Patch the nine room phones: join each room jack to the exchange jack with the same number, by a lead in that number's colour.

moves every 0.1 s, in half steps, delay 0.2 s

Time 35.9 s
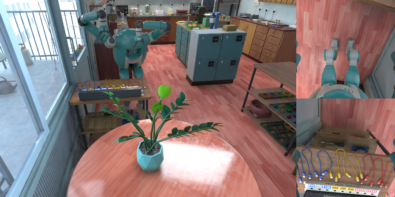C531 R400609688500600499595501532126t500425646i512574647m488574647e342571730 L481630681500600501405501468126t500575645i512426647m488426647e545582717

hold
R500496500e495504490 L500494500
R499484502e490506475 L500482500e500502494
R499468502e486496472 L499468502498500499500e499498491
R499456502498500499500e493480478 L499456502e498486495
R499446502e497466490 L499444502e494474498
R499450502e499460497 L500450500e494470500
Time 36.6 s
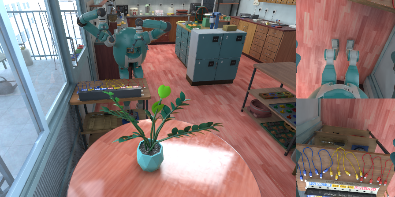C531 R400603689500600499595501532126t500425646i512574647m488574647e340571726 L481624681501600500405501468126t500575645i512426647m488426647e545582716

R500458500e499458502 L500458500e495466502
R500462500e499458504 L500460500e496466505
R500460500498500499500e499454508 L500458500498500499500e495464507
R499458502e500450511 L499458502e495464507
R499456502e500446513 L499458502e495462509
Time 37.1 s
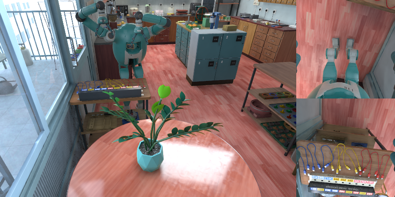C531 R400591689500600498595501532126t500425646i512574647m488574647e340560725 L481611681501600500405501468126t500575645i512426647m488426647e543573716

R500458500e502442513 L500458500e492460510
R501462498e505440517 L501462498e492462512
R501472496502500501500e505442517 L501474498502500501500e493470513
R501488496e505454510 L501492496e495484509
R502500494502500501500e502480501 L501504496502500501500e497500503
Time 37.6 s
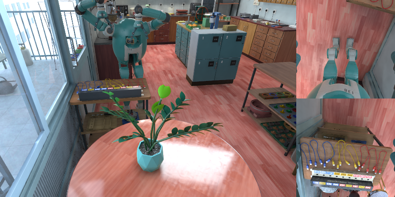C531 R400579689500600498595501532126t500425646i512574647m488574647e341545729 L481599681501600499405501468126t500575645i512426647m488426647e541563719

Re501500496
hold
hold
hold
B502501497
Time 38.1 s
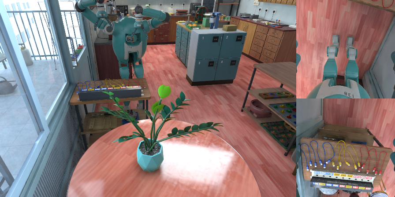C531 R400579688499600500595501532126t500425646i512574647m488574647e342540730 L481600680500600501405501468126t500575645i512426647m488426647e541562720

B510504487
R501500498 B521509471
B533515455
B543518443
B549520436
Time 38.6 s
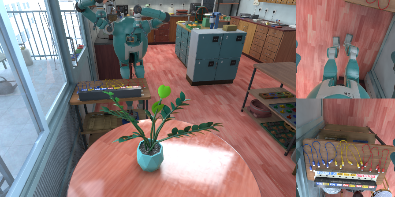C531 R399579688500600499596501528126t500425646i512574647m488574647e342540731 L479599677501600500404501472126t500575645i512426647m488426647e541561713

B550520433
B548519437
B541516445
B531513458
L497498503500500500500 B519508473
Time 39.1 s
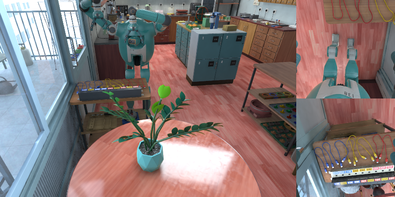C531 R394579679499600499600501505126t500425646i512574647m488574647e349540736 L470600650501600501400501495126t500575645i512426647m488426647e538561672

hold
hold
hold
hold
hold
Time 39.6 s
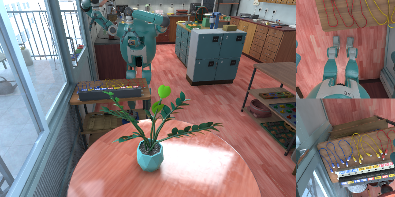C531 R391579678499600499600501496126t500425646i512574647m488574647e352540737 L464600642501600501400501504126t500575645i512426647m488426647e534562657

hold
hold
hold
hold
hold
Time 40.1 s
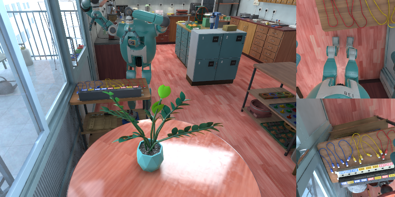C531 R392579678499600500600501497126t500425646i512574647m488574647e352540737 L464600641501600501400501504126t500575645i512426647m488426647e534562657

B500501498
B498506488
B496514471
B495521457
B494522454
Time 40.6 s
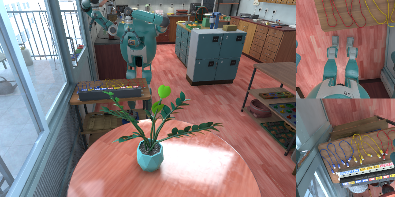C531 R391579680500600500600500494126t500425646i512574647m488574647e352540739 L463600642501600501400501507126t500575645i512426647m488426647e534561656

B495518463
B497509481
hold
hold
hold
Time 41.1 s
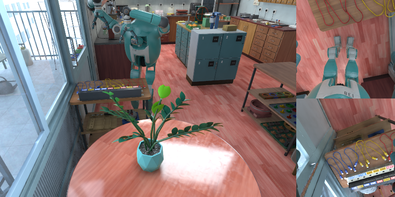C531 R393578692499600499598501482126t500425646i512574647m488574647e361540757 L460600646501600500402500519126t500575645i512426647m488426647e530561651

hold
hold
hold
hold
Lt500503497i500501499m500501499
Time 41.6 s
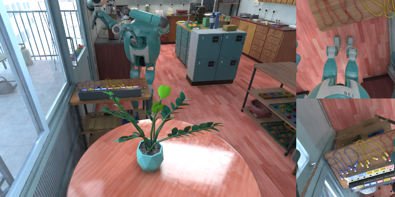C531 R392579692499600500598501482126t500425646i512574647m488574647e361540757 L459600646501600500402501518126t500575645i512426647m488426647e530561651

Lt500495501i500512503m500512503
Lt500478507i500517505m500517505
Lt500478507i500518504m500518504
Lt500478505i500518503m500518503
Lt500481503i500518502m500518502
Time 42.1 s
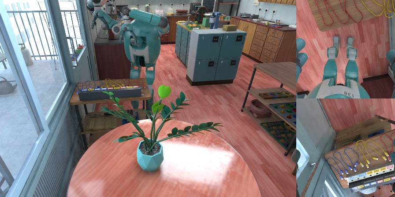C531 R392579692499600500598501482126t500425646i512574647m488574647e361540757 L459600646501600500402501518108t500563649i512438650m488438650e530561651

Lt500484502i500518501m500518501
Lt500488500i500518500m500518500
Lt500492499i500517499m500518499
Lt500493498i500513498m500517498
Lt500492498i500509498m500517497
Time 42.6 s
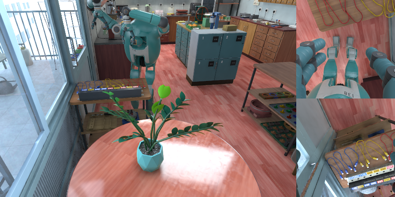C531 R392579692499600500598501482126t500425646i512574647m488574647e361540757 L459600646501600500402501518055t500538653i512466652m488466652e530561651

Lt500491497i500506498m500517496
Lt500491497i500505498m500516495
Lt500492496i500505497m500516494
L496502501501502503500t500493496i500504497m500514494
L489506502504504508500m500511494
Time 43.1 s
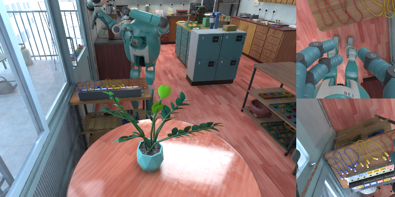C531 R392579692499600500598501482126t500425646i512574647m488574647e361540757 L459600646501600500402501518023t500525649i512479649m488491647e530561651

L483510505505504510500m500507495
L479512505505504515500m500505496
L474514508507506517500m500504496e510514495
L469514510507508522500m500503496e510512495
L464512511509508524500m500503496e515520495
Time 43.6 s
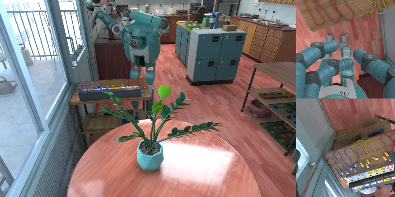C531 R392579692499600500598501482126t500425646i512574647m488574647e361540757 L454602647491600505403491522009t500519645i512482646m488505639e531564650

L460512511509510529500m500502496e513524494
L455510514510510533500m500502496e513528492
L452506515511510536500m500502495e518534491
L452502515512508538500e518536491
L450492516513508543500e519536494
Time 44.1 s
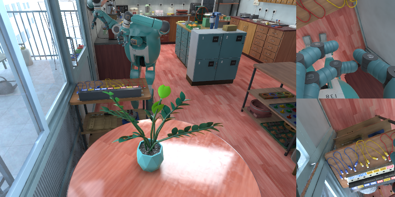C531 R392579692499600500598501482126t500425646i512574647m488574647e361540757 L443605651467593515411464528006t500519645i512482646m488510632e534569648

L450490514511506546500e521540495
L451482513511502548500e523542495
L454474509514500550500e523544495
L458464506516498552500e523546495
L461456501517492555500e522548497
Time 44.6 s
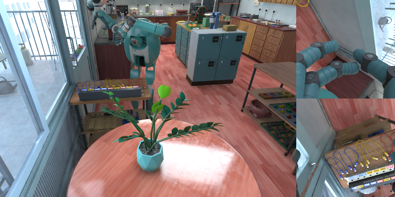C531 R392579692499600500598501482126t500425646i512574647m488574647e361539757 L429601655434570526435429526006t500519645i512482646m488511629e538580647

L466450499519488553500e521550501
L475442493524486553500e520550503
L482438485530482553500e520552505
L491438476537478551500e517554506
L501436466544476551500e516552508
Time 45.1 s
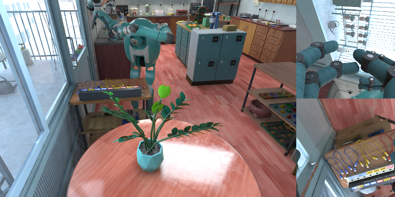C531 R392578692499600499598501482126t500425646i512574647m488574647e361540757 L419589655409530528472404508006t500519645i512482646m488511629e544592646

L510442459551476549500e512554508
L517448451555476549500
L524456445559476548500
L529470440562478547500
L530484438563478545500e488556515
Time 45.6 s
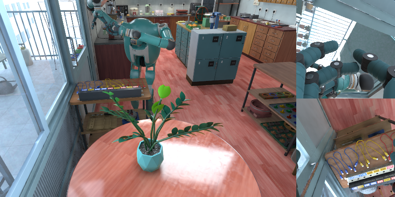C531 R392579692499600500598501482126t500425646i512574647m488574647e361540757 L421570643404472503524411461006t500519645i512482646m488511629e548606648

L528498444563480545500e480552514
L522510455560482546500e469554517
L516522467556484545500e455558520
L511524481550484545500e445558525
L512528489547482546500e436558531
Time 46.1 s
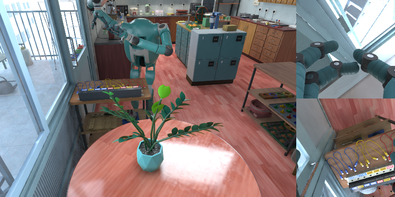C531 R392579692499600500598501482126t500425646i512574647m488574647e361540757 L428567628422447465560458432006t500519645i512482646m488511629e544621652

L518530491547480548500e430558537
L533536484547474546500e432560544
L556546467552466539500e437562552
L581568444561456532500e445564561
L603596430569452520500e455560567
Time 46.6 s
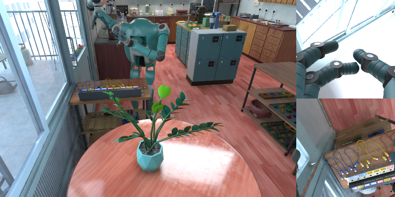C531 R392579692499600500598501482126t500425646i512574647m488574647e361540757 L434575623457445428577519439006t500519645i512482646m488511629e528637661

L611618431573454509500e467554565
L609630443571460502500e475546559
L599634460566468498500e481540555
L588630478563476496500e484534552
L578624495560482498500e485528548
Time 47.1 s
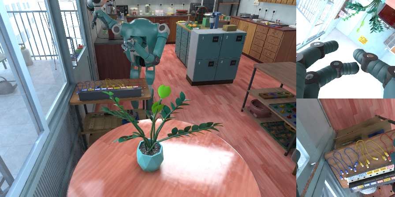C531 R392579692499600500598501482126t500425646i512574647m488574647e361540757 L464607605502504400585552503006t500519645i512482646m488511629e517652678

L571618508558486497500e487524544
L562610517552490497500e490520541
L552600522547492499500e491518537
L542586525542494502500e491514533
L534574529535498502500e492510529
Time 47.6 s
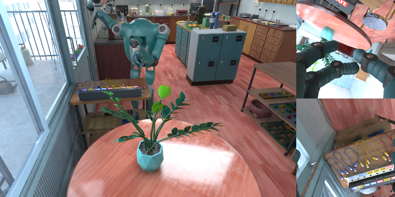C531 R392579692499600500598501482126t500425646i512574647m488574647e361540757 L484641607516553417584537540006t500519645i512482646m488511629e514660691

L529560527530498500500e494508523
L522548522525498500500e494506517
L515536518518500502500e495504513
L510524514512500502500
L506512508
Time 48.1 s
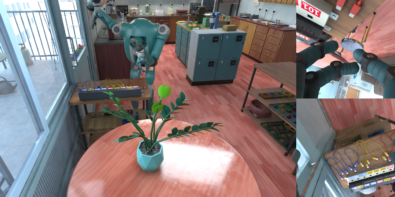C531 R392579692499600500598501482126t500425646i512574647m488574647e361540757 L492658614516575436583525551006t500519645i512482646m488511629e513663699

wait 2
Rt500503500i500498500m500498500
Rt500498499i500495501m500495501
Rt500514505i500482505m500482505
Rt500522506i500482504m500482504
Rt500522506i500482503m500482503
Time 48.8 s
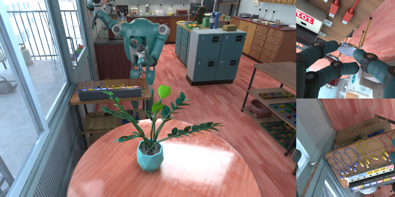C531 R392579692499600500598501482126t500426646i512571647m488571647e361540757 L493661615516577439582524551006t500519645i512482646m488511629e513664700

Rt500520504i500482502m500482502
Rt500516502i500482501m500482501
Ri500482500m500482500
Rt500508499i500482499m500482499
Rt500507499i500486498m500483498
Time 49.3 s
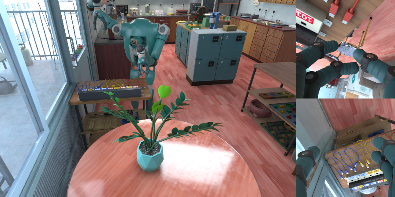C531 R392579692499600500598501482071t500455653i512544652m488544652e361540757 L493661615516577439582524551006t500519645i512482646m488511629e513664700

Rt500508498i500490498m500483497
Rt500509497i500493497m500483496
Rt500509497i500494497m500484495
R498500499t500509496i500495497m500484494
R494504498t500509496m500485493
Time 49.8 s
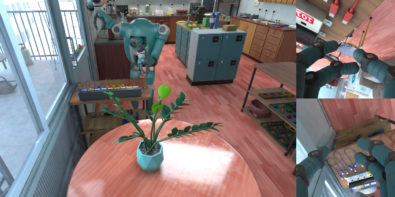C531 R392579692499600500598501482035t500468651i512523650m488517649e361540757 L493661615516577439582524551006t500519645i512482646m488511629e513664700

R489508494497502501500t500507496i500498499m500488493
R482512490494504500500t500504498m500491494
R477514488494504500500m500494495
R473518486494504500500m500495495
R469524481491506501500m500496495
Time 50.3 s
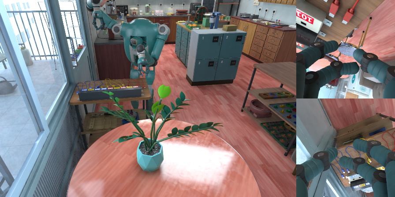C531 R390580691499600498598501481011t500480646i512518647m488498640e359542757 L493661615516577439582524551006t500519645i512482646m488511629e513664700

R464528477489508500500m500497495
R462532474487508500500m500497495
R461538472485508501500
R461544467485508501500
R460548463485508501500
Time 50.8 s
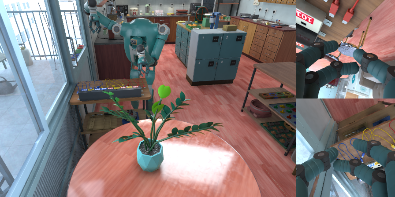C531 R381587685499599489597498475006t500481646i512518647m488490631e352551757 L493661615516577439582524551006t500519645i512482646m488511629e513664700

R463550460483510500500
R469554455483510500500
R475558451481508500500e478580479
R481560447479508499500e478598473
R488562443479508499500e485598469 Le498500499
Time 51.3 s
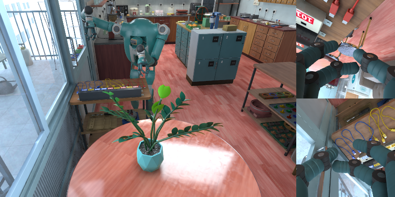C531 R371600674497597474594494468005t500481646i512518647m488489630e344570753 L493661615516577439582524551006t500519645i512482646m488511629e513664700

R498562440477508498500e494594468
R508558435476508496500e500600464
R516556436476506496500e509600461
R524556436478504497500e517604457
R528548438478506497500e526600456 L501496498500500500500
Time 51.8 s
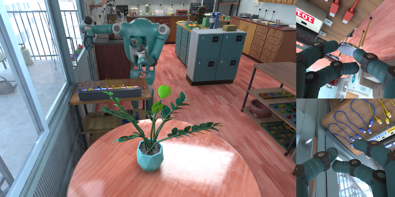C531 R368616657497589455592485463005t500481646i512518647m488489630e341596745 L493660615516577438582524551006t500519645i512482646m488511629e512663700

R532552439480506495500e535600455
R538544441482504496500e544594454
R545542444485504495500e553592453
R553540446485506495500e561588453
R558536448485506495500e566582455
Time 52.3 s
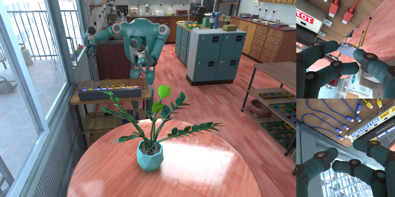C531 R376629640498579439589474463005t500481646i512518647m488489630e349623732 L493661615516577439582523552006t500519645i512482646m488511629e512663700

R564530450485504495500e575576456
R567530454487504495500e580570458
R568530456491504495500e584560459
R570536459497500497500e587552463
R569542460e590546468
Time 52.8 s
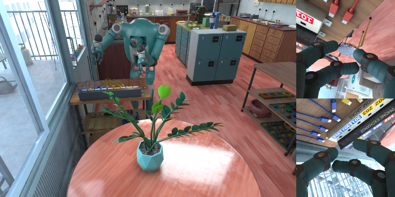C531 R393639625500571429586464463005t500481646i512518647m488489630e368645720 L493661615516578439582523552006t500519645i512482646m488511629e512664700

R572546464502496501500e593540471
R577544468504494499500e591532475
R581540473506492502500e590524479
R583538480505492504500e587520482
R582532484505492504500e584516485
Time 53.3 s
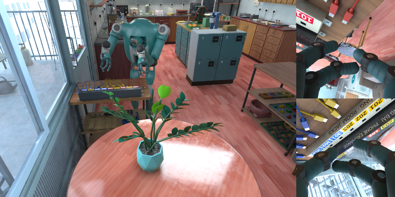C531 R410648615502571429586462465005t500481646i512518647m488489630e392656711 L493661615516578439582523552006t500519645i512482646m488511629e512663700

R581526486505492504500e581510488
R580520490505490504500e575504490
R576516495505490504500e570502495
R573514498505492504500e563500496
R566508500503492503500e556498498
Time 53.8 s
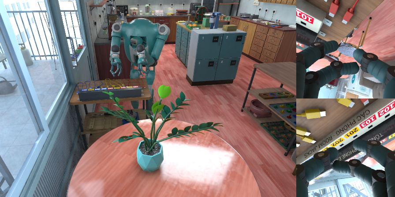C531 R432657610505574433589467470005t500481646i512518647m488489630e415660706 L493661615516577439582523552006t500519645i512482646m488511629e512663700

R559506501503492503500e551496499
R551504501501492503500e542496500
R544504503501494503500e535496502
R535502502501494503500e530496500
R527500503501496503500e522496499
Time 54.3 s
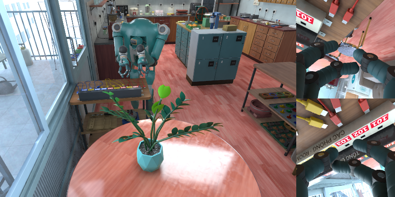C531 R451660610508577437593471476005t500481646i512518647m488489630e430659706 L493661615516578439582523552006t500519645i512482646m488511629e512663700

R516500501e513498500
R510498501e506498500
R504500501500498500500e502500501
R500500500
R498500499500500500500
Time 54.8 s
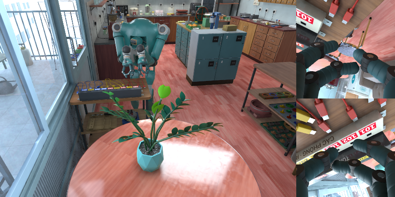C531 R458661610508578438594473479005t500481646i512518647m488489630e435658706 L493661615516578439582524552006t500519645i512482646m488511629e512663700

hold
R499504497 L498506499
R499512491 L494520498
R496522486 L493538495501500498500
R495532485 L494554492
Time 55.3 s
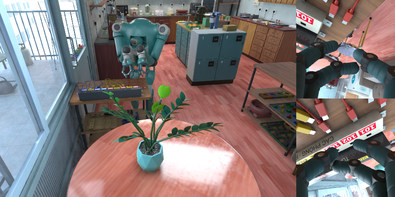C531 R458661610509578438594473479005t500481646i512518647m488489630e435658706 L492662615516577439582524552006t500519645i512482646m488511629e513664700

R496538488 L496558488
R500534494 L498548487
R501522498 L501532490500500500500
R499510502
hold
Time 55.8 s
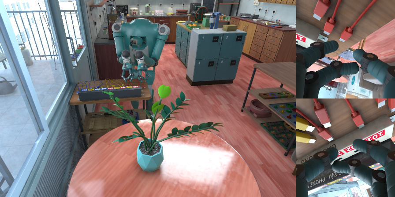C531 R458669607509578438594473479005t500481646i512518647m488489630e433659707 L491674613517578439583523552006t500519645i512482646m488511629e515666704

R500500500
hold
L501506496
L503520484500498500500
L507530481500496500500
L504526489
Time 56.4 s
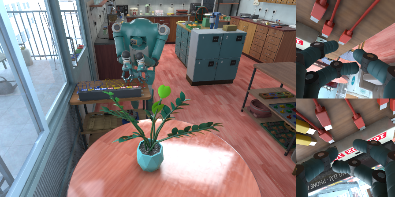C531 R457670607509578438594473479005t500481646i512518647m488489630e433660708 L492677612517578439582522552006t500519645i512482646m488511629e515666704

L501520496
L502518501
L504514501
hold
hold
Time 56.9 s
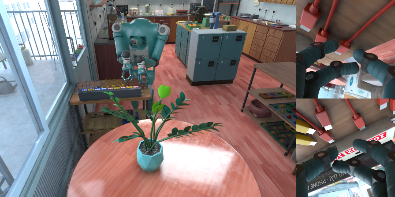C531 R457670607509578438594473479005t500481646i512518647m488489630e433660707 L493683609518578440582522553006t500519645i512482646m488511629e516666704

Lt500501501
hold
Li500512498
Lt500498501i500515494
Lt500483495i500515494
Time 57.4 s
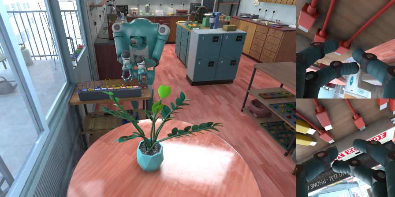C531 R457670607509578438594473479005t500481646i512518647m488489630e433660708 L493683610518577439582522553004t500518645i512482646m488511629e517667704

Li500515493
L501504498i500514492
Li500515492
hold
hold
hold
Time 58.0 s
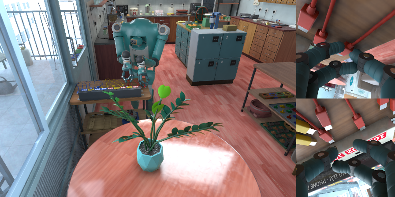C531 R457670607509578438594473479005t500481646i512518647m488489630e433660708 L493683610518578439582522553000t500514645i512491644m488509630e517667704

hold
R511502500 L503490499
R525504502499500502500 L506476500499500502500
R539506505499498504500 L516460503495502515500
R549508506 L525456507491502531500
R555508506499498502500 L535460508489504545500
R561508507499498504500e520494498 L539464509487504555500
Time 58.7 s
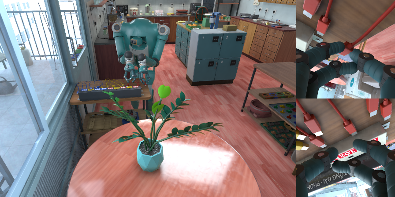C531 R463671608508578437595474480005t500481646i512518647m488489630e436660708 L495677610511577438580530552000t500514645i512491644m488509630e517667704

R561510507499498504500e509494493 L543466511488504559500
R559508508499498502500e511492493 L543470511490506558500
R547506506499498502500e505492491 L535476508493506551500
R537504504e496492488 L524482504497506539500
R516504501500498500500 L512492502498504523500
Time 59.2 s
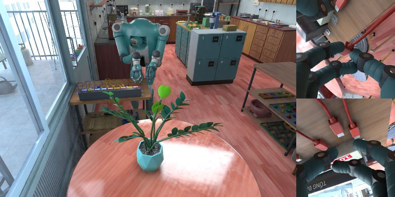C531 R479673609507577437595477482005t500481646i512518647m488489630e440658707 L505667612471566431556570544000t500514645i512491644m488509630e524671713

R504500499
hold
hold
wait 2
L498502499
hold
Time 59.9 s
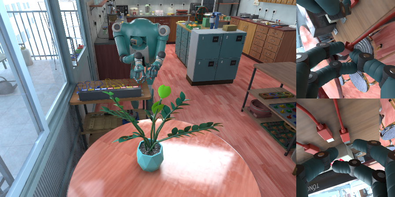C531 R483674610507577437596477483005t500481646i512518647m488489630e440657705 L507665613461561431546578542000t500514645i512491644m488509630e526672715

hold
hold
R506504496500514500500 L512500502
R510508489500528500500e522482486 L524500504
R515510486500534500500e519474475 L528500504
R511510487500532500500e516472472 L524500504
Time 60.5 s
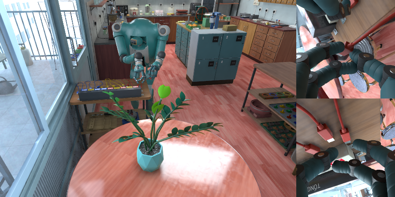C531 R483674609505577436595477479005t500481646i512518647m488489630e441656705 L508666613461561431546578542000t500514645i512491644m488509630e527672715

R507514492500520500500e507482481 L514500503
R503518499e494494492
R504518501
R509514499500500500500
R518508498
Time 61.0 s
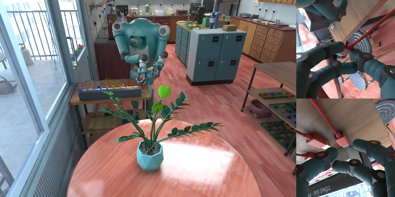C531 R485677607491577437588477459005t500481646i512518647m488489630e444651700 L513666614461561431546578543000t500514645i512491644m488509630e530672715

R520504498
R508500501
R493500502
R491508501
R496514501
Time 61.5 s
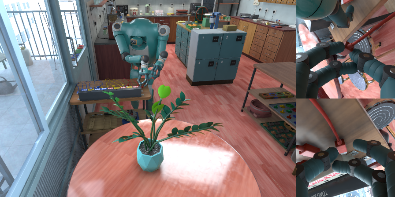C531 R488680606491577437588477459005t500481646i512518647m488489630e446650699 L513666614461561431546578543000t500514645i512491644m488509630e530672715

R498510499
hold
hold
R501500498500524500500e513480481
R501498496500544500500e526458467
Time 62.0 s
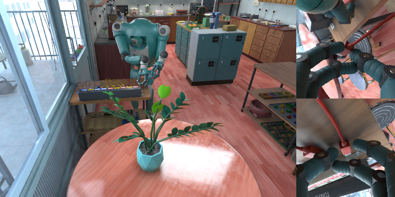C531 R487681607491577436588477459005t500482645i512518647m488489630e445651700 L513666614461561431546578542000t500514645i512491644m488509630e530672715

R501500496500534500500t500498501
R500504500e503484486
R499504502t500499500
hold
hold
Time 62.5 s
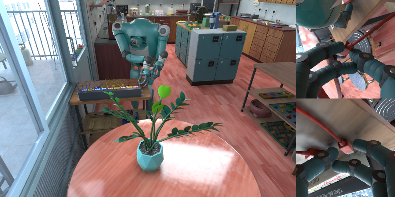C531 R487681606477576440577476441005t500482645i512518647m488489630e448644695 L513666614461561431546578542000t500514645i512491644m488509630e530672715

R500504500i500492500
Ri500485494
Rt500514498i500485494
Rt500517495i500485493
Ri500486493
hold
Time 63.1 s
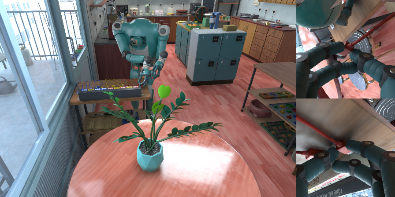C531 R487681606477577440577477441000t500483645i512508644m488489630e448644694 L513666614461561431546578542000t500514645i512491644m488509630e530672715

Rt500513495
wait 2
R498482499 L503500499
R496458499499502497500 L504500499
R492432497492518480500 L504500499
R488418498486536461500 L504500501
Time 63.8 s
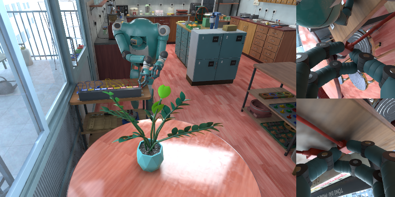C531 R487680606477577440577477441000t500485646i512509644m488490631e448644694 L513666614461561431546578543000t500514645i512491644m488509630e530672715

R477418488480554442500e484504497 L499492497
R466426475476566428500e484504497 L488482492503498503500
R451446459478570423500e480504497 L469480481510482514500
R445464451481570421500e482504496 L452484473517464529500
R441476445484570418500e490504499 L443488469525446545500e441482481
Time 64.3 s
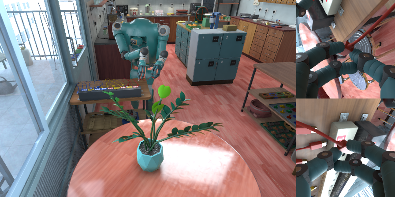C531 R482660603486575436534443425000t500485646i512509644m488490631e445645694 L513664613460561431545578543000t500514645i512491644m488509630e530672713

R439482443485568416500e483500494 L442490471530432555500e472488482
R443482440489568418500e484494490 L444488472528428560500e484488480
R443484440493568417500e498488489 L442488471525426562500e483488477
R445482440496566414500 L440488471523426563500e482486473
R443484440497564412500 L440488471520426564500e483484471
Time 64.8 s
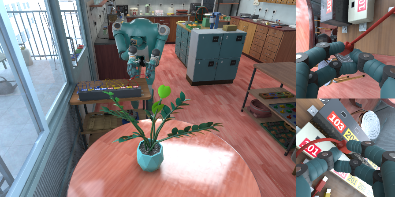C531 R468653590498572430447440440000t500486646i512509644m488490631e441644692 L500660606470562428491573567000t500514645i512491644m488509630e517668707

R447498439501562411500 L441488469517426565500e482482466
R455514442504560415500 L441490469515426567500e473476469
R476528460506550428500 L444498468511426565500e451472483
R495534479505538444500 L445506468507428564500e431466497
R502528494503522467500e496508505 L458524475505430563500e458478498
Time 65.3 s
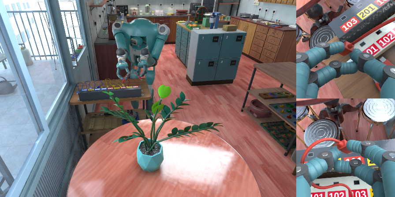C531 R452651572514566426401517496000t500486646i512509644m488490631e441638686 L483657597485564424412526539000t500514645i512491644m488509630e511663699

Re487508502 L473540480503430565500e482490498
R500502500 L487544483501438558500e498498499
L493538491499450546500e511502493
L499520496498468529500e513504492
hold
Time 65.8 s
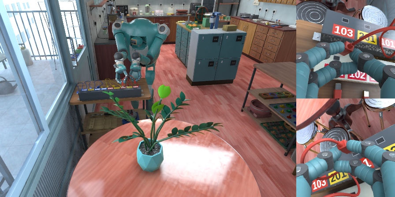C531 R451655569518563424411543514000t500486646i512509644m488490631e441638686 L473663590497563422405474482000t500514645i512491644m488509630e502657698

L500502500
hold
hold
R500512500501500498500 L502508501499498502500
R501522498 L502516501
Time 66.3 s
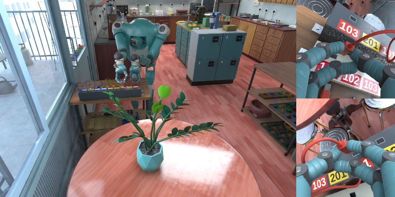C531 R451655569518563424411542514000t500486646i512509644m488490631e441638686 L473667589501562422416458465000t500514645i512491644m488509630e503658697

R501522498 L502518501499498502500
R500514500 L500516500
R500514500 L500514500
R500518500 L500512500
L502516501
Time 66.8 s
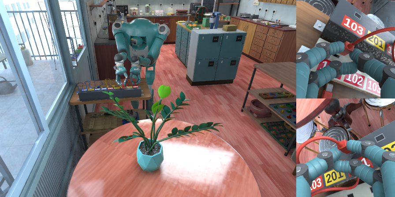C531 R452659569519563424411543514000t500486646i512509644m488490631e440639687 L473670589502562422417457464000t500514645i512491644m488509630e504659698

R499508502 L502518501
L500512500
hold
hold
R501512496504500499500 L501514498504500501500
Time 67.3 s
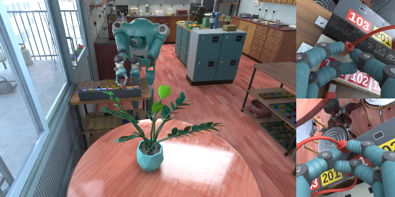C531 R451661569519563424411543514000t500485646i512509644m488490631e440639687 L473674589502562421417456464000t500514645i512491643m488509630e504659699

R501520496506500500500 L501522498506500502500
R501524496506500500500 L499522496506500500500
R503522497506500500500 L499518496506500500500
R503522497 L499516497
R504520495 L499518497
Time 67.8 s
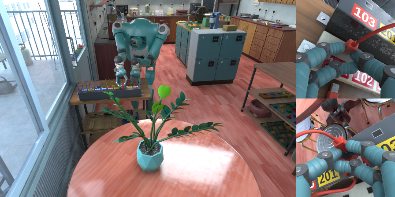C531 R451664569518565426411543515000t500486646i512508643m488490631e440638686 L473677589502564423418457463000t500514646i512491643m488509630e504659699

R504518495 Lm500502500
R504514495 L499514497m500503500
R503504497502500501500 L499506497
R503496497m500498499 L498496499500500500500
R503494497 L498494499m500503500
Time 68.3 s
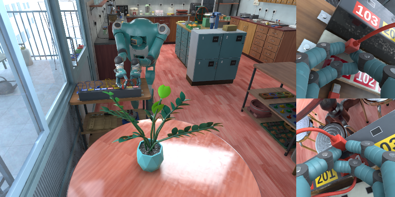C531 R451665569518565426411542516000t500485646i512508643m488490630e439637686 L473677589501565424417458463000t500515646i512492643m488511630e504659698

hold
R503494497498500499500
hold
hold
Lt500505500i500495500m500499499
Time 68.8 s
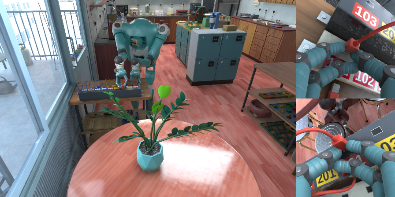C531 R451665569518566427411542516000t500486646i512508644m488490630e440638686 L473677589502565424417458462000t500515646i512492643m488512631e504659698

Lt500511500i500493499
Lt500511499
Lt500505500i500493499
Lt500498500i500494502
Lt500495500i500497503
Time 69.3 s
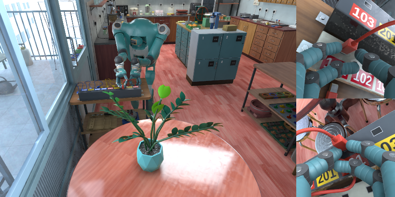C531 R451665569518566427411542516000t500486646i512509644m488490630e440638686 L473676589501564423417458463008t500523646i512486642m488511630e504659698

Lt500495500i500501503
Li500501503
hold
hold
hold
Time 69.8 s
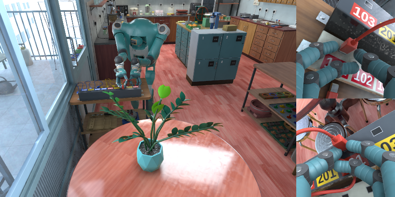C531 R451665569518566427411542516000t500486646i512509644m488490630e440638686 L473676589501564424417458463006t500519646i512482646m488511630e504659698

Rt500494500i500505499m500499499
Rt500489500i500507499
Rt500489499i500507498
R501500498t500495500i500508499
Rt500502500i500506502
Rt500504500i500502503
Rt500504500i500498503
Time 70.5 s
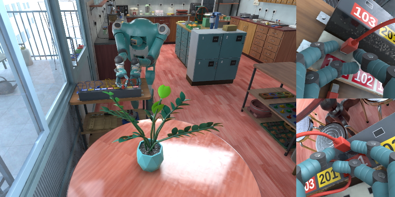C531 R452664568518566427411542516008t500476645i512515642m488490630e440637686 L473676589501565424417458463006t500519646i512482646m488511630e504659698

Ri500499502
Ri500500502
hold
hold
R503488499493502508500 L499488497499498491500e501496490
R503478499488502515500 L498478495495496483500
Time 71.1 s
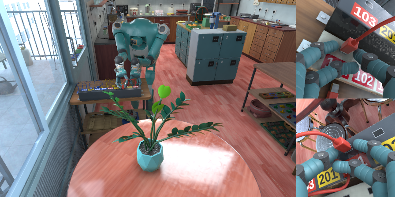C531 R452664568518565427411542516006t500481645i512518646m488490630e440637686 L473677589501565424417458463006t500519646i512482646m488511630e504659698

R503484499492502512500 L498482495496498488500
hold
hold
hold
Lt500491500i500508500
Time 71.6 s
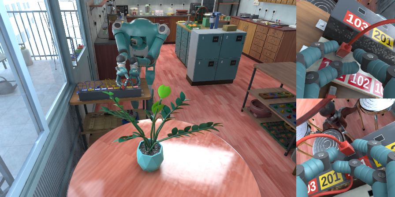C531 R452661568512562423408536515006t500481645i512518647m488490630e442639687 L473673588508563422415463462006t500519646i512482646m488511630e504658696

Lt500481494i500515494
Lt500481493i500515494
Lt500479490i500515493
Lt500478487i500515493
Lt500478486
Lt500479487
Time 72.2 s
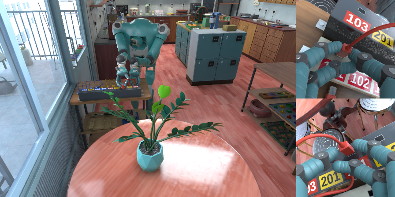C531 R452661568512562423408536515006t500481645i512518647m488490630e442639687 L473673588507563422415463462000t500511645i512488645m488508631e504658696

Li500518492
hold
hold
Rt500517496i500486496
Rt500518494i500485494
Rt500518494i500485494
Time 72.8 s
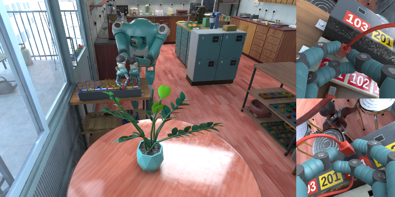C531 R452661568512562423408536515006t500481645i512518647m488490630e442639687 L473673588507563422415463462000t500509644i512486645m488508631e504658696

Rt500519491i500485493
Rt500519491
hold
hold
Ri500484493
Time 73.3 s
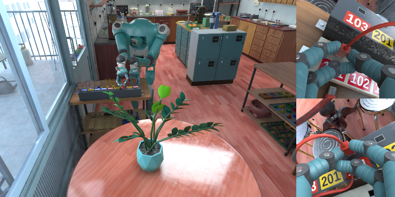C531 R452661568512562423408536515000t500489644i512512645m488492631e442639687 L473673588507563422415463462000t500509644i512486645m488508631e504658696

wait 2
R500510500 L500510500
R501520498 L501522498
R500528500 L502530501
R498530499 L501528498
R499520497 L503520499
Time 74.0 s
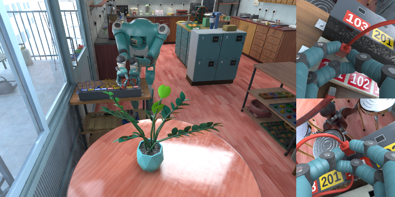C531 R452661568512562422408536515000t500489644i512512645m488492631e441639687 L473674588507562422415463463000t500509643i512486645m488508631e504658696

R498520499 L503522499m500505498
Rm500495498 Lm500507497
R500518500m500493497 Lm500508496
R501506498m500492497 L501508498m500509496
R501492498m500491496 L501496498m500509495
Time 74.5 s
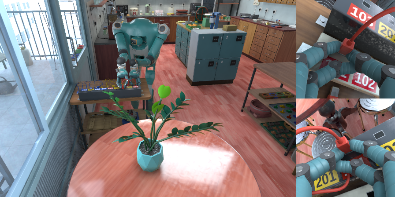C531 R452665568512561422408536514000t500489644i512512645m488491630e441639687 L473677588507562422415463463000t500509643i512487645m488509630e504658697

R499490497m500491495 L501492498
Rm500496496 Lm500500498
Lm500500499
R500494500
hold
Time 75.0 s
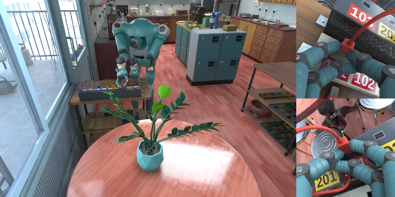C531 R452664568512563423408536515000t500489644i512512645m488489631e441639687 L473677588507563423415464462000t500509643i512487645m488510631e504658697

Li500519491
Lt500511500i500495500
Lt500510499i500492500
Lt500510498i500491499
Lt500505501i500495500
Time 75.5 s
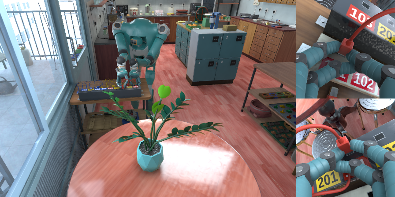C531 R452663567512562423408536515000t500490644i512513645m488490631e441639687 L473676588508563422415463462000t500510643i512485646m488509630e504658697

Lt500502503i500501501
Li500504501
Lt500500502
L500502500
Lt500500501
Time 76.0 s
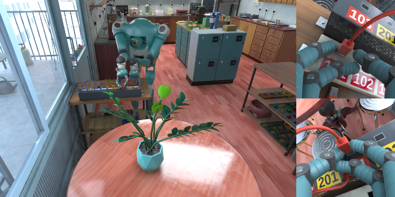C531 R452663568512562423408536515000t500490644i512513645m488490631e441639687 L473676588507562422415463462006t500519644i512480646m488511630e504658697

hold
hold
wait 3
L501498498
hold
hold
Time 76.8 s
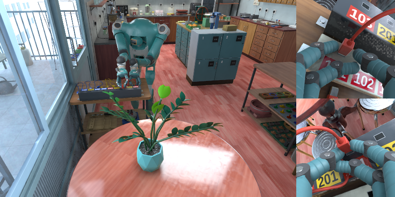C531 R452663568512562423408536515000t500490644i512513645m488490630e441639687 L473676588507563422415463462005t500519645i512482646m488511630e504658697

hold
Rt500489500i500508500m500499499
Rt500490499i500508499
Rt500490499
Rt500496501i500504501
Rt500500502i500500502
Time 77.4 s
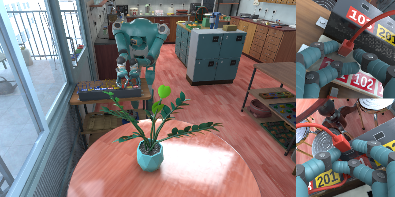C531 R452664568512563423408536515004t500482644i512518644m488488629e441639687 L473676588507563422415463462005t500519645i512482646m488511630e504658697

Ri500498502
hold
hold
hold
hold
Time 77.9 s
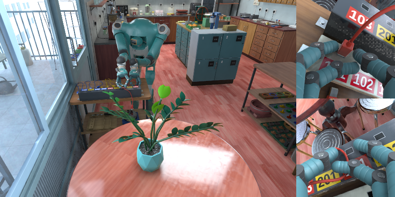C531 R452664568512562423408536515006t500481645i512519646m488489629e441639687 L473676588507563422415463462005t500519645i512482646m488511630e504658697

hold
hold
hold
hold
hold
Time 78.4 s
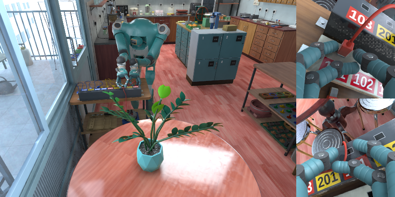C531 R452663568512562423408536515005t500481645i512518646m488489629e441639687 L473676588507563422415463462005t500519645i512482646m488511630e504658697

hold
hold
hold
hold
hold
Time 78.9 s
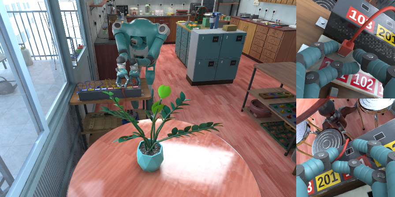C531 R452664568512562423408536515005t500481645i512518646m488489629e441639687 L473676588507563422415463462005t500519645i512482646m488511630e504658697

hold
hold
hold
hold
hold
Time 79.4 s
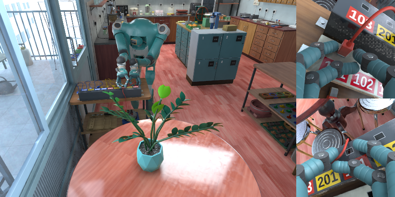C531 R452664568512562423408536515005t500481645i512518646m488489629e441639687 L473676588507563422415463462005t500519645i512482646m488511630e504658697

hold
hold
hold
L501492503
L501484504
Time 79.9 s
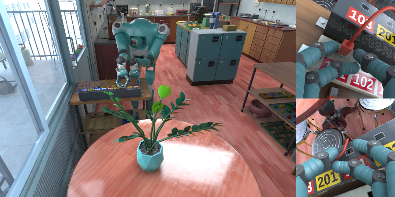C531 R452664568512562423408536515005t500481645i512518646m488489629e441639687 L473676588507563422415463462005t500519645i512482646m488511630e504658697

L499488504
L499496502
hold
hold
Lt500491500i500507501
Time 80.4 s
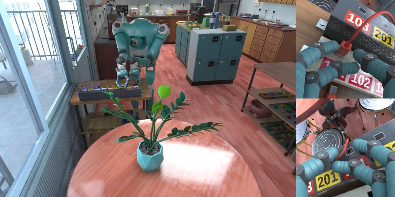C531 R452664568512562423408536515005t500481645i512518646m488489629e441639687 L473674589507563422415463462005t500519645i512482646m488511630e503658697

Lt500482494i500515494
Lt500481493i500515494
Lt500481491i500515493
Lt500479489i500515493
Lt500478488
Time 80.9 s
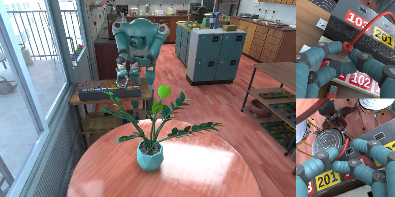C531 R452664568512562423408536515005t500481645i512518646m488489629e441639687 L473674589507563422415463462000t500512645i512488645m488509631e503658697

Lt500479488
Li500517492
hold
Lt500481489
hold
hold
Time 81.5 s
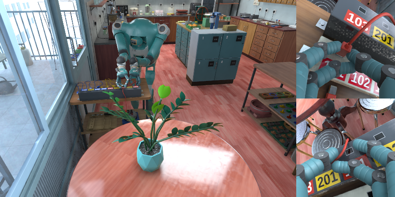C531 R452664568512562423408536515005t500481645i512518646m488489629e441639687 L473674589507563422415463462000t500510644i512487645m488508631e503658697

R498482499 L502496501
R494462500 L502494501
R487444506 L500488500
R478438515 L500480500
R463452532498498499500 L500472500
R454474547494498498500e485542531 L499472502e501494490
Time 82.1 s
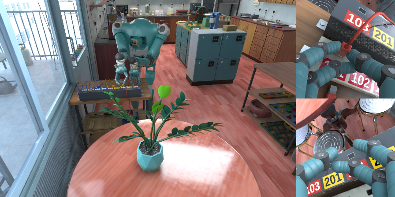C531 R450655568512562423408536515005t500481645i512518646m488489629e442638686 L473673589508563423415464462000t500510644i512487645m488508631e503658697

R455492561492498499500e473560546 L498450499e514492473
R466498567492498499500e475564555 L497424497e509484463
R477506572492496497500e473564560 L498416495497504501500e500482468
R486508576491496497500e477560566 L496414492493512502500
R492506578490496499500e493554569 L496414488489518502500
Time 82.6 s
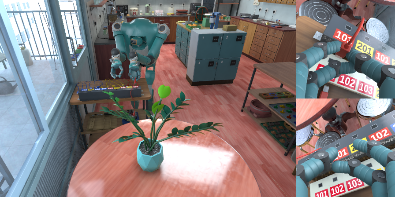C531 R440650584514557419408538511005t500481645i512518646m488489629e437650696 L473658588507562422415463463000t500509644i512486645m488508631e504655692

R496504577490496499500e502546568 L496418486486520504500
R499500576491496497500e485544567 L498418487486522504500
R501496577491498497500e478538569 L496416486484522503500
R503496577492498497500 L496416486483522505500
R503494575491496497500 L496416486483522505500
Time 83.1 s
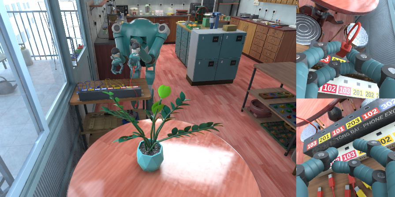C531 R439650603518550415409540504005t500481645i512518646m488489629e434664714 L471638585493554416411458480000t500509644i512486645m488508631e505652685

R505494576490496499500 L498418489484520503500
R505494576490496499500 L499418491483520505500
R514494575491496497500e497518575 L499416496482520504500e520480467
R528498567491496497500e481516574 L503416499482520504500
R547504548490496499500e485512562 L503418499482520502500
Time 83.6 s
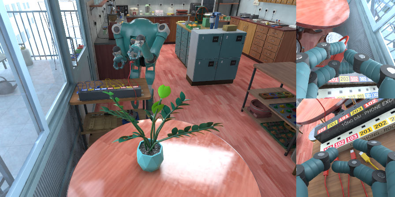C531 R440649626522541411409542497005t500481645i512518646m488489629e435671734 L470612582472539412412453507000t500505642i512496641m488507631e508647677

R560510529492496499500e489506549 L503416499482520504500
R556512515492498497500e499502534 L504416499482520504500
R542508508494498498500 L504418499482520504500
R524506504 L503438499484516503500
L500452500489512502500
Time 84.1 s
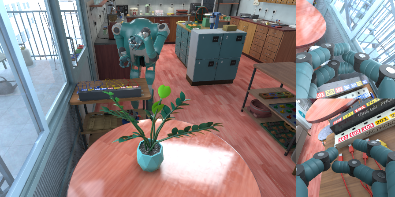C531 R452650636524534409410543492005t500481645i512518646m488489629e432674750 L470591582456524413416454529000t500504641i512498641m488507631e513640668

L501478509493506502500
L500496519
L498504523
L498504525
L498506523
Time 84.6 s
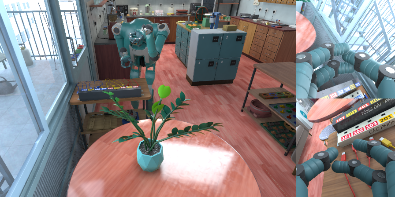C531 R455651636525533409410544491005t500481645i512518646m488489629e434674751 L470580584448515416421455541000t500504641i512498641m488507631e515637665

L498504523
L498502523
L498504523
L500504523
L500504523
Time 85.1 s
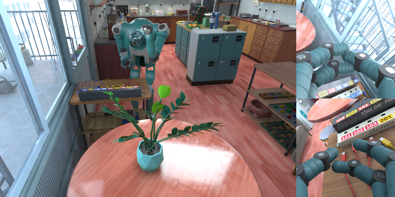C531 R455650636525533409410544491005t500481645i512518646m488489629e434674751 L470581590448515416420455541000t500504641i512498641m488507631e514640668

L498502525
L498504525
L498504523
L498504523
L498502523e502506505
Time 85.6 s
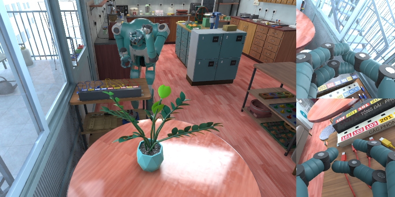C531 R455650636525533409410544491005t500481645i512518646m488489629e434674751 L470582597448515416420455541000t500504641i512498641m488507631e513643670

L500502523
L500504523
L498506525
L498502523
L499502521
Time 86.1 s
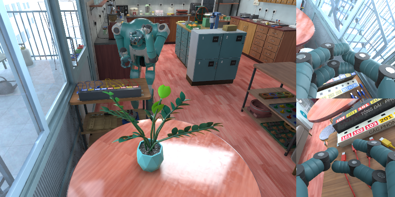C531 R455650636525533409410544491005t500481645i512518646m488489629e434674751 L470583604448516416420455541000t500504641i512498641m488507631e513645673

L500502513
hold
hold
R514500509e494502506 L500500500
R529498521e487502512
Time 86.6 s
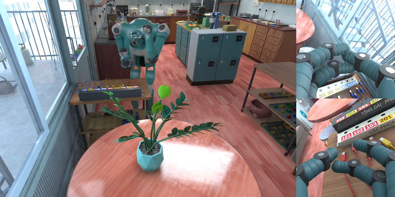C531 R455650636525533409410544491005t500481645i512518646m488489629e434674751 L470584607448516416420455541000t500504641i512498641m488507631e512646674

R544498530e495500521
R556496539e504500525
R559498542e500500523
R558498539e503500522
R548498532e501500515
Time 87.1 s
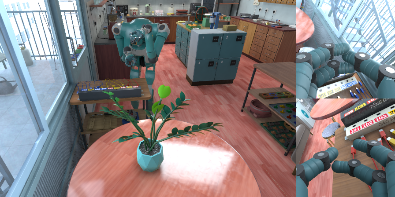C531 R466650644525533409410544491005t500481645i512518646m488489629e433674755 L470584607448516416420455541000t500504641i512498641m488507631e512646674

R534500523e494502506
R517500512e492502499
hold
R500500500
hold
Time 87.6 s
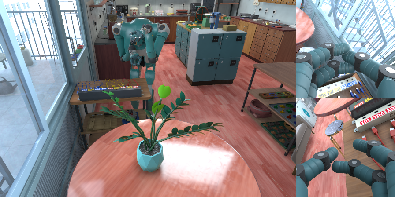C531 R475650650525533409410544491005t500481645i512518646m488489629e433674758 L470584607448516416420455541000t500504641i512498641m488507631e512646674

L503500499
L518506485505498498500
L539512467510498495500
L560518449515498493500
L573522437520496490500e544476460
L579524432520494490500e548472460
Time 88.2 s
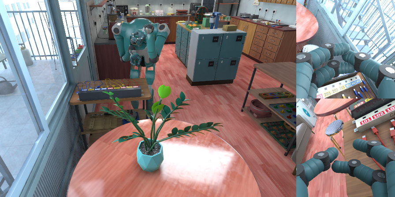C531 R475650650525533409410544491005t500481645i512518646m488489629e433674758 L475586603449521416419455538000t500504641i512498641m488507631e514645672

L581524433520494490500
L580524435520496490500
L581524433520496490500
L581526431520494490500
L579524432518494490500
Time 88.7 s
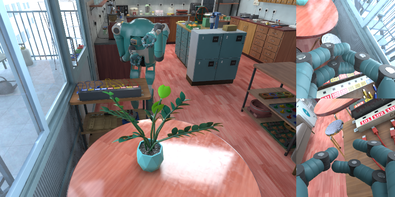C531 R475650650525533409410544491005t500481645i512518646m488489629e433674758 L497593584456541421413457526000t500504641i512498641m488507631e525637662

L579524432518494490500
L579524432520494490500
L579524432520494490500
L576522435518494490500
L563518446516494491500
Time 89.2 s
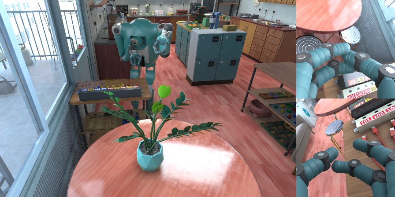C531 R475650650525533409410544491005t500481645i512518646m488489629e433674758 L519600565464560428409462514000t500504641i512498641m488507631e537625654

L543514462511496493500
L522508480506498496500
hold
hold
hold
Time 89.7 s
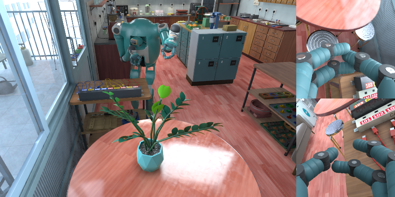C531 R475650650525533409410544491005t500481645i512518646m488489629e433674758 L532604555470570435406466507000t500504641i512498641m488507631e544612649

hold
hold
Lt500513502i500486505m500491507
Lt500517505i500485506m500487508
Lt500523507i500484506
Lt500524506i500484505m500486508
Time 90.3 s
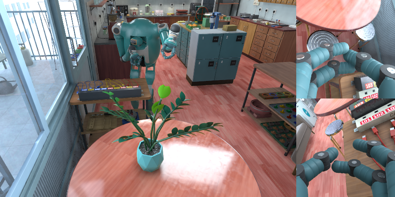C531 R475650650525533409410544491005t500481645i512518646m488489629e433674758 L531604555471570434406467507000t500505641i512496641m488507631e544612649

Lt500523503i500483504m500485507
Lt500522501i500483503m500485506
Lt500518500i500483502m500484505
Lt500514499i500483500m500484504
Lt500511499i500482499m500484503
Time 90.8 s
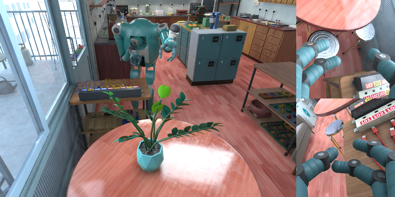C531 R475650650525533409410544491005t500481645i512518646m488489629e433674758 L531604555471570434406467507051t500544649i512467650m488484644e544612649

Lt500508500i500482498m500483502
Lt500506500i500484498m500483501
Lt500506500i500488498m500483500
L501502503t500506500i500491499m500485500
L502514520500496500500t500506500i500493499m500488500
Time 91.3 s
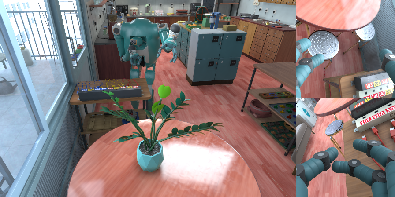C531 R475650650525533409410544491005t500481645i512518646m488489629e433674758 L531604555471570434406467507092t500559649i512441649m488459648e544612649

L504530542498492499500t500506499i500494499m500491500
L507546566497488501500t500507498i500494499m500492500
L510556582497486501500t500507498i500494499m500493500e509600548
L510562588497484501500t500506499i500495499m500494500
L509562590498486499500t500505498m500494499
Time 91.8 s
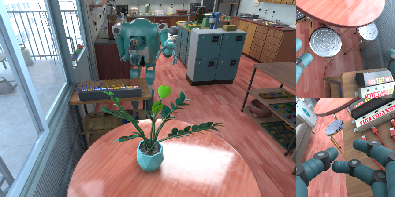C531 R475650650525533409410544491005t500481645i512518646m488489629e433674758 L532610563474569432406467502114t500568648i512431648m488443648e544624654

L509562590498486499500t500503499m500494500
L509562590497486501500m500494499
L509564590497484501500m500495499
L510564588497484501500m500494499
L508562587497486501500e499568595
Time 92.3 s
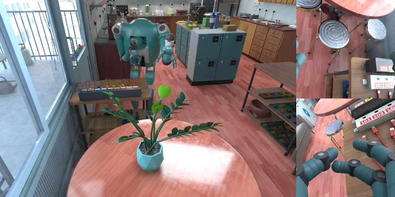C531 R475650650525533409410544491005t500481645i512518646m488489629e433674758 L535626588484566427407466490126t500575646i512426647m488433648e545650672

L508560586497486501500m500496499e500560597
L507548570497488501500
L504534550498492499500
L502518526
L502508507500498500500
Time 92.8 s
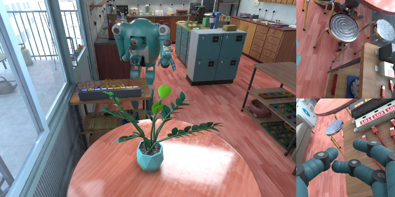C531 R475650650525533409410544491005t500481645i512518646m488489629e433674758 L538643612494563423409464478126t500576646i512426647m488426646e543667697

hold
hold
hold
Re482502492
Re472504484
hold
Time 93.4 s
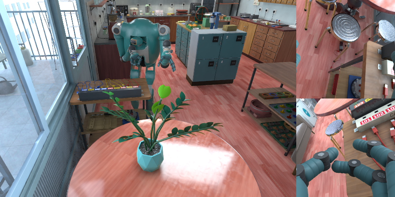C531 R475650650525533409410544491005t500481645i512518646m488489629e433674758 L538644614495563422410464477126t500576646i512426647m488426646e543669701

hold
hold
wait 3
B500502500
B501506499
B502510499
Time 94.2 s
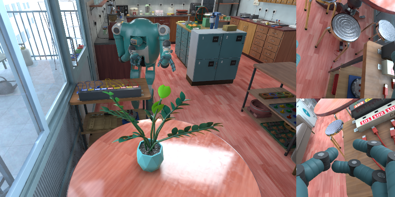C531 R475650650525533409410544491005t500481645i512518646m488489629e429674756 L538644614495563422410464477126t500576646i512426647m488426646e543669701

B502513498
B502515498
B502518497
B503521497
B504524496
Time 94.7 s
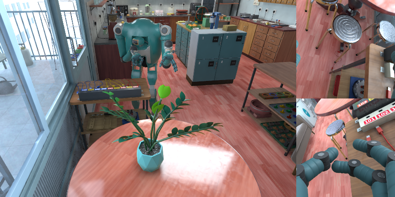C531 R480650648525533409410544491005t500481645i512518646m488489629e434674754 L543644611495563422409464477126t500576646i512426647m488426646e548669699

B504527496
B504529496
B504531496
B505533495
L500500500 B505534495
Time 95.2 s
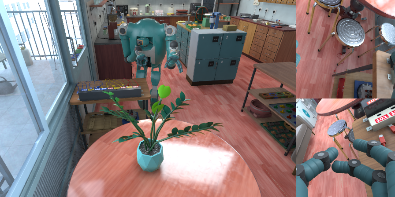C531 R490650644524533409410544493005t500481645i512518646m488489629e447674751 L552644607494563422409464478126t500576646i512426647m488426646e560669694

B506536495
B506537495
B506538494
B505539494
B505539494
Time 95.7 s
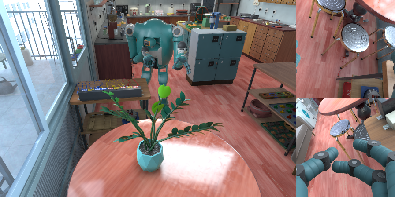C531 R507650637522533408410544494005t500481645i512518646m488489629e466674745 L569644598492563423409464480126t500576646i512426647m488426646e577669686

B506539494
B506538495
B506538495
B506538495
B505537494
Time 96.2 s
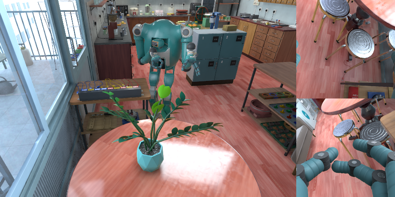C531 R525650629520533408410544496005t500481645i512518646m488489629e486674738 L586644589490563423408464482126t500576646i512426647m488426646e596669677

B505535494
B505534495
B505532496
B504530496
B504528496
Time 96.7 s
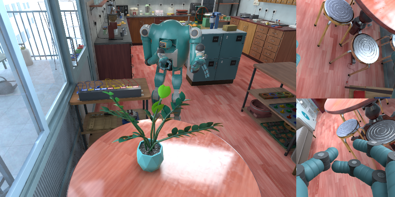C531 R542650622518533407410544498005t500481645i512518646m488489629e504674731 L601644581489563423408464484126t500576646i512426647m488426646e613669668

B504525496
B503523496
B503520497
B503517498
B502514498
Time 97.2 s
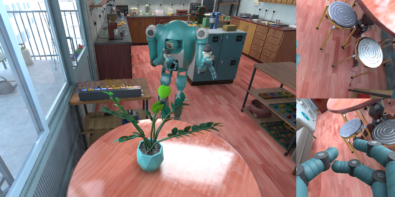C531 R553650617516533407410544500005t500481645i512518646m488489629e518674726 L612644574488563423408464485126t500576646i512426647m488426646e626669661

B501511498
B501508499
hold
B501502500
B503503499
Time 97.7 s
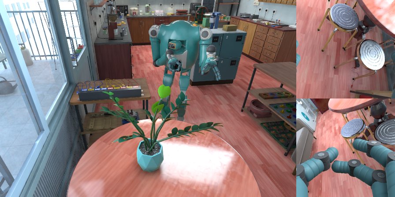C531 R560650613516533407410544500005t500481645i512518646m488489629e525674723 L619644571487563423408464486126t500576646i512426647m488426646e632669657

B507507498
B512512497
B517517496
B522520494
B526524493
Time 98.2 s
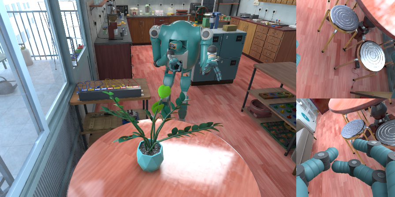C531 R561650611515533407410544501005t500481645i512518646m488489629e527674720 L619644568487563423408464487126t500576646i512426647m488426646e634669653

B529527493
B532530492
B535532491
B537534490
B538536490
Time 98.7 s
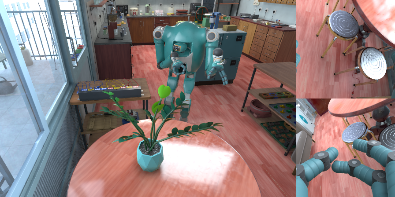C531 R567650593513533406410544503005t500481645i512518646m488489629e536674704 L625644548485563424407464489126t500576646i512426647m488426646e641669634

B539537490
B540538490
B539537490
B539536490
B538535490
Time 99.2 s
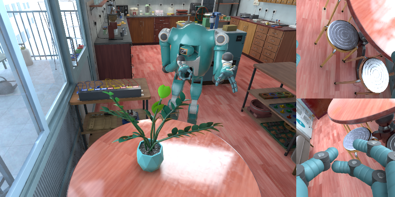C531 R575650567509533406410544506005t500481645i512518646m488489629e548674679 L631644520482563424407464493126t500576646i512426647m488426646e651669606

B536533491
B533531492
B530528492
B526525493
B523522494
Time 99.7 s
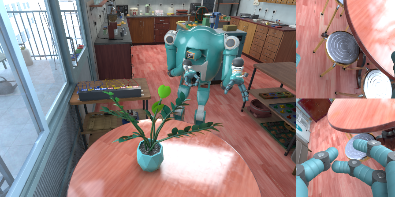C531 R581650544506533406410544509005t500481645i512518646m488489629e559674656 L636644496479563425407464496126t500576646i512426647m488426646e659669579

B519518495
B515514496
R499500502 B510509498
B505505499
hold
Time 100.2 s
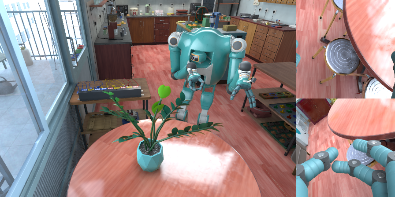C531 R585650528504533406411544512005t500481645i512518646m488489629e565674641 L639644479477563426407464498126t500576646i512426647m488426646e663669562

hold
hold
hold
hold
R491514507508500507500 L503510503503500499500
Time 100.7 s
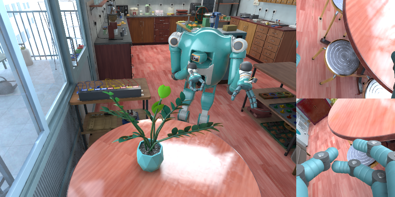C531 R586650526504533406411544512005t500481645i512518646m488489629e566674640 L639644477477563426407464498126t500576646i512426647m488426646e663669561

R481532517517502517500 L504520508505502498500
R474548525524502523500 L504532512508502496500
R469560529529500527500e477502505 L507540515510502497500
R465564532533498526500e472502501 L507542515510504497500
R463564532535498527500e477500498 L507542515510504497500
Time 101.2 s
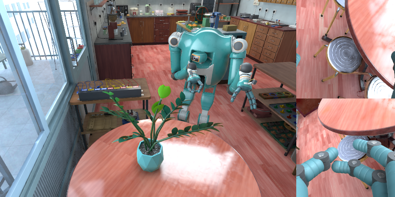C531 R582656529499543410407532517005t500481645i512518646m488489629e564674641 L640648478478566428406466498126t500576646i512426647m488426646e664670563

R463564532535496527500e480500497 L507542515510502497500
R463566532536496525500e478502497 L507544515510502497500
R463564532536494523500e477500494 L507544515510504495500
R463564532536494523500e477500492 L507542515510504497500
R466564531537492521500e478500490 L507542515510502497500
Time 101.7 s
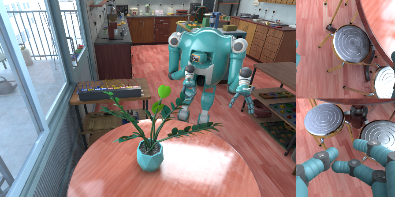C531 R573673538488565425402505520005t500481645i512518646m488489629e558675641 L642659482478572434405468497126t500576646i512426647m488426646e667672570

R465566532538492520500e479500488 L509544516510502497500
R464564530538490520500e477498488 L507542515510504497500
R464564530538490518500e477498486 L507542515510504495500
R462564529539490516500 L507542515510504495500
R464566530540488514500 L507544515510502497500
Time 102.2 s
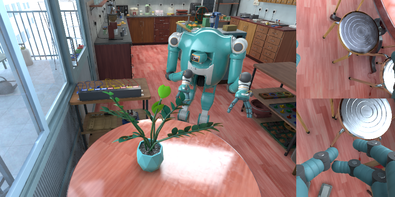C531 R563691547477584450403479510005t500481645i512518646m488489629e551674639 L644671486478578442404472498126t500576646i512426647m488426646e670673577

R464564530540488512500 L507542515510502497500
R464564530540488512500 L507542515510504497500
R465566528541488510500 L510542514510504497500
R465566528542488508500e477494475 L508542513510502497500
R465566528540488506500 L507542515510502497500
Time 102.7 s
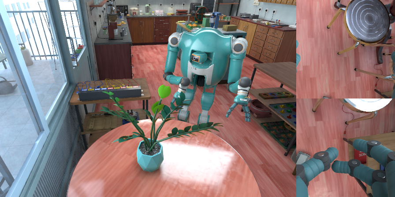C531 R552711556467593483407465487005t500481645i512518646m488489629e546674635 L646684491480584450403476498126t500576646i512426647m488426646e672674582

R464566530541488504500 L507544515510504497500e514500513
R464566530542488502500 L507544515510504497500
R465564526540488501500 L507540515510504497500
R471552522534490499500 L504532512509504499500
R480536514526492498500 L504524508507502498500
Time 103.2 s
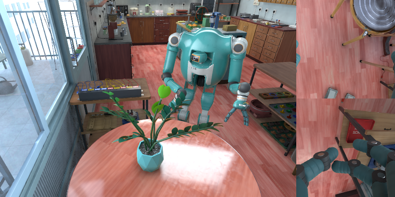C531 R542729565462591516412470464005t500481645i512518646m488489629e541672627 L648696495481589459402479499126t500576646i512426647m488426646e675674586

R489520507513496498500 L502512505
L501504503
hold
hold
hold
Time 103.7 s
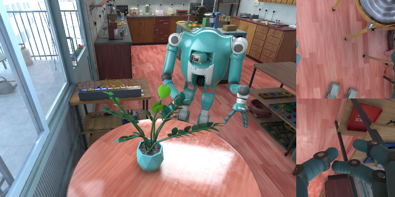C531 R537738569462587532414479453005t500481645i512518646m488489629e541671621 L649701498482591464402480500126t500576646i512426647m488426646e675674587

R501504503 L502506501
R501512504e496510501 L501514503e495510502
R502520505502500501500e494522500 L501522503503500499500e489522500
R501526504e496534501 L501526503e488530498
R500528500500500500500e496538501 L500528500e487536500
R501536503e495546502 L499534502e489542500
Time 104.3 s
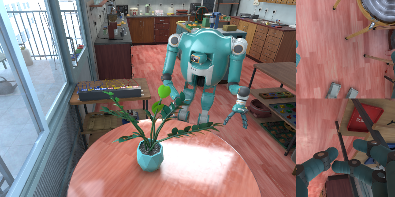C531 R538741570462586533414480453005t500481645i512518646m488489629e540673621 L649705498482592465402481500126t500576646i512426647m488426646e674676588

R500540500500500500500e496550501 L500538500500500500500e490546499
R499544497e496550499 L501544498e490548499
R499548497e499548497 L498550499e489546502
R500546500e498548499 L498546499e490544503
R501540498e498546499 L500540500e494544500
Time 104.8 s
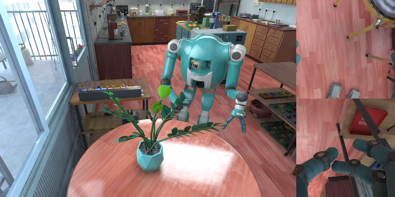C531 R538751570462586533414480453005t500481645i512518646m488489629e539685622 L650715499482592465402481499126t500576646i512426647m488426646e671688588

R499538497e497544501 L501538498e494544498
R498538499e497544501 L501538498e494542498
R498538499e497542501 L500538500e496540501
R500540500e498542499 L500540500e495540502
R501542498e498542499 L500542500e495540502
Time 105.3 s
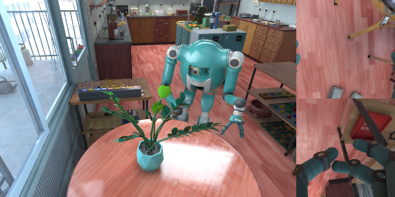C531 R538763570462586533414480453005t500481645i512518646m488489629e539698622 L650727498482592465402481499126t500576646i512426647m488426646e669700588

R501540498e498540499 L500538500e496540501
R501540498e498540499 L498540499e496538501
R501538498e498540499 L499540497e496538501
R500538500e497540501 L501538498e496538501
R500538500e497540501 L500536500e495538502
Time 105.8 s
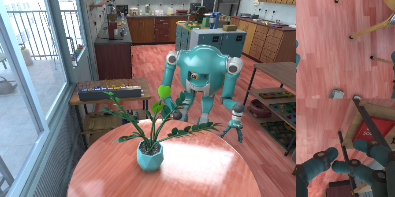C531 R538774570462586533414480453005t500481645i512518646m488489629e539709621 L649738498482592465402481499126t500576646i512426647m488426646e668711588

R498542499e500540500 L499542502e494538504
R498542499e500540500 L500542500e494538504
R500542500e498540499 L501540498e495538502
R501540498e498540499 L499540497e496538501
R500540500e497540501 L498540499e497538501
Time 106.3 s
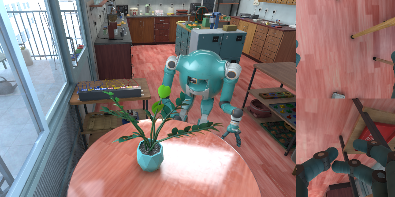C531 R538785570462586533414480453005t500481645i512518646m488489629e538720621 L649749498482592465402481499126t500576646i512426647m488426646e667721589

R500538500e497540501 L500540500e497538503
R500538500e497540501 L500538500e495538502
R500540500e497542501 L500540500e495540502
R500542500e497544501 L500542500e495540502
R500542500e497544501 L500542500e496542501
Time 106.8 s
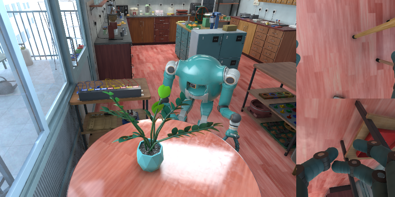C531 R538796570462586533414480453005t500481645i512518646m488489629e538731621 L649760498482592465402481499126t500576646i512426647m488426646e666731589

R500540500e496544501 L500540500e496542501
R500540500e496544501 L500542500e496542501
R500540500e496544501 L500540500e496542501
R500540500e497546501 L500538500e494542500
R501540498e498546499 L498540499e494544500
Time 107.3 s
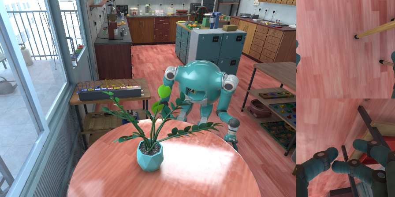C531 R538807570462586533414480453005t500481645i512518646m488489629e537743621 L649771498482592465402481499126t500576646i512426647m488426646e664743589

R501540498e496546499 L499542497e496544499
R498540499e496546501 L501540498e496544499
R498540499e496546501 L500538500e496544501
R498540499e496546501 L500540500e494544500
R500540500e496546501 L500540500e494544500
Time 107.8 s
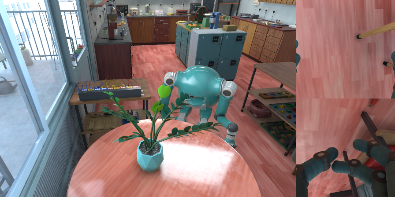C531 R538818570462586533414480453005t500481645i512518646m488489629e536755621 L649782498482592465402481499126t500576646i512426647m488426646e663755588

R500538500e496546501 L500538500e494544500
R499538497e496544501 L500538500497500501500e494542500
R499540497e499546502 L501538498e493542502
R501536498497500501500e501544503 L500536500e492542497
R500532500e499542504 L498532499e493540495
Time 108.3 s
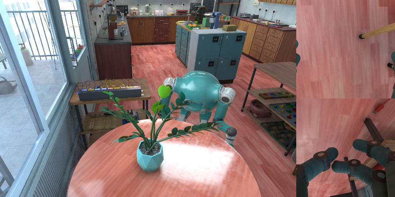C531 R537829569462586533414480453005t500481645i512518646m488489629e535768620 L649793498482592464402480500126t500576646i512426647m488426646e661767588

R498526499e496534501 L498524499e493534495
R500518500e498524499 L500518500e492522497
R500512500e501512498 L500514500e492512499
Le494504500
R500504500
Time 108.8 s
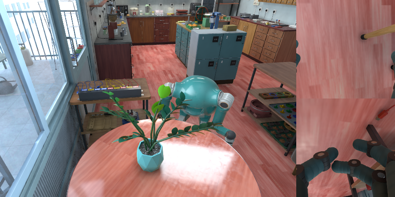C531 R537836569461587532414479454005t500481645i512518646m488489629e535778621 L649800498481591464402480500126t500576646i512426647m488426646e659776588

hold
hold
hold
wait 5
R485512499
R471528498
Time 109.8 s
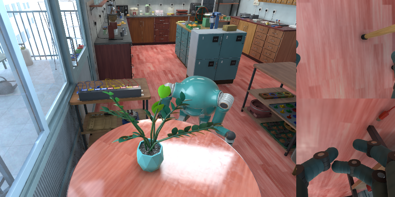C531 R537838569461587532414479454005t500481645i512518646m488489629e535779621 L649801498481591464402480500126t500576646i512426647m488426646e658777588

R456542497
R446550496
R441554494
R441554494
R441552494
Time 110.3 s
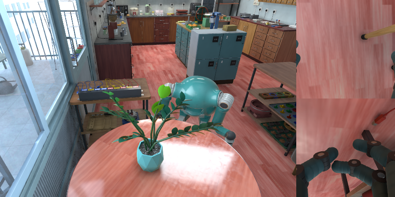C531 R527847568461586532414479454005t500481645i512518646m488489629e531778620 L649801498481591464402480500126t500576646i512426647m488426646e658777588

R442552497
R455542497
R467530497
R484516499
R494504500
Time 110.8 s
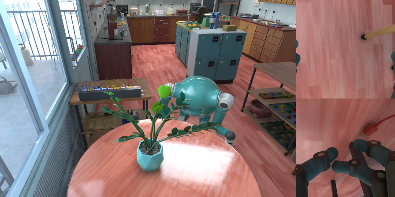C531 R512860567462587532414479454005t500481645i512518646m488489629e526777616 L649801498481591464402480500126t500576646i512426647m488426646e658777588

hold
hold
Rt500497500i500505500
hold
hold
hold
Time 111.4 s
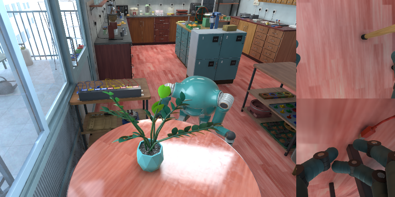C531 R511861567462587532414479454006t500480645i512519646m488489629e526777615 L649801498481591464402480500126t500576646i512426647m488426646e658777588

hold
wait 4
R492502499497504501500
R484504499495508502500
R473506499494512504500
R467506497492514506500e486496497
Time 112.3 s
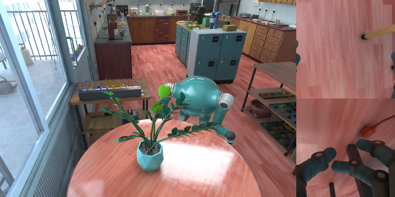C531 R510862567462587532414478455011t500478645i512523646m488489629e526777615 L649801498481591464402480500126t500576646i512426647m488426646e658777588

R465506496489516507500
R467508497489516507500
R467510497491516507500
R469514498491516507500
R479516499492514506500
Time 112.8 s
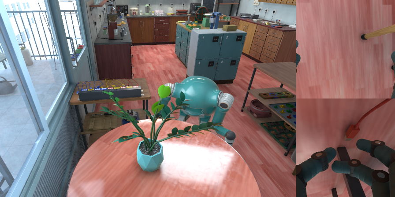C531 R502863566461587530410471469011t500478645i512523646m488489629e523776615 L649801498481591464402480500126t500576646i512426647m488426646e658777588

R490516499492510504500
R496510499
hold
R500500500500500500500
hold
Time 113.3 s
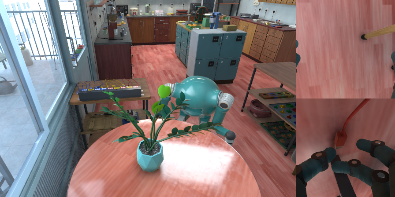C531 R497867566461587528408465481011t500478645i512523646m488489629e523776613 L649801498481591464402480500126t500576646i512426647m488426646e658777588

R502502501
R503508497
R504514495
R504516495
R501514498
R500510500
R500506500
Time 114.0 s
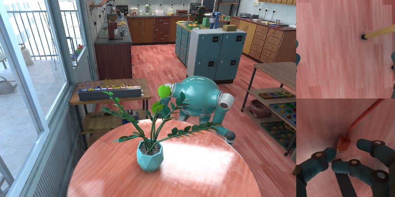C531 R497870565461587529408465481011t500478645i512523646m488489629e524777611 L649801498481591464402480500126t500576646i512426647m488426646e658777588

hold
Rt500499500
Rt500498501
hold
Rt500497501
R498504499502502494500
R498506499506502489500t500496501
R498504499503500491500
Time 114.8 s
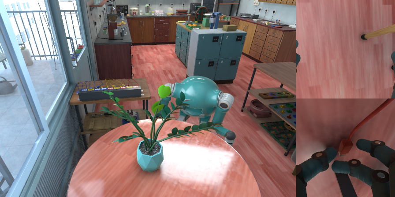C531 R497871565461587529408465481010t500479645i512523646m488489629e525777610 L649801498481591464402480500126t500576646i512426647m488426646e658777588

Rt500495501
R500504500500500500500t500494502
hold
hold
Rt500496501i500492500
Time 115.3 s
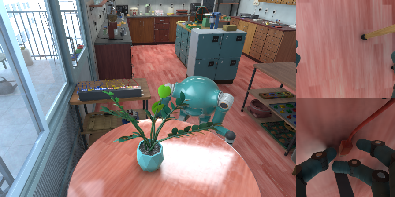C531 R497871565466589531406471480010t500478645i512523646m488489629e524776608 L649801498481591464402480500126t500576646i512426647m488426646e658777588

Rt500498501i500484495
Rt500510501i500484494
Rt500515498i500485494
Ri500486492
Ri500486493
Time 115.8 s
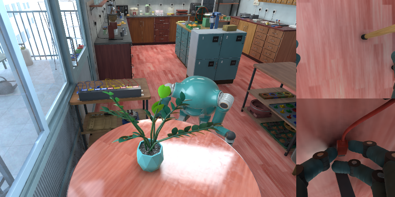C531 R498871565466589531406471480000t500482646i512510642m488489629e524776608 L649801498481591464402480500126t500576646i512426647m488426646e658777588

hold
hold
hold
R499492502i500488494
R501478503
R506464502
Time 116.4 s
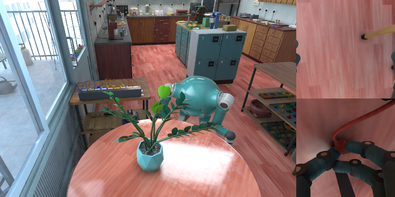C531 R497871564466589531406471480000t500484646i512508641m488490630e524776608 L649801498481591464402480500126t500576646i512426647m488426646e658777588

R512458502
R523462506501496498500
R533468507503492497500
R540474508503488497500
R542478506503486497500e502500518
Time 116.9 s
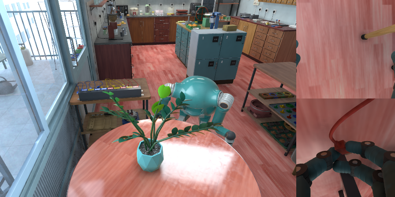C531 R500862565466589530407471479000t500484646i512507641m488490630e523776615 L649801498481591464402480500126t500576646i512426647m488426646e658777588

R542480508506484496500
R542480508506484496500
R544480509504484495500
R544480509504484495500
R544480509506484496500
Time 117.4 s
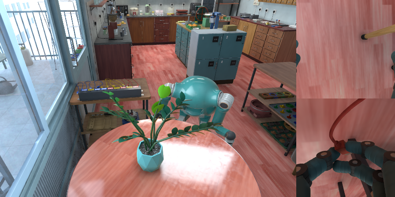C531 R512856567465589529409475466000t500484646i512507641m488490630e525777620 L649801498481591464402480500126t500576646i512426647m488426646e658777588

R542480508506484496500
R534484506503486497500
R523488506503490497500
R514494503
hold
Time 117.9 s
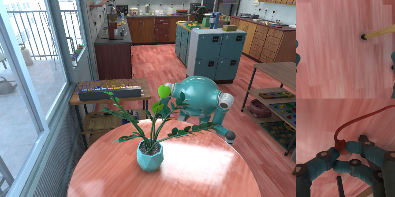C531 R523851570464589527415480452000t500484646i512508641m488490630e527777624 L649801498481591464402480500126t500576646i512426647m488426646e658777588

R500500500
hold
hold
hold
hold
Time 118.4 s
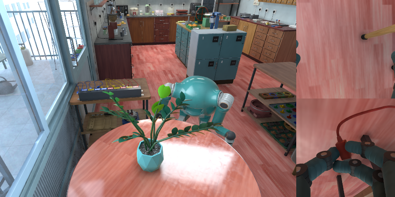C531 R524850570464589528415481450000t500484647i512507641m488490630e528777624 L649801498481591464402480500126t500576646i512426647m488426646e658777588

hold
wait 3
R500498500 L500498500
R500494500e504496501 L500494500e500496500
R500488500e509490503 L500486500e500488500
R500480500e515484505 L500480500e500482500
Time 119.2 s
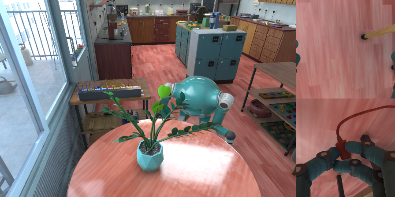C531 R524850570464589528415481450000t500484647i512507641m488490630e527777624 L649801498481591464402480500126t500576646i512426647m488426646e658777588

R500474500e515478505 L500474500e500476500
R501466498e515470505 L500468500e500470500
R501460498e515464505 L501460498e501464498
R501456498e515460505 L501454498e501460498
R501450498497500501500e515456505 L500450500500500500500e501458498
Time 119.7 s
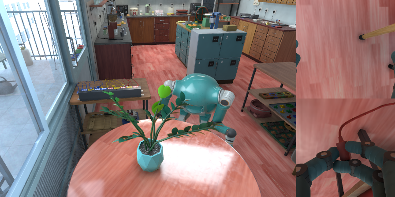C531 R524844570464589527415481450000t500484647i512507641m488490630e531772625 L649795498481591464402480500126t500576646i512426647m488426646e658771587

R500446500e514456507 L500448500e501456498
R500450500e513456505 L500450500e500456500
R500458500e511456500 L500456500e499456502
R500460500e511456500 L500460500e501454504
R500456500e511454500 L500458500e501454504
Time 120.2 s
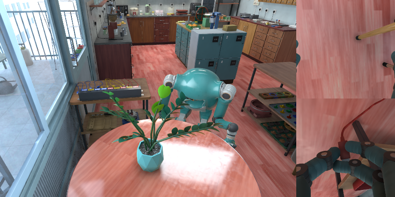C531 R524830569464589526416480450000t500484646i512507641m488490630e535760627 L649781497481591463402480500126t500576646i512426647m488426646e659760586

R500456500e511454500 L500456500e499454502
R501460498e509454499 L500460500e499454504
R501460498e509454499 L500460500e501454504
R500456500e509454499 L500458500e501454504
R500456500e508454501 L500456500e499454502
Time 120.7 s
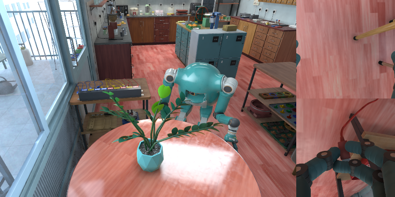C531 R524817569464589526416480450000t500484646i512507641m488490630e538747626 L649768497481591463402480500126t500576646i512426647m488426646e659747587

R500458500e509456499 L498458499e499456504
R500458500e508456501 L498458499e499458502
R500458500e508458501 L501458498e499458502
R500462500e506458500 L501460498e499458504
R500460500e506458500 L500460500e499458502
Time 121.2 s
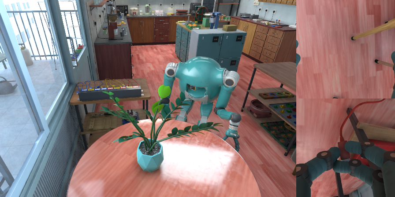C531 R524805569464589526416480450000t500484646i512507641m488490630e540735626 L649756497481591463402480500126t500576646i512426647m488426646e659735587

R500458500e506458500 L500460500e499458502
R500456500e506458500 L500458500e499458502
R500458500e506458500 L500458500e499458502
R500458500e506460500 L500456500e499460502
R500460500e506460500 L500458500e499460502
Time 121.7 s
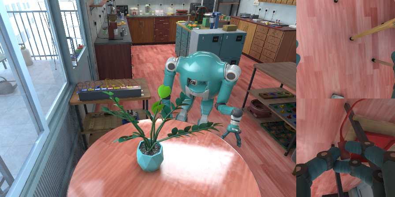C531 R524794569464589526416480450000t500484646i512507641m488490630e542723626 L649745497481591463402480500126t500576646i512426647m488426646e658723587

R500458500e506460500 L500458500e497460501
R500456500e506460500 L500456500e498460499
R500458500e506460500 L501458498e500460500
R501456498e506460500 L501456498e498460499
R500458500e506460500 L500458500e497460501
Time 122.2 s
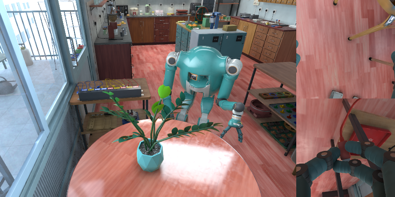C531 R524782569464589526416480450000t500484646i512507641m488490630e543712626 L649733497481591463402480500126t500576646i512426647m488426646e658712586

R500458500e506460500 L500460500e499460502
R498456499e506460500 L498456499497500501500e499460502
R499456497e506460500 L498456499e498460499
R501460498e507460498 L500458500500500500500e498460499
R500462500e507458498 L500460500e498458499
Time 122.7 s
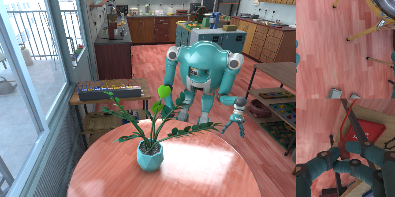C531 R523771569464589526416480450000t500484646i512507641m488490630e545701626 L649722497481591462402480500126t500576646i512426647m488426646e658701586

R500460500e506456500 L500460500e497456501
R500458500e507454498 L500460500e497454501
R500460500e507452498 L501460498e497454501
R500460500e510452497 L500458500e497452503
R500462500e511450498 L499462502e498452506
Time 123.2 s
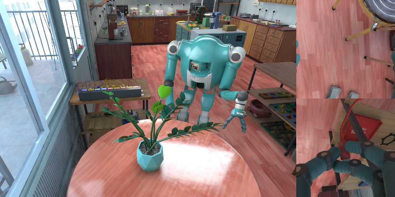C531 R524761569463589526416480450000t500484646i512507641m488490630e547689626 L649712497481591463402480500126t500576646i512426647m488426646e657689587

R501466503e510450495 L499468502e499452508
R503474503e510450495 L502476501e499454508
R503482503e510464495 L502482501e500464506
R502490505503500499500e509480499 L501490503e501480504
R502496505e508494501 L501498504503500499500e499494502
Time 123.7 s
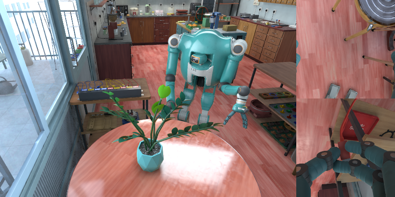C531 R524751569463589526416480450000t500484646i512507641m488490630e550676625 L649702497481591463402480500126t500576646i512426647m488426646e657676588

R502498501
R500498500
L501496498
hold
hold
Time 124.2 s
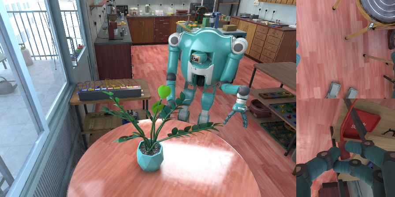C531 R525751570464589528415481450000t500484646i512507641m488490630e551673625 L649702498482592464402480500126t500576646i512426647m488426646e657674589

Lt500504497i500502500m500503500
Lt500494502i500516504m500515504
Lt500478507i500518505m500517505
Li500518504m500518504
Lt500478506i500518503m500518503
Lt500483503i500518502m500518502
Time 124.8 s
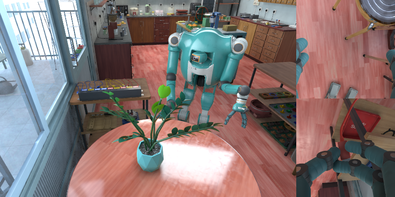C531 R524750570464589528415481450000t500484646i512507641m488490630e551673625 L649702498482591464402480500114t500569648i512438650m488437649e657674589

Li500518501m500518501
Lt500492500i500517500m500518500
Lt500494500i500513499m500518499
Lt500493499i500509498m500517498
Lt500492498i500506498m500517497
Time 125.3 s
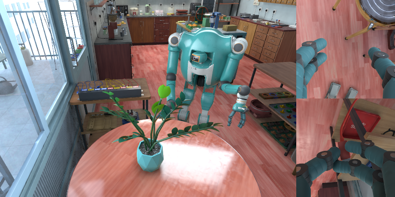C531 R524750570464589527415481450000t500484646i512507641m488490630e551673625 L649701498482591464402480500058t500542653i512467653m488467652e657674589

Lt500492498i500505498m500517496
Lt500492498i500505498m500516495
Lt500491497i500505498m500516494
Lt500492496i500505497m500512494
L499498502t500492496i500504497m500509495
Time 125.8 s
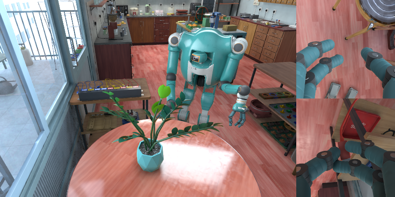C531 R524750570464589527415481450000t500484646i512507641m488490630e551673625 L649701498482591464402480500032t500532651i512476650m488490648e657674589

Lt500493496i500503498m500506495
Lm500504496
Lt500498499m500504496
Lm500503496
Re487498500 Lm500503496
Re464496500 Lm500503496
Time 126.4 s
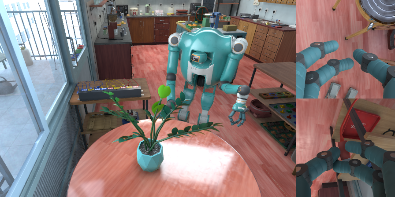C531 R524750570464589527415481450000t500484646i512507641m488490630e551673625 L649701498482591464402480500008t500519645i512482647m488505639e657674589

Re448492499 Lm500503496
Re444490495 Lm500503496
Re444488491 Lm500502496
Re445484487
R498500499e448482484
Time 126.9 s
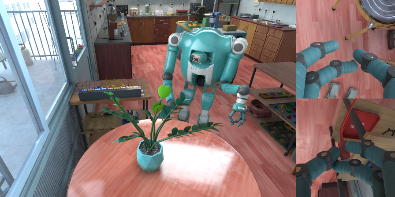C531 R524750570464589527416481450000t500484646i512507641m488490630e542672624 L649701498482591464402480500006t500519646i512482647m488510632e657674589

Re450480480
Re452478479
Re454476475
Re457474472
Re460472469
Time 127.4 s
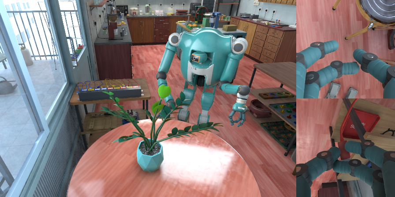C531 R524750570464589527416481450000t500484646i512507641m488490630e528667620 L649701498482591464402480500006t500519646i512482647m488511630e657674589

Re465468467
Re468468465
Re470468464
Re475468462
Re478464459
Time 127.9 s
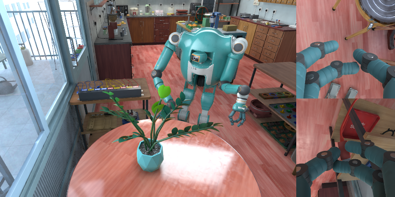C531 R524750570464589527416481450000t500484646i512507641m488490630e518659611 L649701498482591464402480500006t500519646i512482647m488511630e657674589

Re483464458
Re487464457
Re492464457
Re497464454
Re501464454
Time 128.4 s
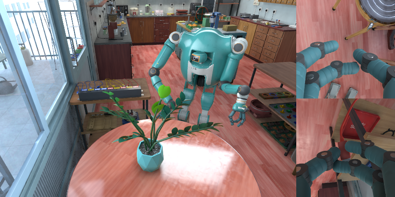C531 R524750570464589527416481450000t500484646i512507641m488490630e512650600 L649701498482591464402480500006t500519646i512482647m488511630e657674589

R501490496498498499500e497464461 L498498499
R504472495496492499500e485466478 L496490499497502503500
R509452493494486498500e472462490 L491482497494504504500
R515432488492480497500e465454492 L489476496494506506500
R519420488492476497500e463446489 L484470497494506506500
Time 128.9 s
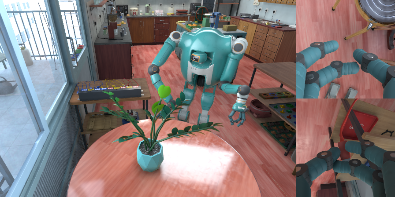C531 R525748570463590525417480448000t500484646i512507641m488490630e511640590 L649700498481591463402479500006t500519646i512482647m488511630e656674589

R520416486492474499500 L487468495494506506500
R518416485492474499500 L485468495493506508500
R518416485491474501500 L485470495493506508500
R518414485491474501500e481446487 L484468497494506506500
R518416485491476501500e484446484 L486470497494506506500
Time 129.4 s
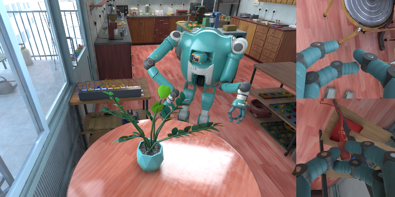C531 R529727566461592509430477432000t500484646i512507641m488490630e501626588 L645692496473587459404474507006t500519646i512482647m488511630e656674588

R519416483490476503500e488448485 L485470495491506507500
R519418483490474503500e492450487 L485470495492504506500
R518416479492474504500e496448486 L485468495492506506500
R518418479492476506500e499450485 L484470497494506506500
R519418477492476506500e501448484 L485470495493506508500
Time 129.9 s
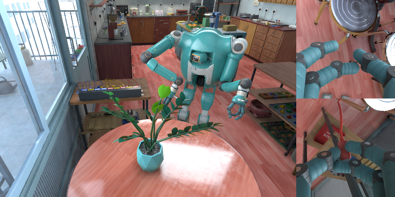C531 R534706562459591492447469421000t500484646i512507641m488490630e497612584 L641685495466583455406469514006t500519646i512482647m488511630e655673586

R519420477492476506500e503448484 L485470495493506508500
R518418472491474507500e509438480 L487468495492506506500
R516420472491476507500e512434479 L485468495492504506500
R519420471491476507500e512436483 L484470497491504507500
R517420470490476509500e510442489 L484470497491506507500
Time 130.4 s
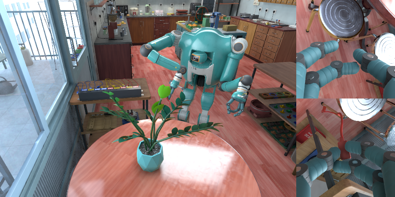C531 R539681555458587473471460413000t500484646i512507641m488490630e498597580 L636675494458576451409464522006t500519646i512482647m488511630e654673584

R518418468490476509500e511442493 L482468496492506506500
R518424468492476510500e513444494 L482472496492506506500
R516422465490476511500e514442496 L482472498491506507500
R516422465490478511500 L480472502491504507500e513502498
R516420465492478512500 L478474503492504506500e523502500
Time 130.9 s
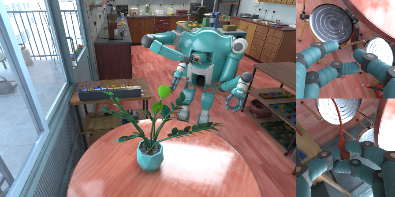C531 R544658546460581457495451413000t500484646i512507641m488490630e501580577 L631667493451570447413461529006t500519646i512482647m488511630e652673582

R516420467492478512500 L477478505492506506500e510500501
R514420467489478513500 L475478506491506507500e494498506
R514422467489478513500 L473482510492504506500
R512420466489478513500 L471482511492504506500
R509420467488480515500 L473486512492504506500
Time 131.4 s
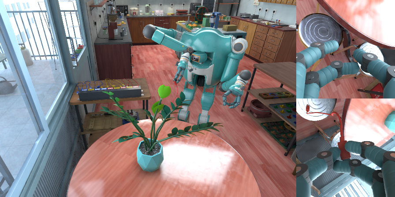C531 R549637537462571441519444419000t500484646i512507641m488490630e504564579 L625660494444562445417458537006t500519646i512482647m488511630e654673582

R509420467490480516500 L472488514491506507500e510504518
R509420467490480516500 L469490515491506507500e522504521
R509418467488480517500e498468523 L469490517492504506500e517502523
R507418467488482517500e498472523 L471490515492504506500e517502523
R505422468490482518500e500470523 L471492515491504507500e520504522
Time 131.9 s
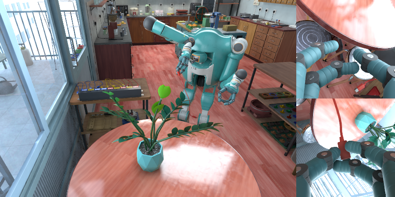C531 R552614527465560428542441431000t500484646i512507641m488490630e504552585 L617656497439554443421457544006t500519646i512482647m488511630e654673587

R507418467488482517500e502468526 L471492515491504507500e515504522
R507418468488484517500 L471492517492504506500e519502519
R507420468487484519500 L469492517490504505500e521502518
R505420468487484519500 L469492517489506507500
R506420466489484519500 L471492515491506507500
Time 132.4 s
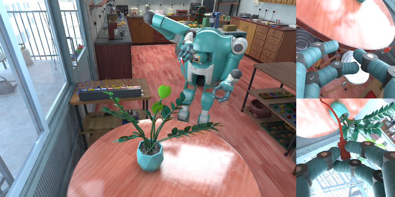C531 R554592518469546417562443446000t500484646i512507641m488490630e504544592 L609653502434546441425456550006t500519646i512482647m488511630e659674593

R507418467487484519500 L469490515492504506500e514500515
R505420468486484521500 L469492517492504506500e524500510
R505426472487486519500 L473494516492504506500e514500513
R503442478490490516500 L479496512492502506500
R501460484492494512500 L485496507494502504500
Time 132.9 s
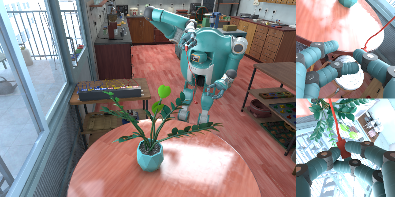C531 R556569509475531408579451462000t500484646i512507641m488490630e505539597 L600651506429537440430457557006t500519646i512482647m488511630e662674597

R501482492
hold
hold
hold
hold
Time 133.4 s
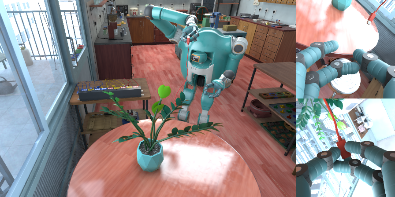C531 R556560506478524405585457469000t500484646i512507641m488490630e505537598 L597650508427532440432457559006t500519646i512482647m488511630e663674600

hold
hold
hold
hold
hold
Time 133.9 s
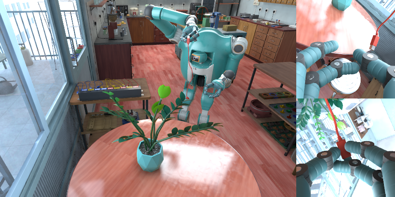C531 R556560506478524405585456469000t500484646i512507641m488490630e505537598 L597650508427532440432457559006t500519646i512482647m488511630e663674600

hold
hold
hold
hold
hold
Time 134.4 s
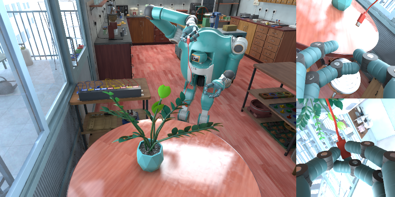C531 R556560506478524405585456469000t500484646i512507641m488490630e505537598 L597650508427532440432457559006t500519646i512482647m488511630e663674600

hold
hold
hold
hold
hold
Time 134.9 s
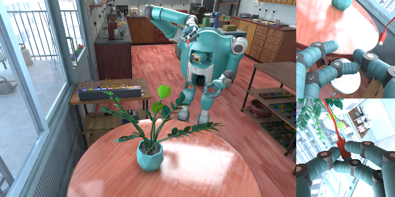C531 R556560506478524405585456469000t500484646i512507641m488490630e505537598 L597650508427532440432457559006t500519646i512482647m488511630e663674600

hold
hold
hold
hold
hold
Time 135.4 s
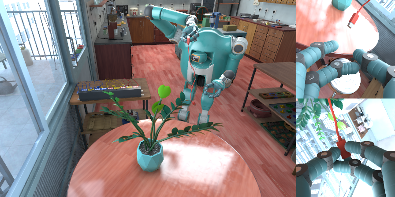C531 R556560506478524405585456469000t500484646i512507641m488490630e505537598 L597650508427532440432457559006t500519646i512482647m488511630e663674600

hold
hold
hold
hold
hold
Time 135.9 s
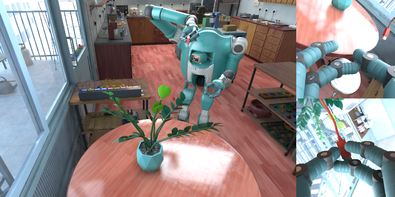C531 R556560506478524405585456469000t500484646i512507641m488490630e505537598 L597650508427532440432457559006t500519646i512482647m488511630e663674600

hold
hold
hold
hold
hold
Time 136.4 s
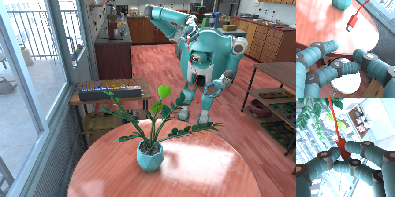C531 R556560506478524405585456469000t500484646i512507641m488490630e505537598 L597650508427532440432457559006t500519646i512482647m488511630e663674600

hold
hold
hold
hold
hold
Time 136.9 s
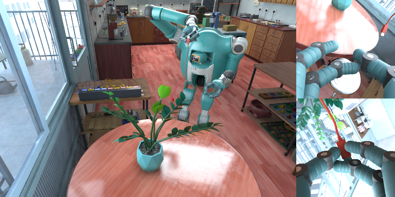C531 R556560506478524405585456469000t500484646i512507641m488490630e505537598 L597650508427532440432457559006t500519646i512482647m488511630e663674600

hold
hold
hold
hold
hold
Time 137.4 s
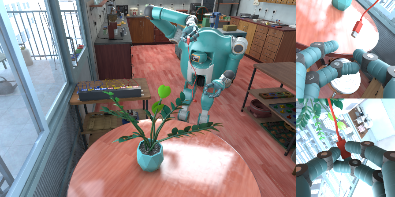C531 R556560506478524405585456469000t500484646i512507641m488490630e505537598 L597650508427532440432457559006t500519646i512482647m488511630e663674600

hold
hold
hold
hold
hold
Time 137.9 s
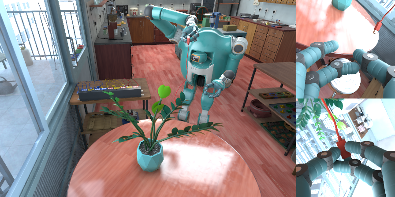C531 R556560506478524405585456469000t500484646i512507641m488490630e505537598 L597650508427532440432457559006t500519646i512482647m488511630e663674600

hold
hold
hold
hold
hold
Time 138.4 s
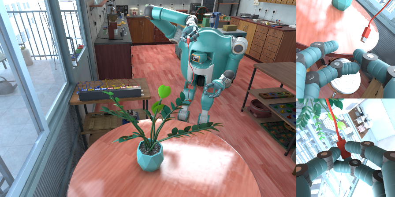C531 R556560506478524405585456469000t500484646i512507641m488490630e505537598 L597650508427532440432457559006t500519646i512482647m488511630e663674600

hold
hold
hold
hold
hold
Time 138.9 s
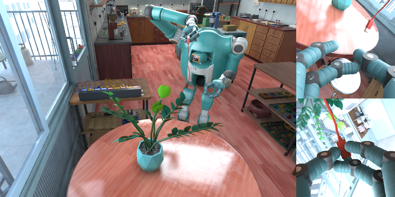C531 R556560506478524405585456469000t500484646i512507641m488490630e505537598 L597650508427532440432457559006t500519646i512482647m488511630e663674600

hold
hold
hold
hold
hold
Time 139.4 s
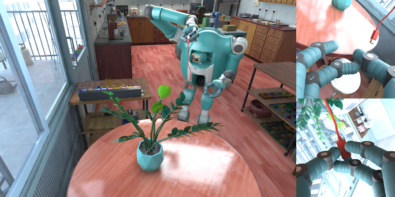C531 R556560506478524405585456469000t500484646i512507641m488490630e505537598 L597650508427532440432457559006t500519646i512482647m488511630e663674600

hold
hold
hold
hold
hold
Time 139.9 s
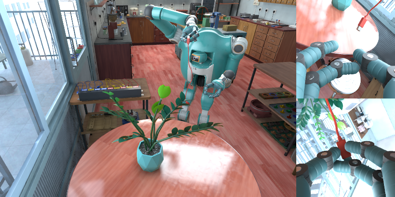C531 R556560506478524405585456469000t500484646i512507641m488490630e505537598 L597650508427532440432457559006t500519646i512482647m488511630e663674600

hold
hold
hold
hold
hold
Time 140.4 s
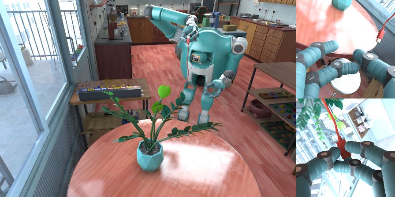C531 R556560506478524405585456469000t500484646i512507641m488490630e505537598 L597650508427532440432457559006t500519646i512482647m488511630e663674600

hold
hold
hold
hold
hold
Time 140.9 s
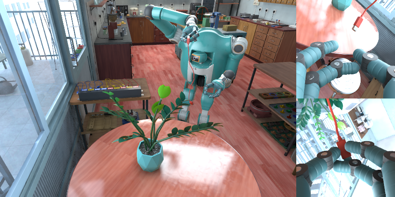C531 R556560506478524405585456469000t500484646i512507641m488490630e505537598 L597650508427532440432457559006t500519646i512482647m488511630e663674600

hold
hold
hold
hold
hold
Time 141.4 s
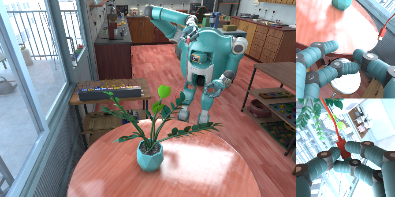C531 R556560506478524405585456469000t500484646i512507641m488490630e505537598 L597650508427532440432457559006t500519646i512482647m488511630e663674600

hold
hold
Le516502491
Le529502485
R502500501
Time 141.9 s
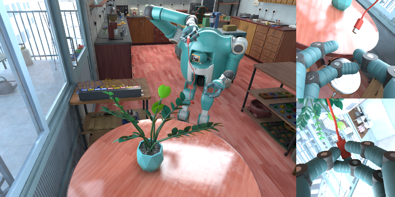C531 R556560506478524405585456469000t500484646i512507641m488490630e505537598 L597650508427532440432457559006t500519646i512482647m488511630e663674600

hold
hold
hold
hold
R500500500 B499499500
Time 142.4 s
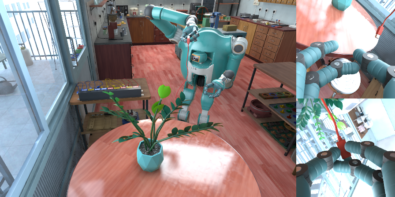C531 R556560506478524405584456469000t500484646i512507641m488490630e505537598 L597650508427532440432457559006t500519646i512482647m488511630e666674598

B497497501
B493493503
B488488504
B483484505
R499498504500498500500 B479480507
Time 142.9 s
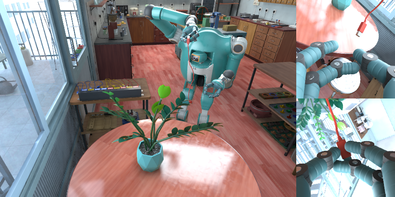C531 R556560506478524405585457469000t500484646i512507641m488490630e505537599 L597650509427532440432457559006t500519646i512482647m488511630e666674600

L499498502 B475476508
B472472509
B469469510
B466467511
R499500502 B464465512
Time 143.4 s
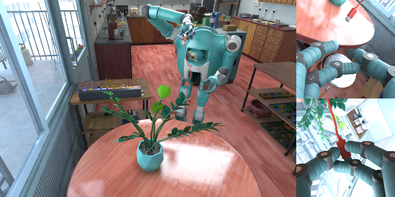C531 R554560519481524405586457472000t500484646i512507641m488490630e499537612 L594650523429532438430457557006t500519646i512482647m488511630e660674617

B463464513
B462463513
B461462513
B462462513
R499500502 B463463512
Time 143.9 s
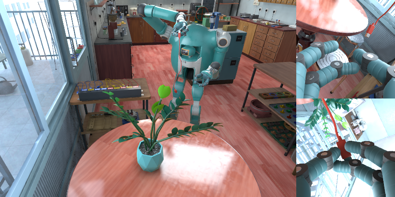C531 R548560544486524404587457476000t500484646i512507641m488490630e490537633 L589650550432532434428457554006t500519646i512482647m488511630e651674644

B464464512
B465466512
B468469511
B471471509
B474474508
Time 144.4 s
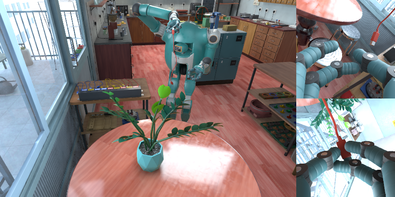C531 R542560568490524403588457480000t500484646i512507641m488490630e479537653 L582650575435532431425457550006t500519646i512482647m488511630e639674673

B477478508
B481482506
B486487505
B491491503
B495495502
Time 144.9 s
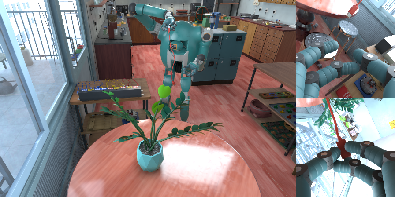C531 R537560582493524403588456483000t500484646i512507641m488490630e472537667 L577650591437532429424457548006t500519646i512482647m488511630e631674691

hold
B500497501
B499494501
B498490502
B497487503
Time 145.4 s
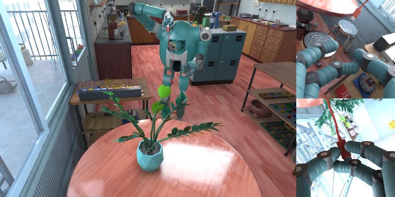C531 R536560586494524403589457484000t500484646i512507641m488490630e470537669 L575650595438532429423457548006t500519646i512482647m488511630e629674695

B496484504
B496482505
B496479505
B495476506
B495473507
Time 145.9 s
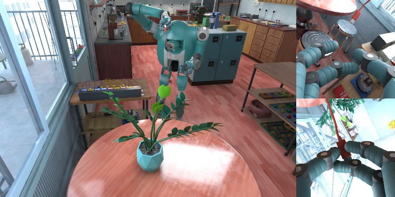C531 R531560589495524403589457485000t500484646i512507641m488490630e464537671 L570650598439532428423457547006t500519646i512482647m488511630e623674699

B494471507
B494470508
B494468508
B493466509
B493464509
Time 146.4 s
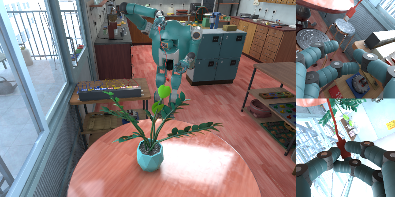C531 R520560594498524403589457487000t500484646i512507641m488490630e451537675 L559650605441532426422457545006t500519646i512482647m488511630e609674707

B493463509
B492462509
B492461510
B492461510
B493461510
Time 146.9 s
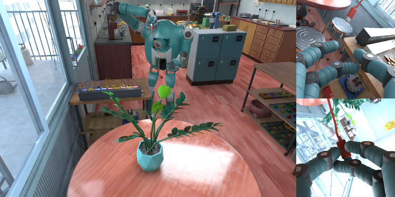C531 R506560601501524403590457490000t500484646i512507641m488490630e434537679 L545650613443532424420457542006t500519646i512482647m488511630e591674716

B493461510
B492461510
B492462510
B493463509
B493464509
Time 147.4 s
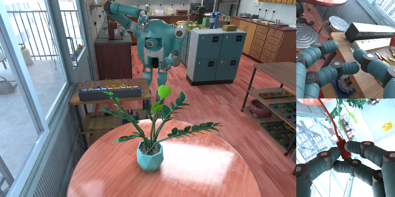C531 R492560607504524403590457493000t500484646i512507641m488490630e416537683 L531650620446532422419457539006t500519646i512482647m488511630e572674726

B493465509
B493467508
B494469508
B494471507
B495473507
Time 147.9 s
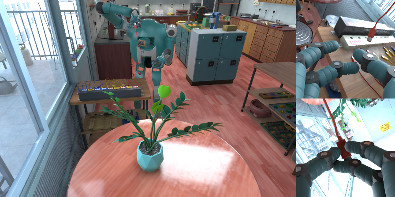C531 R476560614508524403590457497000t500484646i512507641m488490630e399537686 L514650628449532420417457536006t500519646i512482647m488511630e553674735

B495475506
B496478506
B496481505
B496483504
B497486503
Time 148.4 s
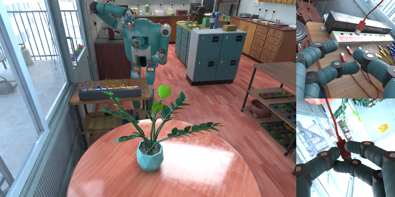C531 R465560617510524403590456499000t500484646i512507641m488490630e387537688 L503650633451532419416457534006t500519646i512482647m488511630e539674740

B498490503
B499493502
hold
hold
hold
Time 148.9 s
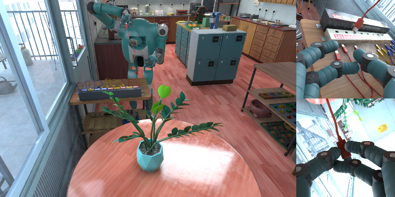C531 R460560619512524404590456500000t500484646i512507641m488490630e381537689 L498650635452532419416457533006t500519646i512482647m488511630e533674743

hold
hold
hold
hold
hold
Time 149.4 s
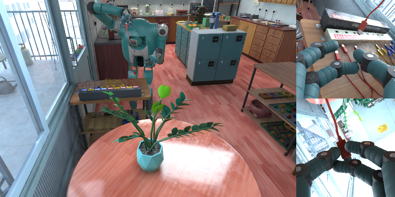C531 R460560619512524404590457500000t500484646i512507641m488490630e381537689 L498650635452532419416457533006t500519646i512482647m488511630e533674743

hold
hold
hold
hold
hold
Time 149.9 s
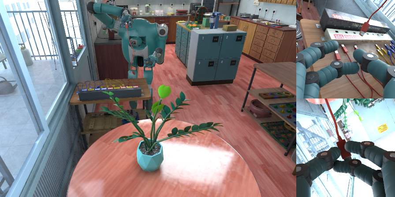C531 R460560619512524404590457500000t500484646i512507641m488490630e381537689 L498650635452532419416457533006t500519646i512482647m488511630e533674743

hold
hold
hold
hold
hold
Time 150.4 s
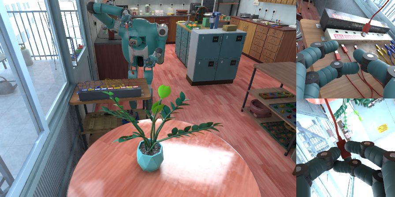C531 R460560619512524404590457500000t500484646i512507641m488490630e381537689 L498650635452532419416457533006t500519646i512482647m488511630e533674743

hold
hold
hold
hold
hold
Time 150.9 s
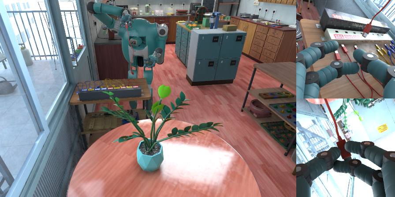C531 R460560619512524404590457500000t500484646i512507641m488490630e381537689 L498650635452532419416457533006t500519646i512482647m488511630e533674743

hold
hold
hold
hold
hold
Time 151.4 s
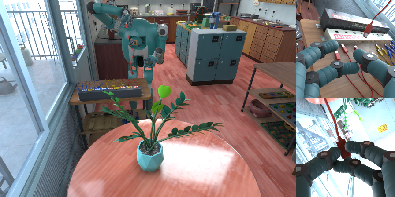C531 R460560619512524404590457500000t500484646i512507641m488490630e381537689 L498650635452532419416457533006t500519646i512482647m488511630e533674743

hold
L498500499
L487496493508498496500
L476490490517494493500
L462486482524492491500
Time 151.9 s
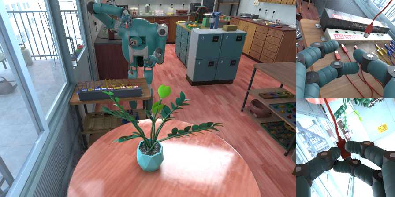C531 R460560619512524404590457500000t500484646i512507641m488490630e381537689 L498650635452533419416457532006t500519646i512482647m488511630e533674743

L452484479529492489500e450488406
L449482476530490487500e463480394
L451480477530488487500e456472396
L451480477529488489500e443462404
L448482478530488487500e450456406
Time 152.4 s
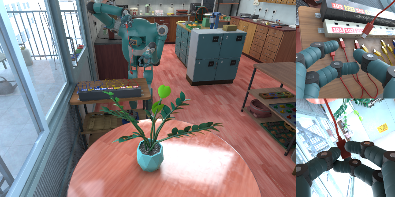C531 R460560619512524404590457500000t500484646i512507641m488490630e381537689 L486646630463556426410460515006t500519646i512482647m488511630e520671722

L447482477530488487500e463448405
L450482474530488487500e458442415
L451486470528486486500e443438433
L451492470528486486500e420434462
L458506468528488486500e421436477
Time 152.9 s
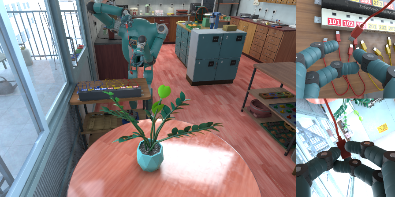C531 R460560619512524404590457500000t500484646i512507641m488490630e381537689 L474642624477576440405469497006t500519646i512482647m488511630e508659697

L469518466526488486500e443442480
L485524471522490486500e467456480
L492520480516492491500e480468485
L500512489510494495500e490484492
L499502497
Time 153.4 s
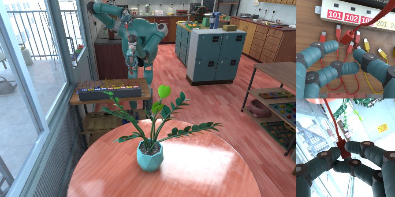C531 R460560619512524404590457500000t500484646i512507641m488490630e381537689 L465646615496592461403486478006t500519646i512482647m488511630e491643689

hold
hold
hold
hold
L501500498
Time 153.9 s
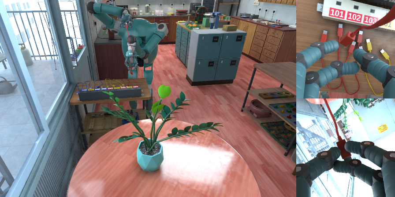C531 R460560619512524404590457500000t500484646i512507641m488490630e381537689 L465646615498593463404488476006t500519646i512482647m488511630e490641688

L501502496
hold
hold
hold
L501502498498502499500
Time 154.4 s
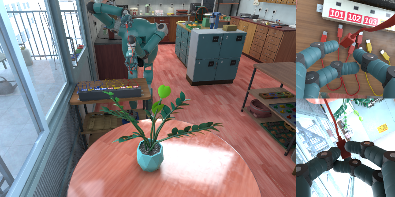C531 R460560619512524404590457500000t500484646i512507641m488490630e381537689 L465647614498593463404488476006t500519646i512482647m488511630e490641688

L499508496494504498500e516512497
L499512491492508499500e523518495
L498514489492508499500e522518497
L498516489491508497500e522516499
L498516489491508497500e523516500
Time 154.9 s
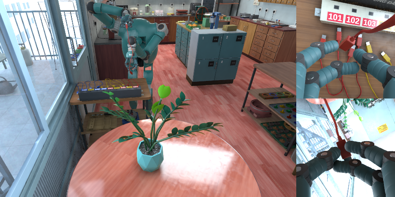C531 R460560619512524404590457500000t500484646i512507641m488490630e381537689 L465648613497592460403488480006t500519646i512482647m488511630e493643687

L499512491492508499500e522514499
L501510492494506500500e518510498
Le510504497
hold
hold
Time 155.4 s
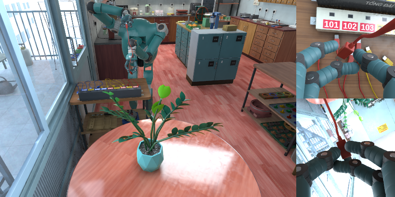C531 R460560619512524404590457500000t500484646i512507641m488490630e381537689 L464652610496588453401488488006t500519646i512482647m488511630e498647687

hold
hold
Lt500485497i500512497
Lt500481494i500515494
Lt500481493i500515494
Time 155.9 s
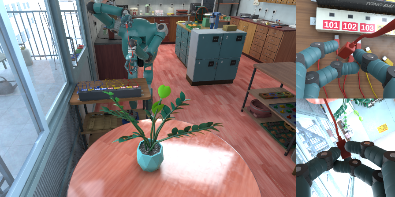C531 R460560619512524404590457500000t500484646i512507641m488490630e381537689 L465652610496588453401488488005t500519646i512482647m488511630e499647687

Lt500480490i500515493
Lt500480490
hold
Li500516493
hold
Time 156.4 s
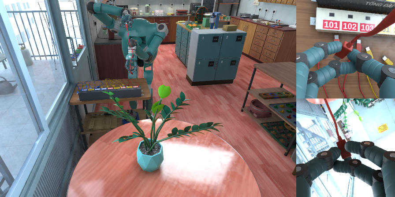C531 R460560619512524404590457500000t500484646i512507641m488490630e381537689 L464652610495588453401488488000t500510644i512487645m488508631e499647687

Li500517492
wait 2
R501516498502500501500
R499536497506500502500 L502500501
R498554495508500503500 L513500505498500499500
R498564493509500503500 L529500508496500501500
R500570494510500501500e505520480 L544502513494500504500
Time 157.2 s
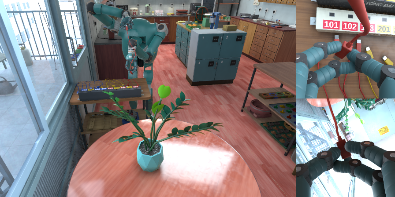C531 R460564619511526404590457499000t500484646i512507641m488490630e381539688 L465652610495588453401488488000t500510644i512487645m488508631e499647687

R500570494510500501500e504518482 L554500517492500504500
R499570496509498503500 L557500518492498504500
R498572495509498503500 L558500516492498504500
R498570493509500503500 L558502516492498504500
R498570493512500502500 L558502516492498504500
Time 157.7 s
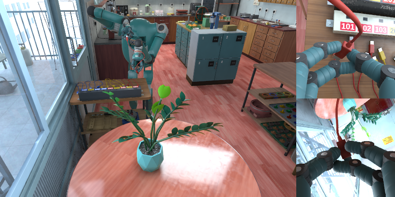C531 R460584617511535407591460496000t500484646i512507641m488490630e382544682 L478652614493585447402484488000t500510644i512487645m488508631e505654692

R500572494512500502500e509524480 L560500517492500504500e537526521
R502570494509500503500e511524481 L557500518492500504500e538524520
R506570496509498503500e514528477 L559502519492498504500e534524525
R509570499510498501500e517532476 L557506518492498506500e532524528
R514568503510500501500e521530476 L555508519492500506500
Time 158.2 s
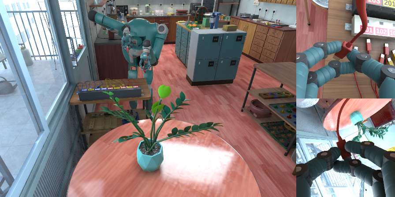C531 R460604615511545411593463492000t500484646i512507641m488490630e384552676 L494652619490580441403479489000t500510644i512487645m488508631e514662698

R521568505509500503500e528528474 L557512520492500504500
R525566507509498503500 L557516520492498504500
R528564510509498503500 L552520520492498504500
R532562511512500502500 L552524522492500504500
R534560512510500501500 L549526523492500504500
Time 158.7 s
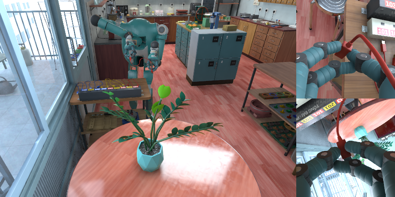C531 R465623616510553416593466490000t500484646i512507641m488490630e390561670 L509655624487575435404474489000t500510644i512487645m488508631e523668707

R536560513510498501500e541530480 L549528523492500506500
R534562512509498503500 L549528523492500506500
R534562512509498503500 L549526523492498506500
R532562511510500501500 L550528522494498504500
R531562509510500501500 L550528522492500504500
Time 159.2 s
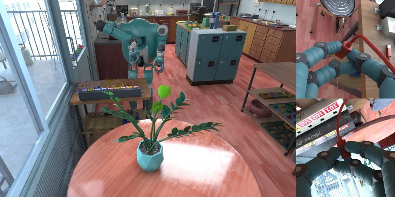C531 R475640619510561421594469488000t500484646i512507641m488490630e401570663 L523662630484569429405469492000t500510644i512487645m488508631e530673723

R530564504510498501500e539536490 L547528523492500504500
R529566502512498502500 L540522520494500504500
R526564498509498503500 L528516512494500504500
R523566495509498503500 L515510505
R520564490510500501500
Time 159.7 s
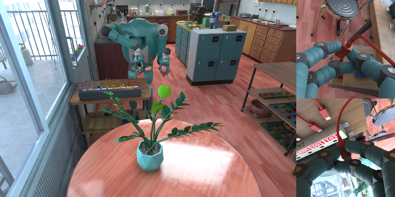C531 R483658621509569428595472485000t500484646i512507641m488490630e412581660 L535668635481564425407464493000t500510644i512487645m488508631e536675738

R519564481510500501500
R516560474510498501500e527534501
R510546472508498501500
R505530474506498502500
R503516486
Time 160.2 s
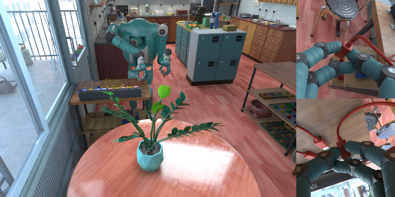C531 R488674617508575434596476484000t500484646i512507641m488490630e419592660 L536669636481563424407464493000t500510644i512487645m488508631e537675741

R501506496
hold
hold
hold
hold
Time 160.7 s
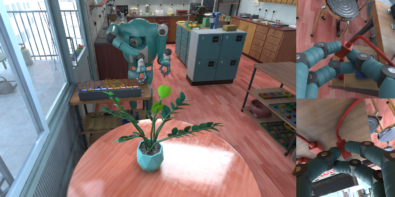C531 R488678613508576436596477484000t500484646i512507641m488490630e421595660 L536669636481563425407464493000t500510644i512487645m488508631e537674741

R500498500
hold
hold
hold
hold
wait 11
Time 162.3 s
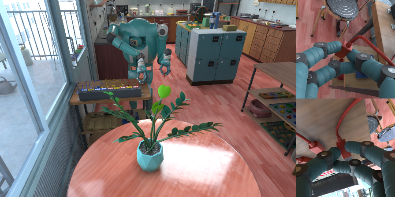C531 R488678613508576436596477484000t500484646i512507641m488490630e421595660 L536669636481563425407464493000t500510644i512487645m488508631e537674741

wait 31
R502504494
R503508491
R504510489
R504510489
R501508490
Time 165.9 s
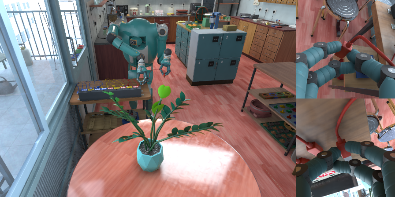C531 R489679612508576436596477484000t500484646i512507641m488490630e421595660 L536669636481563425407464493000t500510644i512487645m488508631e537674741

R501508492
R501508492
R499510496
R499512497t500504498i500496498
R500514500t500503499i500498499
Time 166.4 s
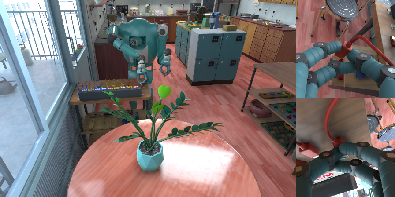C531 R490680609508576435596477484000t500488645i512500637m488491630e423597660 L536669636481563424407464493000t500510644i512487645m488508631e537674741

R500512500503500499500t500501500
R502512501t500504499i500493496
Ri500493495
hold
Ri500494496
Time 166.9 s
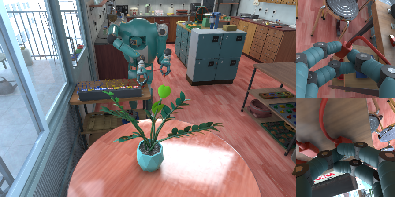C531 R489680608508576436596477484000t500490644i512497635m488490630e423597660 L536669636481563425407464493000t500510644i512487645m488508631e537674741

hold
hold
hold
hold
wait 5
L500500500
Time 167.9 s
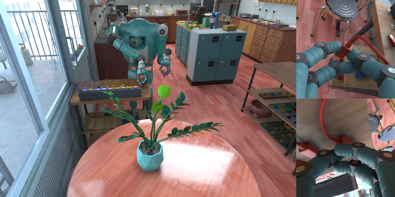C531 R489680608508576436596477484000t500490644i512494633m488490630e423598660 L536669636481563424407464493000t500510644i512487645m488508631e537674741

hold
hold
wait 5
R501498503
R501486504
R500472506
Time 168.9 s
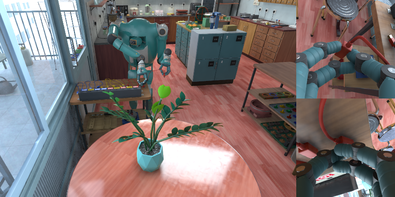C531 R489680609508576436596476484000t500490644i512494633m488490630e423598660 L536669636481563424407464493000t500510644i512487645m488508631e537674741

R497468509
R497480508
hold
hold
R500500500
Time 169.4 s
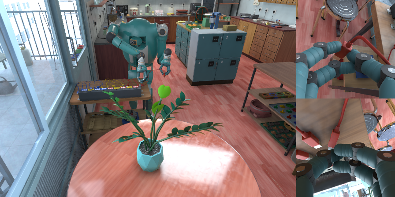C531 R489675610508576436596476484000t500490645i512494633m488490630e421594660 L536669636481563424407464493000t500510644i512487645m488508631e537674741

hold
Rt500493499i500508506
Ri500514508
hold
Rt500500498i500515507
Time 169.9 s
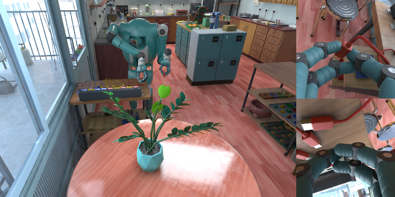C531 R489674610508577436596476484000t500487644i512496635m488489630e421593660 L536669636481563424407464493000t500510644i512487645m488508631e537674741

Ri500512505
Rt500503497i500509504
Rt500503497i500506503
Rt500501500
Rt500499502
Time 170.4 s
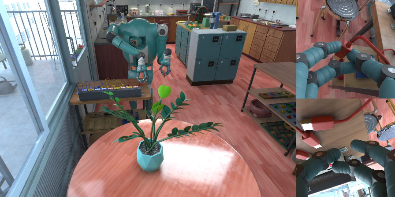C531 R489675610508577436596476484001t500485642i512516645m488489629e421593660 L536669636481563424407464493000t500510644i512487645m488508631e537674741

Rt500498503
Rt500498502
hold
Rt500499501
R498498499
R492490499
R486480497e490478499
R480472497
R473468497499504496500 L498494499e510500497
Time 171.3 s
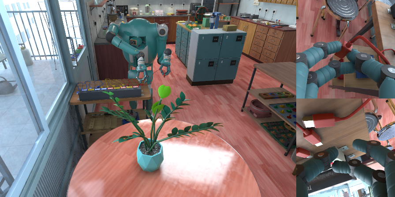C531 R488673610508577436596476484005t500481646i512518647m488489630e420593660 L536669636481563424407464493000t500510644i512487645m488508631e537674741

R468470500498516487500 L493482495497504501500e513500488
R465472505498526474500 L488464492495508502500
R463480510498534463500 L484448490494510504500
R460482511498540457500 L481438489492510506500
R459484513498542453500 L479436488492512506500
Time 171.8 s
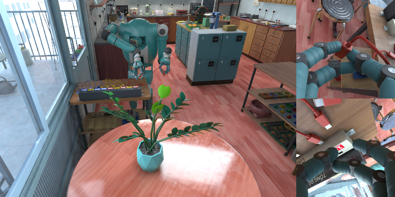C531 R480665611510574434588463471005t500481646i512518647m488489630e410588660 L534663635477561424407463498000t500510644i512487645m488508631e539675738

R459486515498542453500e433530517 L477436486492512506500
R459490515500540451500e436532520 L477436486492512506500
R461490516500540451500e436538524 L474438483492512506500
R458492517500538451500e437542529 L469442481492512506500
R461490516501536449500e438540533 L465444479490510505500
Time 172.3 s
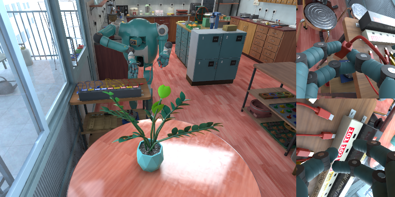C531 R469661615515568428547431445005t500481646i512518647m488489630e392596664 L527646631466553423410458511000t500510644i512487645m488508631e541673724

R460492518501536448500e441542536 L462450476490510505500
R463490521501536448500e446540540 L457452472492512506500
R466490524503536448500e449542542 L453458471492512506500
R471488528503534448500e455542544 L451462470490510505500
R479490535504532446500e462546542 L449468470490510505500
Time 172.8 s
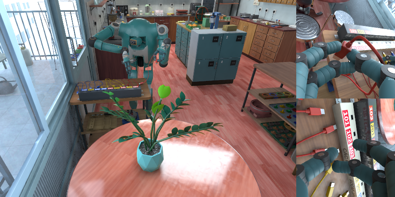C531 R459658620521560423490423438005t500481646i512518647m488489630e375607673 L517631625455545423414455524000t500510644i512487645m488508631e540670709

R491486539505530444500e471548541 L449464470490510505500
R501492540506530445500e482556538 L451464470492510506500
R510492539506530445500e494560536 L453460471490510505500
R518494540506528445500e505566534 L456456474490510505500
R522494540507528443500e513570534 L459450477490512505500
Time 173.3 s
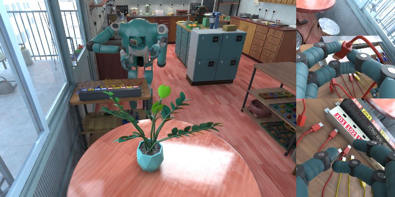C531 R455655629526552419441442444005t500481646i512518647m488489630e366619685 L504622617447537424418454535000t500510644i512487645m488508631e534666699

R531496534507526443500e523582542 L466442482489512507500
R537500528507524443500e540608563 L475438487489510507500
R541504521509524444500e557628586 L481436493490510505500
R543506515510522442500e575626600 L487434495490510505500
R545506509508522441500e588612611 L490430499489510507500
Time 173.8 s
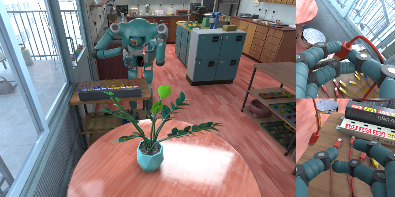C531 R463654639531542415408492462005t500481646i512518647m488489630e371641696 L493606611437526427426454548000t500510644i512487645m488508631e530659688

R540508508508520446500e594594613 L492438497490508505500
R532506505508516454500e589568603 L492450497492506504500
R520504503505510468500e568542577 L494468498494504504500
R510500501501504484500e535518540 L498484499
hold
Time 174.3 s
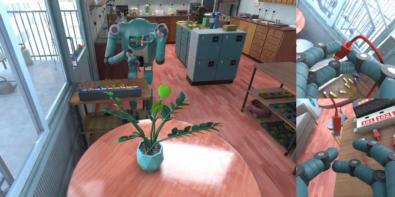C531 R473655641534534413410537479005t500481646i512518647m488489630e394669724 L490591611431517430431455557000t500510644i512487645m488508631e529651678

hold
hold
hold
hold
L499500502
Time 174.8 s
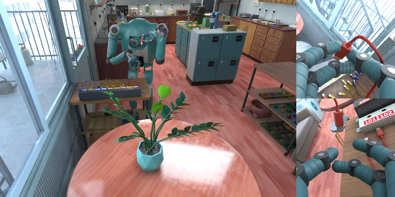C531 R474655641535532412412544481005t500481646i512518647m488489630e399671730 L490589611430515430432455558000t500510644i512487645m488508631e529650677

hold
hold
hold
hold
hold
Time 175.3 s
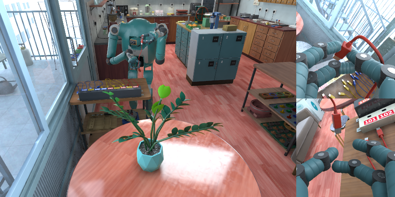C531 R475655641535532412412544481005t500481646i512518647m488489630e399671729 L490589611430515430432455558000t500510644i512487645m488508631e529650677

hold
hold
hold
hold
hold
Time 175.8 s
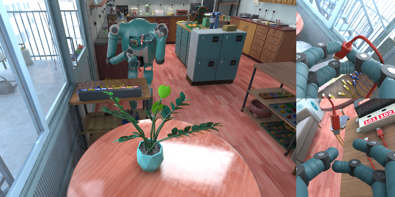C531 R475655641535532412412544481005t500481646i512518647m488489630e399671729 L490589611430515430432455558000t500510644i512487645m488508631e529650677

hold
hold
hold
R498496493508496496500e504498495
R496488486515490493500e503496484
R496480480521484488500e489488458
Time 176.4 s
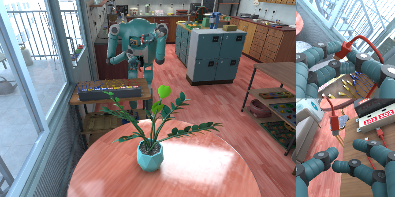C531 R475655641536533413412544481005t500481646i512518647m488489630e399671729 L490589611430515430432455558000t500510644i512487645m488508631e529650677

R496478475526480486500
R497476471529480485500
R497476471531480485500
R502482471530480487500
R508486471530480487500
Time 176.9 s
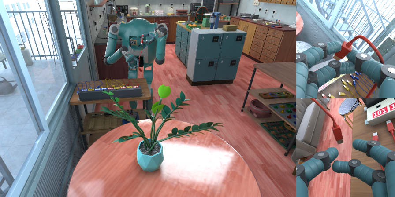C531 R474651635551544426420557479005t500481646i512518647m488489630e395667717 L490589611430515430432455558000t500510644i512487645m488508631e529650677

R514496471532482488500
R517504474531482490500
R517506483528484493500
R513504488521488495500 L500500500500502500500
R512504489512494496500
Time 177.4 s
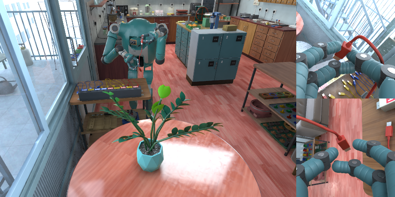C531 R477649628569556454432571485005t500481646i512518647m488489630e394658701 L490589611430515430432455558000t500510644i512487645m488508631e529650677

R514508490
R512506491
R508504494
hold
R501502498
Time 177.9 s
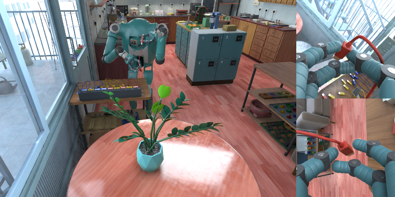C531 R480650625572558461434574488005t500481646i512518647m488489630e396656696 L490589611429515431433455559000t500510644i512487645m488508631e529650677

hold
hold
Rt500509500i500492500
Rt500519494i500485494
Rt500519493i500485494
Rt500520490i500485493
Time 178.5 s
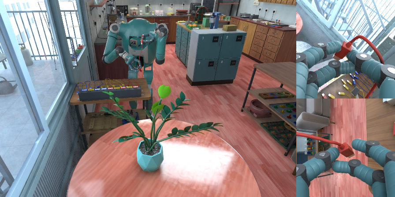C531 R481650625572558461434574488003t500483646i512517647m488489630e397656696 L490589611429515431433455559000t500510644i512487645m488508631e529650677

Rt500522488i500485493
Rt500522486
Rt500521487
Ri500482492
Rt500518489i500481491
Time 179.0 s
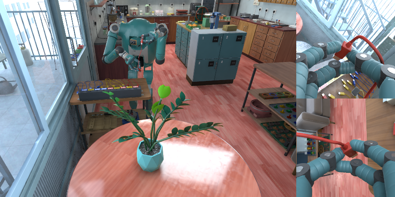C531 R481650625572558461434574488000t500491643i512514646m488492631e397656696 L490589611429515431433455559000t500510644i512487645m488508631e529650677

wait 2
R488498492 L507518498
R473496480e480488491 L517538495501498498500
R460494469499504504500e474484489 L526558492504492499500
R451494464495510509500 L530570492506488500500
R449492463492514512500 L530576492509482499500
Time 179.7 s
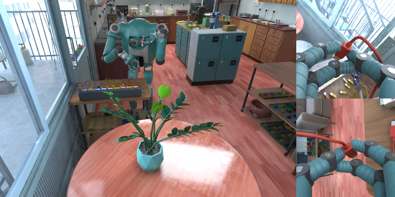C531 R479650624572558461434574488000t500492643i512514646m488492630e395655695 L491592611429516431432455559000t500510644i512487645m488508631e530652679

R450492461491516514500 L530578492510476497500
R451492459491518514500 L525578490510474497500
R451494458493518514500 L517580487511474498500
R454494454492518516500 L498580482511474498500
R463494449490518516500 L480576478510472497500
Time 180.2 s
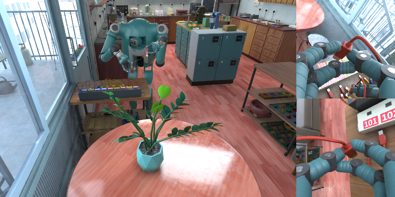C531 R466648613561561450426567491000t500492643i512514646m488492630e390651693 L499611608442522422424453544000t500510644i512487645m488508631e530663694

R471496443491518514500 L462570476509472499500
R479496440491518514500 L448564473509474499500e446500534
R488498438492518516500 L442558471509474499500e474500519
R495498435492518516500 L442558471509472499500e480498510
R498498434492518516500 L442558473509472499500e478494501
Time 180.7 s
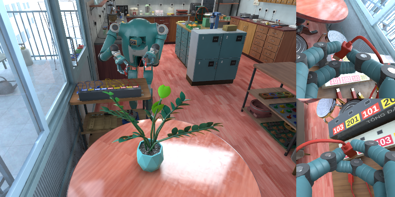C531 R454646597541564435416555501000t500492643i512514646m488492630e391646688 L494633601465531412414451517000t500510644i512487645m488508631e517667707

R499500436490518516500 L440556473506472500500e485492488
R500500434490518516500 L444558472504472499500e488488481
R500506434493516514500 L450564472504472499500e469484487
R500518441491516514500 L461568474506472500500e453478494
R501536454491518514500 L471574479506474500500e465482490
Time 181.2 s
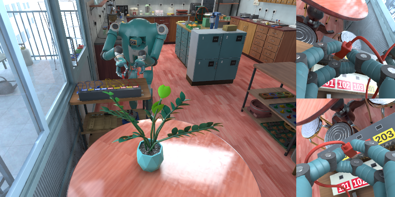C531 R453646579520563425410542512000t500492643i512514646m488492630e400639678 L478650594489538408413452490000t500510644i512487645m488508631e512665706

R504536470493516513500 L486562485503478499500e489488483
R505532485494512511500 L497546490503482499500e495492485
R502518494 L501524496502490501500
R500508500
R499500502500500500500
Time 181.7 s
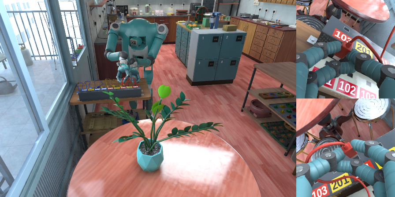C531 R453653568502560420408533522000t500492643i512514646m488492630e410637674 L472666589509541409417453471000t500510644i512487645m488508631e505661703

hold
hold
hold
R503504497502506501500 L501508498501496498500
R508510496504512501500 L501516498501494498500
R507514498502510501500e531502502 L500520500
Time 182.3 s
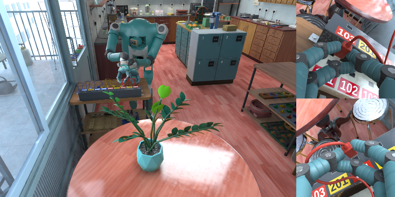C531 R453654568500559419408532523000t500492643i512514646m488492630e410637675 L472668588511541410418453469000t500510644i512487645m488508631e505661703

R502516501e520512509 L500518500
R497516501 L500516500
R498514499 L500514500
R500512500 L500508500504500499500
R502516501e510510508 L500508500510500501500
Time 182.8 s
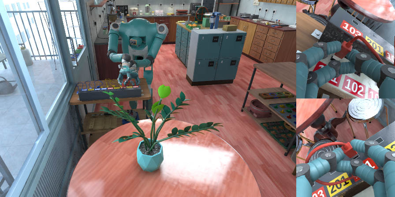C531 R454658567495560420410531529000t500492643i512514646m488492630e416638675 L472672588514541410418453466000t500510644i512487645m488508631e505660703

R500514500 L499508502516500503500
L499508502518500502500
L500508500513500500500
hold
R500502500 L500502500502500501500
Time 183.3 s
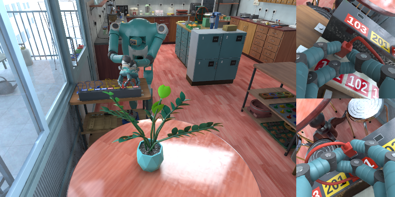C531 R454661567495560420410531529000t500492643i512514646m488492630e417639676 L472674589513549414419455462000t500510644i512487645m488508631e503659701

hold
L500502500
R500502500502500501500 L500504500502500501500
R500508500 L500506500506500502500
R499514497502500501500 L501512498512500502500
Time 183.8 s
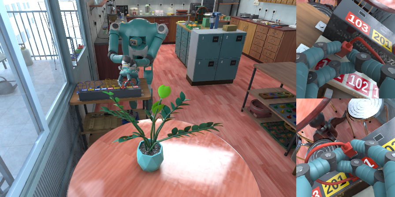C531 R454661567495560420410531529000t500492643i512514646m488492630e417640676 L472675589513552416419457461000t500510644i512487645m488508631e503658700

R499518497502500501500 L501516498515500501500
R498520499 L501512498512500502500
R498518499504500499500 L501508498508500503500
hold
L501506498m500505497
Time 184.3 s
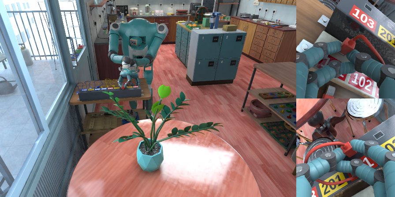C531 R454663567495561421409530529000t500491643i512514645m488492630e418640677 L472677589512560421419459457000t500510644i512487645m488508631e501656699

Lm500507496
Lm500509495
Lm500510494
Lt500500498i500496500m500506496
Lt500511500i500492500m500502498
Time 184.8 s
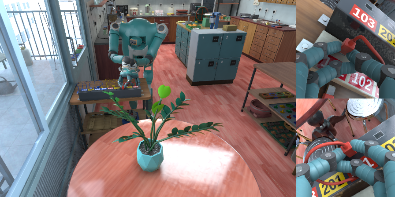C531 R454663567495561421409530529000t500491643i512514645m488492630e418639676 L472677589512560421419460457000t500510644i512487645m488510631e501656698

Lt500510499i500492499m500501499
Lt500506500i500493499m500500499
Lt500500501i500499500m500498500
L499500497500498500500i500502502m500496502
Lt500497501i500506502m500495503
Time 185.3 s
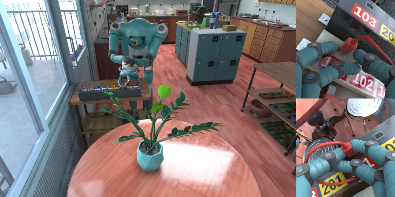C531 R454663567495561421409530529000t500491643i512514645m488492630e418639676 L472677589512561421419460457006t500519644i512480644m488512628e501656698

L501502498t500498500i500507502m500495504
Li500502500
Li500499499
Li500496498m500497503
Li500498499m500498503
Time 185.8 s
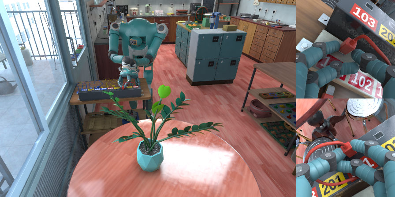C531 R454663567495561421409530529000t500491643i512514645m488492630e418639676 L472677589512561422420460456002t500517645i512484646m488510630e501656698

Lm500499503
L503500499501502498500m500500502
L504490495504510495500m500500501
L506478494505516493500m500501499
L506480496503512497500t500501500i500500501
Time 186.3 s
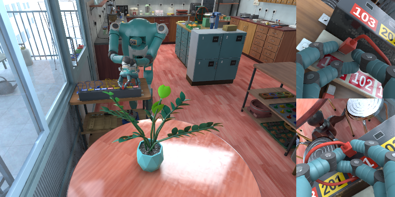C531 R454663567495561421409530529000t500491643i512514645m488492630e418639676 L472677589512562422419461457003t500517645i512482645m488511631e501656698

R499510502 L503494499501506498500m500500498
Lt500501501
L498502499500500500500i500501501m500500499
Lt500492501i500507502
Lt500481494i500515494
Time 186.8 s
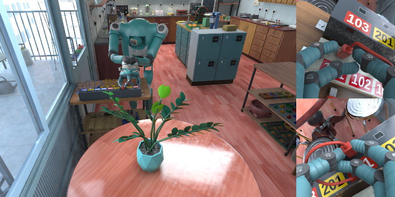C531 R454663567495561421409530529000t500492643i512514645m488492630e418639676 L473674588508562422414464463005t500518645i512482646m488511630e503656697

Lt500480492i500515494
Lt500481491i500515493
Lt500478487i500515493
Lt500477486
hold
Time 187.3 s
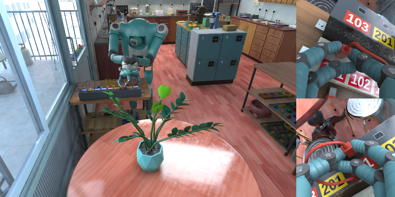C531 R454663567495561421409530529000t500492643i512514645m488492630e418639676 L473674588508563422415464463000t500511645i512487645m488508631e503656697

Lt500479487i500517492
hold
hold
L502506501
L503512499502500501500
L503516499504500499500
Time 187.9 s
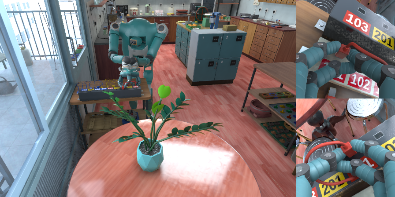C531 R454663567495561421409530529000t500492643i512514645m488492630e418639676 L473674588508562422415464463000t500509644i512486645m488508630e503656697

L503520499
hold
hold
L503506499502500501500
hold
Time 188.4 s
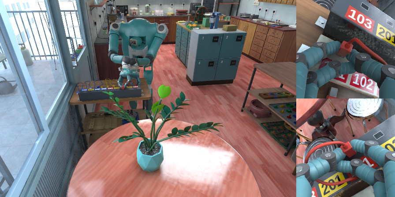C531 R454663567495561421409530529000t500492643i512514645m488492630e418639676 L473676588508563423415464462000t500509643i512486645m488508630e503656697

hold
hold
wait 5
Lt500511500i500495500
L504504499t500510499i500492500
Lt500509498i500491499
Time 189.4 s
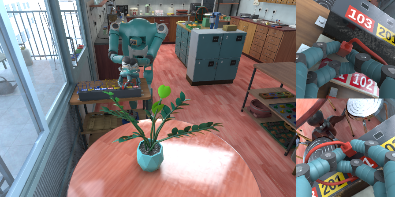C531 R454663567495561421409530529000t500492643i512514645m488492630e418639676 L473676588507564423415464462000t500508643i512486645m488508630e503656697

Lt500505501i500495501
Lt500502502i500501501
Lt500501503i500503502
Li500504501
hold
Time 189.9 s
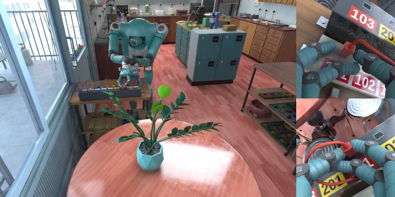C531 R454663567495561421409530529000t500492643i512514645m488492630e418639676 L473677588507564424415464462007t500519643i512479646m488511629e503656697

Lt500500501
hold
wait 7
R499506502 L500490500
R499504502 L500478500498500499500
R500504500 L498472499e502498494
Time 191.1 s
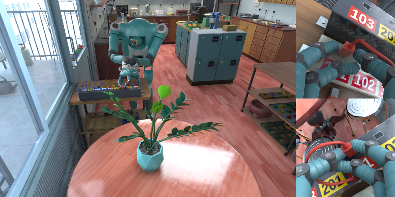C531 R454663567495561421409530529000t500492643i512514645m488492630e418639676 L473676588507564424415464462005t500519645i512482646m488511629e503656697

L498474499498498499500
L500484500
hold
hold
hold
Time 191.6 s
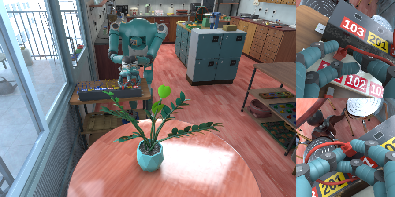C531 R454663567495562421409530530000t500492643i512514645m488492630e418639676 L473670588508563423415464462005t500519645i512482646m488511629e502656696

Lt500488499i500509500m500497504
hold
Li500510499
hold
Li500506498
Li500507498
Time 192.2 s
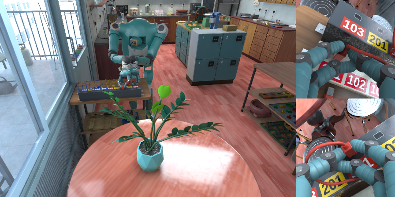C531 R454663567495562421409530530000t500492643i512514645m488492630e418639676 L473670588508563423415464462000t500512646i512490646m488508633e502655696

Li500508497
hold
Li500505498
Li500502498
Li500500499
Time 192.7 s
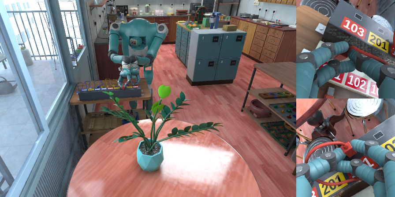C531 R454663567495562421409530530000t500492643i512514645m488492630e418639676 L473671588508563423415464462000t500512646i512496645m488507634e502656696

Li500499499
Li500498500
Li500497500
L500506500i500499501
L500512500
L501516498m500502499
L500520500i500501501
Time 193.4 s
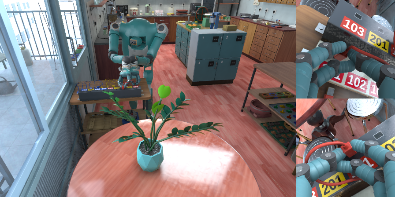C531 R454663567495562421409530530000t500492643i512514645m488492630e418639676 L473671588508563423415464462000t500512646i512493645m488507634e502656696

L502524501
L502526501t500492497i500499502
L502528501t500488495i500497503
Lt500483493i500494504
Lt500480491i500493504
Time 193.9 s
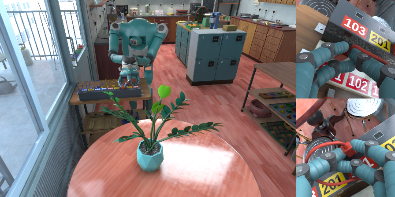C531 R454663567495562421409530530000t500492643i512514645m488492630e418639676 L473672588508561421415463462000t500512646i512496645m488507634e503656696

Lt500479489i500491504
hold
hold
hold
L502518501
L504510501
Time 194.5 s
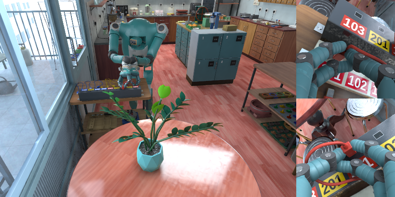C531 R454663567495562421409530529000t500492643i512514645m488492630e418639676 L473672588508561421415463463000t500507645i512493646m488505634e503656697

L504510499
L504510499t500501500i500504498
Li500506497
L504510499502500501500i500508496
Li500508496
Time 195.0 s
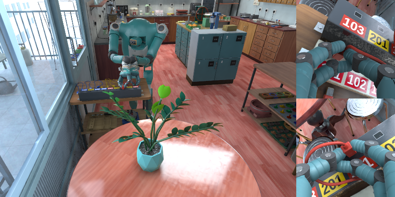C531 R454663567495562421409530529000t500492643i512514645m488492630e418639676 L472672588508562422415464462000t500506644i512491647m488505634e502656696

Lt500510501i500494499m500504496
Lt500511500i500493499
Lt500511500i500493499
L500506500t500504500i500491500
Li500488502
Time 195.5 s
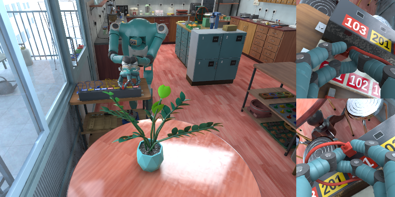C531 R454663567495562421409530530000t500492643i512514645m488492630e418639676 L473672588508562422415464462000t500516645i512493643m488509631e503656696

Lt500498501i500484505
Lt500499500i500492504
Lt500499500i500499502
Li500504501
Li500504500
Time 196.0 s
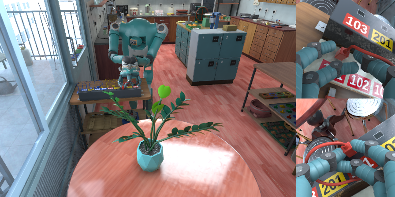C531 R454663567495562421409530530000t500492643i512514645m488492630e418639676 L473673588508563422415464462008t500519646i512478646m488510630e503656696

hold
hold
Rt500490500i500505500
Rt500490499i500508500
Rt500491498i500509499
Rt500495501i500506500
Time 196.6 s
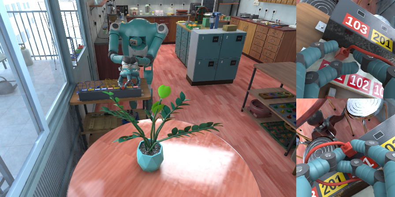C531 R454663567495562422409530530000t500490642i512515645m488491630e418639676 L473673588508563422415464462006t500519646i512482647m488510630e503656696

Rt500498503i500499501
Ri500496502
Rt500499503
hold
hold
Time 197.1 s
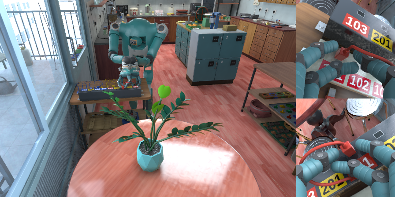C531 R454663567495562422409530530005t500482643i512521646m488488629e418639676 L473673588508563422415464462006t500519646i512482647m488510630e503656696

hold
R497494509 L501496509
R493486519501498504500 L502492520501502496500e507508509
R488478530502484520500 L501486528505516480500e532514499
R487472536506466538500 L503482533508534460500e544516490
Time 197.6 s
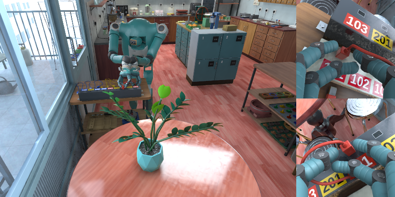C531 R453662568495562422409530529005t500481645i512518647m488489629e417640677 L473672589508563423415464462006t500519646i512482647m488510630e503656697

R484474541509448558500 L506484538512552441500e546514489
R485478543509434571500 L506486538515564427500e550510486
R484488545510428574500 L510488539514568422500e545506486
R484500545510428575500 L511492540514570422500
R485506543508426575500 L514494539516572423500
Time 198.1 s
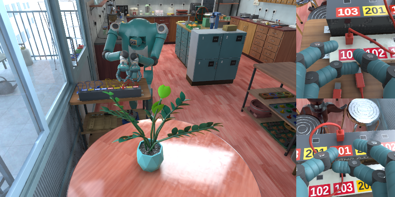C531 R450656579498565424402482488005t500481645i512518647m488489629e403639677 L475668599507566425401513502006t500519646i512482647m488510630e513660695

R487512542508424573500e436456495 L517498538516572423500
R494516540509424571500e445450494 L513500536516572425500
R500518542507424570500e458452494 L507502534515574427500
R503518541505422570500e464454494 L506504532514576429500
R503518539503420569500e468454493 L506508532514576429500
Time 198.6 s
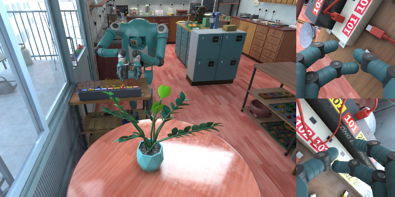C531 R447659591502570429464434434005t500481645i512518647m488489629e386628676 L478667610507570429455566561006t500519646i512482647m488510630e529660689

R503518539502420566500e475452493 L504512531514576429500
R503520539502420566500 L502514526514578429500e551452452
R506526536502418566500 L498524512514578431500e544444447
R510530531502420562500 L496532499515576433500e529446453
R510528518501430553500 L492528493513566443500
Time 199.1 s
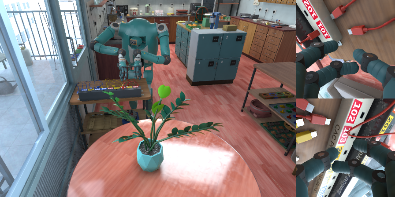C531 R448664602506575434558444442005t500481645i512518647m488489629e378615675 L479671618506574433551555566006t500519646i512482647m488510630e543651678

R511524506501446540500 L490520492508552458500
R506514500501470522500 L493512495505530479500
R503504499500490506500 L499504497503510492500
R500500500
hold
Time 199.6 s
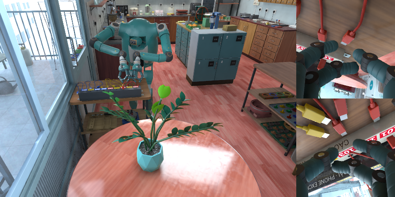C531 R450670606509578438594472479005t500481645i512518647m488489629e379608672 L478677617505577437590523536006t500519646i512482647m488510630e547641669

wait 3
L500498500
hold
hold
L500500500
hold
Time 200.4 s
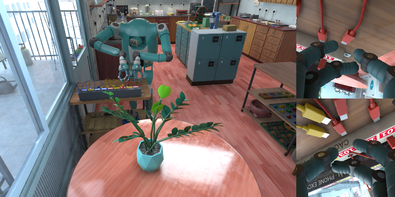C531 R450670606509578438594473479005t500481645i512518647m488489629e379608672 L478676617505577437591523536006t500519646i512482647m488510630e547640669

L501510496500498500500
L504526489500494500500
L505534487
L501528492
L501520498
L500514500
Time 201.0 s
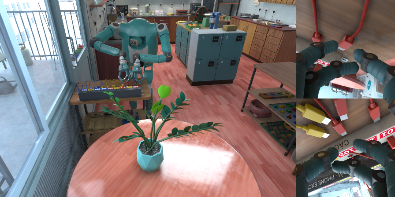C531 R450670606509578438594473479005t500481645i512518647m488489629e379608672 L479681614507577437590523538006t500519646i512482647m488510630e546642670

L500510500
hold
hold
Li500514495
Lt500494501i500515494
Lt500483495i500515494
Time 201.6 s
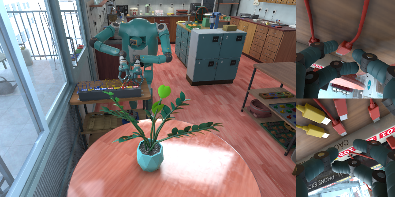C531 R450670606509578438594473479005t500481645i512518647m488489629e379608672 L479683614507577437590523538005t500518645i512482647m488510630e546643671

Li500514493
Li500514492
Li500515492
hold
hold
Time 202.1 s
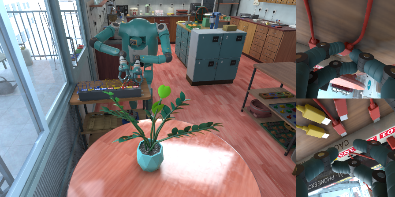C531 R450670606509578438594473479005t500481645i512518647m488489629e379608672 L479684614508577437590522538000t500514645i512491643m488509630e546643671

hold
R506502500 L502492501
R512506502499498502500 L506480502499498504500t500488495
R520506503 L514464503491488520500
R526508505499498504500 L521458505482478538500
R532510505499496504500 L531458509476472557500
R534510506499496504500 L534462512475468572500e572542567
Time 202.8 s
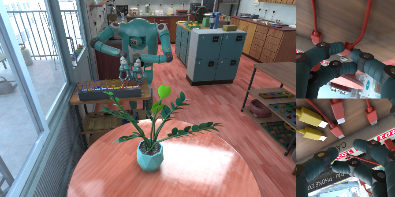C531 R453671606509578438594473480005t500481645i512518647m488489629e381609671 L480679615505576435587529541000t500514645i512491643m488509630e549643672

R538508507 L534464512476468581500e569546581
R540508506497498501500 L528468510478470581500e556548589
R537508504497498501500 L520476509484478571500
R528504504499498502500 L513482507489486556500
R516502503 L508492503493492532500
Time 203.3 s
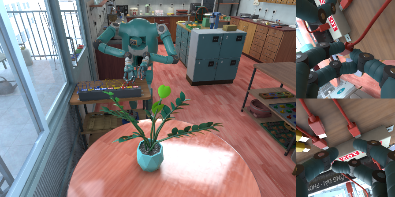C531 R461673607508577437595476483005t500481645i512518647m488489629e389612668 L487669617484559421542577548000t500514645i512491643m488509630e566654690

hold
hold
hold
hold
hold
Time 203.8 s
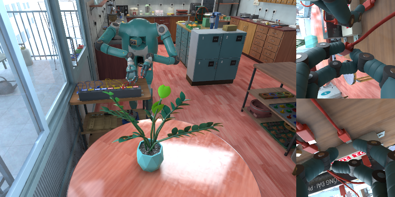C531 R466674608508577437596477484005t500481645i512518647m488489629e392613667 L489666618474546415509589545000t500514645i512491643m488509630e569659700

hold
L498502499
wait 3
R502516488
R503532478499502502500
R503534484
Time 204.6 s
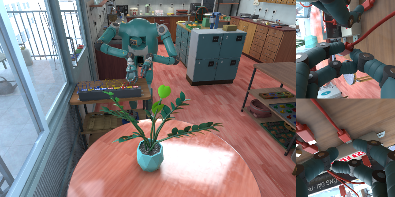C531 R466674608508577437596477484005t500481645i512518647m488489629e392613667 L489666618474546415509589545000t500514645i512491643m488509630e568659700

R502524494
R500516500
R498510499
R500506500
Rt500499500
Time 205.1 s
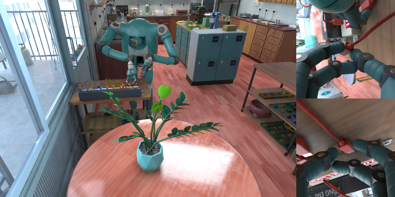C531 R467681605507577436596477483005t500481645i512518647m488489629e395617668 L489666618474546415509589545000t500514645i512491643m488509630e568659700

hold
Rt500498501
Ri500492500
Rt500499501i500485494
Rt500515497i500485494
Rt500518494i500485493
Ri500486492
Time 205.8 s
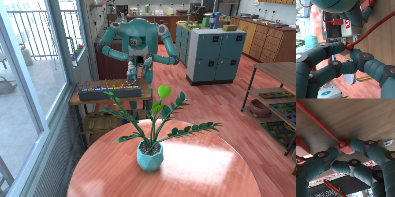C531 R467681605507577436596477483001t500482645i512511646m488489629e395617668 L489666618474546415509589545000t500514645i512491643m488509630e568659700

Ri500485492
hold
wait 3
R496488501e492486497 L502486501
R491472501499502496500e484480497 L504472499501498503500
R485454501500520481500e475486504 L501464485507490515500
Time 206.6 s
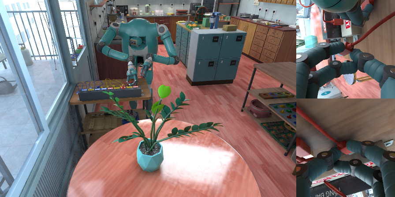C531 R467681605507577436596477483000t500486645i512509644m488490630e395617668 L489666618474546415509589545000t500514645i512491643m488509630e568659700

R482448504502540465500 L498464470513480530500
R480442504503558448500 L492468457517468542500
R479446505505572436500 L491480452520460552500
R475444500505578430500 L491484448521456556500e418516486
R474448495504576427500 L491488448521454556500e417508484
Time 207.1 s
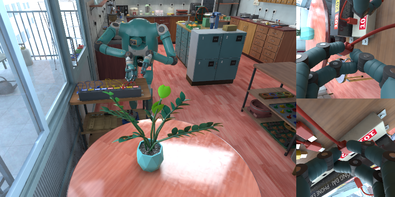C531 R463670606509575435580455459000t500486645i512509644m488490630e388616670 L488658612477548416485584552000t500514645i512491643m488509630e561660696

R473454486504576427500 L487486447519454555500
R474462476506576428500e493538521 L482486447517452555500
R475472468507574426500e502540520 L477486445515452554500
R473482461507574426500e509546522 L476486447513452553500
R473488457507574424500e520548522 L475484445513450553500
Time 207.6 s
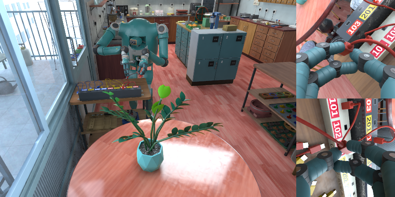C531 R456656603511572432493432427000t500486645i512509644m488490630e383626676 L485654597486555418426549545000t500514645i512491643m488509630e537662691

R475496455507572424500e526550522 L477486445511450553500
R478506454507570424500e533550520 L477488445509448552500
R482518455510570423500e543552521 L477494443509448552500
R493534466510570423500e554556527 L480508448507448551500
R505548479509568425500e560560534 L485524457506448551500
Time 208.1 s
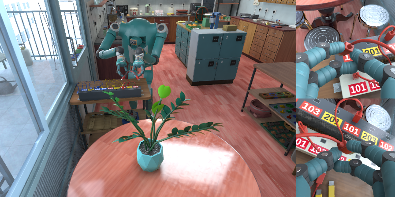C531 R449654592514568428413473458000t500486645i512509644m488490630e389639682 L479650582495560420400500506000t500514645i512491643m488509630e513653685

R510546489508558435500e556552532 L491530471503454541500
R510532495507544449500 L495526485501464532500
R507514498504524472500 L498514495500480519500
hold
hold
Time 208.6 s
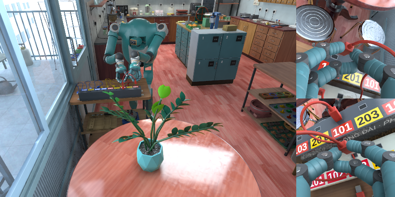C531 R449663586516565426407536511000t500486645i512509644m488490630e403652689 L475656572503564424415461464000t500514645i512491643m488509630e501644681

hold
hold
R500500500
L503500499
hold
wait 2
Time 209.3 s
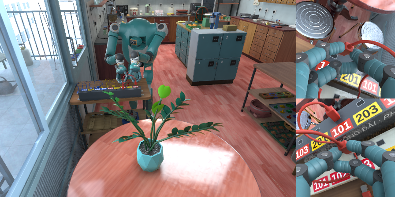C531 R450664585516565425409540515000t500486645i512509644m488490630e405653690 L475656572504564424417459462000t500514645i512491643m488509630e501644681

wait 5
R490500499497500497500 L499508502500496500500
R480502497495500496500 L499516502500494500500
R484516499 L499520502
R494526500 L500518500500498500500
R500528500 L500516500
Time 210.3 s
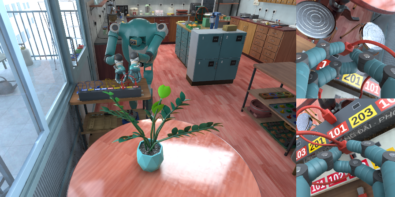C531 R447664585517563424410541514000t500486645i512509644m488490630e403654691 L475658572506564424418459459000t500514645i512491643m488509630e501644682

R503518499 L500512500
R508508501 L500514500
R514504503 L500518500
R516500503 L500514500
R514500503
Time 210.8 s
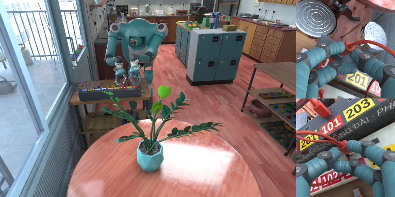C531 R448669585517563424410541514000t500486645i512509644m488490630e404655693 L475662572506564424419459459000t500514645i512491643m488509630e501645683

R506500500
R499500497
R496500499
R498502499
R498512499
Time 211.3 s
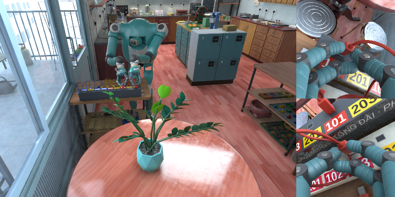C531 R450669585517563424410541514000t500486645i512509644m488490630e405656693 L475663572506564423418459459000t500514645i512491643m488509630e501645683

R500518500e495502502
R500514500
hold
hold
hold
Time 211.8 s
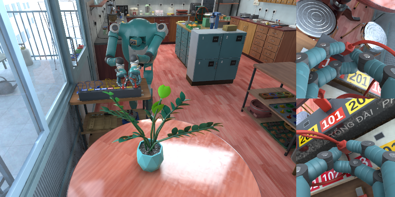C531 R450672585517562424410541513000t500486645i512509644m488490630e405656693 L475663573506564423418459459000t500514645i512491643m488509630e501645683

Lt500508500i500493499
Lt500512499
Li500493499
Lt500505500i500490501
Lt500497501i500495504
Lt500495501i500500503
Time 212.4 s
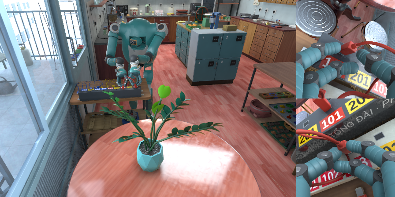C531 R450672585517562424410541513000t500486645i512509644m488490630e404656693 L475664573506564424418459459010t500525645i512485642m488510630e501645683

Lt500495501i500502503
Lt500497500i500501502
hold
hold
Rt500496500i500505499
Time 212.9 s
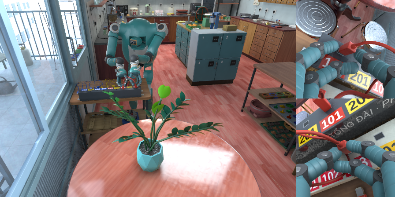C531 R450672585517562424410541513000t500486645i512509644m488490630e405656693 L475664573506564424419459459007t500520646i512482646m488510630e501645683

Rt500493500i500507499
Rt500491500i500507499
Rt500495500i500509500
Rt500501500i500505502
Ri500502503
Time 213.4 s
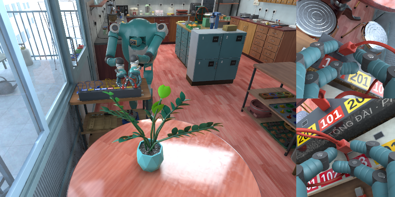C531 R450672585517563424410541514007t500478645i512515642m488489630e405656694 L475664572506564424419459459007t500520646i512481647m488510630e501645683

Rt500503500i500499502
Ri500499502
hold
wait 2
R502482494497502508500 L502484494498502493500
R505468491497504514500 L501470490496506486500
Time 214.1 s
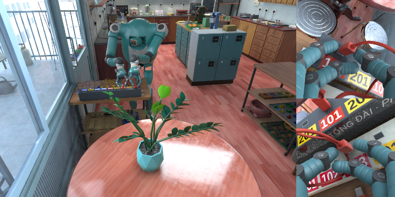C531 R450672585517563424410541514006t500481645i512518646m488489630e405656693 L475664572506564424419459459007t500520646i512481647m488510630e501645683

R505474493 L501476492
hold
hold
hold
hold
hold
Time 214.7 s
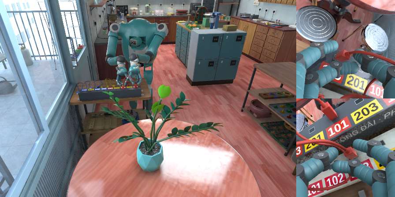C531 R450668584512563423408536515006t500481645i512518646m488489630e406654691 L476660571508563423415464462006t500519646i512481647m488510630e501644681

L497500501
L496500501
hold
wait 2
Lt500488499i500509499m500498503
hold
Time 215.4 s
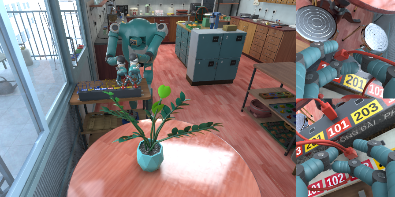C531 R450668584512563423408536515006t500481645i512518646m488489630e406654691 L475660571508563423415463462006t500519646i512481647m488510630e501644681

Li500510499
hold
Li500504500
hold
hold
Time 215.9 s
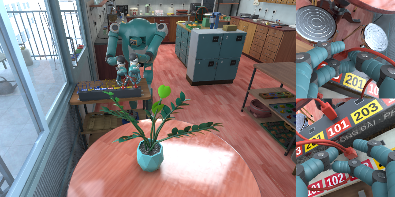C531 R450668584512563423408536515006t500481645i512518646m488489630e406654691 L475660571508563422415463462000t500512646i512492646m488507633e501644681

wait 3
Rt500509500i500492500m500503503
Rt500512499i500491500
Rt500510499i500491499
Ri500493499m500500501
hold
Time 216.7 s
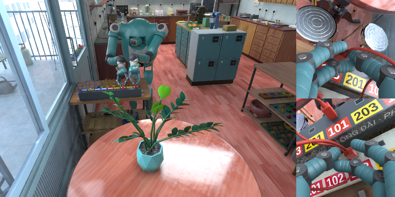C531 R450668584512563423408536515000t500486646i512513646m488492632e406654691 L475660571508563423415463462000t500512646i512494646m488507633e501644681

hold
hold
hold
hold
R500510500 L500510500
R500520500 L500518500
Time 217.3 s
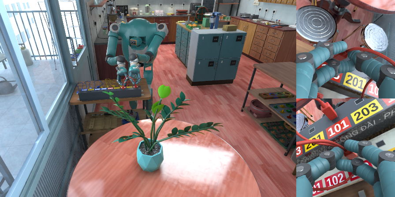C531 R450668584512563423408536515000t500488646i512506645m488493633e406654691 L475660571508563423415463462000t500512646i512494646m488507634e501644681

R502520501 L500520500
R499522502 L502522501
R499524502t500508497i500502501 L502526501t500491497i500499500
R497524501t500512496i500503502 L502528501t500487494i500497500
R500522500t500516494i500505503 Lt500483492i500496501
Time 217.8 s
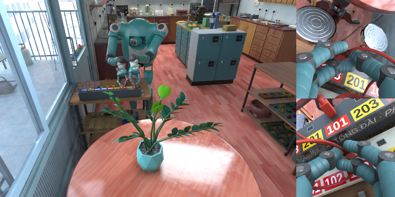C531 R450670584512562422408536514000t500488646i512505645m488494634e407655692 L475661571508562422415463462000t500512646i512495645m488507634e501644682

R500520500504500501500t500518492i500506504 Lt500481490
R499512502t500520490i500506504 L499512502t500480489i500498502
R497506501t500520489 L499506502t500480490i500500503
R498506499 L502506501
R496508499t500498500i500496497
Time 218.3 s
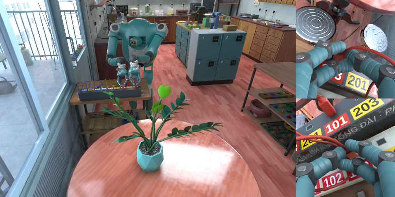C531 R450670584512561422408536514000t500492646i512507646m488495634e407655692 L475662571508561421415463463000t500508645i512492645m488506634e501644682

Lt500502501i500505497
Ri500495496 Lt500503501
Ri500494496 L502508501t500512501i500496499m500506495
Rt500502499i500493496 Lt500510499i500492500
Ri500493497 Lt500511499i500490501
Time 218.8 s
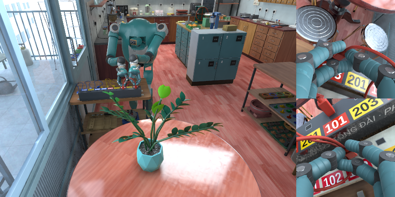C531 R450670584512562422408536514000t500491645i512507645m488493634e407655692 L475662571508562422415463462000t500509645i512492646m488506634e501644682

Rt500503499i500493498 Lt500506500i500487502
Ri500493499 Lt500502501i500493502
Ri500493500 Li500498501
Rt500505499i500494500 Lt500499501i500502500
Rt500505499i500495500 Li500503499
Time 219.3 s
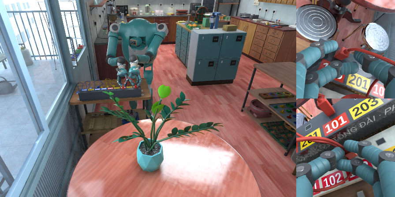C531 R450670584512562423408536514000t500490645i512506645m488493634e407655692 L475662571508563423415463462007t500520645i512481647m488510630e501644682

Rt500504499i500497499
R500506500t500503499i500498498 Li500501499
Ri500501498
Ri500504499
Ri500504499 L500502500
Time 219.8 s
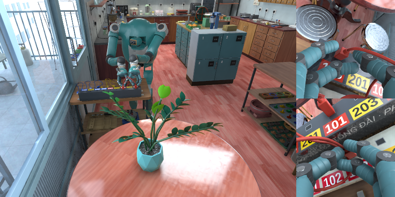C531 R450670584512562423408536514000t500490646i512505646m488493634e407655692 L475662571508563422415463462005t500519646i512482647m488510630e501644682

Ri500503499
Ri500501499
Ri500499500
Ri500496501 L501502498
Ri500493501
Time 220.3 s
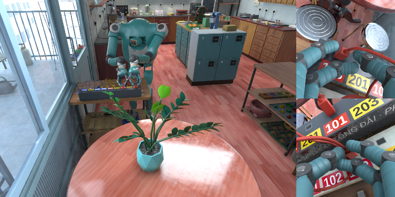C531 R450670584512562423408536514000t500490646i512509644m488493634e407655692 L475662571508563422415463462005t500519646i512482647m488510630e501644682

Ri500493500 L500502500
Ri500493500
hold
Rt500495500i500502501m500496496
Rt500492500i500507500
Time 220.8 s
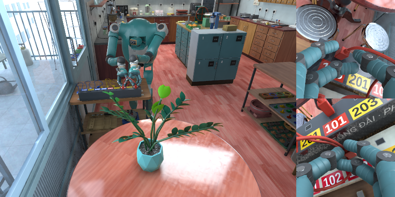C531 R450670584512562423408536514000t500490646i512505646m488493634e407655692 L475663571508563423415463462005t500519646i512482647m488510630e501644682

Ri500507499
Rt500495500
Ri500508500
Ri500511502
Ri500515504
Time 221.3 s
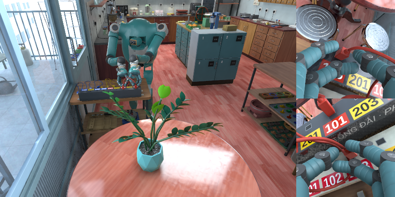C531 R450670584512562423408536514000t500482646i512508645m488490630e407655692 L475663571508563423415463462005t500519646i512482647m488510630e501644682

Ri500516505
Ri500516504
Ri500504501
Ri500496499
Ri500493499
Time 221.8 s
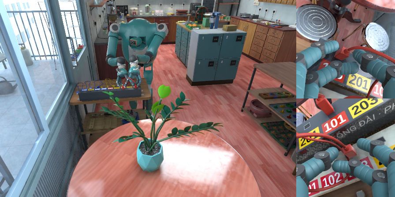C531 R450671584512562423408536515008t500481646i512525649m488489630e407655692 L475663571508563423415463462005t500519646i512482647m488510630e501644682

Ri500494499
Ri500497499
R498496506
R497490514499498502500e486500504
R495484521499486516500 L502500501
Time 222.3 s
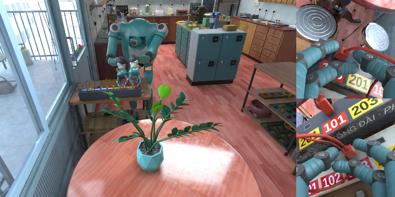C531 R450671584512562423408536515005t500481646i512518647m488489630e407655692 L475663571508563423415463462005t500519646i512482647m488510630e501644682

R493478527498472535500
R489476530496456554500 L500494511
R488476530495442568500e429458477 L498484523501500498500e502512513
R481480529497434575500e422446475 L495476539504514482500
R475484529497434575500e425440478 L495468551507532462500e519522513
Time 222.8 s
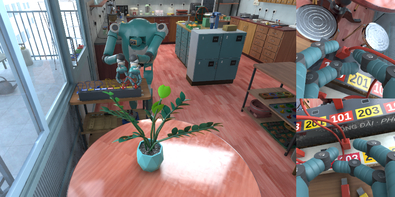C531 R448665591511564424401505489005t500481646i512518647m488489630e398653691 L476662573508563423415464462005t500519646i512482647m488510630e501645683

R471490528495432575500e429438484 L490474560509550444500e540526506
R468494525495432575500e433436487 L486488563512564430500e549524500
R465502522498430573500 L485506562514572422500e547522498
R464504517498428571500 L482514557515574421500e535518502
R465506515498428571500 L481520555514576422500
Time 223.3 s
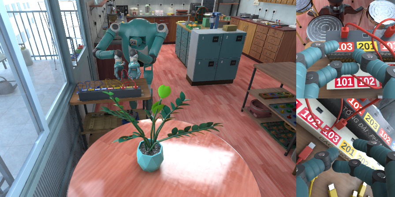C531 R442662598509568428438447442005t500481646i512518647m488489630e378637686 L473656586507565424400503494005t500518646i512482647m488510630e508651685

R467508516498428571500 L480520552512576424500
R468510514499428570500 L480522552512576424500
R469510515500426568500 L478520552511578426500
R475516512498424567500 L474518550511580427500e541486474
R478522509498424567500 L474520550511580427500e536480470
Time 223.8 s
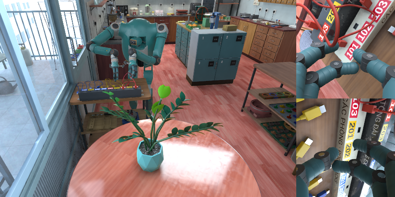C531 R432665603508573433528434431005t500481646i512518647m488489630e366620685 L468661602504569428446562557005t500519646i512482647m488510630e519654684

R490522505499434557500 L472522550509580427500e528476469
R501520503501448545500 L468524548508582429500e519474469
R504512499501468528500 L470530538507582431500e516470467
R506504500 L473540529507582432500e514468467
L481540512506572441500
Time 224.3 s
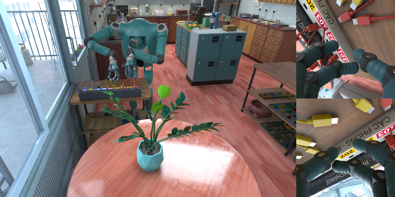C531 R428670605506577437592471473005t500481646i512518647m488489630e363609683 L460668617500574433553557563005t500519646i512482647m488510630e528649677

R504500501500500500500 L491534497506558453500
R504500499 L496520492504536472500
hold
hold
hold
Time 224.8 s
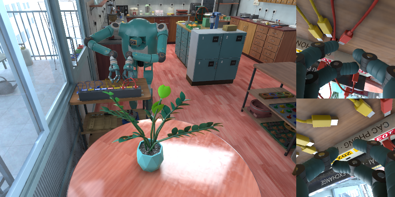C531 R429670605506577437593473476005t500481646i512518647m488489630e364608682 L457677619498577436594523524005t500519646i512482647m488510630e530642670

hold
hold
hold
L498498499
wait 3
L502516488
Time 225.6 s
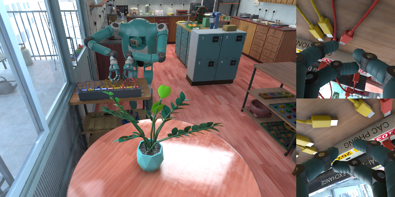C531 R429670605506577437593473476005t500481646i512518647m488489630e364608682 L456676618498577436594523525005t500519646i512482647m488510630e530642669

L503532478500498500500
L503532484
L499522496
L500516500
L502512501
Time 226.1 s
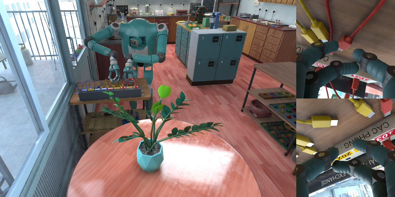C531 R429671605506578437593473476005t500481646i512518647m488489630e364608682 L457681615499577436594523526005t500519646i512482647m488510630e530643670

L503508499
Lt500501500
Lt500502500
L500506500t500503500
Li500508500
Lt500502501i500515494
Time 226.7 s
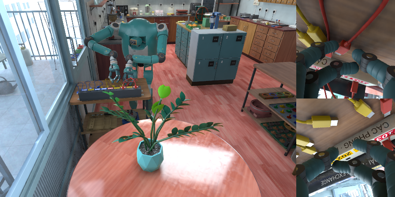C531 R429670605506577437593473476005t500481646i512518647m488489630e364608682 L457683615499577436594523526004t500518645i512482647m488510630e530643671

Lt500485497i500515494
Lt500484496i500515493
Li500514492
Li500515492
hold
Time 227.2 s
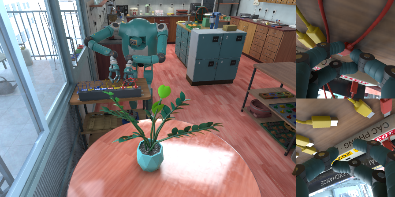C531 R429670605506577437593473476005t500481646i512518647m488489630e364608682 L457684615499577436594523526000t500514645i512491644m488509630e530643671

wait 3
R510502501500498500500 L500490500
R520504503499498502500 L504476501501498504500
R533506503499496502500 L516460503493486519500
R543508504499494504500 L529454508487474538500
R547510506499494504500 L541458510481462559500
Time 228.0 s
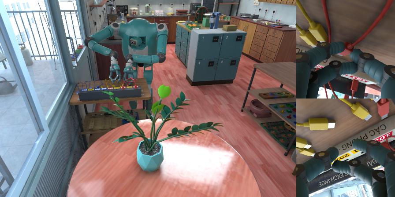C531 R430671606507577437593473476005t500481646i512518647m488489630e366609681 L457682616498577436594523526000t500515645i512491644m488509630e531643670

R547508506497494503500 L549464513478456575500e571558563
R547508504497494503500 L550468515480456582500e570560578
R549508504499494502500 L546470514484460583500
R542508506499496502500e529506483 L537478511488470572500
R530508506499498502500 L525486507491480556500
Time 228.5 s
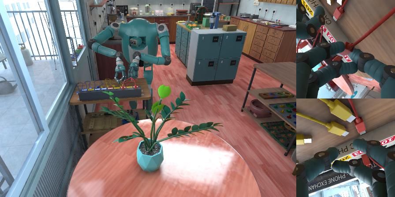C531 R442673607508577436595475482005t500481646i512518647m488489630e373613677 L466671618485563424560567544000t500515645i512491644m488509630e546655683

R516504501 L512492502495490532500
R504500499500498500500 L504498501498496512500
hold
hold
R503510491500502500500
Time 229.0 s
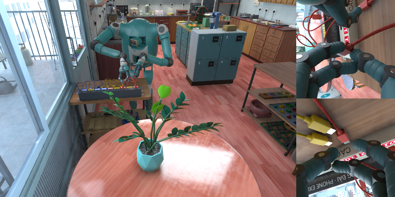C531 R450674608508576436596477485005t500481646i512518647m488489630e378614674 L473666620473546415509589545000t500515645i512491644m488509630e553663698

R507518481 L503500499
R505522485500502500500
R502520494 L502500501
R504518501
R509514503
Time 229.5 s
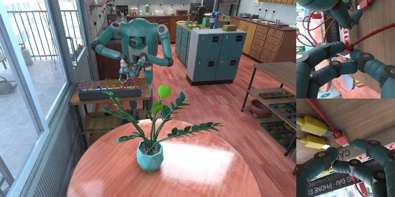C531 R451677605508576436596477484005t500481646i512518647m488489630e381616673 L473666620473546415509589545000t500515645i512491644m488509630e553663698

R513510505
R512506502t500499500
R504502501
R494500500
R492504499
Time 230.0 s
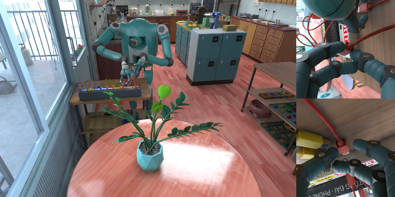C531 R454681605508576436596477484005t500481646i512518647m488489630e383619673 L473666620473546415509589545000t500515645i512491644m488509630e553664698

R496508499
R498506499
R500506500
Rt500499500
Rt500499500
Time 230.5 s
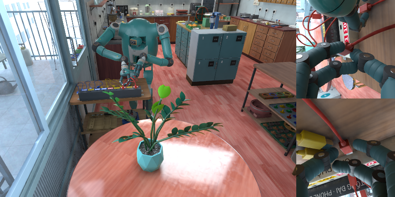C531 R452681605507576436596477484005t500482645i512518647m488489630e382619673 L473666620473546415509589545000t500515645i512491644m488509630e553663698

Ri500492500
Ri500485494 L501500498
Rt500514498i500485494
Rt500516496i500485493
Ri500486492
Ri500485492
hold
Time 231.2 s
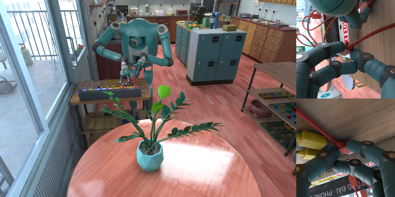C531 R452681605507576436596477483000t500485646i512509644m488490631e382619673 L473666620473546415509589545000t500515645i512491644m488509630e553664698

hold
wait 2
R494486500 L502490501
R486468497501502496500 L503478499501498503500
R477446494500520481500 L500468494509486518500
R472436496502540465500e465484515 L496466488517472538500
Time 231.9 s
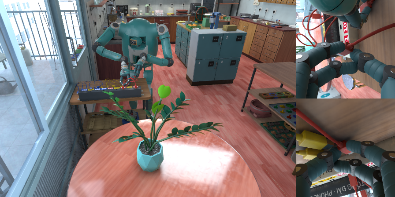C531 R452681605507576436596477484000t500485646i512509644m488491631e382618673 L474666620473546415509589545000t500515645i512491644m488509630e553663698

R466432494503558448500 L491472478523456557500
R463432489505570436500 L488484468527446569500e403514517
R460440482506576428500 L485492463526442572500e395508516
R462444470506576428500 L484492461524440572500e391498515
R465458456506576428500 L478496460522438571500e387486514
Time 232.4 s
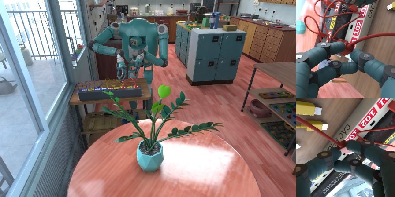C531 R444664604509575434567446448000t500485646i512509644m488491631e373616678 L472658615480551416460574555000t500515645i512491644m488509630e537666700

R470468447506576428500 L474494459520436570500e395474504
R474480442507574426500 L472496458516434569500e424468482
R475484438507572426500 L470498458514432569500e460464456
R476484436507572424500 L473500457512430570500e474460447
R477484437509572425500 L477506456508432568500e467460461
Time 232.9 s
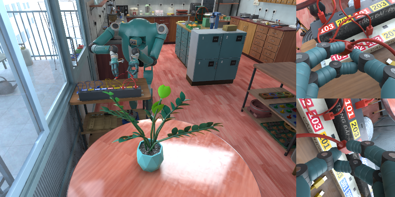C531 R436653593512572431484433428000t500485646i512509644m488491631e373624682 L467656605491558419406522527000t500514645i512491644m488509630e510662700

R477486437510570423500 L483520464506440557500e458470485
R478488435510570423500 L486530474504454544500e465480498
R481504438510570423500 L493538477502474524500
R486516442509568425500 L500534475
R496530463510556436500 L505526474499500502500
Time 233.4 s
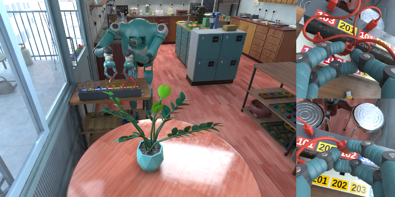C531 R429649576516568428409481462000t500485646i512509644m488491631e384632679 L461659594503564423411466468000t500514645i512491644m488509630e501653692

R504532482507544449500 L502514477
R504522495504526472500
R501506498
L500500500
hold
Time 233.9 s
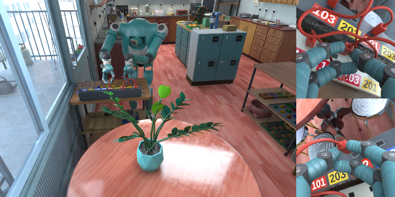C531 R427654565517564426410540514000t500485646i512509644m488491631e396638678 L461666588504565424417460462000t500514645i512491644m488509630e501651690

R500502500 L500504500
R502508501 L500510500500496500500
R501516503 L500518500500494500500
R501518503 L500518500
R500518500e494502504 L500518500
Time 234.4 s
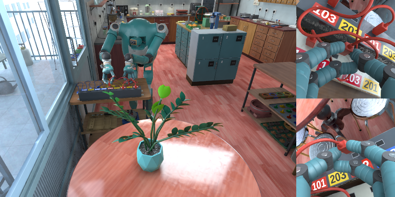C531 R427655565517564425410540514000t500485646i512509644m488491631e396638678 L461667588504565424417460461000t500514645i512491644m488509630e500651690

R500514500 L500514500
R498512499 L500512500
R500516500 L500516500
R502518501 L500520500
R499516502 L500514500
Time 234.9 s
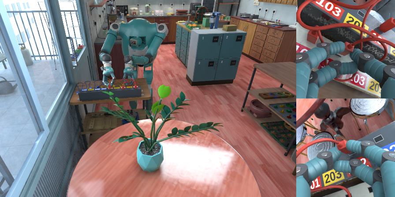C531 R427659565517564425410540514000t500485646i512509644m488491631e396639679 L461671588506564424418460460000t500514645i512491644m488509630e500651691

R500508500
hold
hold
Lt500506500i500493499
Lt500509500
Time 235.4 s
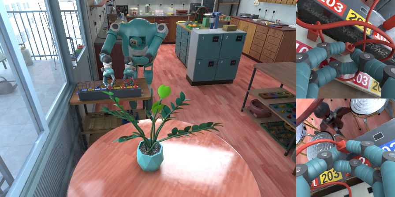C531 R427661565517564425409540514000t500485646i512508643m488490631e396640680 L461673588505564423418460460000t500515645i512492643m488509630e501652691

L501506498t500510500i500493499
Lt500505500i500490501
Lt500498500i500494503
Lt500495500i500498503
hold
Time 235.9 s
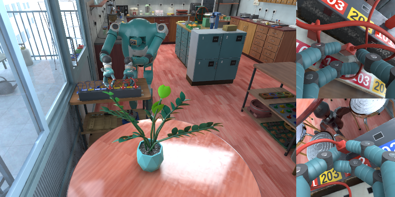C531 R427661565517564425409540514000t500485646i512508643m488490631e396640680 L461674588505564424418460460010t500524646i512484642m488510630e501652691

Li500501502
hold
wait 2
L499494502
L499488504
hold
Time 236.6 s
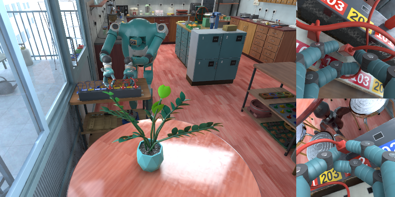C531 R427661565517564425409540514000t500485646i512508643m488490631e396640680 L461674588505564424418460460006t500519645i512482646m488510630e501652691

L500498500
hold
hold
Lt500483495i500515494
Lt500482494
Lt500482494i500515494
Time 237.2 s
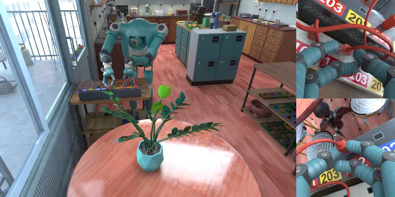C531 R427661565517564425409540514000t500485646i512508643m488490631e396640680 L461672588505565424418460460005t500519645i512483646m488510630e500652692

Lt500481492i500515493
Lt500481491
Lt500482491
hold
hold
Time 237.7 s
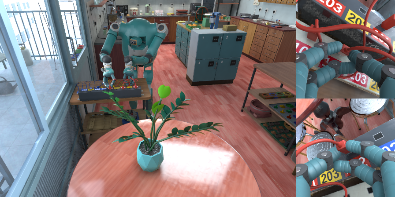C531 R427661565517564425409540514000t500485646i512508643m488490631e396640680 L461672588505564424418460460000t500511644i512488644m488508631e500652692

hold
hold
hold
L503502499
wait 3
L502500494513498500500
L501500490525496500500
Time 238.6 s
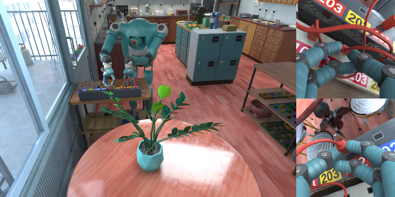C531 R427661565517564425409540514000t500485646i512508643m488490631e396640680 L461672588505564424418460460000t500511644i512488644m488508631e500652692

L498496489529496502500
L497498490527496503500
R500506500 L498504493516498501500
R501510498 L501510498
R501512498 L500516500504500501500
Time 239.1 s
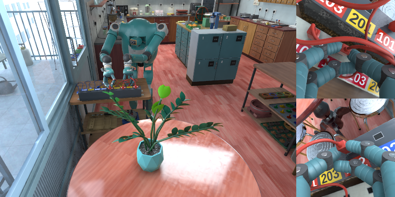C531 R427661565517564425409540514000t500485646i512508643m488490631e396640680 L461672586507579439420468450000t500510644i512487644m488508631e497643684

R500512500 L501516498504500501500
R500512500 L501514498
hold
hold
R501514498 L501512498
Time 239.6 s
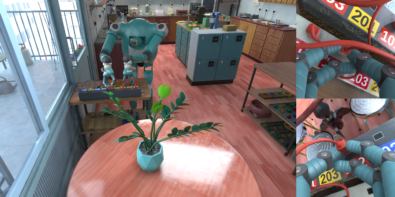C531 R427662565517563425409540513000t500485646i512508643m488490631e396640680 L461674586506580441420469449000t500510644i512488644m488508631e497642682

R501518498 L501516498
R501516498 L501516498
L503516499
R501506498
R501506498
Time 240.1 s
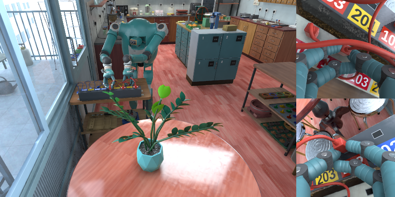C531 R427664565517564425409540514000t500485646i512508643m488490631e397640680 L461675586506580440420469450000t500510644i512488644m488508631e497642682

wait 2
Rt500492500i500508500
Rt500488499i500507499
Ri500507499
Rt500495499i500511501
Rt500503500i500507502
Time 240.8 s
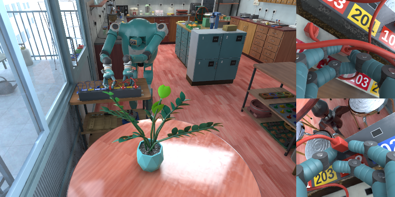C531 R427665565517564425409540514007t500477645i512513642m488489630e397641680 L461675586506580440420469450000t500510644i512488644m488508631e497642682

Rt500506501i500503503
Ri500499503
Rt500504500
Rt500502500i500498502
hold
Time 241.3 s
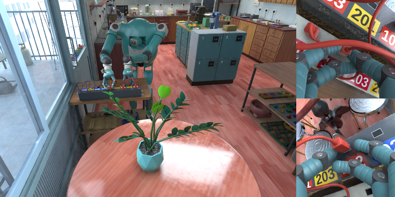C531 R427665565517564425409540514008t500479646i512519645m488489630e397640680 L461675586506580440420469450000t500510644i512488644m488508631e497642682

hold
Ri500499500
Ri500500499
hold
R501504498
hold
Ri500501501
hold
Ri500502502
Ri500503502
R501496496499500502500
R502484494497500503500
R503472492496502505500i500502500
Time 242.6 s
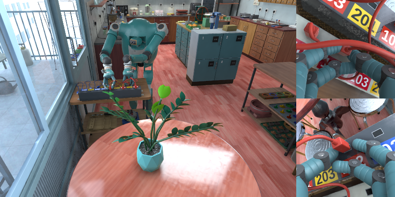C531 R427665565517564425409540514005t500481646i512518647m488489630e397640680 L461675586506580440420469450000t500510644i512488644m488508630e497642682

R503466492495502507500i500499499
R504474495498502506500
hold
R501498498499500502500
hold
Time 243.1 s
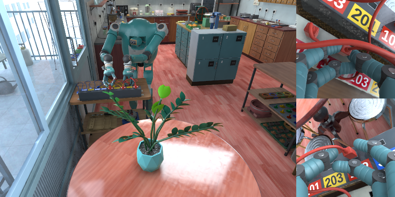C531 R428658564513563423408536514006t500481646i512519647m488489630e398639679 L461675586506580440420469450000t500510644i512488644m488508630e497642682

hold
Rt500507500i500493500m500502503
Rt500512499i500490499
Ri500489498m500502502
hold
hold
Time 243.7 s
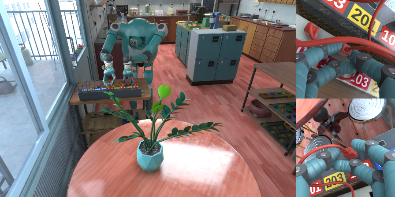C531 R428658564513562423408536514002t500484646i512516647m488490631e398639678 L461675586506580440420469450000t500510644i512488644m488508630e497642682

hold
Ri500499500
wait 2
R501510498
R501518498
R500520500
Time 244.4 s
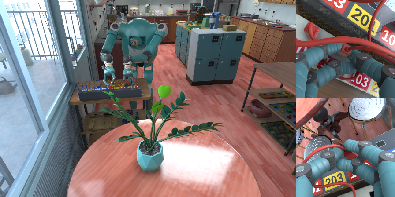C531 R428658564513562423408536514000t500488646i512507645m488493633e398639678 L460675586506580440420469450000t500510644i512488644m488508630e497642682

R500524500t500506498
R500526500t500510496i500502502
R499526502t500514494i500503503
R499526502t500517492i500505503
R499522502504500499500t500519490i500505503
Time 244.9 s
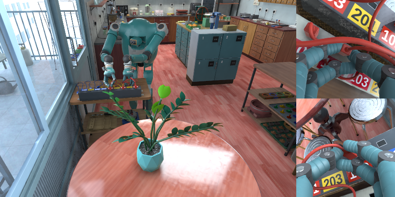C531 R428659564513561422408536513000t500488646i512505645m488493633e398640679 L461675586506580440419469450000t500510644i512488644m488508630e497642682

R500516500t500521488i500506503 L503514499
R498510499
R498508499
R496510499t500498501i500496498
Ri500493496
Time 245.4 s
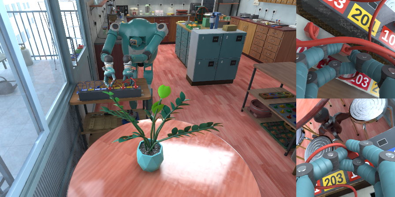C531 R428659564513561422408536513000t500494644i512508646m488495634e398640679 L461675586506580440420469450000t500510644i512488644m488508630e497642682

Ri500492495
Ri500491495
Rt500500499i500494496
Rt500489500i500507499m500496496
Rt500489500
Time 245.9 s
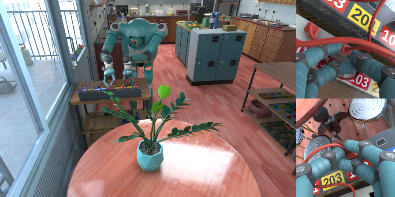C531 R428660564513562423408536513000t500491645i512506645m488493634e398640679 L460675586506580440420469450000t500510644i512488644m488508630e497642682

Rt500490501i500507499
Rt500497501i500510501
Ri500513503
Rt500501500i500516505
Rt500501500i500509504
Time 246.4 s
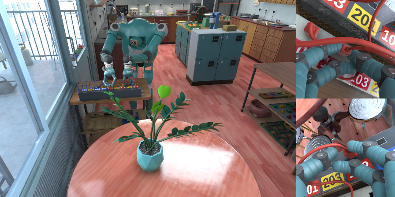C531 R428660564513562423408536513003t500479646i512510642m488490630e398640679 L460675586506580440420469450000t500510644i512488644m488508630e497642682

Ri500500502
Ri500495501
Ri500495500
hold
hold
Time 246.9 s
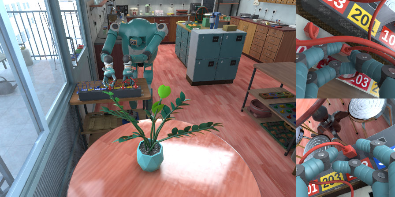C531 R428660564513562423408536514007t500481646i512521647m488489630e398640679 L460675586506580440420469450000t500510644i512488644m488508630e497642682

Ri500499500 Lt500504499i500492500
Lt500511499i500493498
Li500493498
Lt500508501i500494501
Lt500501502i500499503
Li500503503
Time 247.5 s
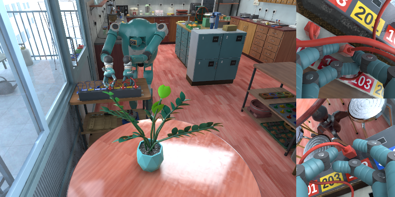C531 R428661564513562423408536514006t500481646i512518647m488489630e398640679 L461677586507580441420469449002t500516643i512483642m488511629e497642682

Lt500498501i500503502
Li500501502
hold
hold
hold
hold
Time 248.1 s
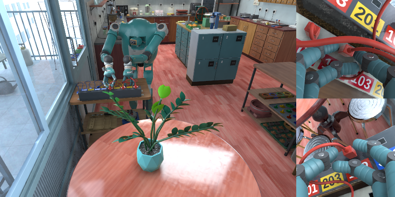C531 R428660564513562423408536514006t500481646i512518647m488489630e398640679 L461677586507580441420469449006t500519645i512482646m488511629e497642682

L499504502
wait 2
Li500499501
Li500498501
R499500502 L499500502i500498502
R497494509 L499494508i500497502
R493484519499498502500 L501484515
R491476531498484518500e463498510 L500470523i500499500
R489472538498468537500 L498462529i500501499
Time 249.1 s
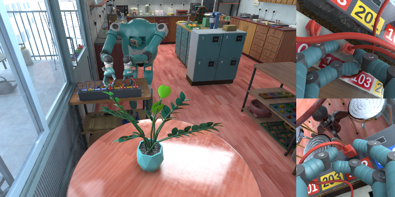C531 R428660565513562423408536514006t500481646i512518647m488489630e398640680 L461676587507580441420469449006t500519645i512481648m488511629e497643683

R483474543497454552500 L497462533e498508512
R480482544495442562500 L497464533501502496500i500501499
R476492545493436568500 L496468535505518480500
R473504546493434568500 L492474540506540464500e518508490
R470510544493434568500 L489482543508560446500e532508481
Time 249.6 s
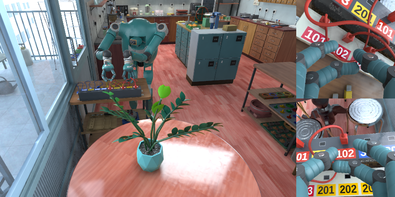C531 R424653575514565425402499481006t500481646i512518647m488489630e383636683 L461667595507580441419470450006t500519645i512482647m488511629e496645687

R468516542493434568500 L489496545512574434500e527502482
R470516538492432565500 L485502543516580429500e519496483
R468518537492432565500 L484510541519580428500e517494483
R468520537493432563500 L484516539522580431500e509494486
R468518537493430563500 L485516537524580432500e504492489
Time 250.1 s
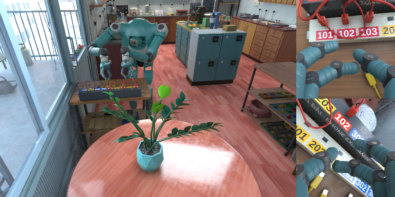C531 R416656587515569430450444434006t500481646i512518647m488489630e365627690 L458663607515580442402520503006t500519645i512482647m488511629e502646684

R468518537491428562500 L483516536526580431500e503488484
R468520537492428561500 L483516536526580431500e503484480
R474520538492428559500 L479518535528578431500
R485518537490426560500 L470520530532578433500
R496526537490426558500 L466530518534578433500e476458477
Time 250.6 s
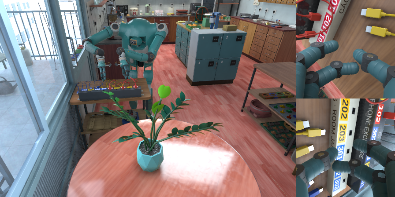C531 R408661597517573434526432432006t500481646i512518647m488489630e354614696 L454667616524579444452560565006t500519645i512482647m488511629e504644680

R503530533491428556500 L465536505535576436500e469452479
R512530521492438548500 L471534492532564445500
R516526508494452536500 L478524490525550460500
R515514501495472520500 L487512493514528477500
hold
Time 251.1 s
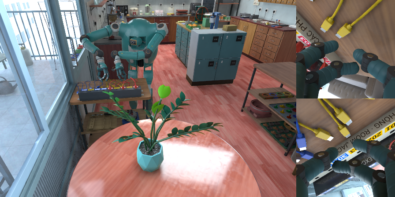C531 R407669606518578440592465483006t500481646i512518647m488489630e350607698 L446675621535577447549534580006t500519645i512482647m488511629e496633675

L500502500502502501500
hold
hold
hold
hold
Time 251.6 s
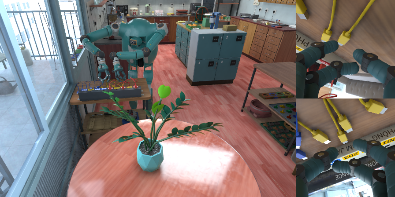C531 R409671607519578440596473495006t500481646i512518647m488489630e351607697 L444677620535577447562523575006t500519645i512482647m488511629e494631675

R499500502 L500498500
hold
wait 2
L507516487500498500500
L512530479500496500500
L510530484
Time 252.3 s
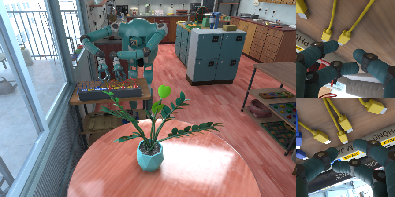C531 R408671607519578440596473495006t500481646i512518647m488489630e351607697 L444677620535577447562523575006t500519645i512482647m488511629e494631675

L504522495
L500516500
L500512500
hold
Lt500500501
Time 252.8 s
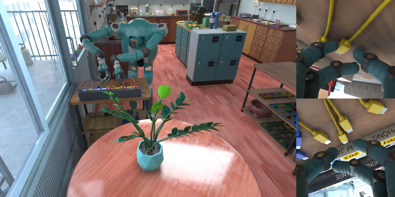C531 R408671607519578440596473495006t500481646i512518647m488489630e351607697 L446683617537577448560523576005t500519645i512482647m488511629e493631676

hold
R498500499
Lt500501501i500508500
Li500515494
Lt500485497i500515494
Lt500483495i500515493
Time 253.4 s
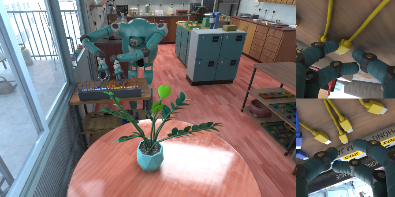C531 R408671607519578440596473495006t500481646i512518647m488489630e351607697 L446683617537577448560523576004t500518645i512483647m488511629e493631677

Li500514492
hold
hold
Li500515493
hold
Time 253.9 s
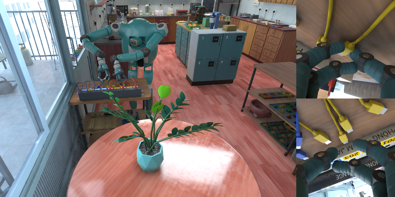C531 R408671607519578440596473495006t500481646i512518647m488489630e351607697 L446683617537577448560523576000t500514645i512491644m488509630e493631677

hold
R513502500499496502500 L503494499
R529504502499492502500 L506482500499500502500
R545506505499488502500 L515464501489500513500
R555508506497488501500 L521456505481502525500
R565510508497486503500 L531458509474502538500
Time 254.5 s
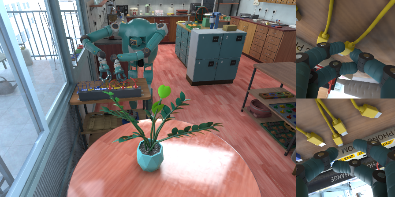C531 R412671607520578441597474499006t500481646i512518647m488489630e351608696 L447681617535577447560525576000t500514646i512491644m488509630e495632676

R567510509497486503500 L533460509470502544500
R569508509497488501500e528514474 L532464511470504551500
R571508510497488501500 L530466511473504554500
R562508509497488503500 L525472509479504548500e588536520
R546508508499490502500 L515480505485504537500
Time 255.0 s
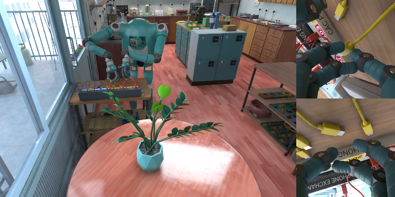C531 R430673609526577442596476511006t500481646i512518647m488489630e357613691 L454669619503569428544564563000t500514646i512491644m488509630e520645674

R527504503 L506488502490504522500
L502496501
hold
hold
hold
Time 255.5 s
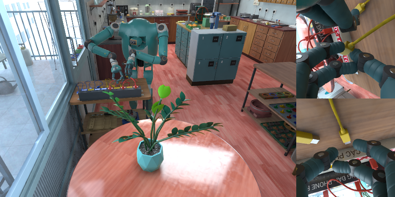C531 R439675610528577443596477517006t500481646i512518647m488489630e362616687 L457665620486561422528578556000t500514646i512491644m488509630e535652678

hold
R503508497498512499500 L506500502
R509516493498522499500 L510500501
R512520491500526500500 L515502501
R510518491500526500500 L513500500
R506518494500516500500
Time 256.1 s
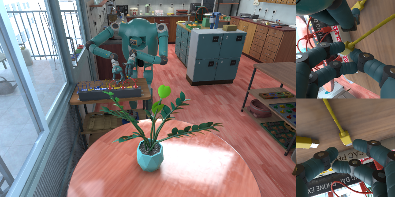C531 R440677609523576439597477507006t500481646i512518647m488489630e364619686 L458665620486561422529578556000t500514646i512491644m488509630e536652679

R503518499 L502500501
R500516500
R500514500
hold
hold
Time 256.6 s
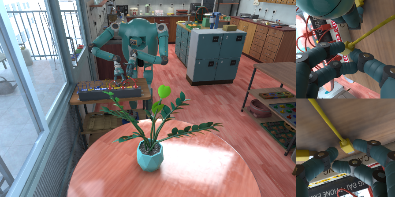C531 R441681608517576437597477498005t500481646i512518647m488489630e369624685 L460665620486561422529578556000t500514646i512491644m488509630e538652679

Ri500492500
Ri500485494
Rt500515497i500485494
Rt500517495i500485493
Ri500486493
hold
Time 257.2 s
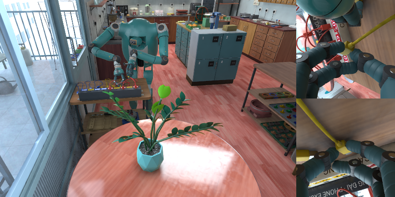C531 R441681608516576437597477498000t500483645i512508644m488490630e369625685 L460666620486561422529578556000t500514646i512491644m488509630e538652679

Ri500485492
hold
hold
R499496502 L503488492
R496486501501504496500 L507474486499498502500
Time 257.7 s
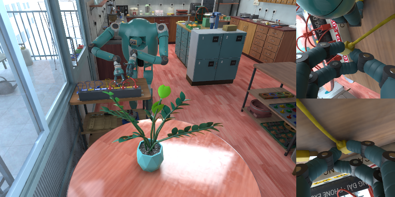C531 R441681608516576437597477498000t500486646i512509644m488491630e369625685 L460665620486561422529578556000t500514646i512491644m488509630e538652679

R492472499503522484500 L509460480502488513500
R489466500506542466500 L510452476505476527500
R491466501510560448500 L508448471508466539500
R492466499512574436500 L507452468509458548500e461500501
R494468498511580432500 L506458464507454551500e457500502
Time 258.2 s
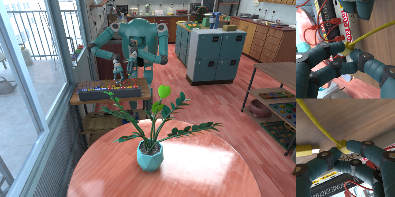C531 R439677608516576437594469486000t500485646i512509644m488491630e368625687 L461659617487561422520579558000t500514646i512491644m488509630e536651678

R491470495512580430500 L508464458507452551500e454498503
R489472490512580428500 L508470452506452551500
R488474485512580428500e526548522 L508476448506454551500
R491480482513578426500e536550519 L505484444506454551500
R495482477511578426500e547552516 L501486443504452550500
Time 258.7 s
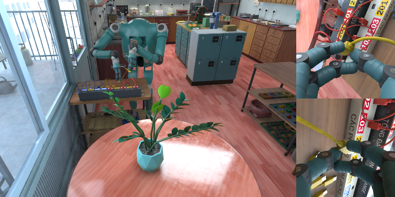C531 R437667607517572433521431431000t500485646i512509644m488491630e370638694 L463646605492562422454567558000t500514646i512491644m488509630e524651678

R496486475511576426500 L499488442503452552500
R497488473511576426500 L500488441501452551500
R497492471511576426500 L501488441501452551500
R500492470512574424500 L501488441501454551500
R502498469512572422500 L500494441501454551500
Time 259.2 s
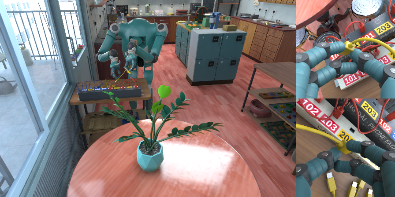C531 R435663602517569429436453439000t500485646i512509644m488491630e384652698 L464643591496563422412534533000t500514646i512491644m488509630e511646678

R506504466512570424500e583526504 L499504442499452551500
R507510467508560435500e574516500 L499522453499452551500
R509512467507546449500e560508498 L500540464498452548500
R509512467504526472500 L496554480498460542500
R507508467 L497558490499470534500
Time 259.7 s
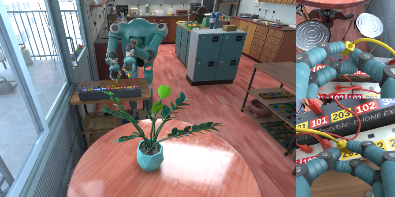C531 R435663592517564425404527502000t500485646i512509644m488491630e406660699 L464643574501564423403483485000t500514646i512491644m488509630e501637675

R505506472 L498550495498482518500
R505502480 L499534497
R503502491 L498518499
L500506500
hold
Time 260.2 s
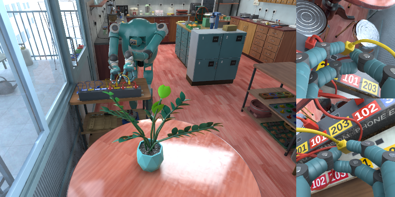C531 R437665585516564425409539513000t500485646i512509644m488491630e411658695 L463655570504563423416460463000t500514646i512491644m488509630e498638678

hold
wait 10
R498508499501498498500 L499510502501500503500
R498518499 L499520502503500503500
R498522499501498498500 L499522502
R500518500 L500518500
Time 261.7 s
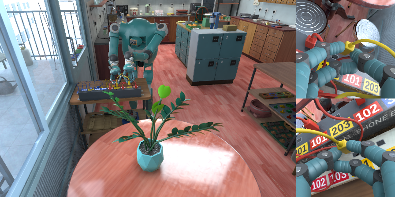C531 R437665584517563425409539512000t500485646i512509644m488491630e411658695 L463657571503563423416460463000t500514646i512491644m488509630e499638678

R500514500 L500516500e507504498
R500512500 L500514500
R500516500 L502518501
R500518500 L500520500
R500514500 L500514500
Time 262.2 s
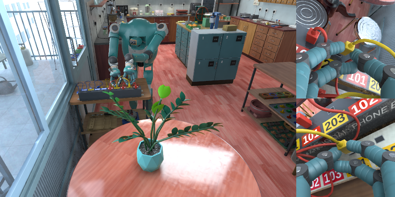C531 R437670584518564425409540511000t500485646i512509644m488491630e411659697 L463662571503564423417460463000t500514646i512491644m488509630e499639678

hold
hold
R500504500
hold
R501508498502500501500 L501510498504498501500
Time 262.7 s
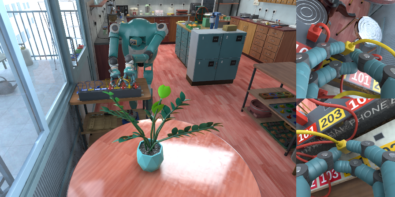C531 R437672584518563425409540511000t500485646i512508644m488491630e411660698 L463664571503564423416459463000t500514646i512491644m488509630e500640679

R499514497504500499500 L501516498
R499516497 L501518498504500499500
R499514496504500501500 L501518498504500499500
R501510496 L499510496504500501500
hold
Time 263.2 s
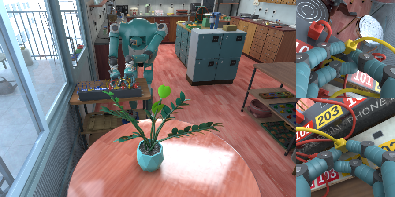C531 R437674584518564426409540512000t500485646i512508643m488491630e411660697 L463666571503565424417460462000t500514646i512492643m488509630e500639678

hold
R501510498503500499500
Lt500508500i500493499
Lt500512500
Lt500511499i500493499
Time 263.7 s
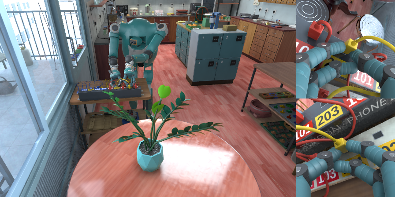C531 R437674584518565426409539512000t500485646i512508643m488491630e412659697 L463666571503566425417460461000t500514646i512492643m488509630e499639678

L501500498t500505500i500491500
Lt500497500i500493503
Lt500495500i500497503
Li500500503
Lt500497500i500500502
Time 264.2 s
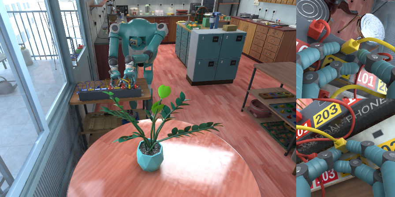C531 R437675584518565426409539512000t500485646i512508643m488491630e412659697 L463667571503566425417460461010t500525645i512484642m488510630e500639678

Li500499502
hold
hold
Li500499501
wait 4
L501502498
hold
L501502498
hold
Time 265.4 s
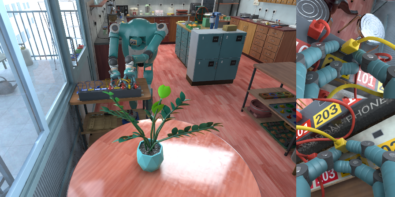C531 R437675584518565426409539512000t500485646i512508643m488491630e412659697 L463667571503566425417460461005t500519645i512483646m488510630e500639678

Rt500502498i500498498
Rt500490500i500507499
Rt500489499
Rt500488499i500507498
Rt500498500i500508502
Rt500505501i500504504
Rt500507501i500500503
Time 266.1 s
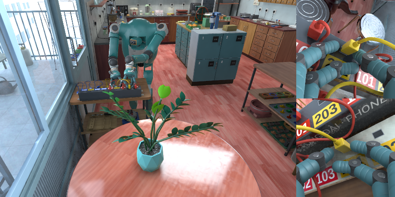C531 R437675583518565426409539512011t500474645i512515641m488489630e412659697 L464667570503566425417460461005t500519645i512483646m488510630e500639678

Ri500499502
Ri500499502
Rt500501500
Ri500500501
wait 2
R501488498497502503500 L499488497497500497500
R503474497496504505500 L498474495494498492500
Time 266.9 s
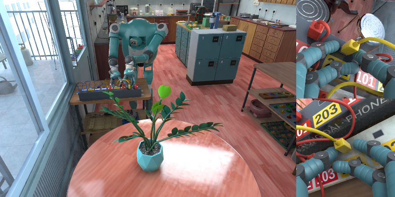C531 R437675583518565426409539512006t500480646i512518647m488489630e412659697 L464667570503566425417460461005t500519645i512483646m488510630e500639678

R506468496494504504500 L498468495494498492500
R504472495494504504500e500496494 L499470497496498492500
R501484498 L499480497
L498492499498500499500
L500498500498500499500
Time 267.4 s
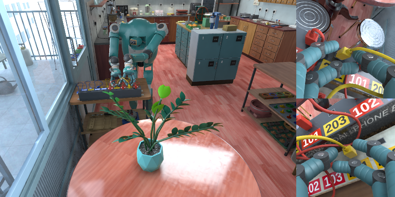C531 R438670583514563424408537513006t500480646i512518647m488489630e413659696 L463662570507564423415463461005t500518645i512483646m488510630e498636677

R500500500
Lt500492500i500508500m500498503
Lt500489499i500509499
Li500510499
Lm500500501
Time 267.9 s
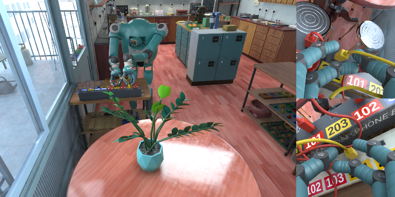C531 R438668582513563423408536514006t500480646i512518647m488489630e412659696 L463660569508563423415464462004t500518645i512483646m488510630e498636676

Lt500495499
hold
L500502500
hold
hold
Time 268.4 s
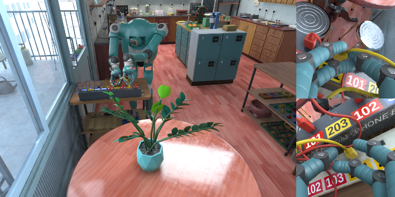C531 R438668582513563423408536514006t500480646i512518647m488489630e412659696 L463660569508563422415464462000t500512646i512494646m488507633e498636676

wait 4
L500498500
hold
hold
hold
Rt500512499i500490499m500502503
hold
Ri500490499
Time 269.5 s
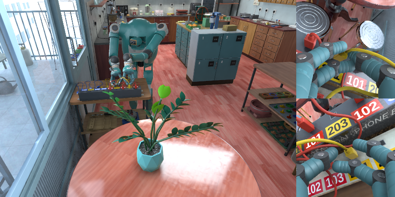C531 R438668582513563423408536514006t500480646i512518647m488489630e412659696 L463660569508563423415464462000t500512646i512494646m488507634e498636676

hold
hold
hold
hold
hold
hold
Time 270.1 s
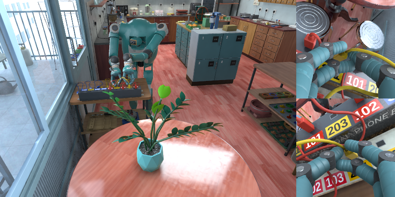C531 R438668582513563423408536514000t500488646i512507646m488493633e412659696 L463660569508563423415464462000t500512646i512494646m488507634e498636676

R500508500 L499510502
R500516500 L499518502
R500518500 L500520500
R502516501 L502522501t500492497
R502518501 L502524501t500488495
R502520501502500501500t500505498i500501500 L502528501t500485492
R502520501t500509496i500502501 Lt500482490i500499500
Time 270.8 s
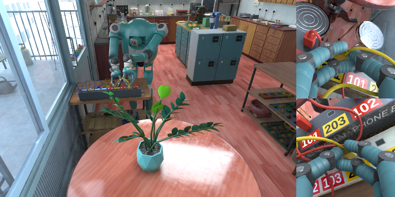C531 R438670582513562423408536514000t500488646i512506645m488493633e413659696 L463661569508562422415463462000t500512646i512494645m488507634e498637677

R502518501t500513494i500503502 Lt500480489i500500501
R502510501t500517492i500504503 L502514501t500479489
R500504500t500520490 L502506501
R500504500t500520489i500504503 L502506501
hold
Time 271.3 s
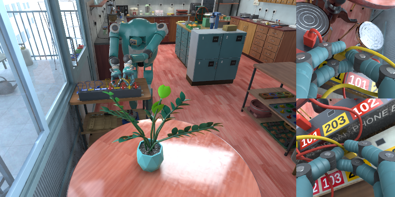C531 R438670582513561422408536513000t500489646i512506645m488493633e413659697 L463662569508561421415463463000t500508644i512492646m488506634e498637677

Rt500499500i500498499 Lt500502501i500505498
Ri500496497 Li500508496
Ri500494496 Lt500511501i500497498m500506495
Ri500494496 Lt500512500i500493499m500505496
Rt500503500 Lt500512500
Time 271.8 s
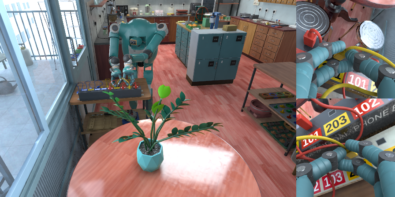C531 R438670583513562423408536513000t500492644i512508646m488494634e413659697 L463662569508562422415463462000t500508645i512492647m488505634e498637677

Rt500504500i500494498 Lt500506500i500489501
R500504500 Lt500501500i500493502
Rt500504499i500494500 Li500496501
Rt500504498 Li500500501
hold
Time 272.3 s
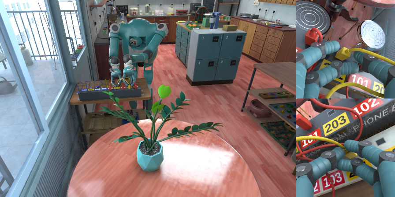C531 R438670583513562423408536514000t500491646i512506645m488493634e413659696 L463663570508563423415464462006t500520645i512482646m488511630e498637677

Rt500503498i500495498
Rt500506497i500496497
Ri500497497
Rt500507497i500499497
Rt500505498
Rt500492500i500508500m500496496
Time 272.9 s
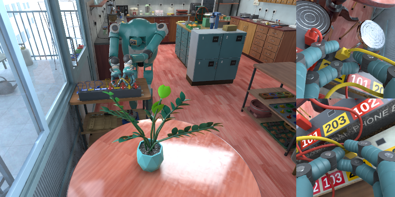C531 R438670582513562423408536514000t500490645i512506646m488493634e413659696 L463663569508563423415464462005t500519645i512483647m488511630e498637677

Rt500489500i500508500
Rt500489500i500509501
Rt500495500i500512502
Rt500500501i500516504
Ri500506503
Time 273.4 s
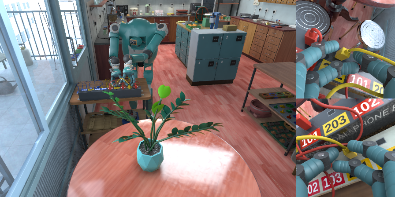C531 R438670582513563423408536514004t500480645i512513644m488489630e413659696 L463663569508563423415464462005t500519645i512483647m488511630e498637677

Ri500499501
Ri500495500
hold
hold
hold
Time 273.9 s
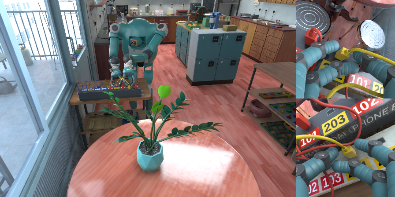C531 R438671582513563423408536514006t500481646i512520647m488489630e413659696 L463663569508563423415464462005t500519645i512483647m488511630e498637677

R499492510 L497484520
R497484520 L496468543
R495474532 L502456568e500544542
R492468540 L515452586
R494468542 L540470592e521562556
R494468542 L560490589e543566553
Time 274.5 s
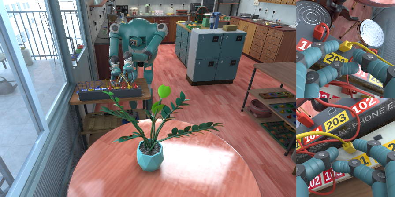C531 R437667586513563423408536514005t500481646i512518647m488489630e412661699 L463657578508563422415464462005t500519645i512483647m488511630e498643682

R496470543 L570500586e547562554
R496472543 L568502583e538554560
R494480536 L557502568e528542552
R496486524 L542502551e519528536
R498494512 L525502526
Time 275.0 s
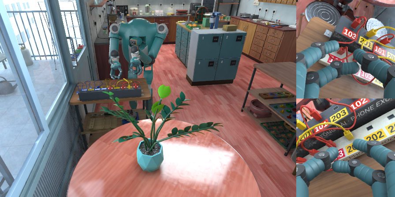C531 R436659599513563423408536514005t500481646i512518647m488489630e411664704 L478652602507562422415463462006t500519645i512483647m488511630e507659698

hold
L500500500
hold
hold
B500497500
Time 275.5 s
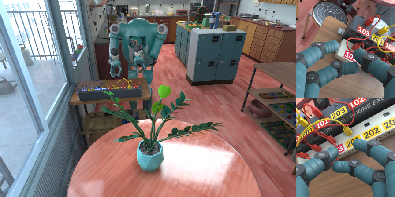C531 R435657602513563423408536514005t500481646i512518647m488489630e410664705 L483653608508563422415464462006t500519645i512483647m488511630e510663703

B500493501
B500489502
B501485502
B501481502
B501477503
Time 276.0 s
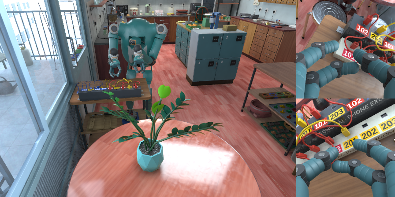C531 R433657602513563423408536514005t500481646i512518647m488489630e408664705 L481653608508563423415464462006t500519645i512483647m488511630e507663703

B501473504
B501470504
B501467505
B501465505
B501464505
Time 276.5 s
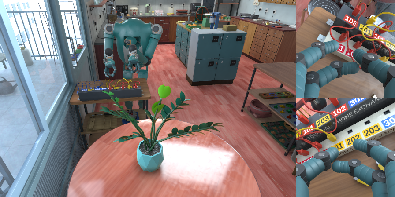C531 R422657602514563423408536512005t500481646i512518647m488489630e395664705 L470653609509563423416464461006t500519645i512483647m488511630e494663704

B502463505
B502463505
B501463505
B501464505
B501465505
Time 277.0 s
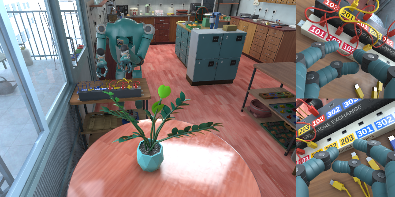C531 R406657601515563424407536511005t500481646i512518647m488489630e376664704 L454653609510563423416464459006t500519645i512483647m488511630e475663705

B502466505
B502468504
B501472504
B500475504
B501478503
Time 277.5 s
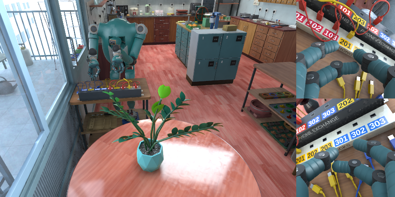C531 R388657600517563424407536509005t500481646i512518647m488489630e358664703 L436653609512563423417464457006t500519645i512483647m488511630e457663705

L502500501 B501482502
B501487502
R502500501 B500491501
hold
hold
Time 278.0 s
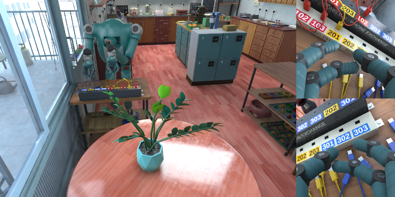C531 R379657600518563424407536508005t500481646i512518647m488489630e348664702 L426653609513563423418464457006t500519645i512483647m488511630e447663706

hold
hold
hold
hold
hold
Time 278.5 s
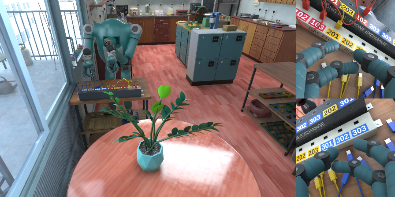C531 R378657600518563424407536508005t500481646i512518647m488489630e347665702 L426653609513563423418464457006t500519645i512483647m488511630e446663706

R500500500499498502500
R500502500500496506500
R497502501499492510500e502500501
R497502501497488514500
R497504501497486516500e504502501
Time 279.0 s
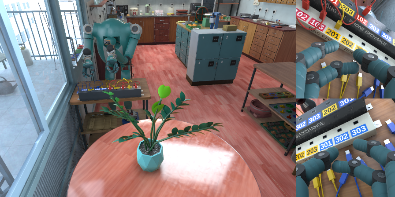C531 R378657600518563424406534507005t500481646i512518647m488489630e346664702 L426653610513563423418464457006t500519645i512483647m488511630e446663706

R497504501497484520500e506502500
R497504501498480525500e504500499
R496502501495476528500e502498501
R496506501496474530500e501500503
R496508501495472532500e502500501
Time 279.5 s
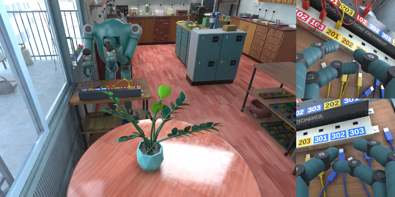C531 R377658600517564425402514490005t500481646i512518647m488489630e347665702 L426652610513563423418464457006t500519645i512483647m488511630e446663706

R496506501494470536500e502502501
R495508502495468539500e502502501
R496508505496464541500e502500501
R495508502494462542500e504500501
R495510502493460544500e503502503
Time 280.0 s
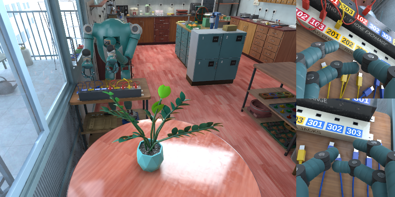C531 R376660601516566427409481462005t500481646i512518647m488489630e347665702 L426653610513563423418464457006t500519645i512483647m488511630e446663706

R492510504495458545500e502502501
R492508504495458545500e502500501
R495510502494456547500e504500501
R495510502494454547500e504500501
R494510504494454547500e502500501
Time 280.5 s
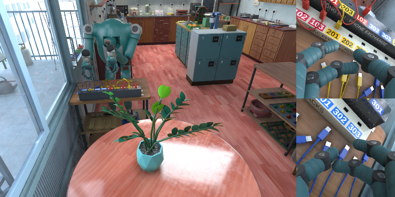C531 R374662602515569429445446436005t500481646i512518647m488489630e348665703 L426653610513563423418464457006t500519645i512483647m488511630e446663706

R492508504494454547500e502500501
R492508504494454547500e502500501
R494508504495454545500e502500501
R494510504496454543500e504502501
R494510504496454541500e504502501
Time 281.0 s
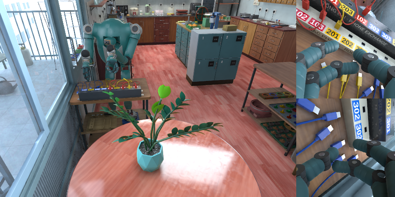C531 R372665603514572432504431428005t500481646i512518647m488489630e349665703 L426653610513563423418464457006t500519645i512483647m488511630e446663706

R494510504496456541500e502500501
R497506503495458539500e502500501
R497508503496458537500e502500501
R497508503497460533500e502500501
R497506503498464531500e502500501
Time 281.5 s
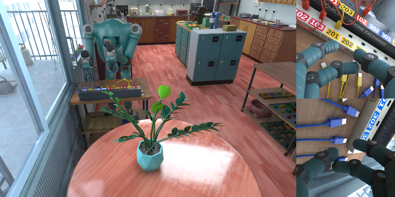C531 R371667604513574434552439441005t500481646i512518647m488489630e349665704 L426652610513563423418464457006t500519645i512483647m488511630e446663706

R496506505498466529500e504500501
R497506503497470527500e502500501
R497506501498472523500e502500501
R495506502499476521500e502502501
R497502501499480516500e502502501
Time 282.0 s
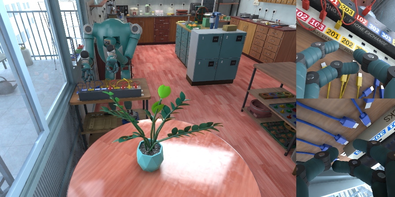C531 R370669605513577437585459467005t500481646i512518647m488489630e350665704 L426653610513563423418464457006t500519645i512483647m488511630e446663706

R497502501497482514500e500500500
R499502502499486510500
R499502502499490508500e500500500
hold
R500500500
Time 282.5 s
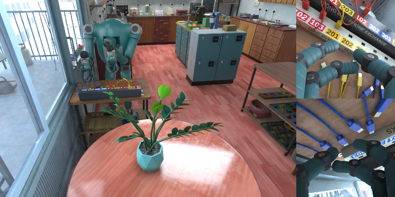C531 R369670606513578438594471483005t500481646i512518647m488489630e350666704 L426653610513563423418464457006t500519645i512483647m488511630e446663706

R500500500500500500500
hold
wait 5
L497508503509514475500
L495518509520528450500
L492526512531542430500e528488461
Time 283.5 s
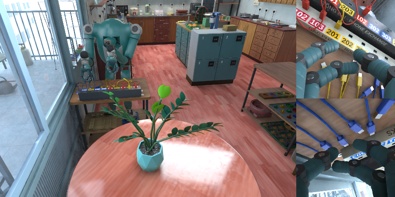C531 R369670606512578438595473485005t500481646i512518647m488489630e350666704 L426653610513563424416466457006t500519645i512483647m488511630e446663706

R502500501 L491532514538552420500e532482452
L490534516546558417500e529476449
L488534515552560419500e520470448
L487532512555562422500e512466447
R501500498 L490534511557564427500
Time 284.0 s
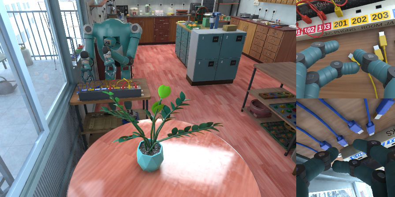C531 R370670606512578438595473485005t500481646i512518647m488489630e350666704 L424661614529571437408539502006t500519645i512483647m488511630e453659695

L491534507562566431500e483470469
L491534501567566435500e455478491
L491536497572566440500e447478494
L493536491572566447500e459470484
L496528486563558459500e473462476
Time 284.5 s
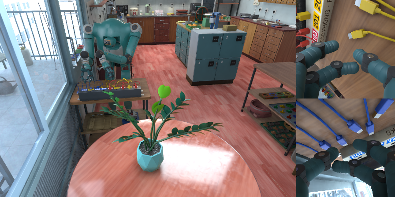C531 R370670605512578438595473485005t500481646i512518647m488489630e350665704 L422671616547577457471560574006t500519645i512483647m488511630e450651686

R502500501 L498520489548544470500
L500510494527524484500
L501504498510508495500
hold
hold
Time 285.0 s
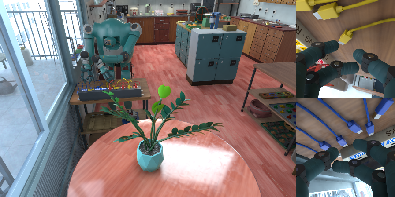C531 R370670606512578438595473485005t500481646i512518647m488489630e350666704 L421676614557577470519523595006t500519645i512483647m488511630e443643681

L509516493
L517532487
L516532491
L506522496
L500516500
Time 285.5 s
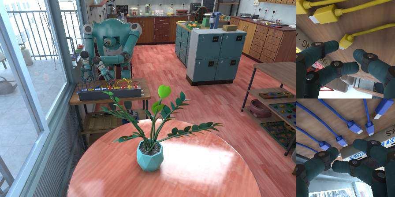C531 R370670606512578438595473485005t500481646i512518647m488489630e350666704 L423680612556577471518523596006t500519645i512483647m488511630e444643681

L497512501
Lt500500501
hold
Lt500500502
hold
Lt500501501i500509500
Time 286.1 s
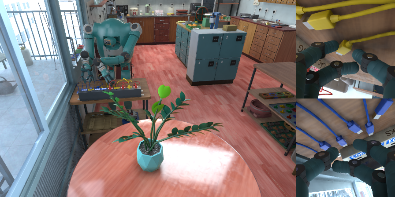C531 R370670606512578438595473485005t500481646i512518647m488489630e350665704 L424683612557577471519523596004t500518645i512483647m488511630e444644681

Li500515494
Lt500482495i500515494
Lt500480493i500515493
Lt500482493i500515492
Li500516492
hold
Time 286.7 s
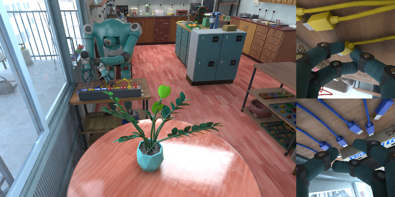C531 R370670606512578438595473485005t500481646i512518647m488489630e350666704 L424683612557577471519523596000t500515646i512491644m488510630e444644681

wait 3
R512498502499498502500 L503500499
R527496507 L505492498497500501500
R542492513499498502500 L509482499491506507500
R553490518 L509476503485514518500
R557490520499496502500 L514476507478520526500
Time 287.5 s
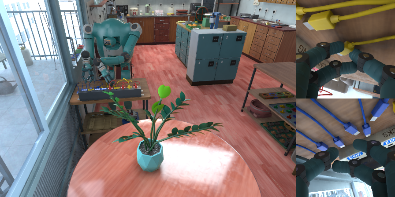C531 R373670606512578438595473486005t500481646i512518647m488489630e351666704 L424683612556577470518524595000t500514645i512491645m488509631e445645681

R557490520 L515476505474524531500
R555492519499498502500 L518478504472528531500
R555492517497498501500e533500507 L520476505472528532500
R557492518497496501500e534500506 L519478507474526533500
R557492518499496502500e530498504 L517478506474526533500
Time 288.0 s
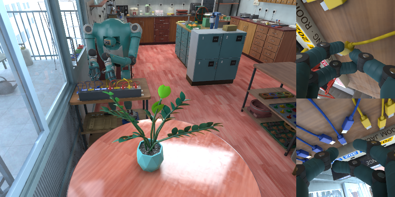C531 R387667611512577438596475488005t500481646i512518647m488489630e358666705 L427676612528579446528547584000t500514645i512491645m488509631e462658691

R561496515 L513478505473528535500
R562504509499496502500 L509478503473528535500
R553526493 L504482501474528533500
R541540478499496502500 L500482500475528534500
R525540477 L497486501479524529500
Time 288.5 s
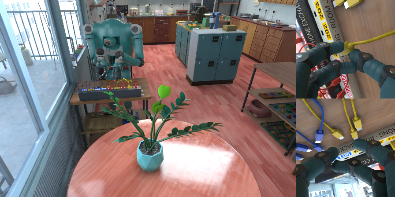C531 R403666615513577437597476491005t500481646i512518647m488489630e367665706 L430670614488565425526575561000t500514645i512491645m488509631e481667706

R515528482498498499500 L497490501484518522500
R508516490 L498494499489512513500
L499498497496504505500
hold
hold
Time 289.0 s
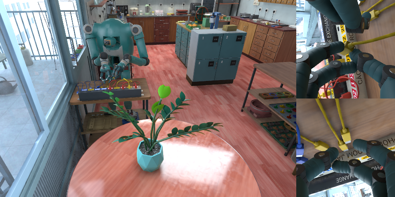C531 R410674611514577437597477493005t500481646i512518647m488489630e368664705 L429666614460547421517588544000t500514645i512491645m488509631e493668716

hold
hold
R502508494500514500500 L506500502
R506516489500530500500 L512500502
R510518489500536500500 L516500501
R508518490500534500500e528488493 L514500503
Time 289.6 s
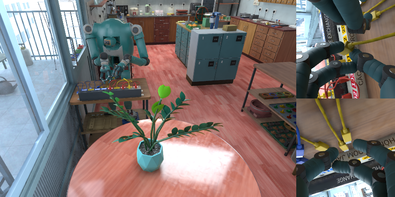C531 R410675610513576437597477492005t500481646i512518647m488489630e369664705 L429666613459546421517589543000t500514645i512491645m488509631e493668716

R502518494500522500500e505494491 L508500503
R501518498e489500494
R500516500
R500512500
hold
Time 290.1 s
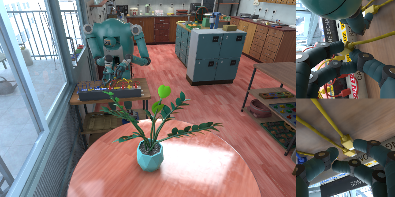C531 R411680608496576436592477467005t500481646i512518647m488489630e374662704 L432666614459546421517589543000t500514645i512491645m488509631e495667717

Rt500499500
R500504500t500499499
hold
Rt500498499
hold
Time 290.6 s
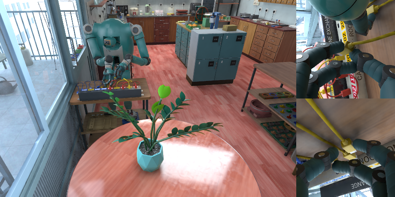C531 R411681608496576435592477467005t500481645i512518647m488489630e373662704 L432666614459546421517589543000t500514645i512491645m488509631e495667717

Rt500499501
Rt500500502
Rt500497502i500488497
Rt500499501i500485494
Rt500516496i500485494
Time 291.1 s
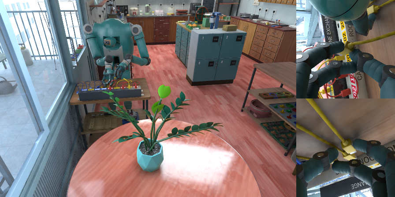C531 R411681608497576436592477467005t500481645i512518647m488489630e373662704 L432666614459546421517589543000t500514645i512491645m488509631e495667717

R498504499t500519493i500485493
Ri500486492
hold
hold
Ri500484492
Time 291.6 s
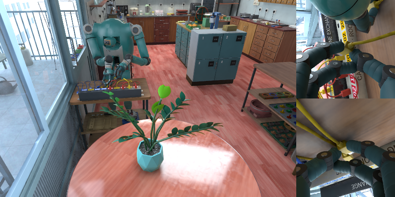C531 R411681608496576436592477467000t500485645i512509644m488490630e373662704 L432666614459546421517589543000t500514645i512491645m488509631e495667717

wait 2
R500488500 L505482491
R498470499499504497500 L510464482501498503500
R499452497496520480500 L516446474511484517500
R497446497496542458500e510494495 L518438466524468536500e454496454
R495444490496562439500e499492485 L516440455532452554500e423498448
R493448478494574426500e493490477 L515450444537440564500
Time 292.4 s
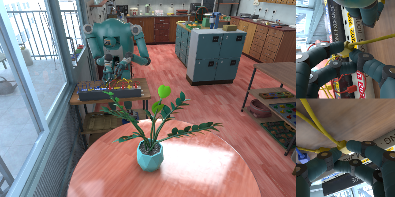C531 R411676608497576435588471462000t500486645i512509644m488490630e375661704 L434659611461547421510588547000t500514645i512491645m488509631e494666712

R494456468496578420500e499486478 L512462436537434570500
R495462460497580416500e502484475 L509470431534430571500
R501468456498580415500e505482474 L505476425531428570500
R501476454500578415500e503482473 L503480425527428569500
R503476450502576414500e505478472 L502476422522426569500
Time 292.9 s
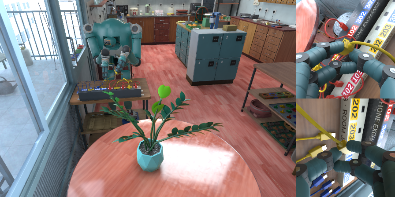C531 R410662601504573431512431428000t500486645i512509644m488490630e375658698 L438646595475554420435553555000t500514645i512491645m488509631e468662697

R503478448505576413500e509478474 L502480422519424568500
R506484447506576411500e509476475 L499496423514422569500
R508496448506574411500e517478483 L499518430511422565500e451442466
R508518458508572410500e516490497 L498544453506432555500e480472485
R509542474512568411500e506504508 L499568478503448541500e492502504
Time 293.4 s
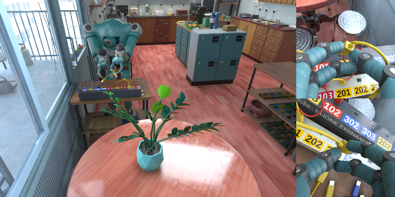C531 R411657589511569428425458449000t500486645i512509644m488490630e377652691 L439641576491561421400494507000t500514645i512491645m488509631e444646683

R505542485509558425500e491510507 L503564492500470523500e505516510
R505532493508546441500e483512505 L501546498e518518508
R503518499506526466500e487508502 L500524500e517514506
R500506500 L500508500
hold
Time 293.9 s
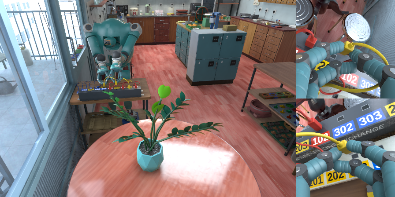C531 R413664580518563425407536508000t500486645i512509644m488490630e377652691 L439655568503564423418458462000t500514645i512491645m488509631e443644682

R500500500
hold
hold
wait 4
R500510500499502497500 L500510500499496502500
R499518502497502497500 L498520499499494502500
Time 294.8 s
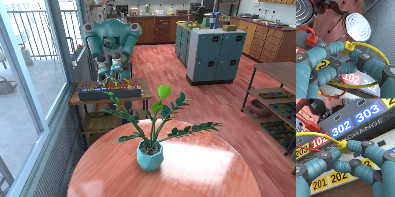C531 R413665580519563425409541512000t500486645i512509644m488490630e377652691 L439656568503564423418458462000t500514645i512491645m488509631e443645682

R499522502497502497500 L498522499
R500518500 L500516500
R500516500 L500514500
R500512500 L500514500
R500516500 L500518500
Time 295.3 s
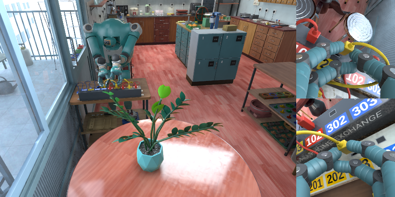C531 R413669580519561423411543512000t500486645i512509644m488490630e377654693 L439660567505564423419457460000t500514645i512491645m488509631e443646683

R500522500 L500522500
R499516502 L500516500
hold
hold
R501506498
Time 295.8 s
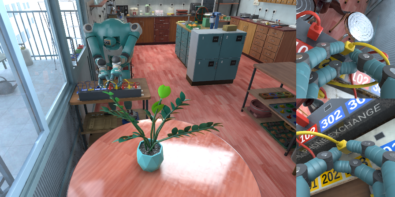C531 R413672580519561423411543512000t500486645i512509643m488490630e376655694 L439664567505563423419457460000t500514645i512491644m488509631e443647684

hold
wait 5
Lt500496498i500503498
Lt500510500i500493499
Lt500511499
R500506500 Lt500511499i500493498
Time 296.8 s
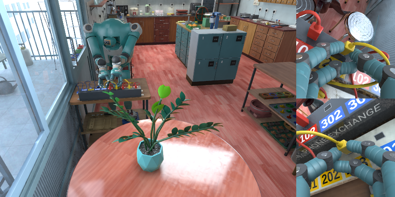C531 R413672580519561423411543512000t500486645i512509643m488490630e376655694 L439664567505563423419457460000t500514645i512490644m488509631e443647684

Lt500503500i500493501
Lt500497501i500496503
Li500500503
Lt500497501i500501502
Lt500498500
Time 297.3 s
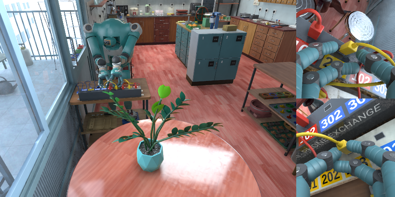C531 R413672580519561423411543512000t500486645i512509643m488490630e376655694 L439665568505564423419457460009t500523645i512481644m488511630e443647684

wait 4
L501502498
hold
L501502498
hold
hold
Rt500496500i500503499
Rt500493500i500507499
Rt500491499
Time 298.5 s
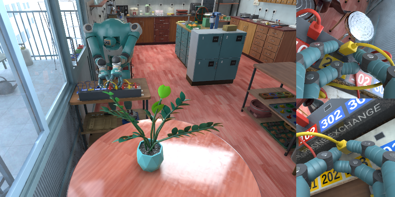C531 R413672580519561423411543512000t500486645i512509643m488490630e376655694 L439665567505564423419457460006t500519645i512482646m488511630e444647684

Rt500495500i500507499
Rt500501501i500506502
Ri500503503
Ri500500503
Rt500502500i500499502
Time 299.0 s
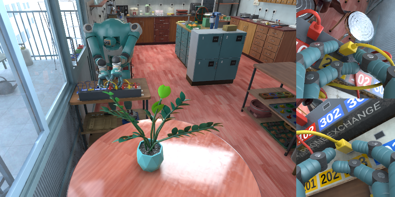C531 R413673580519561423411543512008t500478645i512517642m488489630e376655694 L439665567505563423419457460006t500519645i512482646m488511630e444647684

Ri500499502
hold
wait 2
R501492498501500504500 L501492498499500496500
R501482496499502508500 L501482496499502491500
R504476495499502510500 L500476494500504489500
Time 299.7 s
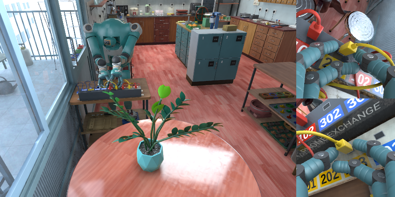C531 R413673580519562423410543512005t500481645i512518647m488489630e376655694 L439665567505564423419458460006t500519645i512482646m488511630e444647684

R502478494500502511500 L500480494500504489500
R501486496 L499486496
hold
hold
hold
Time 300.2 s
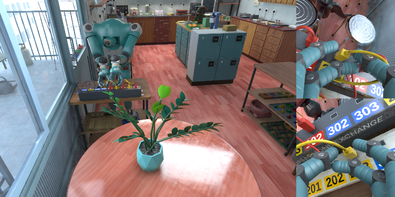C531 R413668579513563423408536514005t500481645i512518647m488489630e378652691 L439660566508563422415464462005t500519645i512482646m488511630e444645682

hold
Lt500491500i500508501m500497503
Lt500489499i500509500
Li500510499
Li500507499
Lt500495499i500504499
hold
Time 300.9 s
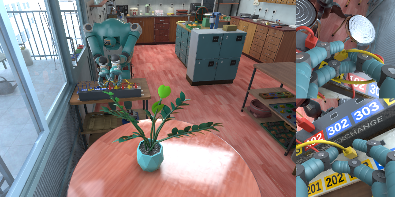C531 R413668579513563423408536514005t500481645i512518647m488489630e378652691 L439660566508562422415464462000t500512646i512491646m488507633e444645682

hold
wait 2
Rt500512499i500490499m500503503
hold
Ri500490498
Ri500495499m500500501
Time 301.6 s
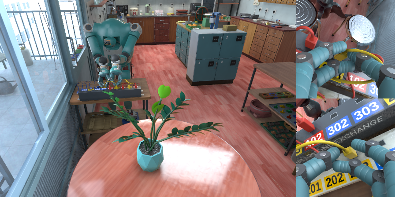C531 R413668579513563423408536514000t500486646i512513647m488491631e378652691 L439660566508563422415464462000t500511646i512493646m488506634e444645682

hold
hold
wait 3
R500510500 L500508500
R500518500 L500516500
R500518500 L500520500
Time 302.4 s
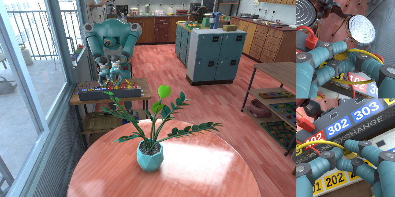C531 R413668579513563423408536514000t500489646i512507645m488493634e378652691 L439660566508562422415464462000t500511646i512493646m488506634e444645682

R500522500t500507497 L499524502t500492497
R498524499t500511496i500502502 L500526500t500488494i500499501
R499522502t500514494i500503503 L500522500t500485492i500498502
R500522500t500517492i500504503 L500524500t500482491i500497503
R500520500t500520490i500504503 L500522500t500480490
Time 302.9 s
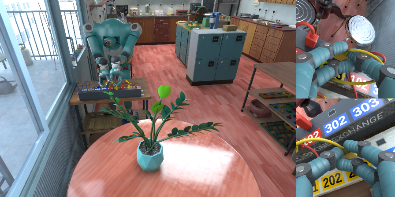C531 R413670579513561422408536513000t500489646i512505645m488494634e378652692 L439662566508561421415463463000t500511646i512495645m488506634e444646683

R500514500t500520489i500504503 L500514500t500480489i500497503
R498508499 L500508500
R498506499 L503508499
Lt500501501i500502499
R496508499t500498501i500498498 Li500503497
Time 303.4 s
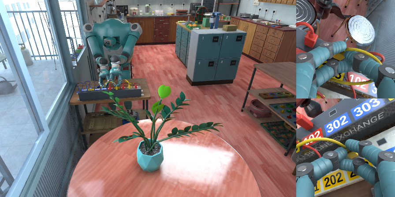C531 R414670579513562422408536513000t500494644i512508647m488495634e378652692 L438661566508561422415463463000t500506644i512493647m488505634e444646683

Ri500497497 Li500502497
Li500502497
Ri500496497 Lt500496498
Rt500502499i500495497 Lt500510499i500493499m500505496
Rt500503499 Lt500507497i500493499
Ri500494498 Lt500509498i500493499
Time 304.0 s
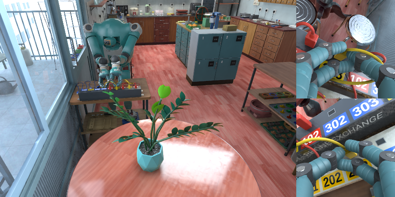C531 R413670579513562423408536513000t500491645i512507645m488494634e378652692 L439662566508562422415463462000t500510646i512493644m488506634e444646683

Ri500494499 Lt500507501i500490501
Lt500504502i500488503
Ri500494500 Lt500501502i500495503
Rt500504498 Li500499503
Rt500507497
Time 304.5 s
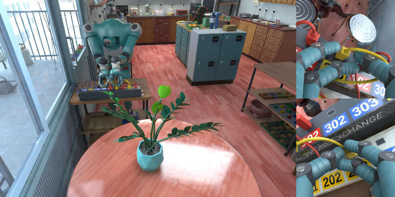C531 R413670579513562423408536514000t500490645i512506645m488493634e378652692 L439663566508563422415464462006t500520644i512483644m488511630e444646683

Rt500509497i500495498 Li500502501
Rt500511496i500497497
Rt500509497i500500498
Rt500507497i500501498
Rt500505497i500499497
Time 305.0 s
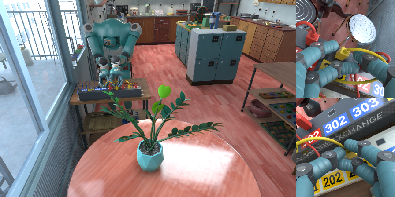C531 R413670579513562423408536513000t500492645i512507646m488494634e378652692 L439662566508562422415464462005t500519645i512482647m488511630e444646683

Rt500490499i500507499m500495495
Rt500491499i500507499
Rt500488501i500508500
Rt500494501i500512502
Rt500498501i500508503
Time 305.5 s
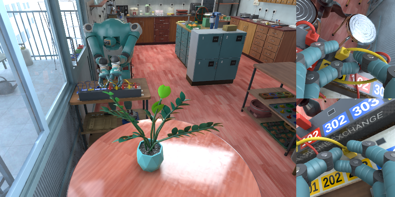C531 R413670579513562423408536514000t500487644i512510643m488491631e378652692 L439663566508563422415464462005t500519645i512482647m488511630e444646683

Ri500503503
Ri500499501
hold
Ri500498500
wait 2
R499494510 L499486516
R497484520499498502500e493512513 L496470535501502496500
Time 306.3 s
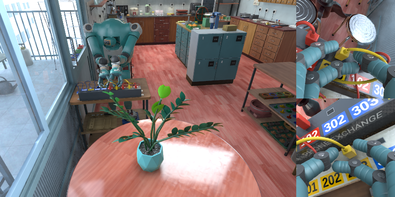C531 R413671579513563423408536514005t500481645i512518647m488489630e378652692 L439663566508562422415464462005t500519645i512482647m488511630e444646683

R495474532499486516500e483516511 L496456554504518482500
R491470539496472535500 L502454568507536462500
R490468541497456552500 L512468581510554446500e540542531
R490468541495446564500 L522484588512568434500e565548531
R490470541495442568500 L528496590511574427500e580548532
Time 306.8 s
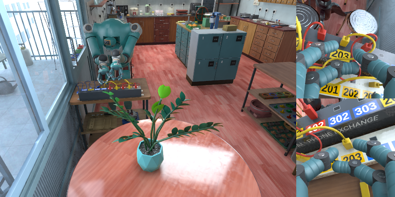C531 R412665587513564424402519499005t500481645i512518647m488489630e375656694 L438653579506564423404482478005t500519645i512482647m488511630e443650688

R489474543496444566500 L527504586510574429500e588542528
R492476535495450556500 L524504570508566441500e582528520
R494482523498460542500 L518504551505552455500e567514513
R496490511500478523500 L510502527503530473500
hold
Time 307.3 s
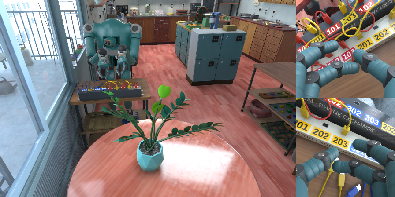C531 R409658597512567427417466456005t500481645i512518647m488489630e361657690 L444652600498568427413535535005t500519645i512482647m488511630e463662696

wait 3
R500502500500500500500
hold
R500502500
hold
hold
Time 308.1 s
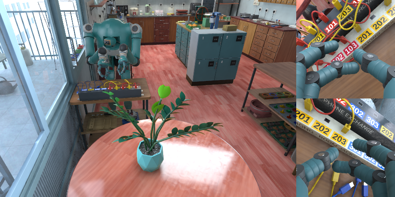C531 R409657598511568428425458449005t500481645i512518647m488489630e359655689 L446652603497569428423544546005t500519645i512482647m488511630e468662697

hold
R500502500499498502500
R496502499500494506500
R492502497499492508500e497502501
R489502496500488513500e501504504
R486504497499484516500e501504504
R482504496499480521500e498504506
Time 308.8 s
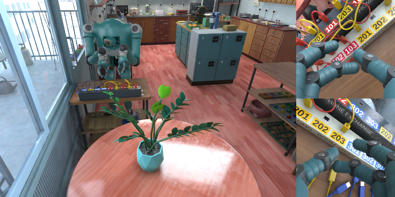C531 R408657598512568428430454445005t500481645i512518647m488489630e358655689 L446653603497569428423544546005t500519645i512482647m488511630e468662697

R480506497498478523500e496504505
R478508497499476527500e496504505
R474508495498472529500e496504505
R472508496498468531500e495506507
R470510496499466534500e495506509
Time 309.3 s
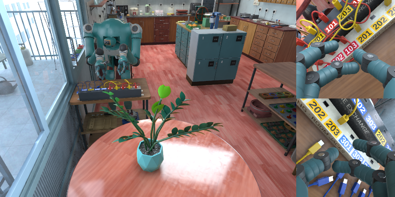C531 R403659597511570429451442435005t500481645i512518647m488489630e358657690 L446652603497569428423544546005t500519645i512482647m488511630e468662697

R469512498498464535500e495506507
R467510497498462537500e495506507
R465512496498462537500e493506508
R465512498498462537500e493506508
R463514498498460537500e495506509
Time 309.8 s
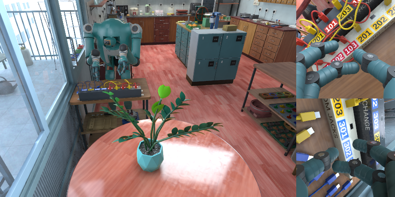C531 R394662596511573432499432427005t500481645i512518647m488489630e356658692 L446653603497569428423544546005t500519645i512482647m488511630e468662697

R463512498498458537500e495506509
R464510500498460537500e495506507
R465514503498460535500e495506509
R466514501498462535500e495506509
R466510499497464533500e495504507
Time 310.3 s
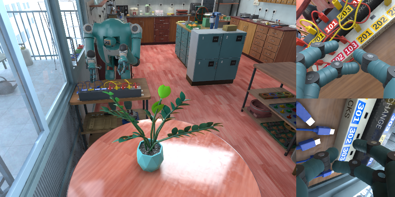C531 R384665596510575434548439437005t500481645i512518647m488489630e354660694 L446653603497569428423544546005t500519645i512482647m488511630e468662697

R468514501500464532500e495506507
R471512503498466529500e495506507
R473510503500470525500e495504507
R476508502498474523500e496504505
R480508502500476519500e498502506
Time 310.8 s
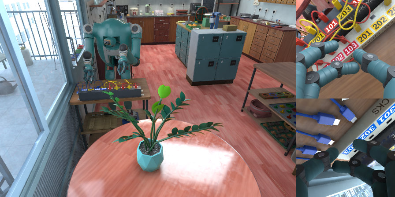C531 R375669597509577436581457460005t500481645i512518647m488489630e353662697 L446653603496569428423544546005t500519645i512482647m488511630e468662697

R482508502499480516500e498504506
R487504502500484513500e499502504
R489506502500490511500e499502504
R494500500500494506500e499500502
R497502501499496502500
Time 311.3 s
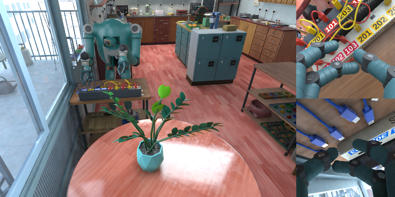C531 R370670597509578438593471477005t500481645i512518647m488489630e352662698 L446653603497569428423544546005t500519645i512482647m488511630e468662697

hold
hold
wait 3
R500498500
hold
hold
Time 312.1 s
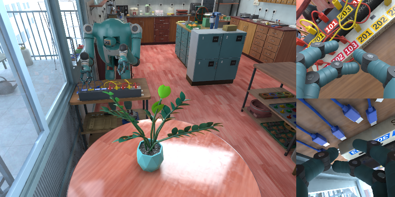C531 R370671597509578438594472479005t500481645i512518647m488489630e352662698 L446652603497569428423544546005t500519645i512482647m488511630e468662697

hold
L482506504501520484500
L459514507502542465500
L437520510501558449500
L421524513500572441500
R498498499499500502500 L415526513498578438500
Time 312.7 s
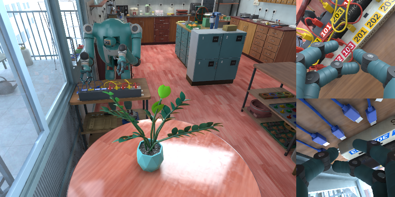C531 R370670597509578438594472479005t500481645i512518647m488489630e352662698 L441654604495570429437553557005t500519645i512482647m488511630e470662696

L413526512496580437500
R501500498 L413526514496582439500
L413526514495582441500
L411526513491582440500
L411528513489584441500
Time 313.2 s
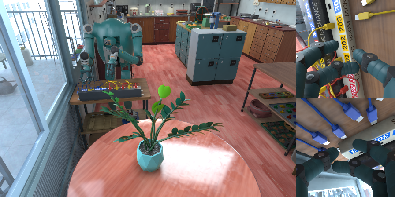C531 R370670597508578437594473479005t500481645i512518647m488489630e352662698 L418661608487573433524568570005t500519645i512482647m488511630e477655687

L413536512488584443500
L423544507489582447500
L453544496488570456500
L482540490490554467500
L498524493496532482500
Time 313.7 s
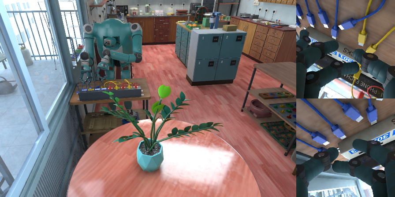C531 R370670597508578437594473479005t500481645i512518647m488489630e352662698 L395671611478577440591538515005t500519645i512482647m488511630e474644676

hold
R500498500 L500500500
hold
hold
hold
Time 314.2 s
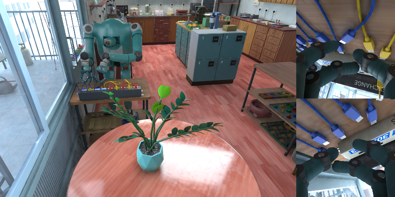C531 R370670597508578437594473479005t500481645i512518647m488489630e352662698 L393676610475578442597523489005t500519645i512482647m488511630e476641673

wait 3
L496508494500508500500
L492518487500514500500
L494522487
L497522497
L494520504
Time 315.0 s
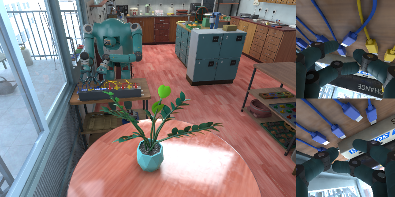C531 R370670597508578437594473479005t500481645i512518647m488489630e352662698 L392678608472578444596523484005t500519645i512482647m488511630e476641673

L492516506
L492510504
L492504504t500500501
L497502501
L503504497
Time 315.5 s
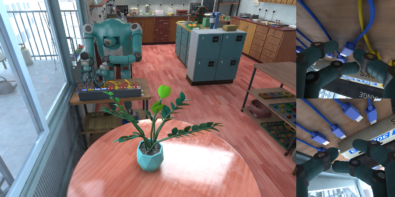C531 R370670597508578437594473479005t500481645i512518647m488489630e352662698 L390683609472578444596523483005t500519645i512482647m488511630e474642674

L505506498t500499500
Lt500500499
L503504499t500502499
Lt500503499
Lt500503500i500509500
Lt500503501i500515494
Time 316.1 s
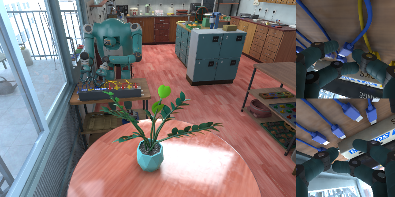C531 R370670597508578437594473479005t500481645i512518647m488489630e352662698 L390683609471578444596523483004t500517645i512482647m488511630e474642674

Lt500487498i500515494
Lt500486498i500515493
Lt500487497i500514492
Li500515492
hold
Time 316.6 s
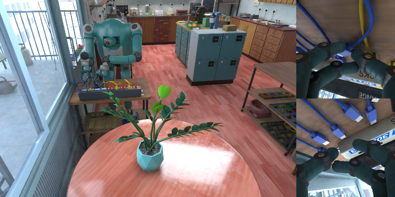C531 R370670597508578437594473479005t500481645i512518647m488489630e352662698 L391684609472578444596523483000t500516645i512492644m488511630e474642674

hold
L497502501500502500500
hold
hold
R506502500 L500490500
R512504502499502502500 L502478501501496503500e507490492
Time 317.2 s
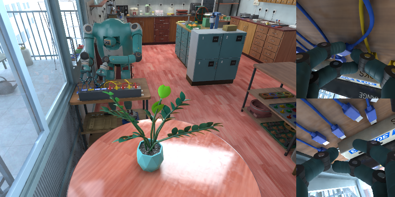C531 R370670597508578437594473479005t500481645i512518647m488489630e352662698 L391683609472578444596522482000t500515645i512492644m488510631e474642674

R518506502 L513462500499482515500
R523506502499502502500 L524458504498464529500
R527508503499502502500 L533464509499448544500
R530508504499502502500 L540470512498438554500
R528508504499504504500 L545474511497436563500
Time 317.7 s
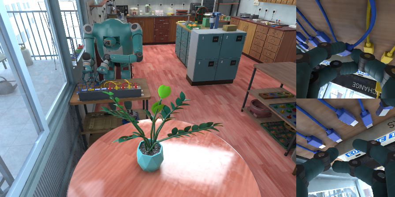C531 R373671597507577437594474478005t500481645i512518647m488489630e354663698 L393677609471574440594533495000t500516645i512492644m488510631e477643675

R529506502 L545476509498440567500
R529508502497502501500 L545478509497442569500
R528508504497502501500 L543480511497446569500
R522508503499502502500 L535486510496456560500
R516504501499502502500 L525490509497468545500
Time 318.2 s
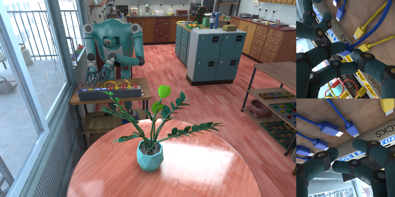C531 R380673598504577436594476476005t500481645i512518647m488489630e359663699 L404669611471559425557574536000t500516645i512492644m488510631e480661695

R508502501 L513496505497482527500
hold
R500500500
L498500499
hold
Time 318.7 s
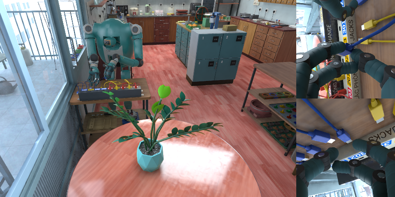C531 R385674598502576435594477475005t500481645i512518647m488489630e361663700 L411666613474546415508589545000t500516645i512492644m488510631e477668709

hold
R503506491500492500500
R506512483500486500500
R505518487500490500500 L503500499
R502520494
R506518502500498500500 L502500501
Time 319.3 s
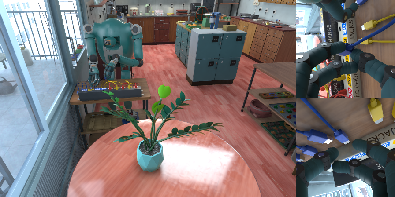C531 R386675597505576436595477480005t500481645i512518647m488489630e360662699 L411666613474546415509589545000t500516645i512492644m488510631e476668709

R511512504
R520506505
R524502504
R512502502t500499500
R496504501
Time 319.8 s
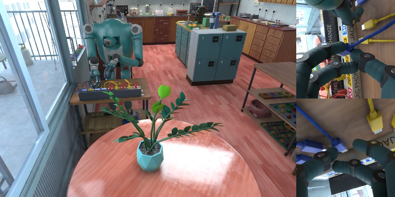C531 R388679596506576435596477482005t500481645i512518647m488489630e360663700 L411666613474546415509589545000t500516645i512492644m488510631e477668709

R490510499t500499501
R492518499
hold
R500514500t500497502
Rt500495502
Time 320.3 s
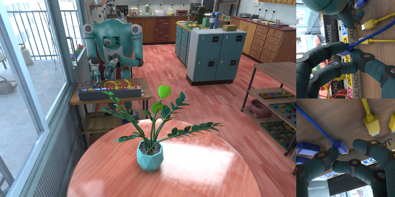C531 R389680596506576435596477482004t500483645i512518647m488489630e360663700 L411666613474546415509589545000t500516645i512492644m488510631e477668709

Rt500494503
Rt500492503
Rt500492502
hold
Rt500499500 L501498496
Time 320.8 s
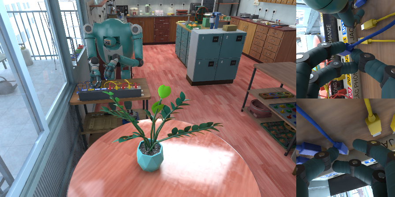C531 R388680596506576435596477482005t500481646i512518647m488489630e360663700 L411666613474546415509589545000t500516645i512492644m488510631e477668709

Rt500503499
Rt500507498
Rt500510497
Rt500510497
R500502500t500499500i500485494
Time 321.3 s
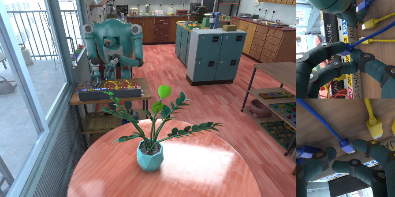C531 R389681596506576435596477482006t500480645i512518647m488489630e360663700 L411666613474546415509589545000t500516645i512492644m488510631e477668709

Rt500504501
Rt500517494i500485493
Rt500518493i500486493
hold
Ri500484492
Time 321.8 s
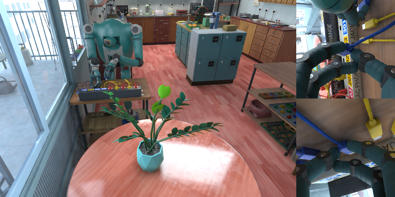C531 R389681597506576435596477482000t500485645i512510644m488490630e360663700 L411666613474546415509589545000t500516645i512492644m488510631e477668709

hold
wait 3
R498490499e507498498 L501488492
R498476499501504498500 L501474484501498503500
R498462499500520483500 L505462474507490515500
R496458499502540465500 L505456468514480528500
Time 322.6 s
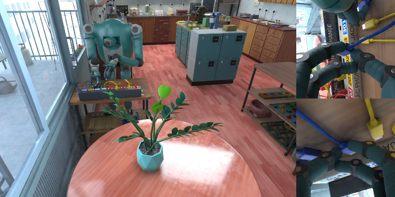C531 R388681597506576436596477482000t500487645i512510644m488491630e361663700 L411665612474546415509589545000t500516645i512492644m488510631e477668708

R492454497502558446500 L508458458517468542500e443486474
R491456495503570436500e550488503 L508466452520460552500
R493460489505576430500e528488493 L508476448523458555500
R493462483504576427500e516486484 L508482446521456556500
R493464477504576427500e511484481 L508482441519454555500
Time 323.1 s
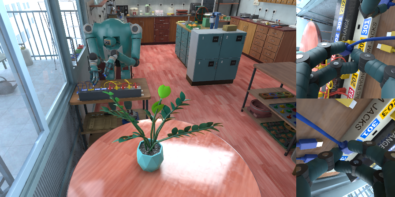C531 R387669596508574434566446448000t500487645i512510644m488491630e370661700 L413654602479549416472580554000t500516645i512492644m488510631e465664701

R497468473506574428500e506484477 L506484441518454553500
R500472470507574426500e507482475 L501486441516452552500
R500474468507574424500e508480477 L500486441515452554500e464454458
R504474465507572424500e507480475 L500484441513452553500e479450450
R505480461507572424500e507478475 L504486440513450553500e486448449
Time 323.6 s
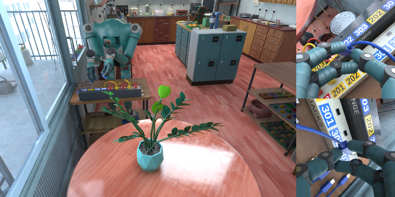C531 R386660589511571431473435429000t500487645i512510644m488491630e373657695 L415650586487556418418540541000t500516645i512492644m488510631e445655693

R503494461510570423500e503482478 L500492439511448553500e480444453
R504504463511570421500e505484485 L502494439509448552500e475440457
R505526472511570421500e505496498 L498516451509448552500e472450471
R508538484510568423500e503508510 L498534463508448549500e478462479
R506538494509556433500e498512512 L496540480505454540500
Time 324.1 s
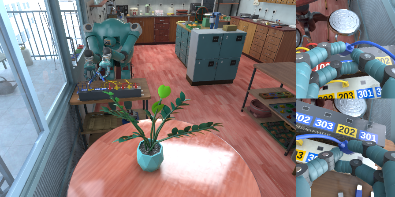C531 R387656579515568428406488469000t500487645i512510644m488491630e375651689 L415647569495562422400491498000t500516645i512492644m488510631e439640680

R506526496507542449500e497508509 L495530490502466530500
R503514499504524472500e496504505 L497518497502480520500
Re497502501
R500498500501502498500
hold
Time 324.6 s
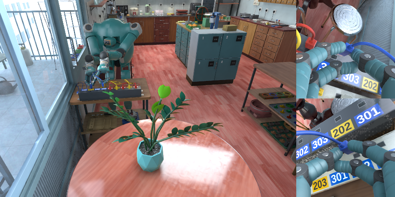C531 R388664577517564425409540513000t500487645i512510644m488491630e375653691 L414655564502566425416460463000t500516645i512492644m488510631e435634677

hold
hold
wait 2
L501500503
hold
hold
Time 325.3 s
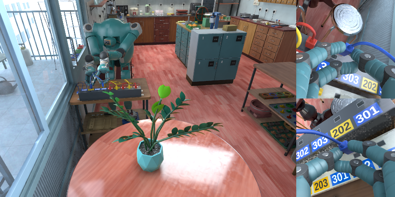C531 R388664577517564425410540514000t500487645i512510644m488491630e375653691 L415655564502566424416460463000t500516645i512492644m488510631e435634677

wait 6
R501510503498500499500 L500510500
R501520503494500500500 L500520500
R501522503 L500522500
R499518502498500499500 L500518500499500502500
R500514500 L500514500
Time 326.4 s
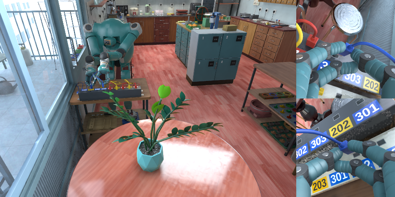C531 R388666577517563424410541514000t500487645i512510644m488491630e375654692 L415657564502566425416460463000t500516645i512492644m488510631e435634678

R500514500 L500514500
R500516500 L500516500
R500522500 L500522500
R500516500 L500516500
hold
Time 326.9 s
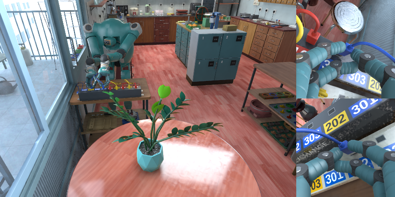C531 R389670577517562424410541513000t500487645i512510644m488491630e375655694 L415661564501565424417459463000t500516645i512492644m488510631e436636679

hold
R500504500
Lt500504500i500494501
Lt500507500i500492499
Lt500509500i500493499
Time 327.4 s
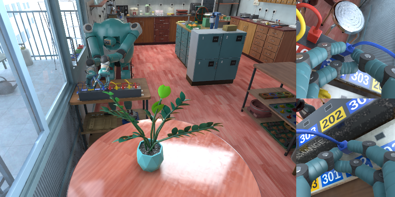C531 R388672577517562423410541513000t500487645i512510643m488491630e375655694 L415663564501565424417459463000t500516646i512493643m488510631e436636679

Lt500506500i500491500
Lt500499500i500493503
Lt500496500i500497503
Lt500495500i500500503
hold
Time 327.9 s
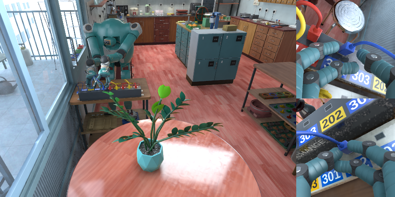C531 R388672577517562423410541513000t500487645i512510643m488491630e375656694 L415664564501565424417459463010t500524646i512482644m488511630e436636679

hold
hold
hold
Rt500492500i500507499
Rt500489499
Rt500489499i500507498
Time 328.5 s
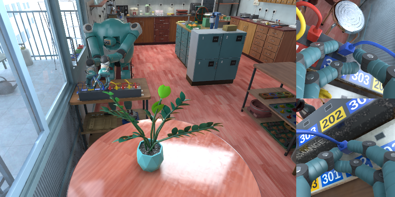C531 R388672577517562423410541513000t500487645i512510643m488491630e375655694 L415664564501565424417459463006t500519646i512482647m488511630e436636679

Rt500496500i500509500
Rt500502501i500504503
Rt500504501i500499502
Ri500496502
Ri500498502
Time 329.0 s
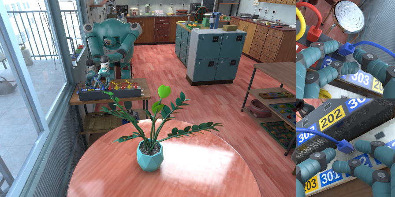C531 R389672577517562424410541513009t500478645i512520643m488489629e375656694 L415663564501565424417459463006t500519646i512482647m488511630e436636679

hold
Ri500501502
Ri500500501
hold
R500498500 L500498500501498498500
R499484496500502506500 L498486495496496492500
R501470490498502512500 L494476492492494487500
R503476492 L496482494495496490500
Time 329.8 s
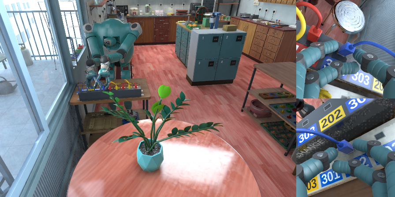C531 R388672577517562424410541513006t500480645i512518646m488489629e375655694 L415663564502566425417459463006t500519646i512482647m488511630e436636679

L499494497
hold
hold
Lt500491500i500509500m500497503
Lt500488499
Lt500490499i500510499m500498502
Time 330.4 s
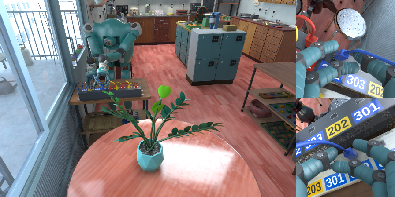C531 R389668576513562423408536514006t500480645i512518646m488489629e375654693 L414660563508563423415464462005t500519646i512482647m488511630e435633677

hold
Li500504499
hold
hold
hold
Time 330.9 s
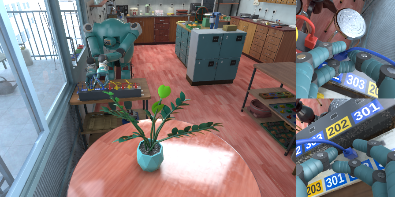C531 R389668576513562423408537514006t500480645i512518646m488489629e375654693 L414660563508563422415463462000t500512646i512492646m488507633e435633677

hold
Rt500512500i500491500m500502504
hold
Ri500490499
hold
Rt500505498
Rm500499499
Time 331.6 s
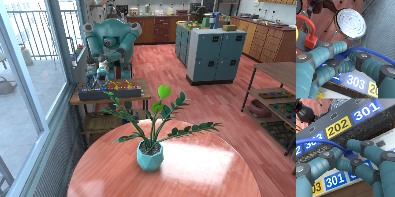C531 R389668576513562423408537514000t500488646i512509646m488492634e375654693 L414660563508563422415463462000t500512646i512494646m488507633e435633677

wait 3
R500508500 L500508500
R500518500 L500516500
R499520502 L502518501
R499522502t500507498 L502522501t500492496
R500524500t500512495 L502524501503500499500t500488494i500499500
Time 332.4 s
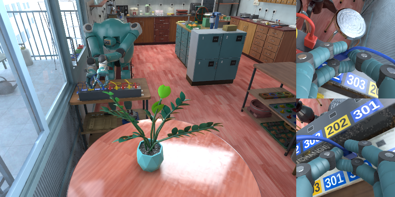C531 R389669575513562423408537514000t500488646i512506646m488493634e375654693 L414661563508562422415463462000t500512647i512494645m488507634e435634678

R499526502t500516493 L502526501t500484492i500498501
R499520502t500519491 L500522500t500481490i500498501
R499518502504500501500t500520490 L499520502t500479489
R499512502t500521489 L499512502t500480490i500500501
R497506501 L501506503
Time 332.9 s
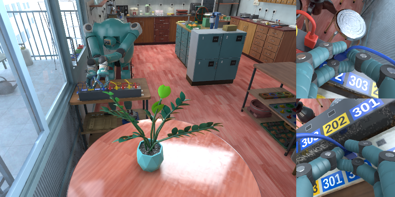C531 R389670575513561422408537513000t500490646i512507646m488494634e375654693 L414662562508561421415463463000t500509645i512493645m488506634e435634678

R497504503 L503506503
R495506502
Rt500498500i500495498 Lt500502501i500505498
Ri500492497 Li500508497
Ri500490496 Lt500511501i500495498m500506495
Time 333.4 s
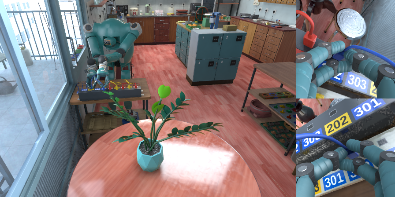C531 R389670576513562422408536513000t500494644i512509647m488495634e376654693 L414662563508562422415464462000t500506644i512491647m488505634e435634678

Rt500502499i500490495 L500506500t500510499i500493499m500505496
Rt500505499i500490495 Lt500510499i500493499
Rt500508498 Lt500506500i500490500
Rt500511497i500491495 Lt500502500i500492501
Rt500514495i500493495 Lt500499501i500496502
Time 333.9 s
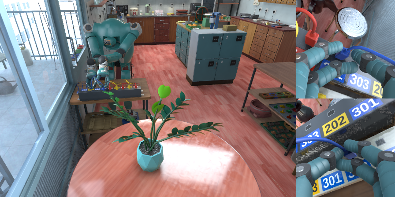C531 R388670576513562423408536514000t500489645i512506646m488493633e375654693 L414663563508563423415464462002t500518645i512487645m488510630e435634678

Rt500515493i500494496
Rt500512494i500494496 Li500501501
Rt500508496
Rt500504497i500492497 Li500501500
Ri500492498
Ri500491499
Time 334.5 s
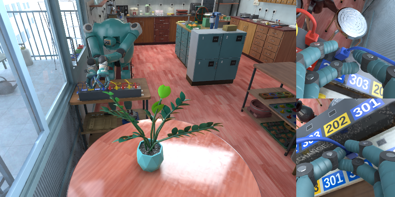C531 R389670576513562423408536513000t500492645i512507645m488494634e376654693 L414662563508563423415464462006t500519646i512481647m488511630e435634678

hold
Rt500494499i500506501m500496496
Rt500491499i500507499
Rt500493500
Ri500507499
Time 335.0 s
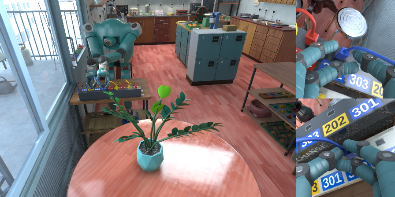C531 R388670576513562423408536514000t500487645i512505646m488492632e375654693 L414662563508563423415464462006t500519646i512482647m488511630e435634678

Rt500499501i500509500
Ri500511502
Ri500516505
Ri500510504
Ri500502502
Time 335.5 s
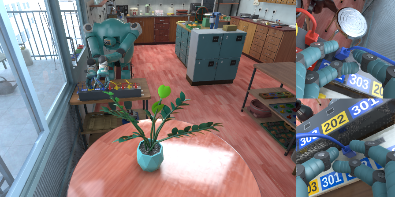C531 R389671576513562423408536514004t500482645i512516645m488490630e375654693 L414662563508563423415464462006t500519646i512482647m488511630e435634678

Rt500499500i500496500
hold
Ri500497499
hold
R499500502 L499498502
R499492510e486510504 L499488516
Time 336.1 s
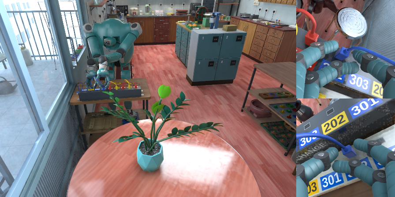C531 R389671576513562423408536514006t500481645i512519647m488490630e375654693 L414662563508563423415464462006t500519646i512482647m488511630e435634678

R497486520499498502500e476516509 L496474537501502498500
R493478532499486516500e470520513 L499462559504514482500e505544534
R492470540496470535500 L502452573506528464500e534552525
R491470545497456552500 L513468585510542446500e562556517
R489468543495446564500 L526486590514552435500e567554519
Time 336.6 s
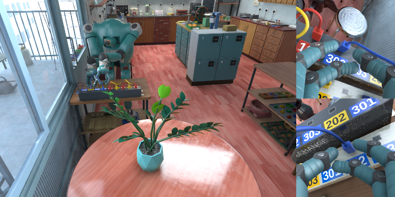C531 R388667580513562423406531510006t500481645i512518647m488490630e371657695 L414657570508563423412469465005t500519646i512482647m488511630e435640683

R488466540495440568500 L535496588516556431500e564548522
R488472540496440566500 L536502585517556434500e553542525
R491474533495446556500 L531500570516548442500e542530519
R494482523498458542500 L523502548511538455500
R499490510498478523500 L513502524507522475500
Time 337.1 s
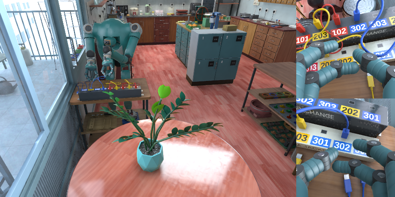C531 R385659592512566426411475462006t500481645i512518647m488489630e355660695 L420652594509566426404525510005t500519646i512482647m488511630e450654689

R499498502 L506502506
hold
hold
hold
R500500500500498500500
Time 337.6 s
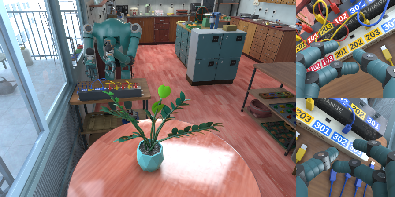C531 R384657595513568428427457447006t500481645i512518647m488489630e349659693 L423652601510568427415543529005t500519646i512482647m488511630e455656690

R500500500501496504500
R497502501499492508500e500500500
R499504502499488515500e505502504
R499506504498482518500e504504506
R496506505499478521500e502504505
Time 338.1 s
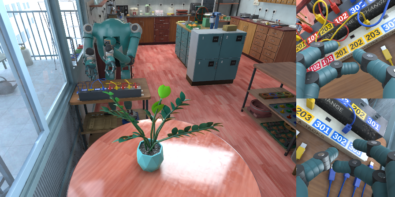C531 R384657595513568428430455445006t500481645i512518647m488489630e348659693 L423652600510568428415543529005t500519646i512482647m488511630e455656690

R494508504498476525500e502504505
R494508504496472528500e502504505
R494510506497468533500e504504508
R494512506496464535500e504504508
R494510506496460537500e506504508
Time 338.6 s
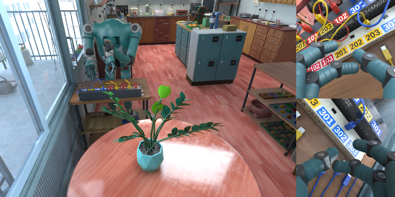C531 R383659596513570429454441433006t500481645i512518647m488489630e349660694 L423652600510568428414543529005t500519646i512482647m488511630e455656690

R493514508497458539500e506506508
R492512510496458541500e506506508
R492514510496456541500e506506508
R493512508496456541500e506506508
R493514508496454541500e506504508
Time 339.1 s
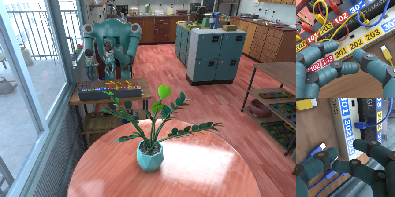C531 R381662598513572432498431427006t500481645i512518647m488489630e351662697 L423652600510568428414543529005t500519646i512482647m488511630e455656690

R492514510497454539500e505506510
R492514510498456537500e505506510
R493512508496458537500e506506508
R493510508496458535500e504504508
R493512508497460533500e504504508
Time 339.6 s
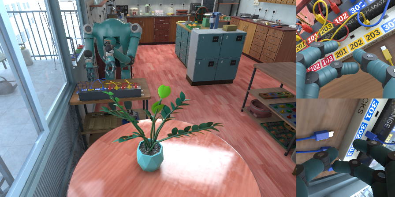C531 R379666601513575435557441443006t500481645i512518647m488489630e352663699 L423652600510568428414543529005t500519646i512482647m488511630e455656690

R493510508496464528500e504504508
R495510507497468527500e504504508
R498508506498472523500e504502506
R496506505498476518500e502502505
R496506505499480516500e502502505
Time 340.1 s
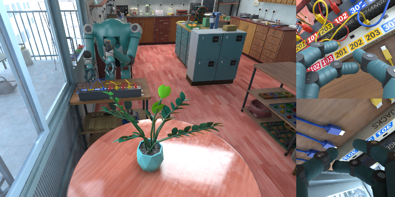C531 R377669603513577438587461470006t500481645i512518647m488489630e353664701 L423652600510568428415543529005t500519646i512482647m488511630e455656690

R497504503498486512500
R499502502500492506500e501500503
R499502502499496504500
R500500500499498502500
hold
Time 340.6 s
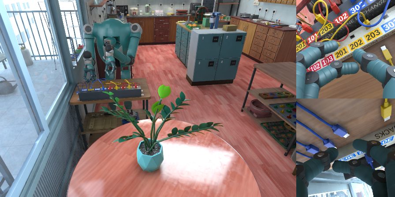C531 R377670605513578439595473486006t500481645i512518647m488489630e353665702 L423652600510568428415543529005t500519646i512482647m488511630e455656690

hold
hold
L495508502505518480500
L487518506510538459500
L480528510514554441500
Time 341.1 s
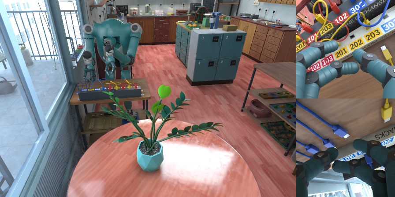C531 R377670605513578439595473487006t500481645i512518647m488489630e353665702 L423653601510568428416545530005t500519646i512482647m488511630e455656690

L473536512517566432500
R500500500501500498500 L471540511521572427500e537478466
L471540511521574427500e532472463
L471540511521576429500
R503500499 L472542507523576429500
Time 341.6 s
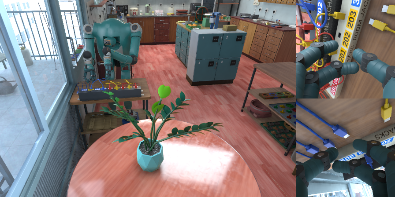C531 R377670605514578439595473487006t500481645i512518647m488489630e353665702 L417662603512572432483569570005t500519646i512482647m488511630e463652684

L475546500522576431500
L481546493521576433500
L491538490520566443500
L495528490517552457500
L498514493510530478500
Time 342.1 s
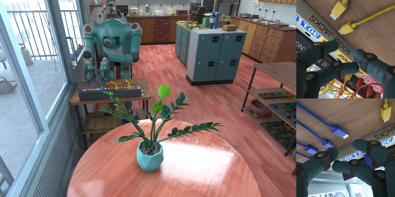C531 R377670604514578439595473487006t500481645i512518647m488489630e353665702 L411674604514576437571537561005t500519646i512482647m488511630e467644675

hold
L499500502
hold
hold
hold
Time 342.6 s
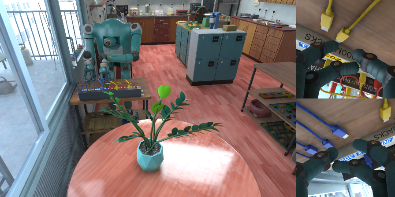C531 R377670604514578439595473487006t500481645i512518647m488489630e353665702 L410677603514578439585522548005t500519646i512482647m488511630e468640672

L498512489498508499500
L496526482498516499500
L498528487500512500500
L500522494
L503518499
L504516501
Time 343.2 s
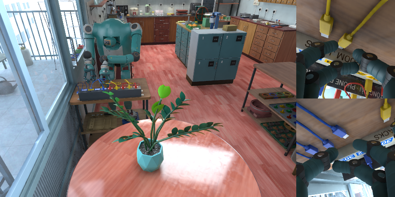C531 R377670604514578439595473487006t500481645i512518647m488489630e353665702 L410681600510577437588523541005t500519646i512482647m488511630e470641673

hold
Lt500501500
Lt500502500
hold
Li500509500
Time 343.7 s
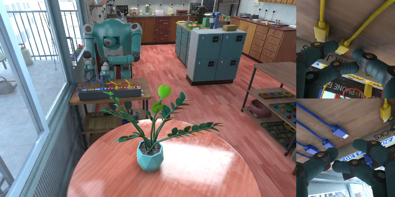C531 R377670604514578439595473487006t500481645i512518647m488489630e353665702 L410683600509577437588523541005t500518645i512482647m488511630e470642674

Li500515494
Lt500486498i500515494
Lt500484496i500515493
L500504500i500514492
Li500515492
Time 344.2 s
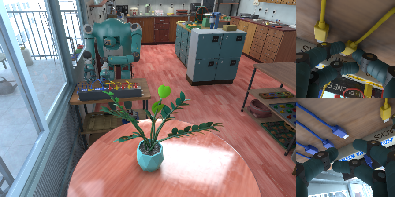C531 R377670604514578439595473487006t500481645i512518647m488489630e353665702 L410683600509577437588523541000t500517645i512492644m488511630e470642674

hold
hold
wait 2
R509502499 L502494501
R519504500499500502500 L504482499499500502500
R532506500497500503500 L511466500497502516500
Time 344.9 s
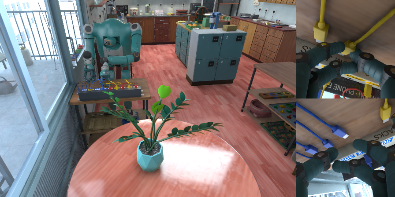C531 R377670604514578439595473487006t500481645i512518647m488489630e353665702 L410683600509577437588523541000t500515646i512491644m488509631e470642674

R540508501497502503500 L512458502495504532500e558506510
R547510504 L513460505496506547500e573516521
R552508503499500502500 L511460504497508556500e577524535
R554508504497500503500 L513462505498508561500e574526543
R552506503 L511460504500508559500
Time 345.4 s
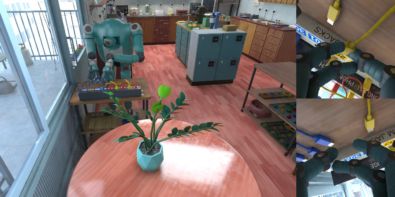C531 R386672605512577438596474486006t500481645i512518647m488489630e358665703 L412675601491576435582542538000t500515646i512491644m488509631e481643676

R544508503499500502500 L509470505501508551500
R529506502499500502500 L506478502503508539500
R515502501 L504490501503506522500
hold
hold
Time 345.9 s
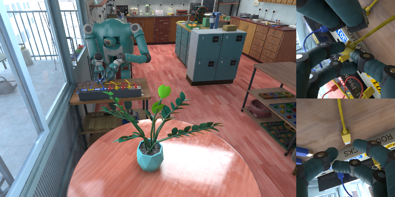C531 R398674605510576436596476486006t500481645i512518647m488489630e364664703 L414665602450561439553577534000t500515646i512491644m488509631e496649685

L498500499
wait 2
R500502500 L498502499
hold
R500502500
hold
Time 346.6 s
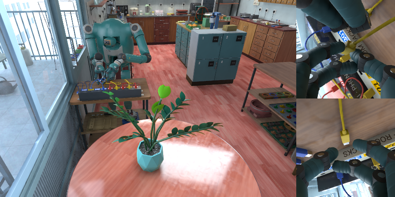C531 R398674605510576436596476486006t500481645i512518647m488489630e365664703 L414665602449561439553578534000t500515646i512491644m488509631e497649686

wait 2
R501506496499512502500 L516500503
R503510491499526502500 L532500505
R508512488500530500500 L537500504
R507512487500530500500 L532500505
R505512487498530499500 L520502503
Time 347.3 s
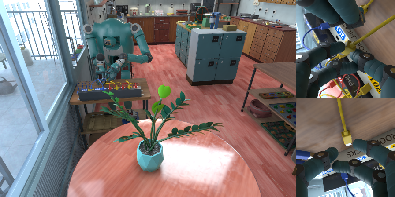C531 R399676604502576436594477475006t500481645i512518647m488489630e367663703 L418665603449561439553578534000t500515646i512491644m488509631e500649687

R504512489498528499500
R504516495500516500500 L500500500
R501518498
R500518500
R500512500
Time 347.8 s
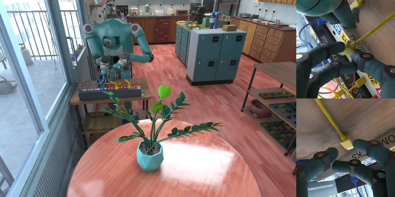C531 R399680601488576436586476456006t500481645i512518647m488489630e374660702 L422666603449561439553578534000t500515646i512491644m488509631e503648689

R500506500
hold
hold
Ri500486496
Rt500506501i500485494
Rt500517495i500485494
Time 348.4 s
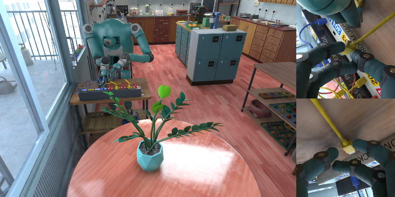C531 R399681601488576436586476456005t500481645i512518646m488489630e374661702 L421665603449561439553578534000t500515646i512491644m488509631e503648689

Ri500486493
Ri500486493
Ri500485492
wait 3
R492486499 L500494500
R484466499501504496500 L501488498501496503500
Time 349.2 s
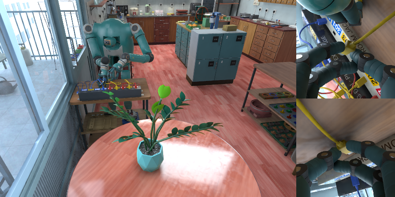C531 R399681601488576436586476456000t500485645i512509643m488490630e374661702 L421665603449561439553578534000t500515646i512491644m488509631e503648689

R474444495496518482500e497496490 L505486491511480512500
R471432498491534465500e496496492 L507490486522462527500
R464430500491550448500e498496493 L510494482532442541500
R465428498488562437500e503494491 L511496481538428549500
R468432489488566430500e503490484 L508500482538422556500
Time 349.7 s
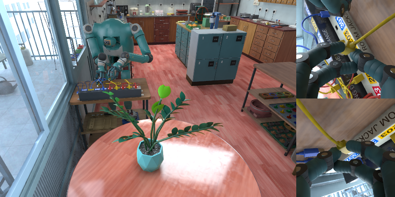C531 R394671601490576435576463446000t500485646i512509643m488490630e373660701 L422663601452561437539579547000t500515646i512491644m488509631e500650689

R473436476489566428500e499482472 L507500481535422559500
R481448457492566427500e506474464 L505504480532422560500
R486460442493564428500e510468459 L505508480530420559500
R496474433496564427500e508466458 L500510481525420562500
R500480428497564425500e512462460 L498512480521420562500
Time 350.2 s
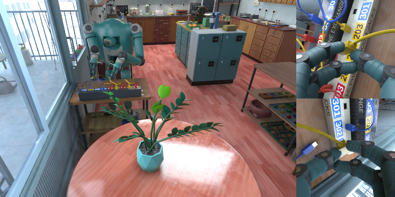C531 R387654597498573431508432427000t500485646i512509643m488490630e374656695 L425662596466563430465560572000t500515646i512491644m488509631e478660693

R500486426499562423500e518458462 L496516482516420563500
R505486425499562423500e509456461 L494514481514420564500
R506488424501562424500e510452459 L495512479511420565500e422486511
R506492424504560423500 L495510477506422561500e445482500
R512516434504558421500 L496508475502434554500e474486491
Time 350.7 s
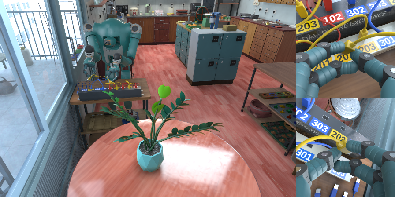C531 R387647576508569428420462455000t500485646i512509643m488490630e377645683 L425666590484564425402499520000t500515646i512491644m488509631e451661699

R516534448506556424500 L498500474500450542500e499486478
R514546471508548435500 L501502479500470525500e509490480
R510538489505536449500 L501498484
R506524500504520472500
R502510501 L501500498
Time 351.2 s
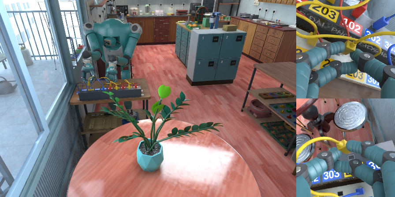C531 R389651560517564425404529503000t500485646i512508643m488490630e381635677 L424668584498563422415458468000t500515646i512491644m488509631e445657696

hold
hold
R499508502499502497500 L500510500500502500500
R499516504 L500518500501506498500
R499520502501502498500 L500520500
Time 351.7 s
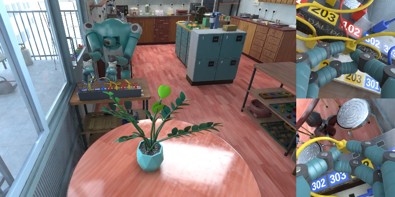C531 R390655560518563424409541512000t500485646i512508643m488490630e382635677 L425668583498563422416457468000t500515646i512491644m488509631e446657696

R500518500 L500516500
R500516500 L500514500
R499514502 L500514500
R500516500 L500518500
R500520500 L500522500
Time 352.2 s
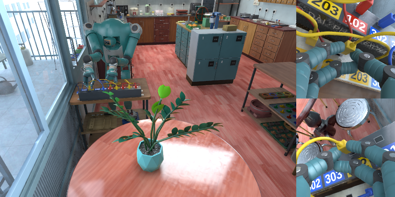C531 R390659560518562424410542513000t500485646i512508643m488490630e382637679 L425672583496563422414458470000t500515646i512491644m488509631e447658697

R499520502 L500516500
R500510500
hold
hold
Lt500508500i500493499
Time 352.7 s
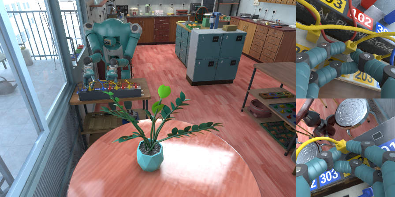C531 R390662560518562424410542513000t500485646i512508643m488490630e382637679 L425675583496563422414458470000t500515646i512492643m488510631e447658697

Lt500512499
Li500493499
Lt500505499i500490501
Lt500497500i500495503
Lt500494501i500499503
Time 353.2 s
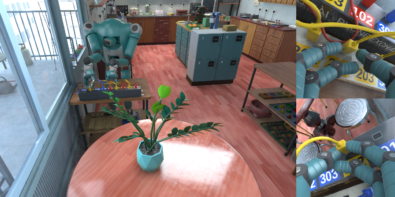C531 R390662560518562424410542513000t500485646i512508643m488490630e382638679 L425676583496563422414458470009t500525645i512486642m488511630e447658698

Lt500494501
Li500501502
hold
hold
hold
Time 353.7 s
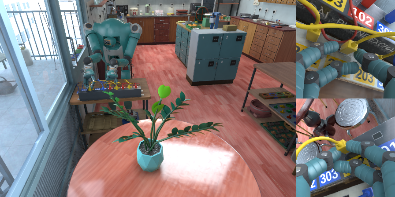C531 R390662560518562424410542513000t500485646i512508643m488490630e382638679 L425676583496563422414458470006t500519646i512482646m488511630e447658697

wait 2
Rt500492500i500508500
Rt500488499i500507498
hold
Rt500495500i500510502
Rt500503501i500505504
Rt500506501i500501503
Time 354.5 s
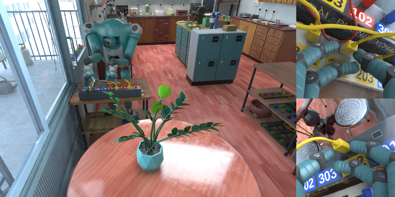C531 R390663560518563424410542513010t500474645i512514641m488490630e382638679 L425676583496563422414458470005t500519646i512483646m488511630e447658697

Ri500499503 L500502500
Rt500503500
Rt500502500
hold
hold
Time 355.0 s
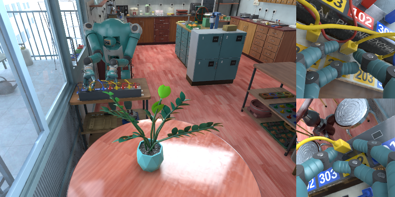C531 R390663560518562424410542513007t500480646i512518646m488489630e382638679 L425676583496563422414458470005t500519646i512483646m488511630e447658697

R500500500
R501496498 L498496499500498500500
R501486496499500504500 L497486497501494496500
R504478495497502508500 L496478494501490492500
R505476493499502510500 L496474492500488489500
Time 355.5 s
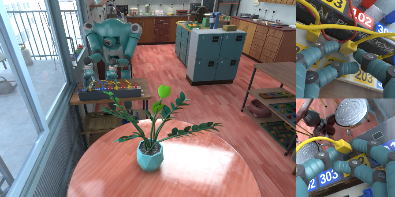C531 R390662560518562424410542513005t500481646i512518646m488489630e382637679 L424675583498563422415458469005t500519646i512483646m488511630e447658697

R504480495499502508500 L498480495501488492500
R501490496 L499488497
hold
R500500500
hold
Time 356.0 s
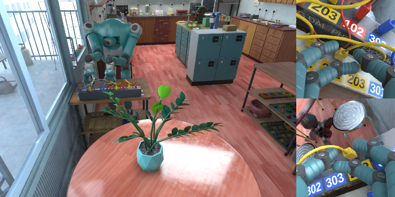C531 R391657559513562423408536514005t500481646i512518646m488489630e383635678 L424670582508563423415464462005t500519646i512482646m488511630e443655694

hold
hold
R502502501
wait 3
Lt500488499i500509500m500498503
hold
Li500510499m500498502
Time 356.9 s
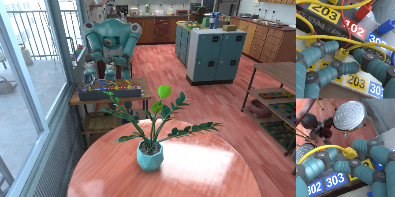C531 R391657559513562423408537514005t500481646i512518646m488489630e383635678 L424670581508563423415464462005t500519646i512483646m488511630e443655694

hold
hold
hold
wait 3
Rt500512499i500491500m500502503
hold
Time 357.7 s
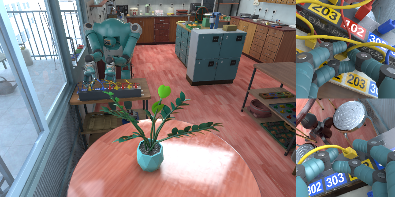C531 R391657559513562423408537514005t500481646i512518646m488489630e383635678 L424670582508563423415464462000t500511646i512493646m488507633e443655694

Ri500490500
Ri500494499
hold
hold
hold
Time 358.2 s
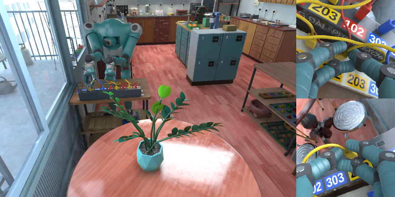C531 R391657559513562423408537514000t500488646i512507646m488493633e383635678 L424670582508563423415464462000t500511646i512493646m488506633e443655694

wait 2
R500510500 L500508500
R502518501t500504498 L500516500
R500520500 L500518500
R499522502 L500522500t500492496
R499524502t500508496i500502501 L500524500t500488494
R500524500t500513495i500503502 L502524501t500484492
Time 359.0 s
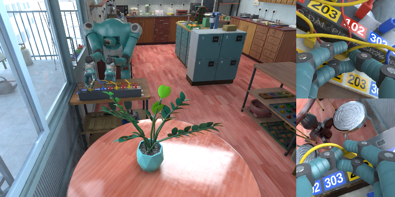C531 R391659559513562422408537514000t500488646i512505645m488493633e383635678 L424671581508562422415463462000t500512646i512494645m488506633e443655695

Rt500516493i500505503 L499522502t500482491
Rt500519491i500506503 Lt500480490
R502512501t500521489i500506503 L499514502t500480490
R502506501t500521489 L501506503
R499506502
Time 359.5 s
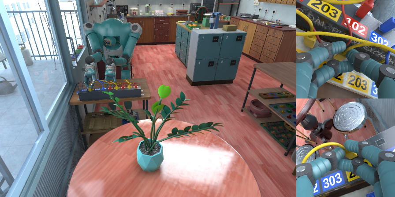C531 R391660559513561422408537514000t500491646i512506645m488494634e382636679 L424672581508561421415463463000t500509645i512492646m488506634e443655695

Rt500499500i500497499
R496508501502500501500i500494498 L504508501
Ri500492496 Lt500501501i500504499
Ri500492496 Lt500511501i500493499m500506495
Rt500503499 Lt500511500
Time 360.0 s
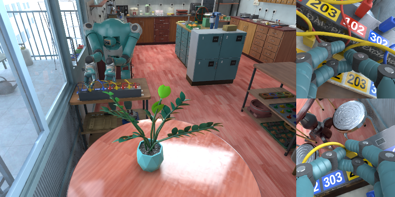C531 R391659559513562422408537514000t500491645i512507646m488494634e383636679 L424672581508562422415463462000t500506644i512491647m488505634e442655695

Rt500504499i500493496 Lt500511500i500493499
Rt500505499 Lt500506500i500491500
Rt500504499i500493497 Li500495501
Rt500505498i500494498 Lt500499500i500498501m500501500
Ri500495499 Lt500499500i500501501
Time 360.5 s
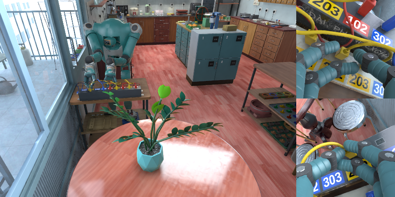C531 R391659559513562423408537514000t500491645i512505645m488493634e383636679 L424673582508563423415464462006t500520645i512482645m488510629e443655695

Ri500496499
Ri500496499
Rt500503499i500497499
Rt500502499
Ri500498499
hold
Rt500491500i500509501m500496496
Ri500508500
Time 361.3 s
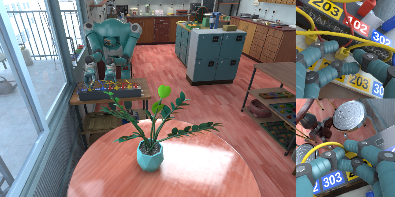C531 R391659559513562423408537514000t500490645i512506645m488493634e383636679 L424673582508563423415464462005t500519645i512482647m488511630e443655695

Ri500507499
Ri500509500
Rt500498500i500512502
R500504500i500516504
Ri500508503
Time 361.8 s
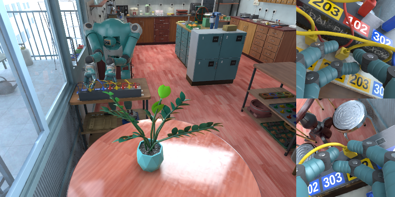C531 R391660559513562423408536514001t500482645i512510643m488490630e383636679 L424673581508563423415464462005t500519645i512482647m488511630e443655695

Ri500500501
Ri500495500
hold
hold
hold
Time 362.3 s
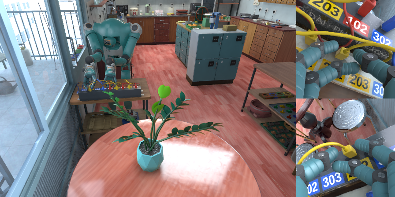C531 R391660559513562423408536514006t500481645i512520647m488489630e383636678 L424673581508563423415464462005t500519645i512482647m488511630e443655695

R495482520e498520512 L498488518e503510510
R492464542e495538526 L496474537e510518518
R495454570e492552542 L499462559e514524528
R496450590e485560550 L505454572e508524539
R502468604e471568558 L523460574e510528544
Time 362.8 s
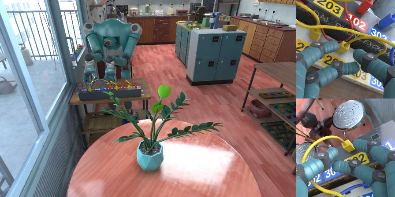C531 R390655565513562423408536514006t500481645i512518647m488489630e382640681 L424669587508563423415464462005t500519645i512482647m488511630e444657697

R505488612e455572561 L543466572e536530536
R509502613e452566564 L557474568e546530531
R510504611e461556565 L561478562e539526535
R506506591e469540553 L551482549e524518529
R503504565e484526539 L536486536e516512520
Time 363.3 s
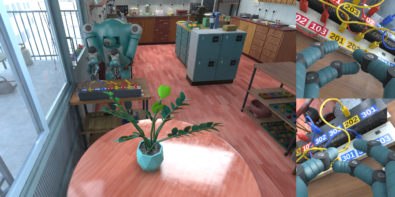C531 R391649592513562423408536514006t500481645i512518647m488489630e374658697 L431660605507563423415463462005t500519645i512482647m488511630e450665707

R501504532e495512521 L519496517
L507500505
hold
hold
hold
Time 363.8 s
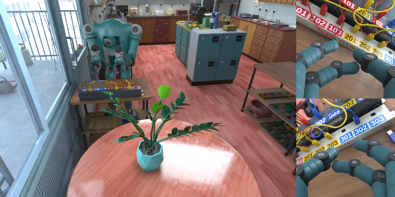C531 R392650606513562423408536514006t500481645i512518647m488489630e370664706 L440657613507563423415464462005t500519645i512482647m488511630e455668712

hold
B501501495
B503501482
B507501464
B510502449
B511502441
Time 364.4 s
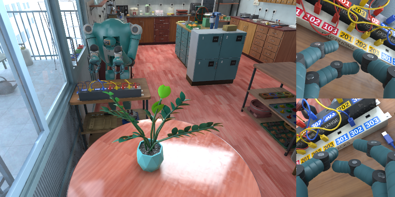C531 R389650606511562423408536516006t500481645i512518647m488489630e369664706 L437656612506563423414464464005t500519645i512482647m488511630e454668710

B510502441
B509502449
B507502464
B503501483
hold
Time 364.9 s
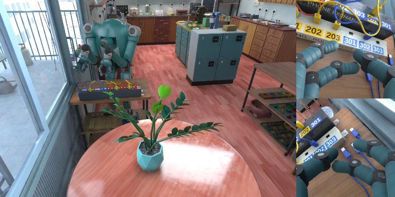C531 R361650608496562422413536534006t500481645i512518647m488489630e362664710 L409657604490563423409464482005t500519645i512482647m488511630e445668697

hold
hold
L501502498
hold
hold
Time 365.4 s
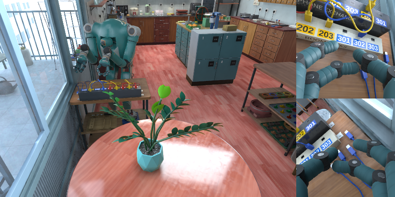C531 R357650609493562422414536537006t500481645i512518647m488489630e361664711 L404657603488563423408464485005t500519645i512482647m488511630e444668695

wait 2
R501500498499498502500
R501500498501496504500
R501500496501492509500e499498496
R502500494502488513500
R503500492503484516500e501496492
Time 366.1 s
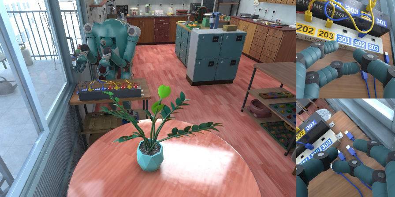C531 R357650609493562422413535535006t500481645i512518647m488489630e360664711 L405657603488563423408464485005t500519645i512482647m488511630e444668695

R503500491504482520500e504494489
R506498489504478525500e502492488
R506498489505474527500e498492487
R505498487504472531500e496490486
R505500485505468534500e496492486
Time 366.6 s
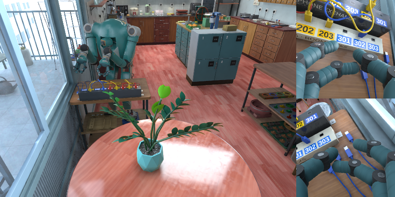C531 R358650607494564423404518522006t500481645i512518647m488489630e360663708 L405657603488563423408464485005t500519645i512482647m488511630e444668695

R508498484506464536500e496490482
R506498483505462540500e496490482
R506496483504460542500e498488482
R508494484504458542500e498486480
R508496482506454544500e496486480
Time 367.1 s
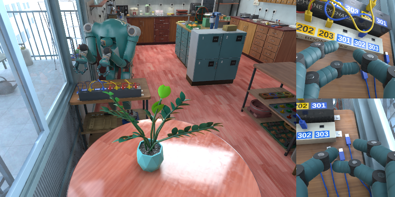C531 R360650603496566425401489495006t500481645i512518647m488489630e359660704 L405657603488563423408464485005t500519645i512482647m488511630e444668695

R507496481505452546500e495486479
R507494481504452548500e496484480
R508494482504450548500e497484478
R508494482504448548500e497484478
R508494482504448548500e497482478
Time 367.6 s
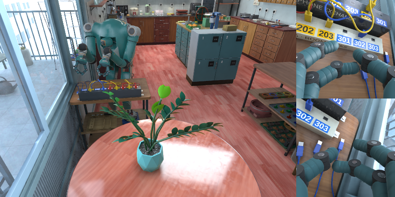C531 R362648598499569427429449452006t500481645i512518647m488489630e358656698 L404657603488563423408464485005t500519645i512482647m488511630e444668695

R508490482503448546500e499480478
R508492484503448546500e498482480
R508492484503448546500e498482480
R508492484501448545500e498482480
R507490486502450543500e498482482
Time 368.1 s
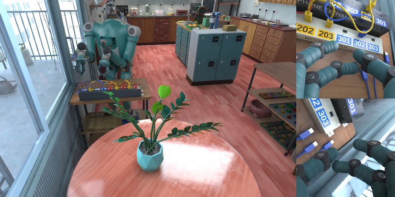C531 R364646593502572431487431429006t500481645i512518647m488489630e358651693 L404657603488563423408464485005t500519645i512482647m488511630e444668695

R507490487503452541500e498482482
R507490487501452539500e498482482
R507492487500454536500e499484485
R506492489501458534500e498484487
R506490489500460530500e500484487
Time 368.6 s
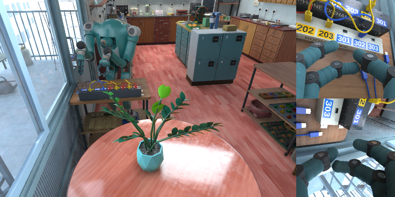C531 R366644589504575434546440435006t500481645i512518647m488489630e357646687 L405657603488563423408464485005t500519645i512482647m488511630e444668695

R505492491501464528500e500486487
R505492491500466525500e500486489
R505494493500470523500e499488491
R505494493500474519500e501490492
R504496495500478517500e500492494
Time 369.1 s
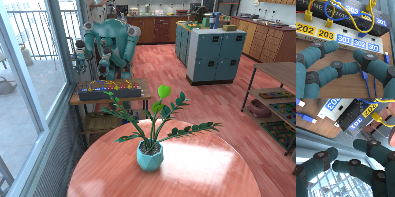C531 R368642586507577436581459458006t500481645i512518647m488489630e357642684 L405657603488563423408464485005t500519645i512482647m488511630e444668695

R501494496500482513500
R501496496499486510500
R501500498500490506500e503498499
hold
hold
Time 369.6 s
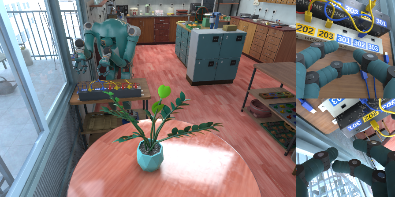C531 R368641585507578437593471476006t500481645i512518647m488489630e356640682 L404657603488563423408464485005t500519645i512482647m488511630e444668695

R500500500499500502500
hold
hold
hold
hold
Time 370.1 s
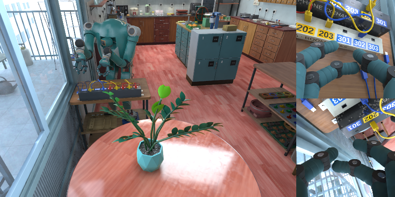C531 R369640585507578437594473478006t500481645i512518647m488489630e357639682 L404657603488563423408464485005t500519645i512482647m488511630e444668695

hold
R500498500
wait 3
R500494500 L495510502499514478500
R500488500 L487520506499530453500
R498482499 L482530509500544432500e538496458
R498478499 L479538512503554418500e542490447
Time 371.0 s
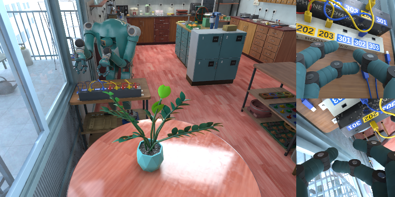C531 R368640585507578437594473478006t500481645i512518647m488489630e357639682 L404658603489564424405469489005t500519645i512482647m488511630e445668695

R500474500 L477540511506560415500e534484444
R500472500 L475538510508562416500e524478443
R500474500 L471538509510564417500e514472441
R498474499 L468534506514564418500e502466439
R498474499 L463528504518564419500e488458438
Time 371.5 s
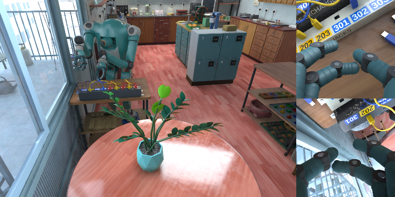C531 R368633585507578437594473478006t500481645i512518647m488489630e357636679 L399667606501569428416539537005t500519645i512482647m488511630e454664681

R500476500 L460524501519566420500e474452440
R501474498 L453516496523568421500e463446443
R500474500 L449512493524568424500e451440447
R500474500 L446506492528568427500e442434454
R500474500 L446502490529568430500e437432463
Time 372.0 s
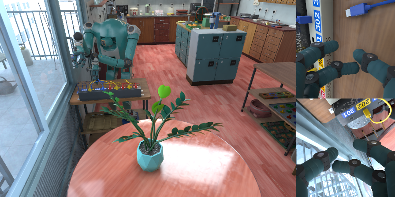C531 R368626585507578437594473478006t500481645i512518647m488489630e357632677 L389675607515574435498566575005t500519645i512482647m488511630e449653665

R500482500 L454502492527558440500e443442474
R500486500 L466502494522546455500
L482500496515526476500
hold
L500502500
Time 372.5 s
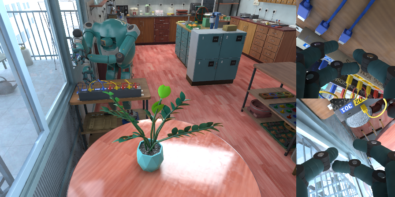C531 R368621585507578438594473478006t500481645i512518647m488489630e356628675 L377677605526577441570527566005t500519645i512482647m488511630e434637656

hold
L501502498
L506516489500502500500
L509530480500504500500
L506530483
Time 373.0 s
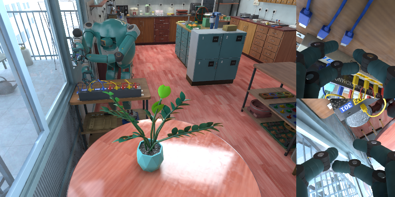C531 R368620585507578437594473478006t500481645i512518647m488489630e356628675 L376677604526577442573523564005t500519645i512482647m488511630e433636656

L502522494
L500516500
L500512500
L500506500
Lt500500501
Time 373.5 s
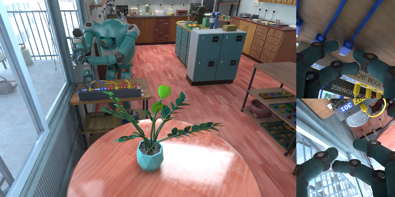C531 R368620585507578437594473478006t500481645i512518647m488489630e356628675 L377683602525577442574523563005t500519645i512482647m488511630e434637657

hold
Lt500501502
Lt500501501i500508500
Li500515494
Lt500484496i500515494
Lt500480493i500515493
Li500514493
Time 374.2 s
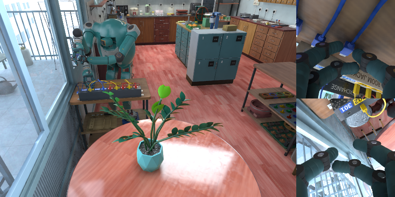C531 R368620585507578437594473478006t500481645i512518647m488489630e356628675 L377683602526577442574523563000t500518646i512491644m488511630e434637657

hold
Lt500485493
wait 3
R497522509 L502494501
R493548521500498500500 L506484502499500504500
R491574531499498502500 L512470502491500514500
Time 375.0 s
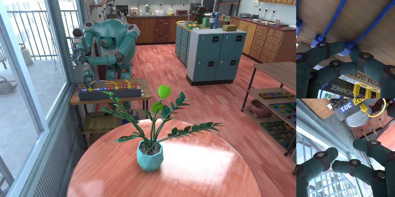C531 R368620585507577437594473478006t500481645i512518647m488489630e356628675 L377683602525577442574523563000t500514645i512491644m488509631e434637657

R491590539499498502500 L520462505482500528500
R491598544499496502500 L530464506477498543500
R491598544e500576568 L537468509475498553500
R489598543499498502500e503570571 L541470510475500559500
R491600539499498504500e498562571 L543472511477502560500
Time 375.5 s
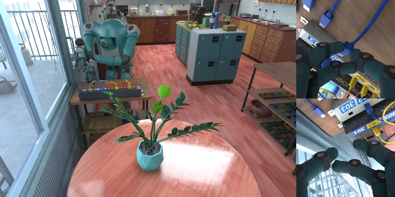C531 R366643595508577437595474480006t500481645i512518647m488489630e355645686 L382675603507573432565549558000t500514645i512491644m488509631e448643656

R501600522499496504500e500546561 L535474508481506561500
R512598502 L523476506483506560500
R519578483499498502500 L513480505489506551500
R519552477 L506488502492506540500
R512526483 L500494500497504522500
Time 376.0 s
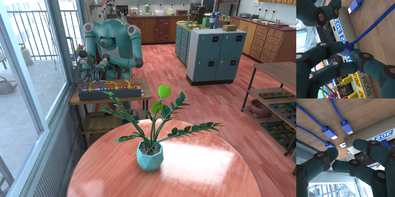C531 R366667600507577436596476482006t500481645i512518647m488489630e355659703 L390668605471555422532583546000t500514645i512491644m488509631e477654666

hold
hold
hold
R503516491500512500500 L504502501
R507530481498522499500 L506502500
R507530486498518499500 L506500500
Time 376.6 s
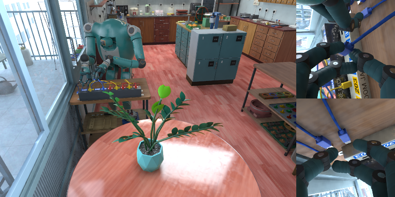C531 R368674597507577436596477483006t500481645i512518647m488489630e356660703 L390666605459546421517589543000t500514645i512491644m488509631e484657671

R502522494 L504500501e508496496
R500516500 L502500501
R499512502
hold
hold
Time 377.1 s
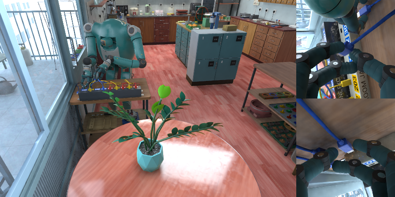C531 R369681594500576435593476472006t500481645i512518647m488489630e360659703 L391666605459546421517589543000t500514645i512491644m488509631e485656670

R500504500t500500501
hold
Ri500491500
Ri500485494
Rt500515497i500485494
Rt500519493i500485493
Ri500486492
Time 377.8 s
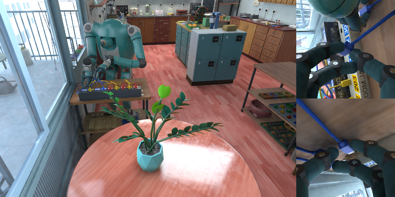C531 R369681594500576435593476472001t500482646i512511646m488489630e359659703 L391666606459546421517589543000t500514645i512491644m488509631e485656670

R500504500i500485492
hold
Rt500514494
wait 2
R498488499 L509496499
R496470499501502496500 L516490497501498503500
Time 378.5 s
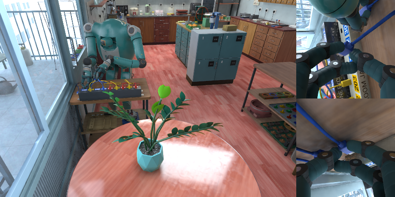C531 R369681594500576435593476472000t500486645i512509644m488491631e359660704 L391666605459546421517589543000t500514645i512491644m488509631e485656670

R494448498500518483500 L523486495511484517500
R492438499497538465500e518488490 L528488493522468535500
R492434497498556446500e517488487 L525494488531452551500
R492438493498568434500e510486482 L522500480535440563500
R493442483500572428500e500480475 L519508477536434568500
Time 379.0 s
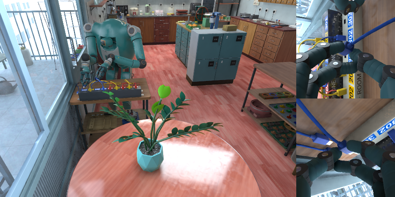C531 R367670594502575434580459456000t500486645i512509644m488491631e361658701 L397663604464548420493584554000t500514645i512491644m488509631e485658673

R499446472500572428500e496474469 L515510476533430569500
R506456460500572426500e502470465 L507510473529428569500
R515468452503570425500e506466464 L499512472525428568500
R518474447503570425500e504464463 L495508471519426566500e397498528
R519478445503570425500e504462465 L495506471515424567500e400486520
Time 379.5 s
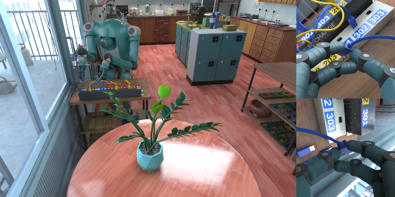C531 R367656587507572431497431428000t500486645i512509644m488491631e362652694 L400665597482557420417536544000t500514645i512491644m488509631e463668686

R520480443506570424500e508460465 L494506468512424568500e404478515
R520478441506568422500e511454463 L495502466509426565500e411472507
R520482441506566422500e518450466 L495502466504436554500e429468496
R520486441509566420500e524444468 L497500467500448542500e450470487
R522500444511566421500 L499498466500470523500
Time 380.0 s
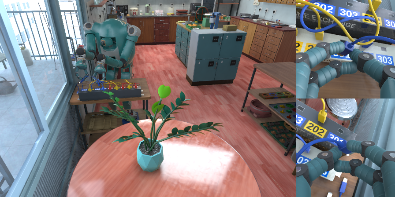C531 R372650573512568428422461450000t500486645i512509644m488491631e364640684 L400667589500562422403480485000t500514645i512491644m488509631e436664691

R521518452510564423500 L501500466
R513528469509554433500 L501500473
R507530486508540448500 L500498481
R504518495504522472500
R502506501501508492500
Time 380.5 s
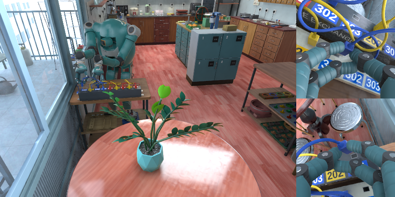C531 R377651559517564425405530504000t500486645i512509644m488491631e369628677 L399667581506564423416462462000t500514645i512491644m488509631e430658686

hold
hold
R498500499
hold
hold
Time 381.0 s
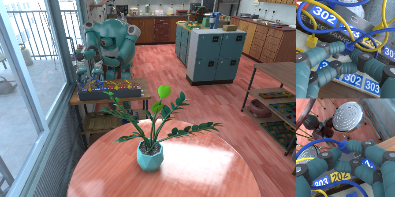C531 R378654559518563425410542514000t500486645i512509644m488491631e370628677 L399667579506564423415462462000t500514645i512491644m488509631e430657685

hold
hold
hold
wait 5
R500510500501502498500 L500510500498500499500
R500520500499504497500e496514505 L500518500496502499500
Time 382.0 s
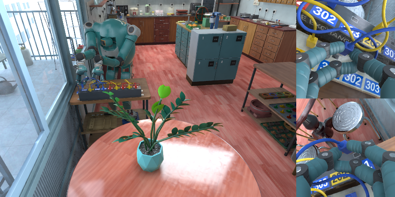C531 R378654559518563424410542513000t500486645i512509644m488491631e370628677 L400667579506563423415462462000t500514645i512491644m488509631e430657685

R501522503498504499500e492516506 L500522500
R499518502e492510504 L500518500
R500512500e495502502 L500512500
R502518501e496504501 L502516501
R501516498e497504501 L500516500
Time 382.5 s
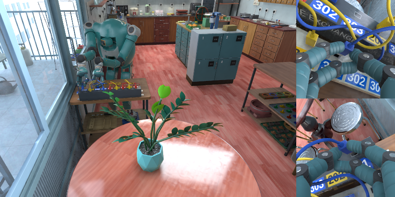C531 R378658559516562423411542515000t500486645i512509644m488491631e369630678 L399671579506562422415462463000t500514645i512491644m488509631e431659686

R500520500 L500522500
R499516502 L500516500
hold
hold
hold
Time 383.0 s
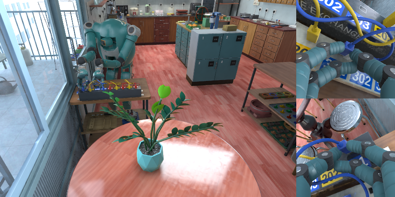C531 R378661559517562423411542515000t500486645i512509643m488491631e368631678 L400674579506562422415462464000t500514645i512491644m488509631e432660687

L501510498504500501500
L501512498506500502500
L501512498
hold
hold
hold
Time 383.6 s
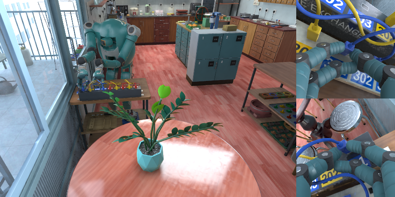C531 R378661559517562423411542515000t500486645i512509643m488491631e368631678 L400675579505563423415462463000t500514645i512491644m488509631e431660687

Rt500492500i500507499
Rt500488499
Ri500507499
Rt500495500i500510501
R501498498t500502501i500505503
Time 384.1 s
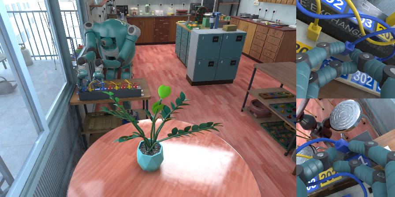C531 R378662559517562424411542515006t500478645i512513642m488489630e368631678 L400675579505563423415462463000t500514645i512491644m488509631e431660687

Rt500505501i500501503
hold
Rt500503500i500498502
hold
hold
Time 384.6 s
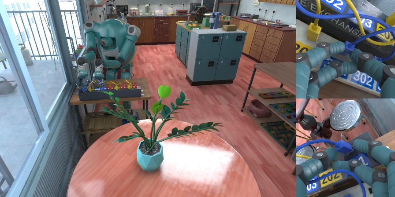C531 R378662559517562424411542515007t500480646i512518645m488489630e368631678 L400675579505563423415462463000t500514645i512491644m488509631e431660687

hold
R502482494499498508500 L501508498
R503468491497498514500 L501512498
R503474492499500510500
hold
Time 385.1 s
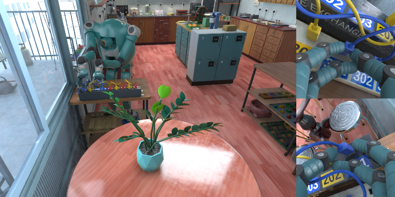C531 R378659558515562423409539514006t500480646i512518647m488489630e368630678 L400675579505563423415462463000t500514645i512491644m488509631e432660687

hold
hold
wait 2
R501502496
hold
hold
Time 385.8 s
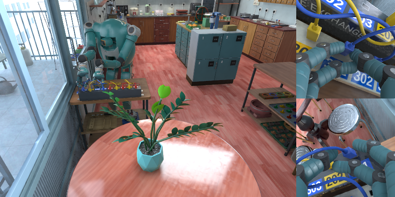C531 R378657558513563423408536514006t500480646i512518647m488489630e368628677 L400675579505563422415462463000t500514645i512491643m488509631e432660687

hold
Rt500507500i500494500m500502503
Rt500512499i500490499
Ri500490499
Ri500493499
hold
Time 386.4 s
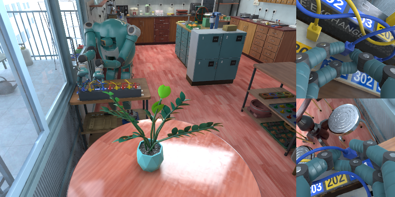C531 R379657557513563423408536514000t500486646i512511646m488492633e368628677 L400675579505563422415462463000t500514645i512491643m488509631e432660687

hold
hold
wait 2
R499510497
R499520497
R500520500
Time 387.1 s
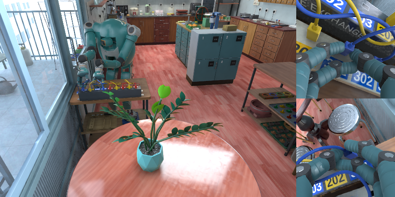C531 R379657557513563423408536514000t500488646i512506646m488493633e368628677 L400675579505563422415462463000t500514645i512491643m488509631e432660687

R499522502t500508497
R500524500t500512495i500501500
R500526500t500516493i500502500
Rt500519491
R499520502t500519491m500498499
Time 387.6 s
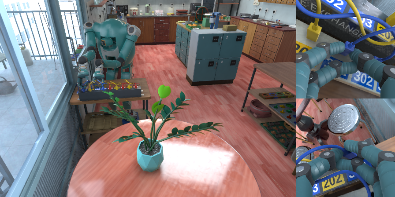C531 R378660557513562422408537514000t500488646i512506645m488493634e368628677 L400675579505563422415462463000t500514645i512491643m488509631e432660687

R499512504t500520491i500498501 L501510498504500499500
R497506503
R497506501
R496508501502500501500
hold
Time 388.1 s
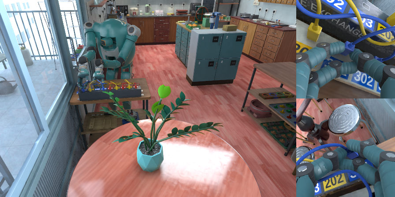C531 R379659557513562422408537514000t500493645i512509647m488495634e368629677 L400675579505564423415462463000t500514645i512491643m488509631e431659687

Rt500498499i500496497
Rt500489500i500505499m500494495
Rt500491498i500507499m500494495
Rt500489500i500509500 L498510499
Rt500496501i500511501
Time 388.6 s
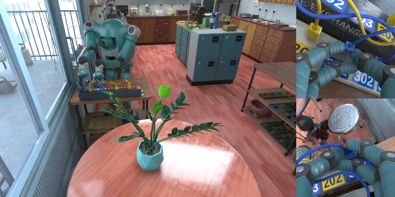C531 R378660557513562423408536514000t500487645i512510646m488492632e368629677 L400675579505564423415462463000t500514645i512491643m488509631e431659687

Ri500505501
Rt500500501i500501501
Ri500498500
hold
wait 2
Lt500508500i500493499
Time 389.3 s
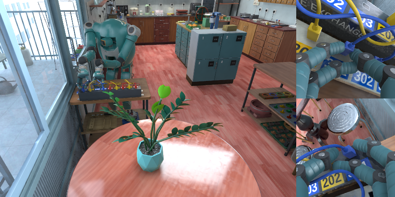C531 R378660557513562423408536514005t500482646i512519647m488490630e368629677 L400675579506564423415462463000t500514645i512491643m488509631e431659687

Rt500499500 Lt500512499
Li500493498
L501500498t500504500i500491500
Lt500497501i500495503
Lt500495501i500500503
hold
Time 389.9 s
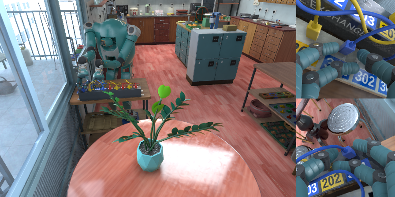C531 R378660557513562423408536514006t500481646i512518647m488490630e368629677 L400677579506564424415463462011t500524645i512482642m488511630e431659686

Li500501502
Lt500499500i500500502
Lt500499500
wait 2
R499490510 L497492514
R496476524e506528519 L496482528
R493464538e500542525 L496470543e502510524
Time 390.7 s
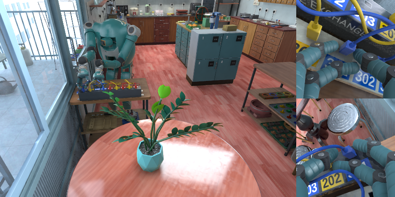C531 R378660557513562423408536514006t500481646i512518647m488490630e368629677 L400677579505564424415463462006t500519646i512482647m488511630e431659686

R492460546499498502500e490546528 L497464552498502499500e518516521
R492466554500490513500e477550530 L506462555496512501500e532526528
R492474561499480527500e474550531 L520460552492526504500e544532537
R490488566499470540500e474548533 L532462547490540505500e566538540
R490494566496464547500 L542462544485548507500e589538535
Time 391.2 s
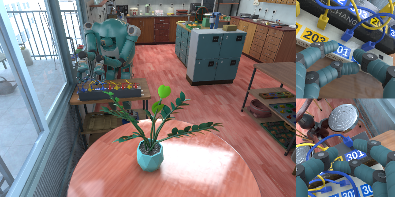C531 R377651568513563423406533511006t500481646i512518647m488490630e367639684 L399668591502563422414462467005t500519646i512482647m488511630e435663693

R488500566497460552500 L547462542478552507500e610534530
R488504566499460552500 L548464538477552507500e624526522
R486502565499458552500 L549462536475550506500e634514517
R486500563499460551500 L545464535475548506500e638500517
R489500551500466542500 L537472528477540507500e622490515
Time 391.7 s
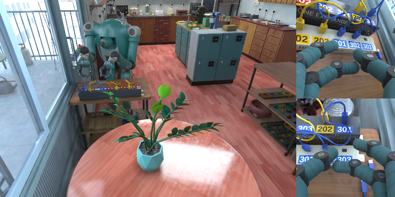C531 R374650584509565425402494482006t500481646i512518647m488490630e358652693 L408659602468551420411455507005t500519646i512482647m488511630e460673702

R492500535500472532500 L527480520481530506500e597486513
R494504517500484517500 L513490511490516505500
R499500504500496506500 L503496503497506503500
R498500499
hold
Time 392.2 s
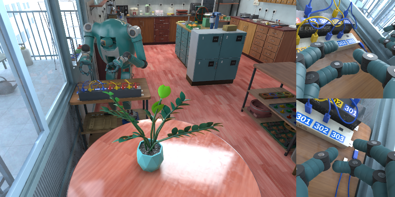C531 R372650598507567426421458455006t500481646i512518647m488490630e348656698 L417651610439533428422457546005t500519646i512482647m488511630e487671705

hold
L500500500
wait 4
R498500499501496503500
R497502501501494509500e498500499
R496506501500490513500e501502503
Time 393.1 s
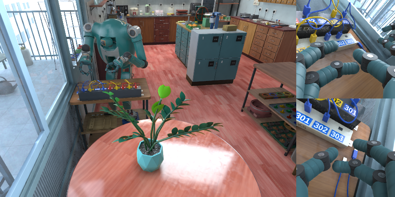C531 R371650598506568427422457454006t500481646i512518647m488490630e348656698 L417650610438532429424456547005t500519646i512482647m488511630e488671705

R496510499500484517500e503502503
R492510497500480523500e503502503
R491514497499478527500e505502504
R491516497500474532500e505504504
R489518496500470536500e503502503
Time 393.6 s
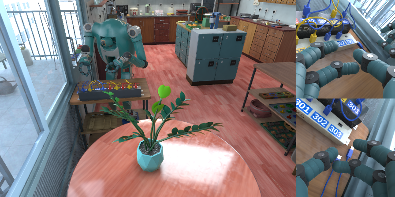C531 R370652598505569427435447446006t500481646i512518647m488490630e348656698 L417650610438532429424456547005t500519646i512482647m488511630e488671705

R488520498501466540500e505504504
R488520498502464543500e505502504
R488522498504462544500e505504504
R486520497503460546500e505502504
R485524499503458546500e506504506
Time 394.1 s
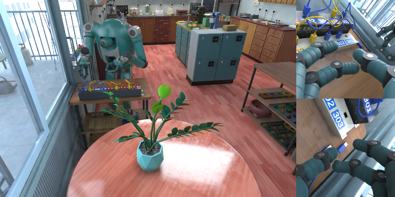C531 R367657597501570429474432432006t500481646i512518647m488490630e350657700 L417650610438532429424456547005t500519646i512482647m488511630e488671705

R485524499503458546500e506504506
R485524499505458546500e507504505
R487524500506458544500e505504504
R489522500506460542500e505504504
R489522500505460540500e504504506
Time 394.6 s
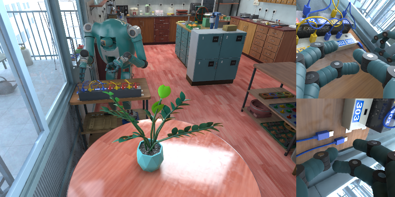C531 R363663597497573431532436430006t500481646i512518647m488490630e351658701 L417650610438532429423456547005t500519646i512482647m488511630e488671705

R489520500506462538500e504502506
R489520502505466534500e505502504
R491516501505470529500e505502504
R493514502506474525500e503502503
R496512501505480521500e502502501
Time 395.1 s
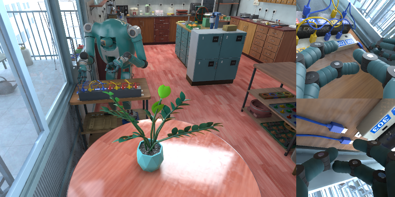C531 R359670597494575434576461449006t500481646i512518647m488490630e352659702 L417650610438532429424456547005t500519646i512482647m488511630e488671705

R496510501503484516500e501502503
R496506501502488511500e501502503
R497502501500494506500
hold
hold
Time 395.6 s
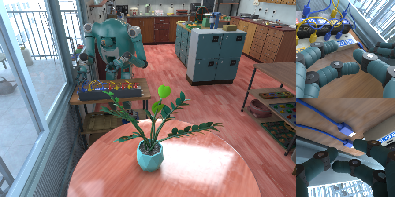C531 R358672597492576436589476461006t500481646i512518647m488490630e353660703 L417650610438532429424456547005t500519646i512482647m488511630e488671705

hold
R508524490500492500500
R514546479500486500500
R510544484502490501500
R504526495
R500516500
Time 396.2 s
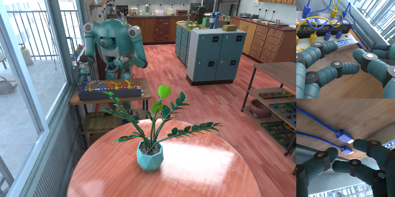C531 R359676596495576435590476465006t500481646i512518647m488490630e352660703 L417650610438532429424456547005t500519646i512482647m488511630e488671705

R499512502
hold
R500506500500500500500
hold
hold
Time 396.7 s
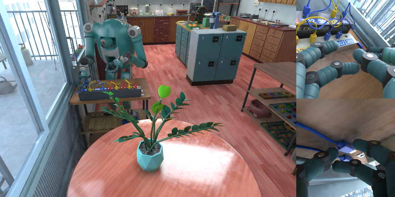C531 R360681595496576435592477467005t500481645i512518647m488490630e352660703 L417650610438532429424456547005t500519646i512482647m488511630e488671705

Ri500486495
Rt500506500i500485494
Rt500517495i500485494
Ri500486493
Ri500486493
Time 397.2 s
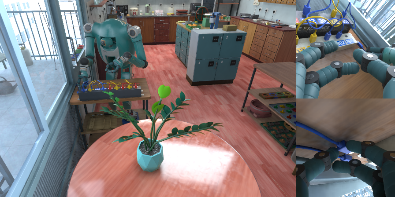C531 R360681595496576435592477467000t500483646i512508643m488490630e352660703 L417650610438532429424456547005t500519646i512482647m488511630e488671705

Ri500485492
hold
hold
hold
hold
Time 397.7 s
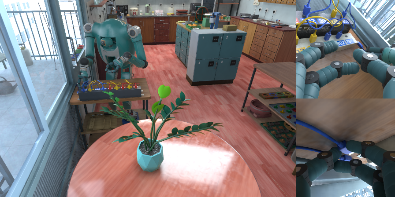C531 R360681594496576435592477467000t500486645i512509643m488491630e352660703 L417650610438532429424456547005t500519646i512482647m488511630e488671705

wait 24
R499504502
hold
hold
hold
hold
hold
hold
R500484500 L497500503
R500462500501502498500 L493498508
R500436500495514485500 L489496513
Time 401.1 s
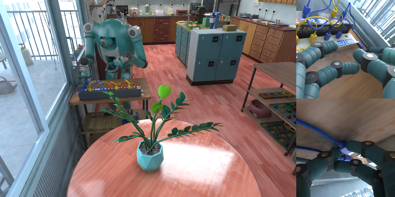C531 R360681595496576435592477467000t500486645i512509643m488491630e352660703 L417650610438532429423456547005t500519646i512482647m488511630e488671705

R501424503489530471500 L486498516
R502420505485544457500e550496503 L485498518
R504420508483552445500e557496505 L483496517
R504422508481554440500e528498504 L483496517
R504422508481552438500e506498500 L483498517
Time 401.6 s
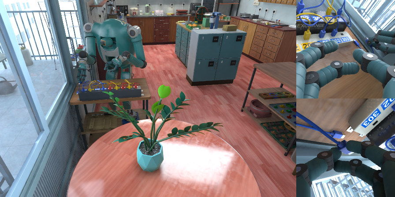C531 R360662595498571429572452450000t500486645i512509643m488491630e357659702 L414649614438532429424456547005t500519646i512482647m488511630e485672707

R504422508483550435500e504496495 L481498517
R506422506483548433500e503494492 L482498515
R508424507484546431500e499494491 L481500512
R510422508484544431500e498492489 L479498512
R508424507485542429500e498492487 L478500509
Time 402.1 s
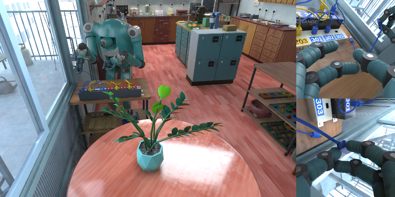C531 R362641598502558418503418442000t500486645i512509643m488491630e362658702 L409649618438532429423456547005t500519646i512482647m488511630e481673710

R509422505485538427500e497488484 L477500507
R509422503486536425500e500486483 L475502504
R508422503487534423500e500484481 L476504502
R508424503487530423500e501484479 L477504500
R508422503487528421500e499482478 L478504497
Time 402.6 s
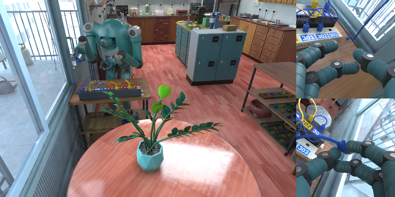C531 R365619599505543410432435466000t500486645i512509643m488491630e361655698 L403649620438532429424456547005t500519646i512482647m488511630e475674711

R506422502490526420500e500478477 L476504496
R504418499490524420500e504474476 L475504498
R504420499488520419500e505474474 L478504497
R504422499490518420500e498476474 L478504497
R503436499492514432500e501478479 L482504498
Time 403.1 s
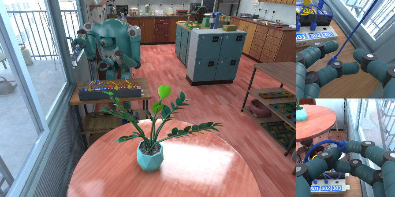C531 R366599600508528405401491489000t500486645i512509643m488491630e362649691 L397650620438532429423456547005t500519646i512482647m488511630e470674710

R503452499493510447500e500484487 L485500499
R503478499496504469500e499494496
R500494500 L498500499
hold
hold
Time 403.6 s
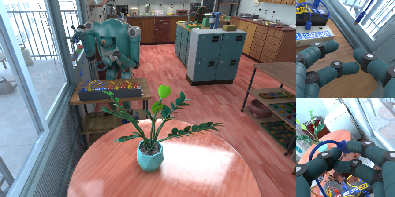C531 R367584599511516402410544498000t500486645i512509643m488491630e362644686 L393650619438532429424456547005t500519646i512482647m488511630e466674710

hold
hold
hold
hold
L502500501
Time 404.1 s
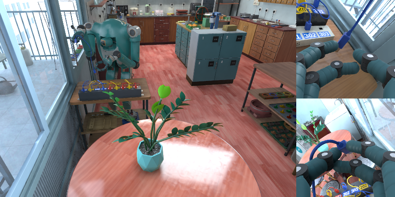C531 R367584599511516402411545497000t500486645i512509643m488491630e362644687 L393650619437532429424456547005t500519646i512482647m488511630e466674710

hold
hold
hold
hold
hold
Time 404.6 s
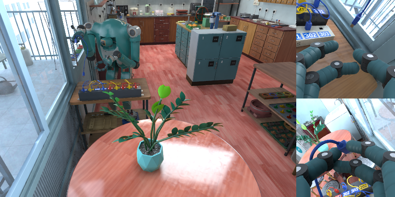C531 R367584599511516402411545497000t500486645i512509643m488491630e362644687 L393650619438532429424456547005t500519646i512482647m488511630e466674710

hold
hold
hold
hold
hold
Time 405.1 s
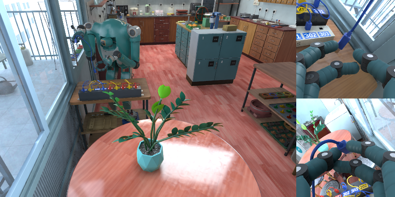C531 R367584599511516402411545497000t500486645i512509643m488491630e362644687 L393650619438532429424456547005t500519646i512482647m488511630e466674710

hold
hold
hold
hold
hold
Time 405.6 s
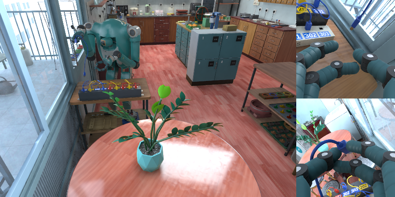C531 R367584599511516402411545497000t500486645i512509643m488491630e362644687 L393650619438532429424456547005t500519646i512482647m488511630e466674710

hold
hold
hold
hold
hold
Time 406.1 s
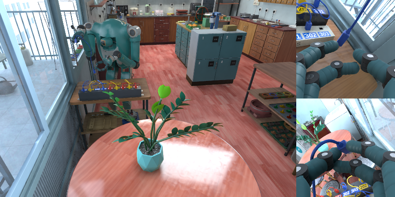C531 R367584599511516402411545497000t500486645i512509643m488491630e362644687 L393650619438532429424456547005t500519646i512482647m488511630e466674710

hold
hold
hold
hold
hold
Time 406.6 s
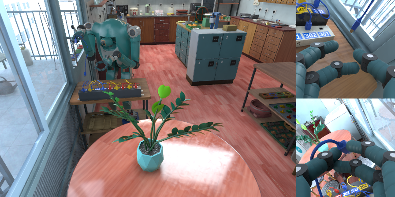C531 R367584599511516402411545497000t500486645i512509643m488491630e362644687 L393650619438532429424456547005t500519646i512482647m488511630e466674710

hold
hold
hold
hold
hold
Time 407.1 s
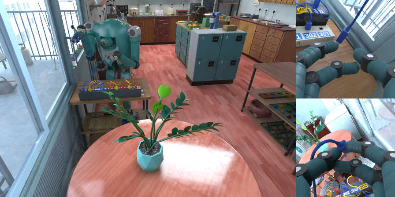C531 R367584599511516402411545497000t500486645i512509643m488491630e362644687 L393650619438532429424456547005t500519646i512482647m488511630e466674710

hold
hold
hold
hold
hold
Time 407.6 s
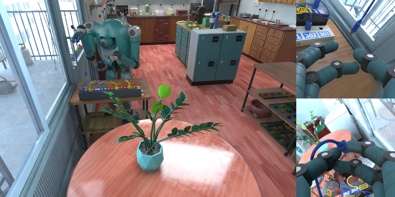C531 R367584599511516402411545497000t500486645i512509643m488491630e362644687 L393650619438532429424456547005t500519646i512482647m488511630e466674710

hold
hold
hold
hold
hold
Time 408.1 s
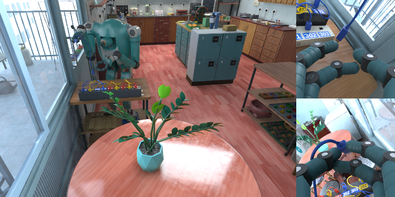C531 R367584599511516402411545497000t500486645i512509643m488491630e362644687 L393650619438532429424456547005t500519646i512482647m488511630e466674710

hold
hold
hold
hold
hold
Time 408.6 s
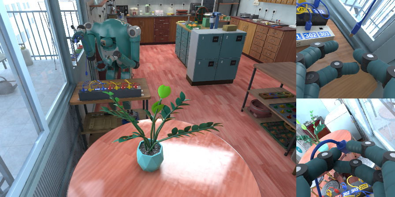C531 R367584599511516402411545497000t500486645i512509643m488491630e362644687 L393650619438532429424456547005t500519646i512482647m488511630e466674710

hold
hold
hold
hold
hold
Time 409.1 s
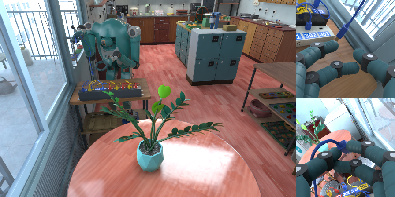C531 R367584599511516402411545497000t500486645i512509643m488491630e362644687 L393650619438532429424456547005t500519646i512482647m488511630e466674710

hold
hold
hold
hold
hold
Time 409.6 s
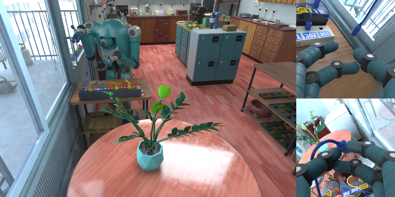C531 R367584599511516402411545497000t500486645i512509643m488491630e362644687 L393650619438532429424456547005t500519646i512482647m488511630e466674710

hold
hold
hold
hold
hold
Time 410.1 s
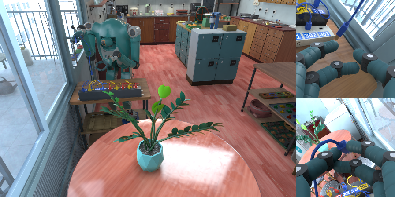C531 R367584599511516402411545497000t500486645i512509643m488491630e362644687 L393650619438532429424456547005t500519646i512482647m488511630e466674710

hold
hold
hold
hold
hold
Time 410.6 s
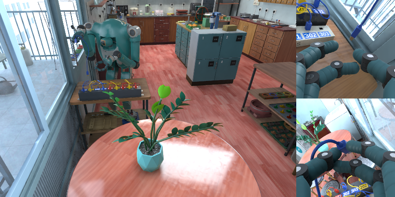C531 R367584599511516402411545497000t500486645i512509643m488491630e362644687 L393650619438532429424456547005t500519646i512482647m488511630e466674710

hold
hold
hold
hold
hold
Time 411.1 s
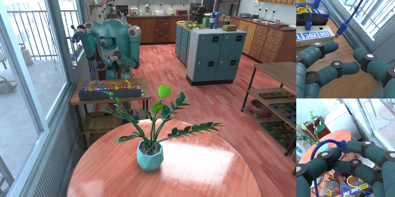C531 R367584599511516402411545497000t500486645i512508643m488491630e362644687 L393650619438532429424456547005t500519646i512482647m488511630e466674710

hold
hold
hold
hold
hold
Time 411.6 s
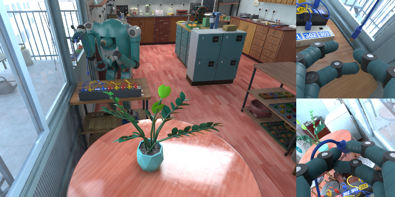C531 R367584599511516402411545497000t500486645i512508643m488491630e362644687 L393650619438532429424456547005t500519646i512482647m488511630e466674710

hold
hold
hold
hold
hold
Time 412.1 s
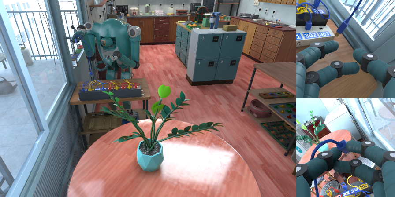C531 R367584599511516402411545497000t500486645i512508643m488491630e362644687 L393650619438532429424456547005t500519646i512482647m488511630e466674710

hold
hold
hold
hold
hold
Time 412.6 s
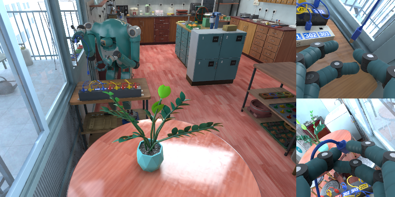C531 R367584599511516402411545497000t500486645i512508643m488491630e362644687 L393650619438532429424456547005t500519646i512482647m488511630e466674710

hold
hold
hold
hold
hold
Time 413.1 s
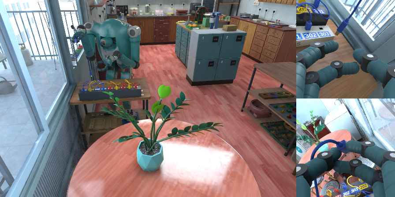C531 R367584599511516402411545497000t500486645i512508643m488491630e362644687 L393650619438532429424456547005t500519646i512482647m488511630e466674710

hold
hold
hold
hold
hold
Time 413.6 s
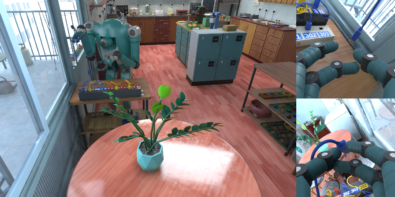C531 R367584599511516402411545497000t500486645i512508643m488491630e362644687 L393650619438532429424456547005t500519646i512482647m488511630e466674710

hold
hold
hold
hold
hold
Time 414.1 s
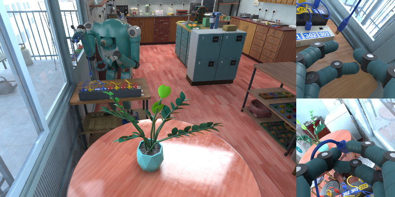C531 R367584599511516402411545497000t500486645i512508643m488491630e362644687 L393650619438532429424456547005t500519646i512482647m488511630e466674710

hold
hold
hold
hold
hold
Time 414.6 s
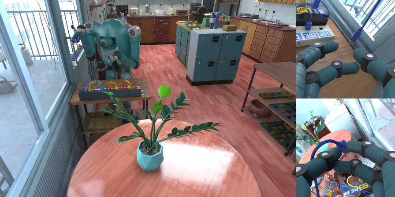C531 R367584599511516402411545497000t500486645i512508643m488490630e362644687 L393650619438532429424456547005t500519646i512482647m488511630e466674710

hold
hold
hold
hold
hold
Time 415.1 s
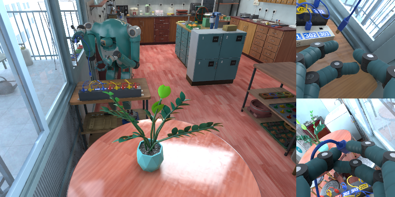C531 R367584599511516402411545497000t500486645i512508643m488490630e362644687 L393650619438532429424456547005t500519646i512482647m488511630e466674710

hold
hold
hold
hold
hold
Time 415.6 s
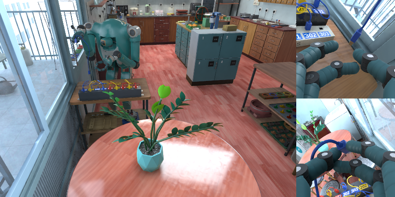C531 R367584599511516402411545497000t500486645i512508643m488490630e362644687 L393650619438532429424456547005t500519646i512482647m488511630e466674710

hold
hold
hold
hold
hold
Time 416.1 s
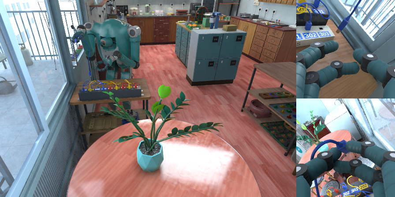C531 R367584599511516402411545497000t500486645i512508643m488490630e362644687 L393650619438532429424456547005t500519646i512482647m488511630e466674710

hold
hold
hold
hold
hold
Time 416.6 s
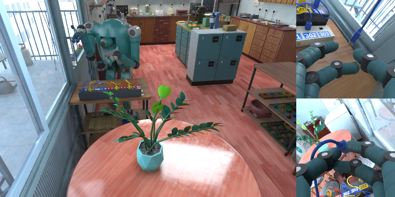C531 R367584599511516402411545497000t500486645i512508643m488490630e362644687 L393650619438532429424456547005t500519646i512482647m488511630e466674710

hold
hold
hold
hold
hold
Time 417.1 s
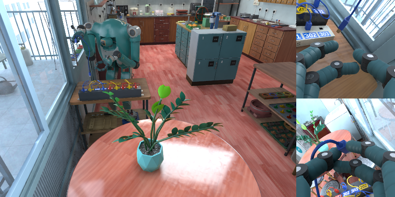C531 R367584599511516402411545497000t500486645i512508643m488490630e362644687 L393650619438532429424456547005t500519646i512482647m488511630e466674710

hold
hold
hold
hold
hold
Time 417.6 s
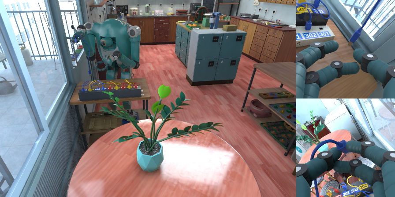C531 R367584599511516402411545497000t500486646i512508643m488490630e362644687 L393650619438532429424456547005t500519646i512482647m488511630e466674710

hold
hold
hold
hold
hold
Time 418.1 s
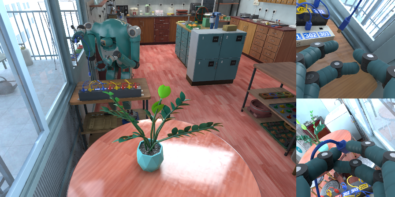C531 R367584599511516402411545497000t500486646i512508643m488490630e362644687 L393650619438532429424456547005t500519646i512482647m488511630e466674710

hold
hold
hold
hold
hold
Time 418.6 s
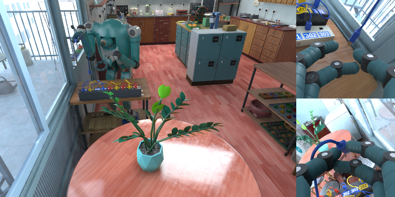C531 R367584599511516402411545497000t500486646i512508643m488490630e362644687 L393650619438532429424456547005t500519646i512482647m488511630e466674710

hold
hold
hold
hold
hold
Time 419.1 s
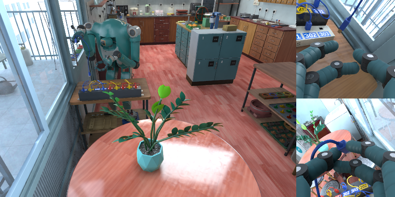C531 R367584599511516402411545497000t500486646i512508643m488490630e362644687 L393650619438532429424456547005t500519646i512482647m488511630e466674710

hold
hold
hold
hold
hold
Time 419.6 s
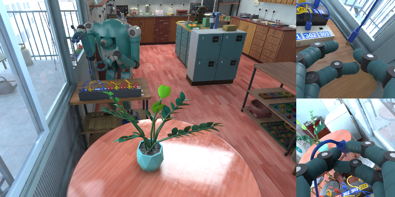C531 R367584599511516402411545497000t500486646i512508643m488490630e362644687 L393650619438532429424456547005t500519646i512482647m488511630e466674710

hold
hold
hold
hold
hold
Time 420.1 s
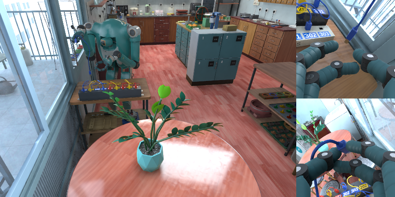C531 R367584599511516402411545497000t500486646i512508643m488490630e362644687 L393650619438532429424456547005t500519646i512482647m488511630e466674710

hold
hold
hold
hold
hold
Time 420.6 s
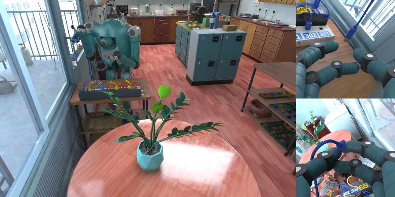C531 R367584599511516402411545497000t500486646i512508643m488490630e362644687 L393650619438532429424456547005t500519646i512482647m488511630e466674710

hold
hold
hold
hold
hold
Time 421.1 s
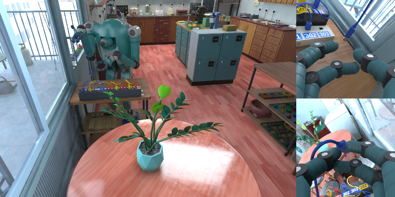C531 R367584599511516402411545497000t500486646i512508643m488490630e362644687 L393650619438532429424456547005t500519646i512482647m488511630e466674710

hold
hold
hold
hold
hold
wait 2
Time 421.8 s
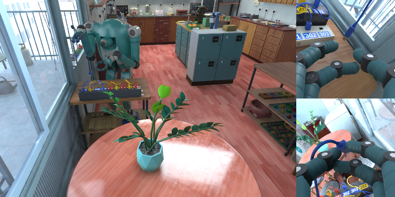C531 R367584599511516402411545497000t500486646i512508643m488490630e362644687 L393650619438532429424456547005t500519646i512482647m488511630e466674710

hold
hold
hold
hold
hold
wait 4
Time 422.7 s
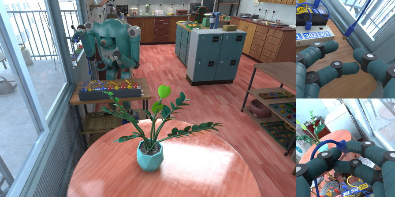C531 R367584599511516402411545497000t500486646i512508643m488490630e362644687 L393650619438532429424456547005t500519646i512482647m488511630e466674710

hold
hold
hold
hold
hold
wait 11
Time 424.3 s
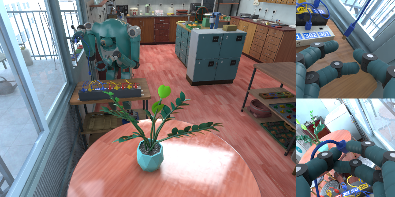C531 R367584599511516402411545497000t500486646i512508643m488490630e362644687 L393650619438532429424456547005t500519646i512482647m488511630e466674710

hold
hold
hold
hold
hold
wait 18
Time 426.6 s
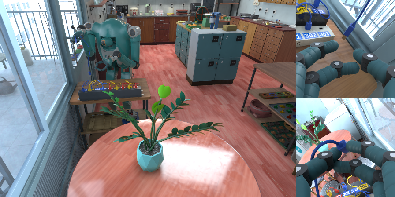C531 R367584599511516402411545497000t500486646i512508643m488490630e362644687 L393650619438532429424456547005t500519646i512482647m488511630e466674710

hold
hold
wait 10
R504498499500498500500 L504500495501506496500
R509498499500494500500 L512498491503512492500
R516500497500492500500 L517496487504518489500
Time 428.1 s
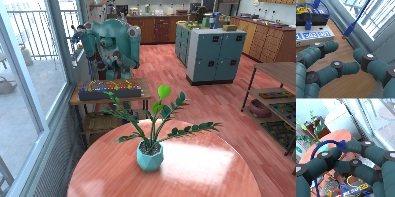C531 R367584599511516402411545497000t500486646i512508643m488490630e362644687 L393650619437533429424456548005t500519646i512482647m488511630e466674710

R518500498500490500500 L520496486505522487500
R520500498500488500500 L520496484507524487500
R518500498500488500500 L523496483507526487500
R518500498500488500500 L522496485505526487500
R518500496500488500500 L520496484505526487500
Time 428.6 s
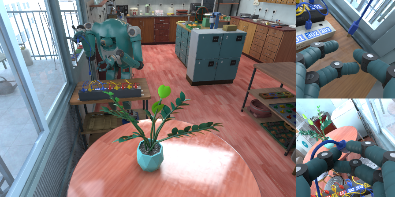C531 R372584599520516403411545489000t500486646i512508643m488490630e362644686 L398650616429542444429462560005t500519646i512482647m488511630e477670695

R518500498500490500500 L520496484504526489500
R518500498500490500500 L521496482506526489500
R520500498500488500500 L523496483506526489500
R518500498501488498500 L520496484503526491500
R516500497501488498500 L520498484503526492500
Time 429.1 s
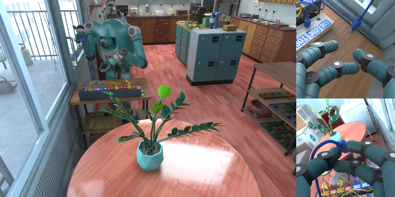C531 R377584598530516406413544480000t500486646i512508643m488490630e362643686 L403649612423553464442467574005t500519646i512482647m488511630e488662680

R518500498500488500500 L520498484505526491500
R520500498500490500500 L520498484505528491500
R520500498500490500500 L520498484505528493500
R520500498500488500500 L521498482504526495500
R518500498500488500500 L521498482502526494500
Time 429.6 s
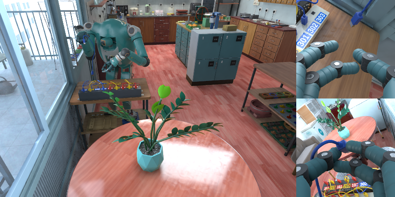C531 R382584598539516409415545471000t500486646i512508643m488490630e361642685 L409649608421560486460468586005t500519646i512482647m488511630e493652669

R518500498500488500500 L519498483502528494500
R518500498500488500500 L517500483504528495500
R518500498500488500500 L512500485506528496500
R518500498500490500500 L504500489506528496500
R518500498500490500500 L491500495503528497500
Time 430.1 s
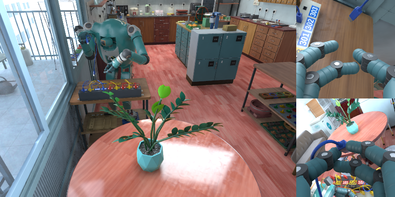C531 R388584597549516415419545462000t500486646i512508643m488490630e361641684 L414648604423564508482466592005t500519646i512482647m488511630e492643659

R518500498500488500500 L483500500503526499500
R515500499501490498500 L480500502504522499500
R511500500498492499500 L485500501503516499500
L493500502501510498500
hold
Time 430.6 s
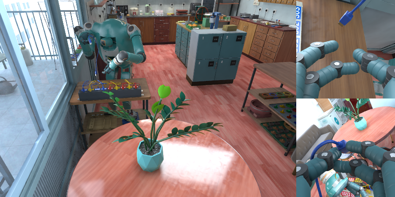C531 R392584597557516419423545455000t500486646i512508643m488490630e361639683 L412648603428564528502463593005t500519646i512482647m488511630e485635651

hold
hold
hold
hold
hold
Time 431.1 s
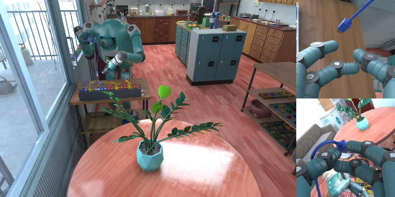C531 R393584597558516420424544453000t500486646i512508643m488490630e361639683 L411648603430564531506462592005t500519646i512482647m488511630e483634649

hold
hold
hold
hold
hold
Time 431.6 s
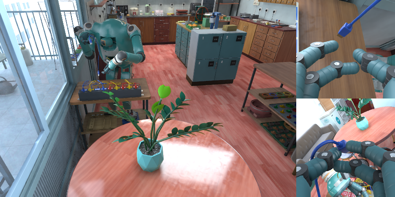C531 R393584597558516420424544453000t500486646i512508643m488490630e361639683 L411648603430564531506462592005t500519646i512482647m488511630e483634649

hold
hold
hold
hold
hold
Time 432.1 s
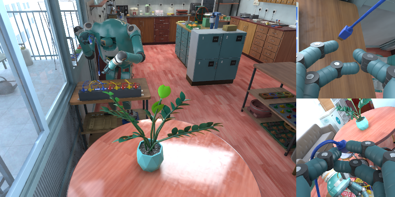C531 R393584597558516420424544453000t500486646i512508643m488490630e361639683 L411648603430564531506462592005t500519646i512482647m488511630e483634649

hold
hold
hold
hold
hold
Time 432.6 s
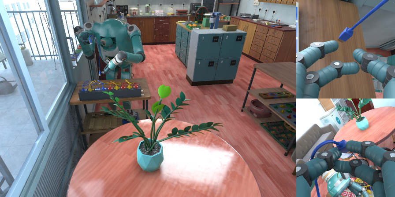C531 R393584597558516420424544453000t500486646i512508643m488490630e361639683 L411648603430564531506462592005t500519646i512482647m488511630e483634649

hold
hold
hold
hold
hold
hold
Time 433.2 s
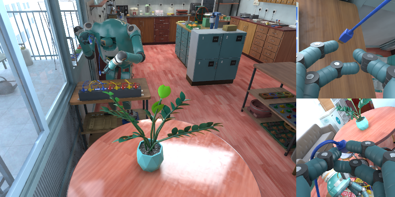C531 R393584597558516420424544453000t500486646i512508643m488490630e361639683 L411648603430564531506462592005t500519646i512482647m488511630e483634649

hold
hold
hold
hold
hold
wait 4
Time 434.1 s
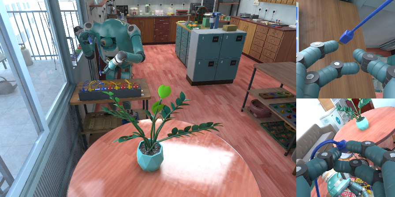C531 R393584597558516420424544453000t500486646i512508643m488490630e361639683 L411648603430564531506462592005t500519646i512482647m488511630e483634649

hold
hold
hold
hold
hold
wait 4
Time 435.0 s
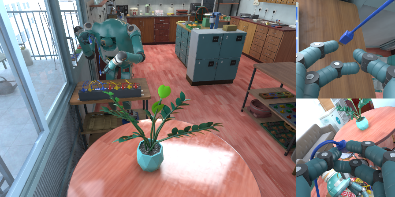C531 R393584597558516420424544453000t500486646i512508643m488490630e361639683 L411648603430564531506462592005t500519646i512482647m488511630e483634649

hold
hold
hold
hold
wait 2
L493504502
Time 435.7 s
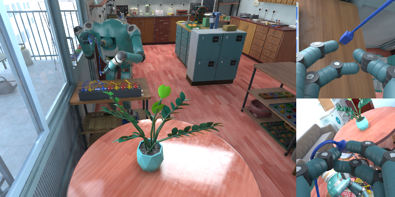C531 R393584597558516420424544453000t500486646i512508643m488490630e361639683 L411648603430564531506462592005t500519646i512482647m488511630e483634649

L483506505497502501500
L477510507497504503500
L474512508497504503500
L477510507497502501500
L482506504497502501500
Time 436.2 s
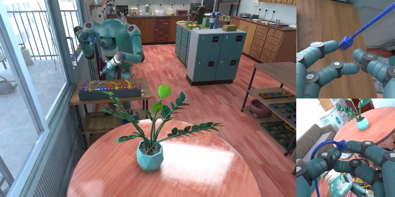C531 R393584597558516420424544453000t500486646i512508643m488490630e361639683 L407650605430564531508464593005t500519646i512482647m488511630e481635649

L490504503
L497502501
hold
hold
hold
hold
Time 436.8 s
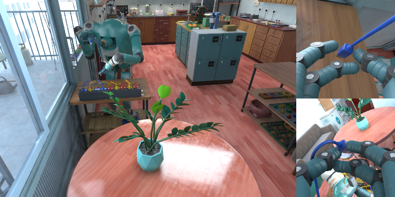C531 R393584597558516420424544453000t500486646i512508643m488490630e361639683 L404651605430564531510465593005t500519646i512482647m488511630e479636650

hold
hold
hold
hold
hold
hold
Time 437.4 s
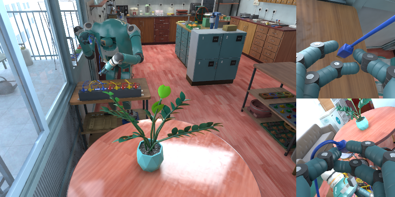C531 R393584597558516420424544453000t500486646i512508643m488490630e361639683 L404651605430564531510465593005t500519646i512482647m488511630e479636650

hold
Lt500497500i500503500
Lt500481494i500515494
Li500515494
Lt500482493i500515493
Lt500480490i500515493
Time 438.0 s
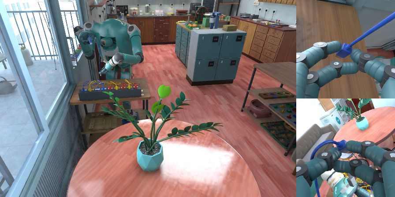C531 R393584597558516420424544453000t500486646i512508643m488490630e361639683 L404651605430564531510465593000t500513645i512488645m488510630e479636650

hold
hold
hold
Li500516492
hold
hold
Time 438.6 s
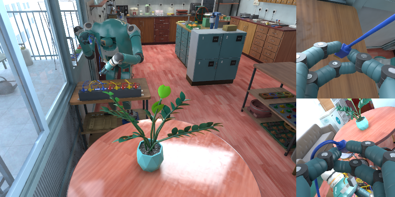C531 R393584597558516420424544453000t500486646i512508643m488490630e361639683 L404651605430564531510465593000t500510644i512487645m488509631e479636650

hold
hold
hold
hold
hold
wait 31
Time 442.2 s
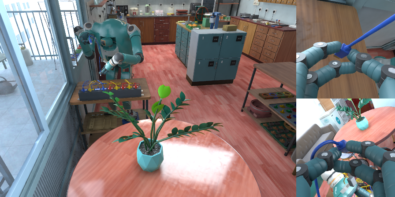C531 R393584597558516420424544453000t500486646i512508643m488490630e361639683 L404651605430564531510465593000t500510644i512487644m488509631e479636650

hold
hold
hold
hold
hold
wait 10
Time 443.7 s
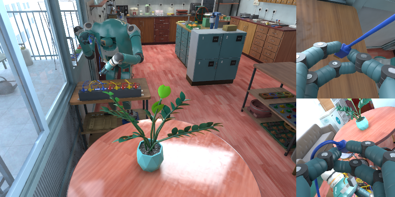C531 R393584597558516420424544453000t500486646i512508643m488490630e361639683 L404651605430564531510465593000t500510644i512487644m488509631e479636650

hold
hold
hold
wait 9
R492504499504504501500 L508498503499488502500
R482510498506506500500 L515496505499476502500
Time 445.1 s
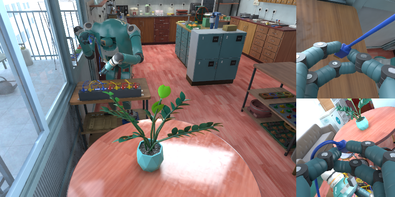C531 R393584597558516420424544453000t500486646i512508643m488490630e361639683 L404651605430564531510465593000t500510644i512487644m488509631e479636650

R473516497508508501500 L523496508500464500500
R465522496509512503500 L526492509500454500500
R459526496509514503500 L530490511501450503500
R461526497509512503500 L530490511501450503500
R463528496509512503500 L528492510501452503500
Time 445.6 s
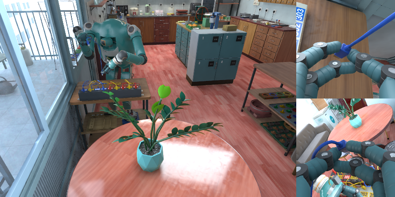C531 R387588596553521418420546461000t500486646i512508643m488490630e359640683 L408650606424564512486466593000t500510644i512487644m488509631e489643658

R465530496510514501500 L526490509501452503500
R467536497512514502500 L525488509501450503500
R473536499509512503500e488514509 L525484509501450503500
R479540499509512503500e492516512 L521482505501452503500
R483544500509512503500 L518480504502452501500
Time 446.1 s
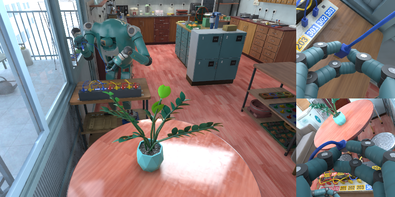C531 R377596595542530414415547475000t500486646i512508643m488490630e357643685 L416647608425562476446464576000t500510644i512487644m488509631e499651671

R489544502509512503500 L514478503502452501500
R491546501512514502500 L510478501502450501500
R493546502512514502500 L507474498501450503500
R495548502509512503500 L504470495499450502500
R497546503509512503500 L501472492500450500500
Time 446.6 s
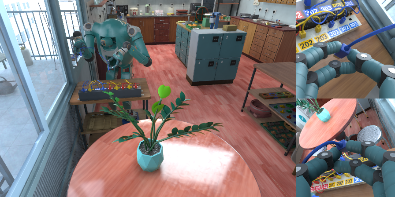C531 R372608595530539413412547490000t500486646i512508643m488490630e357647689 L421641609443562446418463544000t500510644i512487644m488509631e497655675

R499546502509512503500 L500472489502450501500
R499550502509512503500 L495474483501452503500
R497552501510510501500 L491478476499456502500
R500554500512506502500e502512513 L484482461500460500500
R501556498514502503500e497508509 L476488443500462500500e412486472
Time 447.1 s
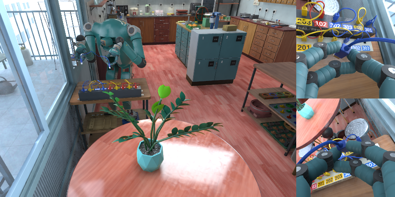C531 R371621596519548414411544505000t500486646i512508643m488490630e360652694 L422634605472561426408461503000t500510644i512487644m488509631e483655667

R501562496516500503500e498510512 L467498431500466500500e391496490
R505568498515500501500e502512513 L461508425500470500500e387496503
R507570498513500500500e502514518 L461512423500474500500e390490506
R505570498510500501500e502514518 L461512423500476500500e396482508
R506570496508500501500e502514520 L461512423500482500500e405474505
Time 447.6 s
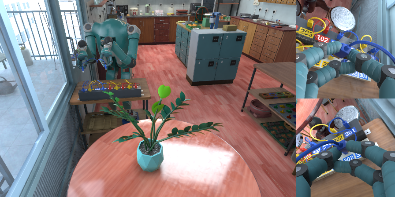C531 R371638595516558420410542513000t500486646i512508643m488490630e360655697 L415632590498562421412461471000t500510644i512487644m488509631e458652662

R507570492506500500500e502514518 L461514423499488497500e435464492
R508568484504500501500e502508513 L464522426498494499500
R510562472e501502504 L469532430
R511546457 L478550448
R510528446 L487564466
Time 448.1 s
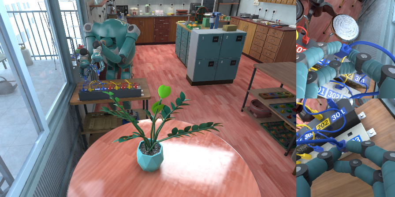C531 R373655593515564425410540516000t500486646i512508643m488490630e361658702 L406635571511562422417462458000t500510644i512487644m488509631e437644660

R508512446 L493568483
R506504451 L498564493500500500500
R506500460 L500550500
R504500470 L500538500
R501500484 L500520500
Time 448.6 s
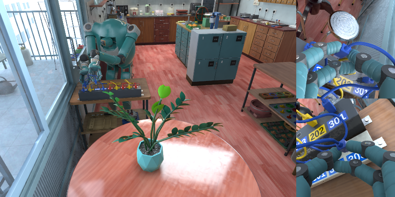C531 R375664579515564425410540516000t500486646i512508643m488490630e361652694 L401651561511562422418461458000t500510644i512487644m488509631e437644661

hold
L502500501
hold
hold
hold
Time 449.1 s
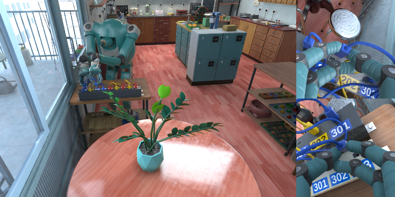C531 R376664575515564425410540516000t500486646i512508643m488490630e360649691 L401656561511562422418461458000t500510644i512487644m488509631e437646663

hold
hold
hold
hold
hold
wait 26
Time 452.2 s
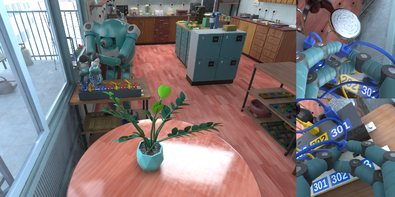C531 R376664575515564425410540516000t500486646i512508643m488490630e360649691 L401656561511562422418461458000t500510644i512487644m488509631e437646663

hold
R500500500508500503500
R500502500516502508500
R500500500518502508500
R500500500518502508500
R500500500511502506500
hold
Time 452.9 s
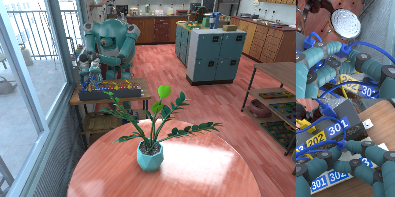C531 R376665575512571431408535520000t500486646i512508643m488490630e361645687 L401656561511562422418461458000t500510644i512487644m488509631e437646663

hold
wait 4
R502502501
hold
hold
hold
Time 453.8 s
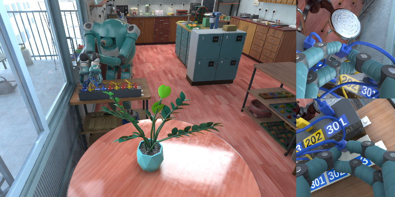C531 R376665576509575434408531522000t500486646i512508643m488490630e361643686 L401656561511562422418461458000t500510644i512487644m488509631e437646663

hold
hold
hold
hold
hold
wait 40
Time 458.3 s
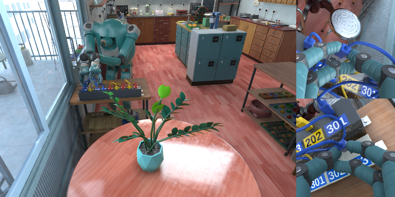C531 R376665576509575434408531522000t500486646i512508643m488490630e361643686 L401656561511562422418461458000t500510644i512487644m488509631e437646663

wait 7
R500506500504502501500 L500510500e490506511
R498514499506504502500 L499518502497498501500e488510517
R501518498 L499522502e490510516
R500516500 L500518500e492506512
R500514500 L500516500
R500512500 L498512499
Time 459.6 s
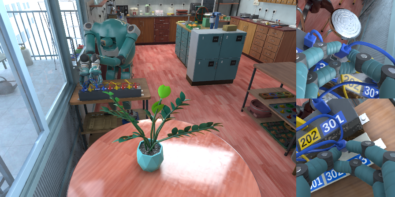C531 R376667575508576436408530525000t500486646i512508643m488490630e361642685 L401659561511561421418460458000t500510644i512487644m488509631e435647665

R500518500 L500518500
R500522500 L500522500
R500516500 L500516500
hold
R500506500
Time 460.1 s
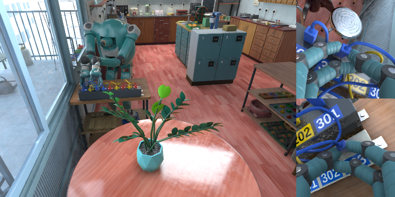C531 R376672575508576436408530525000t500485646i512508642m488490630e361643686 L401663561511561421418460458000t500510644i512487644m488509631e435648667

hold
R500506500
R501508498504500501500 L503508499502500501500
R501510498 L501512498504500501500
R499512497504500499500 L501516498
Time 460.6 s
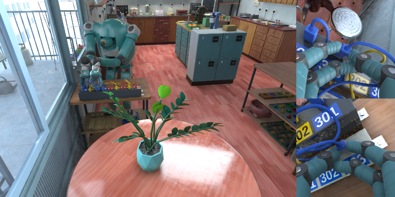C531 R376672576508576436408530525000t500485646i512508642m488490630e362644686 L401664561511560421418460458000t500510644i512487644m488509631e435648667

R499514497504500499500 L501518498504500499500
hold
R501508498
hold
L501504498
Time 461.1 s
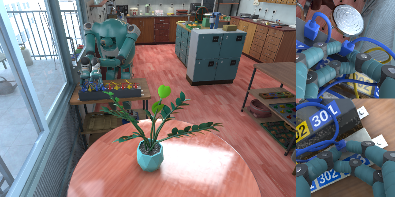C531 R376673575507577437408529525000t500485646i512508642m488490630e361642685 L401666561511562422418461457000t500510644i512487644m488509631e435648667

hold
hold
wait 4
Lt500497498i500500499
Lt500511500i500493499
Lt500509498i500493498
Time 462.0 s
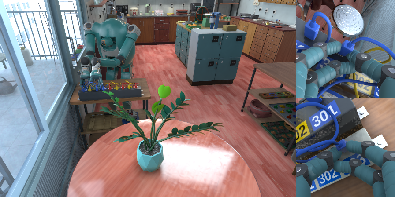C531 R376673575507577437408529525000t500486646i512508642m488490630e361642685 L401666561511562422418461457000t500510644i512487644m488509631e435648667

Lt500509500i500493498
Lt500503501i500497501
Lt500500502i500501502
Li500504502
Li500503502
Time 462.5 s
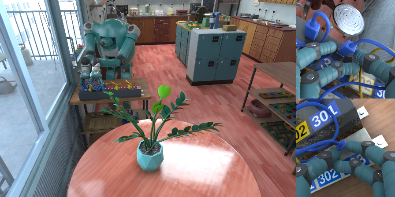C531 R376673575507577437408529525000t500486645i512508642m488490630e361642685 L401666561511562423418461457007t500520644i512479643m488512629e435648667

Lt500500501i500501503
Li500500502
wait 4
L501502498
L501504498
hold
hold
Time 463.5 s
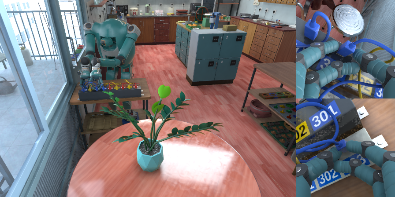C531 R376673575507577437408529525000t500486645i512508642m488490630e361642685 L401666561511562423418461457005t500519646i512482646m488511630e435648667

hold
R501510498 L501488498501502498500
R501512498 L503476499501506498500
R500512500 L503470499501508496500
L504474499501508496500
L501482498501506498500
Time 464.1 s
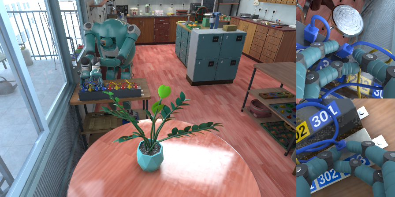C531 R376673575507577437408529525000t500486645i512508642m488490630e361642685 L401664561510562422417462459005t500519646i512482646m488511630e435648666

hold
hold
hold
Lt500489499i500509499m500497503
hold
Li500510499
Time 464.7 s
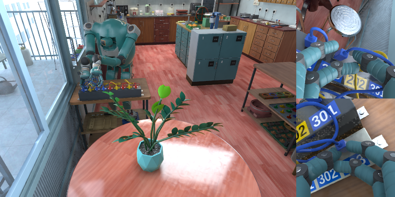C531 R376673575507577437408529525000t500485646i512508642m488490630e361643685 L402660561508563423415464462004t500518646i512483646m488511630e436648666

Lm500500501
hold
hold
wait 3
L500510500
L500518500
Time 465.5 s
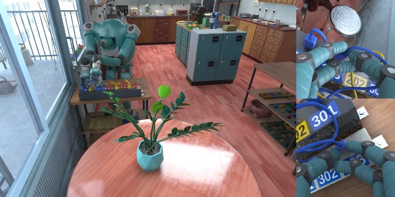C531 R376673575507577437408529525000t500485646i512508642m488490630e361643685 L402660561508563422415464462000t500512646i512494645m488507633e436648665

L501520498
L501522498
L501524498t500492498i500498502
L500526500t500488496i500496503
Lt500485494i500494504
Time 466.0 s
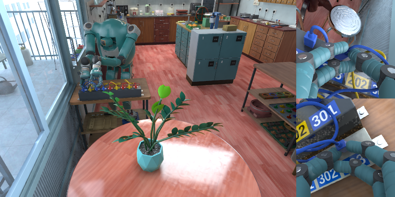C531 R376673575507577437408529525000t500485646i512508642m488490630e361642685 L402662561508562422415463462000t500512646i512496644m488507633e436648666

Lt500482491i500492504
L501516498t500480489i500492504
L503508499t500479487i500492504
L503508499
R501510498 Lt500502501i500504498
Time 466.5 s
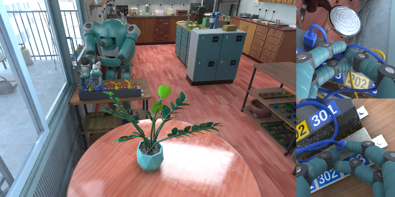C531 R376673575507577437408529525000t500485646i512508642m488490630e361642685 L402662561508561421415463463000t500507645i512493646m488506634e436649667

L503510497i500506496
Li500506496
Li500507495
Li500507496
Lt500510500i500493499m500504496
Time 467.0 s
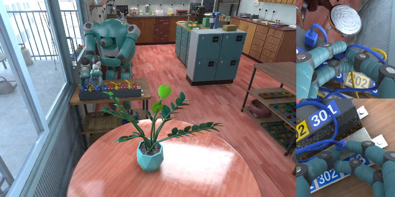C531 R376674575507577437408529525000t500486646i512508642m488490630e361643685 L402662562508562422415463462000t500508645i512493645m488507634e436648666

Lt500510499i500493499
Lt500511499i500493499
Lt500507501i500490501
Lt500503501i500486504
Lt500500501i500484505
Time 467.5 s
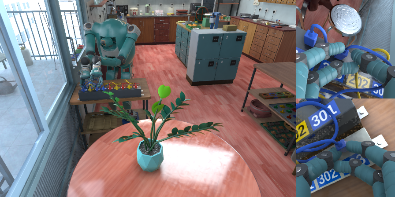C531 R376673575507577437408529525000t500486646i512508642m488490630e361643685 L402662561508563422415464462000t500518644i512490642m488511630e436648666

Li500493504
Lt500500501i500501502
Li500504501
Li500504500
hold
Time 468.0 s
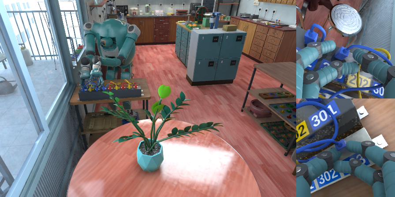C531 R376673575507577437408529525000t500486646i512508642m488490630e361643685 L402662561508563423415464462007t500519645i512479647m488511630e436648666

hold
Rt500498499i500502500
Rt500490500i500508500
Rt500488499i500507498
Rt500490500i500507498
Rt500500501i500507503
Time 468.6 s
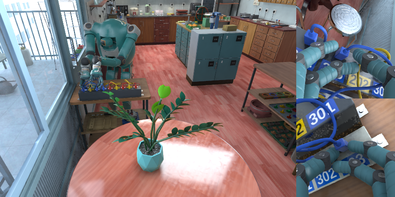C531 R376675575507578437408529525001t500482645i512511642m488490630e362643685 L402663561508563423415464462005t500519645i512482647m488511630e436648666

Rt500505501i500502503
Rt500506500i500498502
Rt500504500i500498503
hold
Ri500501503
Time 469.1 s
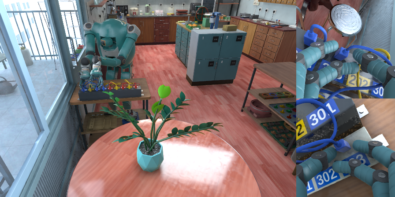C531 R376675575507578438408529525007t500479646i512517643m488490630e361642685 L402662561508563422415464462005t500519645i512482647m488511630e436648666

hold
hold
R497488514 L498480518
R496472530 L496458541
R497456545496500499500 L505440565e502522526
R499446557490498499500e499544544 L520434581498500499500e508530532
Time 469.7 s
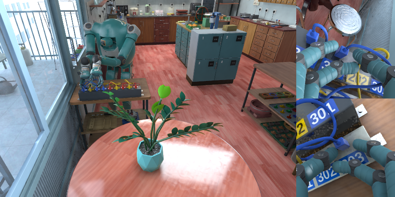C531 R375673577507578438408529525006t500480646i512518647m488490630e361643686 L402660564508563423415464462005t500519645i512482647m488511630e435649667

R505444563486498497500 L544442587496500499500e517538542
R512446562484498497500 L565454588496498499500e527542545
R521448560482498498500e495538545 L575464590496498499500e533542545
R530448559482496498500e489534543 L577466588494498498500e535538544
R533450558482496498500e503528541 L577464588494500498500e534532542
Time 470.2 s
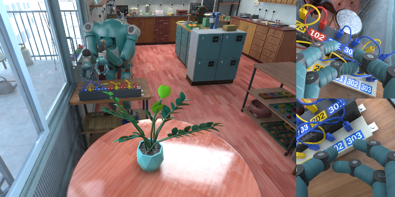C531 R377658593510570429408534520006t500480646i512518647m488490630e363654697 L412644586508560420415462463005t500519645i512482647m488511630e439657677

R533450556482496498500e513524541 L574466585496500499500
R527460545484498497500e513518534 L560474570496500499500e503518539
R519474532488498498500 L544482549e489512537
R509488516 L523490525499498497500
hold
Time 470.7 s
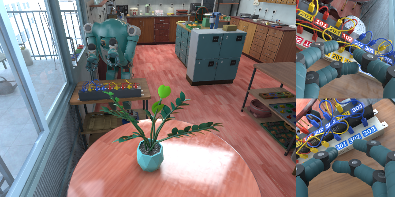C531 R385645607513557419408538512006t500480646i512518647m488490630e364662708 L430635607507556418414461466005t500519645i512482647m488511630e446666688

hold
R500500500
hold
hold
L500500500
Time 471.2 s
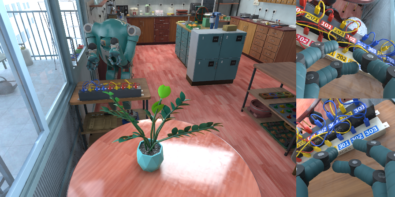C531 R386644608513556418408538511006t500480646i512518647m488490630e364663710 L432634609509556417414462465005t500519645i512482647m488511630e445666691

L499498502
hold
hold
hold
hold
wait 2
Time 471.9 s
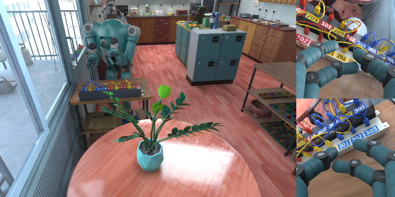C531 R386644608514556418408538511006t500480646i512518647m488490630e364663710 L432634609509556417414462465005t500519645i512482647m488511630e445666690

hold
hold
hold
hold
hold
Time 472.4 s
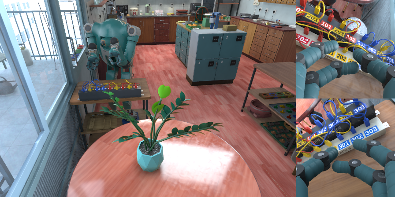C531 R386644608514556418408538511006t500480646i512518647m488490630e364663710 L432634609509556417414462465005t500519645i512482647m488511630e445666690

done
